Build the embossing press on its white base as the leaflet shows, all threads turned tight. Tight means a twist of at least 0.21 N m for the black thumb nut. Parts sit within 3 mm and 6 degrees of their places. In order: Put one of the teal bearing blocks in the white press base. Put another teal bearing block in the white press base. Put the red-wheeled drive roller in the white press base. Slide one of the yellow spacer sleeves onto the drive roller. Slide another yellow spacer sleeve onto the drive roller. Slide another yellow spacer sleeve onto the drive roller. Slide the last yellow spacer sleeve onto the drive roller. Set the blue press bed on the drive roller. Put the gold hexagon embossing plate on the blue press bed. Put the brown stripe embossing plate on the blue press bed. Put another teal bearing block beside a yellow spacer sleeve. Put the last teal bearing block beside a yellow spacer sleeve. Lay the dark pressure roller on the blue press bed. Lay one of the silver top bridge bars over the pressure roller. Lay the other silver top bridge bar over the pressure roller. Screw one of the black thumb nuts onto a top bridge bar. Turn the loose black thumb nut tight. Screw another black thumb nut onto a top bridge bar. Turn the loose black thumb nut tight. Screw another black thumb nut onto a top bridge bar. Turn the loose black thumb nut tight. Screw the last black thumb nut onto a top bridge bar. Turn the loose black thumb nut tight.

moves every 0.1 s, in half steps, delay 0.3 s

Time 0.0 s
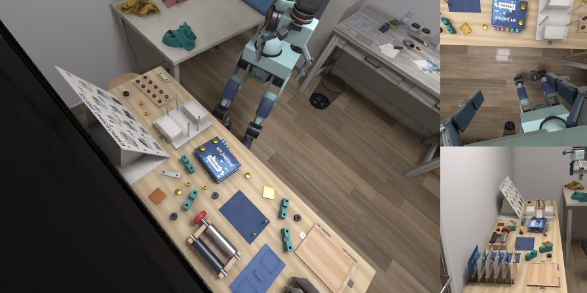C560 R570622396500600501412500548138e587544482

hold
R500496500
R500484500e500484500
R500468500e500466500
R500454500e500458500
R500448500e500458500
R500452500e500460500
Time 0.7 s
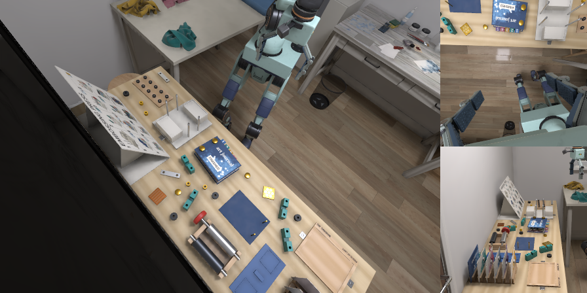C560 R570620396500600501412500548138e587543482

R500460500e500460500
R500462500e500460500
R500464500e500460500
R500462500e500460500
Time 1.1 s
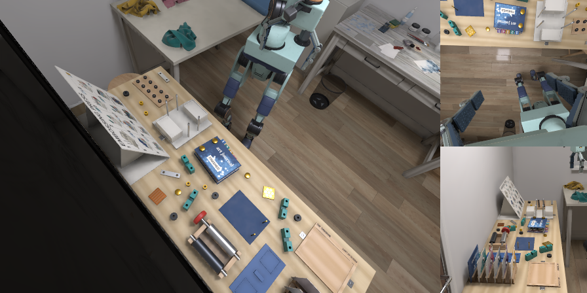C560 R570609396500600501412500548138e587534482

R500464500e500460500
R500472500e500460500
hold
hold
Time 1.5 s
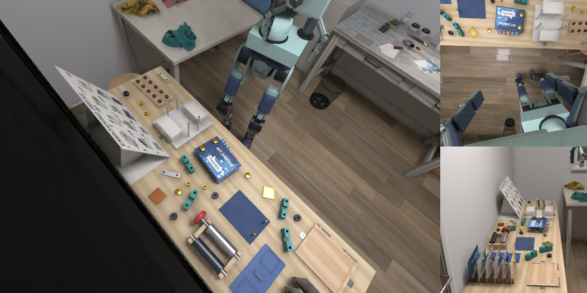C560 R570600396500600501412500548138e587525482

hold
hold
hold
hold
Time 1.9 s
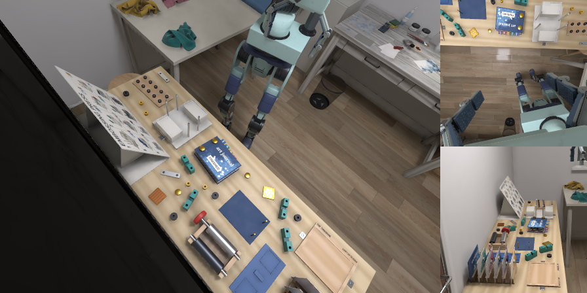C560 R570598396500600501412500548138e587520482

B504503498
B511507494
B518513489
B526518485
B532522482
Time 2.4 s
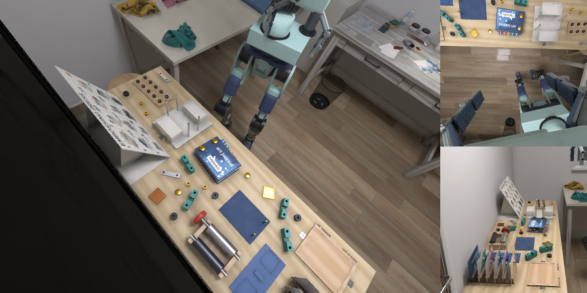C560 R569598396500600500413500549138e587520481

B538526478
B542529476
B547532473
B549533472
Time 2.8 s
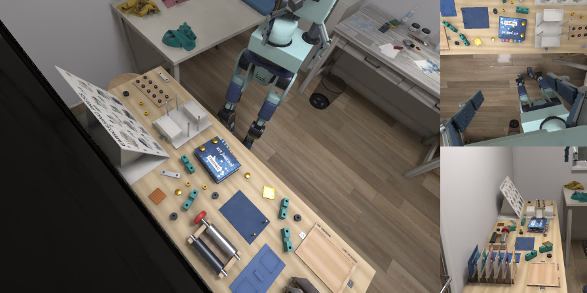C560 R565598382500600500415500553138e587520469

B551534471
B552535470
B550534471
B548532473
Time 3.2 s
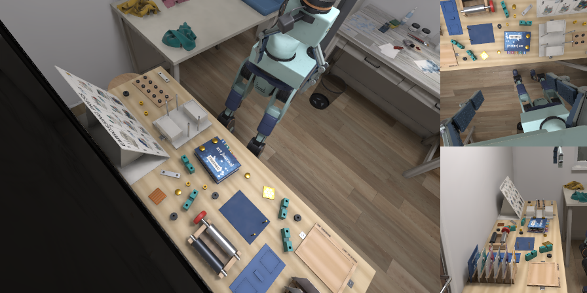C560 R557598360500600500420500560138e587520445

B545530475
B541528476
B536524479
B531521482
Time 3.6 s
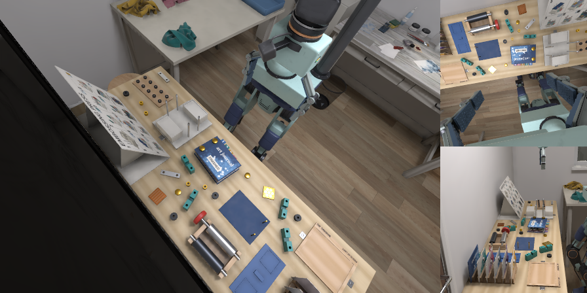C560 R547598337500600501425500567138e583520419

B524516486
B516511490
B509506495
hold
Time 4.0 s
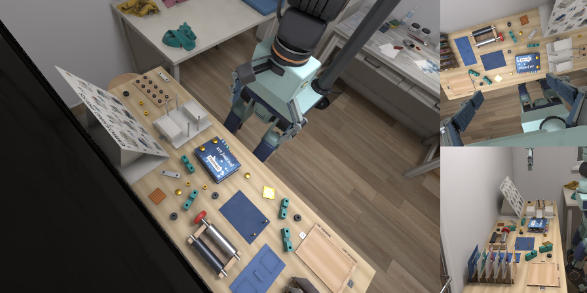C560 R538598321500600501430500571138e579520400

hold
hold
hold
hold
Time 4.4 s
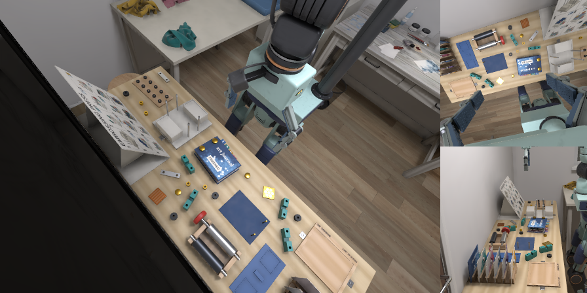C560 R536598318500600501431500572138e578520395

R512518496500498500460
R527540492500494500460
R542562485500490500460
R551574481500488500460
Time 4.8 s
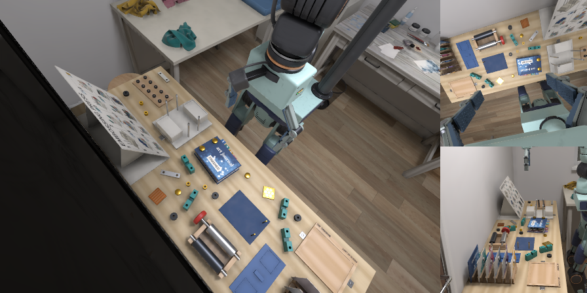C560 R536598318500600500430500572138e578520395

R557582480500488500460
R558582479500488500460
R557584480498488499460
R555584479498486499464
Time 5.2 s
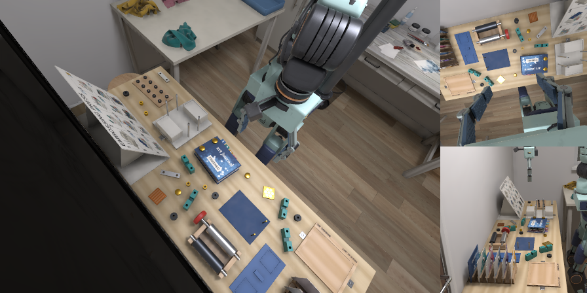C560 R546613315500600501425500566098e579520393

R555582479498486499500
R558584479498488499500
R557582480500488500500
R557582480499486502500
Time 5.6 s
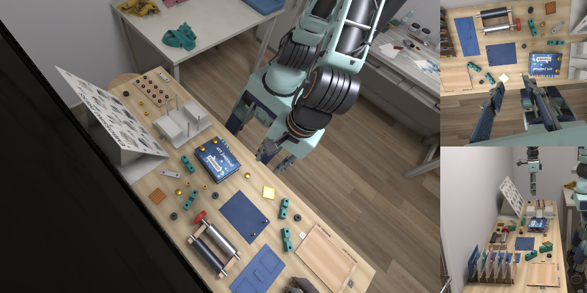C560 R558631310500600501419500558041e578521387

R557582480497488501500
R556582482498488499500
R557584480498486499500
R558584479498486499500
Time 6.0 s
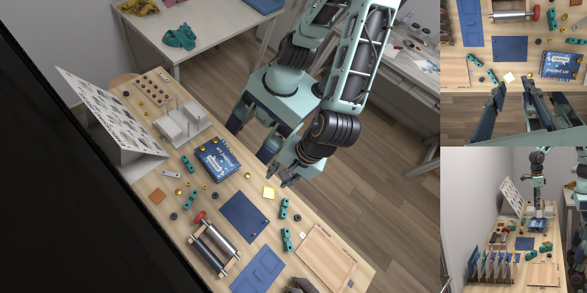C560 R571650306499600501414499550040e579525376

R558582479498488499500
R558584479498488499500
R557582480498488499500
R551576481498488499500
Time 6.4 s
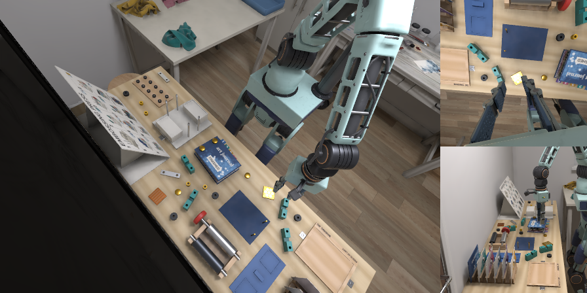C560 R583668302500600501409500542040e581531362

R541560486498490499500
R528542490500494500500
R513520495
hold
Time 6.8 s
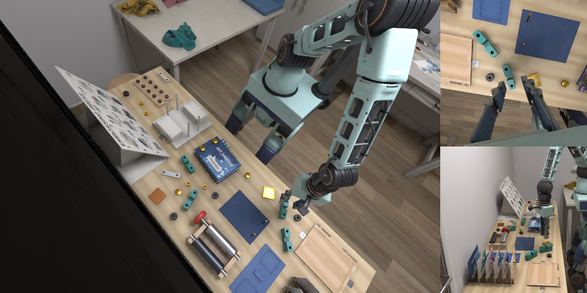C560 R595686298500600501406500533040e586542347

R500498500
hold
hold
hold
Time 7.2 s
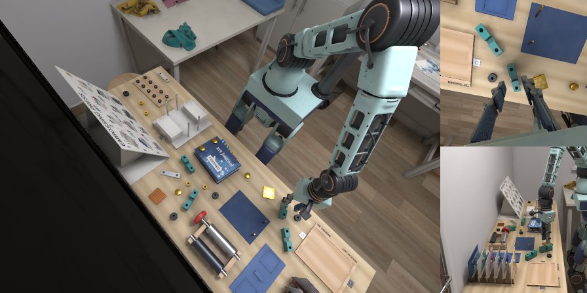C560 R598690297500600501405500532040e588546343

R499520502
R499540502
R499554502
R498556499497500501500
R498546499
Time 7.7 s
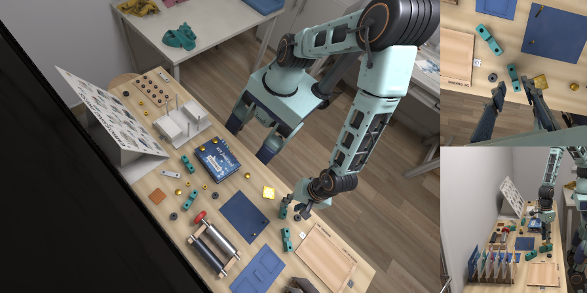C560 R598691297500600500405500532040e588546342

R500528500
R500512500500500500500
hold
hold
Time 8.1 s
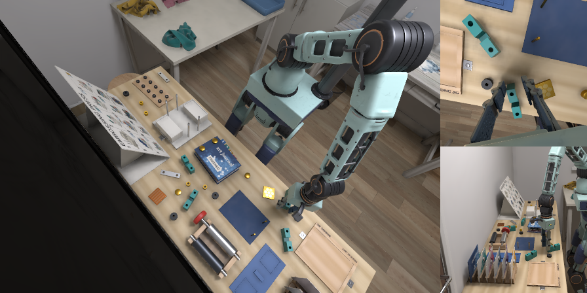C560 R597703297500600500405500532040e590554336

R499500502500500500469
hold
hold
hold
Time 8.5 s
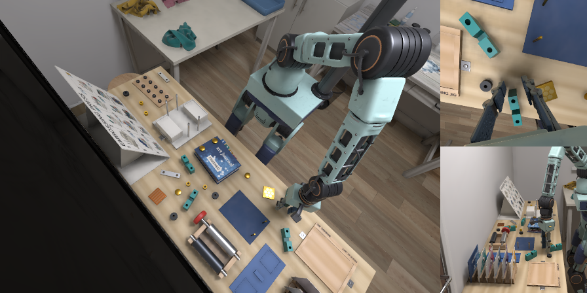C560 R597704297500600500405500532040e590555335

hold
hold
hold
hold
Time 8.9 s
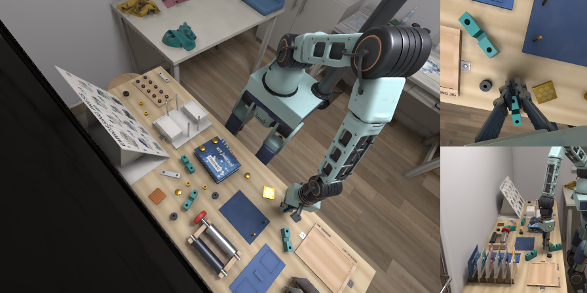C560 R597704297500600500405500532008e590555335

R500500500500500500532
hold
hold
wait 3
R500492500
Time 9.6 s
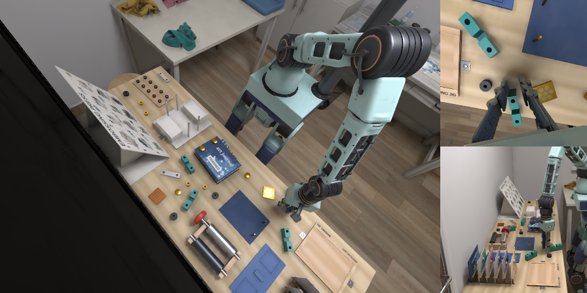C560 R597704297500600500405500532035e590555335

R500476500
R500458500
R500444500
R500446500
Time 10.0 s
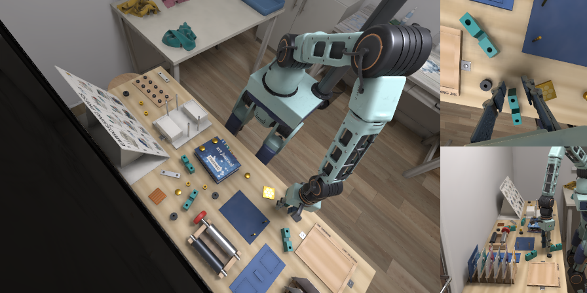C560 R597703297500600500405500532040e590554335

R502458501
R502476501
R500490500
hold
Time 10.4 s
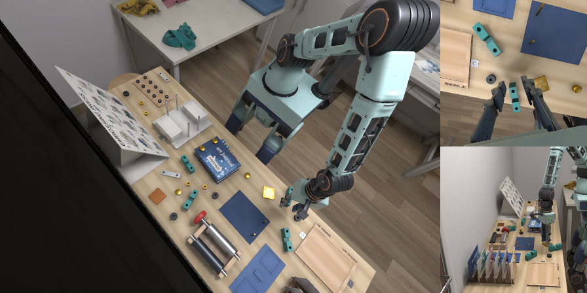C560 R597692297500600499405500532040e589547342

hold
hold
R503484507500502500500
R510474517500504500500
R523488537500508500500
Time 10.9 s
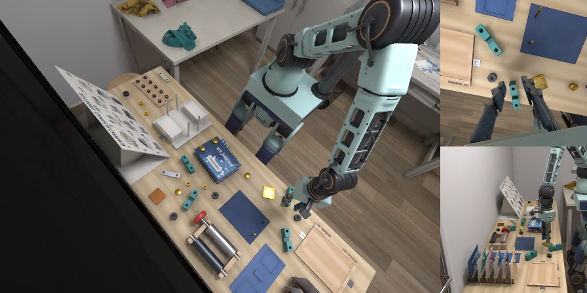C560 R597690297500600500405500532040e588545344

R532512556500510500500
R530520552500510500500
R521514536500508500500
R511508519
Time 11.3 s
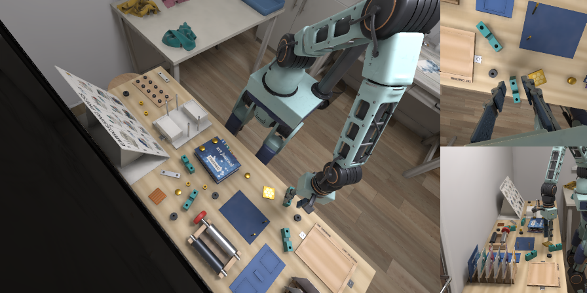C560 R600687301500600500406500535040e590542347

hold
hold
hold
R500520500
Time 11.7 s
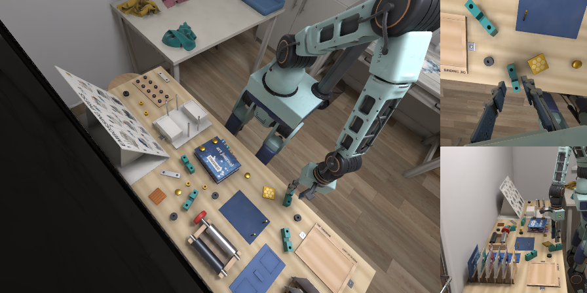C560 R605690310500600499408500540040e595541349

R500540500
R500554500
R500554500
R500544500
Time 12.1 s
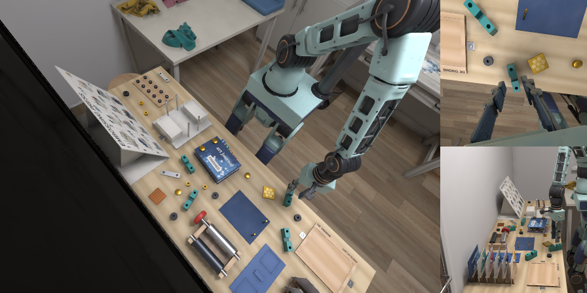C560 R605691310500600499408500540040e595542348

R498528499
R500514500
R500504500
hold
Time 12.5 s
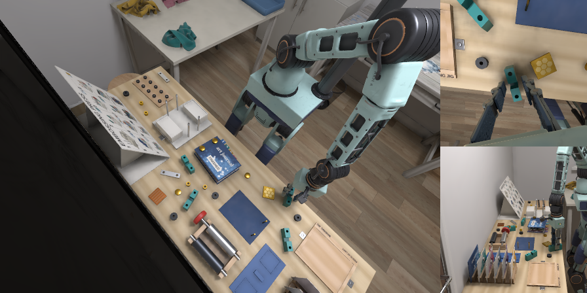C560 R605702310500600500408500540040e597550340

R500498500501502498469
hold
R500500500500500500500
hold
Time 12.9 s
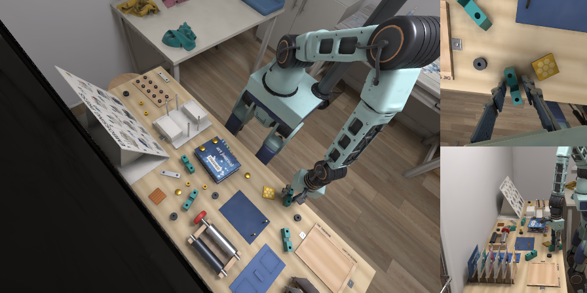C560 R605704310500600500408500540040e597551339

hold
hold
hold
hold
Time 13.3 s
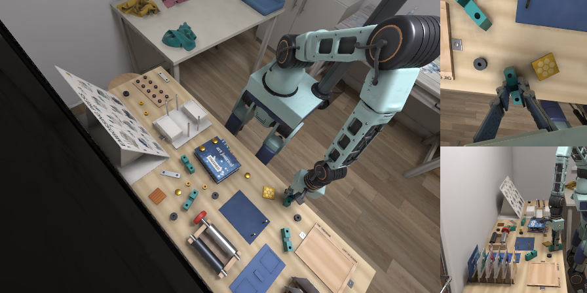C560 R605704310500600500408500540020e597551339

R500476500
R497448501
R492420504
R480408508500502500500
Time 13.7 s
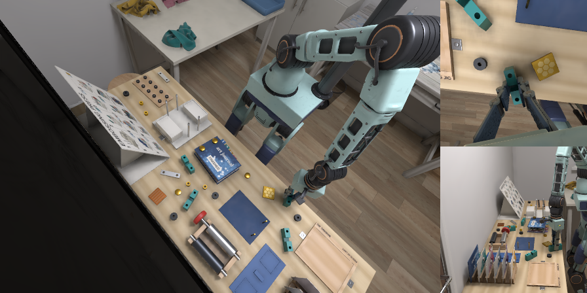C560 R605704310500600500408500540020e597551339

R452428521502504501500
R423456532502508501500
R404478539500510500500
R400486541500510500500
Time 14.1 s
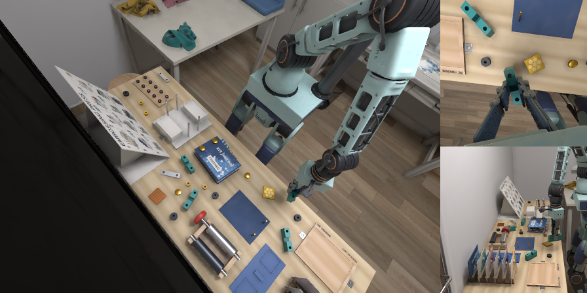C560 R601686311500600499409500541020e593540350

R400490544502508501500
R400490544502508501500
R399488545502510501500
R400488548502510501500
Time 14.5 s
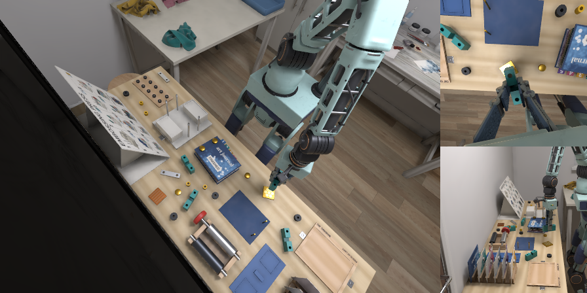C560 R581681320501600499412501547020e581533359

R404490553502510501500
R404488556501510503500
R409488559501510503500
R411488560500510500500
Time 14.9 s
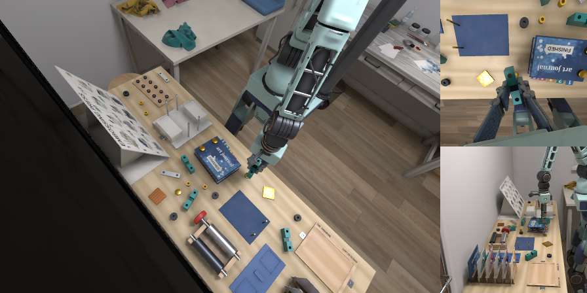C560 R559679330501600500415501553020e570530366

R413488564502510501500
R412488569502510501500
R417488569502510501500
R417488572502510501500
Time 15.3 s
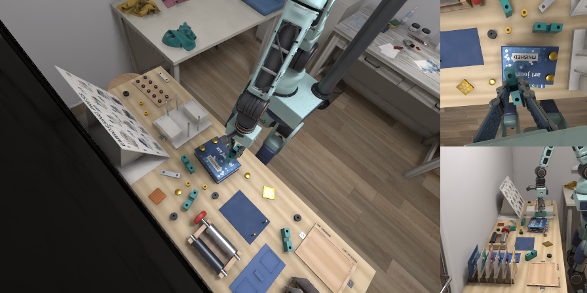C560 R539677343501600500420501560020e561528375

R421488574501510503500
R422488575501510503500
R425488575502508501500
R429490573502508501500
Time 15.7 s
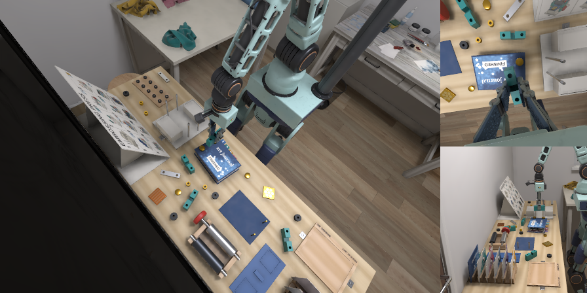C560 R521674359501600500425501566020e555527384

R442492560502508501500
R461494539502506501500
R482496517
R492498504
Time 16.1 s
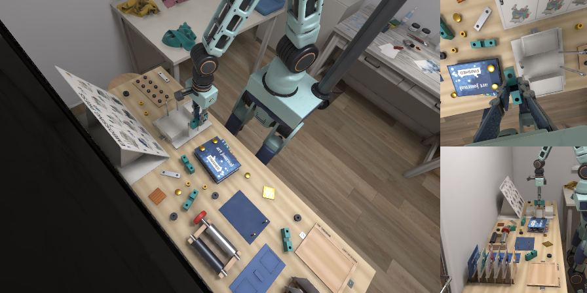C560 R505672375500600499429501571020e549527392

hold
hold
R501506498
R502514497
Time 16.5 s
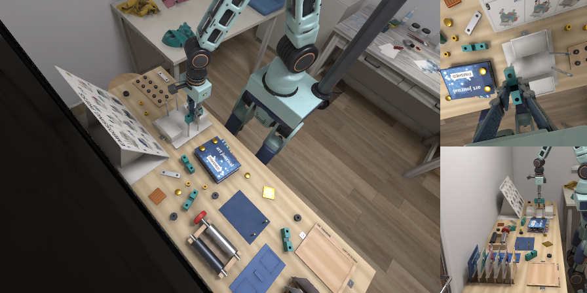C560 R501671378500600500430500572020e547528393

R502518497
R501520498
R500530500
R500544500
R500552500
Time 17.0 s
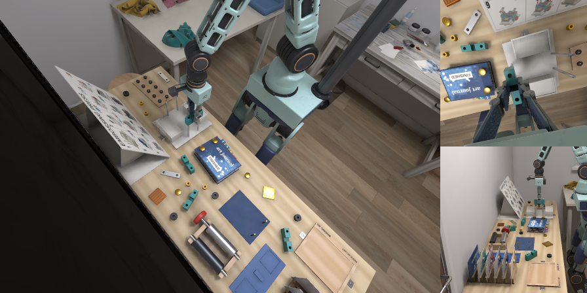C560 R501674378500600500430500572020e545529392

R500556500
R500558500
R500558500
R500556500
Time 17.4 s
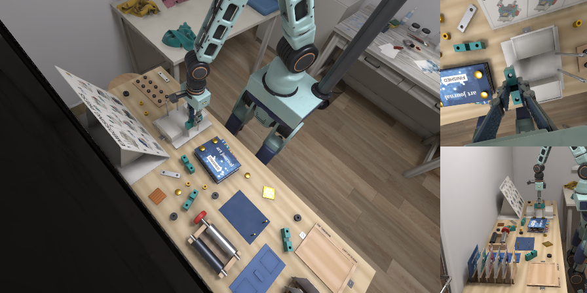C560 R501683378500600500430500572020e538534390

R500550500
R500534500
R500520500
R500508500
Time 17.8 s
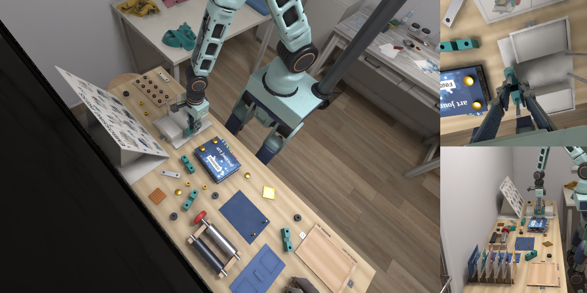C560 R501696378500600500430500572020e527542386

hold
hold
R500500500
hold
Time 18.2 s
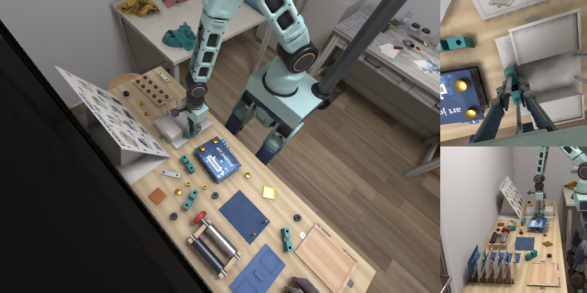C560 R501701378500600500430500572020e523546385

hold
hold
R500500500500500500510
R500500500500500500507
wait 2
R500492500
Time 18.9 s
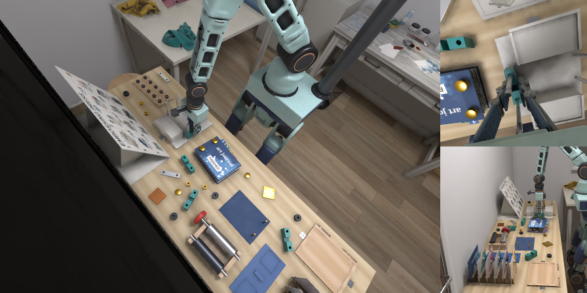C560 R501701378500600500430500572025e523546385

R500468500
R500440500
R502414501
R501400496
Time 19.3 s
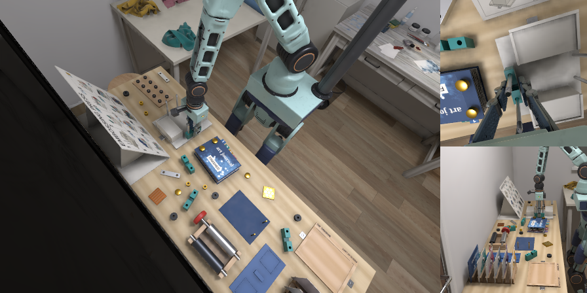C560 R501700378500600500430500572027e524546385

R501396484
R501410462499496497513
R504446430499492497500
R503482406501488498500
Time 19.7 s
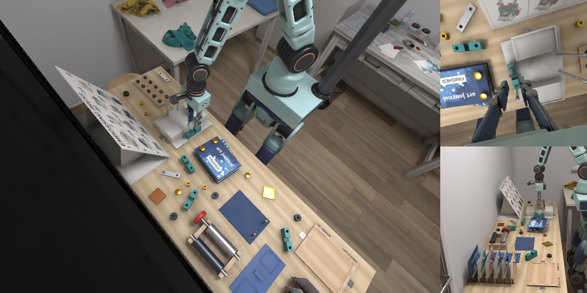C560 R501680377500600500430500572027e538534390

R504512391500488500500
R504528394500488500500
R505532397500488500500
R506532395500488500500
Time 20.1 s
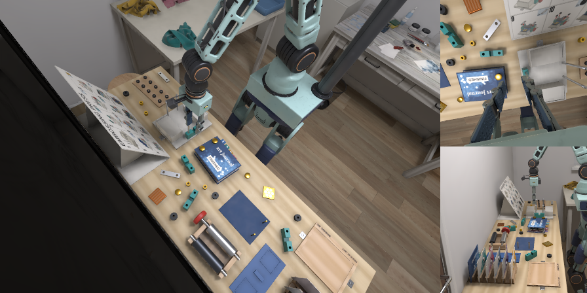C560 R502670361500600500426500567040e548529388

R504532394497488501500
R503532396497488501500
R505532397497488501500
R505532397499488502500
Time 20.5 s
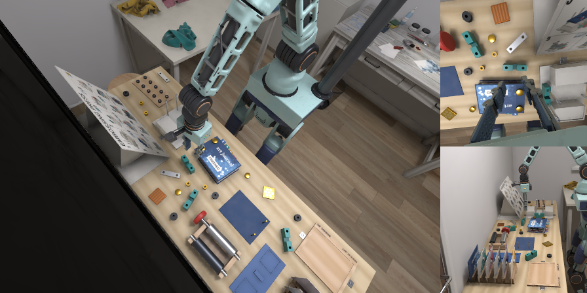C560 R503678338501600501420500560040e543536374

R505532397499488502500
R505528407497490501500
R503522427498492499500
R500514457
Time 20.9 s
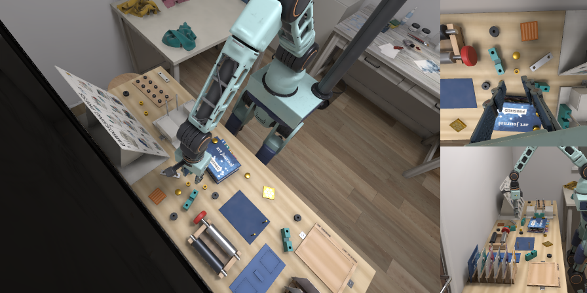C560 R504685315500600501415500552040e540546360

R499506480499498502500
hold
hold
hold
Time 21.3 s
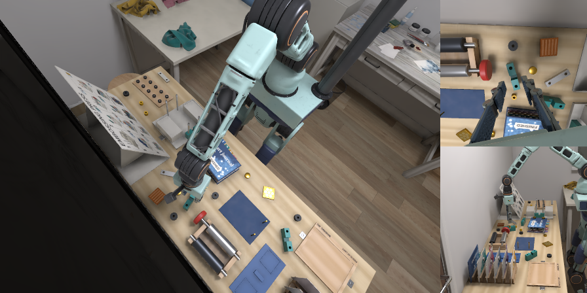C560 R504689301501600501412500548040e538555351

R500522500
R501542503
R501556503
R499560502
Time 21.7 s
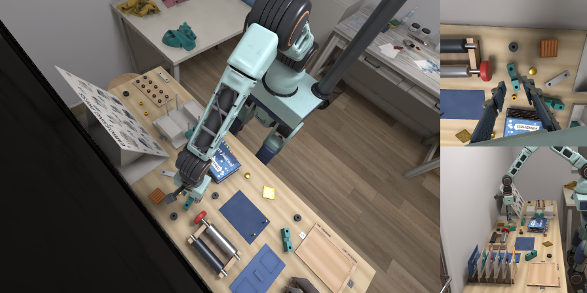C560 R504689301500600500412500548040e539555351

R500548500
R500530500
R500512500
hold
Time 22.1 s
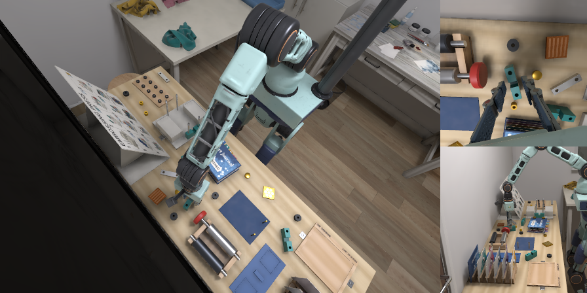C560 R504702302500600501412500548040e536562347

R500500500
R500500500498500499469
hold
hold
hold
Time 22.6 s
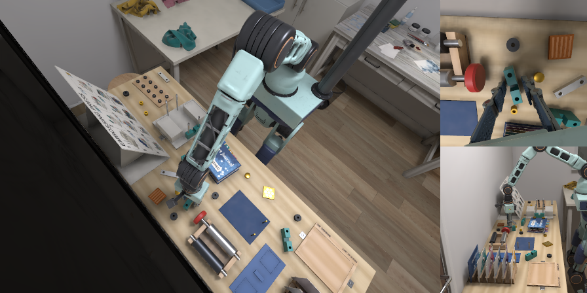C560 R504704302500600500412500548040e535564346

hold
hold
hold
hold
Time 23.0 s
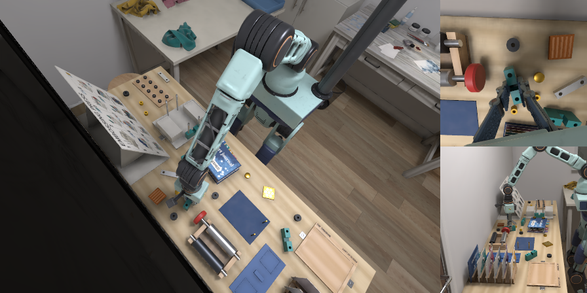C560 R504704302500600500412500548020e534564346

R500476500
R499448502
R497420508
R497408519
R489412541500504500500
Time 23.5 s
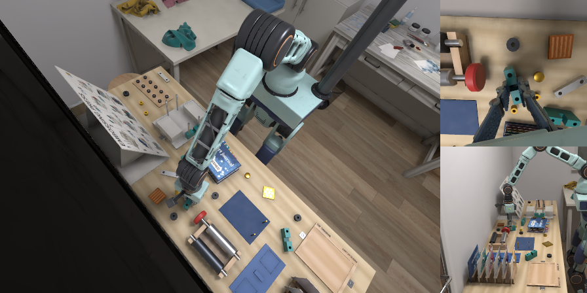C560 R504703302500600500412500548020e535563347

R482426565503506499500
R476450585501508498500
R471468596501508498500
R470482601500508500500
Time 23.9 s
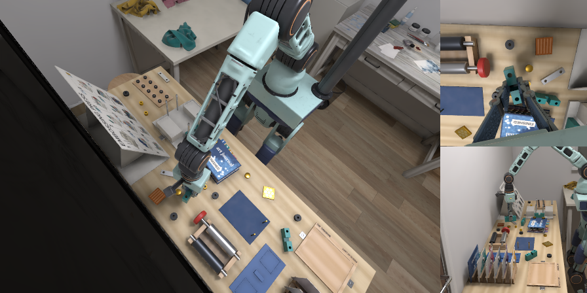C560 R503684306500600499413500549020e539550356

R471486604502510501500
R471486604503510499500
R472486602503508499500
R472486602500508500500
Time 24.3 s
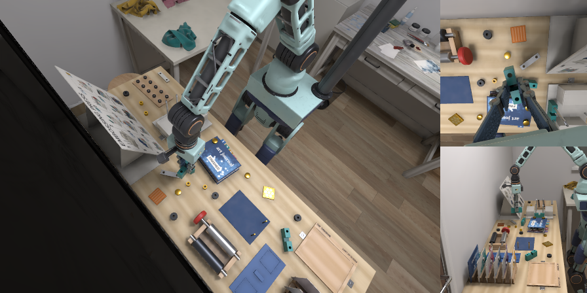C560 R497676326500600499416501554020e539541369

R472486602500510500500
R469484602503510499500
R470486601503508499500
R472486602502508501500
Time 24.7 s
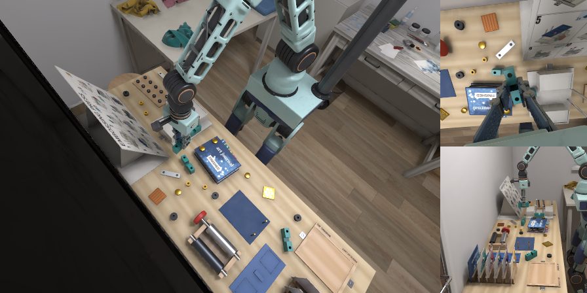C560 R491673349500600499420501560020e539536381

R473486605500510500500
R472486602500510500500
R470490601502508501500
R470496601502508501500
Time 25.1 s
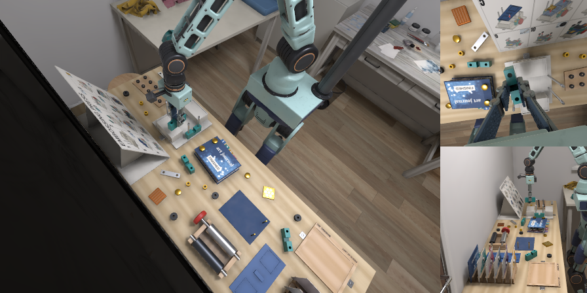C560 R485670372500600500424500565020e539533391

R474502596501508498500
R481512574
R486518546502502501500
R494512523
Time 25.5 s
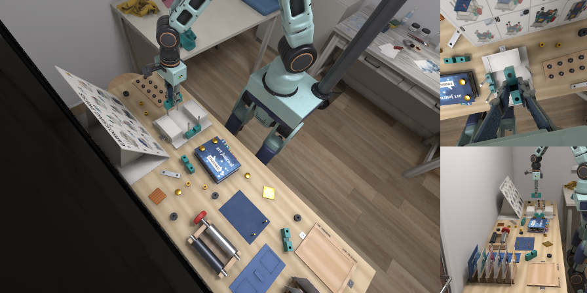C560 R478668394500600500429500570020e537532400

R498504506
hold
hold
R501508498
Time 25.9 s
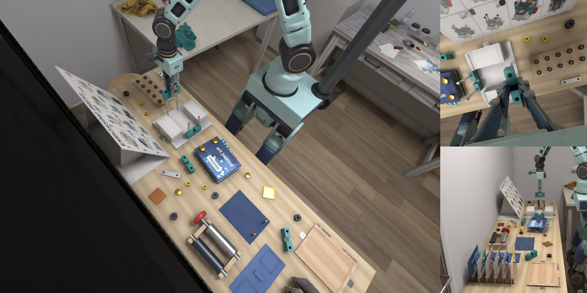C560 R475671405501600500430501572020e533535405

R499516497
R499520497498500499500
R498520499
R500528500
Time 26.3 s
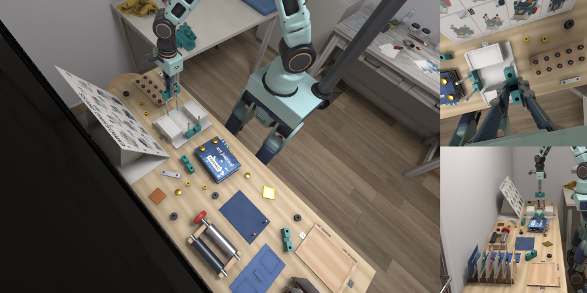C560 R475671405500600500430500572020e533535405

R500540500
R502552501
R500558500
R500558500
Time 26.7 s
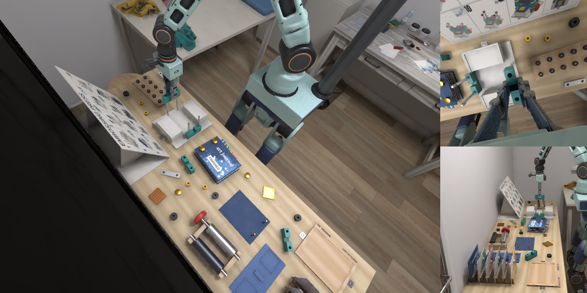C560 R475677405501600499430501572020e529538405

R500558500
R500558500
R500552500
R501538498
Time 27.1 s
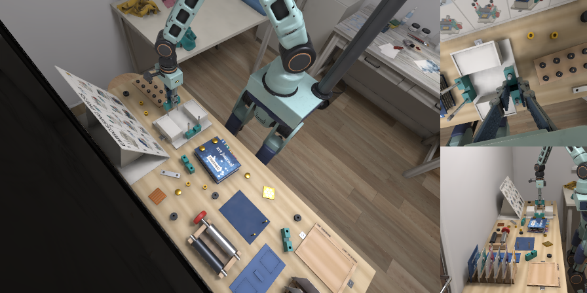C560 R475689405501600500430501572020e521544405

R501522498
R500508500
hold
hold
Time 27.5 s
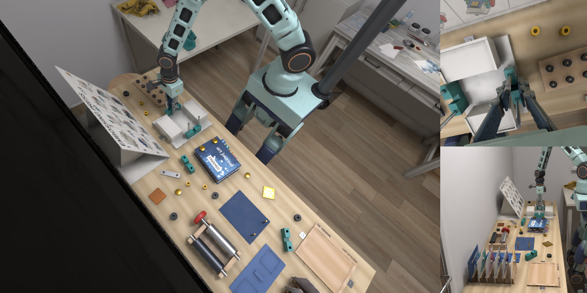C560 R475700405501600500430501572020e514552405

R500500500
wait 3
R500500500500500500510
R500500500500500500507
hold
hold
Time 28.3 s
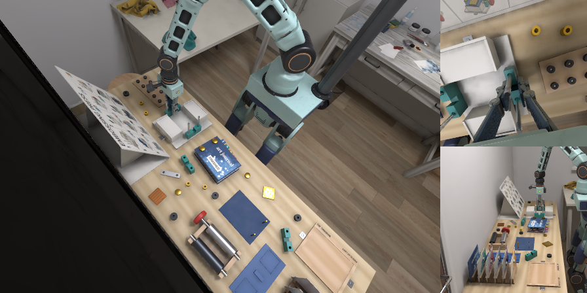C560 R475701405501600500430501572020e514552405

R500492500
R500470500
R502444501
R502418501
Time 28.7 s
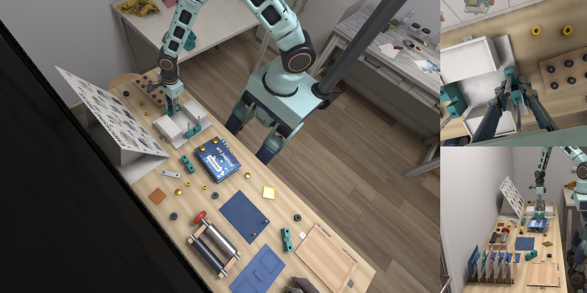C560 R475701405501600500430501572027e514552405

R502402497500502500523
R506400485500506500500
R515418464501512498500
R526454433501520498500
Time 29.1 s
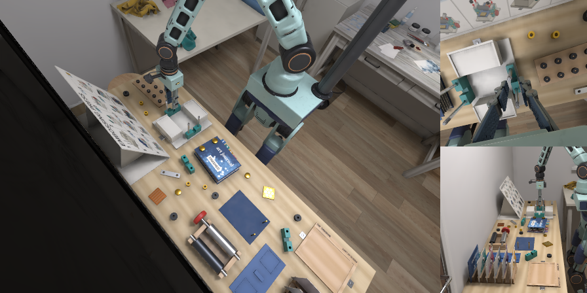C560 R475687405500600499431500572027e521544405

R537488409498528499500
R540504402498532499500
R540508399501532498500
R540508399501530498500
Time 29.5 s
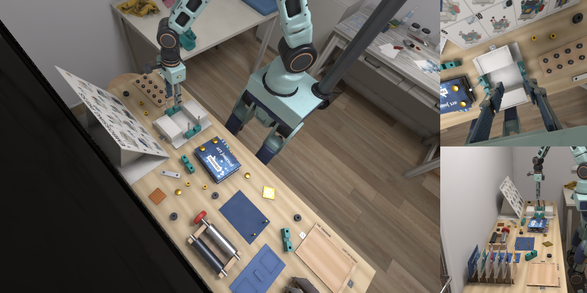C560 R480672394500600500439500580050e534534400

R540508402498530499500
R542508403498532499500
R542508403498532499500
R541508400498532499500
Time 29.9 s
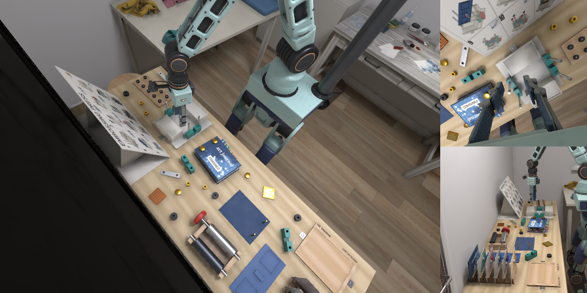C560 R489674372501600500460500592050e539534388

R540508402500532500500
R538508400500532500500
R540508402497530501500
R540508402497530501500
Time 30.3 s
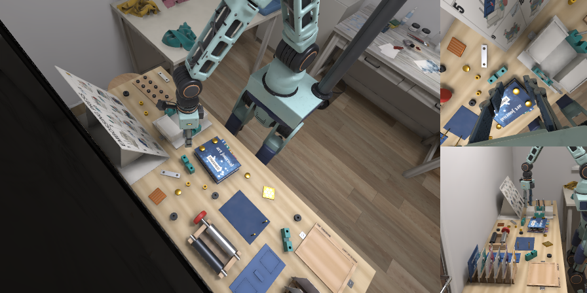C560 R498676351501600500484500599050e543535376

R540506402498532499500
R541508400498532499500
R542508403500532500500
R539508403500530500500
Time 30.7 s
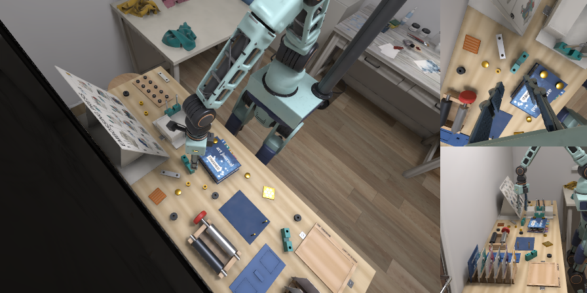C560 R506677329500600500507500600050e549538363

R540508402498530499500
R541508400498532499500
R540506402499532502500
R541506400499532502500
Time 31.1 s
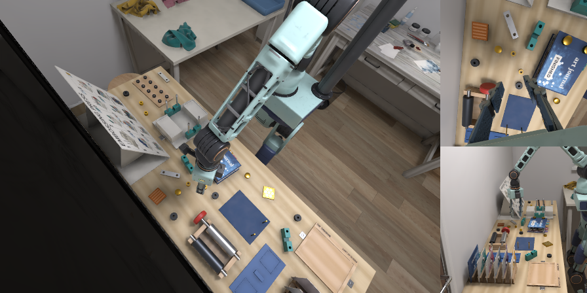C560 R515679307501600501531499595050e557544351

R541508404498530499500
R538508405498530499500
R534506414497526501500
R527506436499520502500
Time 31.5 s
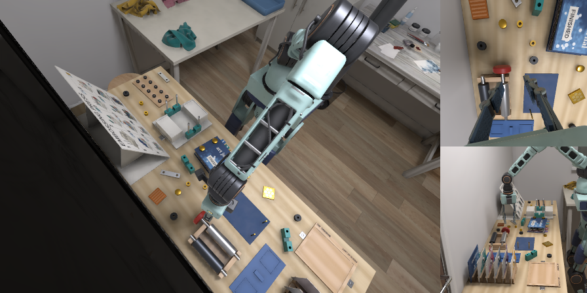C560 R524681285500600501553499585050e564553339

R518504459498514499500
R508502481498506499500
hold
hold
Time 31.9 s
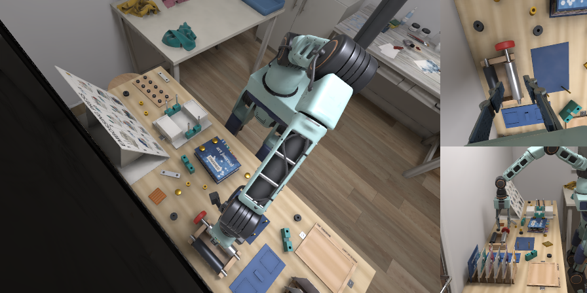C560 R531682269500600501567499574050e570563331

R500500500
R500506500
R498520503
R497538505500502500500
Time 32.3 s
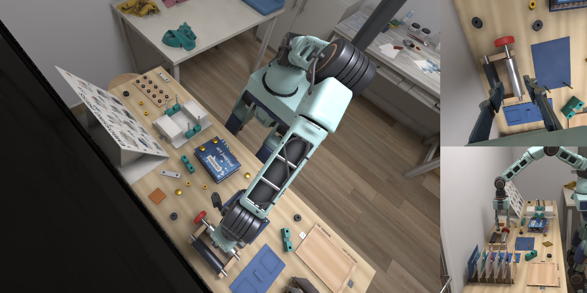C560 R532682268501600500569499573050e570564330

R496550502
R499554502
R500554500
R500546500
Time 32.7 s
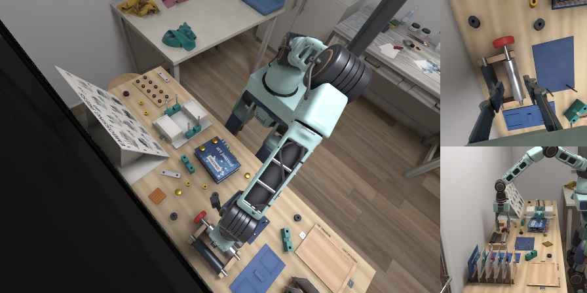C560 R531688268501600500569499572050e569566329

R498530499
R500516500
R500506500
hold
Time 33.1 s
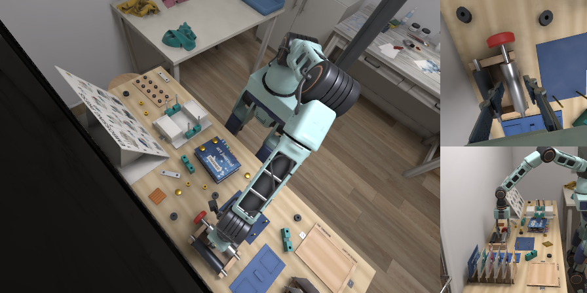C560 R531699268501600500569499572050e568573326

hold
R500500500500500500473
hold
hold
hold
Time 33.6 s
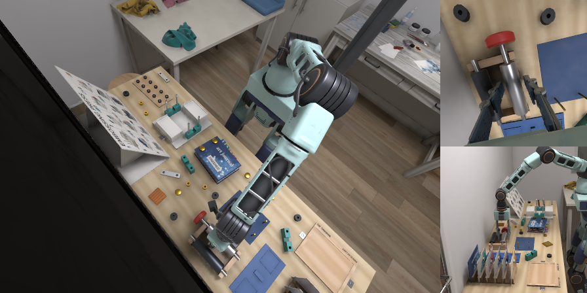C560 R531700268501600500569499572050e567574325

hold
hold
hold
hold
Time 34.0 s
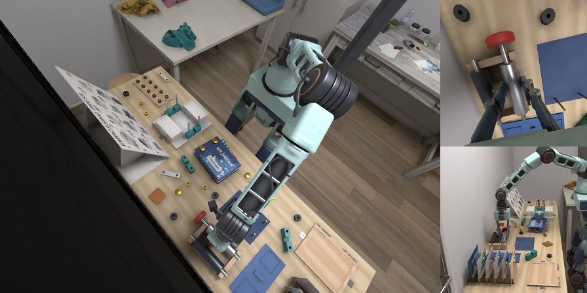C560 R531700268501600500569499572035e567574325

R500476500
R500448500
R499416502
R499398509
R492396523
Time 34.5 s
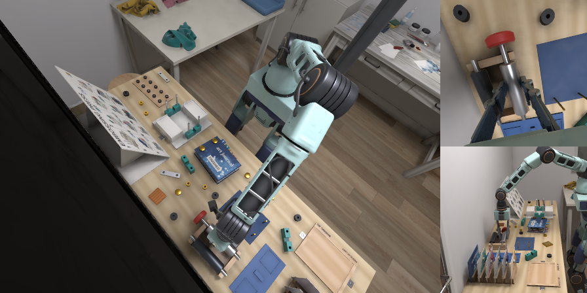C560 R531699269501600500569499572035e567573326

R484410545
R475436570
R467460589
R465480597500502500500
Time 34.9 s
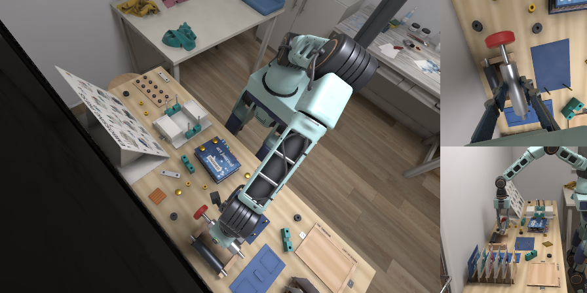C560 R530679271501600500569500572035e570560332

R463490601
R464494599
R463494601
R464494603503502499500
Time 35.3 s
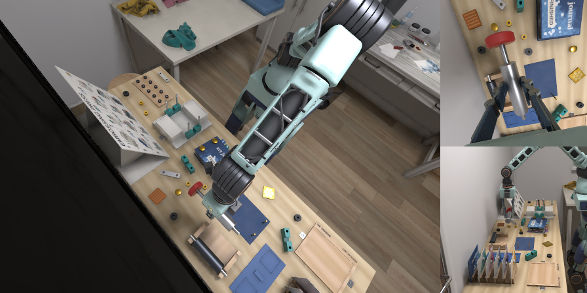C560 R524670289501600499569500572035e568547344

R463494601
R464496599
R464496599
R463494601502502501500
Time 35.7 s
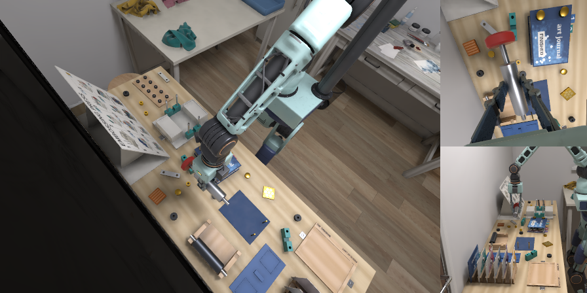C560 R516669311501600499570500571035e564539354

R464494599
R464494599
R463494601
R463494601502502501500
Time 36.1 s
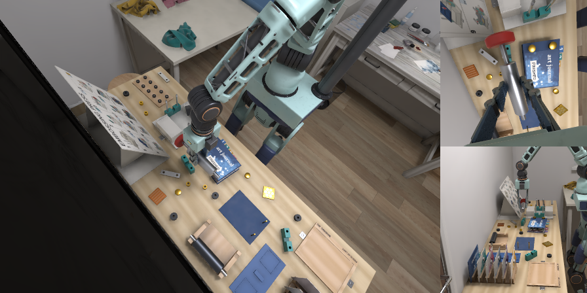C560 R508668333501600499571500571035e559534364

R464494599
R465494602
R465494602
R465496602
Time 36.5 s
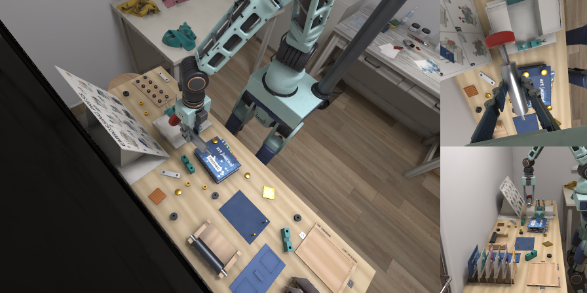C560 R500668355501600499571500570035e554531373

R464500599502502501500
R467518589
R473538576
R483548546
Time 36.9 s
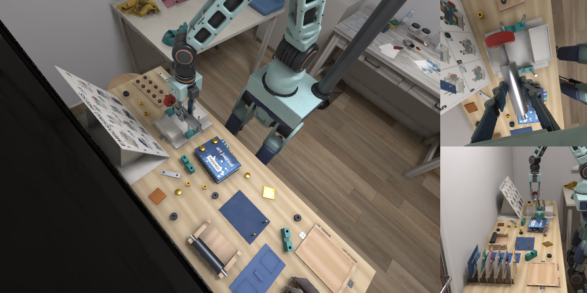C560 R492667377501600499571500570035e549530381

R492542519
R498522503
R501504498502500501500
hold
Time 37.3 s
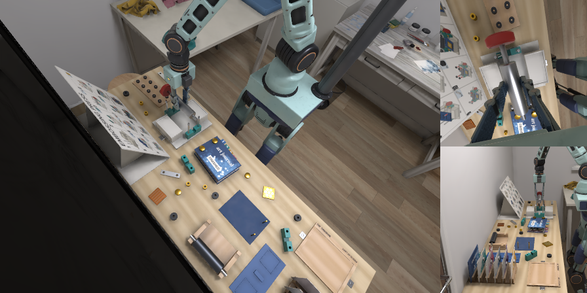C560 R486674393501600499572500570035e538534385

hold
R499516502
R501536503500502500500
R501550503
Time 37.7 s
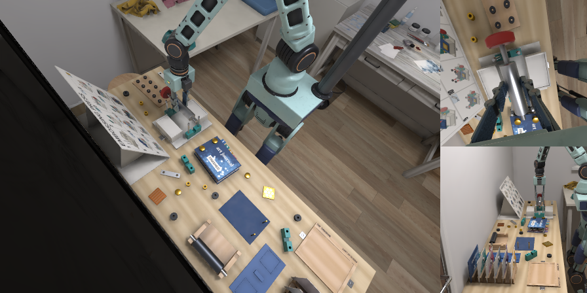C560 R486678394501600500572500570035e536536385

R500552500
R500546500
R502538501
R502526501
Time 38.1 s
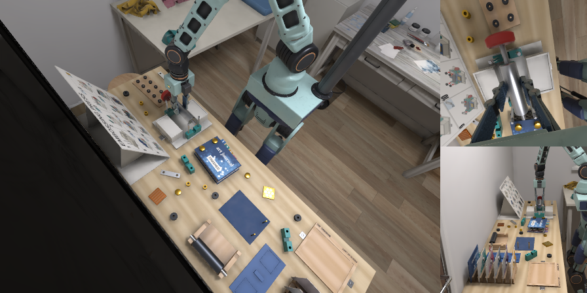C560 R486685394501600499572500569035e531540384

R500516500
R500516500
R500520500
R502520501
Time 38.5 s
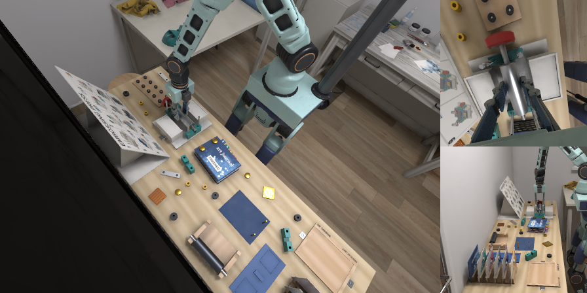C560 R486694394501600499572500569035e524545385

R500514500
R500506500
hold
R500500500
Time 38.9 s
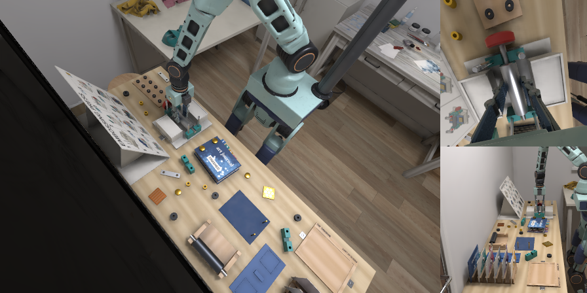C560 R486699394501600500572500569035e521548386

hold
R500502500500500500510
R500502500500500500508
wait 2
R500496500
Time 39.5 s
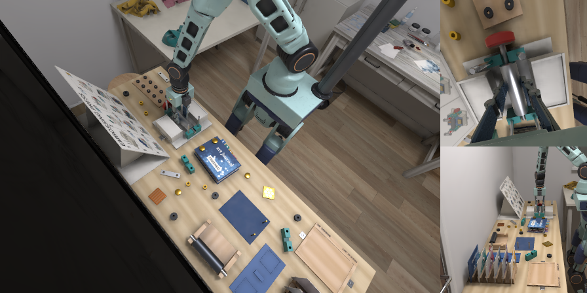C560 R486700394501600500572500569036e520549386

R500478500
R502456497501498498495
R501436481500490500500
R500432461500480500500
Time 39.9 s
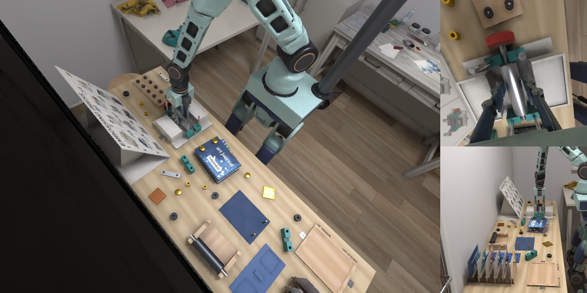C560 R486700394501600499572500569043e520549386

R498454436500468500500
R497484416501458498500
R497500408501454498500
R500502408500452500500
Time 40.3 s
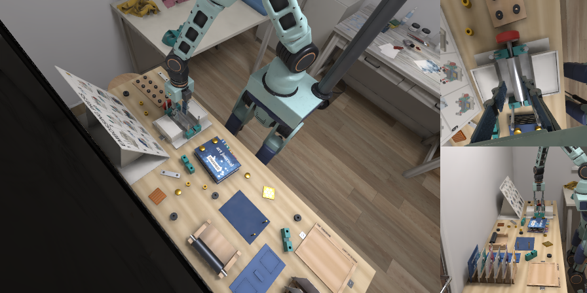C560 R486687390501600499567500574038e530541383

R503500410499452502500
R505500414499454502500
R507502418500452500500
R511502420500452500500
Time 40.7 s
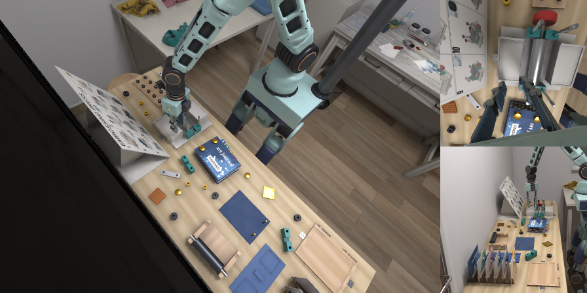C560 R486685371501600500538499593038e533542375

R513502424498454499500
R516500426498454499500
R521500430499452502500
R524502432499452502500
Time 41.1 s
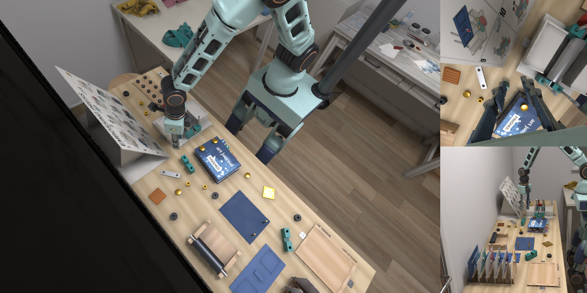C560 R487686352501600501502499600038e535544368

R528502437500454500500
R531502436498452499500
R531508439498454499500
R531516439500458500500
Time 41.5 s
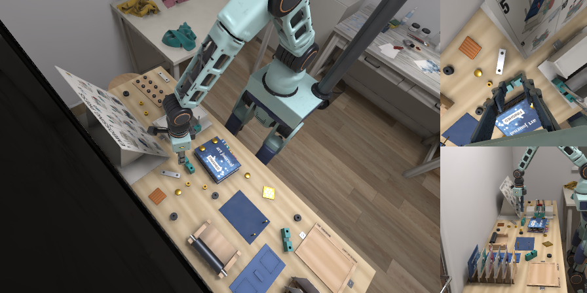C560 R492686337500600501467499594038e537546363

R524524446500470500500
R513524463499484502500
R506514485
R503504495
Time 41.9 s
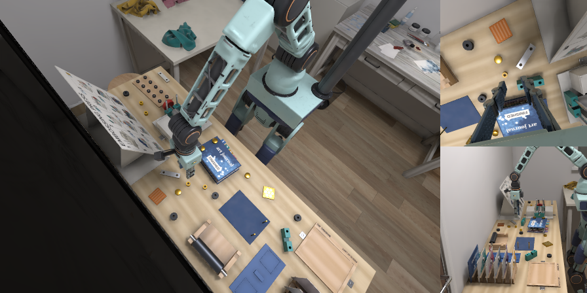C560 R498688323501600501436500577038e538548359

hold
R500500500
R499504502
R499520502
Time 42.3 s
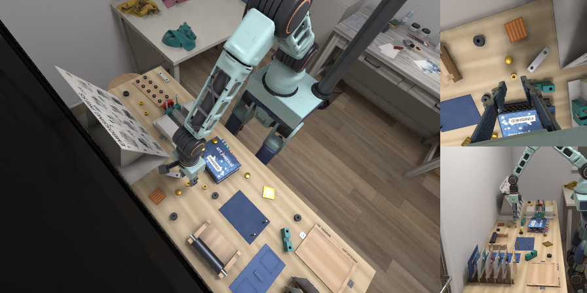C560 R500691318500600501431500572038e538551355

R500540500
R500554500
R502558501
R500548500
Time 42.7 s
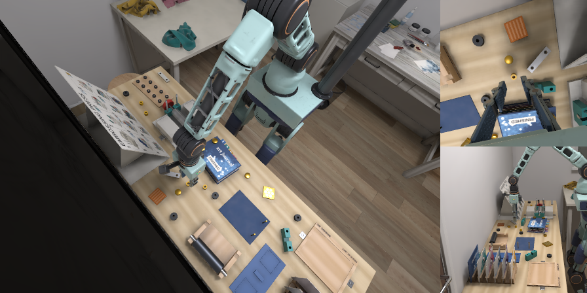C560 R500693318500600501431500572038e537552355

R500530500
R499512502
hold
R500500500
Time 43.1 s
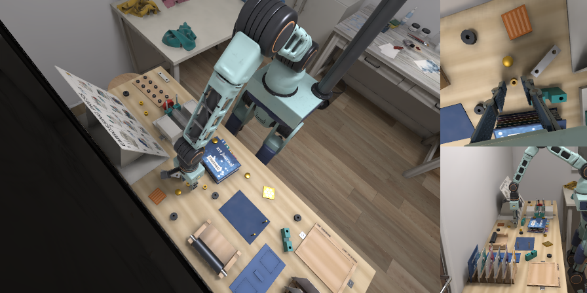C560 R501704318500600501431500572038e534560351

R500500500500500500470
hold
hold
hold
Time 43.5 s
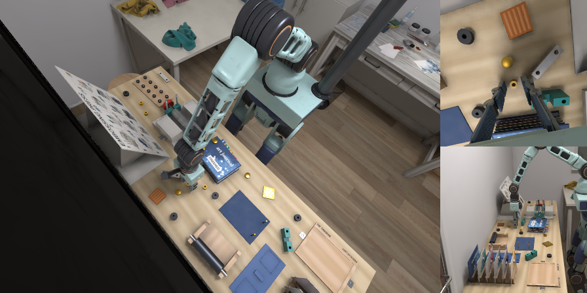C560 R501706318500600500431500572038e533561350

hold
hold
hold
hold
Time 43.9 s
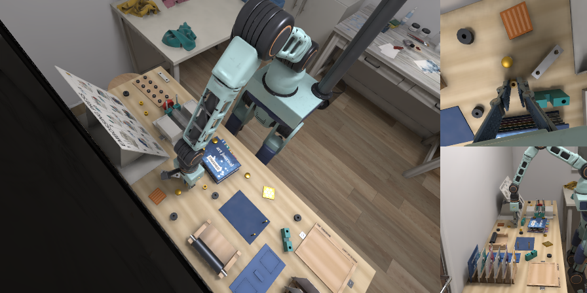C560 R501706318500600501431500572017e533561350

R500480500
R500456500
R500434510
R500420522
R497422544
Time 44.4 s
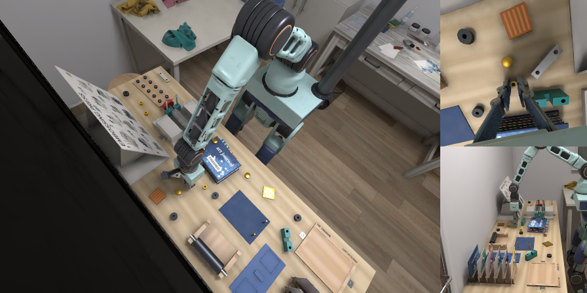C560 R500704318500600500431500572017e533559351

R495434564
R494454580
R493468589
R493478592
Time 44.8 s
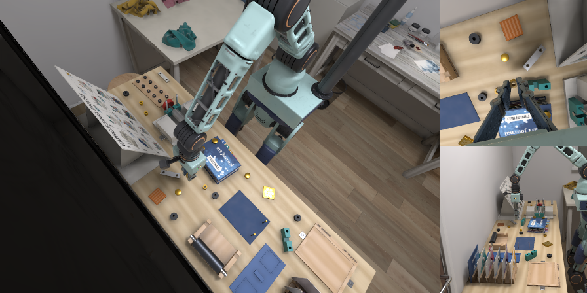C560 R500688323500600500431500572017e539547359

R491478595
R491478595
R492478594
R494478590
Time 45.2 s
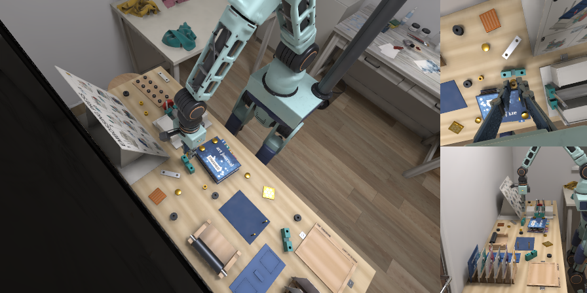C560 R499680342500600500431500572017e540538372

R494480583
R494484566
R496490545
R499496523
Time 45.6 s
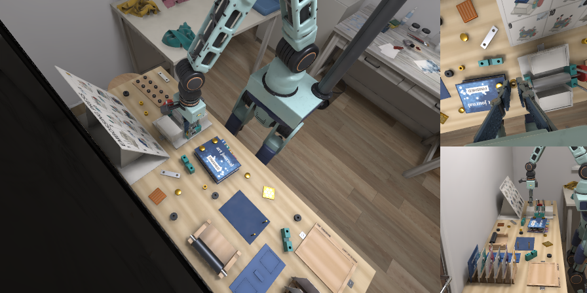C560 R497675363500600500431500572017e542532385

R498498506
hold
hold
R500510500
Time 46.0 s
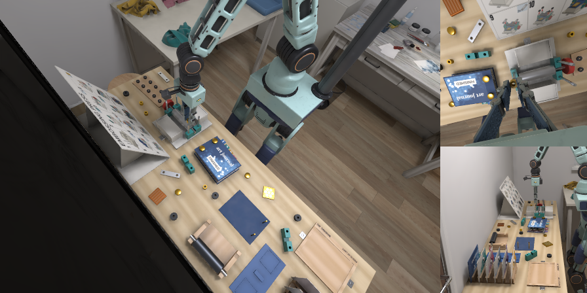C560 R496673373500600500431500572017e544530390

R500518500
R500520500
R502518501
R500524500
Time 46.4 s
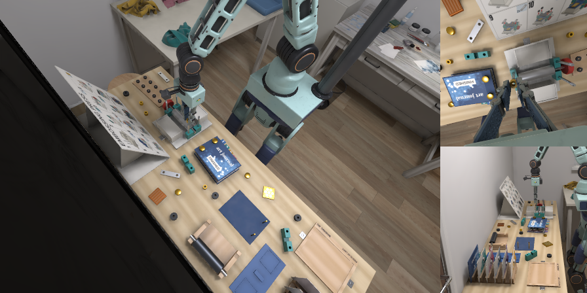C560 R496673373500600500431500572017e543531390

R500532500
R500544500
R500552500
R500554500
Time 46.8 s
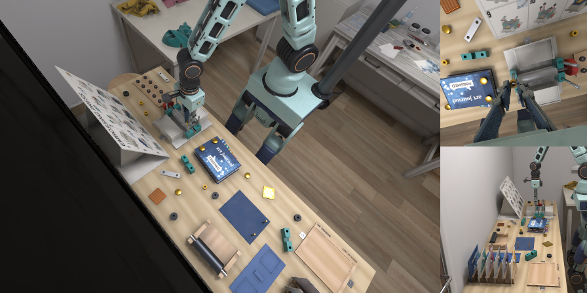C560 R496678373500600500431500572017e539533388

R500550500
R500534500
R500520500
R500508500
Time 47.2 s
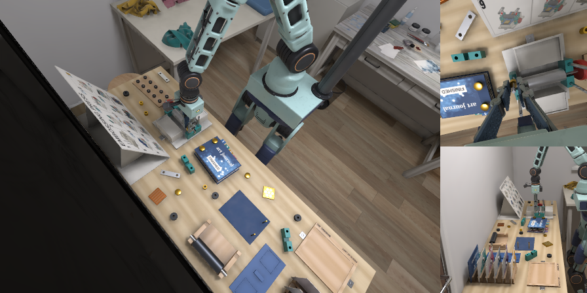C560 R496689373501600500431500572017e531539385

hold
hold
R500502500500498500510
R500502500500498500508
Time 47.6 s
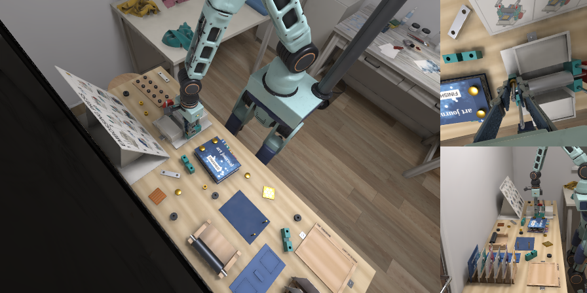C560 R496694374500600500431500572017e528542384

hold
hold
R501496498
R500478500
R502454501
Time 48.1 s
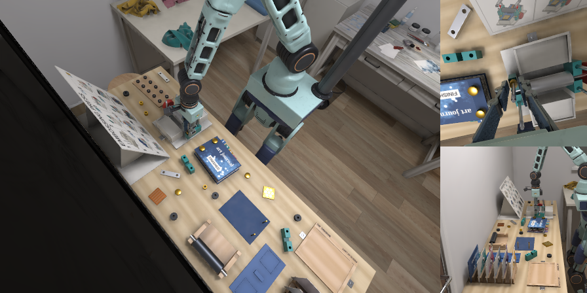C560 R496694374500600500430500572025e527543384

R502428501
R502412494500500500513
R508414477
R516428455
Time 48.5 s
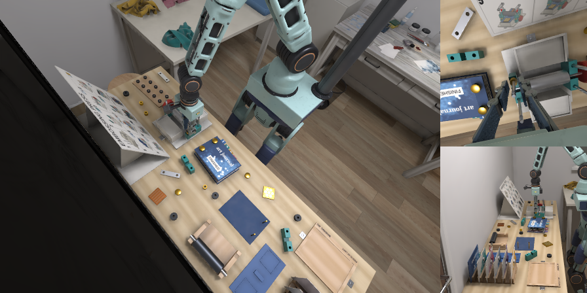C560 R497689374500600500430500572025e531539386

R525466430
R531504412
R533530409
R532538413
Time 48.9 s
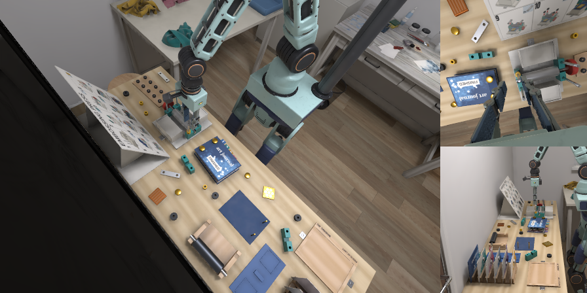C560 R498671369500600500430500572038e546530388

R531540415e494528438
R533540411e496530435
R532540410e499532437
R533540411e501534438
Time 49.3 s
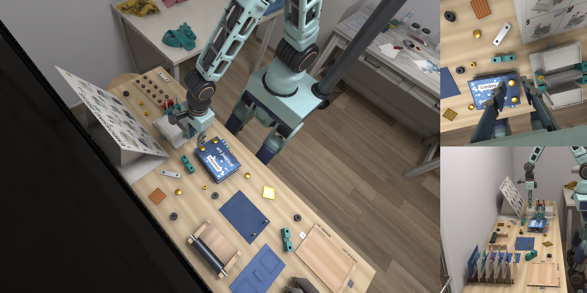C560 R505675350500600501430499572038e546533378

R533540416e503536442
R529536421e505534446
R523528438e506528458
R514518458e505518475
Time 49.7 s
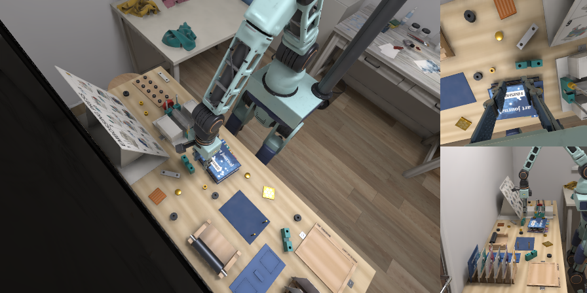C560 R512684330500600501431499572038e546540363

R507508478e501510488
Re498502499
hold
R500500500498500499500
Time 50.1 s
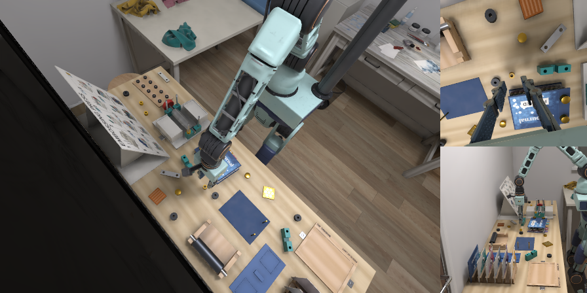C560 R517691316500600501430499572038e547547353

hold
hold
R501520503
R499542504
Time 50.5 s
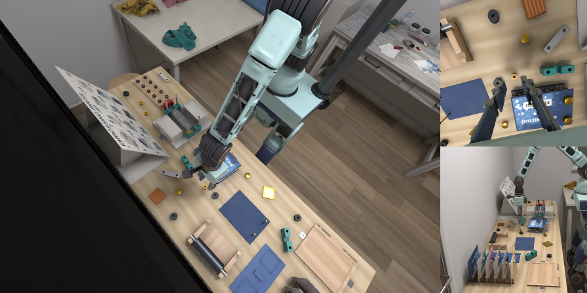C560 R518691316500600500430500572038e547547353

R498556503
R497558501
R500548500
R500528500
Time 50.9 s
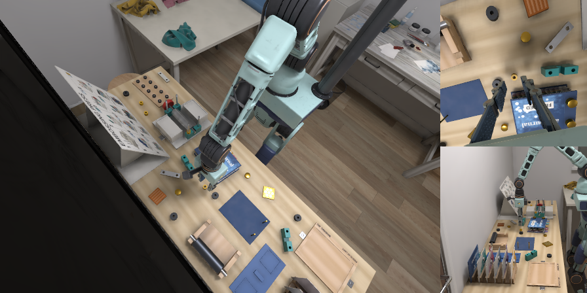C560 R518696316501600500430500572038e545550351

R500512500
hold
hold
R502500501500500500470
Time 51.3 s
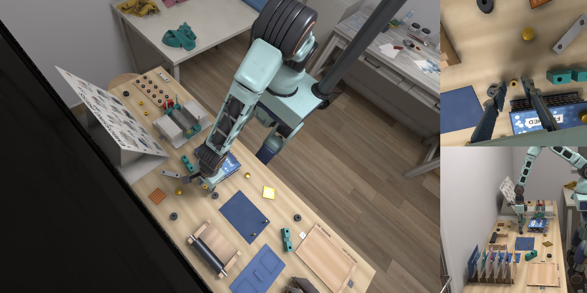C560 R518706316501600500430500572038e541557347

hold
hold
hold
hold
hold
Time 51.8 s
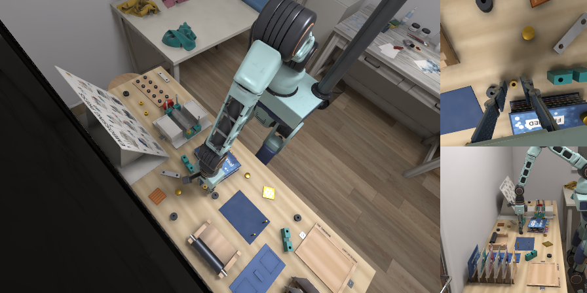C560 R518706316501600500430500572030e541557347

hold
hold
R500480500
R499454502
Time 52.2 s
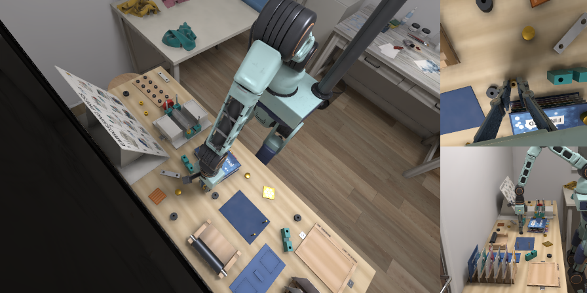C560 R518706316501600500430500572017e541557347

R498432511
R497420522
R493422546
R488438567
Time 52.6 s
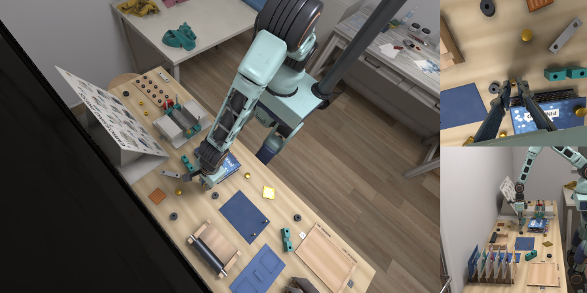C560 R518699316500600500430500572017e543553349

R484458584
R484474591
R484480595
R484482595
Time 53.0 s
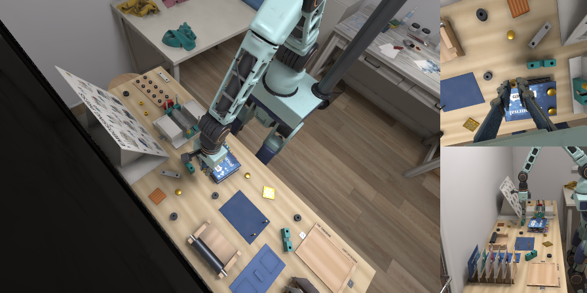C560 R516684328500600499430501572017e547541361

R483482597
R484482595
R485482594
R484480595
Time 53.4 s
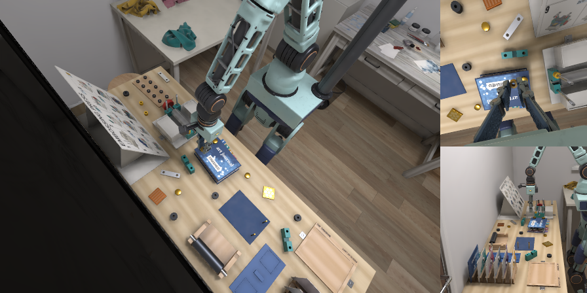C560 R512679349501600499430501572017e547534375

R485482594
R485484586
R488486567
R493490546
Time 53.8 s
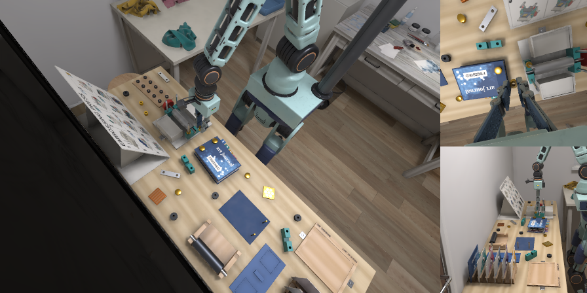C560 R509675370501600499430501572017e548529387

R496496524
hold
R498500499502500501500
hold
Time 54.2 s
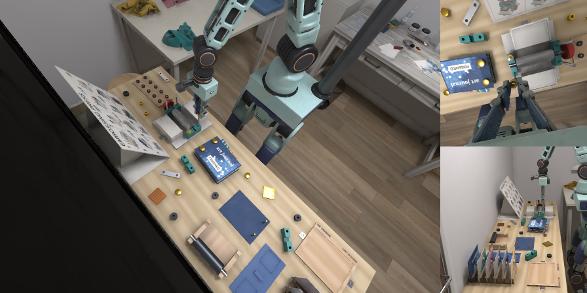C560 R507672383501600499430501572017e549527395

R500500500
R500502500
R500510500
R502516501
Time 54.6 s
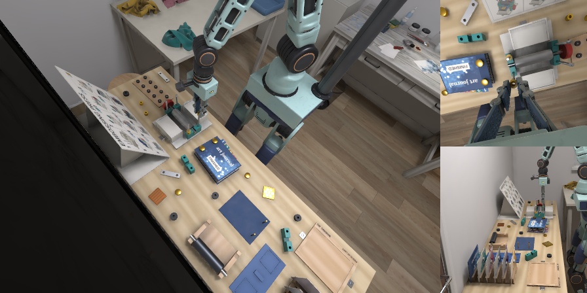C560 R506672383500600500430500572017e549527395

R502518501
R500518500
R500524500
R500534500
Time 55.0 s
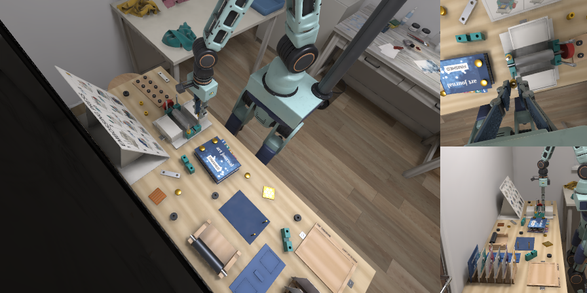C560 R507675383501600500430500572017e548528395

R500544500
R500552500
R500554500
R500548500
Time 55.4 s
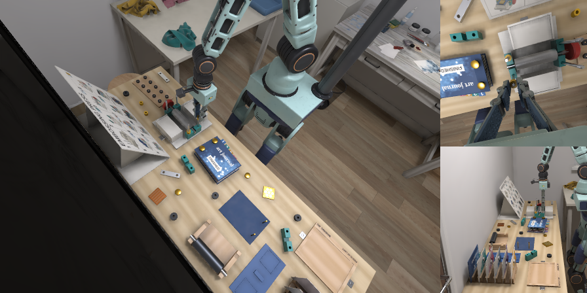C560 R506681383500600500430500572017e543530393

R500536500
R500522500
hold
R501502498
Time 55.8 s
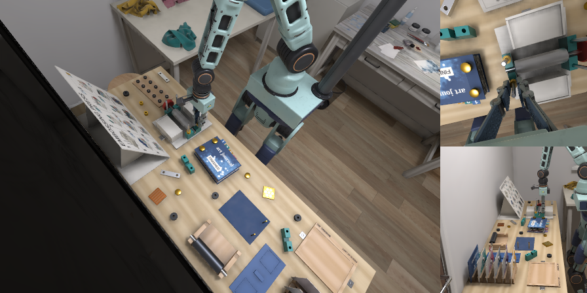C560 R507692383501600500430500572017e532537390

hold
hold
R500500500
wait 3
R500500500500500500510
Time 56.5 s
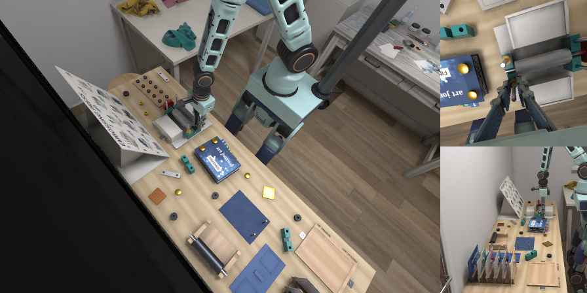C560 R507694383500600500430500572017e530539389

R500500500500500500508
hold
hold
R500492500
R500470500
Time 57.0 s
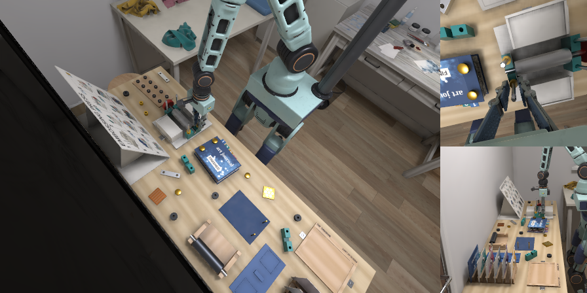C560 R507694383500600500430500572025e530539390

R500444500
R500418500
R490410500500498500513
R463426501500492500500
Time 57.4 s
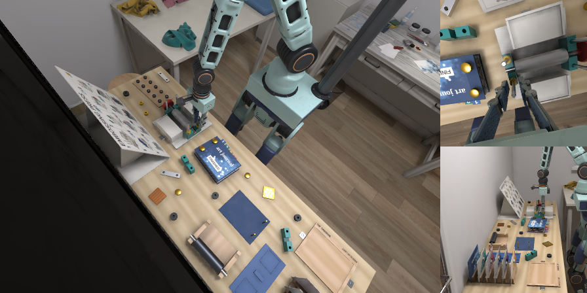C560 R506690383500600500430500572025e532537390

R431456502501488498500
R410492502501484498500
R400516505500480500500
R398526511500478500500
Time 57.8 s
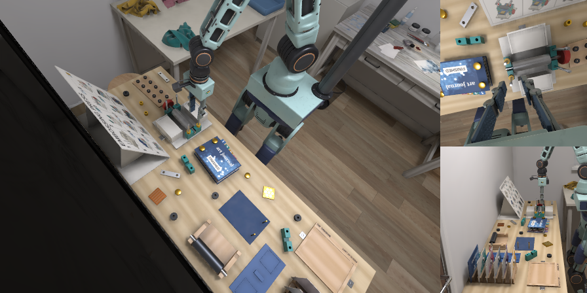C560 R501672383500600500428500569038e546528395

R398526515499476502500
R399528521499476502500
R405528530499476502500
R409530542501474503500
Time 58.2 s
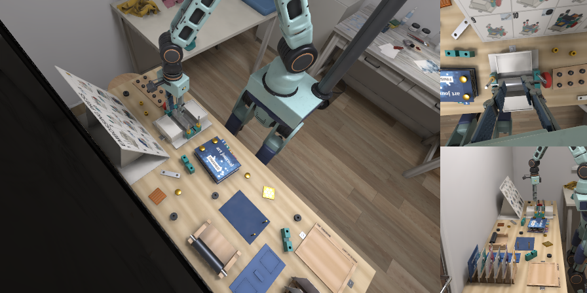C560 R479676385501600500418501557038e534535396

R415532551501474503500
R423536554501476503500
R432540551501480503500
R450538534499488502500
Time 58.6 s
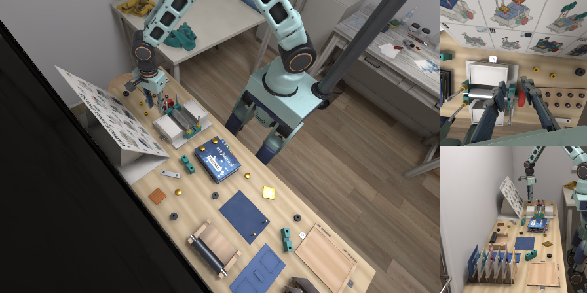C560 R459682392501600500408501540038e519547401

R470528516499494502500
R488514507
hold
hold
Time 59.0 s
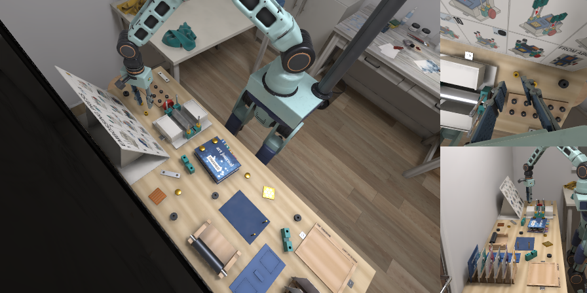C560 R445690401501600500404501528038e509559408

hold
R499520497
R499542497
R499556497
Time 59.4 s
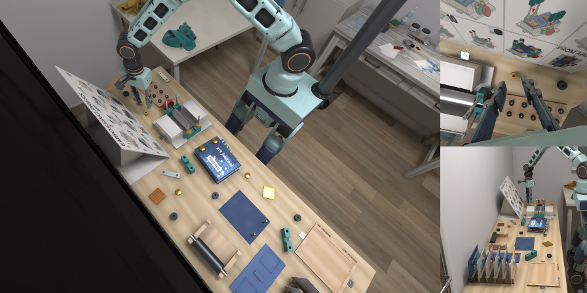C560 R445691402500600500404501528038e508560408

R499558497
R499548497
R500530500
R500512500
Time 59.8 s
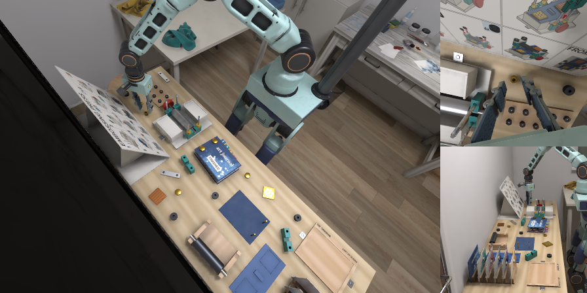C560 R445701401501600500404501528038e505565408

hold
R500500500
R500500500500500500469
hold
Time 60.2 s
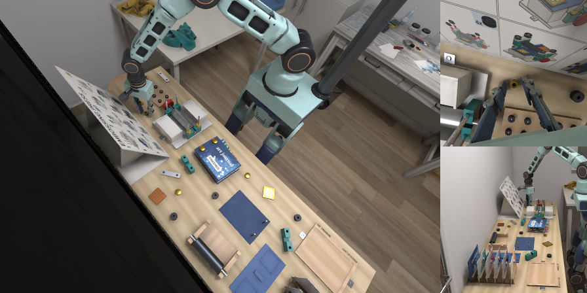C560 R445706401500600500404500528038e502570408

hold
hold
hold
hold
hold
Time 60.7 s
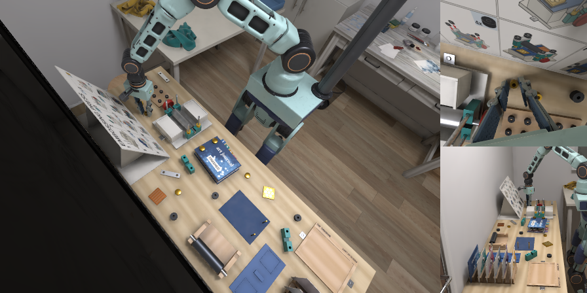C560 R445706401500600500404500528019e502570408

hold
R500478500
R503452499500502500500
R512424501500508500500
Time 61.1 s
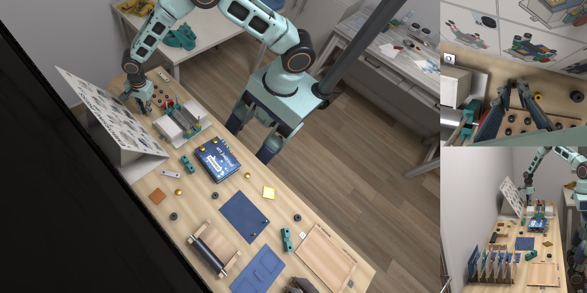C560 R445706401500600500404500528017e502570408

R524412500500516500500
R537414499500524500500
R550426498501532498500
R554436498499536497500
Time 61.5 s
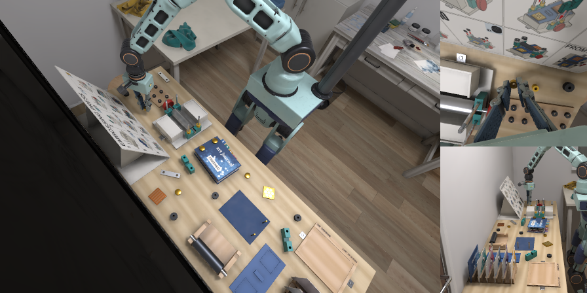C560 R446694401500600500405500532017e506563407

R554446498499536497500
R559454499499536497500
R559462499499532497500
R550482498501524498500
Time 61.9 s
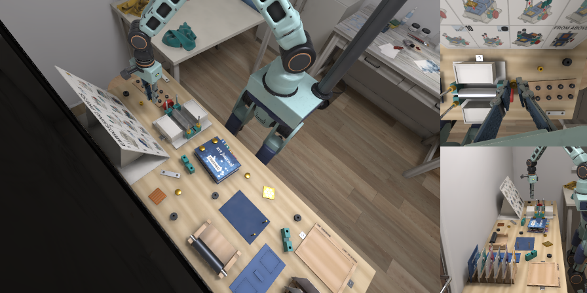C560 R457678401499600500416500554017e518547405

R537500499501514498500
R520506499500508500500
R507502500
R500500500499500497500
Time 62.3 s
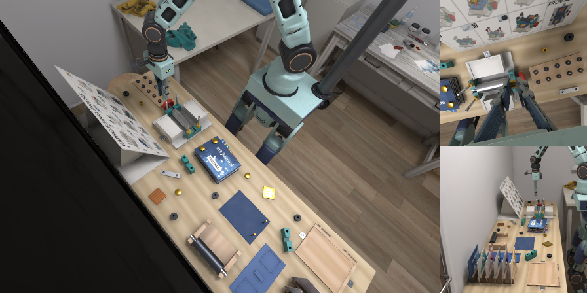C560 R469672400500600500429500570017e528538403

hold
R500502500500500500500
hold
hold
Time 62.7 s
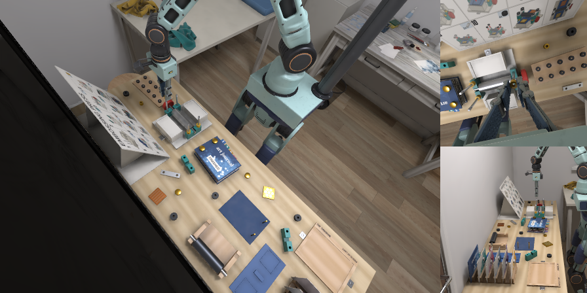C560 R470672400501600500431501572017e529537403

R498508499
R498518499
R499520497
R500518500
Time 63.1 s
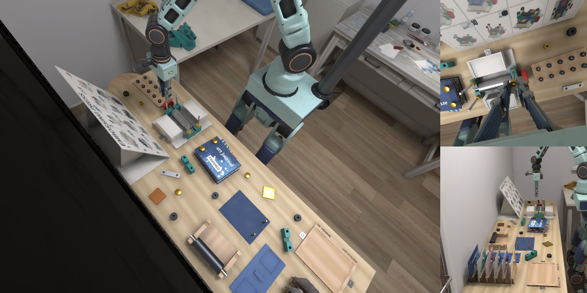C560 R470673400500600500431500572017e529537403

R500524500
R500534500
R500544500
R500552500
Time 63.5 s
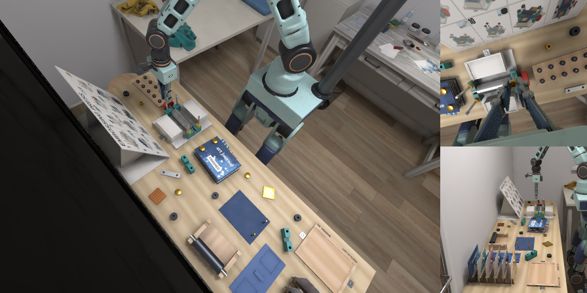C560 R470677400500600500431500572017e527539402

R500554500
R501550498
R501536498
R502522501
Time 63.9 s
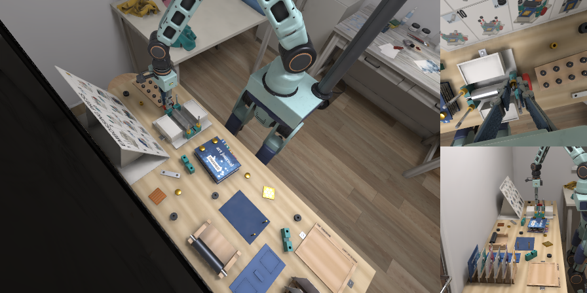C560 R470687400501600500431500572017e521544402

R502510501
hold
hold
R500500500500500500510
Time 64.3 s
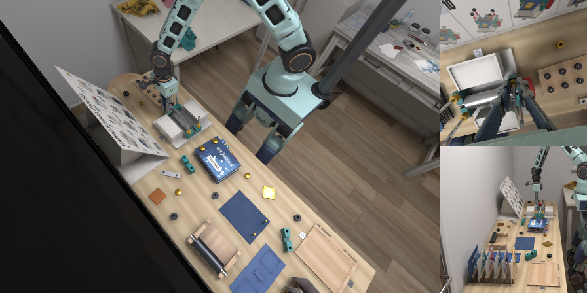C560 R470694400500600500431500572017e517549402

R500500500500500500508
hold
hold
R500488500
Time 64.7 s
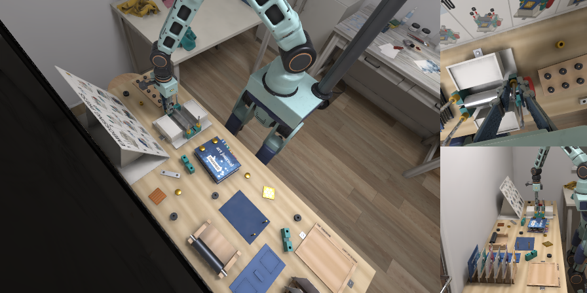C560 R470694400500600500431500572024e517549402

R500468500
R500444500
R500420500
R492416504500514500513
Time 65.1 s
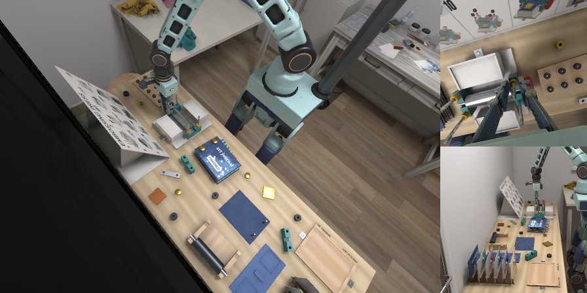C560 R470692400500600500431500572025e517549402

R475434512500542500500
R455466520499568497500
R444506525499584497500
R439534529500592500500
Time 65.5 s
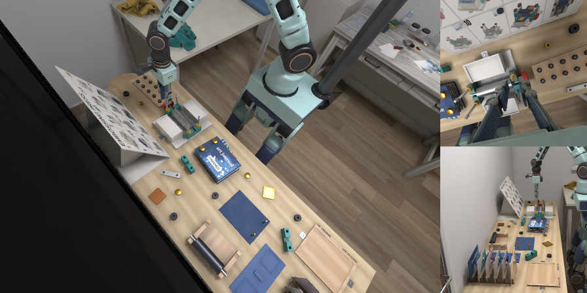C560 R469676401500600500437500578027e526540402

R439542529500594500500
R439540529500594500500
R438540528501596503500
R440540527501594503500
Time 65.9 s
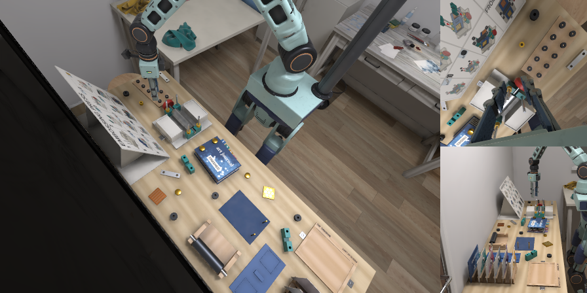C560 R457678406501600500496500600038e521545399

R443536527502590501500
R450532524500580500500
R463524516499556502500
R478514511501534503500
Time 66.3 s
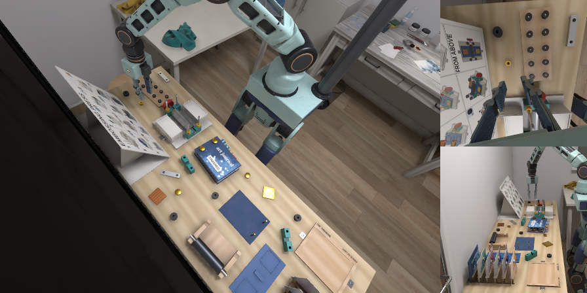C560 R444687413501600500563500577038e510559395

R492504504501514503500
hold
hold
hold
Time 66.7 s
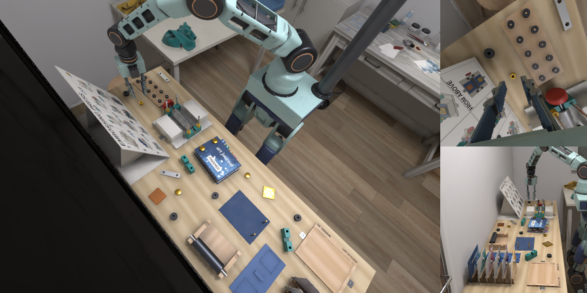C560 R436691416501600500587499549038e504569394

R500522500
R500542500
R500556500
R498558499
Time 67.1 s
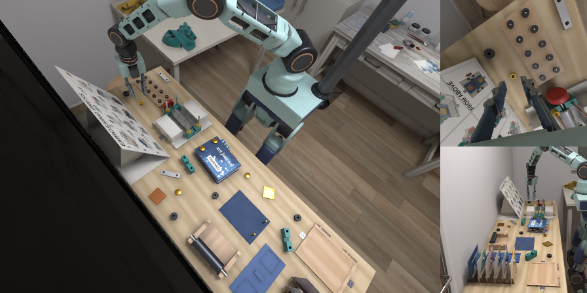C560 R437692416500600500587500548038e504569394

R500548500
R499528502
R500512500
R500504500
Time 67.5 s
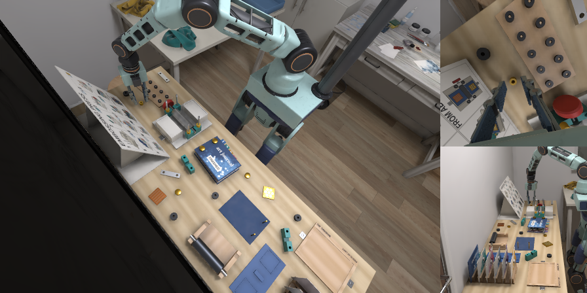C560 R437704416501600500587500549038e501576395

hold
R502500501500500500470
hold
hold
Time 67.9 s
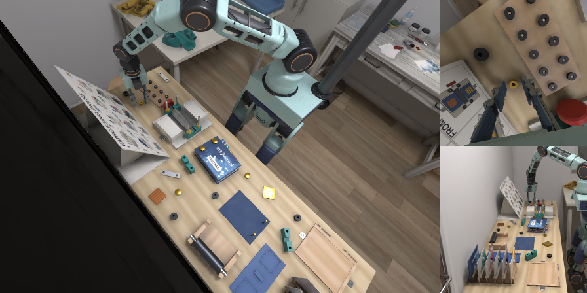C560 R436706416500600500587500549038e500579395

hold
hold
hold
hold
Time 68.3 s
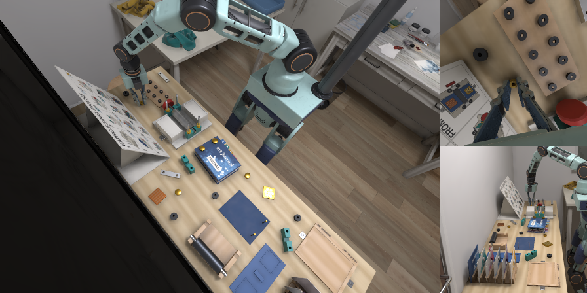C560 R437706416500600500587500549017e500578395

hold
R500478500
R500456500
R508430498
R521420497501496498500
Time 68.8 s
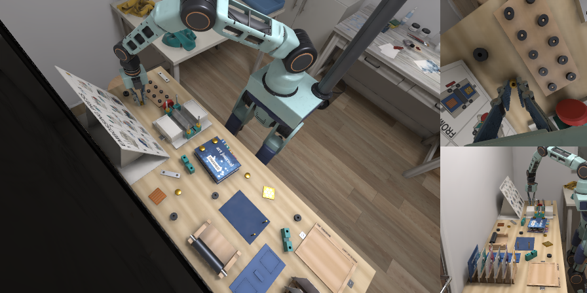C560 R437706416500600500587500549016e500578395

R542420495501492498500
R562432491500490500500
R580448489500488500500
R588462487499484497500
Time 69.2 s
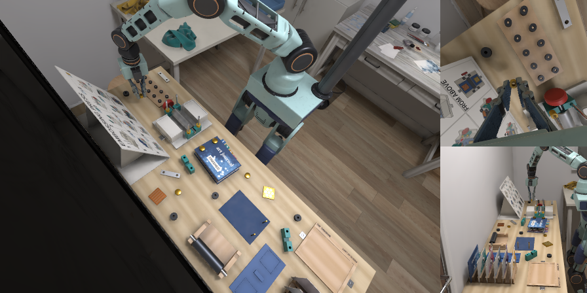C560 R440690415500600500586500550016e504568394

R591470487499484497500
R590474488499484497500
R588474487501484498500
R583476488501486498500
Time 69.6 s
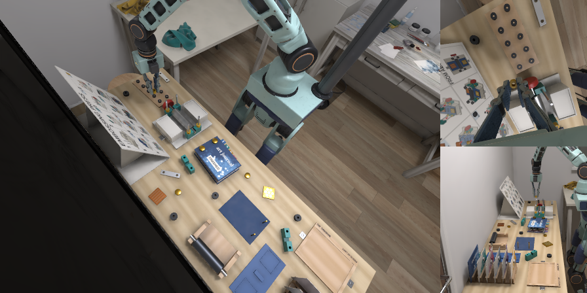C560 R457680413499600500581501559016e517550393

R566480492499490497500
R545486494499492497500
R521494497
hold
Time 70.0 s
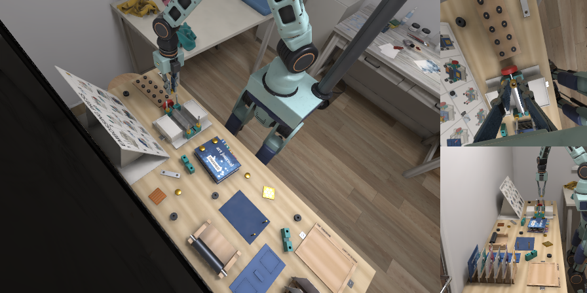C560 R476674410499600500574501567016e530538393

hold
hold
R500510500
R500518500
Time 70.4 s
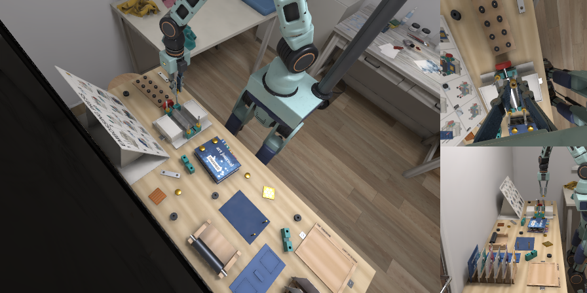C560 R480673410500600500572500569016e534535394

R500520500
R500518500
R500524500
R500532500
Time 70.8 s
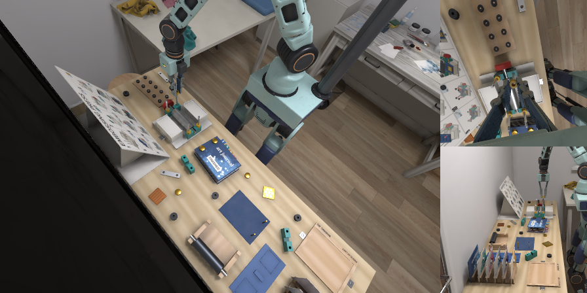C560 R480675410500600500572500569016e533536394

R500544500
R499552502
R500552500
R500548500
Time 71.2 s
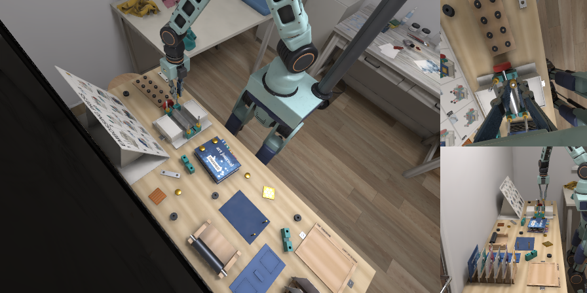C560 R480681410500600500572500569016e529539394

R501536498500500500500
R500522500
R500510500
hold
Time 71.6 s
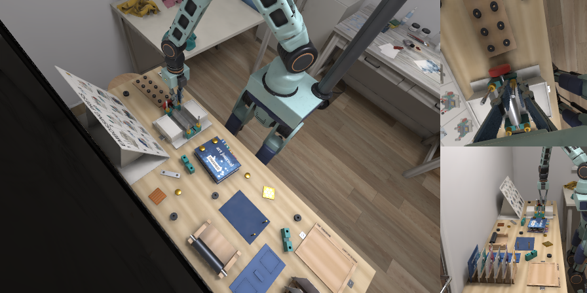C560 R480692410501600500572500569016e522545395

hold
R500500500
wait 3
R500500500500500500510
R500500500500500500509
hold
hold
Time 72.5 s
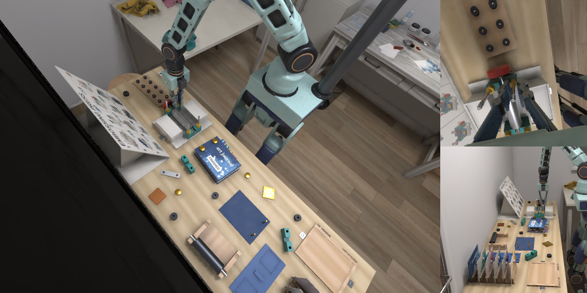C560 R480694410501600500572500569016e520547395

R500492500
R500468500
R500442500
R501414498
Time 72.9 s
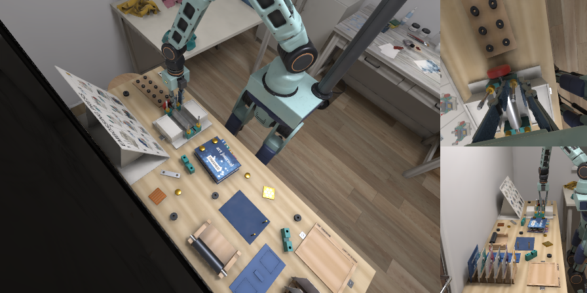C560 R480694410501600500572500569025e520547395

R506406487500498500535
R521424461501490498500
R535452434501482498500
R544482414501478498500
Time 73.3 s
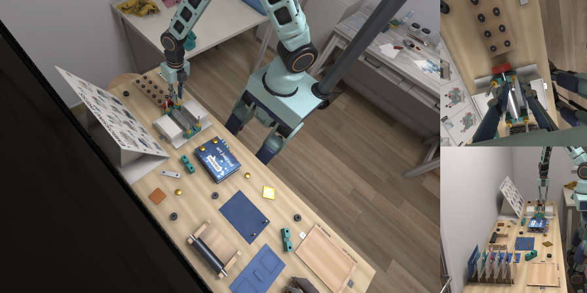C560 R480682410500600500572500569025e528540394

R549502403500474500500
R550512401500474500500
R550512401498474499500
R550510401498474499500
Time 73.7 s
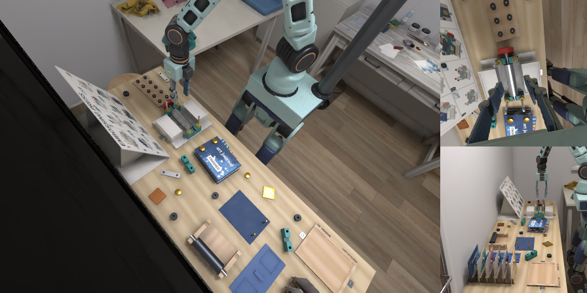C560 R487670397500600500564500577059e541532389

R551510404498474499500
R549510403498474499500
R550510401498474499500
R550508401500474500500
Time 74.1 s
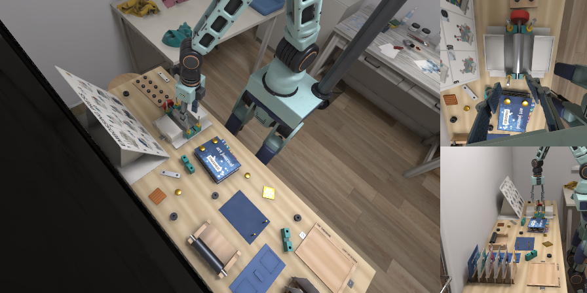C560 R498673375500600500547499588060e548530382

R552508402498474499500
R551510404498474499500
R549510403498474499500
R548510404498474499500
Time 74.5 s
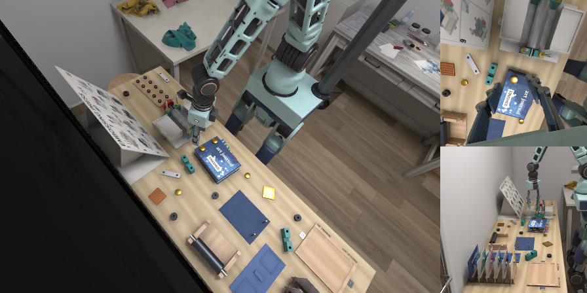C560 R509675354500600501528499596060e553531374

R551510404498474499500
R551510404498474499500
R550508401499474502500
R549508403499474502500
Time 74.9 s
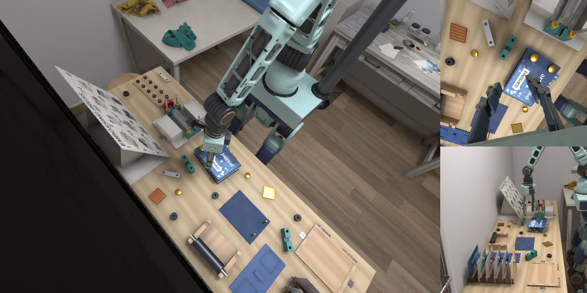C560 R520677333501600501509499600060e557534365

R552510402498474499500
R549510405498476499500
R547508406498476499500
R552508402498474499500
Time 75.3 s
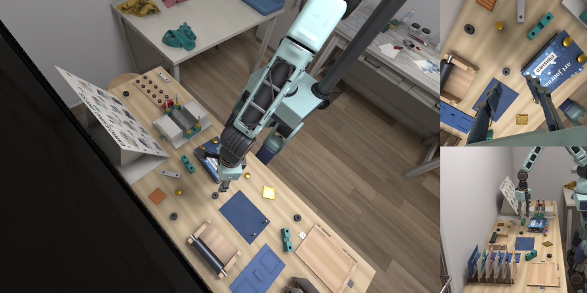C560 R531679311500600501488499599060e562539354

R549510405497474501500
R552510402497474501500
R549508403498474499500
R548510404498474499500
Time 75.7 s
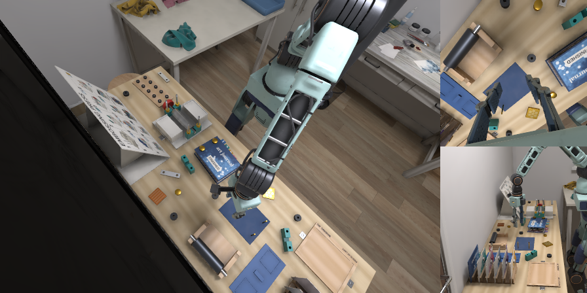C560 R542681290501600501470499595060e566547344

R549510403497474501500
R549510405499474502500
R548514407498476499500
R547520406498478499500
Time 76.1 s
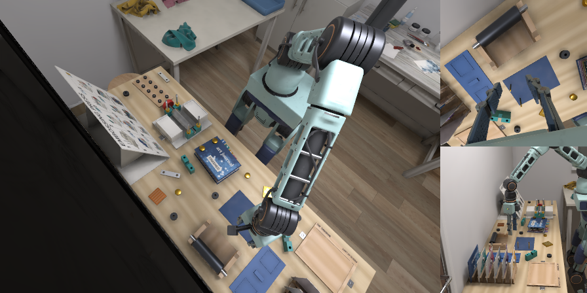C560 R553683269501600501451500587060e570558334

R539524418497482501500
R531526439497488501500
R517522464497494501500
R507510483
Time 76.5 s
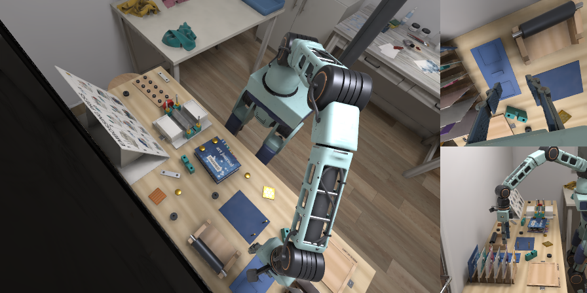C560 R564687248501600502436499577060e574575324

hold
hold
R500500500
R498508499
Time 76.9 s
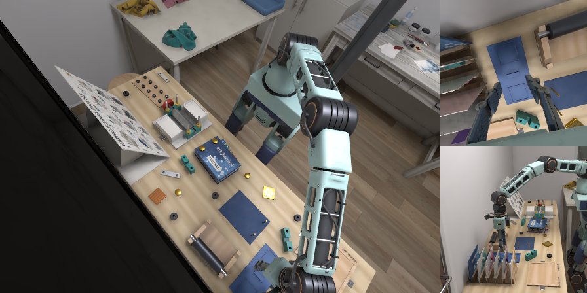C560 R568691239500600501431499573060e576588319

R497526498
R495544497
R497556498
R498554499
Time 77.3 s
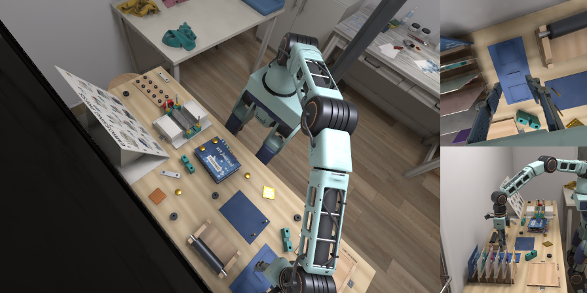C560 R569692239500600500431500573060e576588319

R498540499
R498524499
hold
R500502500
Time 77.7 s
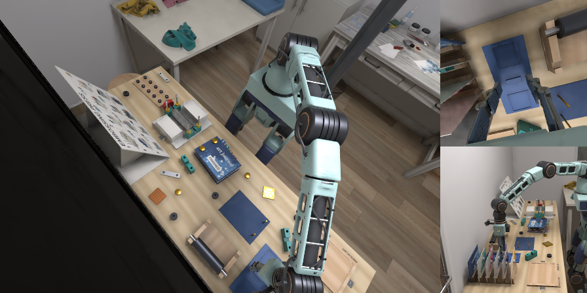C560 R568702239500600501431500573060e575596318

hold
hold
R500498500500498500467
hold
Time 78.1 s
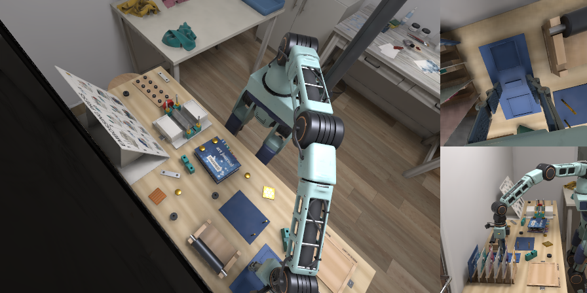C560 R568706239500600500431500573060e575598318

R500500500
hold
hold
hold
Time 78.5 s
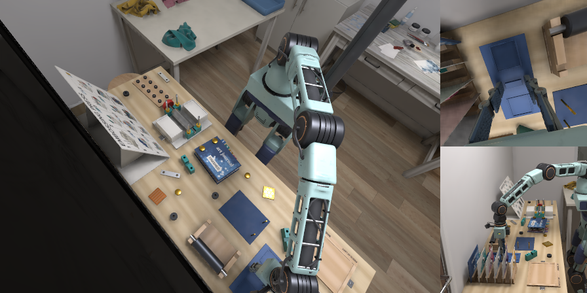C560 R568705239500600500431500572045e575598318

hold
hold
R500478500
R499450502
R496420507
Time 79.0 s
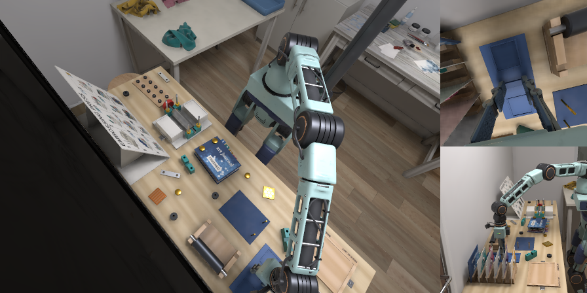C560 R568705239500600500431500572039e575598318

R490406518
R480410540
R469428561
R459454578
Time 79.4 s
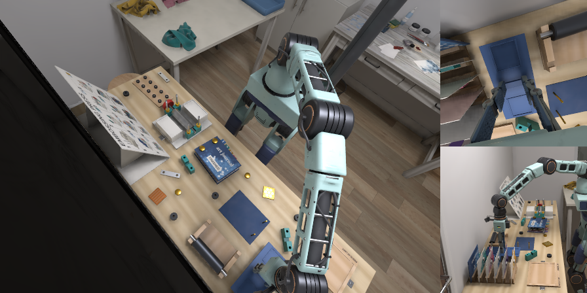C560 R567693240500600500431500572039e575590319

R454476590
R451488595
R452490593
R452492593
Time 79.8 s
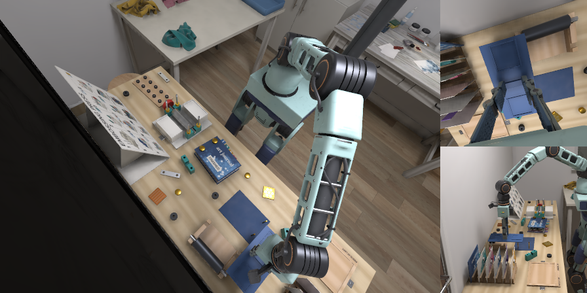C560 R560680254500600500431501572039e572567328

R451494595
R449494596
R452492596
R452490593
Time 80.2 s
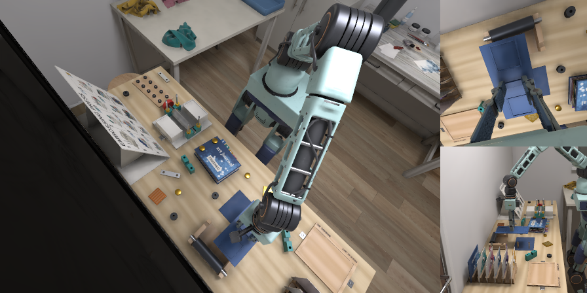C560 R549678274500600500431501572039e567553339

R452492593
R451492595
R451492595
R452492593
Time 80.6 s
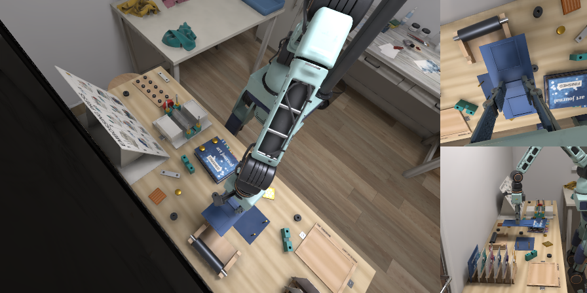C560 R538676295501600500431501572039e562543350

R451492595
R449492596
R449492596
R451492595
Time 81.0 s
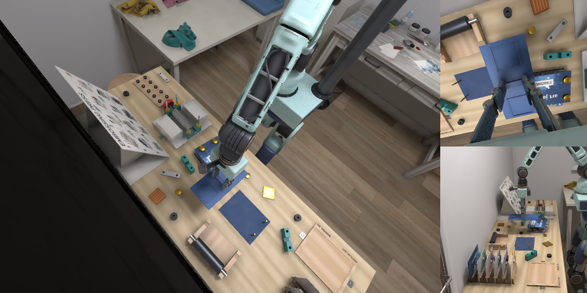C560 R528675316501600500431501572039e557536361

R452492593
R452492596
R452492596
R451492595
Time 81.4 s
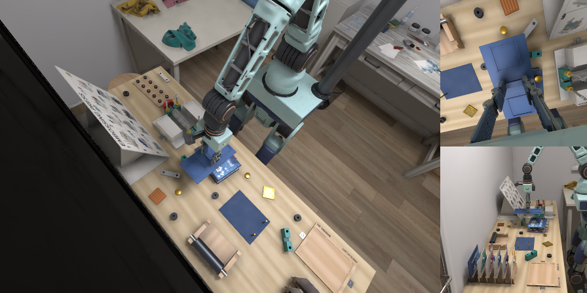C560 R517673337501600500431501572039e553532373

R449492593
R452492593
R453492594
R452492596
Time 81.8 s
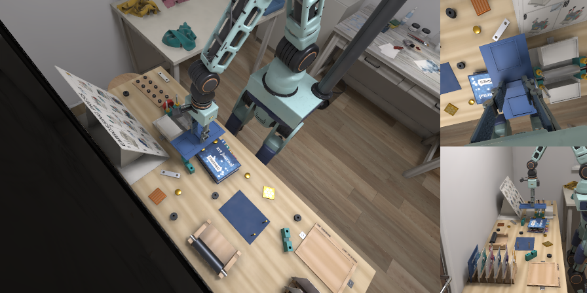C560 R506671358501600499431501572039e549529383

R451498595
R454518585
R462538571
R477546545
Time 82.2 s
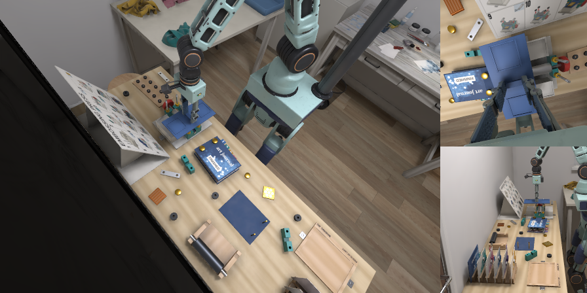C560 R495670379501600499431501572039e546529392

R490542518
R498526503
hold
hold
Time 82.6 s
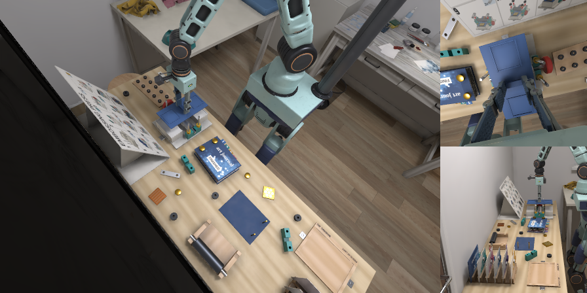C560 R488678392501600499431501572039e536533398

hold
hold
R501520498
R501542498
R500546500
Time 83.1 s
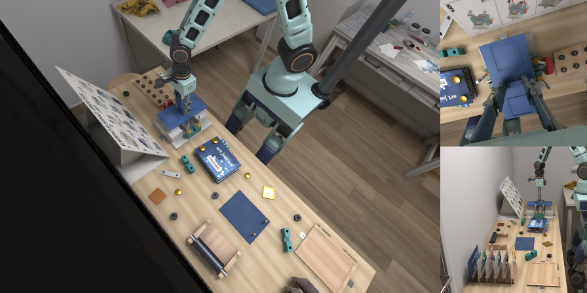C560 R488680392501600500431501572039e534535397

R500536500
R501520498
hold
hold
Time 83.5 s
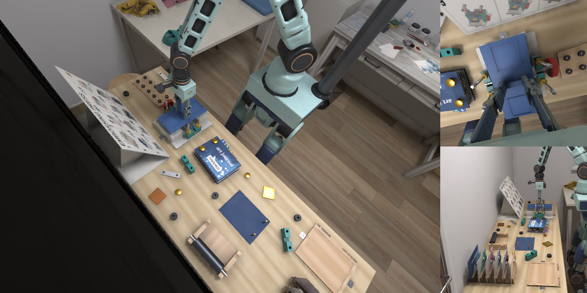C560 R488687392501600500431501572039e528539396

hold
R499500502
hold
R499506502
R500510500
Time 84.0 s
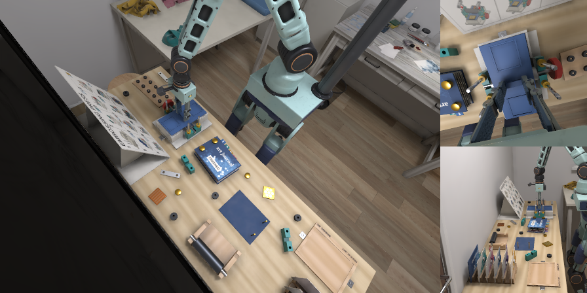C560 R488690391501600500431501572039e526541396

R500508500
hold
hold
R500496500
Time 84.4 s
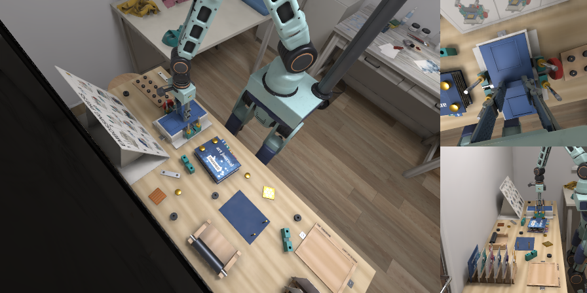C560 R488691392501600500431501572039e525541396

R500490500
R500490500
hold
hold
R500500500
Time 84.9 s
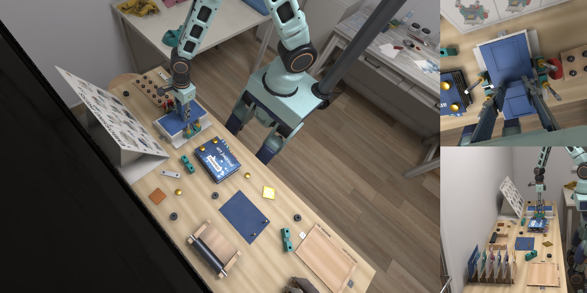C560 R488690392501600500431501572039e526541396

R498504499
R498508499
R500512500
hold
hold
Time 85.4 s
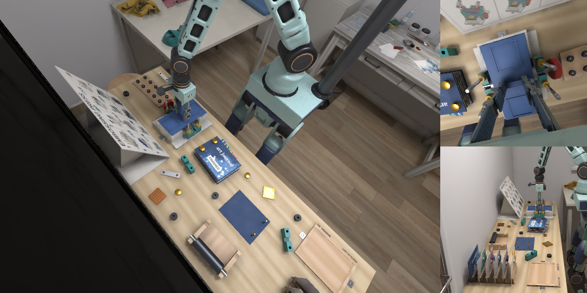C560 R488690392501600500431501572039e526541396

hold
R500502500500500500510
R500502500500500500508
hold
hold
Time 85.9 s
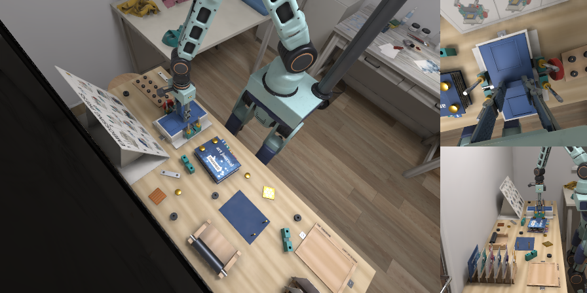C560 R488692391501600500431501572039e525542396

R500486500
R500462500
R504434498500500500523
R511414491
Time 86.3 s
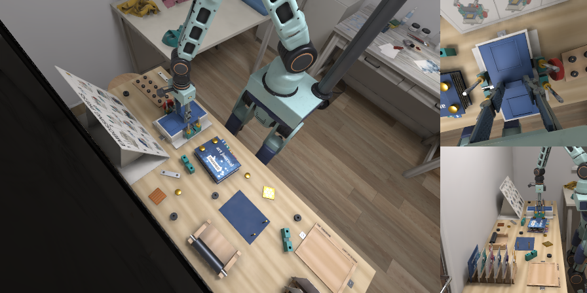C560 R488692391501600500431501572048e525542396

R531424475500494500500
R560458451500488500500
R578488435501484498500
R584504429501484498500
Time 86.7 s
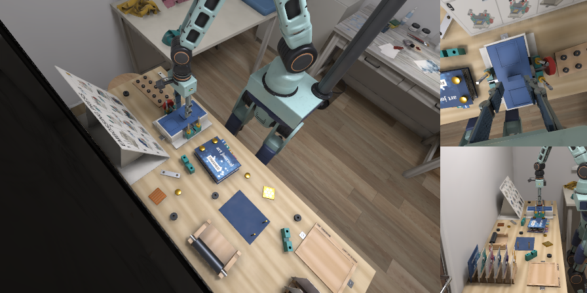C560 R489679391501600500431501572055e535534397

R586508430500484500500
R588510431498484499500
R586508430498484499500
R586510430498484499500
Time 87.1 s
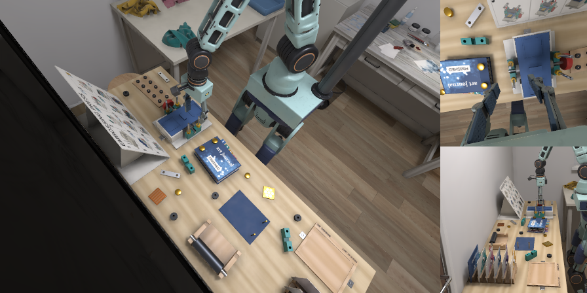C560 R504673378500600500423500564070e547528393

R584508429498484499500
R586508430499482497500
R587510428499482497500
R588510431498484499500
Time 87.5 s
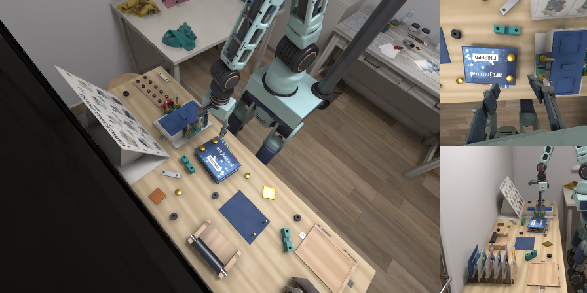C560 R523675363500600500416500554070e555526386

R586508430498484499500
R586508430498484499500
R586510430498484499500
R586508430498484499500
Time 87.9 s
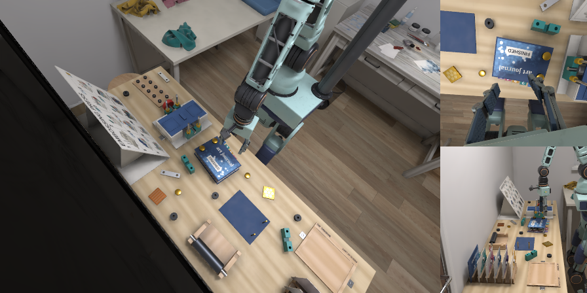C560 R542677348500600500410500543070e562527378

R586510430499484497500
R585516432498484499500
R583526435498486499500
R579538437498488499500
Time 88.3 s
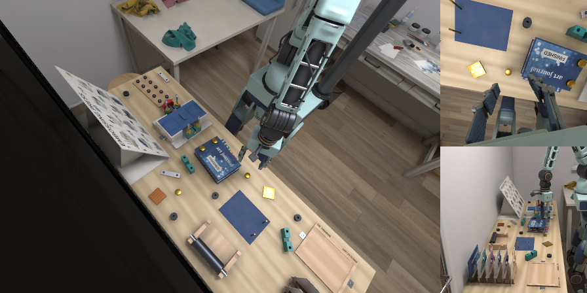C560 R561679333500600500405499532070e570529368

R562544448498492499500
R544540464498496499500
R522528481
R506512494
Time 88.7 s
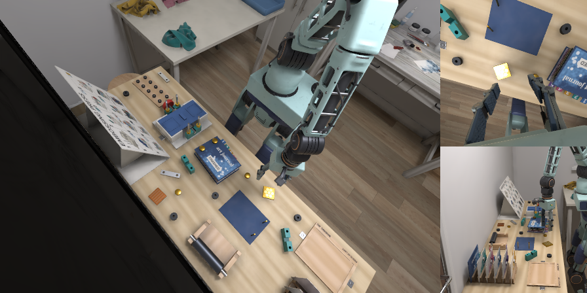C560 R579685318500600500402499521071e578535356

hold
hold
R500500500
R500510500
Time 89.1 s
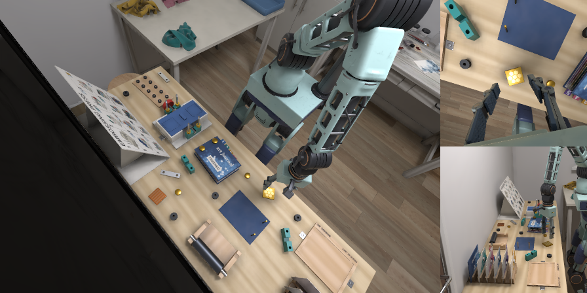C560 R585691313500600500402500520071e582541348

R498530503
R497548505
R496558502
R499554502
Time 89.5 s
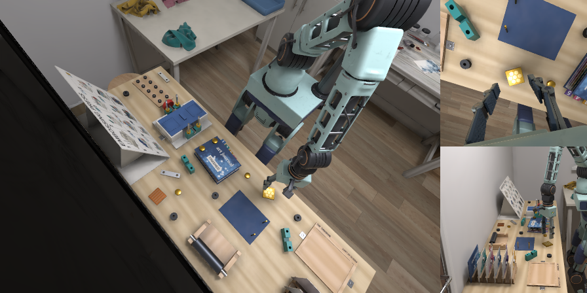C560 R585692313500600500402500520070e582541348

R502538501
R500520500
hold
hold
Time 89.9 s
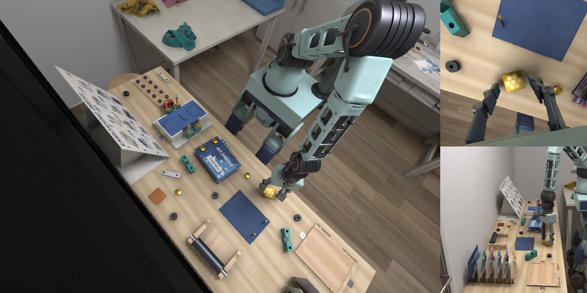C560 R585704314500600500402500520071e582549340

hold
R500500500500500500467
hold
hold
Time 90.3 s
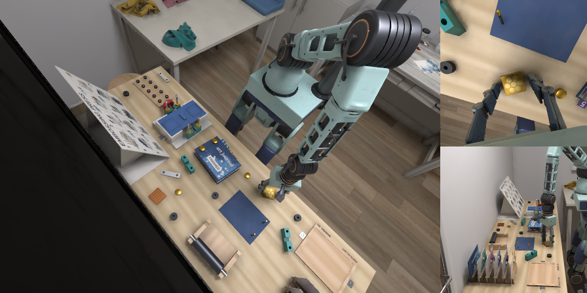C560 R585706314500600500402500520071e583551338

hold
hold
hold
hold
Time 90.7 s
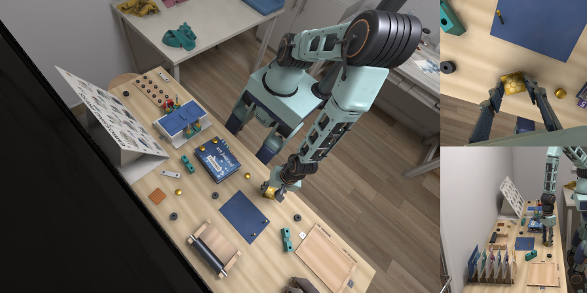C560 R585706314500600500402500520050e583551338

hold
R500476500
R499450502
R490426508500502500500
R476414518501504498500
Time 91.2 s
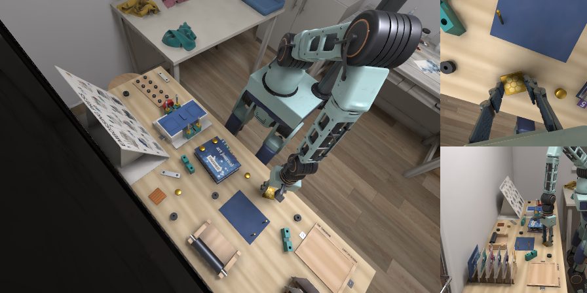C560 R585706314500600500402500520049e583551338

R455422530501508498500
R434440544500512500500
R423462554500514500500
R416476557502514501500
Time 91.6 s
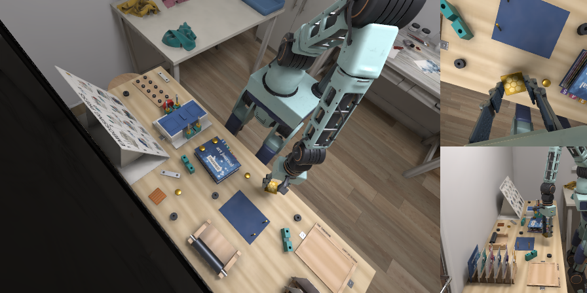C560 R581689316500600500402501522049e580540349

R415482558502514501500
R418482560502516501500
R419480566502516501500
R421480567502516501500
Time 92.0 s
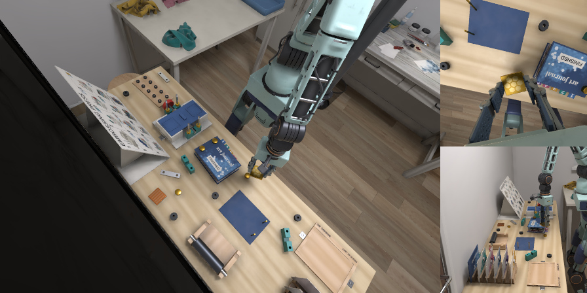C560 R564681328501600499405501532049e571532363

R422482568502516501500
R425482572502516501500
R429480573502514501500
R431480577502514501500
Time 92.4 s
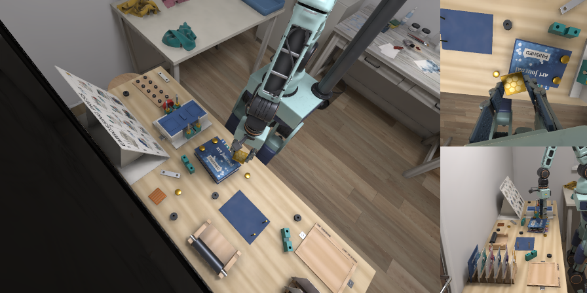C560 R547677342501600499410501543049e563528374

R435480579502516501500
R435480582502516501500
R440482582502516501500
R441482583502516501500
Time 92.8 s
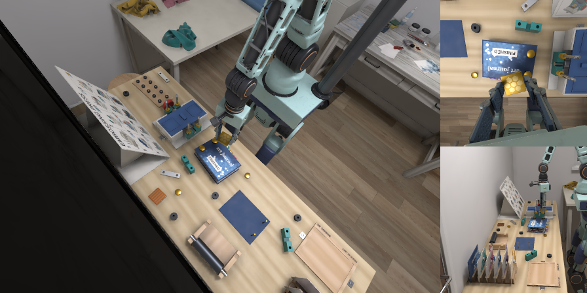C560 R531673359501600499415501553049e560525386

R442482586502514501500
R445486588502514501500
R446500587502514501500
R447518582502512501500
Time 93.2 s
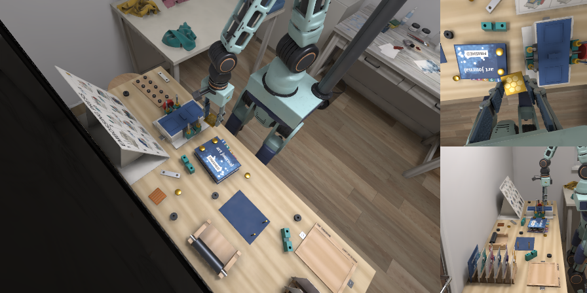C560 R518669377501600499422501563049e559524395

R449542572502510501500
R456558557502506501500
R469556539502504501500
R481544521
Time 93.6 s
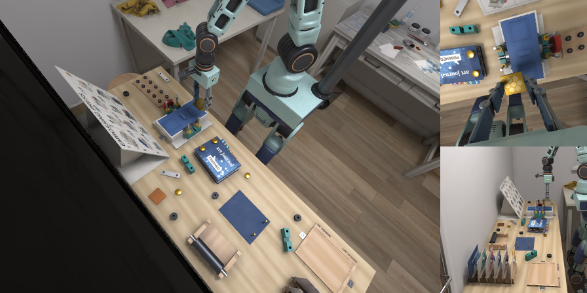C560 R506671396501600499429501570049e553525400

R493522507
hold
hold
R501500498
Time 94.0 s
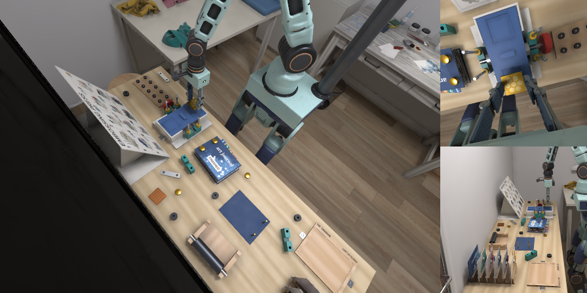C560 R500682403501600500431501572049e538532402

hold
R501508498
R501524498499500502500
R500534500
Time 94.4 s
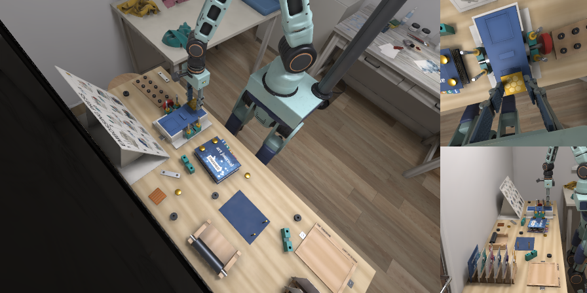C560 R500682403501600500431501572049e537532402

R500532500
R500522500
hold
hold
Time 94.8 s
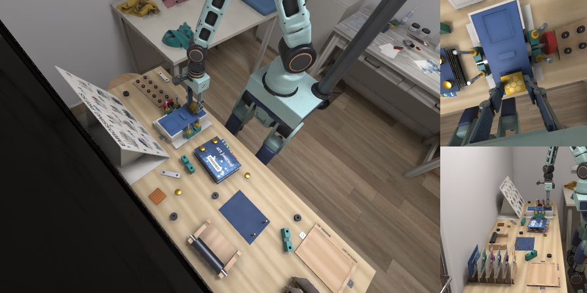C560 R500688403500600499431501572049e533535403

hold
hold
R500500500
R500502500
R498506499499500502500
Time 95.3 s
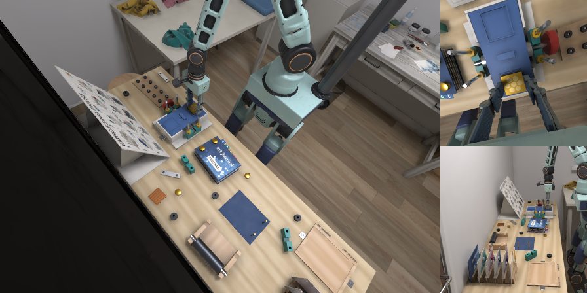C560 R500690403500600499431500572049e530537403

R500508500
R500506500
R501502498
hold
hold
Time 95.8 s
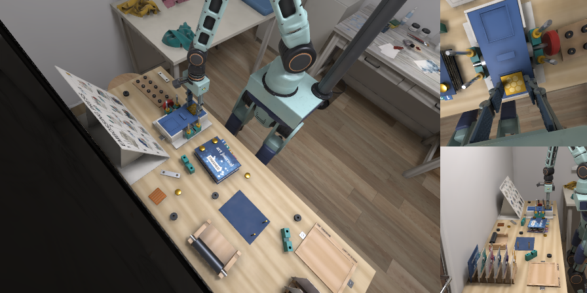C560 R500691403499600499431500572049e529538404

R500500500
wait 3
R500500500500500500510
R500500500500500500508
hold
hold
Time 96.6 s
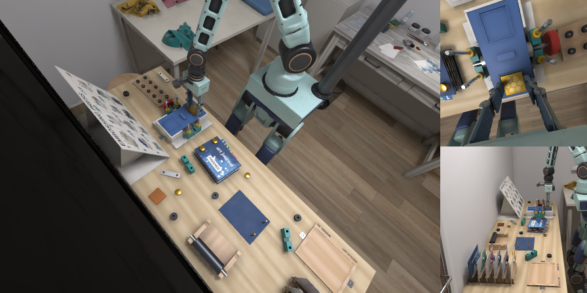C560 R500691403499600499431500572049e529538404

R500492500
R500474500
R501450498
R502424494
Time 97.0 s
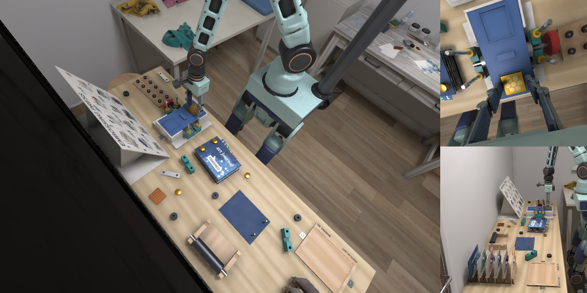C560 R500691403499600499431500572057e529538404

R498420477498500499513
R494448445496498502500
R489478416495496504500
R487500402495496504500
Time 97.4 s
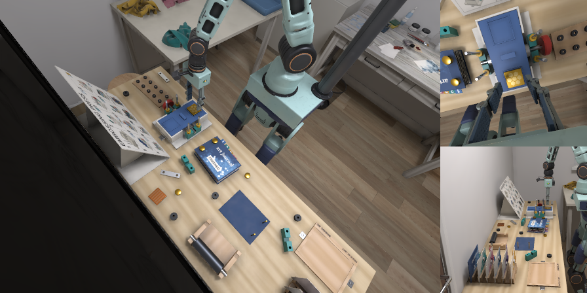C560 R500678402499600499431500572058e539531403

R483508399495496504500
R481512400495496504500
R478512401494496506500
R475510401492496504500
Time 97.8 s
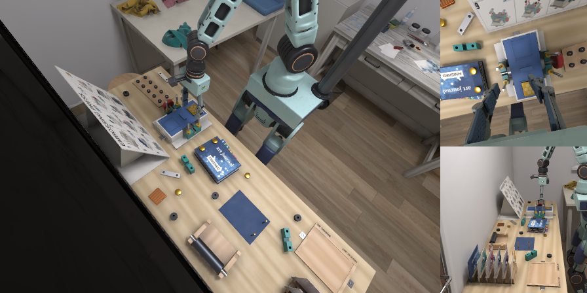C560 R498674384496600495429501570070e545528398

R473510400492496504500
R471510403495498504500
R470510402495498504500
R467508405494496506500
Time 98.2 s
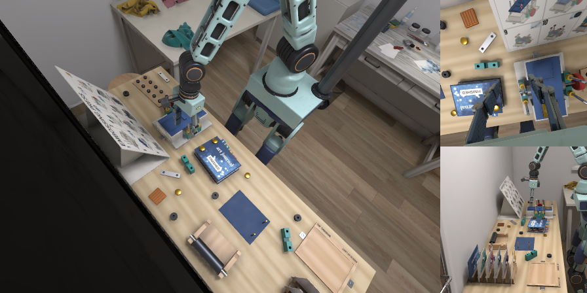C560 R493676362493599491427501568070e541532388

R466508407
R465508406495498504500
R463512405495498504500
R463516408495498504500
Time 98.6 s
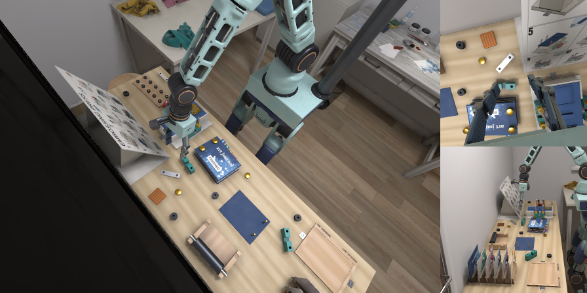C560 R486679340491599488425501567070e537538378

R464524410497498505500
R468536415497498505500
R473542429
R482540452
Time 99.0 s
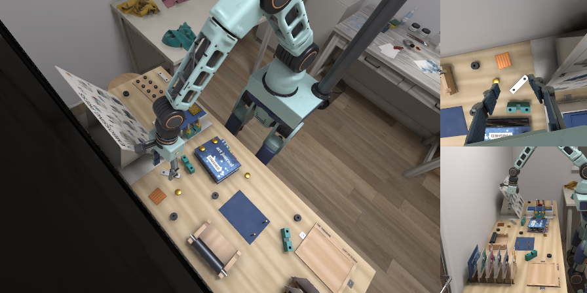C560 R478682320489598486425501566070e533546367

R492528473
R495514489
hold
hold
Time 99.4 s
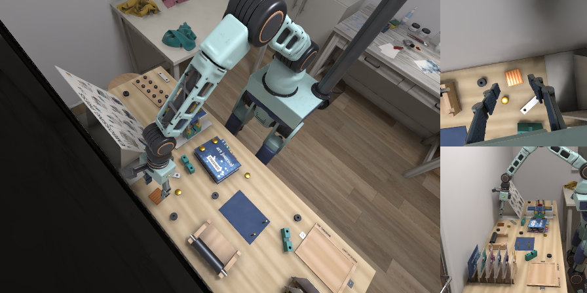C560 R473690306488598485424500565070e529558357

hold
R500520500
R502540501
R501556503
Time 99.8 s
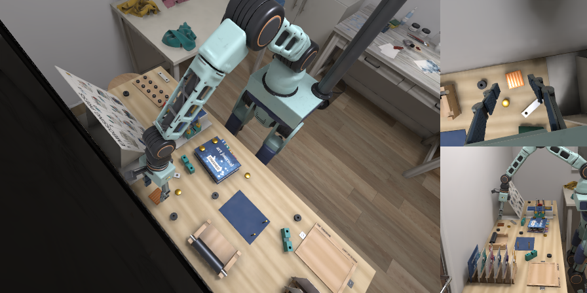C560 R472691305487598485424500565070e528560356

R499558502
R500548500
R501530498
R502512501
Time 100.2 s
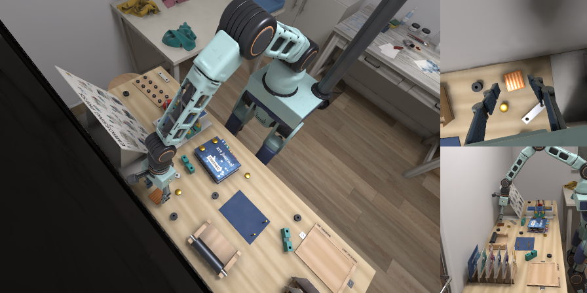C560 R472700306487598485424500565070e526564354

R500502500
hold
R500500500499498502467
R500500500
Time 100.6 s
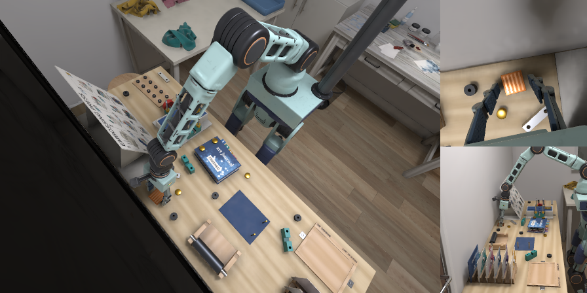C560 R473706306487598485424500565070e524569353

R500500500500500500500
hold
hold
hold
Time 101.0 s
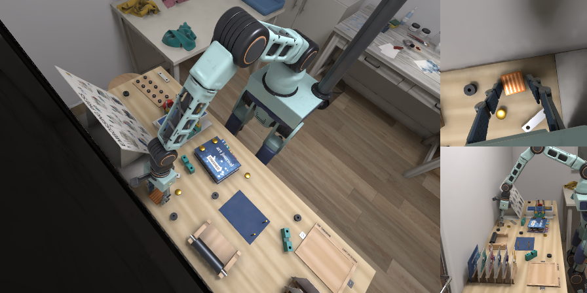C560 R472706306487598484423500564057e524569353

hold
hold
R500478500
R500450500
R500420500
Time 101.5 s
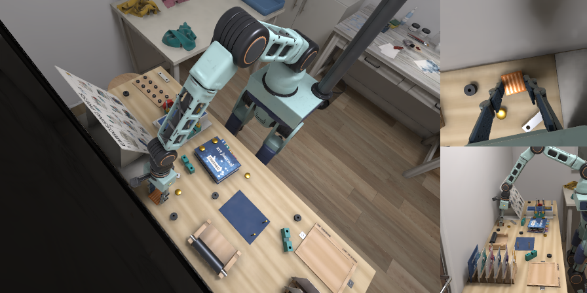C560 R472706306487598484424500565049e524569353

R503404507
R504400522
R509412540500502500500
R516438566
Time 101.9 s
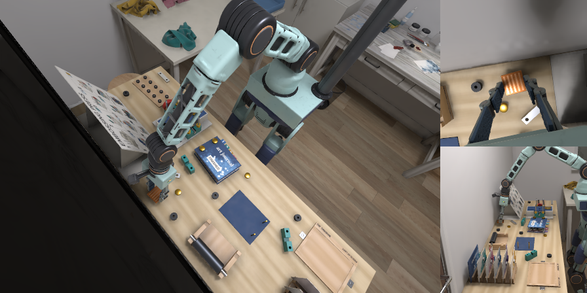C560 R473696306487598484424500565049e527562355

R523466588501504498500
R523488598
R522498599501504498500
R518502602
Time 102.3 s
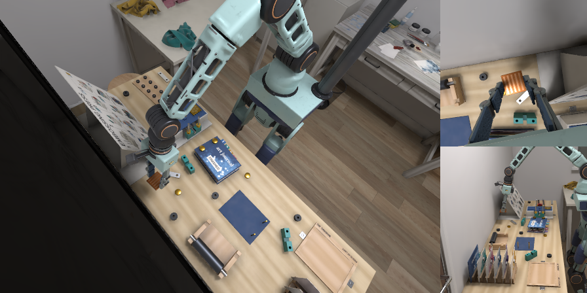C560 R475678314486598484424500565049e534547365

R516500605501504498500
R510500603501504498500
R504500604500504500500
R498502607500504500500
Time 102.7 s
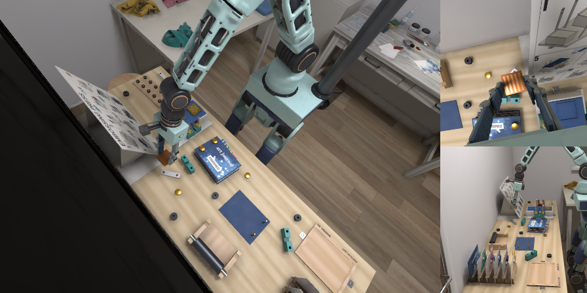C560 R480676336486598484426500567049e536539377

R489502606501506498500
R484508598
R483516593502504501500
R488522571502504501500
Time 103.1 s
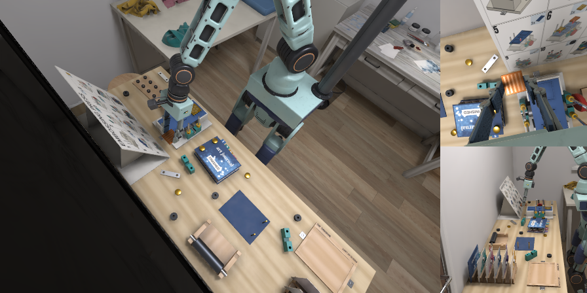C560 R481676360486598484428501570049e535535392

R494524544
R498516521
hold
hold
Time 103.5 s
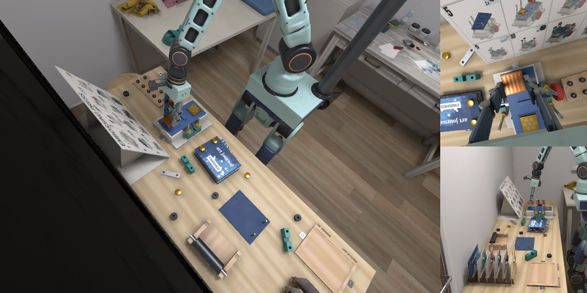C560 R478680379486598485430501572049e532536403

hold
R500516500499500502500
R503534499
R503538499
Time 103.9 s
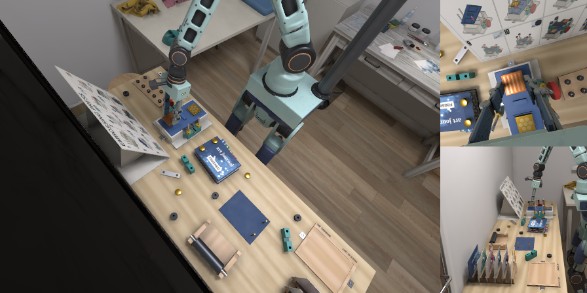C560 R477682381486598486431500572049e530537404

R501528498
R500514500
hold
hold
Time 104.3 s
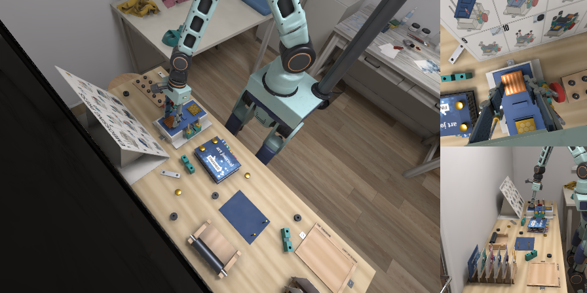C560 R478687381485598485431500572049e526540405

hold
R500500500
R500502500
R500506500
R500510500
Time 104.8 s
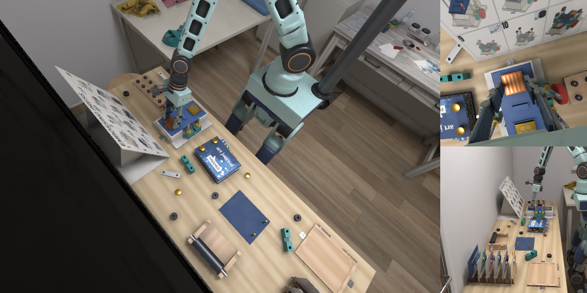C560 R478689381485598485431500572049e524542405

hold
R500502500
hold
hold
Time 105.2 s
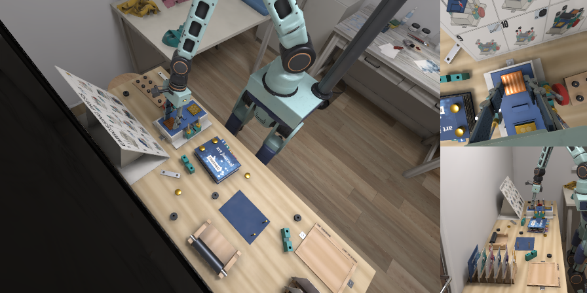C560 R478691381485598485431500572049e523542405

R500500500
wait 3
R500500500500500500510
R500500500500500500508
hold
hold
R501494498500500500540
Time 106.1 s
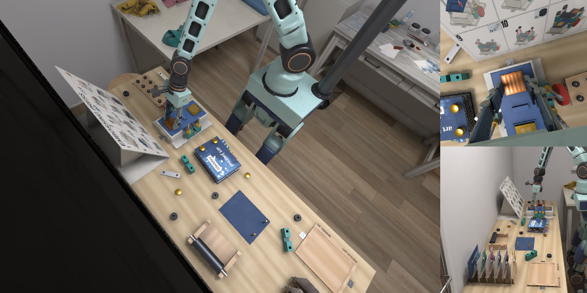C560 R478691381485598485431500572051e523542405

R504480491500502500540
R512472475501502498540
R526484447504504493533
R537500424507508490500
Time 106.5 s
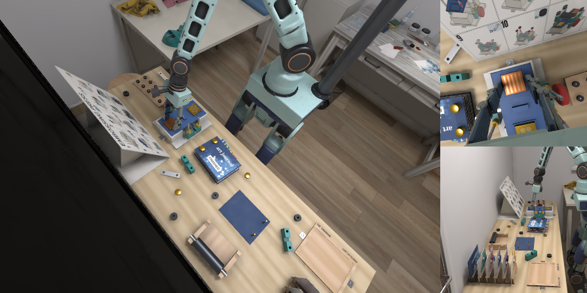C560 R478690381485598485431500572058e524542405

R541506412507508490500
R543506411510508490500
R543506411510508490500
R541506412508508491500
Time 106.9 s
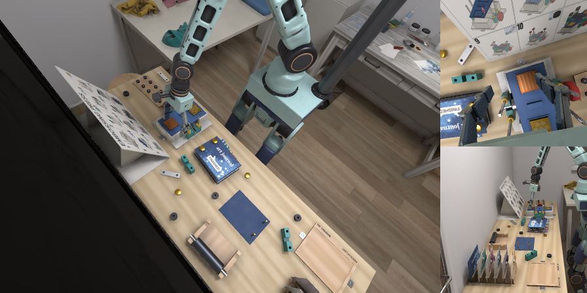C560 R483687371489599488433501575100e528539393

R540506416507508490500
R538504426506506492500
R529504443504504493500
R516504465503502495500
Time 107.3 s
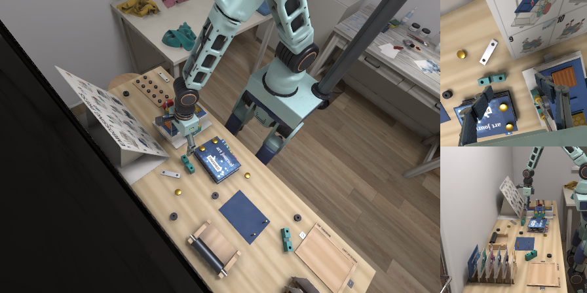C560 R492688351495600496438501579100e535542373

R506502485501502498500
hold
hold
hold
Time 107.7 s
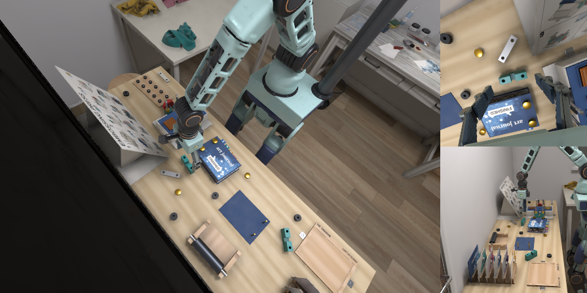C560 R498689339500600500441500581100e539545363

R499520502
R501540503
R501554503
R499556502
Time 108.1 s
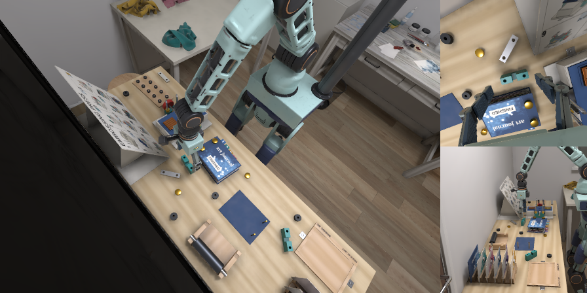C560 R498689338500600500442500581100e539545362

R499546502
R500530500
R500512500
R500502500
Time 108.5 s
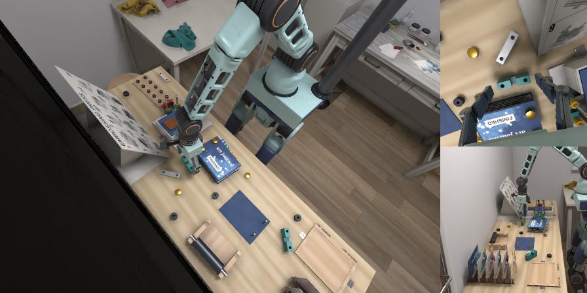C560 R498700339501600500442500581100e533552359

hold
R500500500500500500467
hold
hold
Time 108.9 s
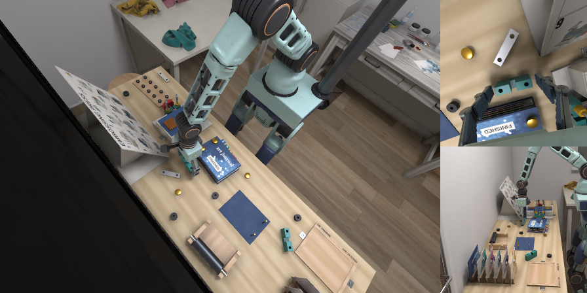C560 R498704339501600500442500581100e531554358

hold
hold
hold
hold
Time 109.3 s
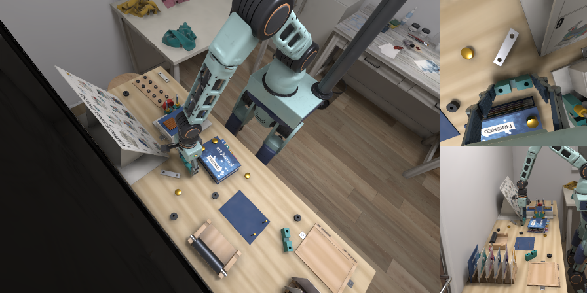C560 R498704339501600500442500581080e531554358

hold
R500478500
R502454501
R502430508500508500500
R502418518500520500500
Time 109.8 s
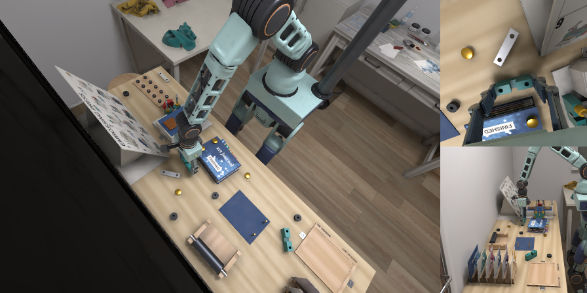C560 R498704339500600500442500581080e531554358

R501416534500538500500
R504426548501554498500
R506442555501564498500
R506456559501568498500
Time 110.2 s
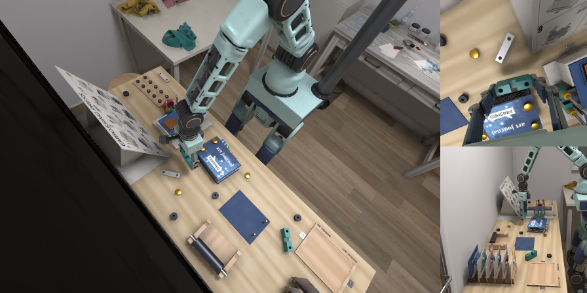C560 R498690341500600499448500585080e538545363

R503466560501568498500
R503468560501570498500
R505470561500568500500
R506474562500566500500
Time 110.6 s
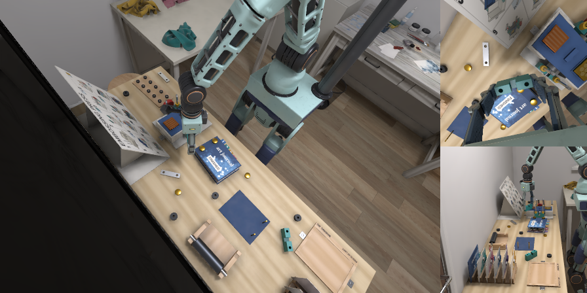C560 R499677352500600499491501600080e548535370

R504480565501566498500
R503486563501562498500
R503498553503544499500
R503510538503526499500
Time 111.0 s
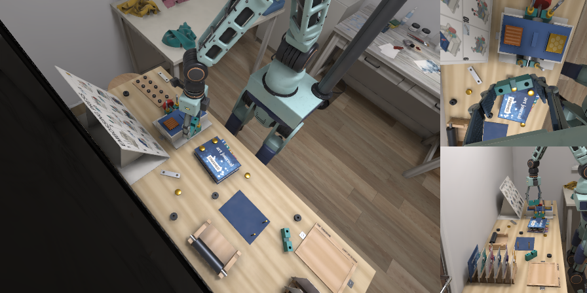C560 R500670366500600499542501591080e553530376

R501510520502512501500
hold
R502498501500500500500
hold
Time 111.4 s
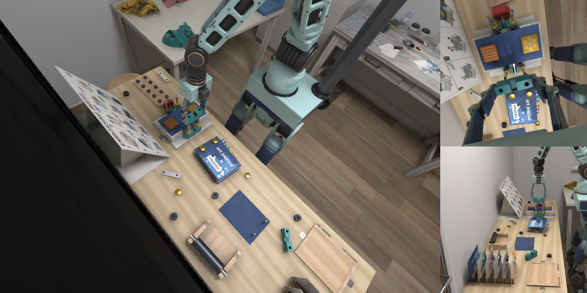C560 R501669377501600500571500570080e554529378

R500502500
R500510500
R502518501
R500520500
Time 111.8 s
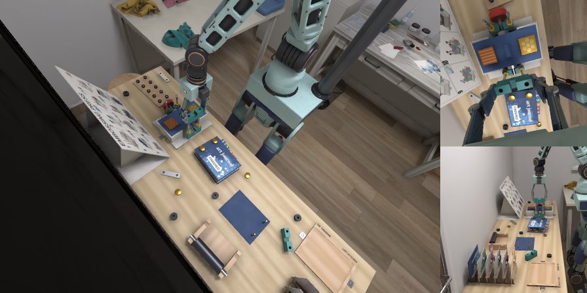C560 R501670378500600500572500569080e554529379

R500520500
R500530500
R500544500
R500552500
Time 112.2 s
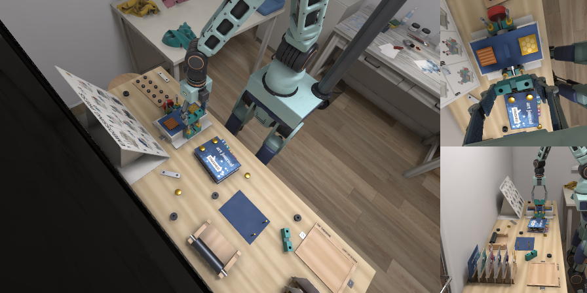C560 R501673378500600500572500569080e551531377

R500552500
R500540500
R500522500
R503508499
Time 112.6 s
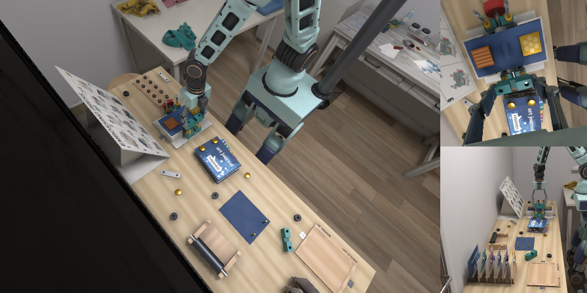C560 R501682378500600500572500569080e544535375

R500502500
hold
hold
R500500500502500501510
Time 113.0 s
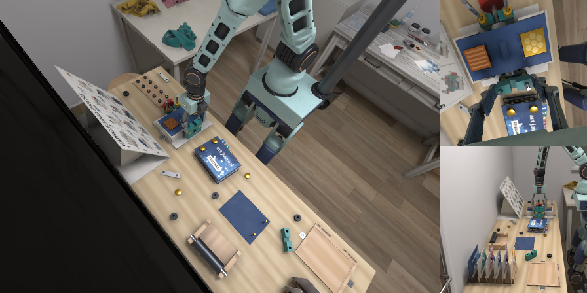C560 R501688378500600500572500569080e538538374

R500500500502500501507
hold
hold
R500496500
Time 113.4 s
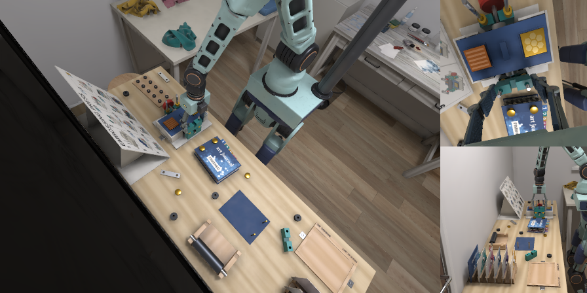C560 R501688378500600500572500569086e538539374

R504476498
R507458493498496499460
R525456471500482500460
R544466450500468500460
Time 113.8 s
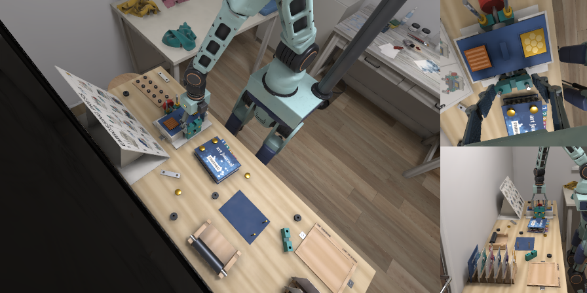C560 R501687378500600501572500569087e539538374

R556484434500460500471
R559498431501456498500
R560504429501454498500
R561504428500454500500
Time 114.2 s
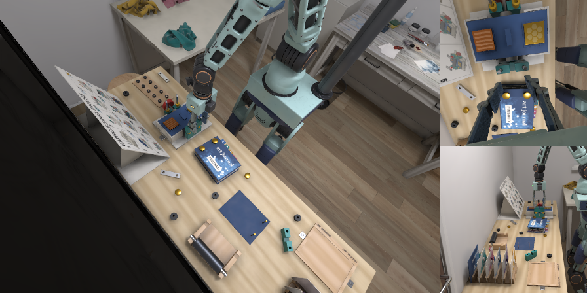C560 R508679370500600500559500581049e550532374

R560502429498456499500
R560502429498456499500
R559504431498456499500
R561504431498456499500
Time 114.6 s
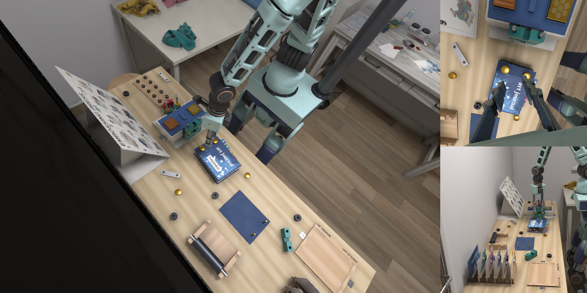C560 R522680355500600501528499596040e558531370

R560504429500456500500
R560504429500454500500
R561504431498454499500
R560502432498456499500
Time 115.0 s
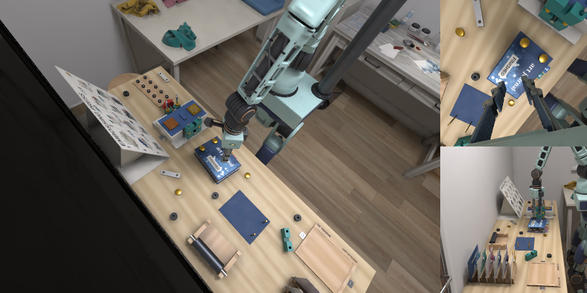C560 R535680340500600500495500600040e564532366

R560502429498456499500e531512472
R560504429499456497500
R560504432501456498500
R559502431498456499500
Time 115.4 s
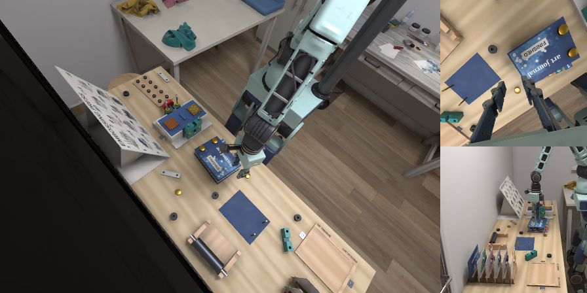C560 R548681325500600500461499592041e571533360

R560502429497456501500
R559504431498456499500
R560504432498456499500
R561504431500454500500
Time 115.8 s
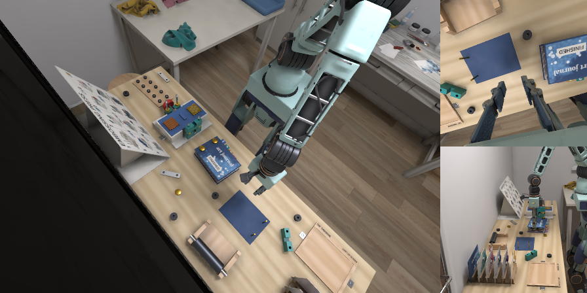C560 R561682309500600501432500574040e577537353

R561502431500454500500
R560504429498456499500
R560504429498456499500
R559506431498458499500
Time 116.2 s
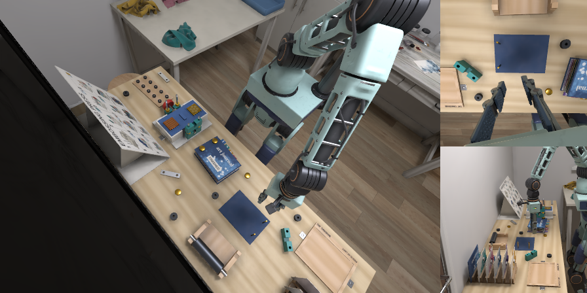C560 R574683294500600501411499546041e581542347

R563512429498458499500
R559520431498460499500
R547524445498472499500
R531524465497486501500
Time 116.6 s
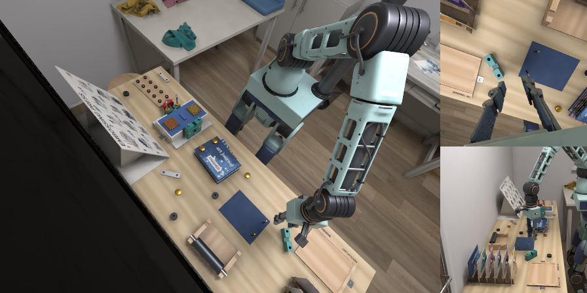C560 R588684278500600501401500514040e585549340

R516514484497494501500
hold
hold
hold
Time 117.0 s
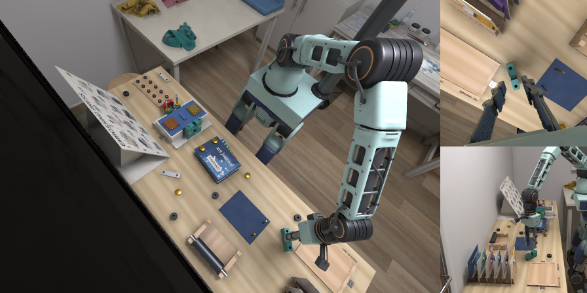C560 R597689268500600501400500496041e588559332

R498520499
R497542501
R498558503
R499560502
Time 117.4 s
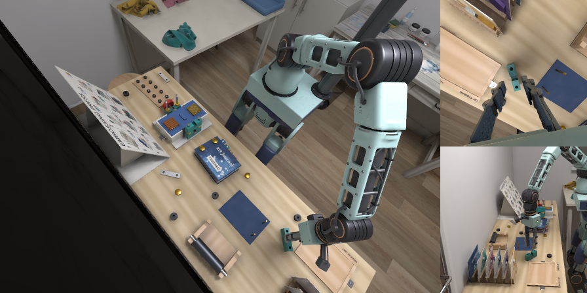C560 R597689268500600500400500496041e589559332

R500546500
R500530500
R500514500
hold
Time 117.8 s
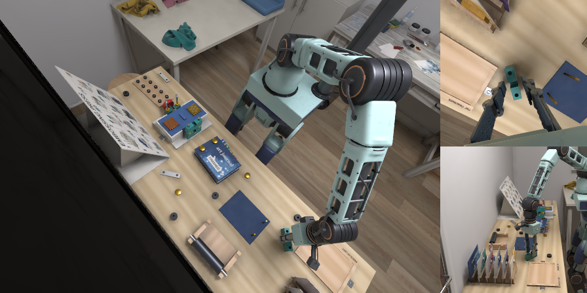C560 R596702268500600500400500496041e589566328

hold
R500500500500500500468
R500500500
hold
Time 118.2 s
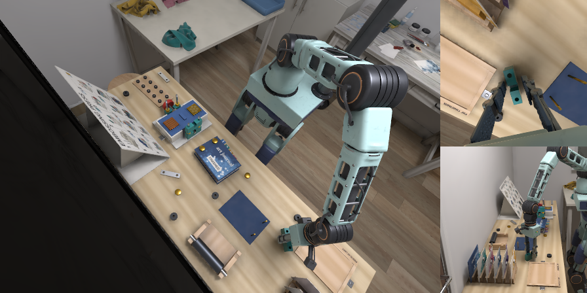C560 R596704268500600500400500496041e589569326

hold
hold
hold
hold
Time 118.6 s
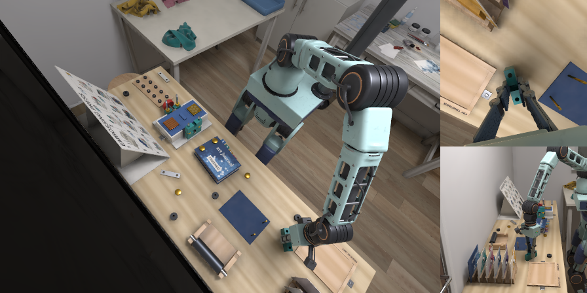C560 R596704268500600500400500496020e589569326

hold
R500474500
R499446502
R496418507
R486406517501502498500
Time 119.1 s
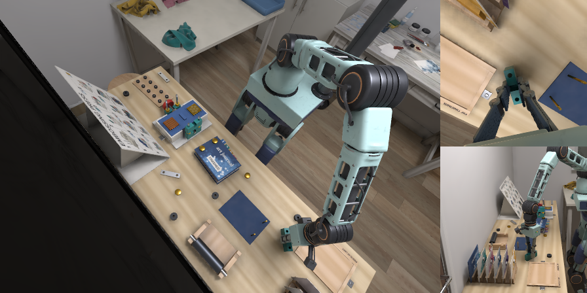C560 R596704268500600500400500496020e589569326

R468412536501506498500
R450428556502510501500
R439458569502512501500
R431478577502514501500
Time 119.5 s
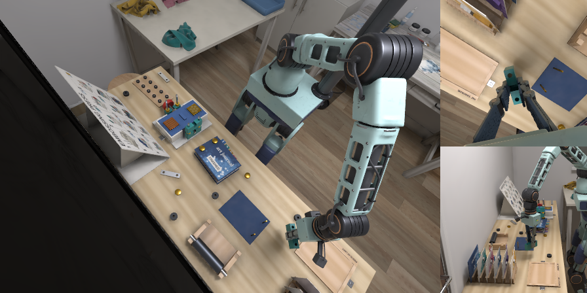C560 R594686271501600500400501497020e587557333

R428488582503516499500
R427490583503516499500
R428492582502514501500
R429492580502514501500
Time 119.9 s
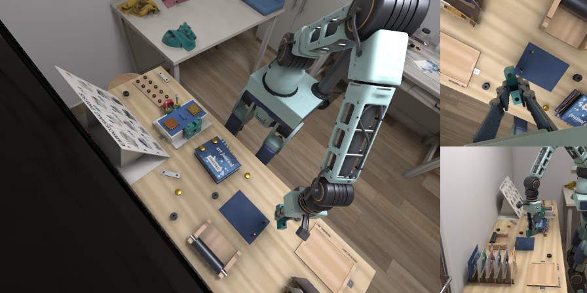C560 R580677286500600500400500507020e581544345

R428492582502514501500
R427492583500514500500
R428492582500516500500
R429490580502516501500
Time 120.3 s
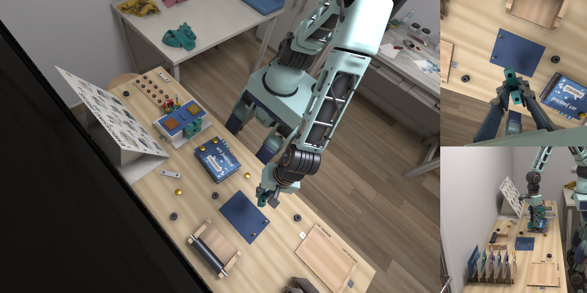C560 R565676304500600500402500518020e574536355

R429490580502514501500
R428492582502514501500
R427492583503514499500
R427492583503516499500
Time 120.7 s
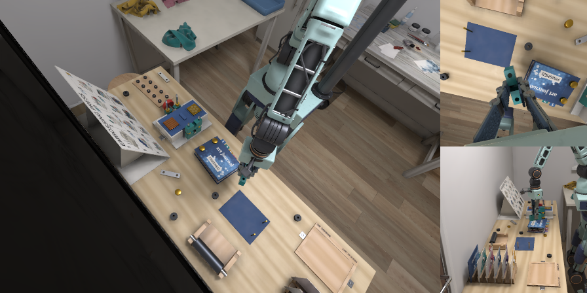C560 R549674322501600499404501529020e568530366

R425492582502516501500
R428490582502514501500
R429490580502514501500
R428492582502514501500
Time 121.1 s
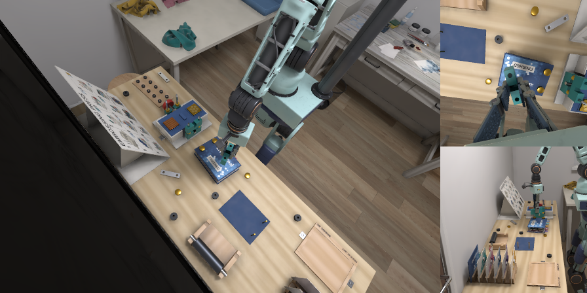C560 R533672341501600500408501540020e562527375

R428492582502514501500
R427492583502516501500e481502521
R427490583502516501500e478504519
R428490582502514501500
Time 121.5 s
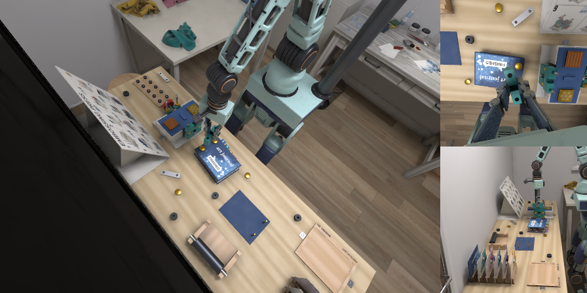C560 R517670358501600500413501550020e557526384

R428492582502514501500
R430492583502514501500
R429492580502514501500
R428494582501516503500
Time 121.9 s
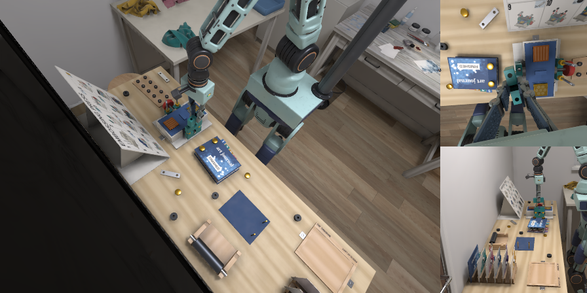C560 R501668376501600500420501559020e552527389

R429500580502514501500
R434508576502512501500
R448516559502508501500
R467520538501506503500
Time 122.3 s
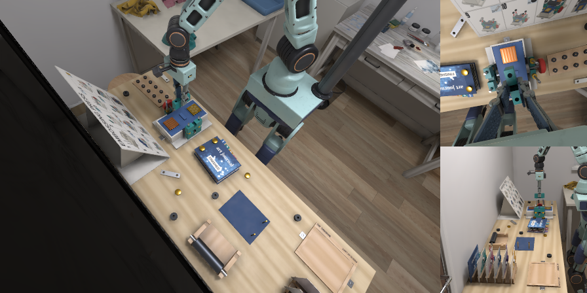C560 R485667394501600500427501568020e543530394

R486512517
hold
hold
hold
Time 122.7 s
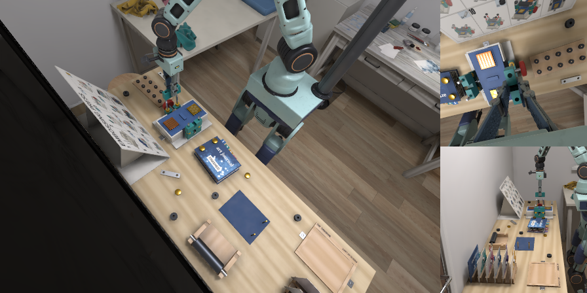C560 R475671406501600500431500572020e534535398

R499508497
R498516496498498499500
R498518496
R499516497
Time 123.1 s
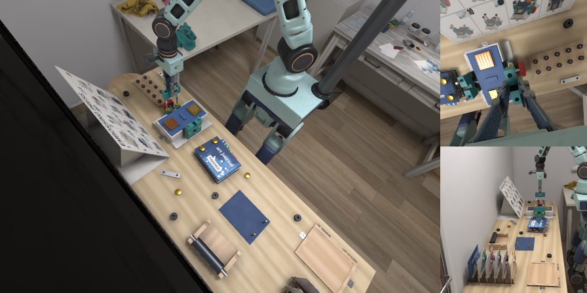C560 R475671406500600500431500572020e534535398

R500518500
R502524501
R500536500
R500544500
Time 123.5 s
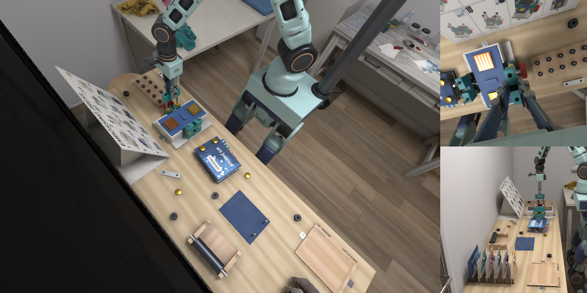C560 R475675405501600500430501572020e531537398

R500546500
R500542500
R500530500
R500516500
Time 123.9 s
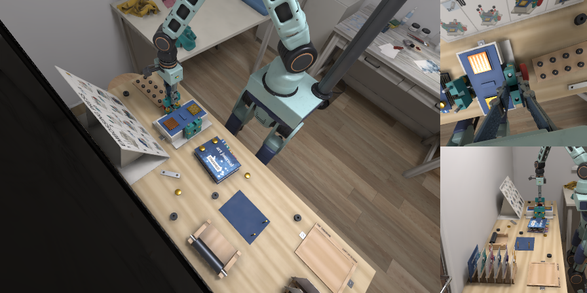C560 R475683405501600500430501572020e526541398

R500506500
hold
hold
R500502500500500500510
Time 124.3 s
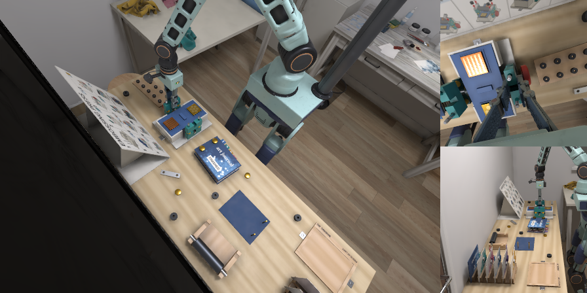C560 R475689405501600500430501572020e522545398

R500502500500500500507
hold
hold
R500488500
R500464500
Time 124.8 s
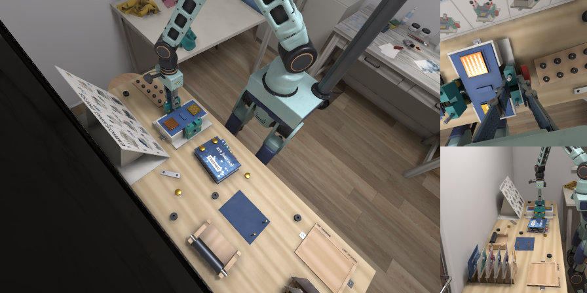C560 R475689405501600500430500572027e521545398

R502436497
R504414491500504500500
R511422466499510502529
R523456431497520501500
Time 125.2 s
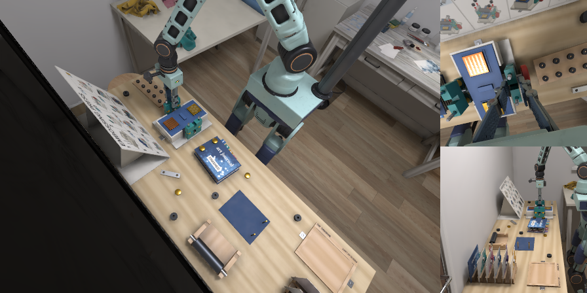C560 R475686405500600500430500572027e524543398

R528488408497528501500
R531504398497530501500
R532510399496530502500
R532512399496530502500e524502446
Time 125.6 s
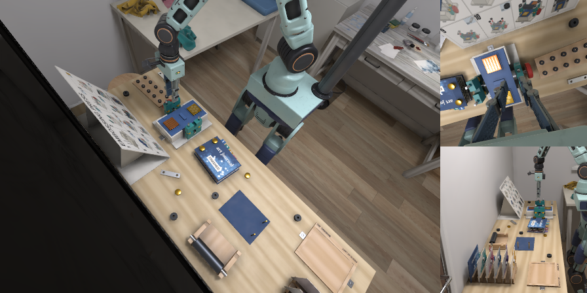C560 R478671397499600499436500577035e536534395

R532510399494530501500e523504445
R532510399494530501500e522504450
R532512399494530501500
R532512399494530501500
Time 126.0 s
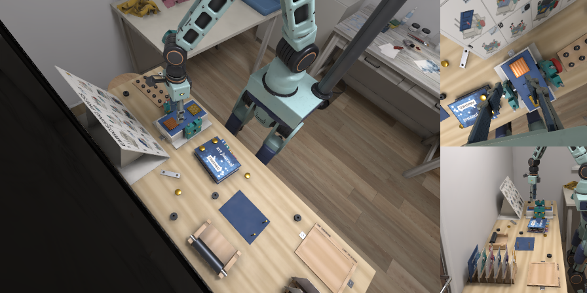C560 R485672375497600497456501590056e541533383

R531510398494530501500
R532510399494530501500
R533510397494530501500
R532510396493530500500
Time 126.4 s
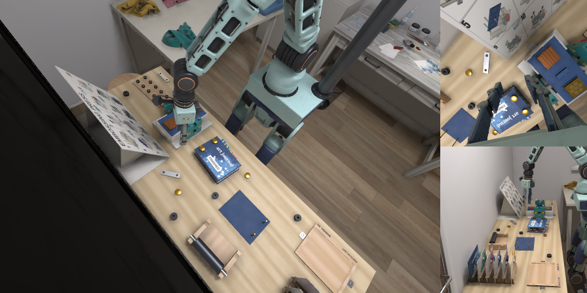C560 R492675353495600495478504597056e546535372

R532510399493530500500
R531510400494530501500
R532510399493530500500
R532510399493530500500
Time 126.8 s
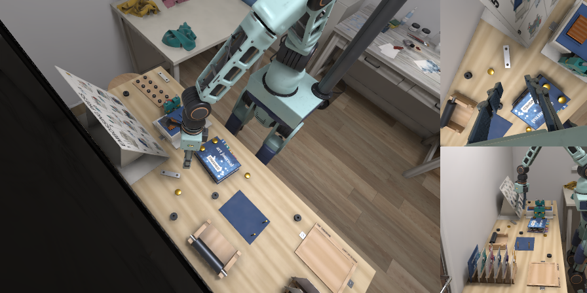C560 R499677330493600493501507600056e553539360

R531510400493530500500
R534510400493530500500
R533512397493530500500
R531512400493528500500
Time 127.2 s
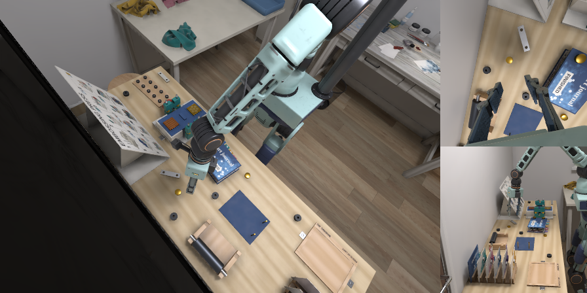C560 R506679308491599491523511597056e561545348

R532510399493528500500
R532508399491530499500
R533510401491530499500
R531510405493528500500
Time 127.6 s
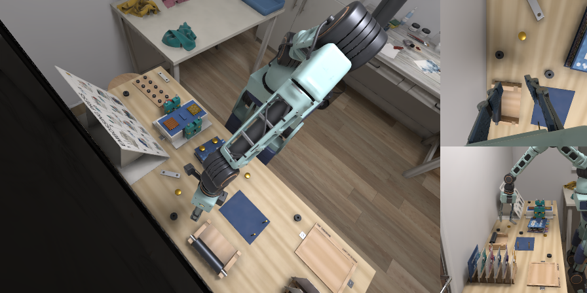C560 R513682286489599489545515588056e570554337

R527510414493524500500
R519508436493518500500
R510504463496512499500
R506500485
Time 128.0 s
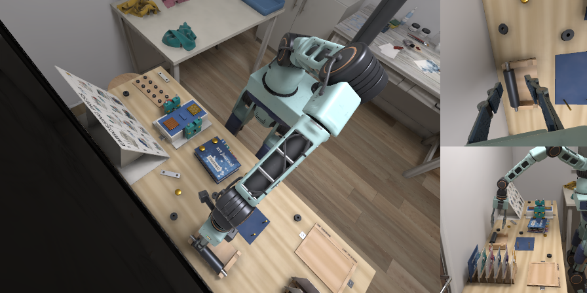C560 R520684264486598487563518575056e578566328

hold
hold
hold
hold
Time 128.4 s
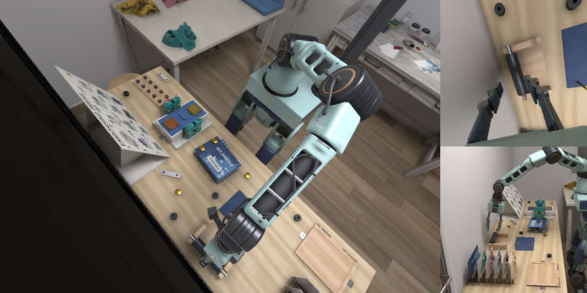C560 R523685255486598486570520568056e580573324

R497522501500498500500
R496546502500494500500
R496562502e491532489
R498562503499496502500e495536487
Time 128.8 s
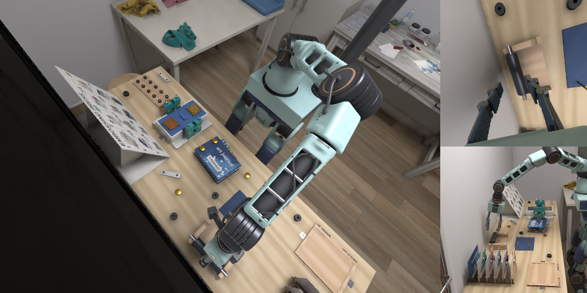C560 R523685255486598486570520568056e580572324

R499552502e495530489
R499534502e494518494
R499514502498500499500e495508497
R500504500
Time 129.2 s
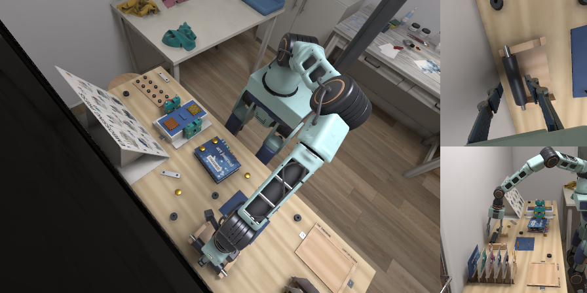C560 R522697255486598485568520571056e578579322

R500500500
hold
R500500500500500500467
hold
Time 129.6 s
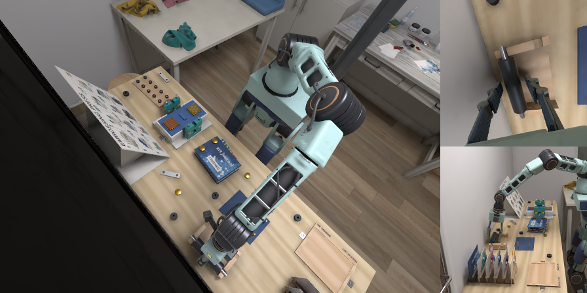C560 R522701255486598485567521571056e577581321

hold
hold
hold
hold
hold
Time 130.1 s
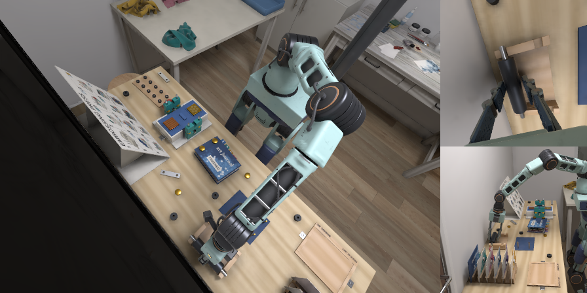C560 R522701255486598484567521571036e577581321

hold
R502474501
R501446503
R495416514500500500500
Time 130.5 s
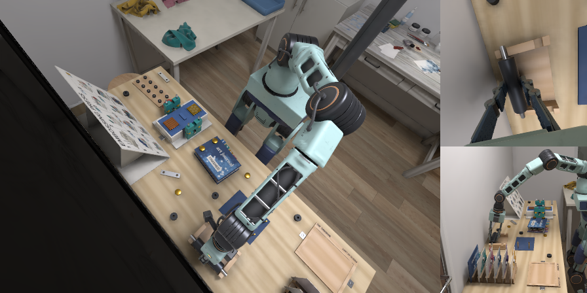C560 R522701255486598484567521571035e577581321

R490406537
R483422564502502497500
R477446588505502496500
R472470602
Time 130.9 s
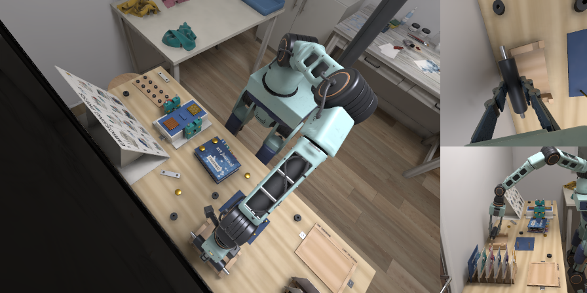C560 R522689258486598485567521571035e578574324

R473482605504500498500
R473488607505502496500
R472486609505502496500
R473486607505500496500
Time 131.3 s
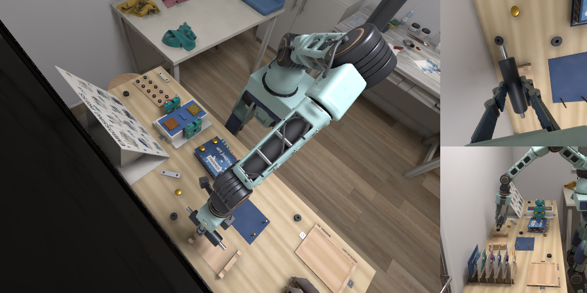C560 R517679277488598486568518571035e577558333

R473486607505500496500
R473488607505502496500
R474488606505502496500
R473486607505502496500e477474538
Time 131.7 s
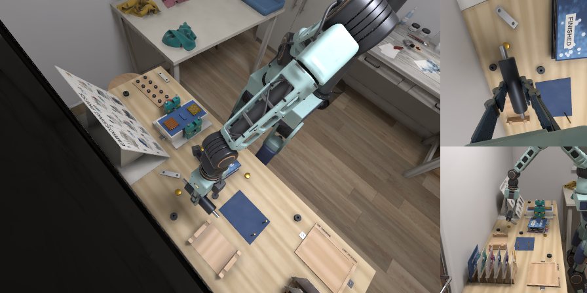C560 R511676300490599489569514571035e571547343

R472486609505500496500
R473486607505500496500
R473486605505502496500
R473486607
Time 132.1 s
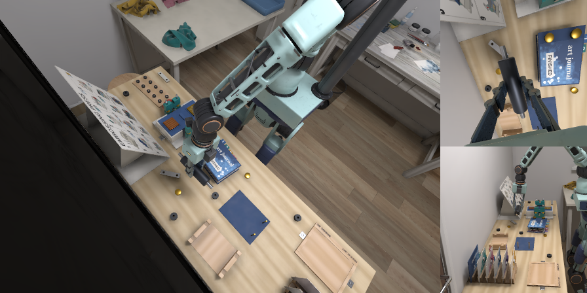C560 R505674324493599492570510570035e565540352

R473486607504502498500
R473486607505502496500
R474486606505500496500
R474488606505500496500
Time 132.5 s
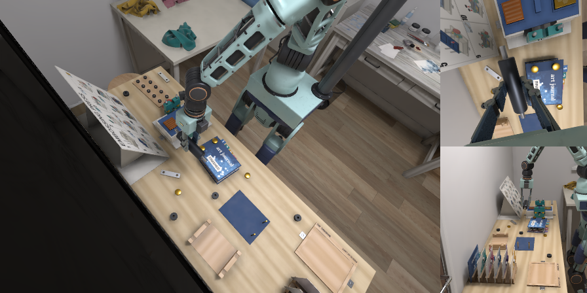C560 R499671347496600494571507570035e559535362

R474490606
R472496606504502498500
R473502600505502496500
R481512574
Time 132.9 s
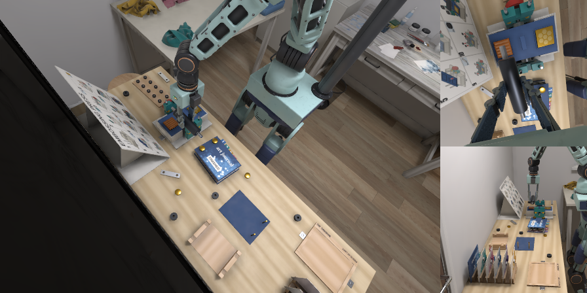C560 R493669371499600497571503570035e553532371

R488518550
R496512524
R498502506502500501500
hold
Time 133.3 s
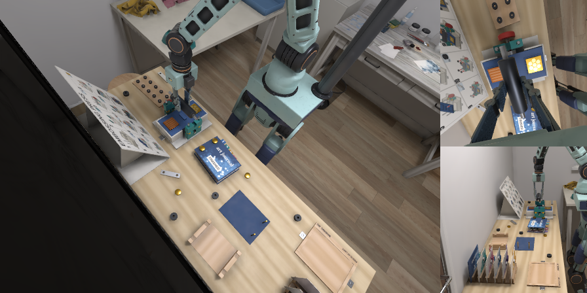C560 R488670390501600499572500569035e545534376

hold
R499518502
R498536503499500497500
R498544503
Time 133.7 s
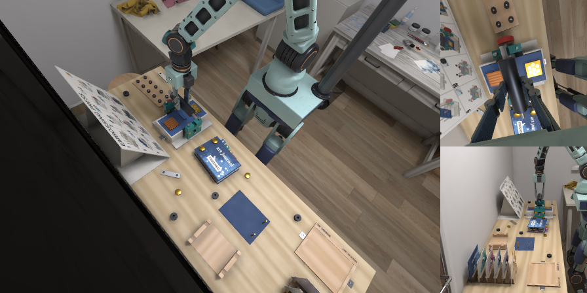C560 R488671391500600500572500570035e543534377

R499542502
R502530501
R500520500e487512494
R500518500e487514494
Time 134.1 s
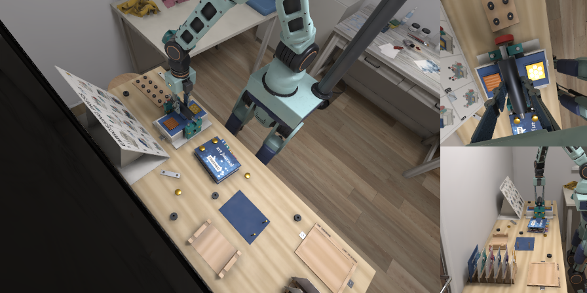C560 R488680392502600500572499570035e537538376

R500520500
R500520500
R500516500
R500508500
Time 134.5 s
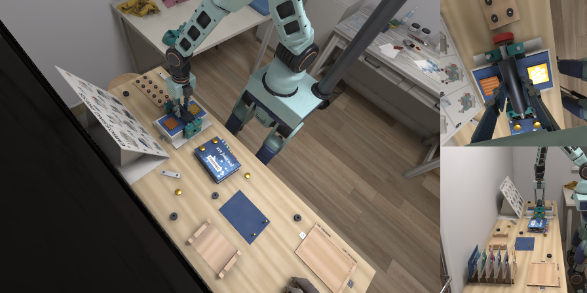C560 R488685392501600500572499570035e533542375

hold
hold
R500498500
hold
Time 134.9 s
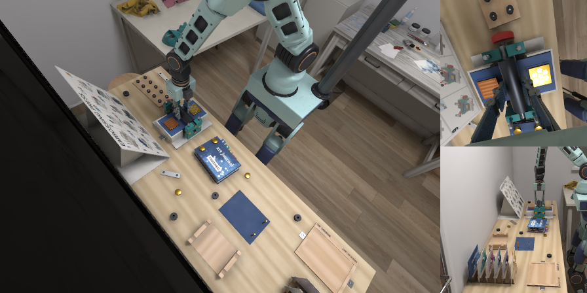C560 R488688392501600500572499570035e530544375

hold
hold
R500500500500500500510
R500500500500500500508
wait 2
R499492504500498500540
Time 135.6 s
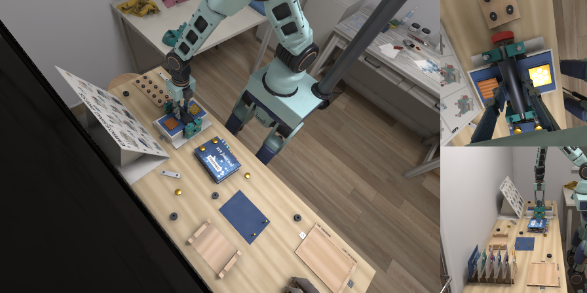C560 R488688392501600500572499570039e531544375

R497472512500494500540
R489458527500484500540
R477456552500468500540
R467462574500454500536
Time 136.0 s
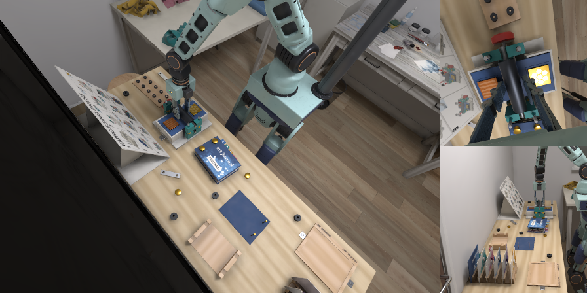C560 R488687393501600500571499570047e531544375

R464462585500448500500
R464462585500448500500
R464464582500448500500
R464464582502448501500
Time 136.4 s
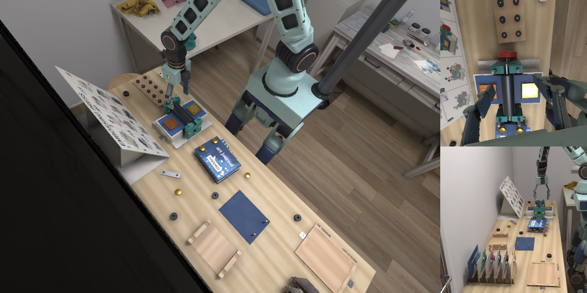C560 R482678405501600500549500587099e532539383

R464464585502448501500
R466464583500450500500
R464464582500450500500
R465464580500448500500
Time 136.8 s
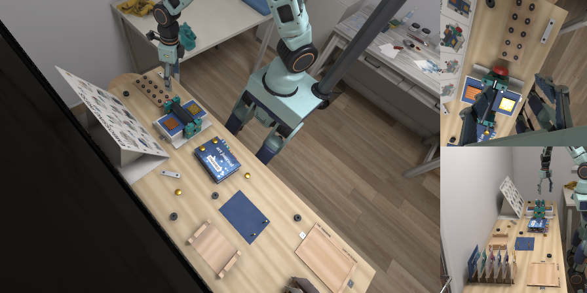C560 R474669423501600500512500599100e530538395

R465464580502450501500
R464464582502450501500
R465466580502448501500
R465482580502450501500
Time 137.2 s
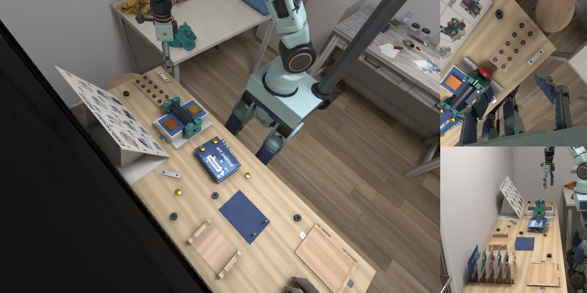C560 R466661441501600500472500596100e528539407

R471524567500458500500
R477562552500468500500
R488592525502484501500e461546522
R497604505501496503500e462546510
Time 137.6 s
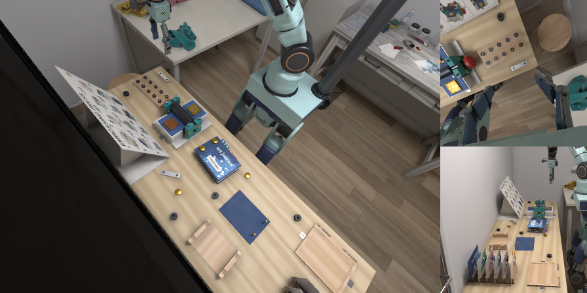C560 R459657459501600501439500579100e524542417

R499608497
R501600498
R501576498
R501548498
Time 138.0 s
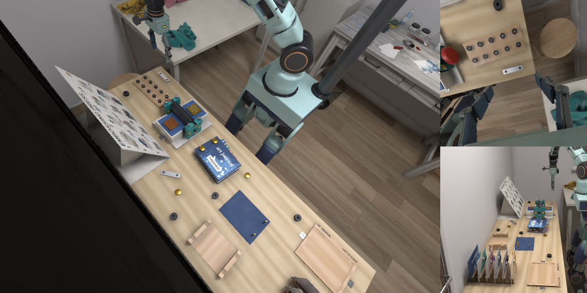C560 R456677464501600500431501572100e516553424

R500520500
hold
hold
hold
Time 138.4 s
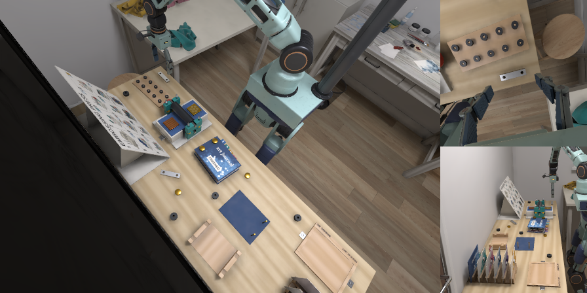C560 R457691464501600500431500572100e510561427

R498522499
R498544496
R498560496
R499560497
R501548498
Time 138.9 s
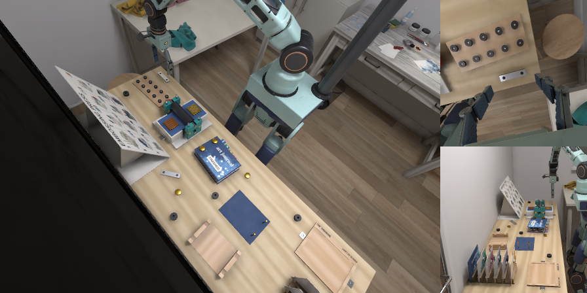C560 R457693464500600500431500572100e509563427

R498530499
R498514499
hold
hold
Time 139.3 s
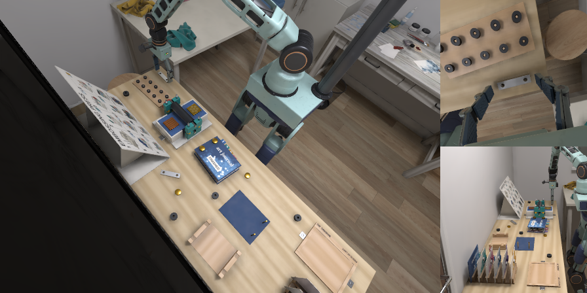C560 R456705463501600500431500572100e505571429

R502500501500500500467
R500500500
hold
hold
hold
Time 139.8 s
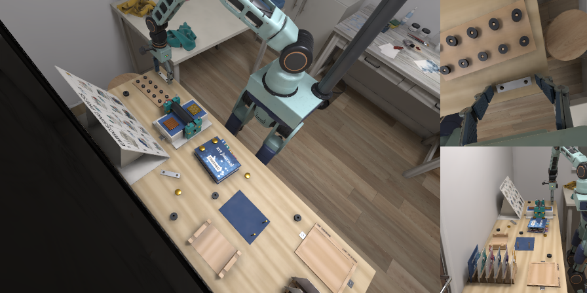C560 R456707463500600500431500572100e505572429

hold
hold
hold
R500474500
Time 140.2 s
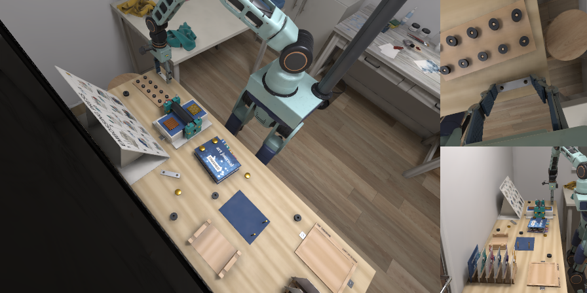C560 R456707463500600500431500572080e505572429

R501446498
R503418492500506500500
R508406481500516500500
R514410458501532498500
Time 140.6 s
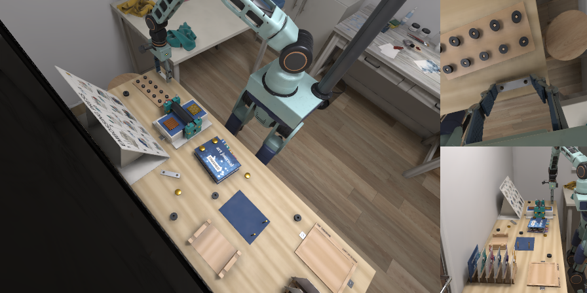C560 R456703463500600500431500572079e505570429

R521426437499548497500
R524452425498558499500
R524474422500562500500e520468427
R525484420500562500500e517476425
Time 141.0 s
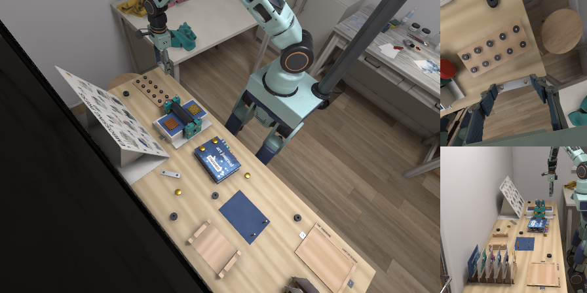C560 R459684456500600501445499583079e512557422

R526488419498562499500
R528488420498562499500
R525490420498562499500
R525490420498562499500
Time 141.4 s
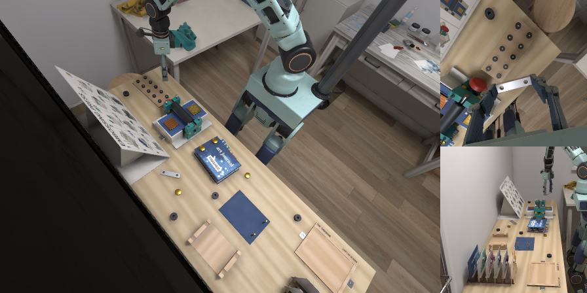C560 R464678439500600501488499599079e517548406

R525488420500562500500
R525488420500562500500
R525490423498560499500
R520492441498546499500
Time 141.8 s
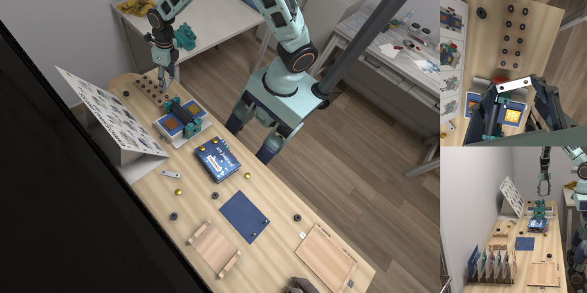C560 R470676422500600500535500594079e523544393

R514494458498532499500
R506496480498516499500
R502500494500506500500
hold
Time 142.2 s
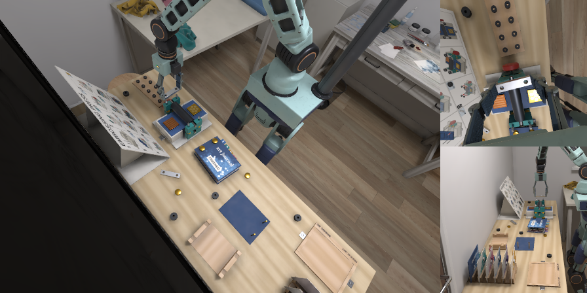C560 R475674407500600501568500573079e530542381

hold
R500508500
R500516500
R500520500
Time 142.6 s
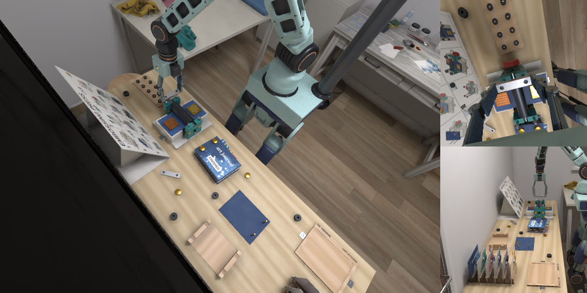C560 R475674405500600500572500569079e532541379

R500518500
R500522500
R500526500
R500524500
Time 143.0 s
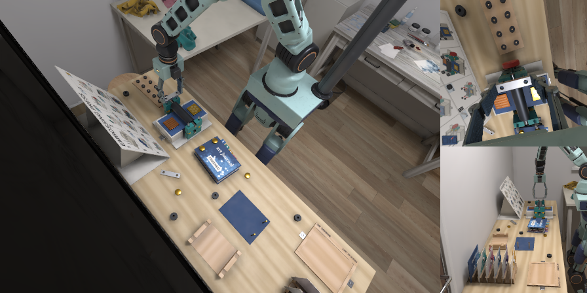C560 R475677405500600500572500569079e530543379

R500518500
hold
R500502500
hold
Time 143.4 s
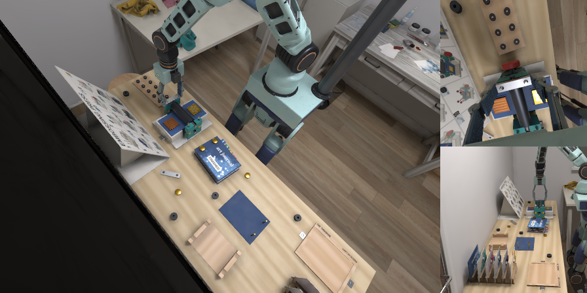C560 R475682405500600500572500569079e527545379

hold
R500502500500500500510
R500502500500500500508
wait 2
R500486500
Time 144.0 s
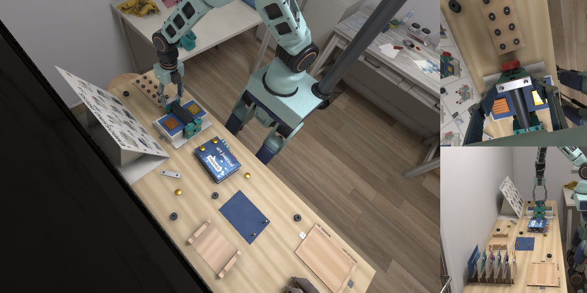C560 R475683405500600501572499569079e526546379

R500462500
R501436491500492500513
R504418473501478498500e556462489
R505422450504460498500
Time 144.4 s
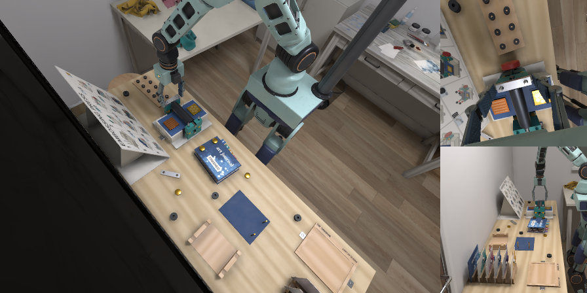C560 R475682405500600501572499569088e527545379

R506448427507442497500
R505476414508432496500
R504494411506430494500
R506500412504428493500
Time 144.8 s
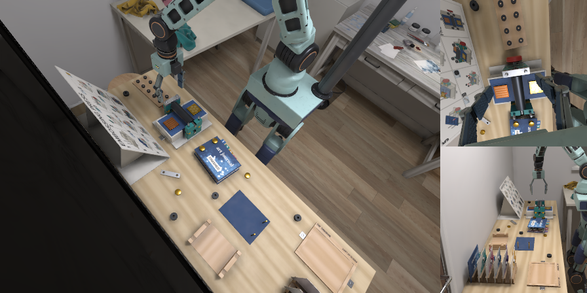C560 R476666400500600502560499580101e538538377

R506500412504428493500
R507502411504428493500
R506502412504430493500
R507502411504430491500
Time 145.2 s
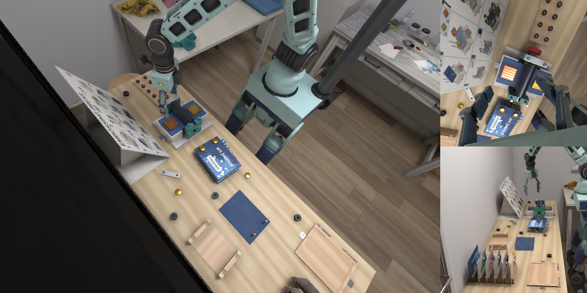C560 R477663381502600507511493599101e543536372

R507502411504430491500
R506502412505430489500
R507500415505432489500
R506504412503430488500e494526467
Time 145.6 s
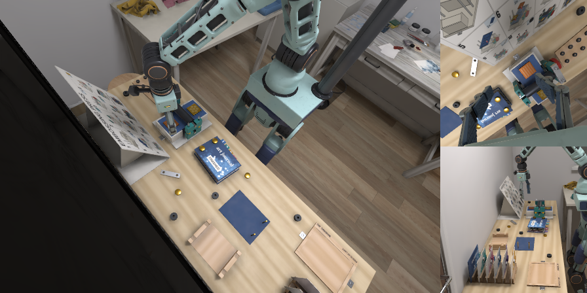C560 R479663361502599512457490590101e544539367

R508508414503432488500
R507528418503436488500
R503558435502448489500
R502584458500466493500
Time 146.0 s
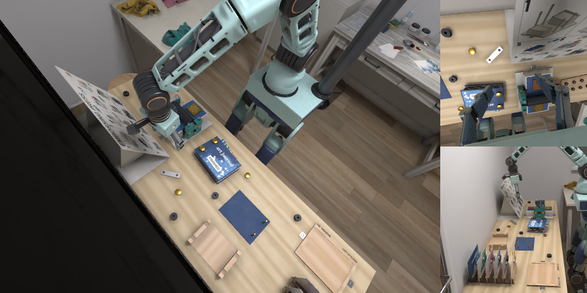C560 R480664342503598518416493554101e543544360

R501600481
R501592496498498499500
R500568500
R500542500
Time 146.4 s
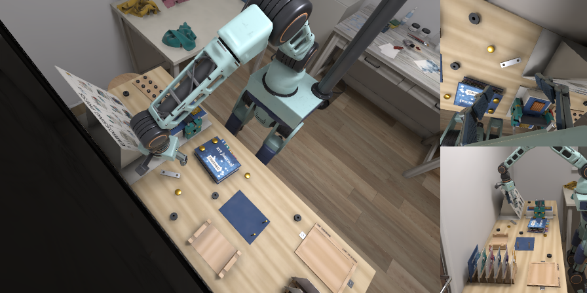C560 R481675327504598521401500517101e537555352

hold
R499502502499500502500
hold
hold
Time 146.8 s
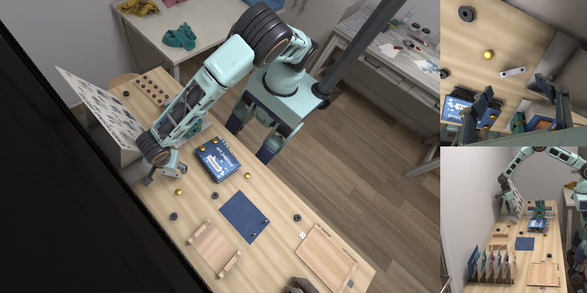C560 R481691327504598521401501516101e533564348

R500520500
R500542500500502500500
R499556502
R499558502
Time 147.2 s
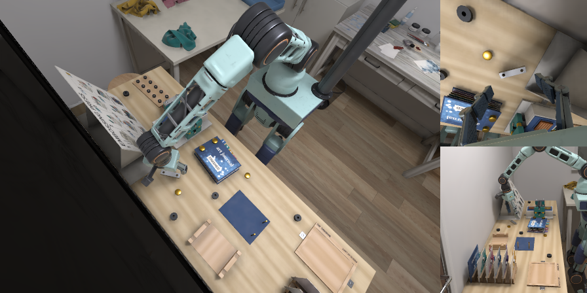C560 R481691327504598521401500516101e533563348

R502548501
R500530500
R500514500
hold
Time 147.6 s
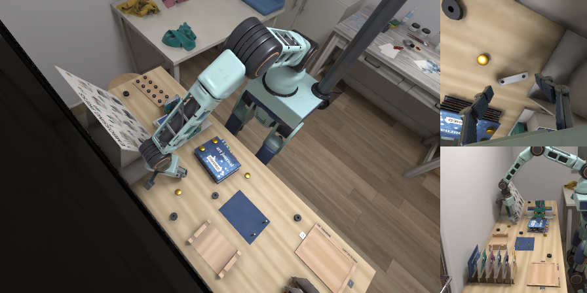C560 R481702327504598521401501517101e530571346

hold
R500500500500500500467
R500500500
hold
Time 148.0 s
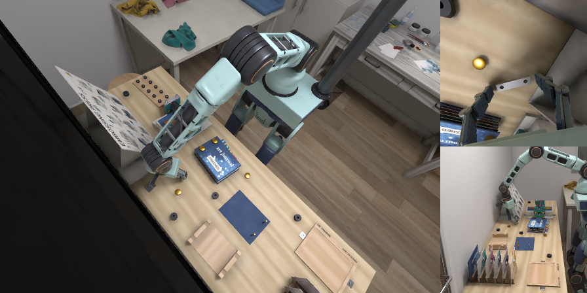C560 R481706327504598521401500517101e529573345

hold
hold
hold
hold
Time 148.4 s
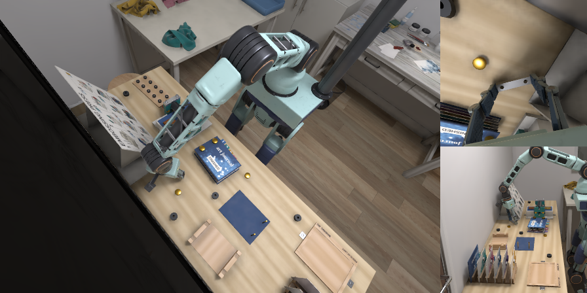C560 R481706327504598521401501517080e529573345

hold
R500476500
R500448500
R500420500e525448512
R501402503500502500500
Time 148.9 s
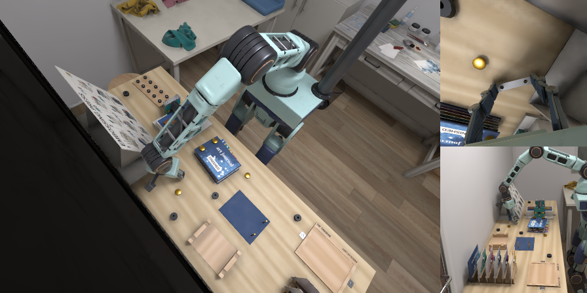C560 R481706327504598521401501517079e529573345

R503394509500510500500
R508402520499524502500
R516422537497546505500
R520446552493564507500
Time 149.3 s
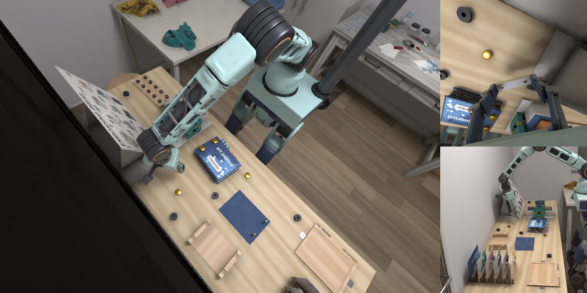C560 R481687328504598520402500518079e533562348

R520470559493572507500
R521486562492574504500
R522498561493574503500
R522502561494574501500
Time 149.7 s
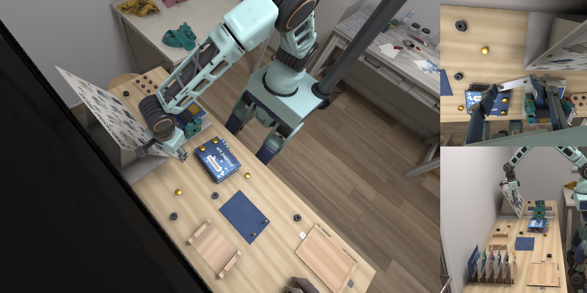C560 R485672337505599514416497554079e541548357

R523504562496574499500
R523504559497572498500e508486520
R522504561496574495500e507488519
R522502561496574495500
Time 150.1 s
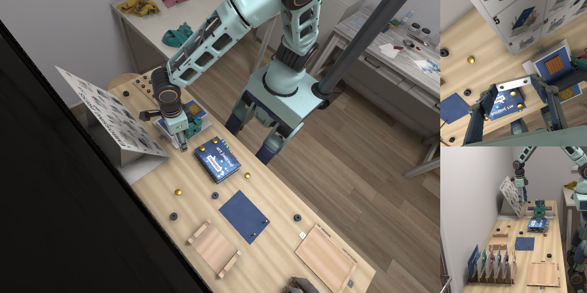C560 R490671350509600505459499591079e544541364

R522502561497572493500
R522504561498572492500
R522504561500572490500
R521502555498568489500
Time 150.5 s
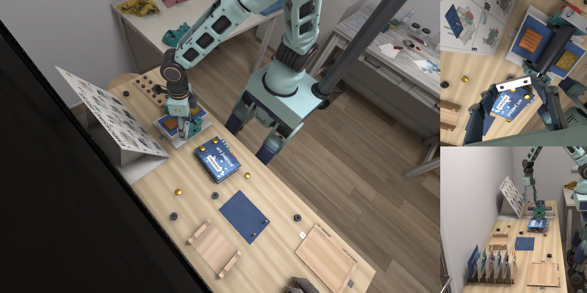C560 R495672363511599496515503599079e545537369

R517502543500552490500
R510502531500536493500
R506502516501520496500
hold
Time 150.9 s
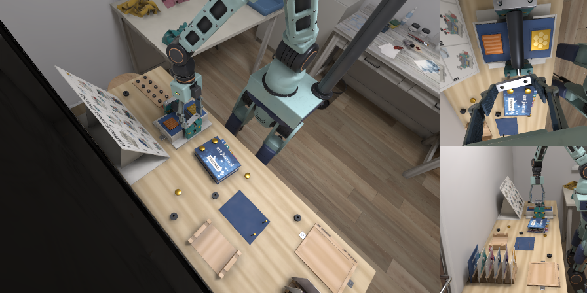C560 R499673376514598487563501578079e544535375

hold
hold
R501508498
R503516499
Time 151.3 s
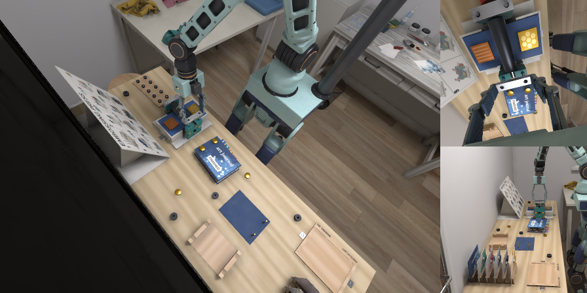C560 R500673379515598485572499569079e542535376

R502520501
R500518500
R500522500
R500526500
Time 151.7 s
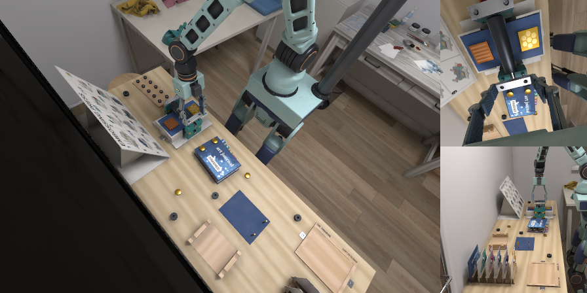C560 R501675379515598486572499569079e541536376

R500524500
R500518500
R500508500
hold
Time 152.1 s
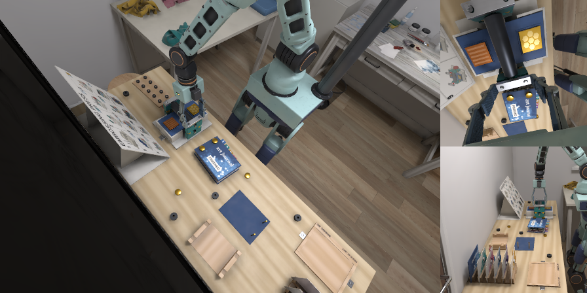C560 R501681379515598486572499569079e538539375

hold
R500502500500500500510
R500502500500500500507
hold
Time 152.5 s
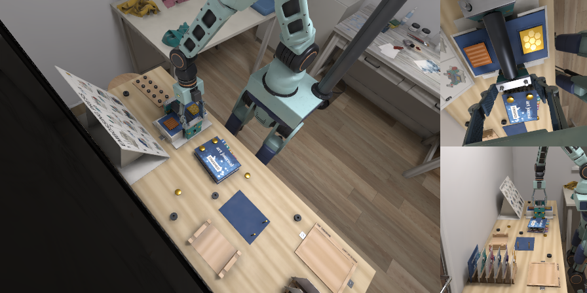C560 R501682379515598485572499570079e536540374

hold
R500486500
R500464500
R507446486499484504461
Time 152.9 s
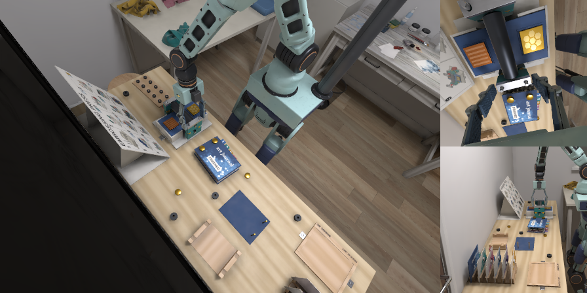C560 R501682379515598485572500569087e536540374

R517442461497460508500
R523460441497438512500
R528490427495426514500
R529512421495420514500
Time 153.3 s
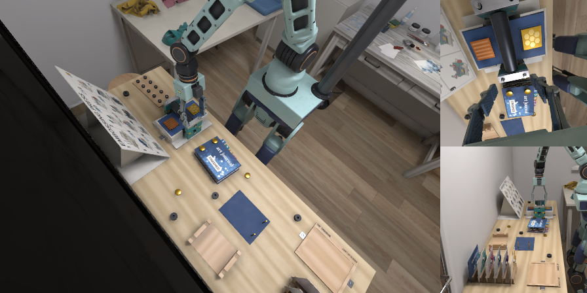C560 R502674377514598486566502575075e542536376

R528520423497420512500
R530522424497420512500e509506472
R532522420497418512500e509508470
R532522420497418512500e507510471
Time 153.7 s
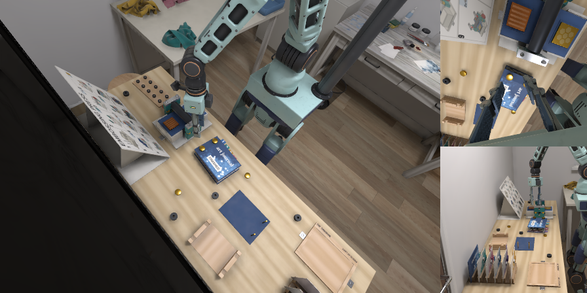C560 R508672361511599490514508599048e551531376

R529522421498418511500e506514470
R528520423499418509500e505516467
R530520424499420509500e506518466
R531520419499418509500
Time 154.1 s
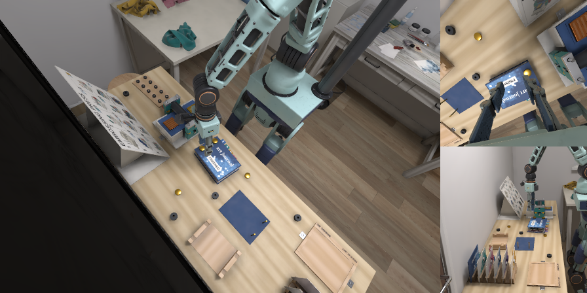C560 R515677344507600494452509587048e553533369

R529522421500420507500
R531526422501422506500
R532532418501422506500
R529536425502436504500
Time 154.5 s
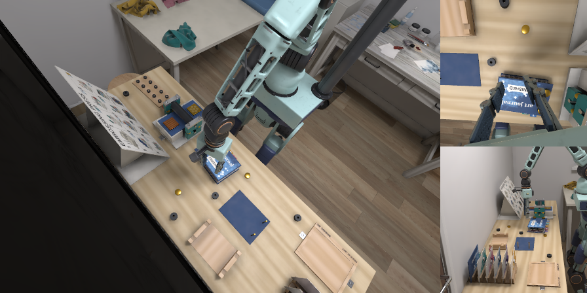C560 R521682326503600498410504543048e554537361

R521534447501460503500
R513524470499482502500
R504510491499494502500
hold
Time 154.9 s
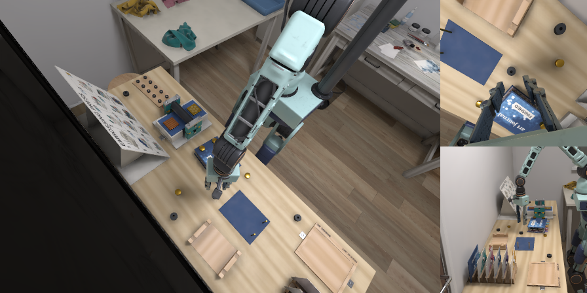C560 R528689310501600501400501491048e555545351

R500498500
hold
R500510500
R499530502
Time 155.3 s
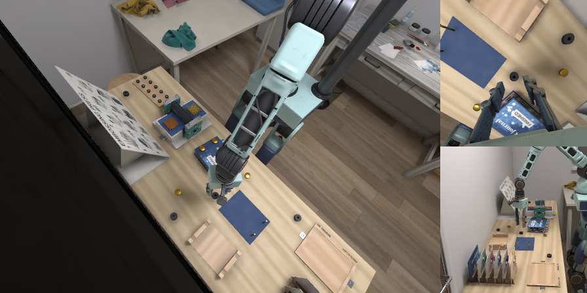C560 R528691308500600501401500486048e555548347

R498548503
R498558503
R499552502
R500538500
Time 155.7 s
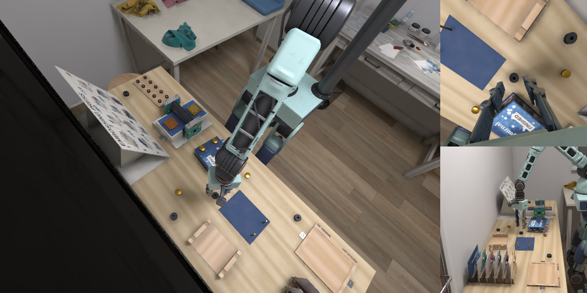C560 R528695308500600501401500486048e554549346

R500520500
hold
hold
R500500500500500500467
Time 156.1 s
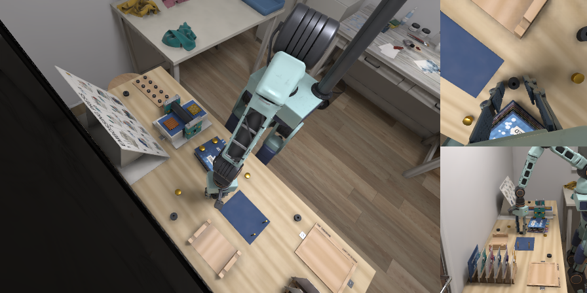C560 R528705308500600501401500486048e551557341

hold
hold
hold
hold
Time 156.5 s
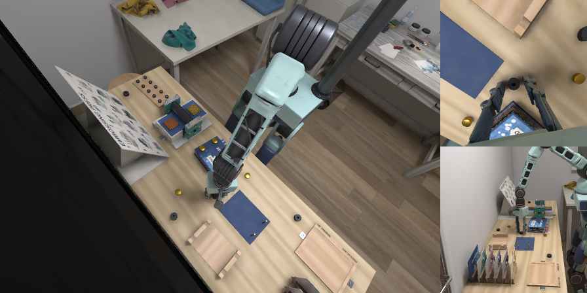C560 R528706308500600501401500486043e550557341

hold
hold
hold
R500474500
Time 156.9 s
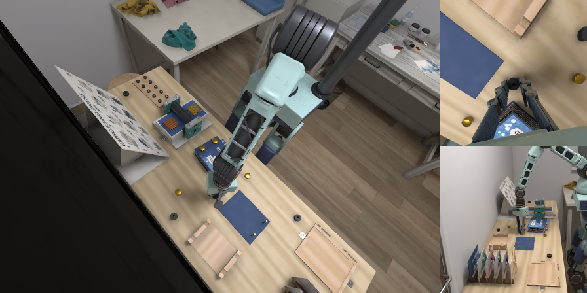C560 R528706308500600501401500486026e550557341

R500446500
R497420508500496500500
R492410519501488498500e520438552
R479426541501466498500
R468450565501446498500
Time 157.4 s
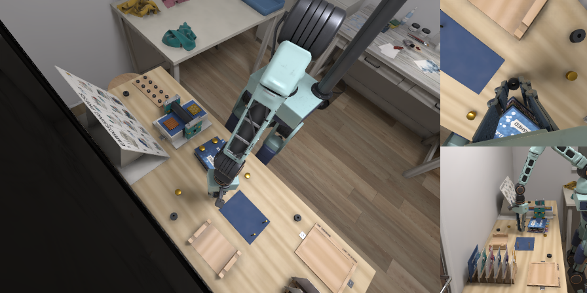C560 R528698308500600500401500486026e552553344

R462472578500438500500
R461482580500436500500
R462484578502436501500
R461484580503436499500
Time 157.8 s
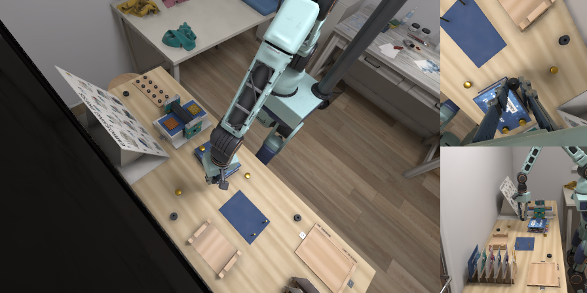C560 R523683319500600500410500457026e552541357

R461486580503436499500
R461486580500434500500
R462484578500434500500
R462484578502436501500
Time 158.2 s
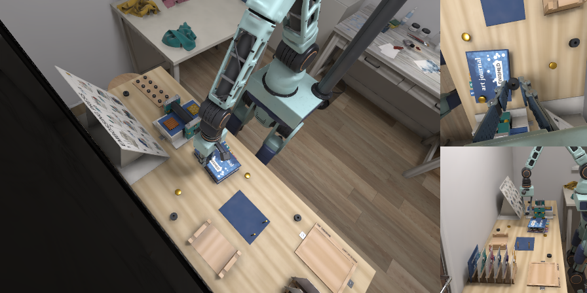C560 R514680336501600500440501420026e545536371

R462484578502436501500
R462484578501436498500
R462484578501434498500
R464486575500438500500
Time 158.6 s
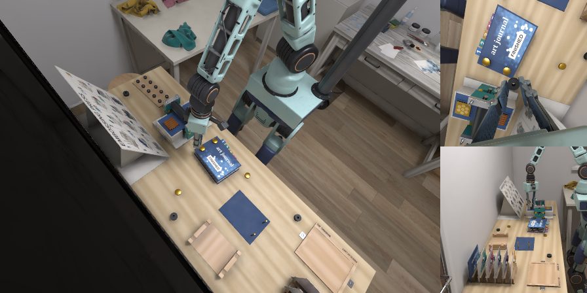C560 R506677353500600500485500401026e540533386

R472490559502450501500
R479492541502464501500
R489496519502482501500e497500522
R497498505e497500512
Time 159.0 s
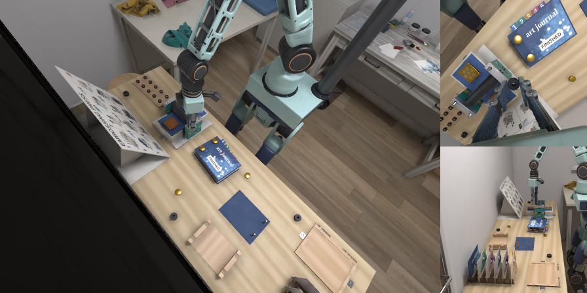C560 R498673370501600500532500405026e538532400

R500500500500500500500e499500502
hold
hold
R500508500
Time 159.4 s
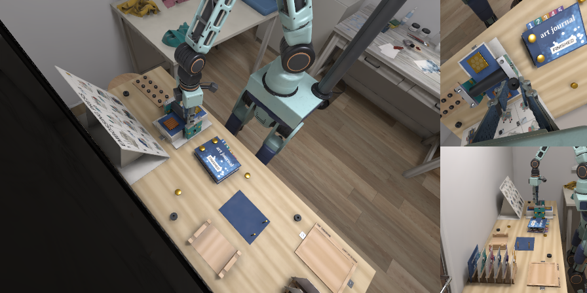C560 R496672373500600501543501410026e538532405

R500518500498500499500
R500520500e480512508
R500516500e482512509
R500516500e484510506
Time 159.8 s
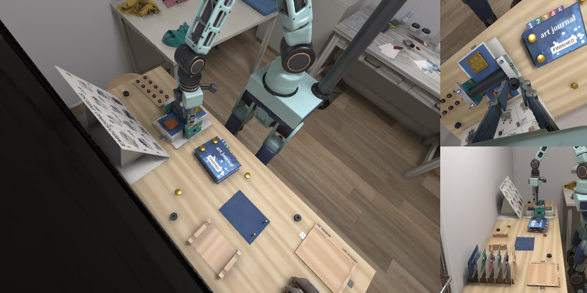C560 R496674373500600501543500410026e537532405

R501516498e486510503
Re493506503
R500502500
hold
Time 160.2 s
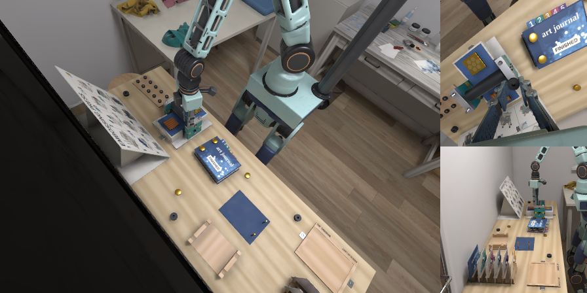C560 R496678373501600500543500410026e533535406

hold
R500502500500550500500
R500502500500598500500
R500502500500614500500
R500502500500616500500
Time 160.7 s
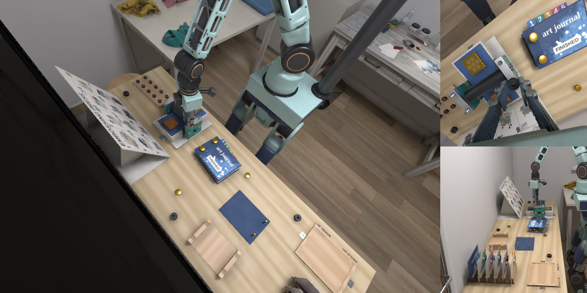C560 R496678373501600500543500410026e532535407

R500502500500620500500
R500502500500618500500
R500502500501616498500
R501502498501618498500
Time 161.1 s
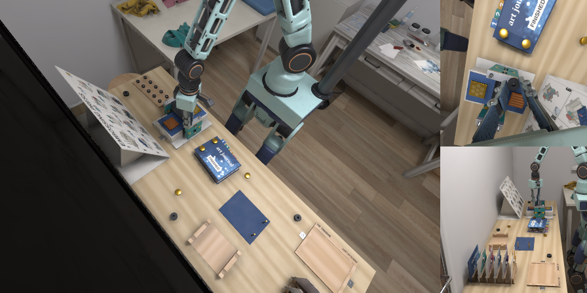C560 R496678373501600500466500406026e535534400

R503502499501618498500
R503502499501616498500
R503502499501618498500
R503502499501616498500
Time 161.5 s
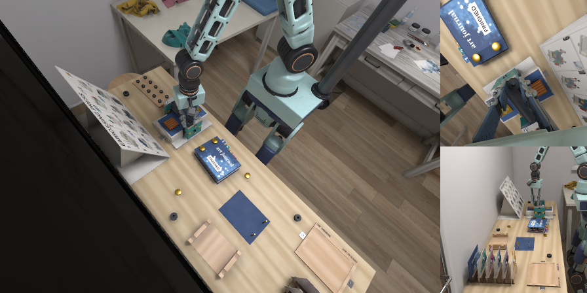C560 R496678373501600500405501468026e538533393

R503502499501618498500
R503502499501616498500e512506457
R502504497501616498500
R502504497501616498500
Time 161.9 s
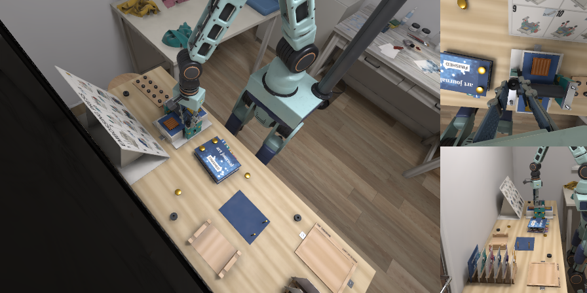C560 R496678374501600500415501553026e540533386

R502504497500616500500
R502504497500616500500
R502504497500616500500
R502504497500618500500
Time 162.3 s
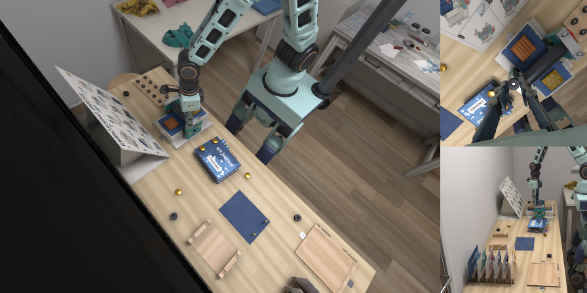C560 R496678374501600500487500599026e543534378

R502504497498618499500
R502504497498616499500
R502504497501616498500
R502504497501616498500
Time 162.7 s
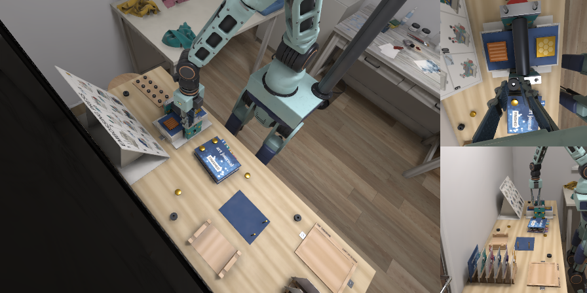C560 R496678374500600500568500573026e546536370

R502504497501618498500
R502504497501618498500e518528449
R502504497500616500500
R502504497500616500500
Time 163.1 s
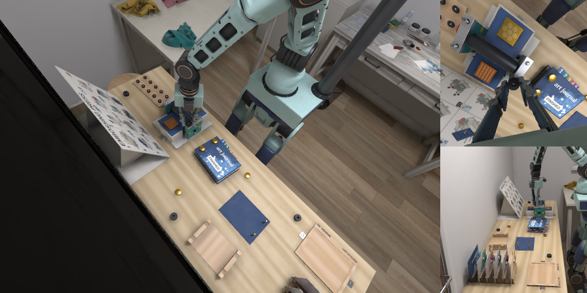C560 R496678374500600500600500494026e549539362

R502504497501618498500
R502504497501616498500
R504504498500614500500e515538452
R504504498500608500510
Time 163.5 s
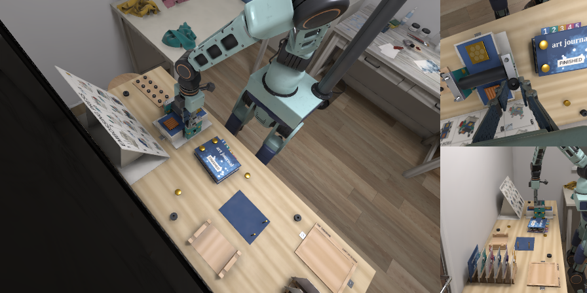C560 R496678374500600500558500419026e553545352

R504504498501568498500
R500502500501524498500
R497500501500504500500
R500500500500492500500
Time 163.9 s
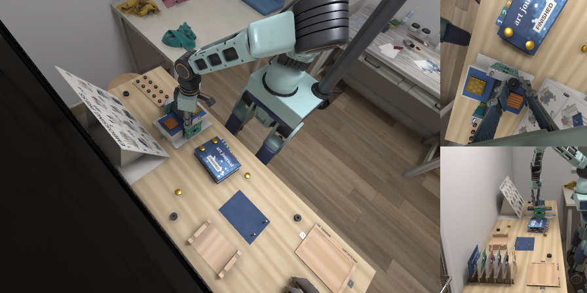C560 R496678373500600500477500403029e556552343

R500500500500452500500
R500500500500410500500
R500500500498392499500
R500498500498388499500
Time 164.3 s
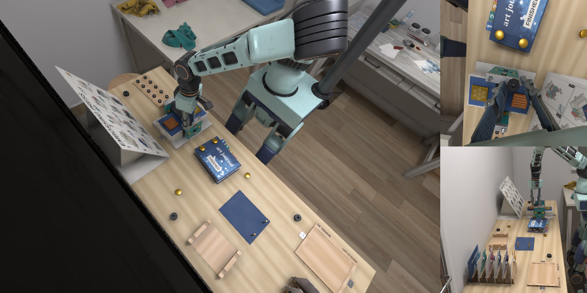C560 R496679373501600501469501405036e556553342

R498498499497388501500
R500500500499388502500
R500500500500386500500
R501498498500388500500
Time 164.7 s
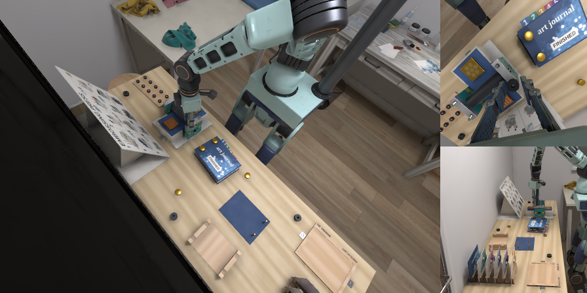C560 R496679373501600500542500409036e553546350

R500498500498390499500e489482538
R502500501498386499500
R500500500500386500500
R500500500499390502500
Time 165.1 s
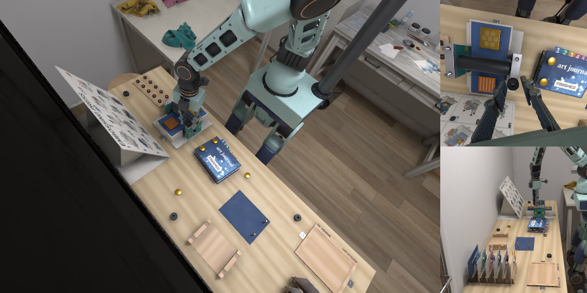C560 R496679373501600500596499472036e550541359

R500500500499390502500
R500500500500388500500
R500500500500388500500
R498498499498388499500
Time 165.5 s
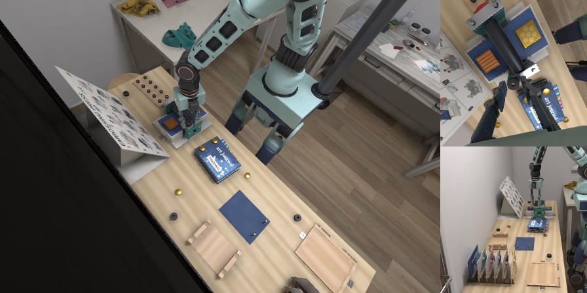C560 R496679373501600500584499554036e547537367

R499500502498390499500
R500500500500388500500
R500500500500390500500
R500500500500390500500
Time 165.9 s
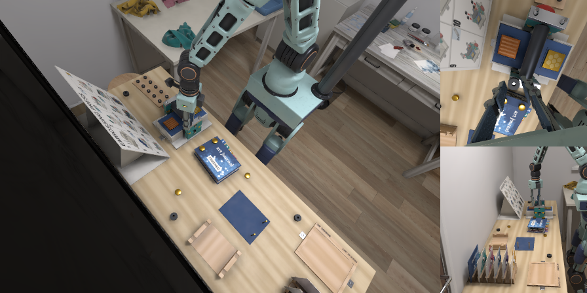C560 R496679373501600500515500599036e544535376

R500500500500390500500
R500500500500388500500
R500500500500388500500
R499500502500390500500
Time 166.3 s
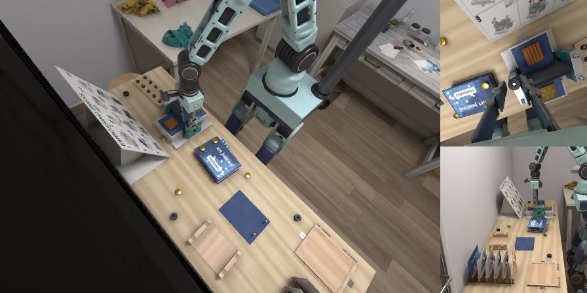C560 R496679373501600500435500576036e541534383

R500500500498390499500
R500500500498388499500
R502500501500390500500e490500525
R502500501500388500500
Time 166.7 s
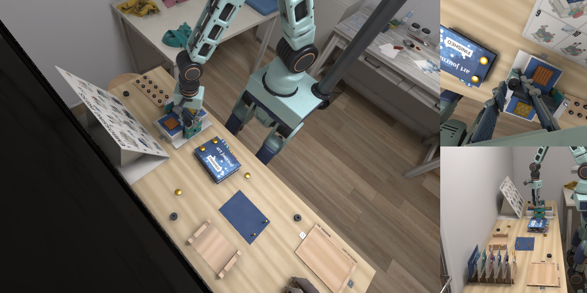C560 R496679373501600501400501501036e538533390

R500500500500388500500
R499500502498388499500
R500500500498388499500
R500500500499388502500
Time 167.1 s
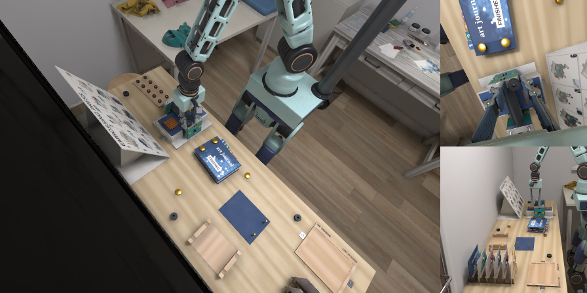C560 R497678373501600501433501426036e536534396

R500500500499388502500
R502502501500396500479e479514549
R500502500500436500500
R497500501498478499500
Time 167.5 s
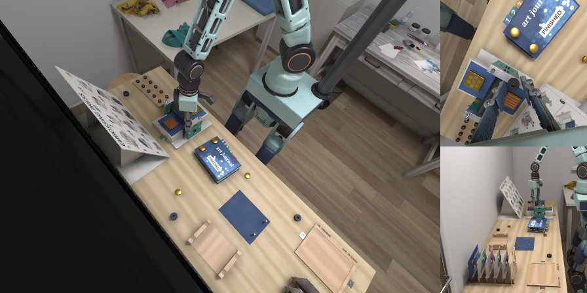C560 R496678373501600500512500401036e533535404

hold
R500500500500502500500
hold
hold
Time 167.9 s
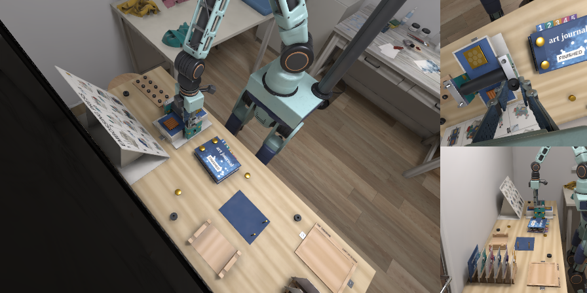C560 R496679373501600500559500419027e530537411

hold
R500500500500550500500
R500500500500600500500
R500500500500616500500
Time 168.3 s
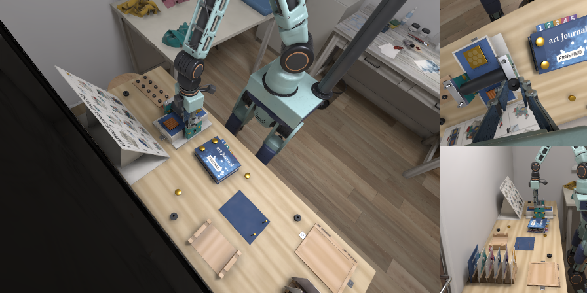C560 R496679373501600500558500419026e530537411

R500500500500616500500
R500500500500616500500
R500500500500618500500
R500500500500616500500
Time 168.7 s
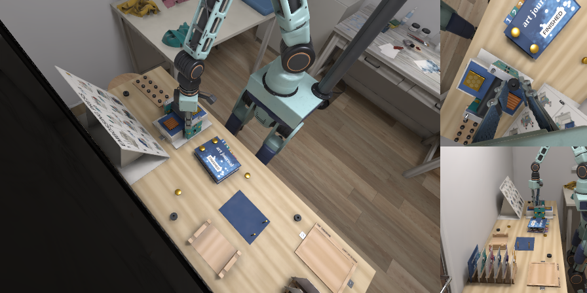C560 R496679373501600500492500400026e532535406

R500500500501618498500
R500500500501620498500
R500500500501618498500
R500500500501618498500
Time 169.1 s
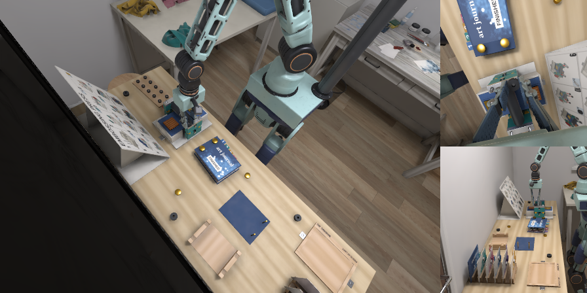C560 R496679373501600499417500444026e535534398

R501500498501618498500
R501500498501618498500
R503500499501618498500
R503500499501618498500
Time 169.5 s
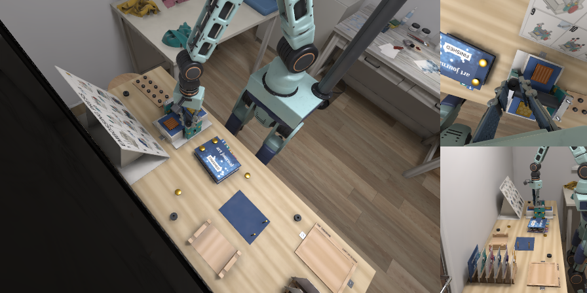C560 R496679373500600500404501529026e538533391

R503500499501618498500
R503500499500616500500
R503500499500616500500
R503500499501616498500
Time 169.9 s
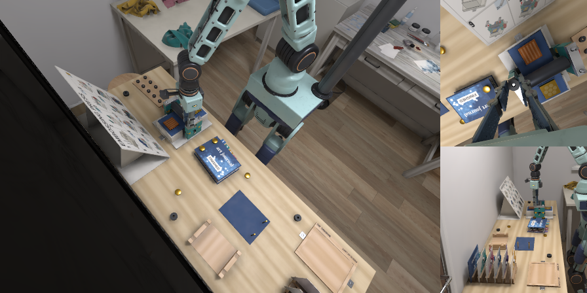C560 R496679373501600500464500593026e540534384

R504500498501616498500
R504500498501618498500
R504500498501618498500
R502500497501618498500
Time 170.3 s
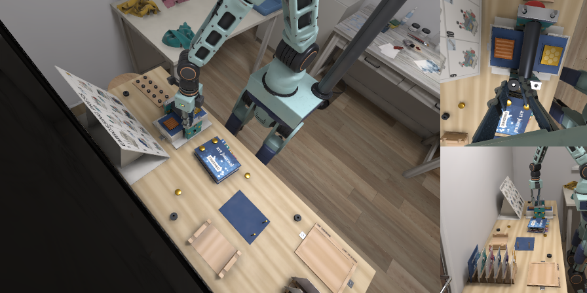C560 R496679374501600500549500587026e543535376

R502500497501616498500
R502500497501614498500e517520454
R502500497500616500500
R502500497500618500500
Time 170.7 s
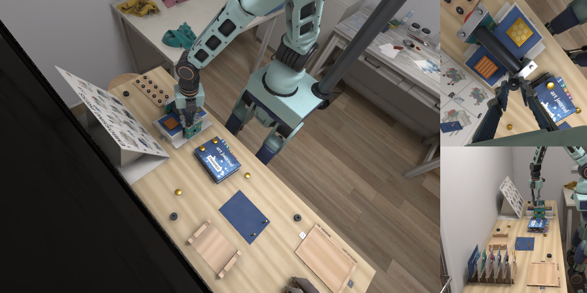C560 R496679374501600500599499515026e546537368

R502500497500618500500
R502500497501616498500
R502500497501616498500
R502500497500618500500
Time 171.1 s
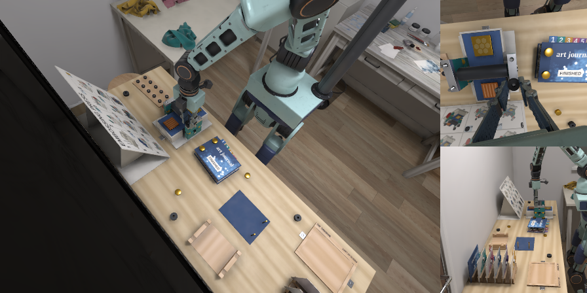C560 R496679374500600500574500432026e550541358

R502500497500608500510
R502500497501568498500
R502500497501524498500
R502502501
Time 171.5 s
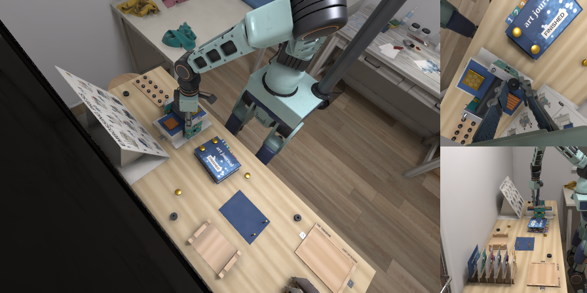C560 R496679374500600500495500400026e553547349

R501502503500492500500
R501502503500450500500e494490513
R502500501500408500500
R500500500498390499500
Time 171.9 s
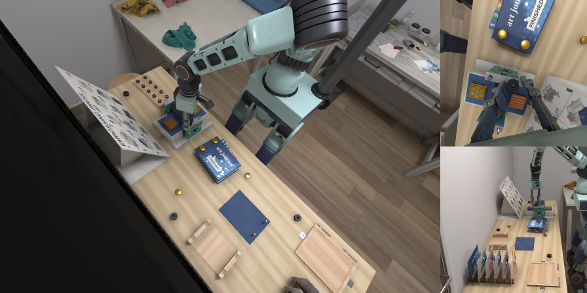C560 R496679373501600500475501403036e555550346

R499500502498386499500
R499500502499388502500
R500498500499384502500
R500498500500386500500
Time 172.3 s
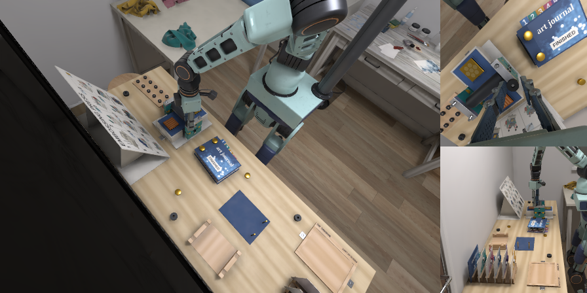C560 R496679373501600500541500409036e552546351

R498500499500388500500
R500500500500388500500
R502498501498388499500
R500498500498386499500
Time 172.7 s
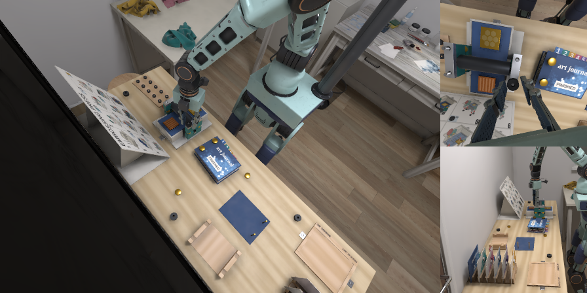C560 R496679373501600500596499473036e549540361

R498500499500386500500
R500500500499388502500
R502500501498388499500
R499500502498388499500
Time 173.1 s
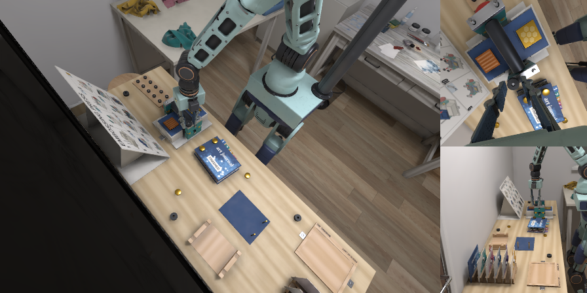C560 R496679373501600500583499556036e546537370

R498500499500386500500
R500500500500388500500
R502500501500388500500
R500500500500386500500
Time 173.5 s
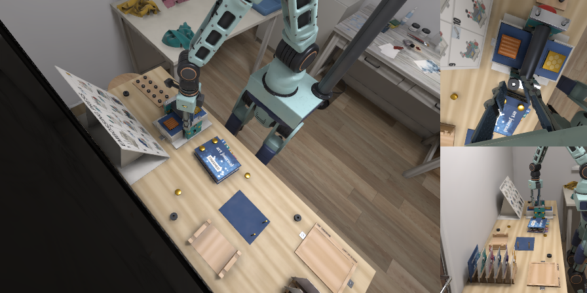C560 R496679373501600500512500599036e542535378

R500500500498388499500
R500500500498388499500
R499500502500388500500
R500500500500388500500
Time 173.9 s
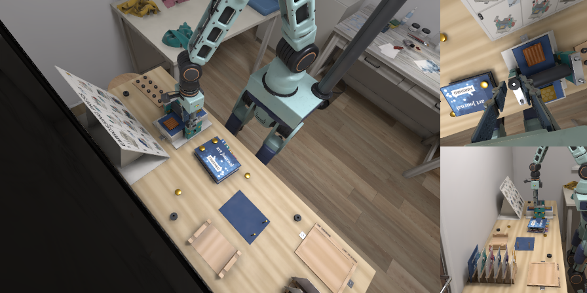C560 R496679373501600501432500573036e540534385

R500500500500388500500
R500500500498386499500
R500500500498396499479
R500500500499436502500
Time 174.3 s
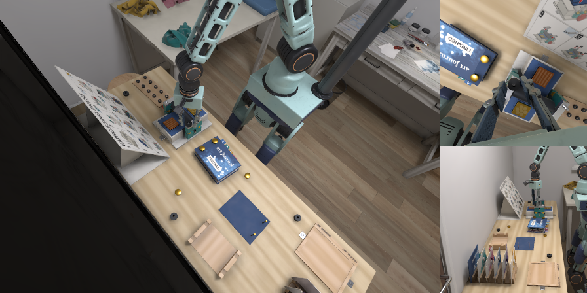C560 R496679373501600501400501496036e537534392

R502500501500476500500
R501500498500496500500
hold
hold
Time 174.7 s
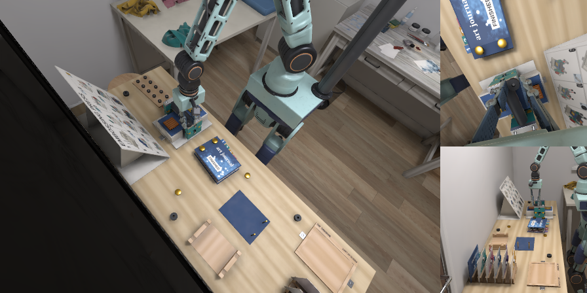C560 R496679373501600500421501439026e535534398

R500500500
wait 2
R500500500500548500500e509498480
R501500498500594500500
R501500498500608500500
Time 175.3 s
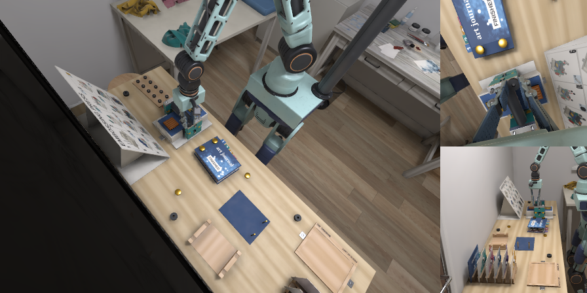C560 R496679373501600500421501439026e535534398

R501500498500610500500
R501500498501612498500
R501500498501610498500
R501500498500612500500
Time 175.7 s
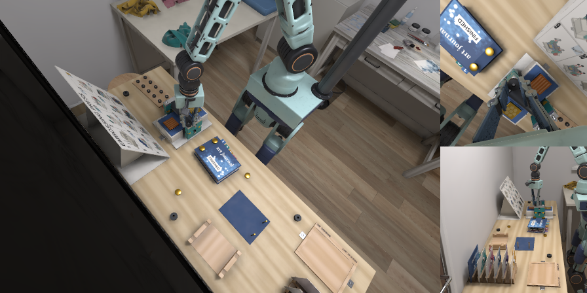C560 R496679373501600500401501490026e537534393

R501500498500610500500
R501500498500612500500
R501500498501610498500
R501500498501610498500
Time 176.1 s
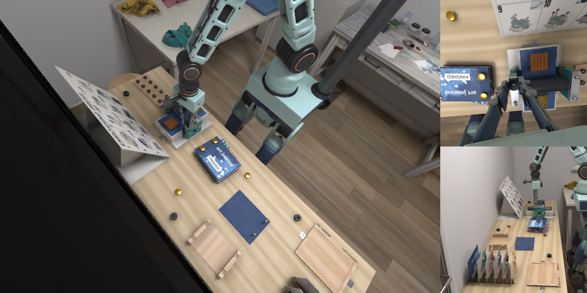C560 R496679373501600500426501568025e539534386

R503500499500612500500
R503500499500610500500
R502500497501610498500
R502500497501610498500
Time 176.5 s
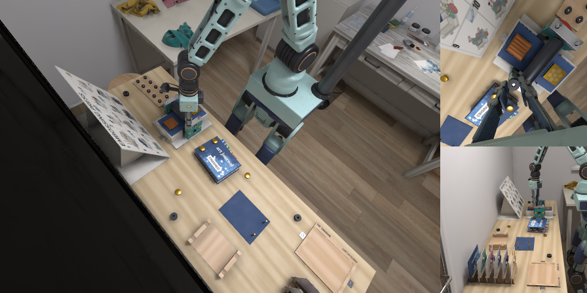C560 R496679374501600500502500600025e542534379

R502500497501612498500
R502500497501610498500e517514454
R502500497501610498500
R502502497501612498500
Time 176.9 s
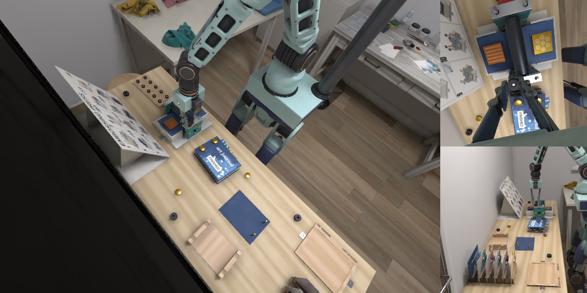C560 R496679374501600500576500565025e545536372

R502502497501610498500
R502502497501608498500
R502502497501606498500
R502502497498582499500
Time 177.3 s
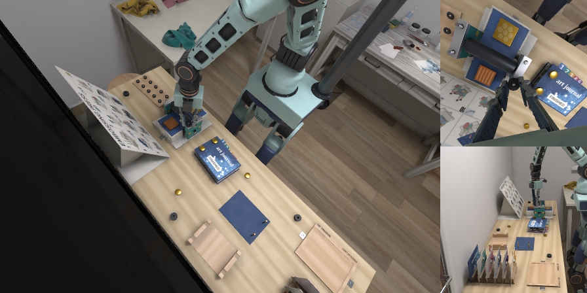C560 R496679374500600500599500485025e548539363

R502502497498554499500
R502502497498540499500
R502502497498536499500
R502502497498528499500
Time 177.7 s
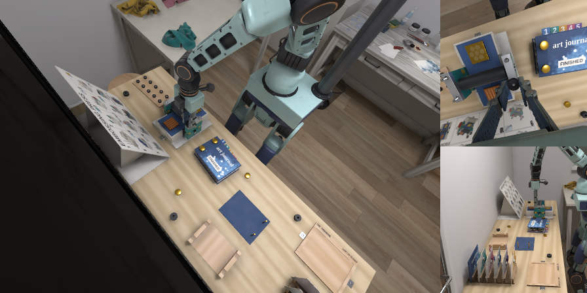C560 R496679374500600500563500423025e551543355

R502502497498520499500
R500500500500492500500
hold
hold
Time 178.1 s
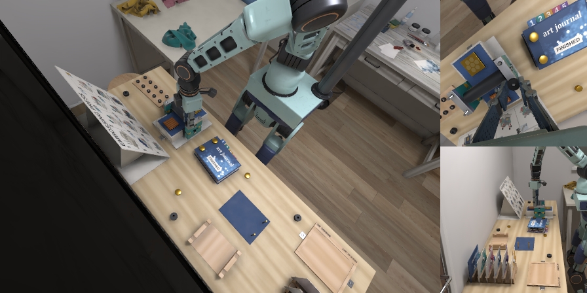C560 R496679374500600500541500409025e552545352

hold
hold
R500500500500508500500
R500500500500518500500
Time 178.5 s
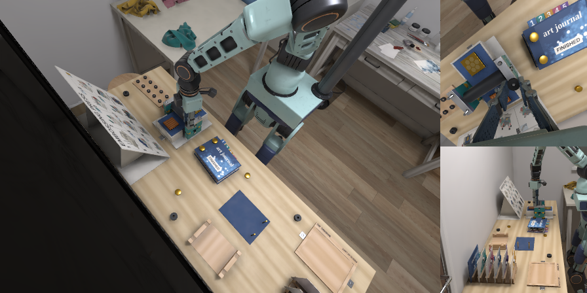C560 R496679374500600500543500410025e552545353

R500500500500516500500
hold
R500500500500504500500
hold
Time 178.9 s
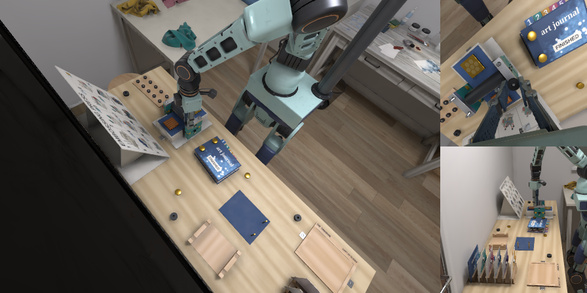C560 R496679374500600500537500407025e552545352

R500500500500502500510
hold
hold
hold
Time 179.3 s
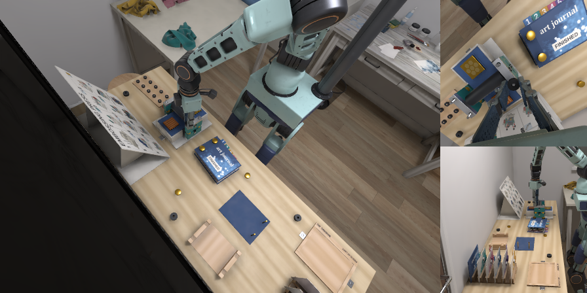C560 R496679374500600500536500407025e552545352

R500496500
R501478498
R509458494500494500512
R532458478500472500500
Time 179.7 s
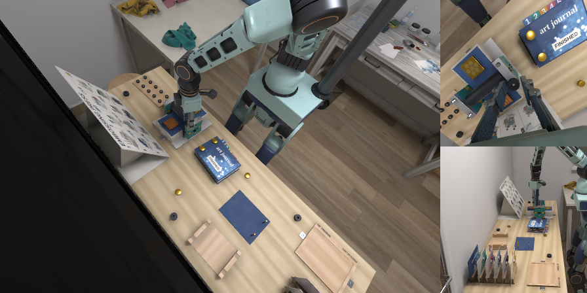C560 R496679374500600500535500406035e552545352

R556472460500448500500
R570490451500436500500
R574504448501434498500
R575510447501432498500
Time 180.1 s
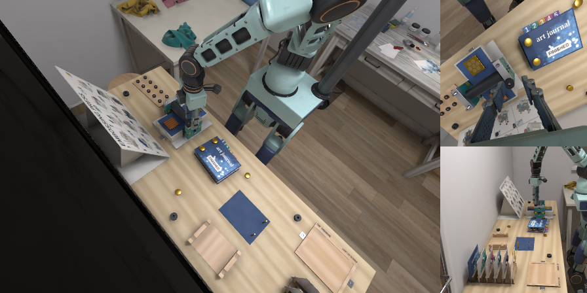C560 R501671370500600500549500413047e559540355

R574512448498432499500
R575512447498432499500
R575510447500430500500
R575510447500432500500
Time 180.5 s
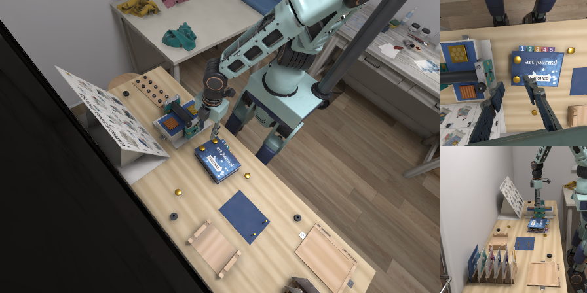C560 R517672359500600501585500448047e570534360

R575510447499432497500
R575510447499432497500
R574510448498434499500
R575510447498432499500
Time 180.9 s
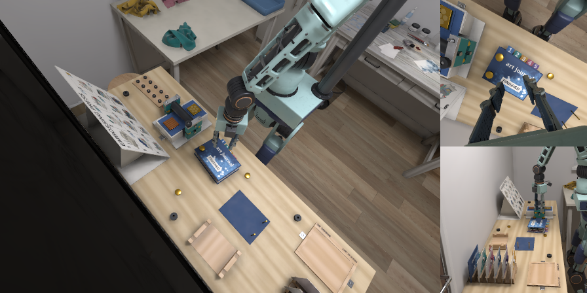C560 R533675347500600501600500499047e577531363

R574510448498432499500
R574512448498432499500
R575510447499434497500
R575510447499432497500
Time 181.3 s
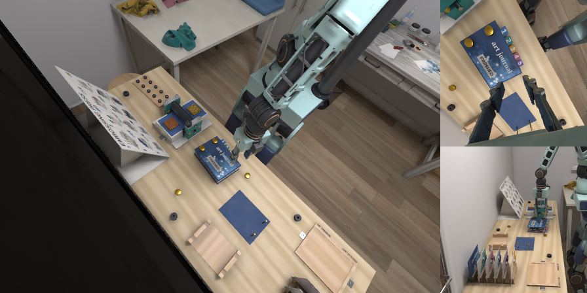C560 R550677336500600501587500549047e583530363

R575510447498432499500
R575510447498432499500
R575510447498432499500
R574510448498432499500
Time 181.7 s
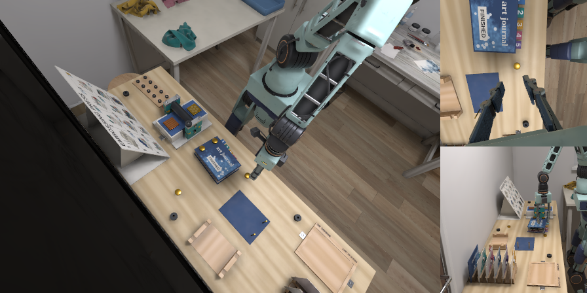C560 R566679324500600501551499586047e588532360

R572510450498434499500
R574510448498434499500
R575512447498432499500
R577512446498430499500
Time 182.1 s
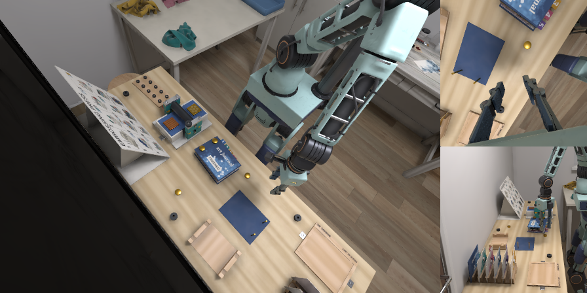C560 R582682312500600500501500600047e593535356

R575514447498434499500
R575518447498436499500
R574524448498442499500
R556526460498460499500
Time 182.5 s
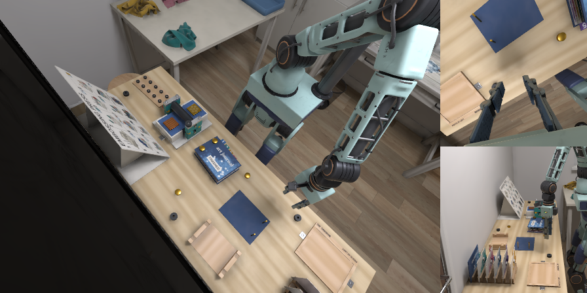C560 R599684301500600500450500587047e598540350

R534526475500478500500
R516516487
R505504496498498499500
hold
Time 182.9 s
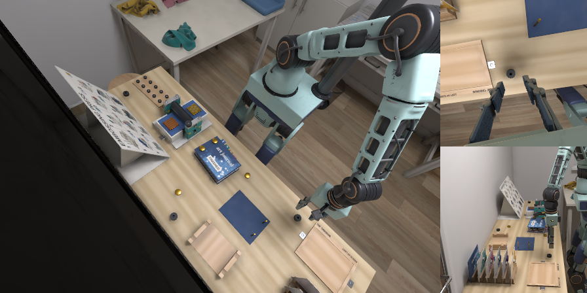C560 R613690291500600501422500562047e602548343

hold
R492520497500504500500
R488540497
R488554497500504500500
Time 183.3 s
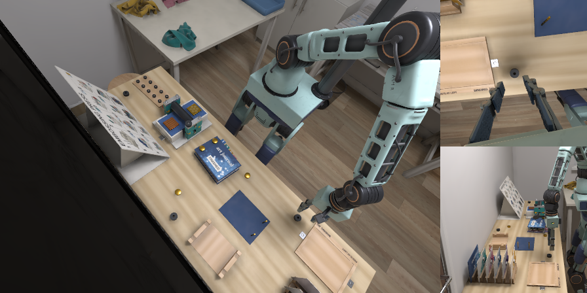C560 R614691290501600500420500560047e603550341

R492556497498502499500
R496546499
R498528499
R500512500
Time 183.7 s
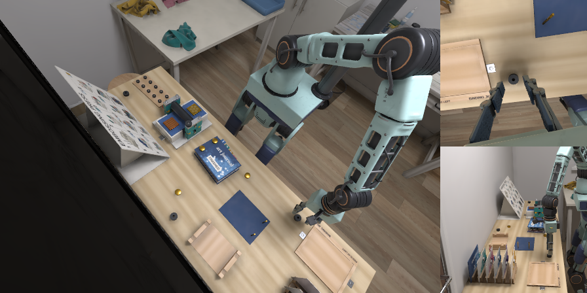C560 R612700289501600500422500563047e603555337

hold
hold
R500500500500500500467
hold
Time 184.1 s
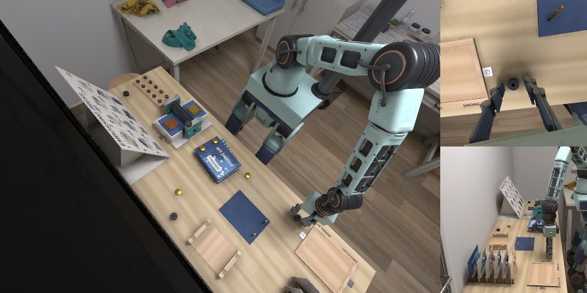C560 R612705289501600500422501563047e603560334

hold
hold
hold
hold
hold
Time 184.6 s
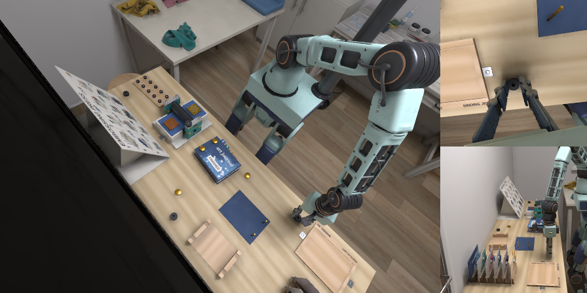C560 R612705289501600500422501563026e603560334

hold
R500476500
R499450502
R495422504500498500500
R485412512500492500500
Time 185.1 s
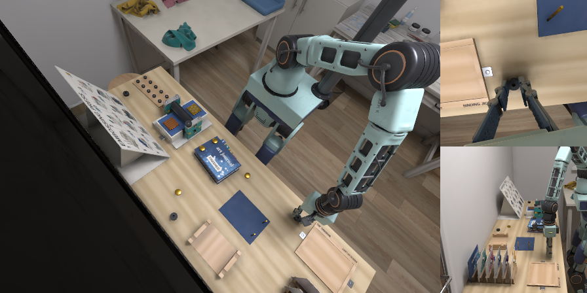C560 R612705289501600500422501563025e603560334

R457426524500472500500
R430456542502454501500
R420480550502448501500
R416488552502446501500
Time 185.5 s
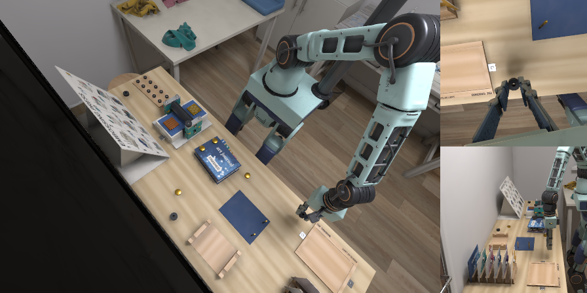C560 R610690290501600499420502560025e601549342

R416492552502444501500
R418492550500444500500
R416492552500444500500
R418492553499446502500
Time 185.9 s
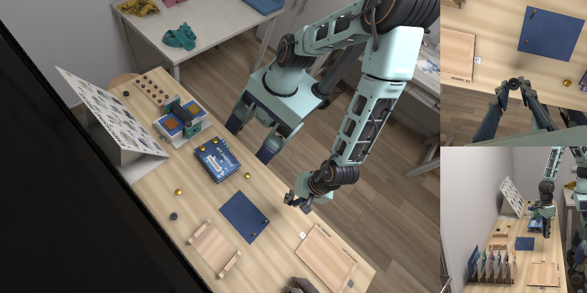C560 R594684301501600500404501527025e587540349

R419492556501446503500
R420492557502446501500
R422492558502444501500
R425492558502446501500
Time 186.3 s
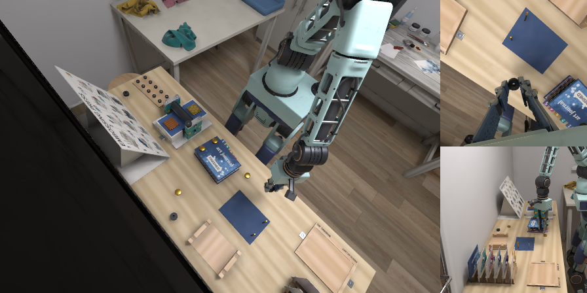C560 R576682312502600499401502485025e573535356

R425490561499446502500
R429492563499446502500
R429492566502446501500
R434492566502446501500
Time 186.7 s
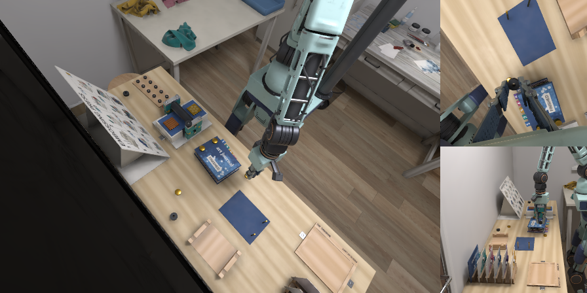C560 R559680325501600500416501446025e561532366

R432492568500446500500
R433490571499446502500
R437492571501446503500
R441492573502444501500
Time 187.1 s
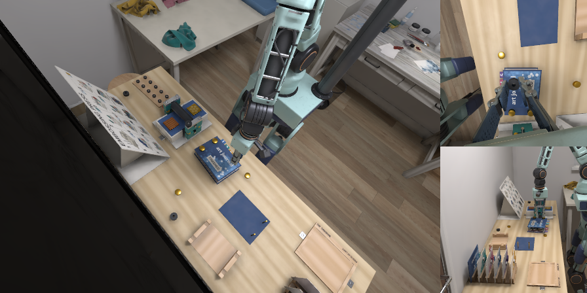C560 R544678339502600500444501417025e552530378

R440490575502444501500
R441490576502446501500
R442492574502444501500e494498556
R441492576500442500500e494500556
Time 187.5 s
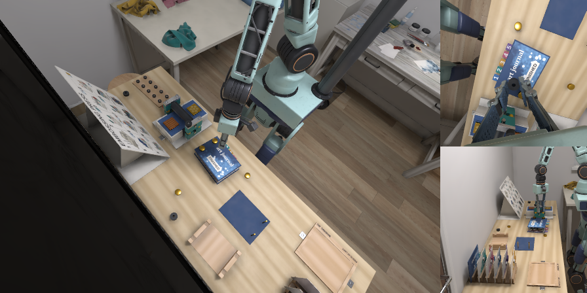C560 R530676354502600500484500401025e546529393

R442492574500446500500e492502558
R446492570501448503500e492506558
R457494556502458501500e493508553
R470494538502470501500e492508543
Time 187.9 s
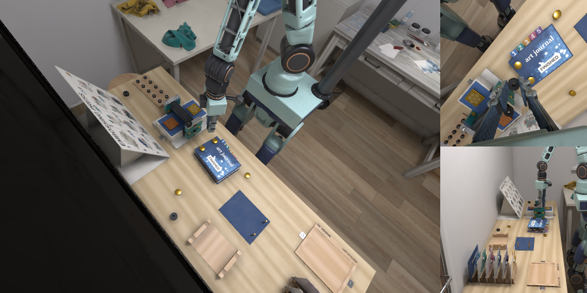C560 R517674371502600500526499403025e544529406

R485496519500484500500
R497500505500496500500
hold
hold
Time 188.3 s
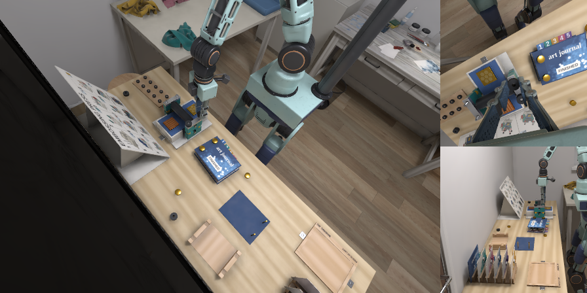C560 R507673383501600500555499416025e542530418

R499506497502500501500
R501514496502498501500e486508500
R501516496e481512507
R501516498e483510508
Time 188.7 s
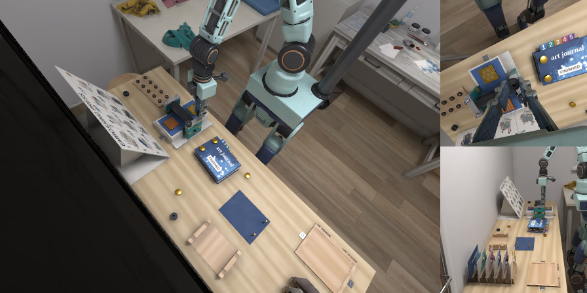C560 R507673384501600500556499417025e542530419

R500514500
R500514500
hold
hold
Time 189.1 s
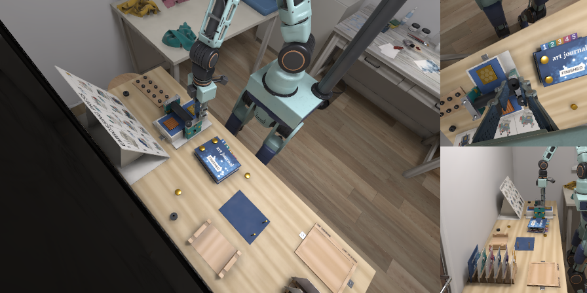C560 R507676383501600501557500418025e538533420

R501502498499548502500
R501502498499596502500
R501502498500610500500
R499502497500612500500
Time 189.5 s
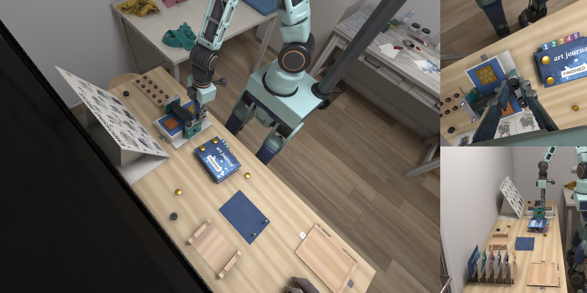C560 R507678383501600501557500418025e536534419

R499502497500614500500
R499502497500614500500
R499502497500614500500
R499502497500612500500
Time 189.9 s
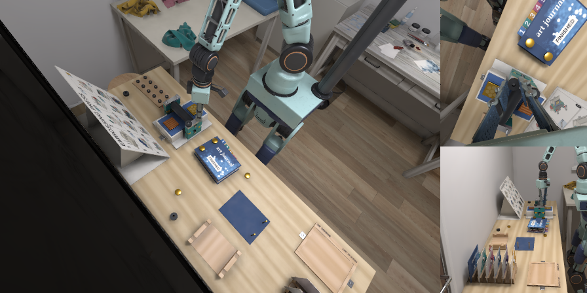C560 R507678383501600500484501401025e539531412

R499502497502612501500
R499502497502612501500
R499502497500612500500
R499502497500614500500
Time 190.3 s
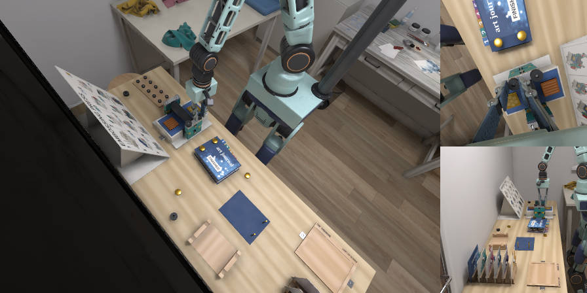C560 R506678383501600500415501447025e541530405

R499502497500612500500
R499502497499612502500
R499502497500612500500
R499502497500614500500
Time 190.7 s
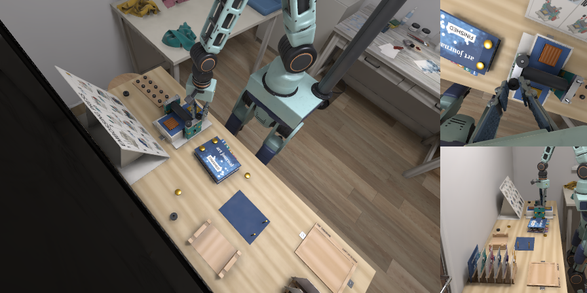C560 R506678383501600500405501530025e543530399

R499502497500612500500
R501502498500614500500
R501502498500614500500
R501502498500614500500
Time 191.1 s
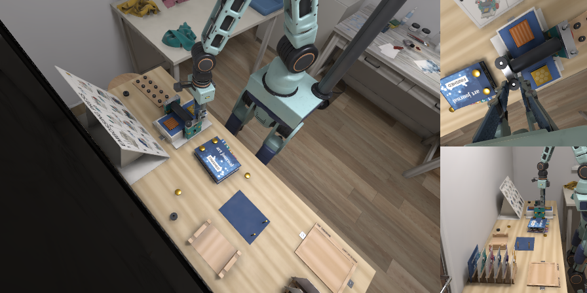C560 R506678383501600500459500591025e544529393

R501502498500614500500
R501502498500612500500
R502502497500612500500
R502502497500614500500
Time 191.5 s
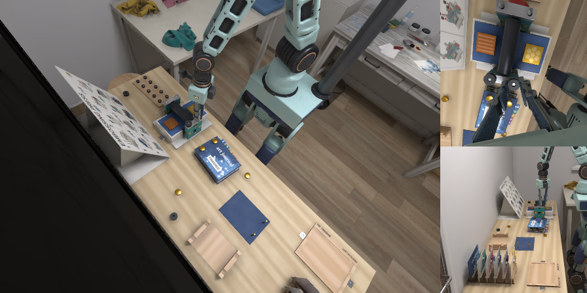C560 R506678383501600500542500591025e546530387

R502502497500612500500
R502502497500612500500
R502502497500612500500
R502502497500612500500
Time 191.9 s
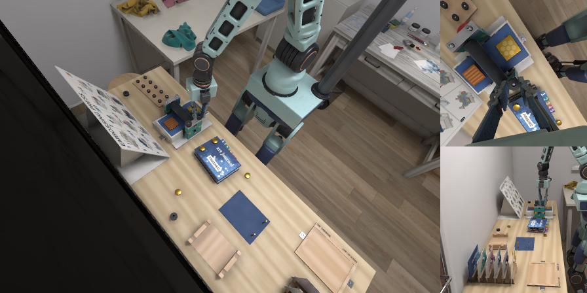C560 R506678384500600500596500528025e549531380

R502502497500610500500
R502502497500612500500
R502502497500614500500
R503502495500612500500
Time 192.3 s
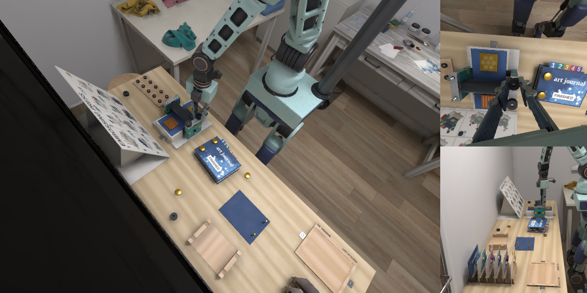C560 R506678384500600500584500446025e551533372

R503502495500610500500
R502502497500604500510
R502502497498564499500
R501502496500524500500
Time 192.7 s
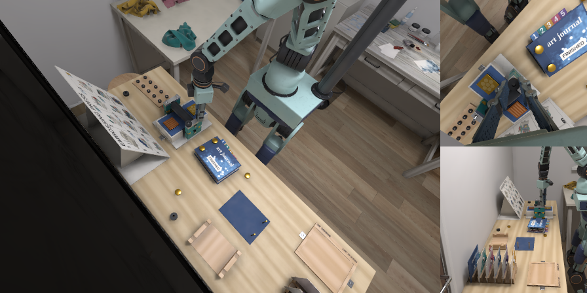C560 R506678383500600501515501401025e554537362

R498502499500504500500
R500500500500492500500
R501500503500450500500
R499500502500408500500
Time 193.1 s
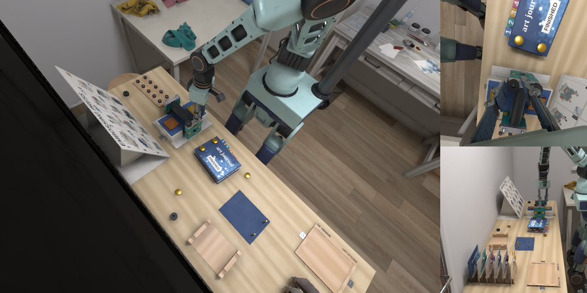C560 R507678383500600500465500406035e556540356

R500500500500390500500
R500500500500384500500
R500500500500388500500
R497498501500388500500
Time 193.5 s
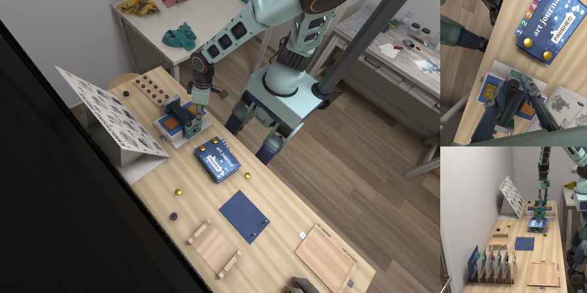C560 R507678383501600500500500400035e554538360

R498498499500386500500
R500500500498386499500
R500500500498384499500
R499500502500388500500
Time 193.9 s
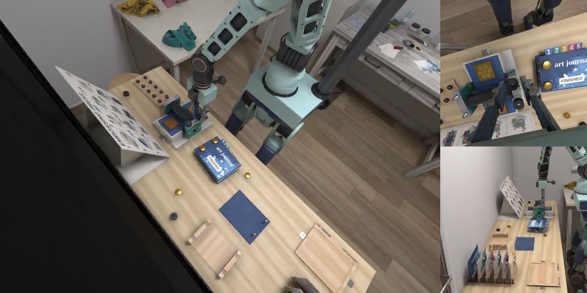C560 R506678383500600501576500436035e551534370

R500500500500388500500
R500500500500388500500
R499500502500388500500
R500500500500388500500
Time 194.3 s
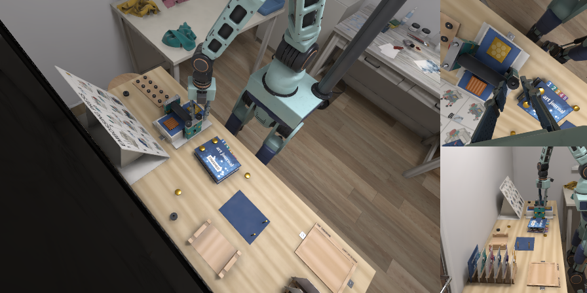C560 R506678383500600500598499518035e549531378

R500500500500388500500
R500500500500386500500
R500500500500388500500
R500500500501386498500
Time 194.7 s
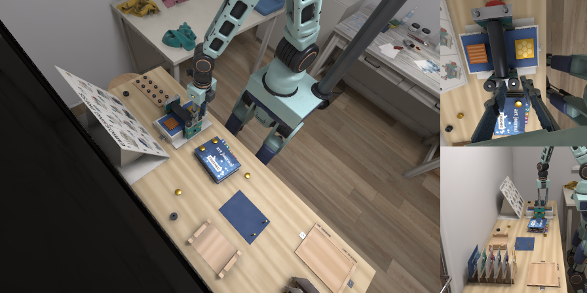C560 R506678383500600501551499586035e547530385

R500500500501386498500
R500500500498386499500
R500500500498386499500
R502500501500386500500
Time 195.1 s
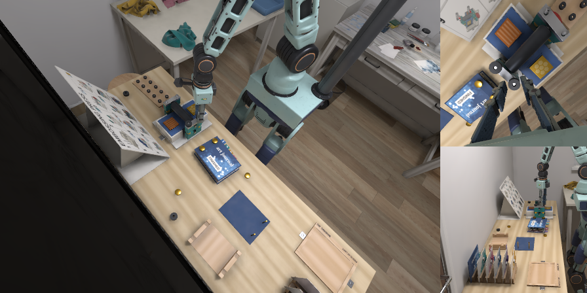C560 R506678383500600501467499595035e545530391

R500500500500386500500
R500500500500386500500
R499500502500386500500
R500500500500388500500
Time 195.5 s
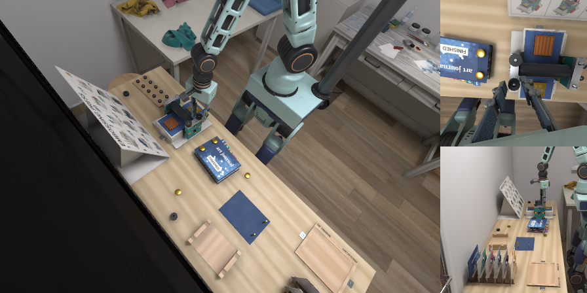C560 R506678383501600500407500536035e543530398

R500500500500388500500
R500500500500388500500
R500500500500386500500
R500500500500388500500
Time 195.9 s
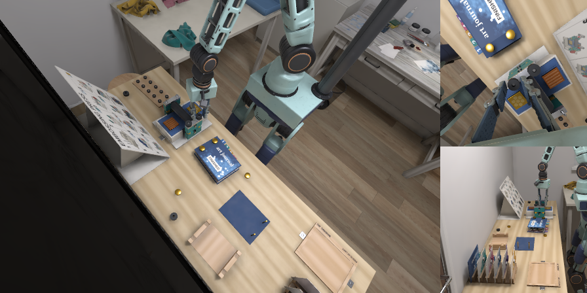C560 R506678383501600500412501452035e541530404

R500500500500388500500
R502500501500386500500
R502502501500388500500
R500502500501396498480e483518546
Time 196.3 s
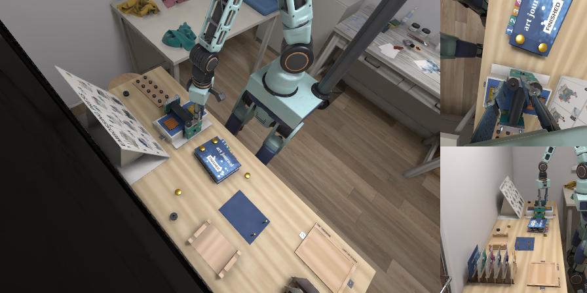C560 R506678383500600500480500402035e538531411

R500500500501434498500
hold
hold
hold
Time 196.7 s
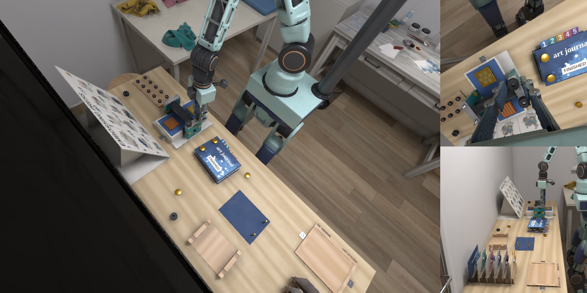C560 R507678383500600501559500420035e536534420

hold
hold
hold
R500500500498548499500
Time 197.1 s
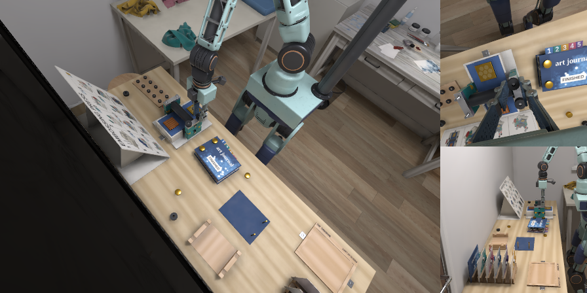C560 R506678383501600501567500426026e535535422

R500500500499596502500
R501500498500610500500
R501500498500614500500
R501500498500612500500
R501500498500614500500
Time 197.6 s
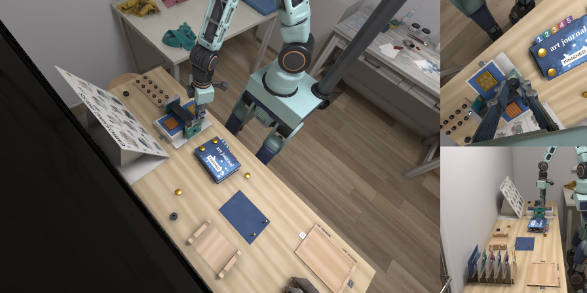C560 R506678383500600500527500404026e536534418

R501500498500614500500
R501500498500612500500
R501500498500612500500
R501500498500612500500
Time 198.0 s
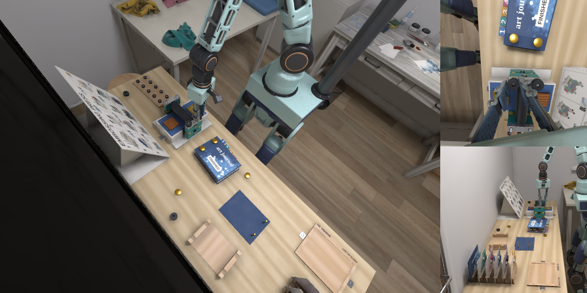C560 R506678383501600500444501417026e539531411

R501500498500612500500
R499500497500614500500
R499500497500612500500
R499500497500612500500
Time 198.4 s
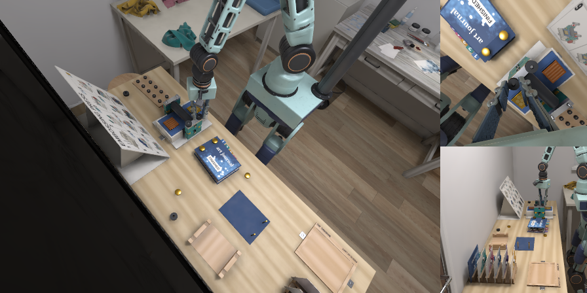C560 R506678383501600500401501488026e541530404

R499500497500614500500
R499500497500614500500
R499500497500614500500
R499500497500612500500
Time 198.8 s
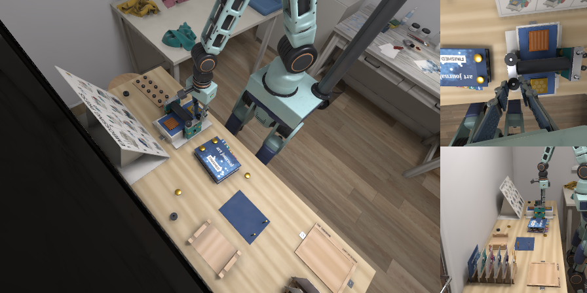C560 R506678383501600500426500567026e543530397

R499500497500612500500
R499500497500614500500
R499500497500614500500
R499500497500612500500
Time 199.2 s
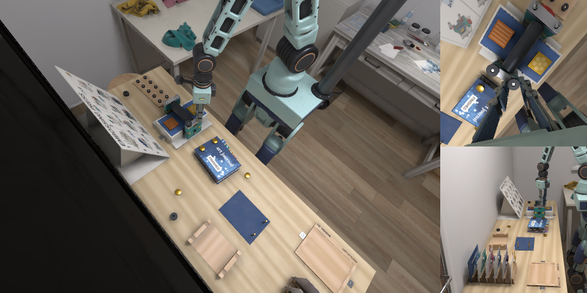C560 R506678383501600500503500600026e545530391

R501500496500614500500
R501500496500614500500
R502500497500612500500
R502500497500612500500
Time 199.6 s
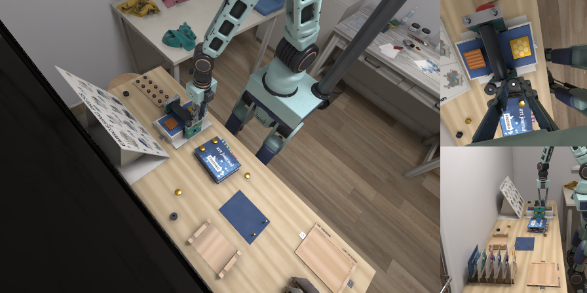C560 R506678383500600500578499562026e547530384

R502500497500614500500
R502500497500614500500
R502500497500612500500
R502502497500614500500
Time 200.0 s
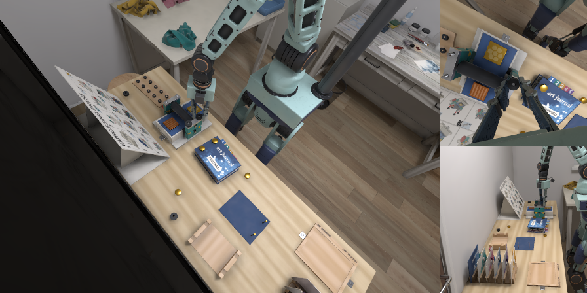C560 R506678383500600500598500481026e549532377

R502502497500612500500
R502502497500612500500
R502502497500612500500
R502502497500604500510
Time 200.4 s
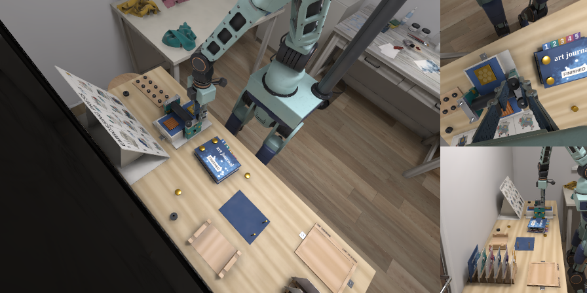C560 R506678383500600500549500413026e551535368

R502502497501566498509
R502502497499522497500
hold
R502500501500492500500
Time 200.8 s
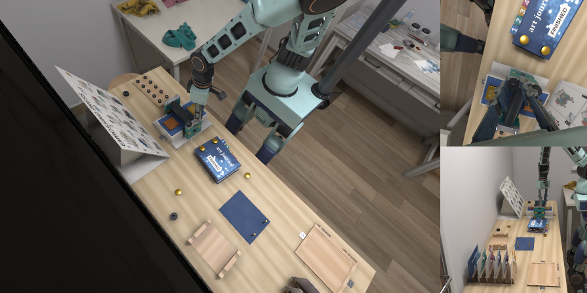C560 R506679383500600500473500404032e554539359

R500500500500452500500
R500500500500408500500
R499498502500390500500
R500498500500386500500
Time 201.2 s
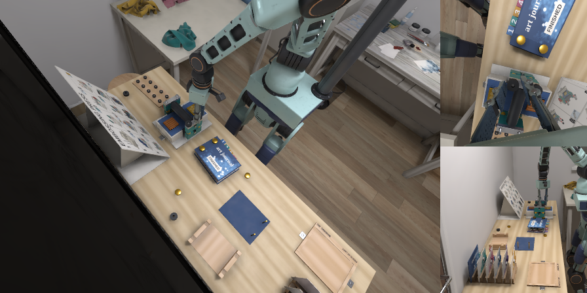C560 R506679383501600500476501403035e554540358

R500500500499386502500
R500500500500388500500
R500500500500386500500
R500500500500384500500
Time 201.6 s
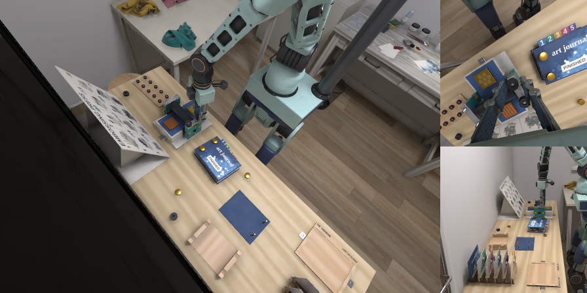C560 R506679383501600501556500417035e552536366

R502500501498384499500
R500498500498388499500
R499500502500386500500
R497500501500388500500
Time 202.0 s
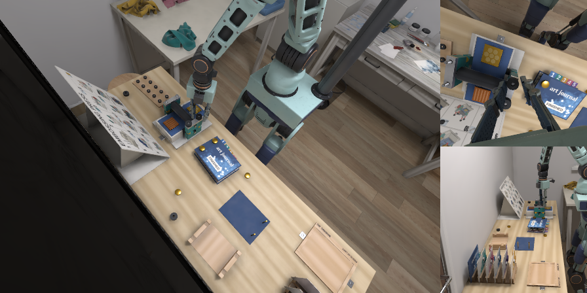C560 R506679383500600501599500489035e549532375

R500500500500386500500
R500500500500386500500
R500500500500388500500
R500500500500386500500
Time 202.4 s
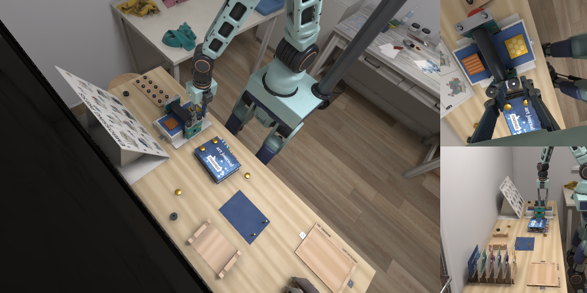C560 R506679383501600500572499569035e547531382

R500500500500386500500
R500500500500386500500
R500500500501386498500
R502500501501386498500
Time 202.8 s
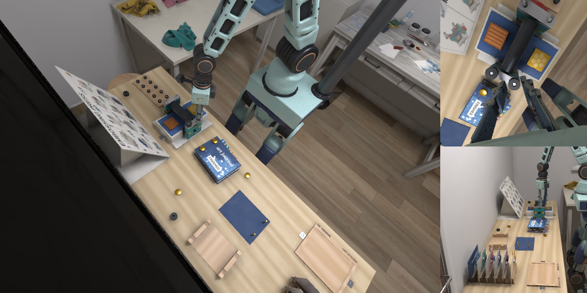C560 R506679383500600500494500600035e545530389

R500500500500388500500
R500500500500388500500
R500500500500388500500
R500500500500396500480
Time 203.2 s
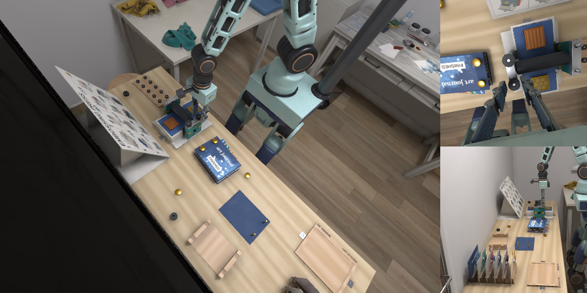C560 R506679383501600501420500559035e543530395

R502500501500434500500
hold
hold
R500500500500500500500
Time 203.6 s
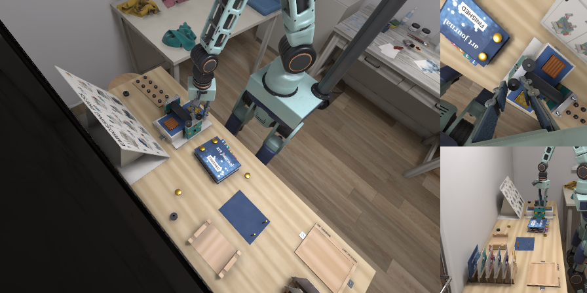C560 R506679383500600500401500484028e541530401

hold
hold
R500500500500548500500
R500500500500596500500
R500500500500612500500
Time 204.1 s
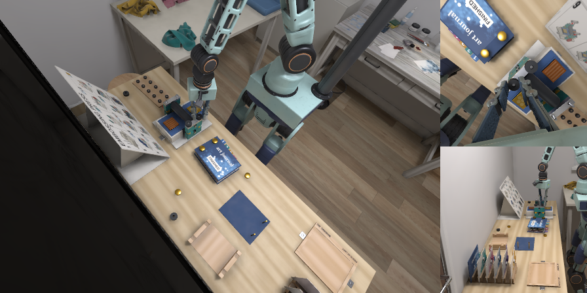C560 R506679383500600500402500480027e541530402

R500500500500612500500
R500500500500612500500
R503500499500612500500
R503500499500612500500
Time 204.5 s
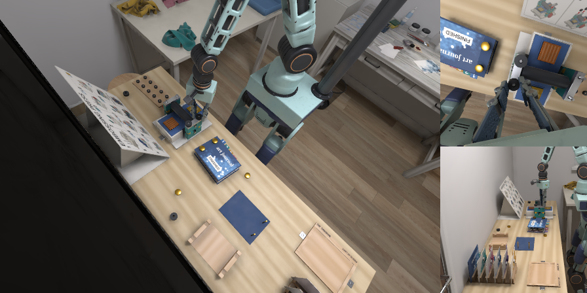C560 R506679383500600500407500537027e542530398

R503500499500612500500
R504500498500610500500
R504500498500612500500
R502500497500614500500
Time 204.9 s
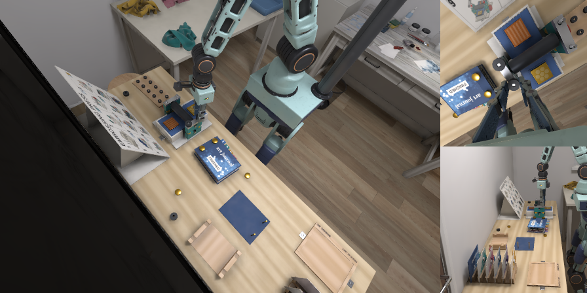C560 R506679383500600501468500595027e544530392

R502500497500612500500
R503500495500610500500
R503500495500614500500
R503500495500612500500
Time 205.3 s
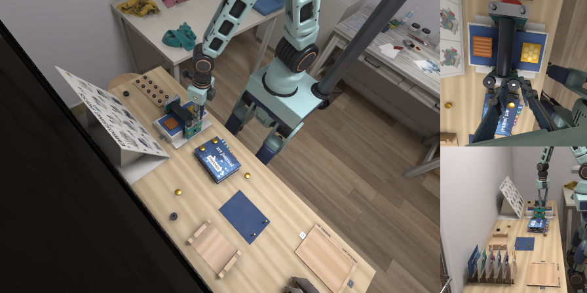C560 R506679383501600501550499586027e546530385

R502500494499612502500
R502500494499612502500
R502502494500614500500
R502502494500612500500
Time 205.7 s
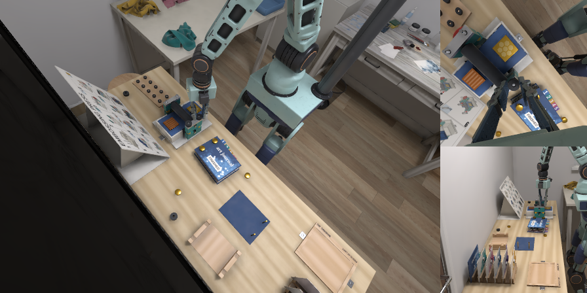C560 R506679384501600501598499519027e548532378

R502502494500606500500
R501502496500582500500
R501500496500554500500
R499500494500542500500
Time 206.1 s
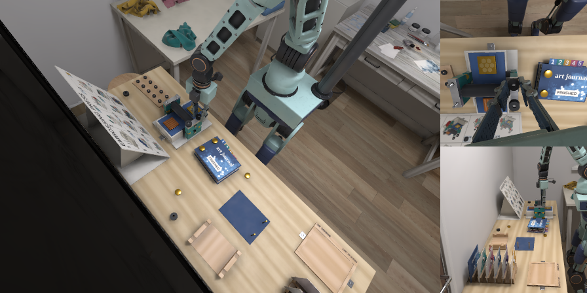C560 R506679384501600500579500438027e550534370

R501500496500540500500
R501500496500540500500e502504489
R501500496500540500500
R501500496500540500500
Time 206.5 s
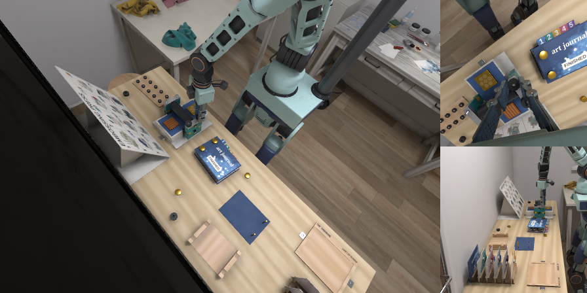C560 R506679383501600500539500408027e552536365

R500500500500496500500
hold
hold
hold
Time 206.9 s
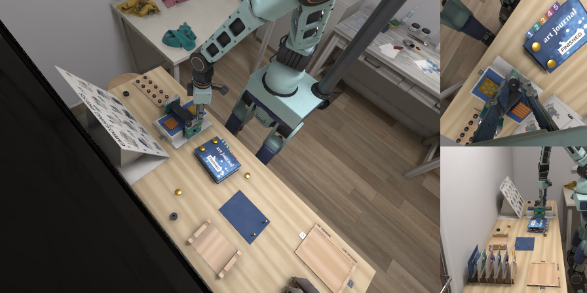C560 R506679383501600500510500400027e553537362

hold
R501500498500510500500
R501500498500520500500
R500500500500518500500
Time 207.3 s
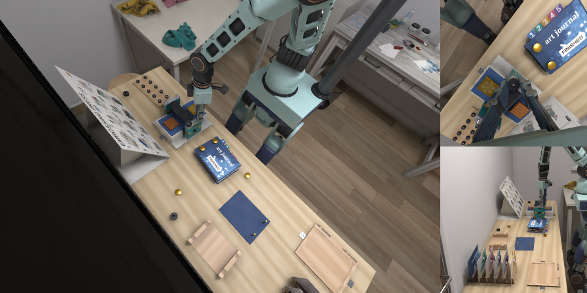C560 R506679383501600500518500402027e552537363

hold
hold
R500500500500502500510
R500500500500502500509
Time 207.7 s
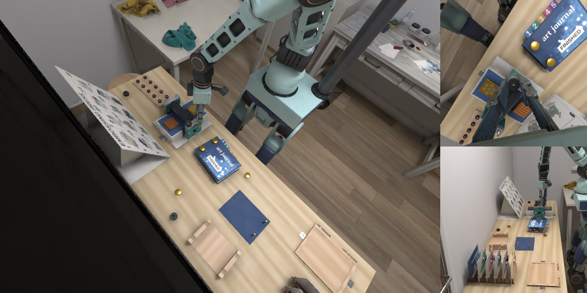C560 R506679383501600500509500400027e553537362

hold
R500500500
R500496500
R500478500
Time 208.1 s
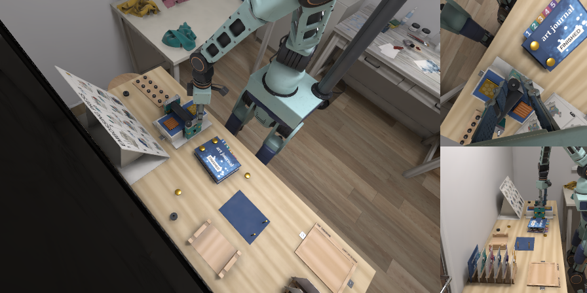C560 R506679383501600500509500400036e553537362

R496456502500496500512
R478442511500478500500
R457442521500458500500
R440466532500440500500
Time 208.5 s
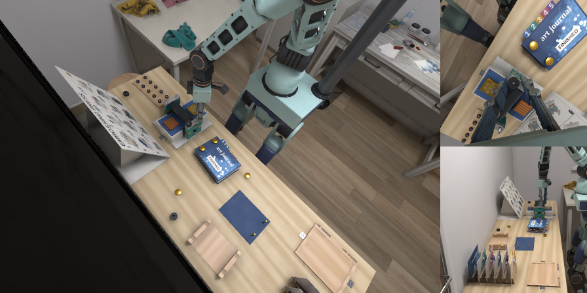C560 R506675383501600500509500400036e554536363

R432496536500430500500
R427512537500426500500
R426514534500426500500
R428514536500426500500
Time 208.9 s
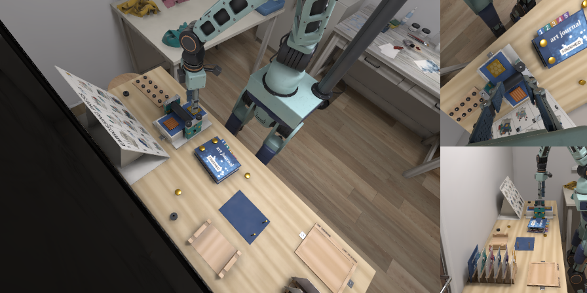C560 R496666388501600500543500410048e556533369

R427514537499426502500
R427514537499426502500
R428514536501426503500
R428516536501424503500
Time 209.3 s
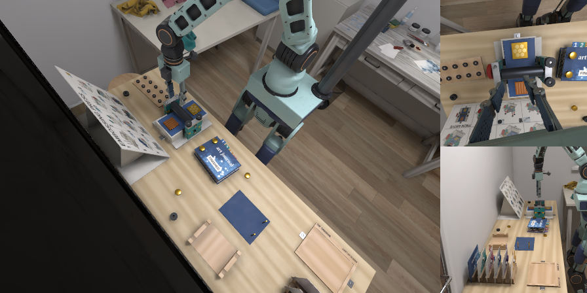C560 R480669396502600500585499447048e540538374

R429516537499426502500
R427514537499426502500
R428514536499426502500
R427514537499424502500
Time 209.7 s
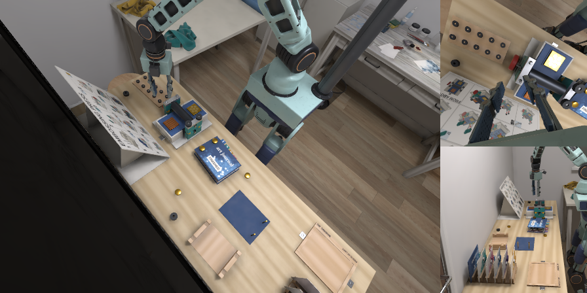C560 R464673404501600500600499501048e527544381

R427514537499426502500
R427514537499426502500
R428516536501426503500
R424522538501426503500
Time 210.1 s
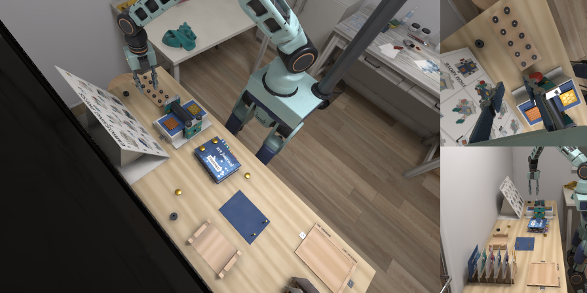C560 R448676412502600500584499555048e516552391

R422530541499430502500
R422540541499438502500
R428546536501450503500
R446544526501468503500
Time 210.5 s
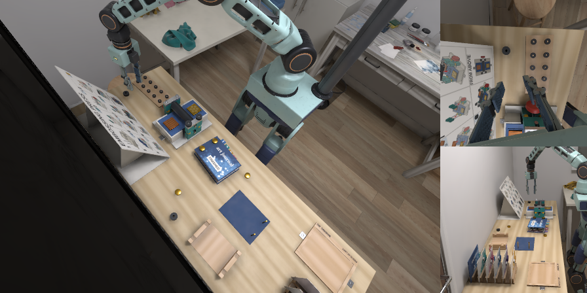C560 R431680420502600500542499591048e506564402

R467534514501486503500
R484518506
R494506501
hold
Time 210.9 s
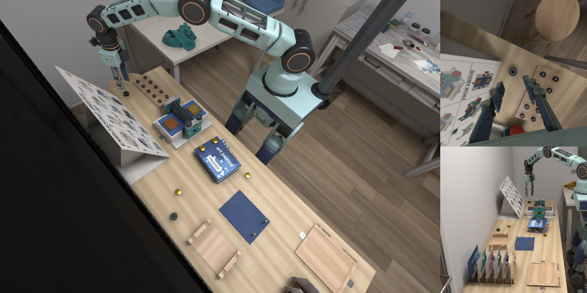C560 R418690428502600500511500599048e497584411

hold
R498520499
R497542498
R497558498
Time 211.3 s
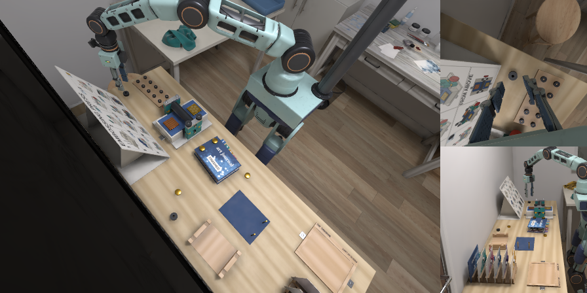C560 R417691428501600500510500599048e496588412

R498558499
R500546500
R498528499
R498512499
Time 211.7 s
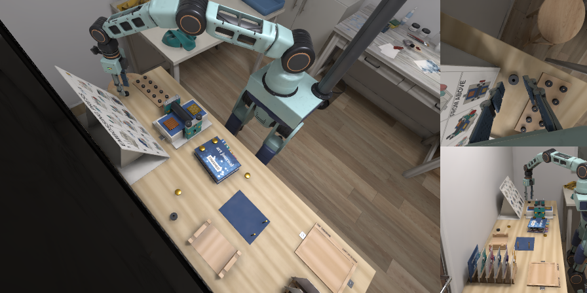C560 R416701428501600500510500599048e495594413

R500504500
hold
R500500500500500500467
hold
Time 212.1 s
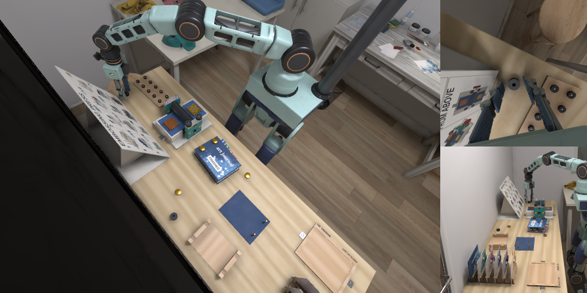C560 R416706427501600500510500599048e494599413

hold
hold
hold
hold
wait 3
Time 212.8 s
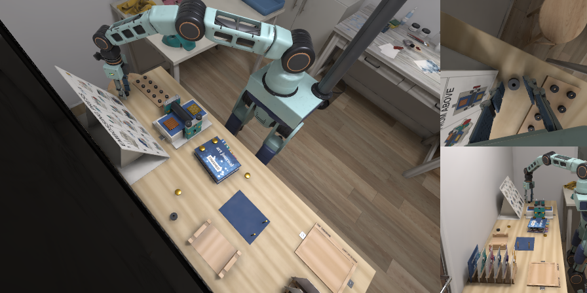C560 R416706428501600500510500599046e494599413

hold
hold
hold
R500476500
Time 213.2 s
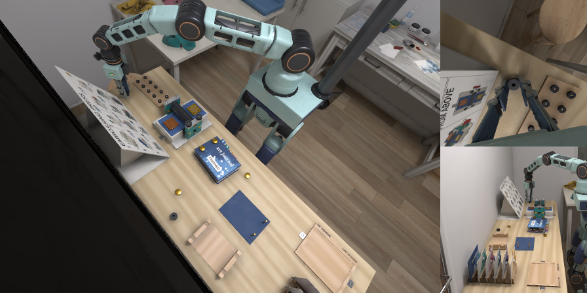C560 R416706428501600500510500599026e494599413

R500450500
R504422498500492500500
R513414495499480497500
R526426486499454497500
R540452481500428500500
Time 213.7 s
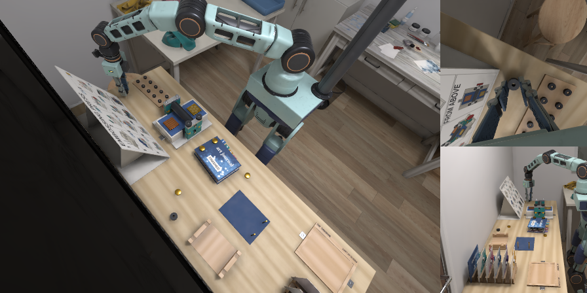C560 R416701428500600500510500599026e495594413

R546470475500416500500
R547482476499416497500
R546488478499416497500
R546490478501416498500
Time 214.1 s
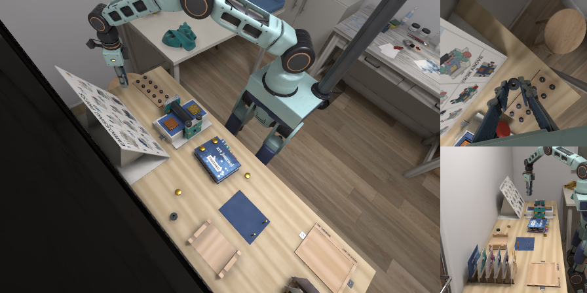C560 R421685425500600500476500597026e500577412

R546488475500416500500
R545488477498416499500
R545488477499414497500
R545490477501416498500
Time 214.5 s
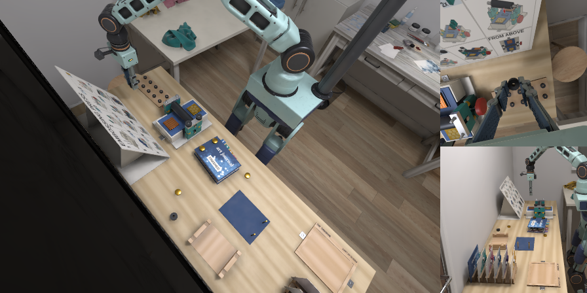C560 R432682420500600500422500563026e506565413

R546490475500416500500
R547488476498414499500
R547488476499414497500
R545490477499416497500
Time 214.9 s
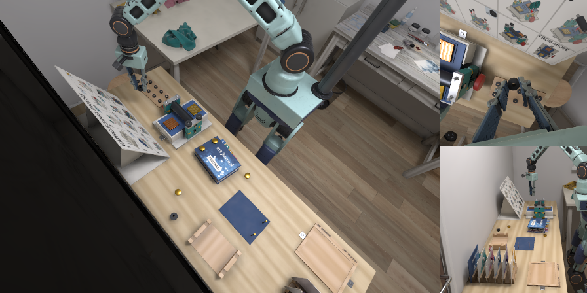C560 R442680414501600501400501503026e511556416

R546488478498416499500
R546488478498416499500
R546488475500416500500
R546490475500416500500
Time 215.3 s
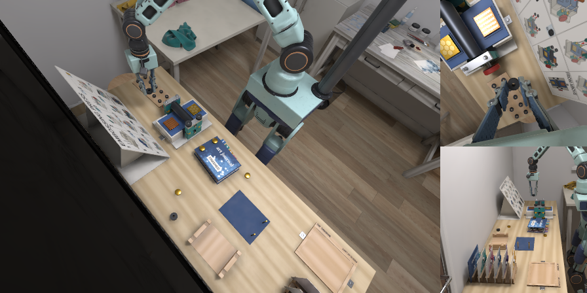C560 R452677409501600500419501441026e517550420

R545490477499418497500
R542490480499422497500
R533492484498436499500
R522494489498456499500
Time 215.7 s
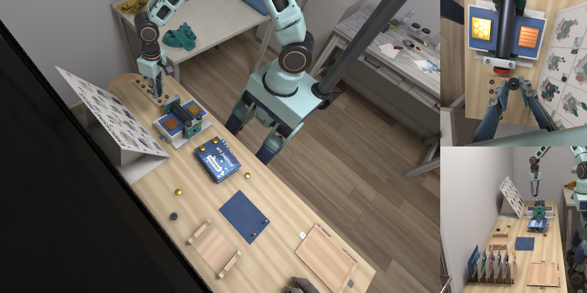C560 R462674404500600500471500404026e524544423

R512498493500478500500
R504500498500494500500
R500500500
hold
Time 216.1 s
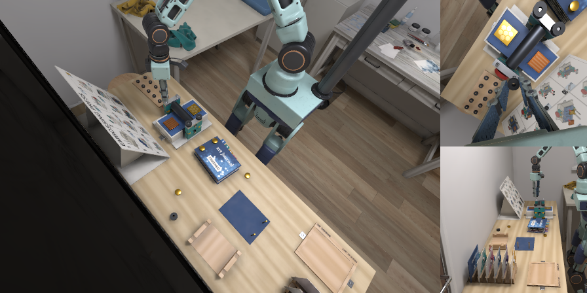C560 R470673400501600500519500402026e527542426

hold
R500508500e495508511
R498516499e489514517
R498518499e488514514
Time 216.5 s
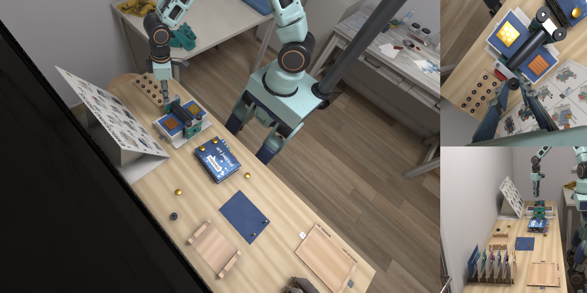C560 R470673400501600500521500402026e528541426

R498516499e490512510
R500516500
R500514500
R500508500
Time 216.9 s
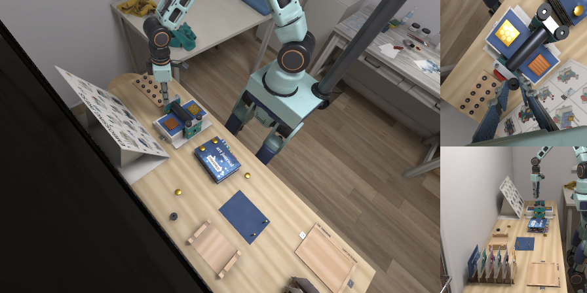C560 R470675400501600500521500402026e526544429

R500502500
hold
hold
R500500500500548500500
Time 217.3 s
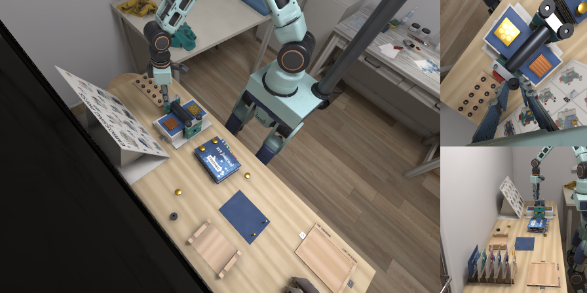C560 R470678400501600500521500402026e524546430

R500502500500596500500
R500502500500612500500
R500502500500614500500
R501502498500616500500
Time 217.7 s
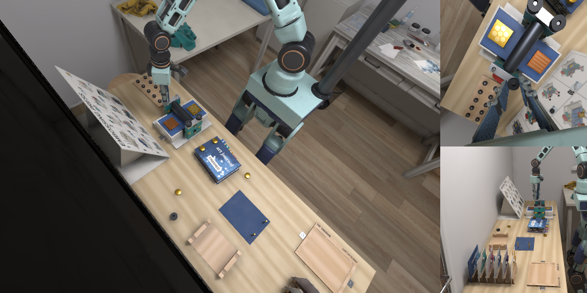C560 R470678400501600500496500400026e524545428

R501500498502616501500
R501500498501612498500
R501500498501614498500
R501500498500616500500
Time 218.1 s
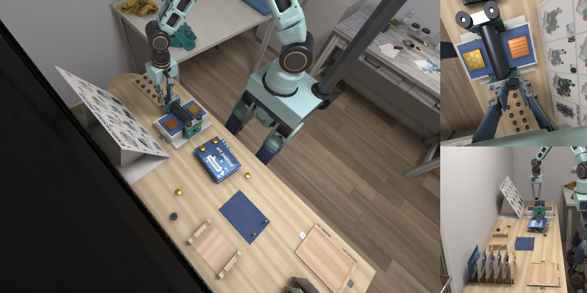C560 R470678400501600500421500439026e525542419

R501500498501616498500
R501500498501614498500
R501500498501614498500
R499502497500614500500
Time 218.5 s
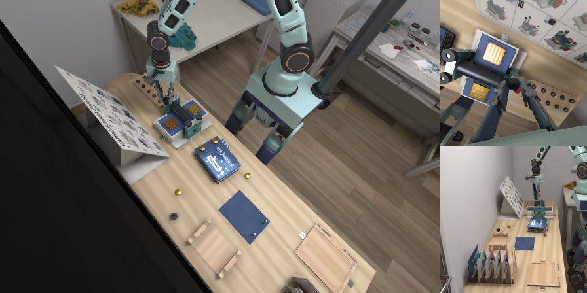C560 R470678400501600500402501521026e525541411

R499502497500614500500
R499502497501612498500
R499502497501612498500
R501502498500614500500
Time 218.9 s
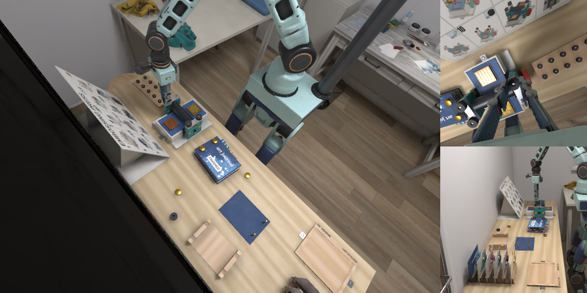C560 R470678400501600500454501589026e526540402

R501502498500616500500
R499502497501614498500
R499502497501612498500
R499502497500614500500
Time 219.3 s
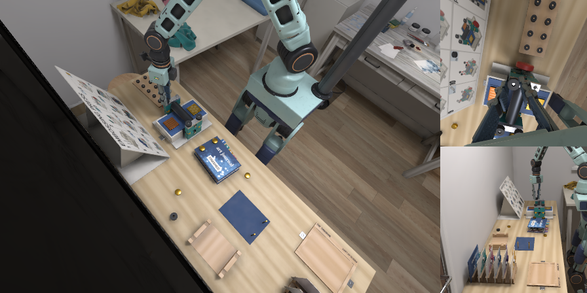C560 R470678400501600499538500592026e526541394

R501502498500614500500
R501502498501616498500
R501502498501614498500
R501502498501614498500
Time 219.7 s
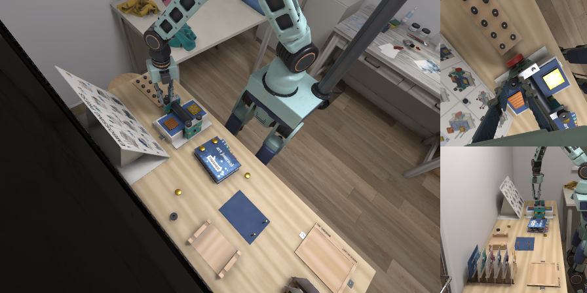C560 R470678400501600499595500531026e527543385

R501502498501614498500
R502502497501614498500
R502502497501614498500
R502502497501614498500
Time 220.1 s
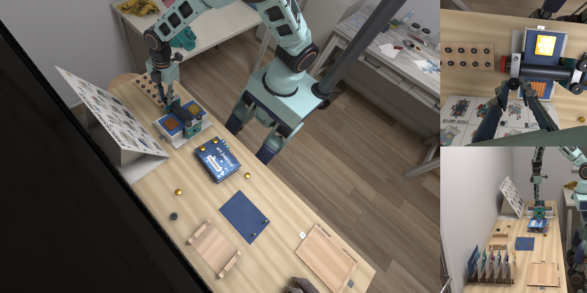C560 R470678400500600500585499447026e527546376

R502502497501612498500
R502502497500614500500
R502502497501608498510
R502502497501566498500
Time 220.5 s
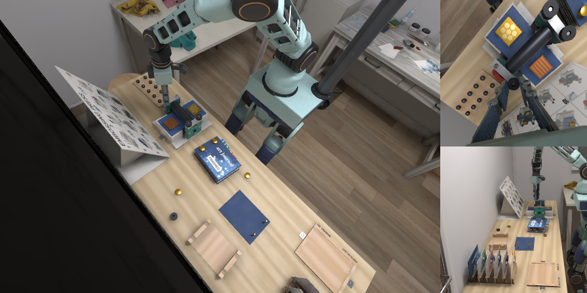C560 R470678400500600500514500401026e528551367

hold
R502502501500502500500
R501502503500492500500
R499500502500452500500
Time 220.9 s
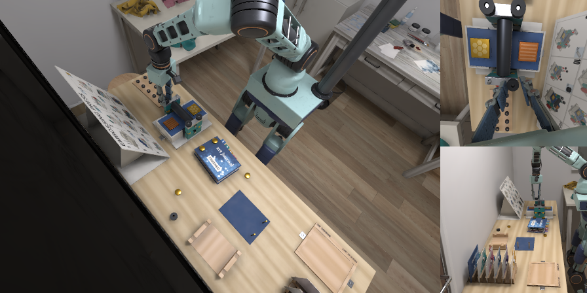C560 R470678400501600500454501411036e528557359

R499498502498408499500
R500498500498388499500
R500500500500384500500
R500500500500386500500
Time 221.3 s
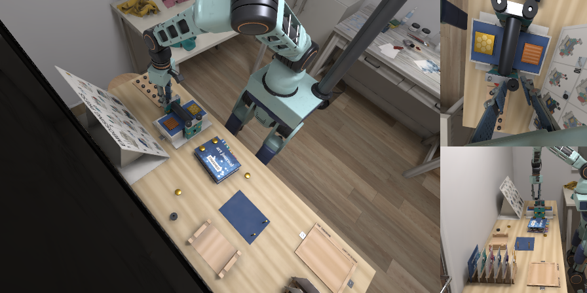C560 R470679400501600500477500403036e528556361

R502498501500386500500
R499498502497384501500
R500500500497386501500
R500500500500386500500
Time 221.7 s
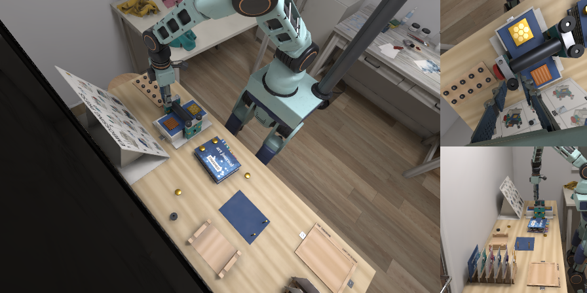C560 R470678400501600500560500420036e527550369

R500500500500386500500
R500500500500384500500
R500498500497386501500
R500500500498388499500
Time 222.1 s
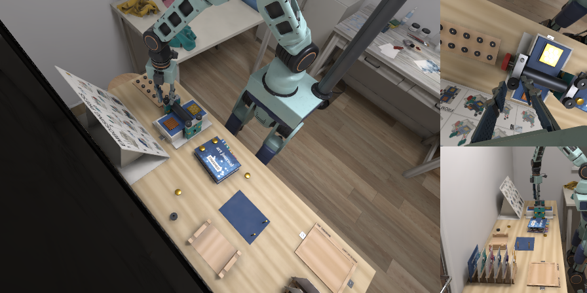C560 R470678400501600500600499494036e527545379

R499500502500386500500
R500500500500388500500
R502500501498386499500
R500500500498386499500
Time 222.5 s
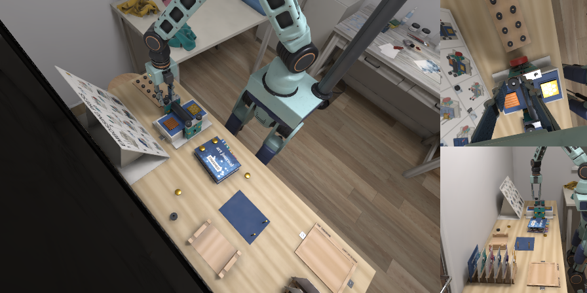C560 R470678400501600500568499573036e526542388

R500500500499386502500
R500500500499386502500
R500500500500388500500
R499500502498386499500
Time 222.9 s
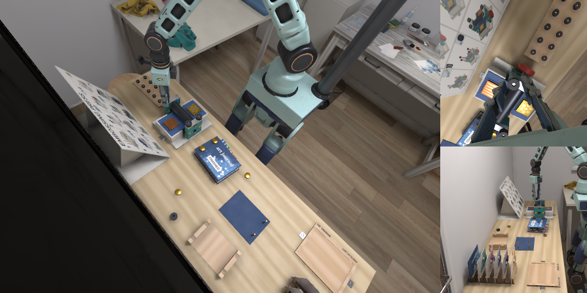C560 R470678400501600500488500599036e526541396

R500500500498386499500
R500500500500386500500
R500500500500386500500
R500500500500386500500
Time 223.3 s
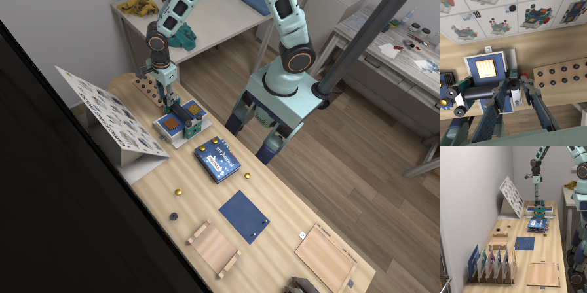C560 R470678400501600500416501555036e525541405

R500500500497388501500
R502500501498388499500
R501500503500386500500
R500500500499388502500
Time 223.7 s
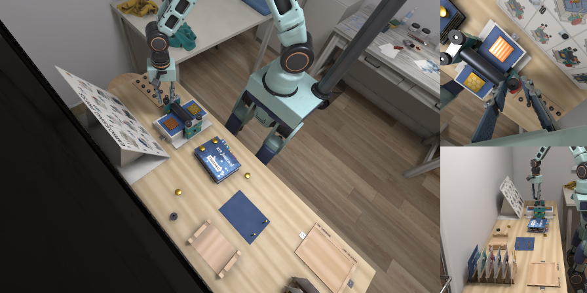C560 R470678400501600500404501471036e525541413

R501502498498384499500
R500500500500386500500
R499500502499394502479
R502500501500434500500
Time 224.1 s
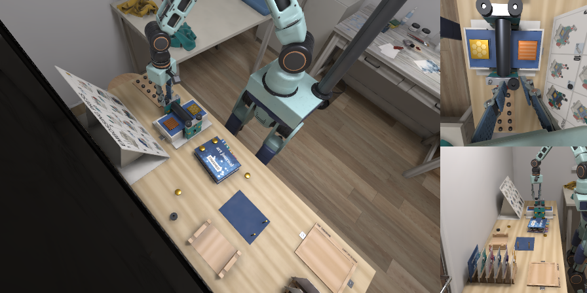C560 R470678400501600500461500408036e525543422

R500500500
R498500499500498500500
hold
hold
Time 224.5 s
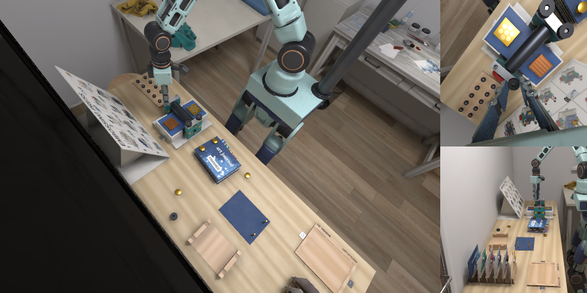C560 R470678400501600500522500402027e524546430

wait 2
R500500500500548500500
R500500500500596500500
R500500500500610500500
R500500500500612500500
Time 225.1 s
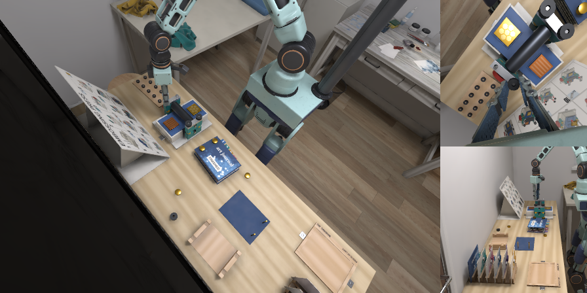C560 R470678400501600500521500402027e524546430

R500500500500612500500
R500500500500614500500
R500500500500614500500
R500500500503612499500
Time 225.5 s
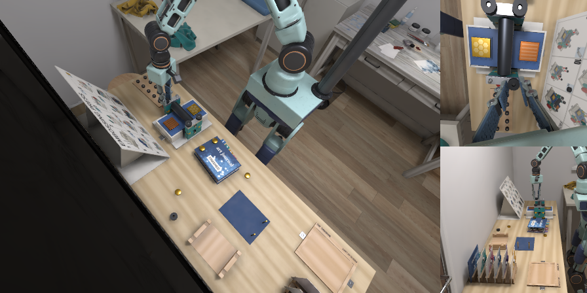C560 R470678400501600500446500416027e524543422

R500500500503612499500
R500500500501612498500
R500500500500612500500
R500500500501612498500
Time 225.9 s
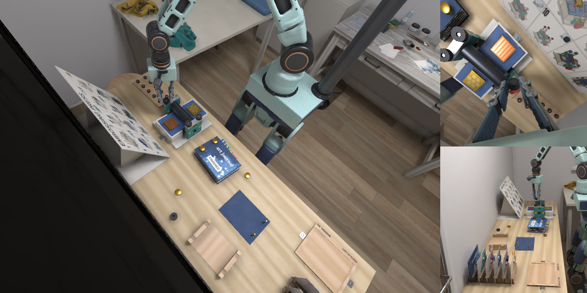C560 R470678400501600499401501487027e525541413

R501500498501614498500
R501500498501614498500
R501500498500614500500
R501500498500614500500
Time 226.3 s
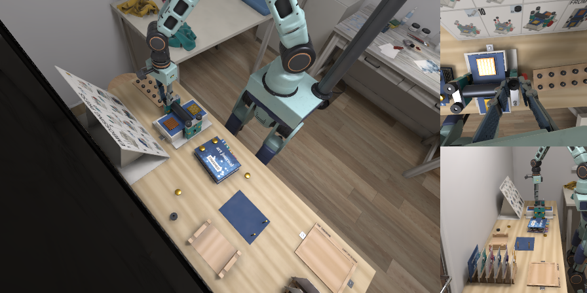C560 R470678400501600500425501566027e525541405

R501500498501612498500
R501502498501614498500
R501502498501614498500
R502502497501614498500
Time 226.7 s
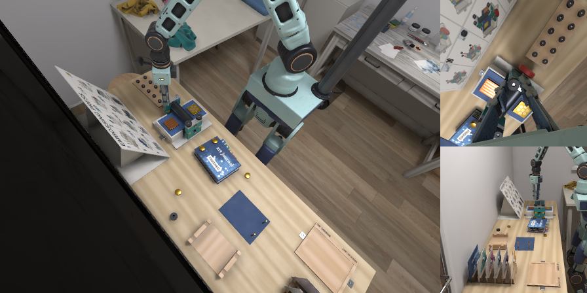C560 R470678400501600500501500600027e526541397

R502502497501612498500
R502502497501612498500
R501502496501612498500
R501502496501612498500
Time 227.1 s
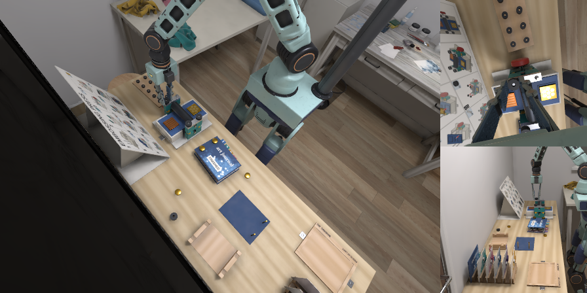C560 R470678400501600499577500564027e526542388

R501502496501612498500
R501502496501614498500
R501502496499612497500
R501502496499614497500
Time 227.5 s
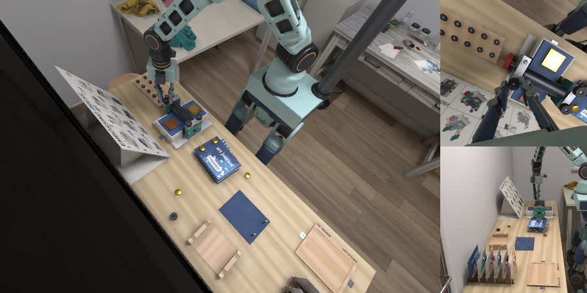C560 R470678400500600500599500484027e527545379

R501502496501614498500
R501502496500612500500
R501502496500612500500
R501502496501606498510
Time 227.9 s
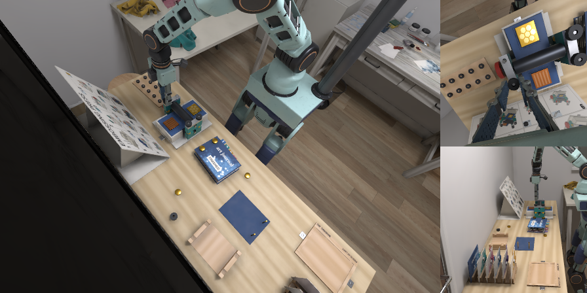C560 R470678400501600500551500414027e527550370

R501502496501566498509
R499502497500522500500
R502502501
R502500501500492500500
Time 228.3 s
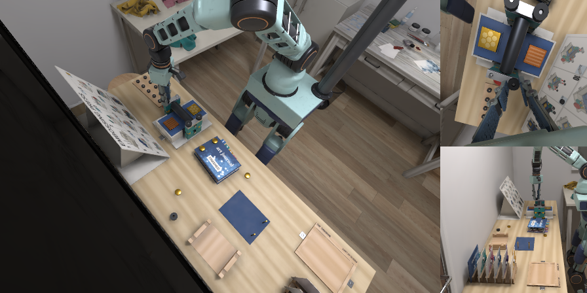C560 R470678400501600500471500404027e528555361

R502500501500450500500
R502500501500406500500
R499500502500390500500
R500500500500386500500
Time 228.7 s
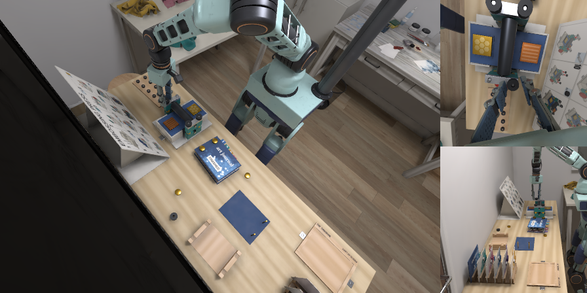C560 R470679400501600500463500407036e528556361

R500500500498384499500
R500500500498382499500
R499500502499384502500
R500500500499384502500
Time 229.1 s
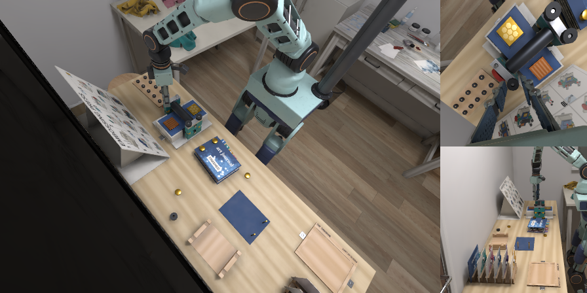C560 R470679400501600500539500408036e527550368

R500498500500384500500
R500498500500386500500
R500500500498384499500
R499500502498384499500
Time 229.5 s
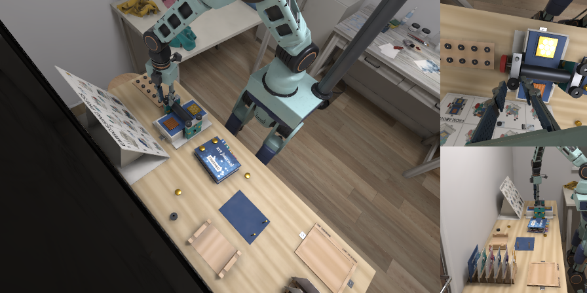C560 R470679400501600500596499473036e527546378

R499500502497384501500
R500500500499386502500
R500500500500384500500
R501500498500384500500
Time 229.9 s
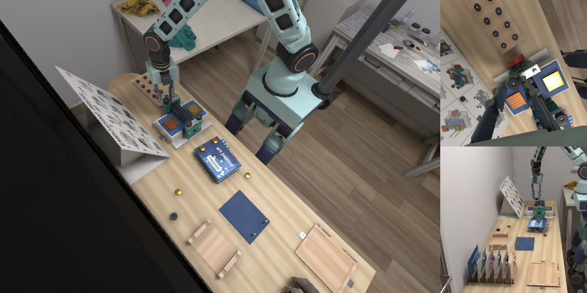C560 R470679400501600500582499557036e526543387

R500500500498386499500
R502500501498386499500
R499500502499384502500
R500500500499384502500
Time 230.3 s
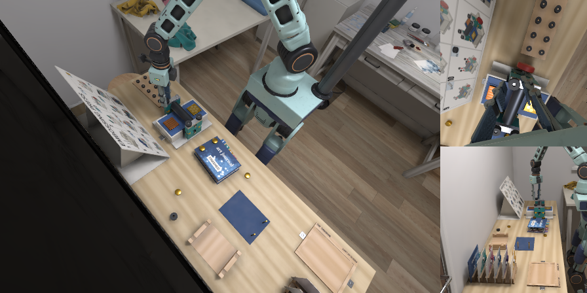C560 R470679400501600500509500600036e526541396

R500500500500386500500
R500500500500384500500
R500500500500384500500
R502500501500386500500
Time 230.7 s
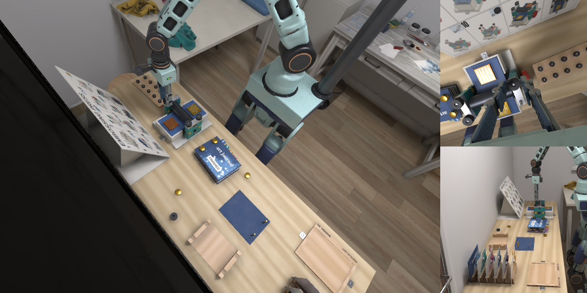C560 R470679400501600500429501570036e525541404

R500500500498386499500
R500500500498394499479
R499500502500434500500
hold
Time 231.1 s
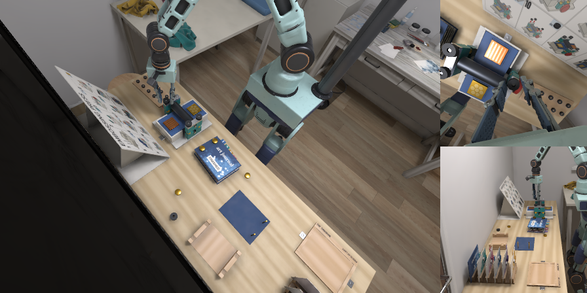C560 R470679400501600500401501490036e525541413

hold
hold
R501500498500500500500
hold
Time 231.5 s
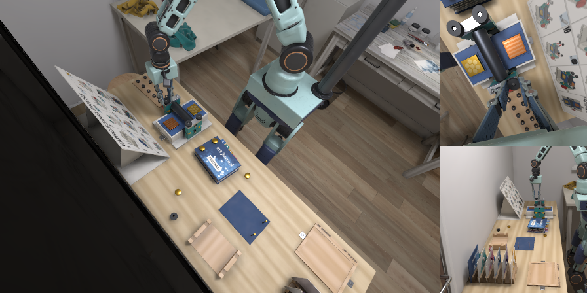C560 R470679400501600500419501442026e524542418

hold
R501500498500546500500
R501502498500592500500
R501502498500610500500
R501502498500612500500
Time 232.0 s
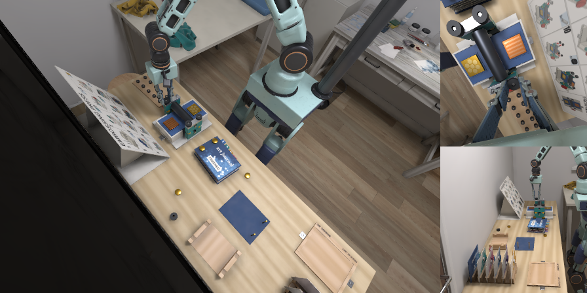C560 R470679400501600500416501445026e524542418

R501502498500608500500
R499502497500610500500
R499502497501610498500
R499502497501608498500
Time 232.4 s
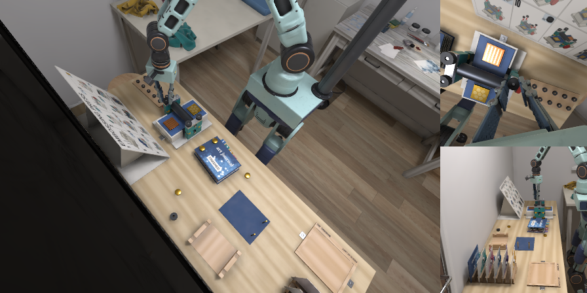C560 R470679400501600500403501524026e525541411

R499502497500608500500
R499502497500610500500
R499502497501608498500
R499502497501608498500
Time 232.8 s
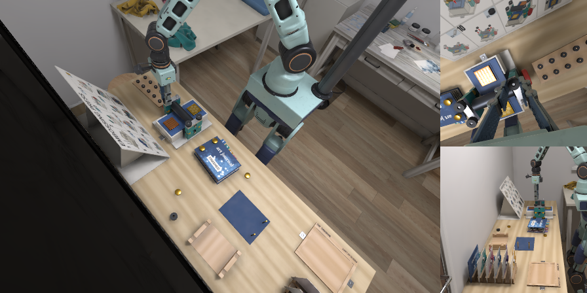C560 R470679400501600500453501588026e525541403

R499502497503610499500
R499502497503610499500
R499502497500608500500
R499502497500608500500
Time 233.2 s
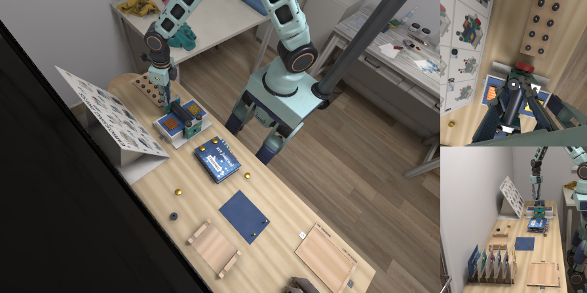C560 R470679400501600499533500594026e526541395

R499502497501608498500
R501502498501608498500
R501502498501608498500
R501502498501610498500
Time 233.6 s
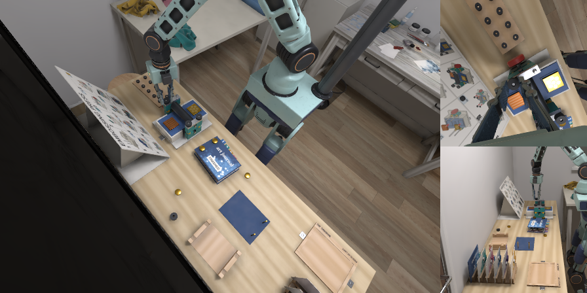C560 R470679400501600499592499539026e526543386

R501502498501610498500
R501502498501610498500
R502502497501610498500
R502502497501604498500
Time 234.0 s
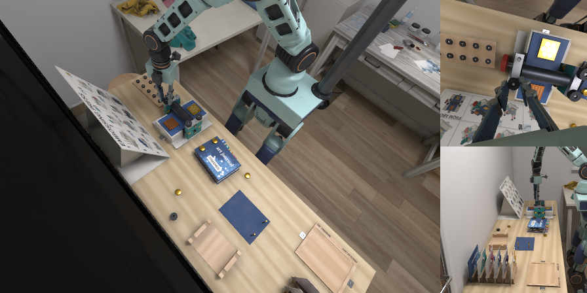C560 R470679400501600500591499458026e527546378

R502502497501580498500
R502502497501552498500
R502502497500532500500
R502502497500520500500
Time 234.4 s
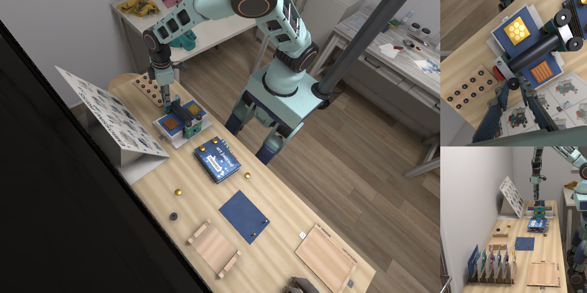C560 R470679400501600500535499406026e527550369

R500500500500496500500
hold
hold
hold
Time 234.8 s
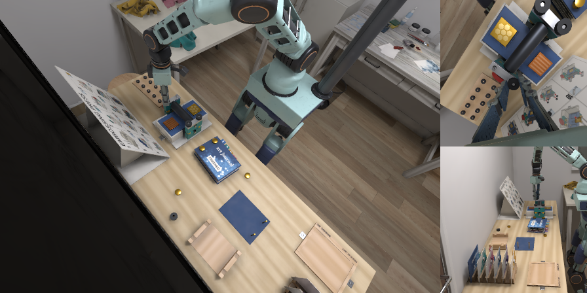C560 R470679400500600500515500401026e527552366

hold
R500500500500510500500
R500500500500520500500
R500500500500518500500
hold
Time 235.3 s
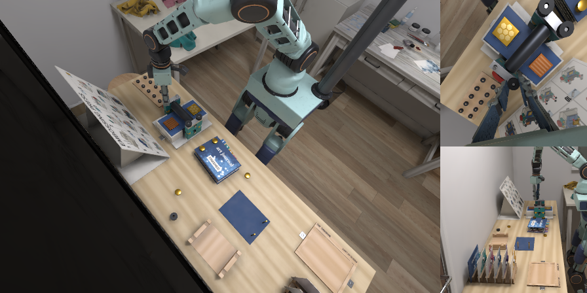C560 R470679400501600500519500402026e527552366

hold
R500500500500502500510
hold
hold
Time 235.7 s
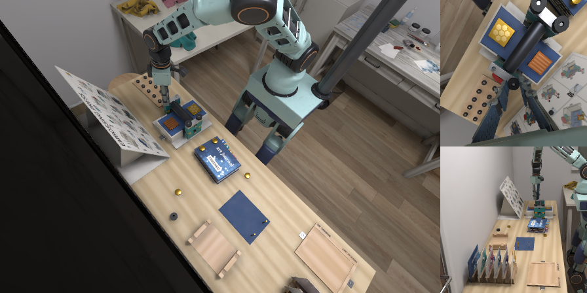C560 R470679400501600500510500400026e527552366

hold
R501496498
R501476496500498500500
R502456489500490500512
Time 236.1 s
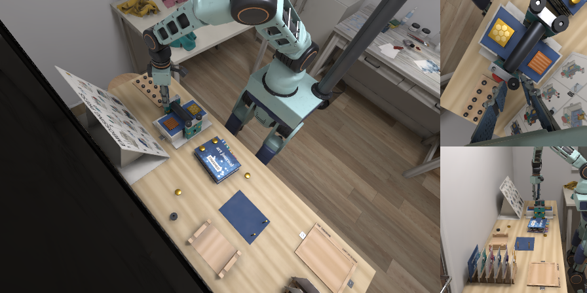C560 R470679400501600500509500400036e527552365

R507458461499464502500
R514476430498438503500
R515496414499426504500
R517508410501422506500
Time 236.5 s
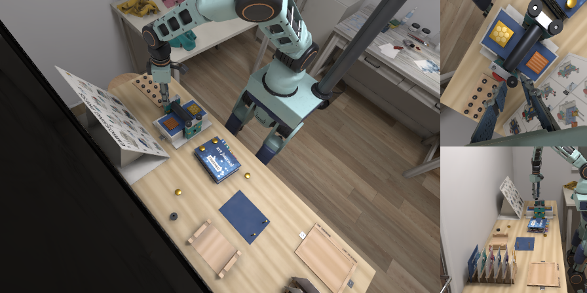C560 R470674399500600500512500401038e530550365

R518512409501420506500
R517512410501420506500
R516514409501420506500
R516514409501420506500
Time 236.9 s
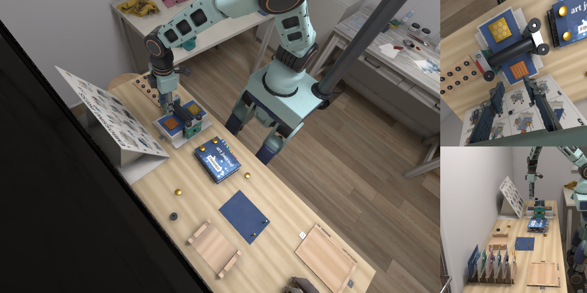C560 R473672382498600499560500420048e539544364

R517514410503422507500
R517512410503422507500
R517512407503420507500
R516514409504420508500
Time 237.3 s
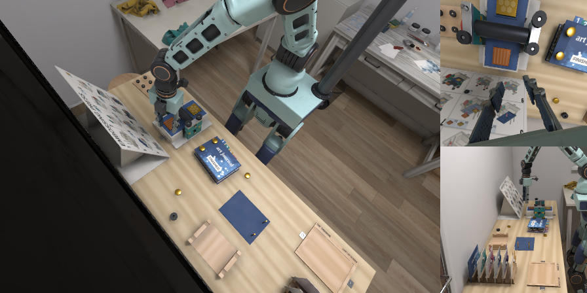C560 R477675362495600498595505470048e543542362

R518514409504420508500
R518512409504422508500
R516514412506424509500
R517514410506422509500
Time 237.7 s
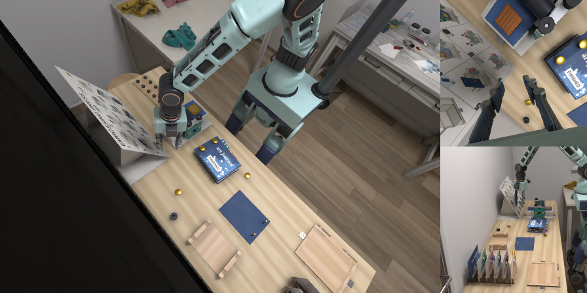C560 R481678342491600497595509530048e545543359

R517512407506420509500
R516512409509422508500
R517514410510422510500
R519518407509422511500
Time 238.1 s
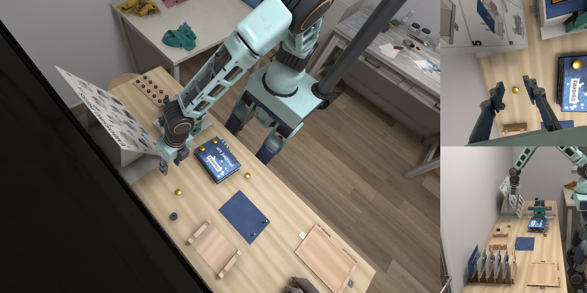C560 R485681322487599495560512579048e546547354

R518522406509424511500
R517526407509430508500
R513530431506452506500
R510528453502472504500
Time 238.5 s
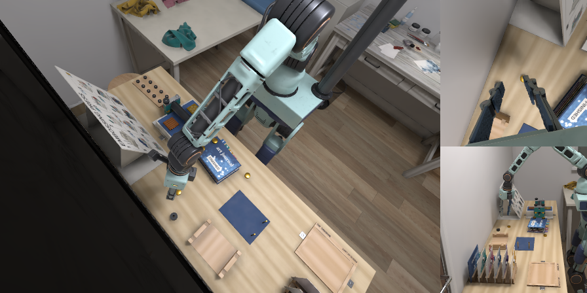C560 R488684302484599494504507600048e547553347

R505514479
R502504494500498500500
hold
hold
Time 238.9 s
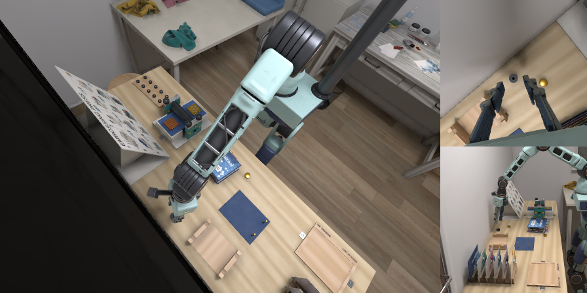C560 R491690287482598493466500594048e546561340

R498520503
R497540505
R496554502499500502500
R497556501
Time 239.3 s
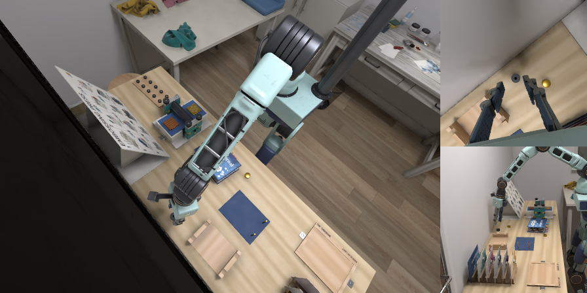C560 R491691286482598493465500594048e546562340

R499546502
R499528502
R500512500
R502504501
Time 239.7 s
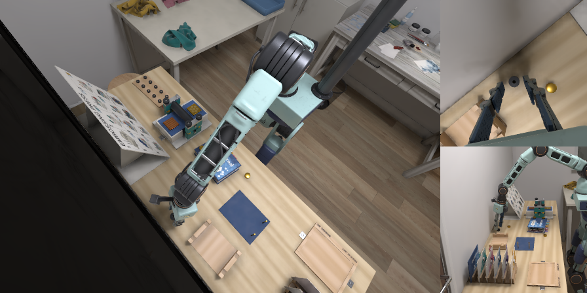C560 R491703287482598493465500594048e544569337

hold
R500500500
hold
R500500500500500500467
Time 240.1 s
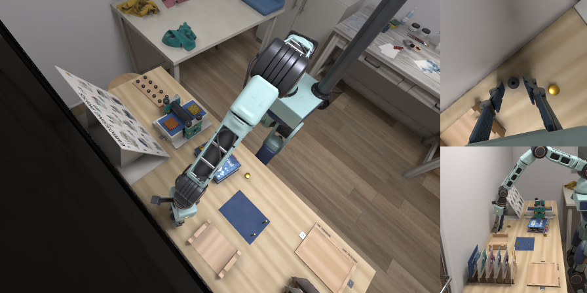C560 R491705287481598492465501594048e543571336

hold
hold
hold
hold
hold
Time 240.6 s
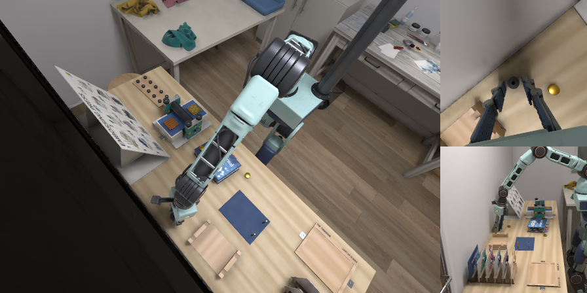C560 R491705287481598492465501594034e543571336

hold
hold
R500476500
R499450502
R500424507501496498500
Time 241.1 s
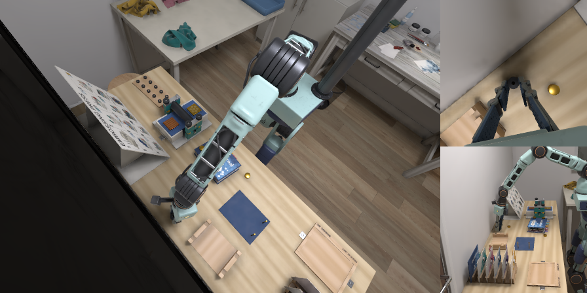C560 R491705287481598492465501594025e543571336

R498412518504488498500
R496414541507472497500
R494428566509456497500
R491452581512446496500
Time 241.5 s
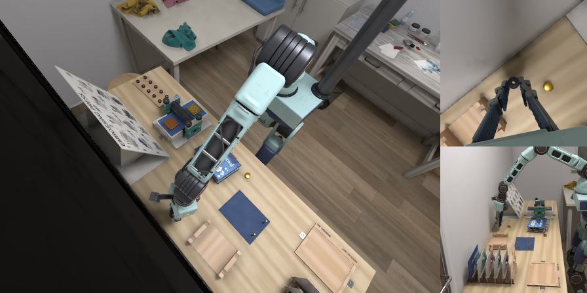C560 R491696287482598492464501593025e545564339

R491474588513440495500
R490490590512438493500
R489494591511436495500
R490496590509436494500
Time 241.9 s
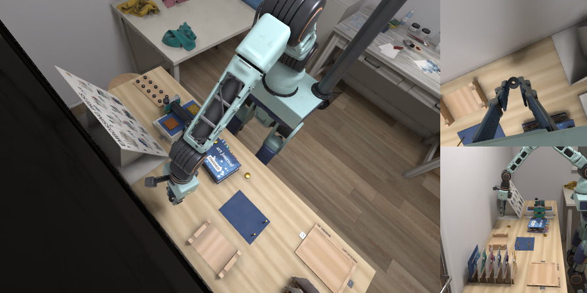C560 R490680300485599493438496578025e542550352

R492496591509436494500
R492494591508438496500
R492494591506438494500
R493494589506438492500
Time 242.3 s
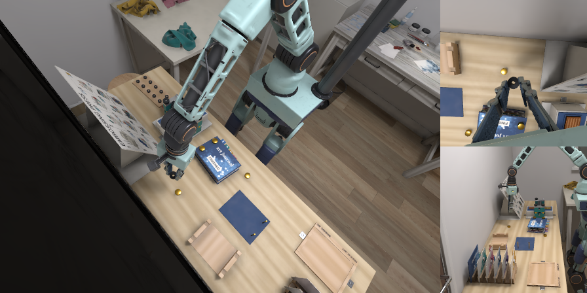C560 R488678320492600495408495540025e535545368

R491494588506438492500
R490494590504436493500
R492494591503436492500
R492496591501438491500
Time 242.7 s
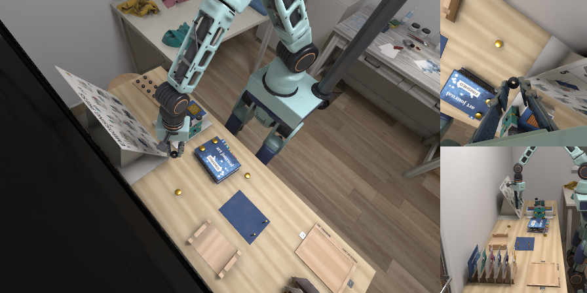C560 R486677339499600497400499493025e529541383

R489496591500436493500
R492496591498436492500
R493494589498438492500
R492494591500436490500
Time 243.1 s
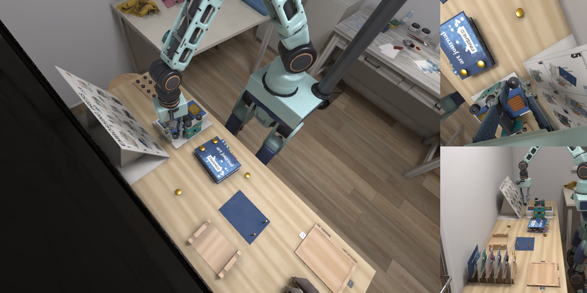C560 R484675359505600500415504448025e526540398

R492494591498436489500
R492494591495436489500
R491494588494438491500
R493494589492438490500
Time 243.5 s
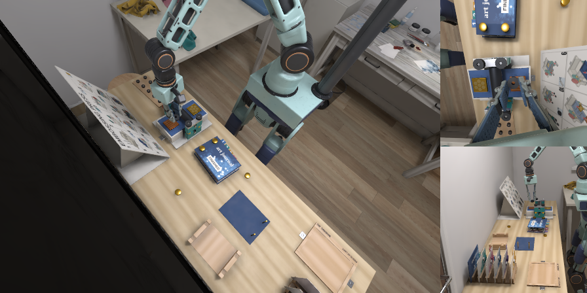C560 R482674379511599502449507414025e525541412

R493494582492442490500
R494496566494454491500
R496498545497468493500
R497500522499484497500
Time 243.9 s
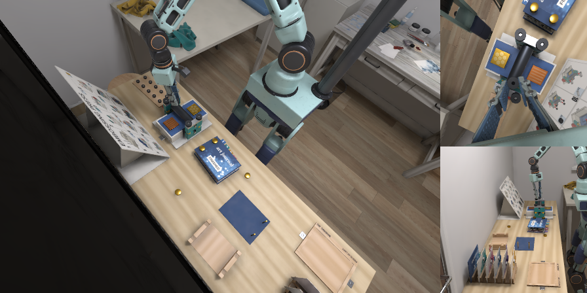C560 R480673399518598503495504400025e525544426

R498500506500494500500
hold
hold
R500508500
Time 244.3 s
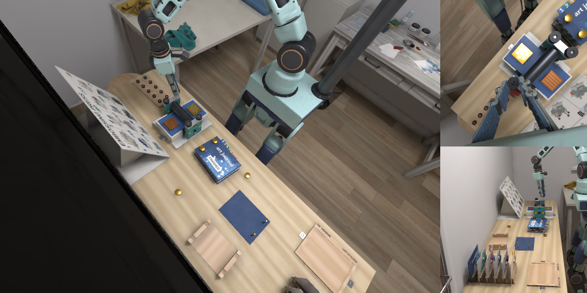C560 R479672409521598505520500402025e525546433

R498518499497500501500
R498520499
R500518500
R501516498
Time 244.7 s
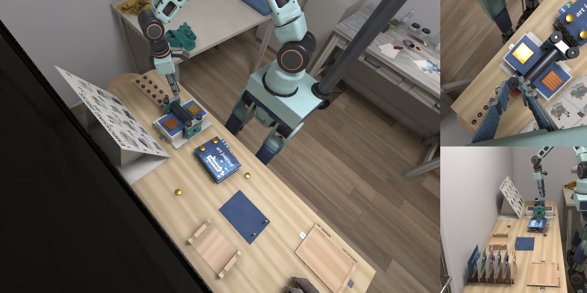C560 R479672410521598505521501402025e525546433

R501514498
R500508500
hold
hold
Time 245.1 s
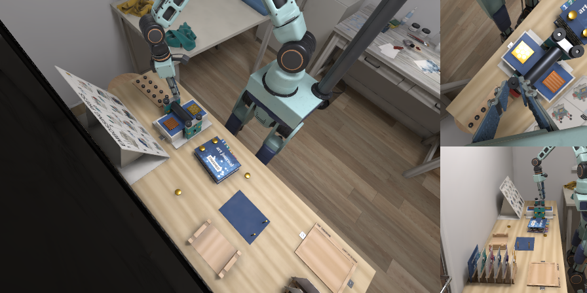C560 R479677409521598504521499402025e523548434

R500500500
hold
hold
hold
R500500500500500500511
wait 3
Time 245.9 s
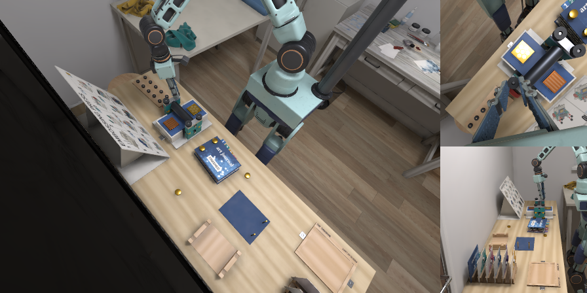C560 R479677409521598504521500402025e523549434

hold
R500502500499500504500
R503504499498500506500e510496514
R504502501497500508500e513498521
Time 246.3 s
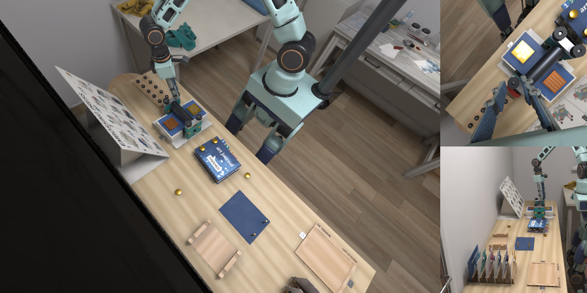C560 R479677409521598504521500402036e523549434

R502502501497500508500e513496516
R500500500499500509500e512492508
R502500501500500507500
R502500501498500506500
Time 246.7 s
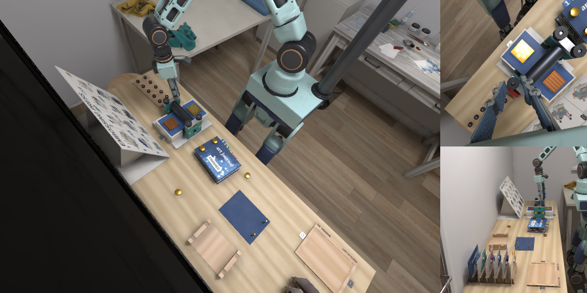C560 R479678409517599503521499402036e524548436

R502502501497500508500
R502500501499500509500
R503500499499500509500
R501502498497500508500
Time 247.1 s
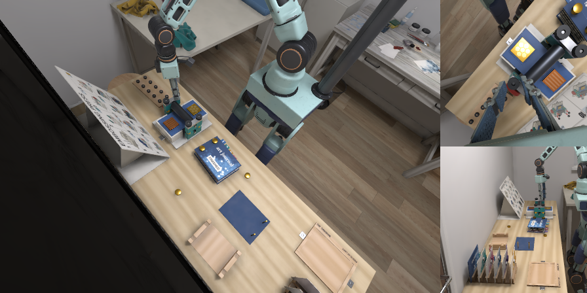C560 R480678409511599502521500402036e527546437

R502502501498500506500
R502500501498500506500
R503500499498500506500
hold
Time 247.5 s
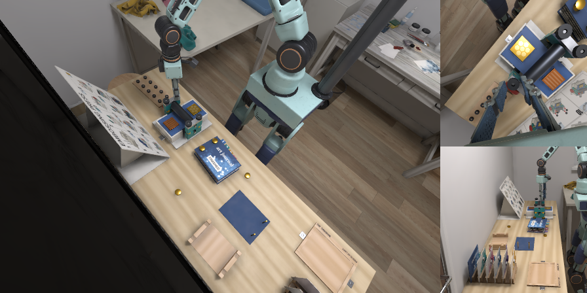C560 R480678409505600500521499402036e530544437

hold
R499500502500500500479
hold
hold
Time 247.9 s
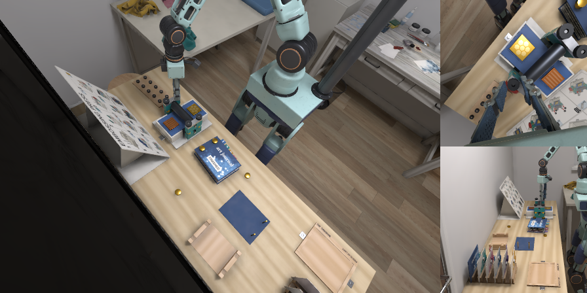C560 R480678410501600500521499402036e532542437

hold
hold
hold
hold
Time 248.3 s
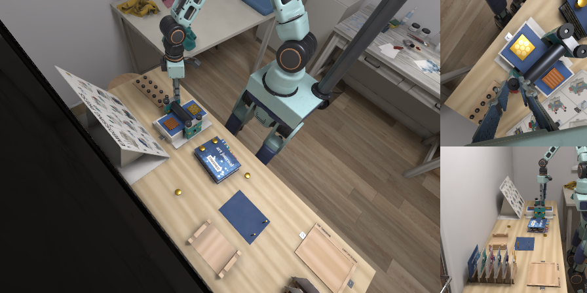C560 R480678410501600500521499402026e532542437

hold
R500500500500550500500
R500500500500598500500
R500500500500616500500
R500500500500616500500
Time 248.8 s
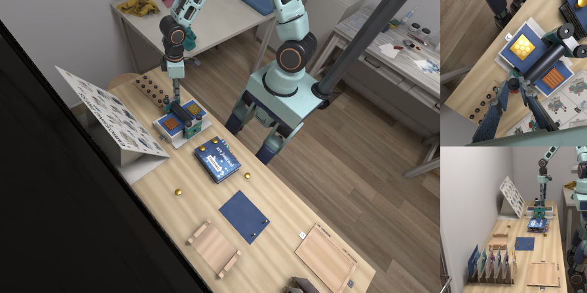C560 R480678410501600500521499402025e532542437

R500500500501616498500
R500500500501616498500
R500500500500614500500
R500500500500616500500
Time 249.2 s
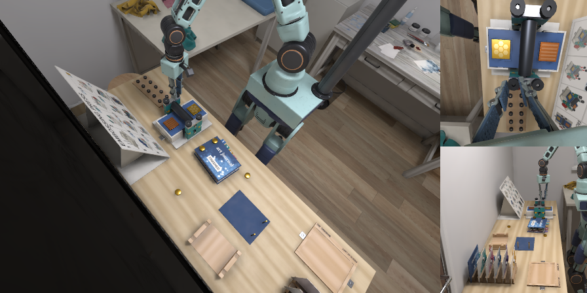C560 R480678410500600499444500417025e531539428

R500500500501616498500
R500500500500616500500
R500500500500616500500
R500500500501616498500
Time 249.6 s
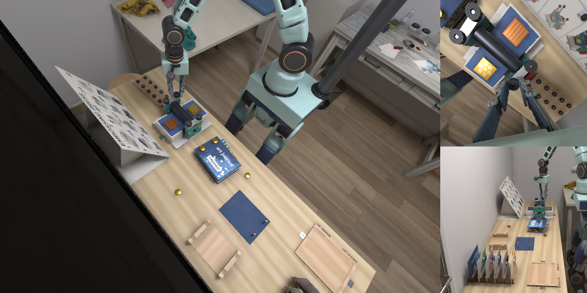C560 R480678410500600500400500491025e531537420

R501500498500616500500
R501500498500616500500
R501500498498616499500
R501500498498614499500
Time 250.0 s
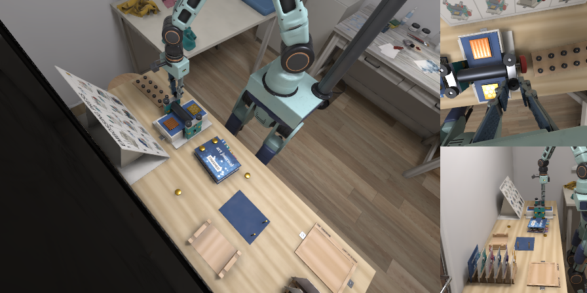C560 R480678410500600500430500571025e531536411

R501500498498614499500
R501500498498616499500
R501500498498616499500
R501500498498616499500
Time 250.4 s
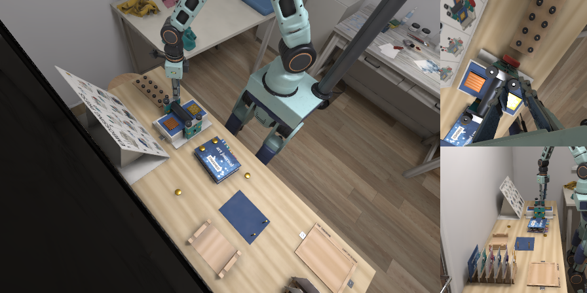C560 R480678410500600500510500599025e530537403

R499500497498618499500
R499500497500616500500
R499500497500614500500
R499500497498616499500
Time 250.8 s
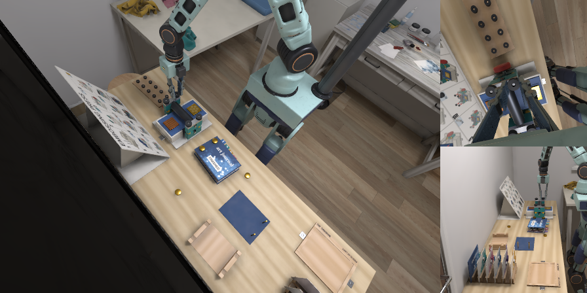C560 R480678410501600500584500555025e530538394

R499500497500614500500
R501500496500616500500
R501502496498618499500
R501502496500616500500
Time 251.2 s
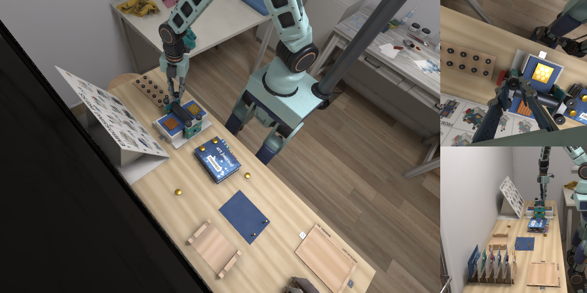C560 R480678410501600500595499470025e530540385

R501502496501616498500
R499502497499616497500
R499502497499616497500
R501502496500608500510
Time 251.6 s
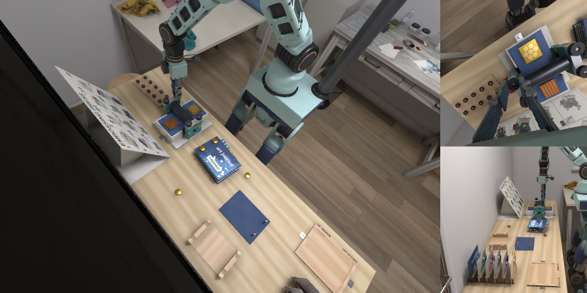C560 R480678410500600500538500407025e529544376

R501502496500568500500
R501502498499522497500
hold
R501500503500492500500
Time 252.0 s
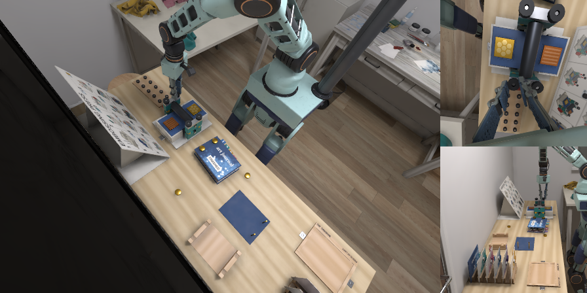C560 R480678410500600500454500411028e529550366

R502500501500450500500
R502500501500406500500
R499500502500384500500
R500500500500382500500
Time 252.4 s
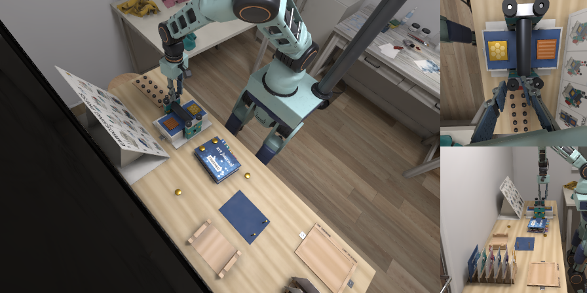C560 R480679410501600500447500415035e529551365

R500498500499384502500
R502498501499384502500
R502500501500384500500
R500500500500382500500
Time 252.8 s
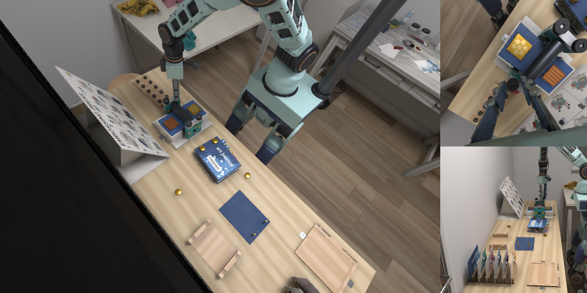C560 R480679410501600500524500403035e529546374

R498498499500382500500
R500498500500384500500
R500500500500384500500
R500500500498384499500
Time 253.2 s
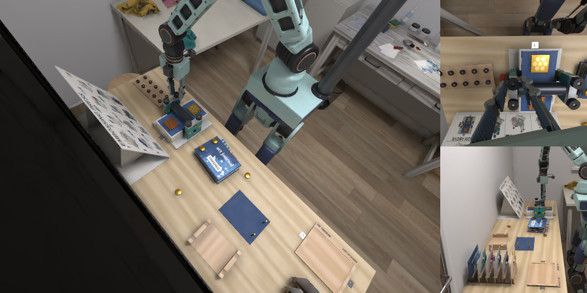C560 R480679410501600500591499458035e530541384

R500500500498384499500
R500500500499384502500
R500500500499384502500
R499500502500384500500
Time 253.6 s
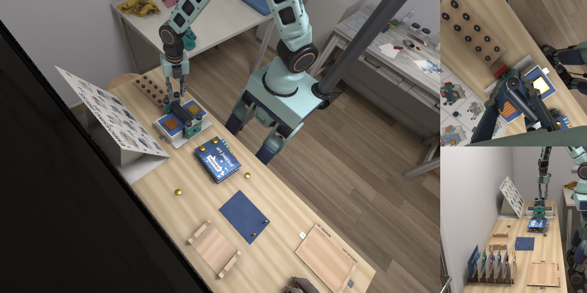C560 R480678410501600500590499544035e530538392

R499500502500384500500
R500500500500382500500
R503500499500382500500
R500500500500382500500
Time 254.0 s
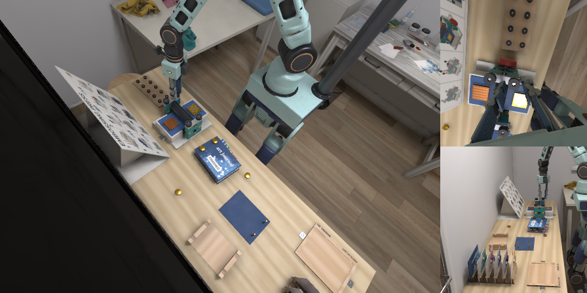C560 R480678410501600500522500598035e530537401

R500500500500382500500
R500500500500386500500
R500500500500384500500
R500500500500384500500
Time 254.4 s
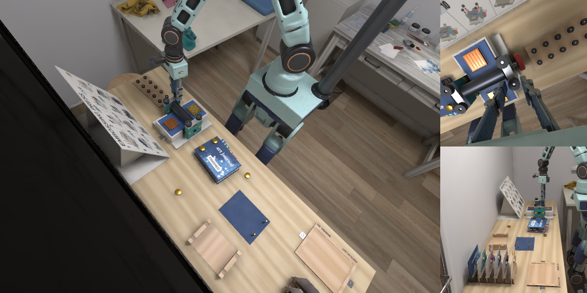C560 R480678410501600500437500577035e531536409

R502500501500384500500
R502500501500382500500
R500502500498382499500
R500502500498384499500
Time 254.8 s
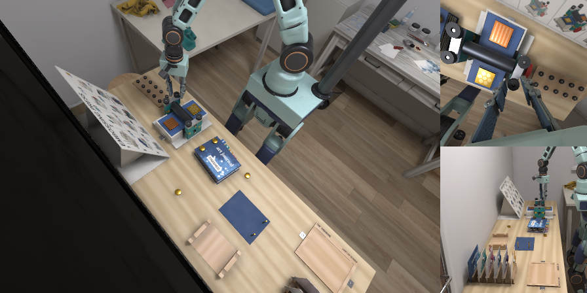C560 R480678410501600500400501500035e531537417

R500500500500384500500
R500500500499382502500
R500500500500384500500e502516550
R502500501500392500480
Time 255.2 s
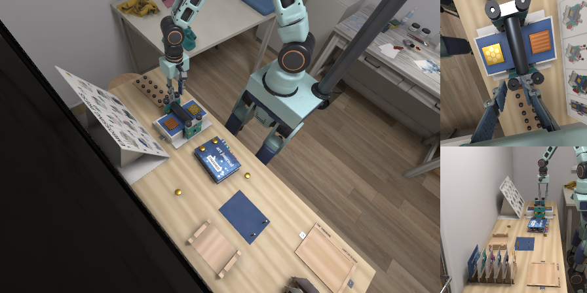C560 R480679410501600500437500422035e531539427

R499500502500434500500e501516537
hold
hold
hold
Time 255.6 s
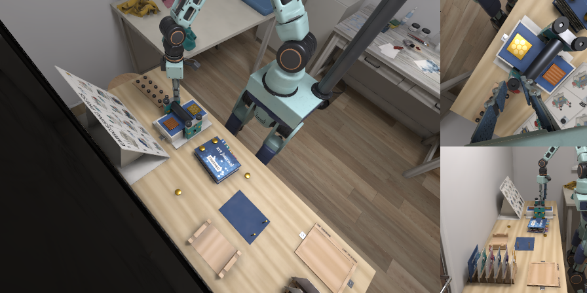C560 R480678410501600500520500402035e531542436

R500500500500500500500
hold
hold
R500500500500550500500
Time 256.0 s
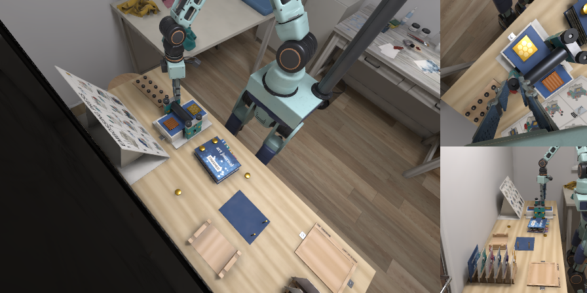C560 R480678410501600500529500404025e531543439

R500500500500600500500
R500500500500618500500
R500500500500616500500
R500500500500616500500
R500500500500616500500
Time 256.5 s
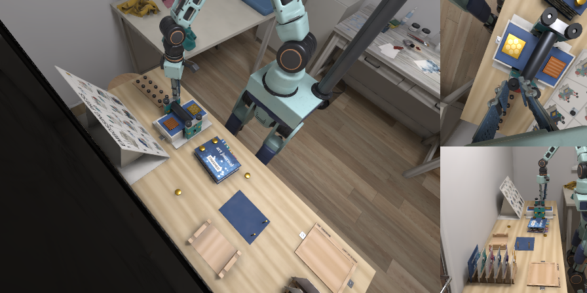C560 R480678410501600500481500402025e531542435

R500500500500616500500
R500500500500618500500
R500500500500616500500
R500500500500618500500
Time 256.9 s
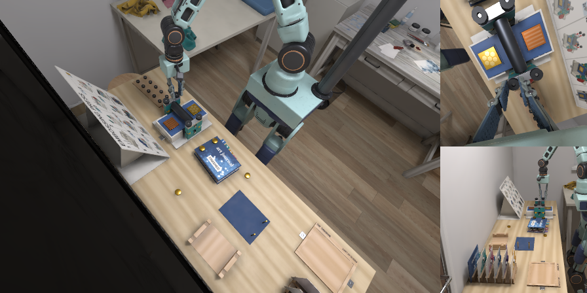C560 R480679410501600500412501453025e531539426

R500500500500618500500
R500500500501616498500
R500500500501616498500
R501500498501618498500
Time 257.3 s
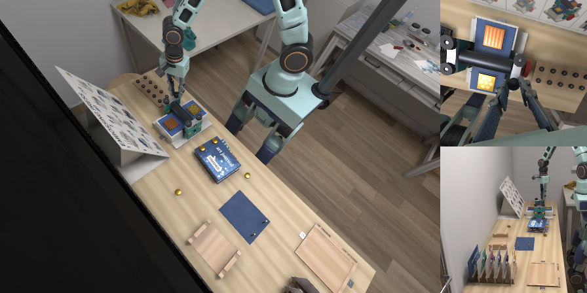C560 R480679410501600499408501540025e531537417

R501500498501618498500
R501500498500616500500
R501500498500618500500
R501500498498616499500
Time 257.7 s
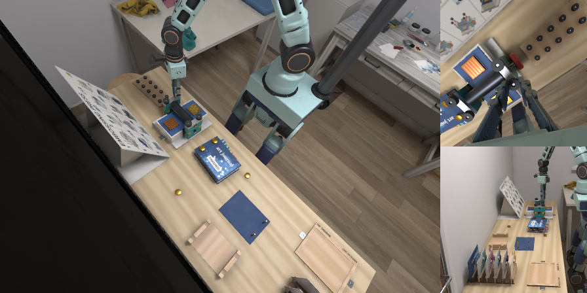C560 R480679410500600500473500596025e531537408

R501500498498618499500
R501500498498616499500
R499500497498616499500
R499500497500616500500
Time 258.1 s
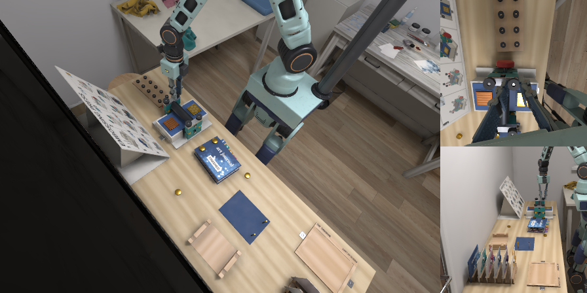C560 R480679410500600500559500581025e530537400

R499502497501618498500
R499502497499618497500
R499502497498616499500
R501502496498618499500
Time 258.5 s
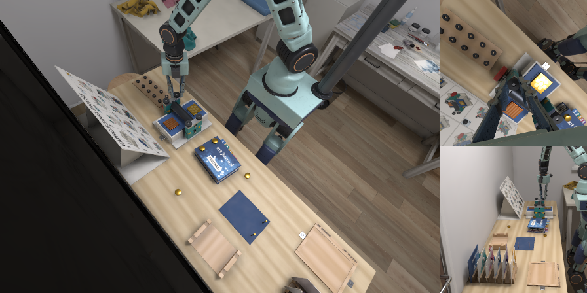C560 R480679410500600500600500505025e530539391

R501502496499616497500
R501502496499618497500
R499502497499618497500
R499502497499616497500
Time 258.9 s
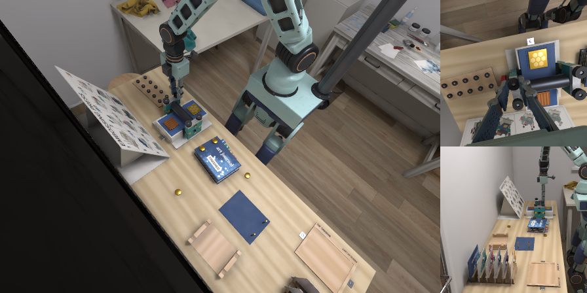C560 R480679410500600500567500426025e530542382

R501502496501616498500
R501502496500608500510
R499502497500568500500
R501502498501522498500
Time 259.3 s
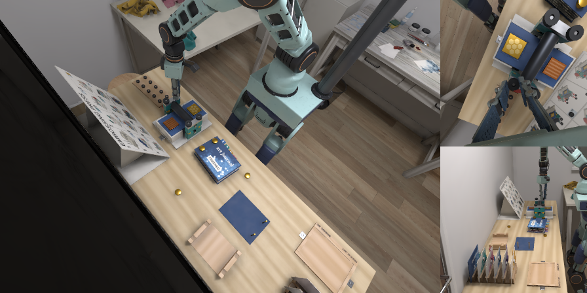C560 R480679410501600500484500401025e529547372

hold
hold
hold
R502500501500492500500
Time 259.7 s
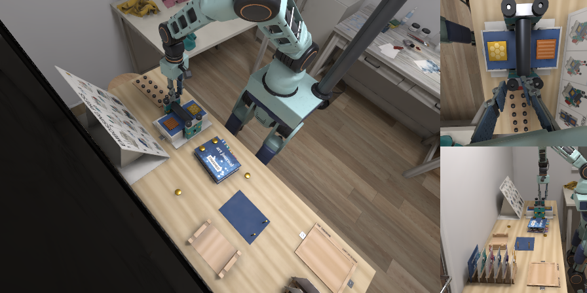C560 R480679409500600500445500416035e529551366

R502500501500454500500
R502500501500412500500
R500500500500394500500
R499500502500390500500
R497500501500388500500
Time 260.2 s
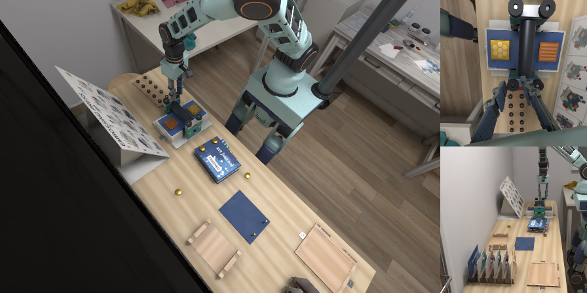C560 R480679410501600500459500409035e529550367

R500498500498390499500
R500498500498390499500
R500500500499390502500
R500500500499390502500
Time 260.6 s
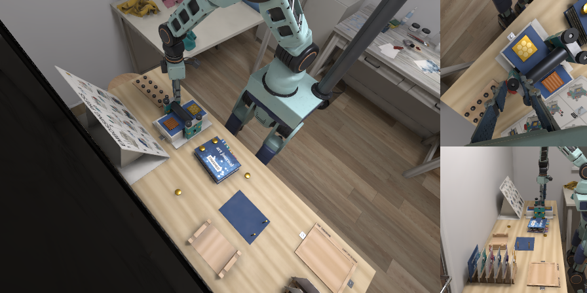C560 R480679410501600500539500408035e529545376

R502500501500392500500
R500500500500390500500
R500500500500390500500
R500498500500390500500
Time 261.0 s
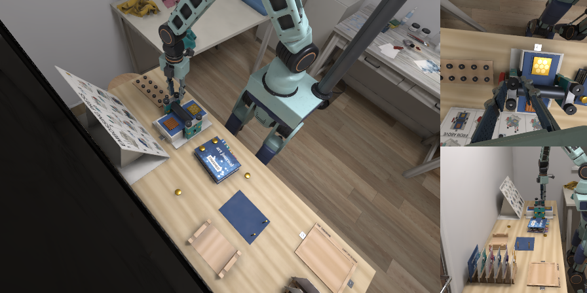C560 R480679410501600500594499467035e529541385

R500500500498390499500
R500500500498390499500
R499500502499390502500
R500500500499388502500
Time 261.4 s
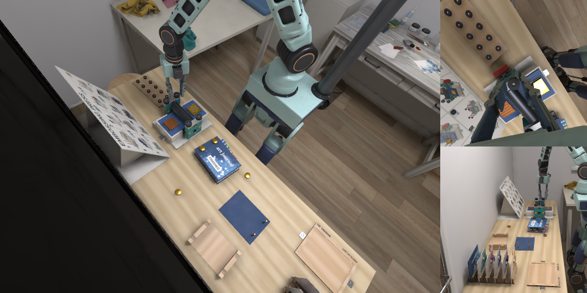C560 R480679410501600500588499548035e530538393

R500500500500390500500e501496544
R500500500500390500500
R500500500500392500500
R500500500500390500500
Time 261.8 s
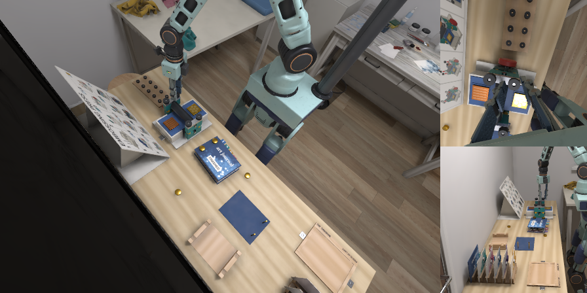C560 R480679410500600500522500597035e530537402

R500500500500392500500
R502500501500390500500
R502500501500390500500
R500500500500392500500
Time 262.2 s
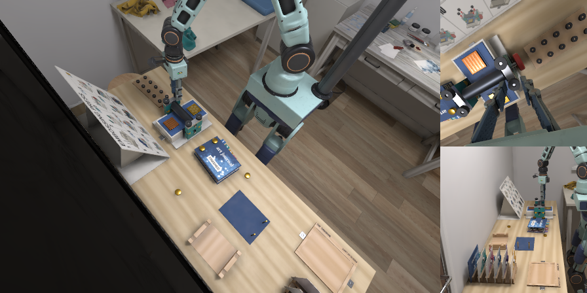C560 R480679410501600500442500582035e530537411

R500500500500398500480
R500500500500436500500
hold
hold
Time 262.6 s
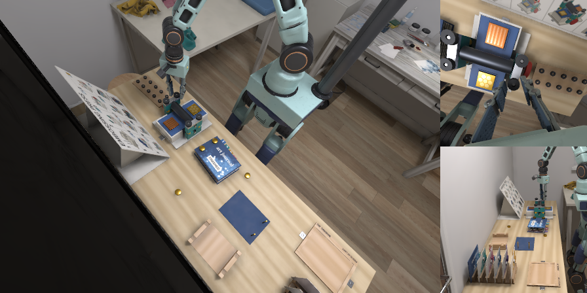C560 R480679410501600500401501512035e531537418

hold
hold
hold
hold
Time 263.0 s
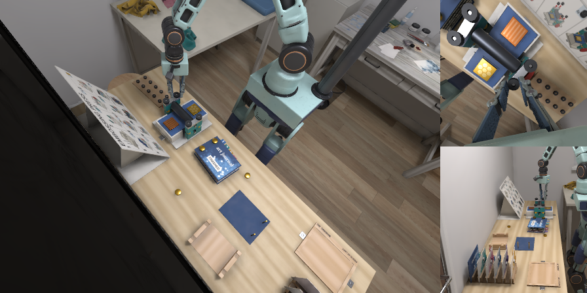C560 R480679410501600500401501483027e531538421

R500500500498546499500
R500500500498594499500
R500500500500610500500
R501500498501610498500
R501500498501610498500
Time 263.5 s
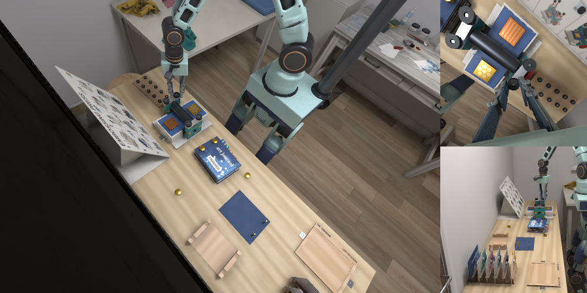C560 R480679410501600500400501497027e531538420

R501500498501610498500
R501500498500612500500
R501500498500612500500
R501500498500610500500
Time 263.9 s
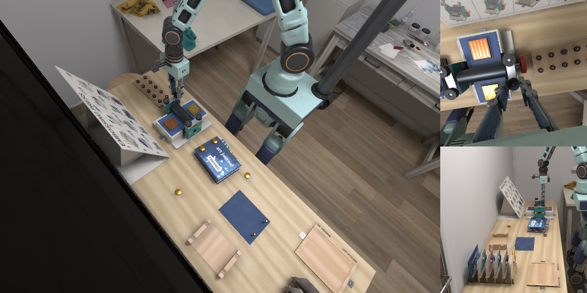C560 R480679410501600500431501572027e531537412

R501500498498610499500
R501500498498610499500
R499502497500610500500
R499502497500610500500
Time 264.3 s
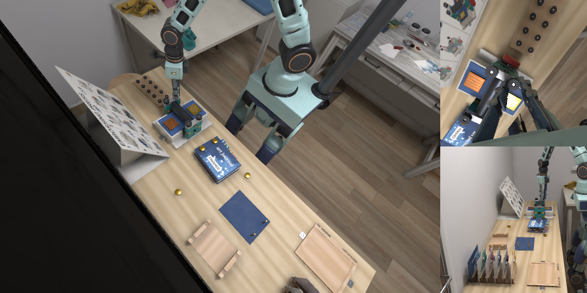C560 R480679410500600500509500600026e530537404

R499502497500612500500
R499502497500612500500
R499502497500610500500
R499502497500610500500
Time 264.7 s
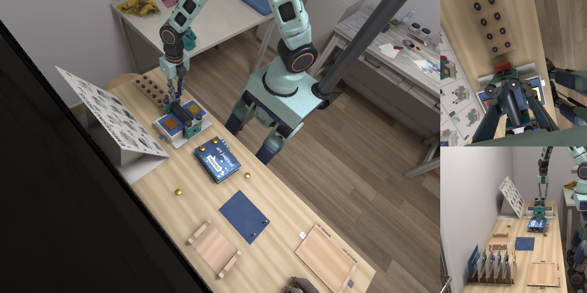C560 R480679410501600500580500560026e530538396

R499502497498610499500
R499502497498612499500
R499502497501610498500
R501502496499610497500
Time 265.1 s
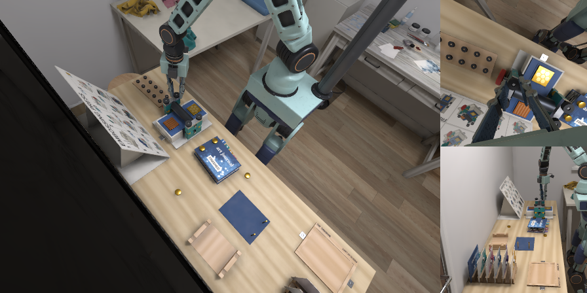C560 R480679410500600500598500480026e530540387

R501502496498604499500
R499502497500580500500
R499502497500554500500
R499502497500542500500
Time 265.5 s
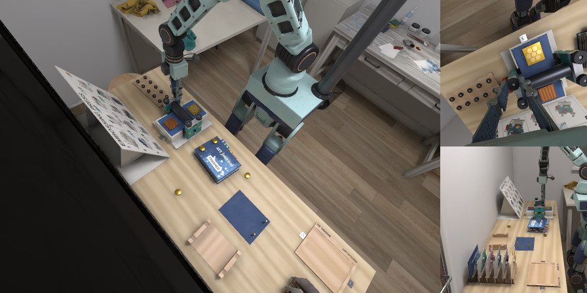C560 R480679410501600500549500413026e529544378

R499502497498540499500
R501502496498540499500
R501502496500538500500
R501502496500528500500
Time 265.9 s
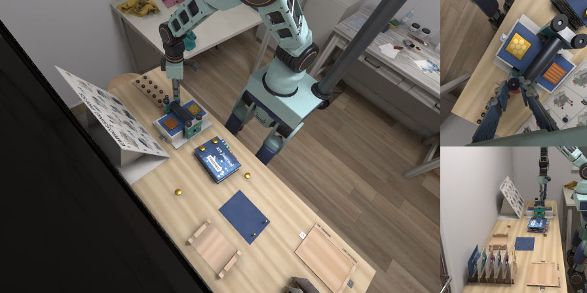C560 R480679410500600500503500400026e529547372

R500500500500492500500
hold
hold
hold
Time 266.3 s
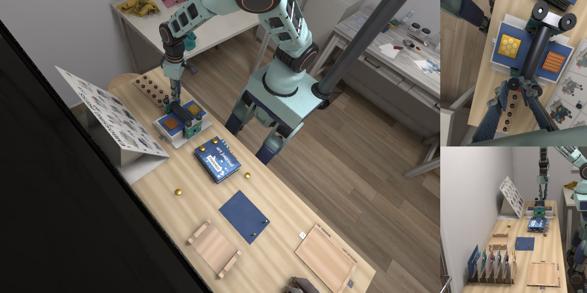C560 R480679410500600500477500403026e529548369

hold
R500500500500510500500
R500500500500520500500
R500500500500518500500
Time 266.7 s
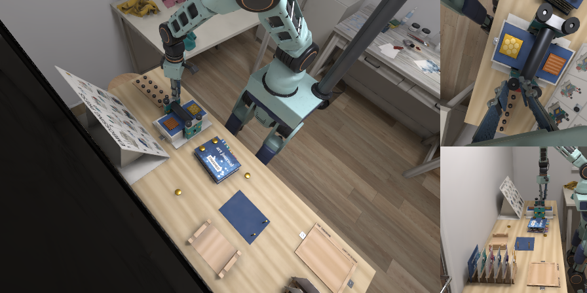C560 R480679410500600500484500401026e529548370

hold
hold
R500500500500504500510
hold
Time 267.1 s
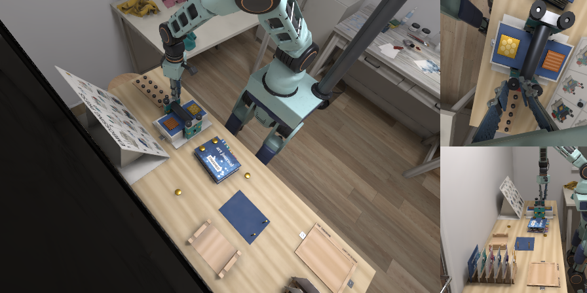C560 R480679410500600500476500403026e529548369

hold
hold
R500498500
R500482500
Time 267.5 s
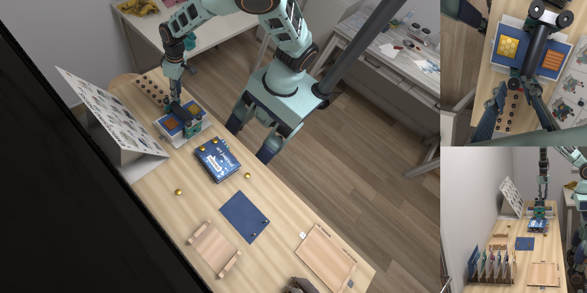C560 R480679410500600500474500403036e529548369

R500464500500500500540
R503442502500500500540
R509428508500500500540
R517428518500500500536
R523436523
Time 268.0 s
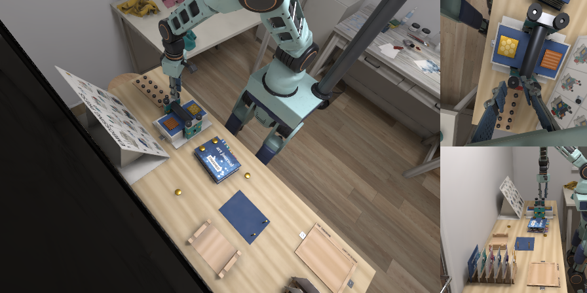C560 R480675410500600500474500403038e531546369

R520452521
R514468515
R507484507
hold
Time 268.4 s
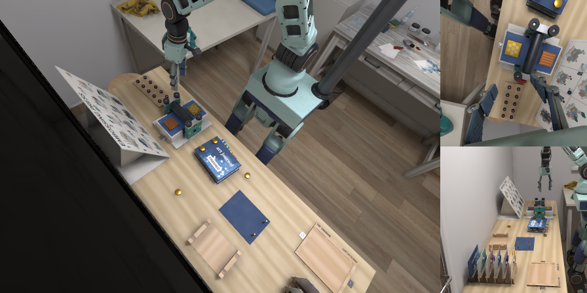C560 R483660413500600500474500403083e541538372

R500500500
hold
hold
hold
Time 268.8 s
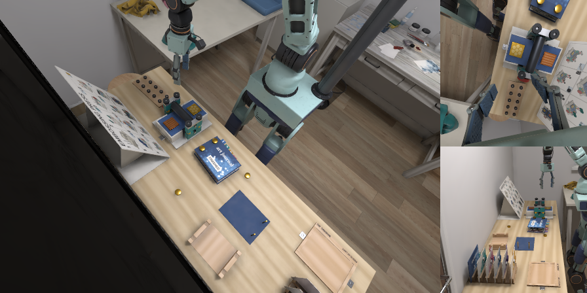C560 R485655415500600500474500403083e544536373

hold
hold
hold
hold
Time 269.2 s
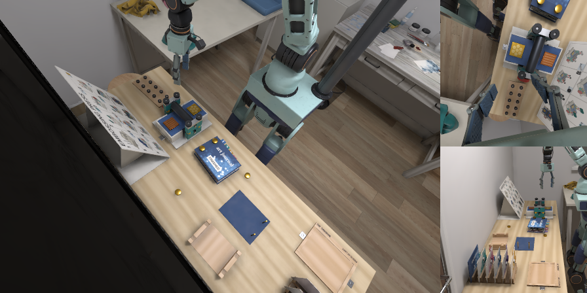C560 R485655415500600500474500403083e544536373

hold
hold
hold
hold
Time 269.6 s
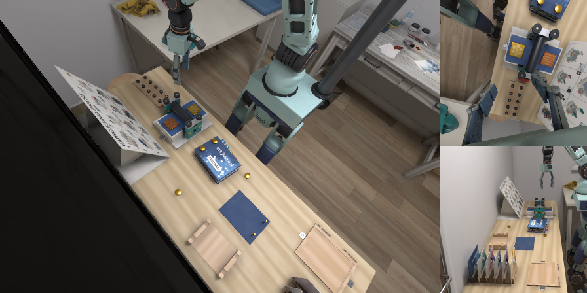C560 R485655415500600500474500403083e544536373

done
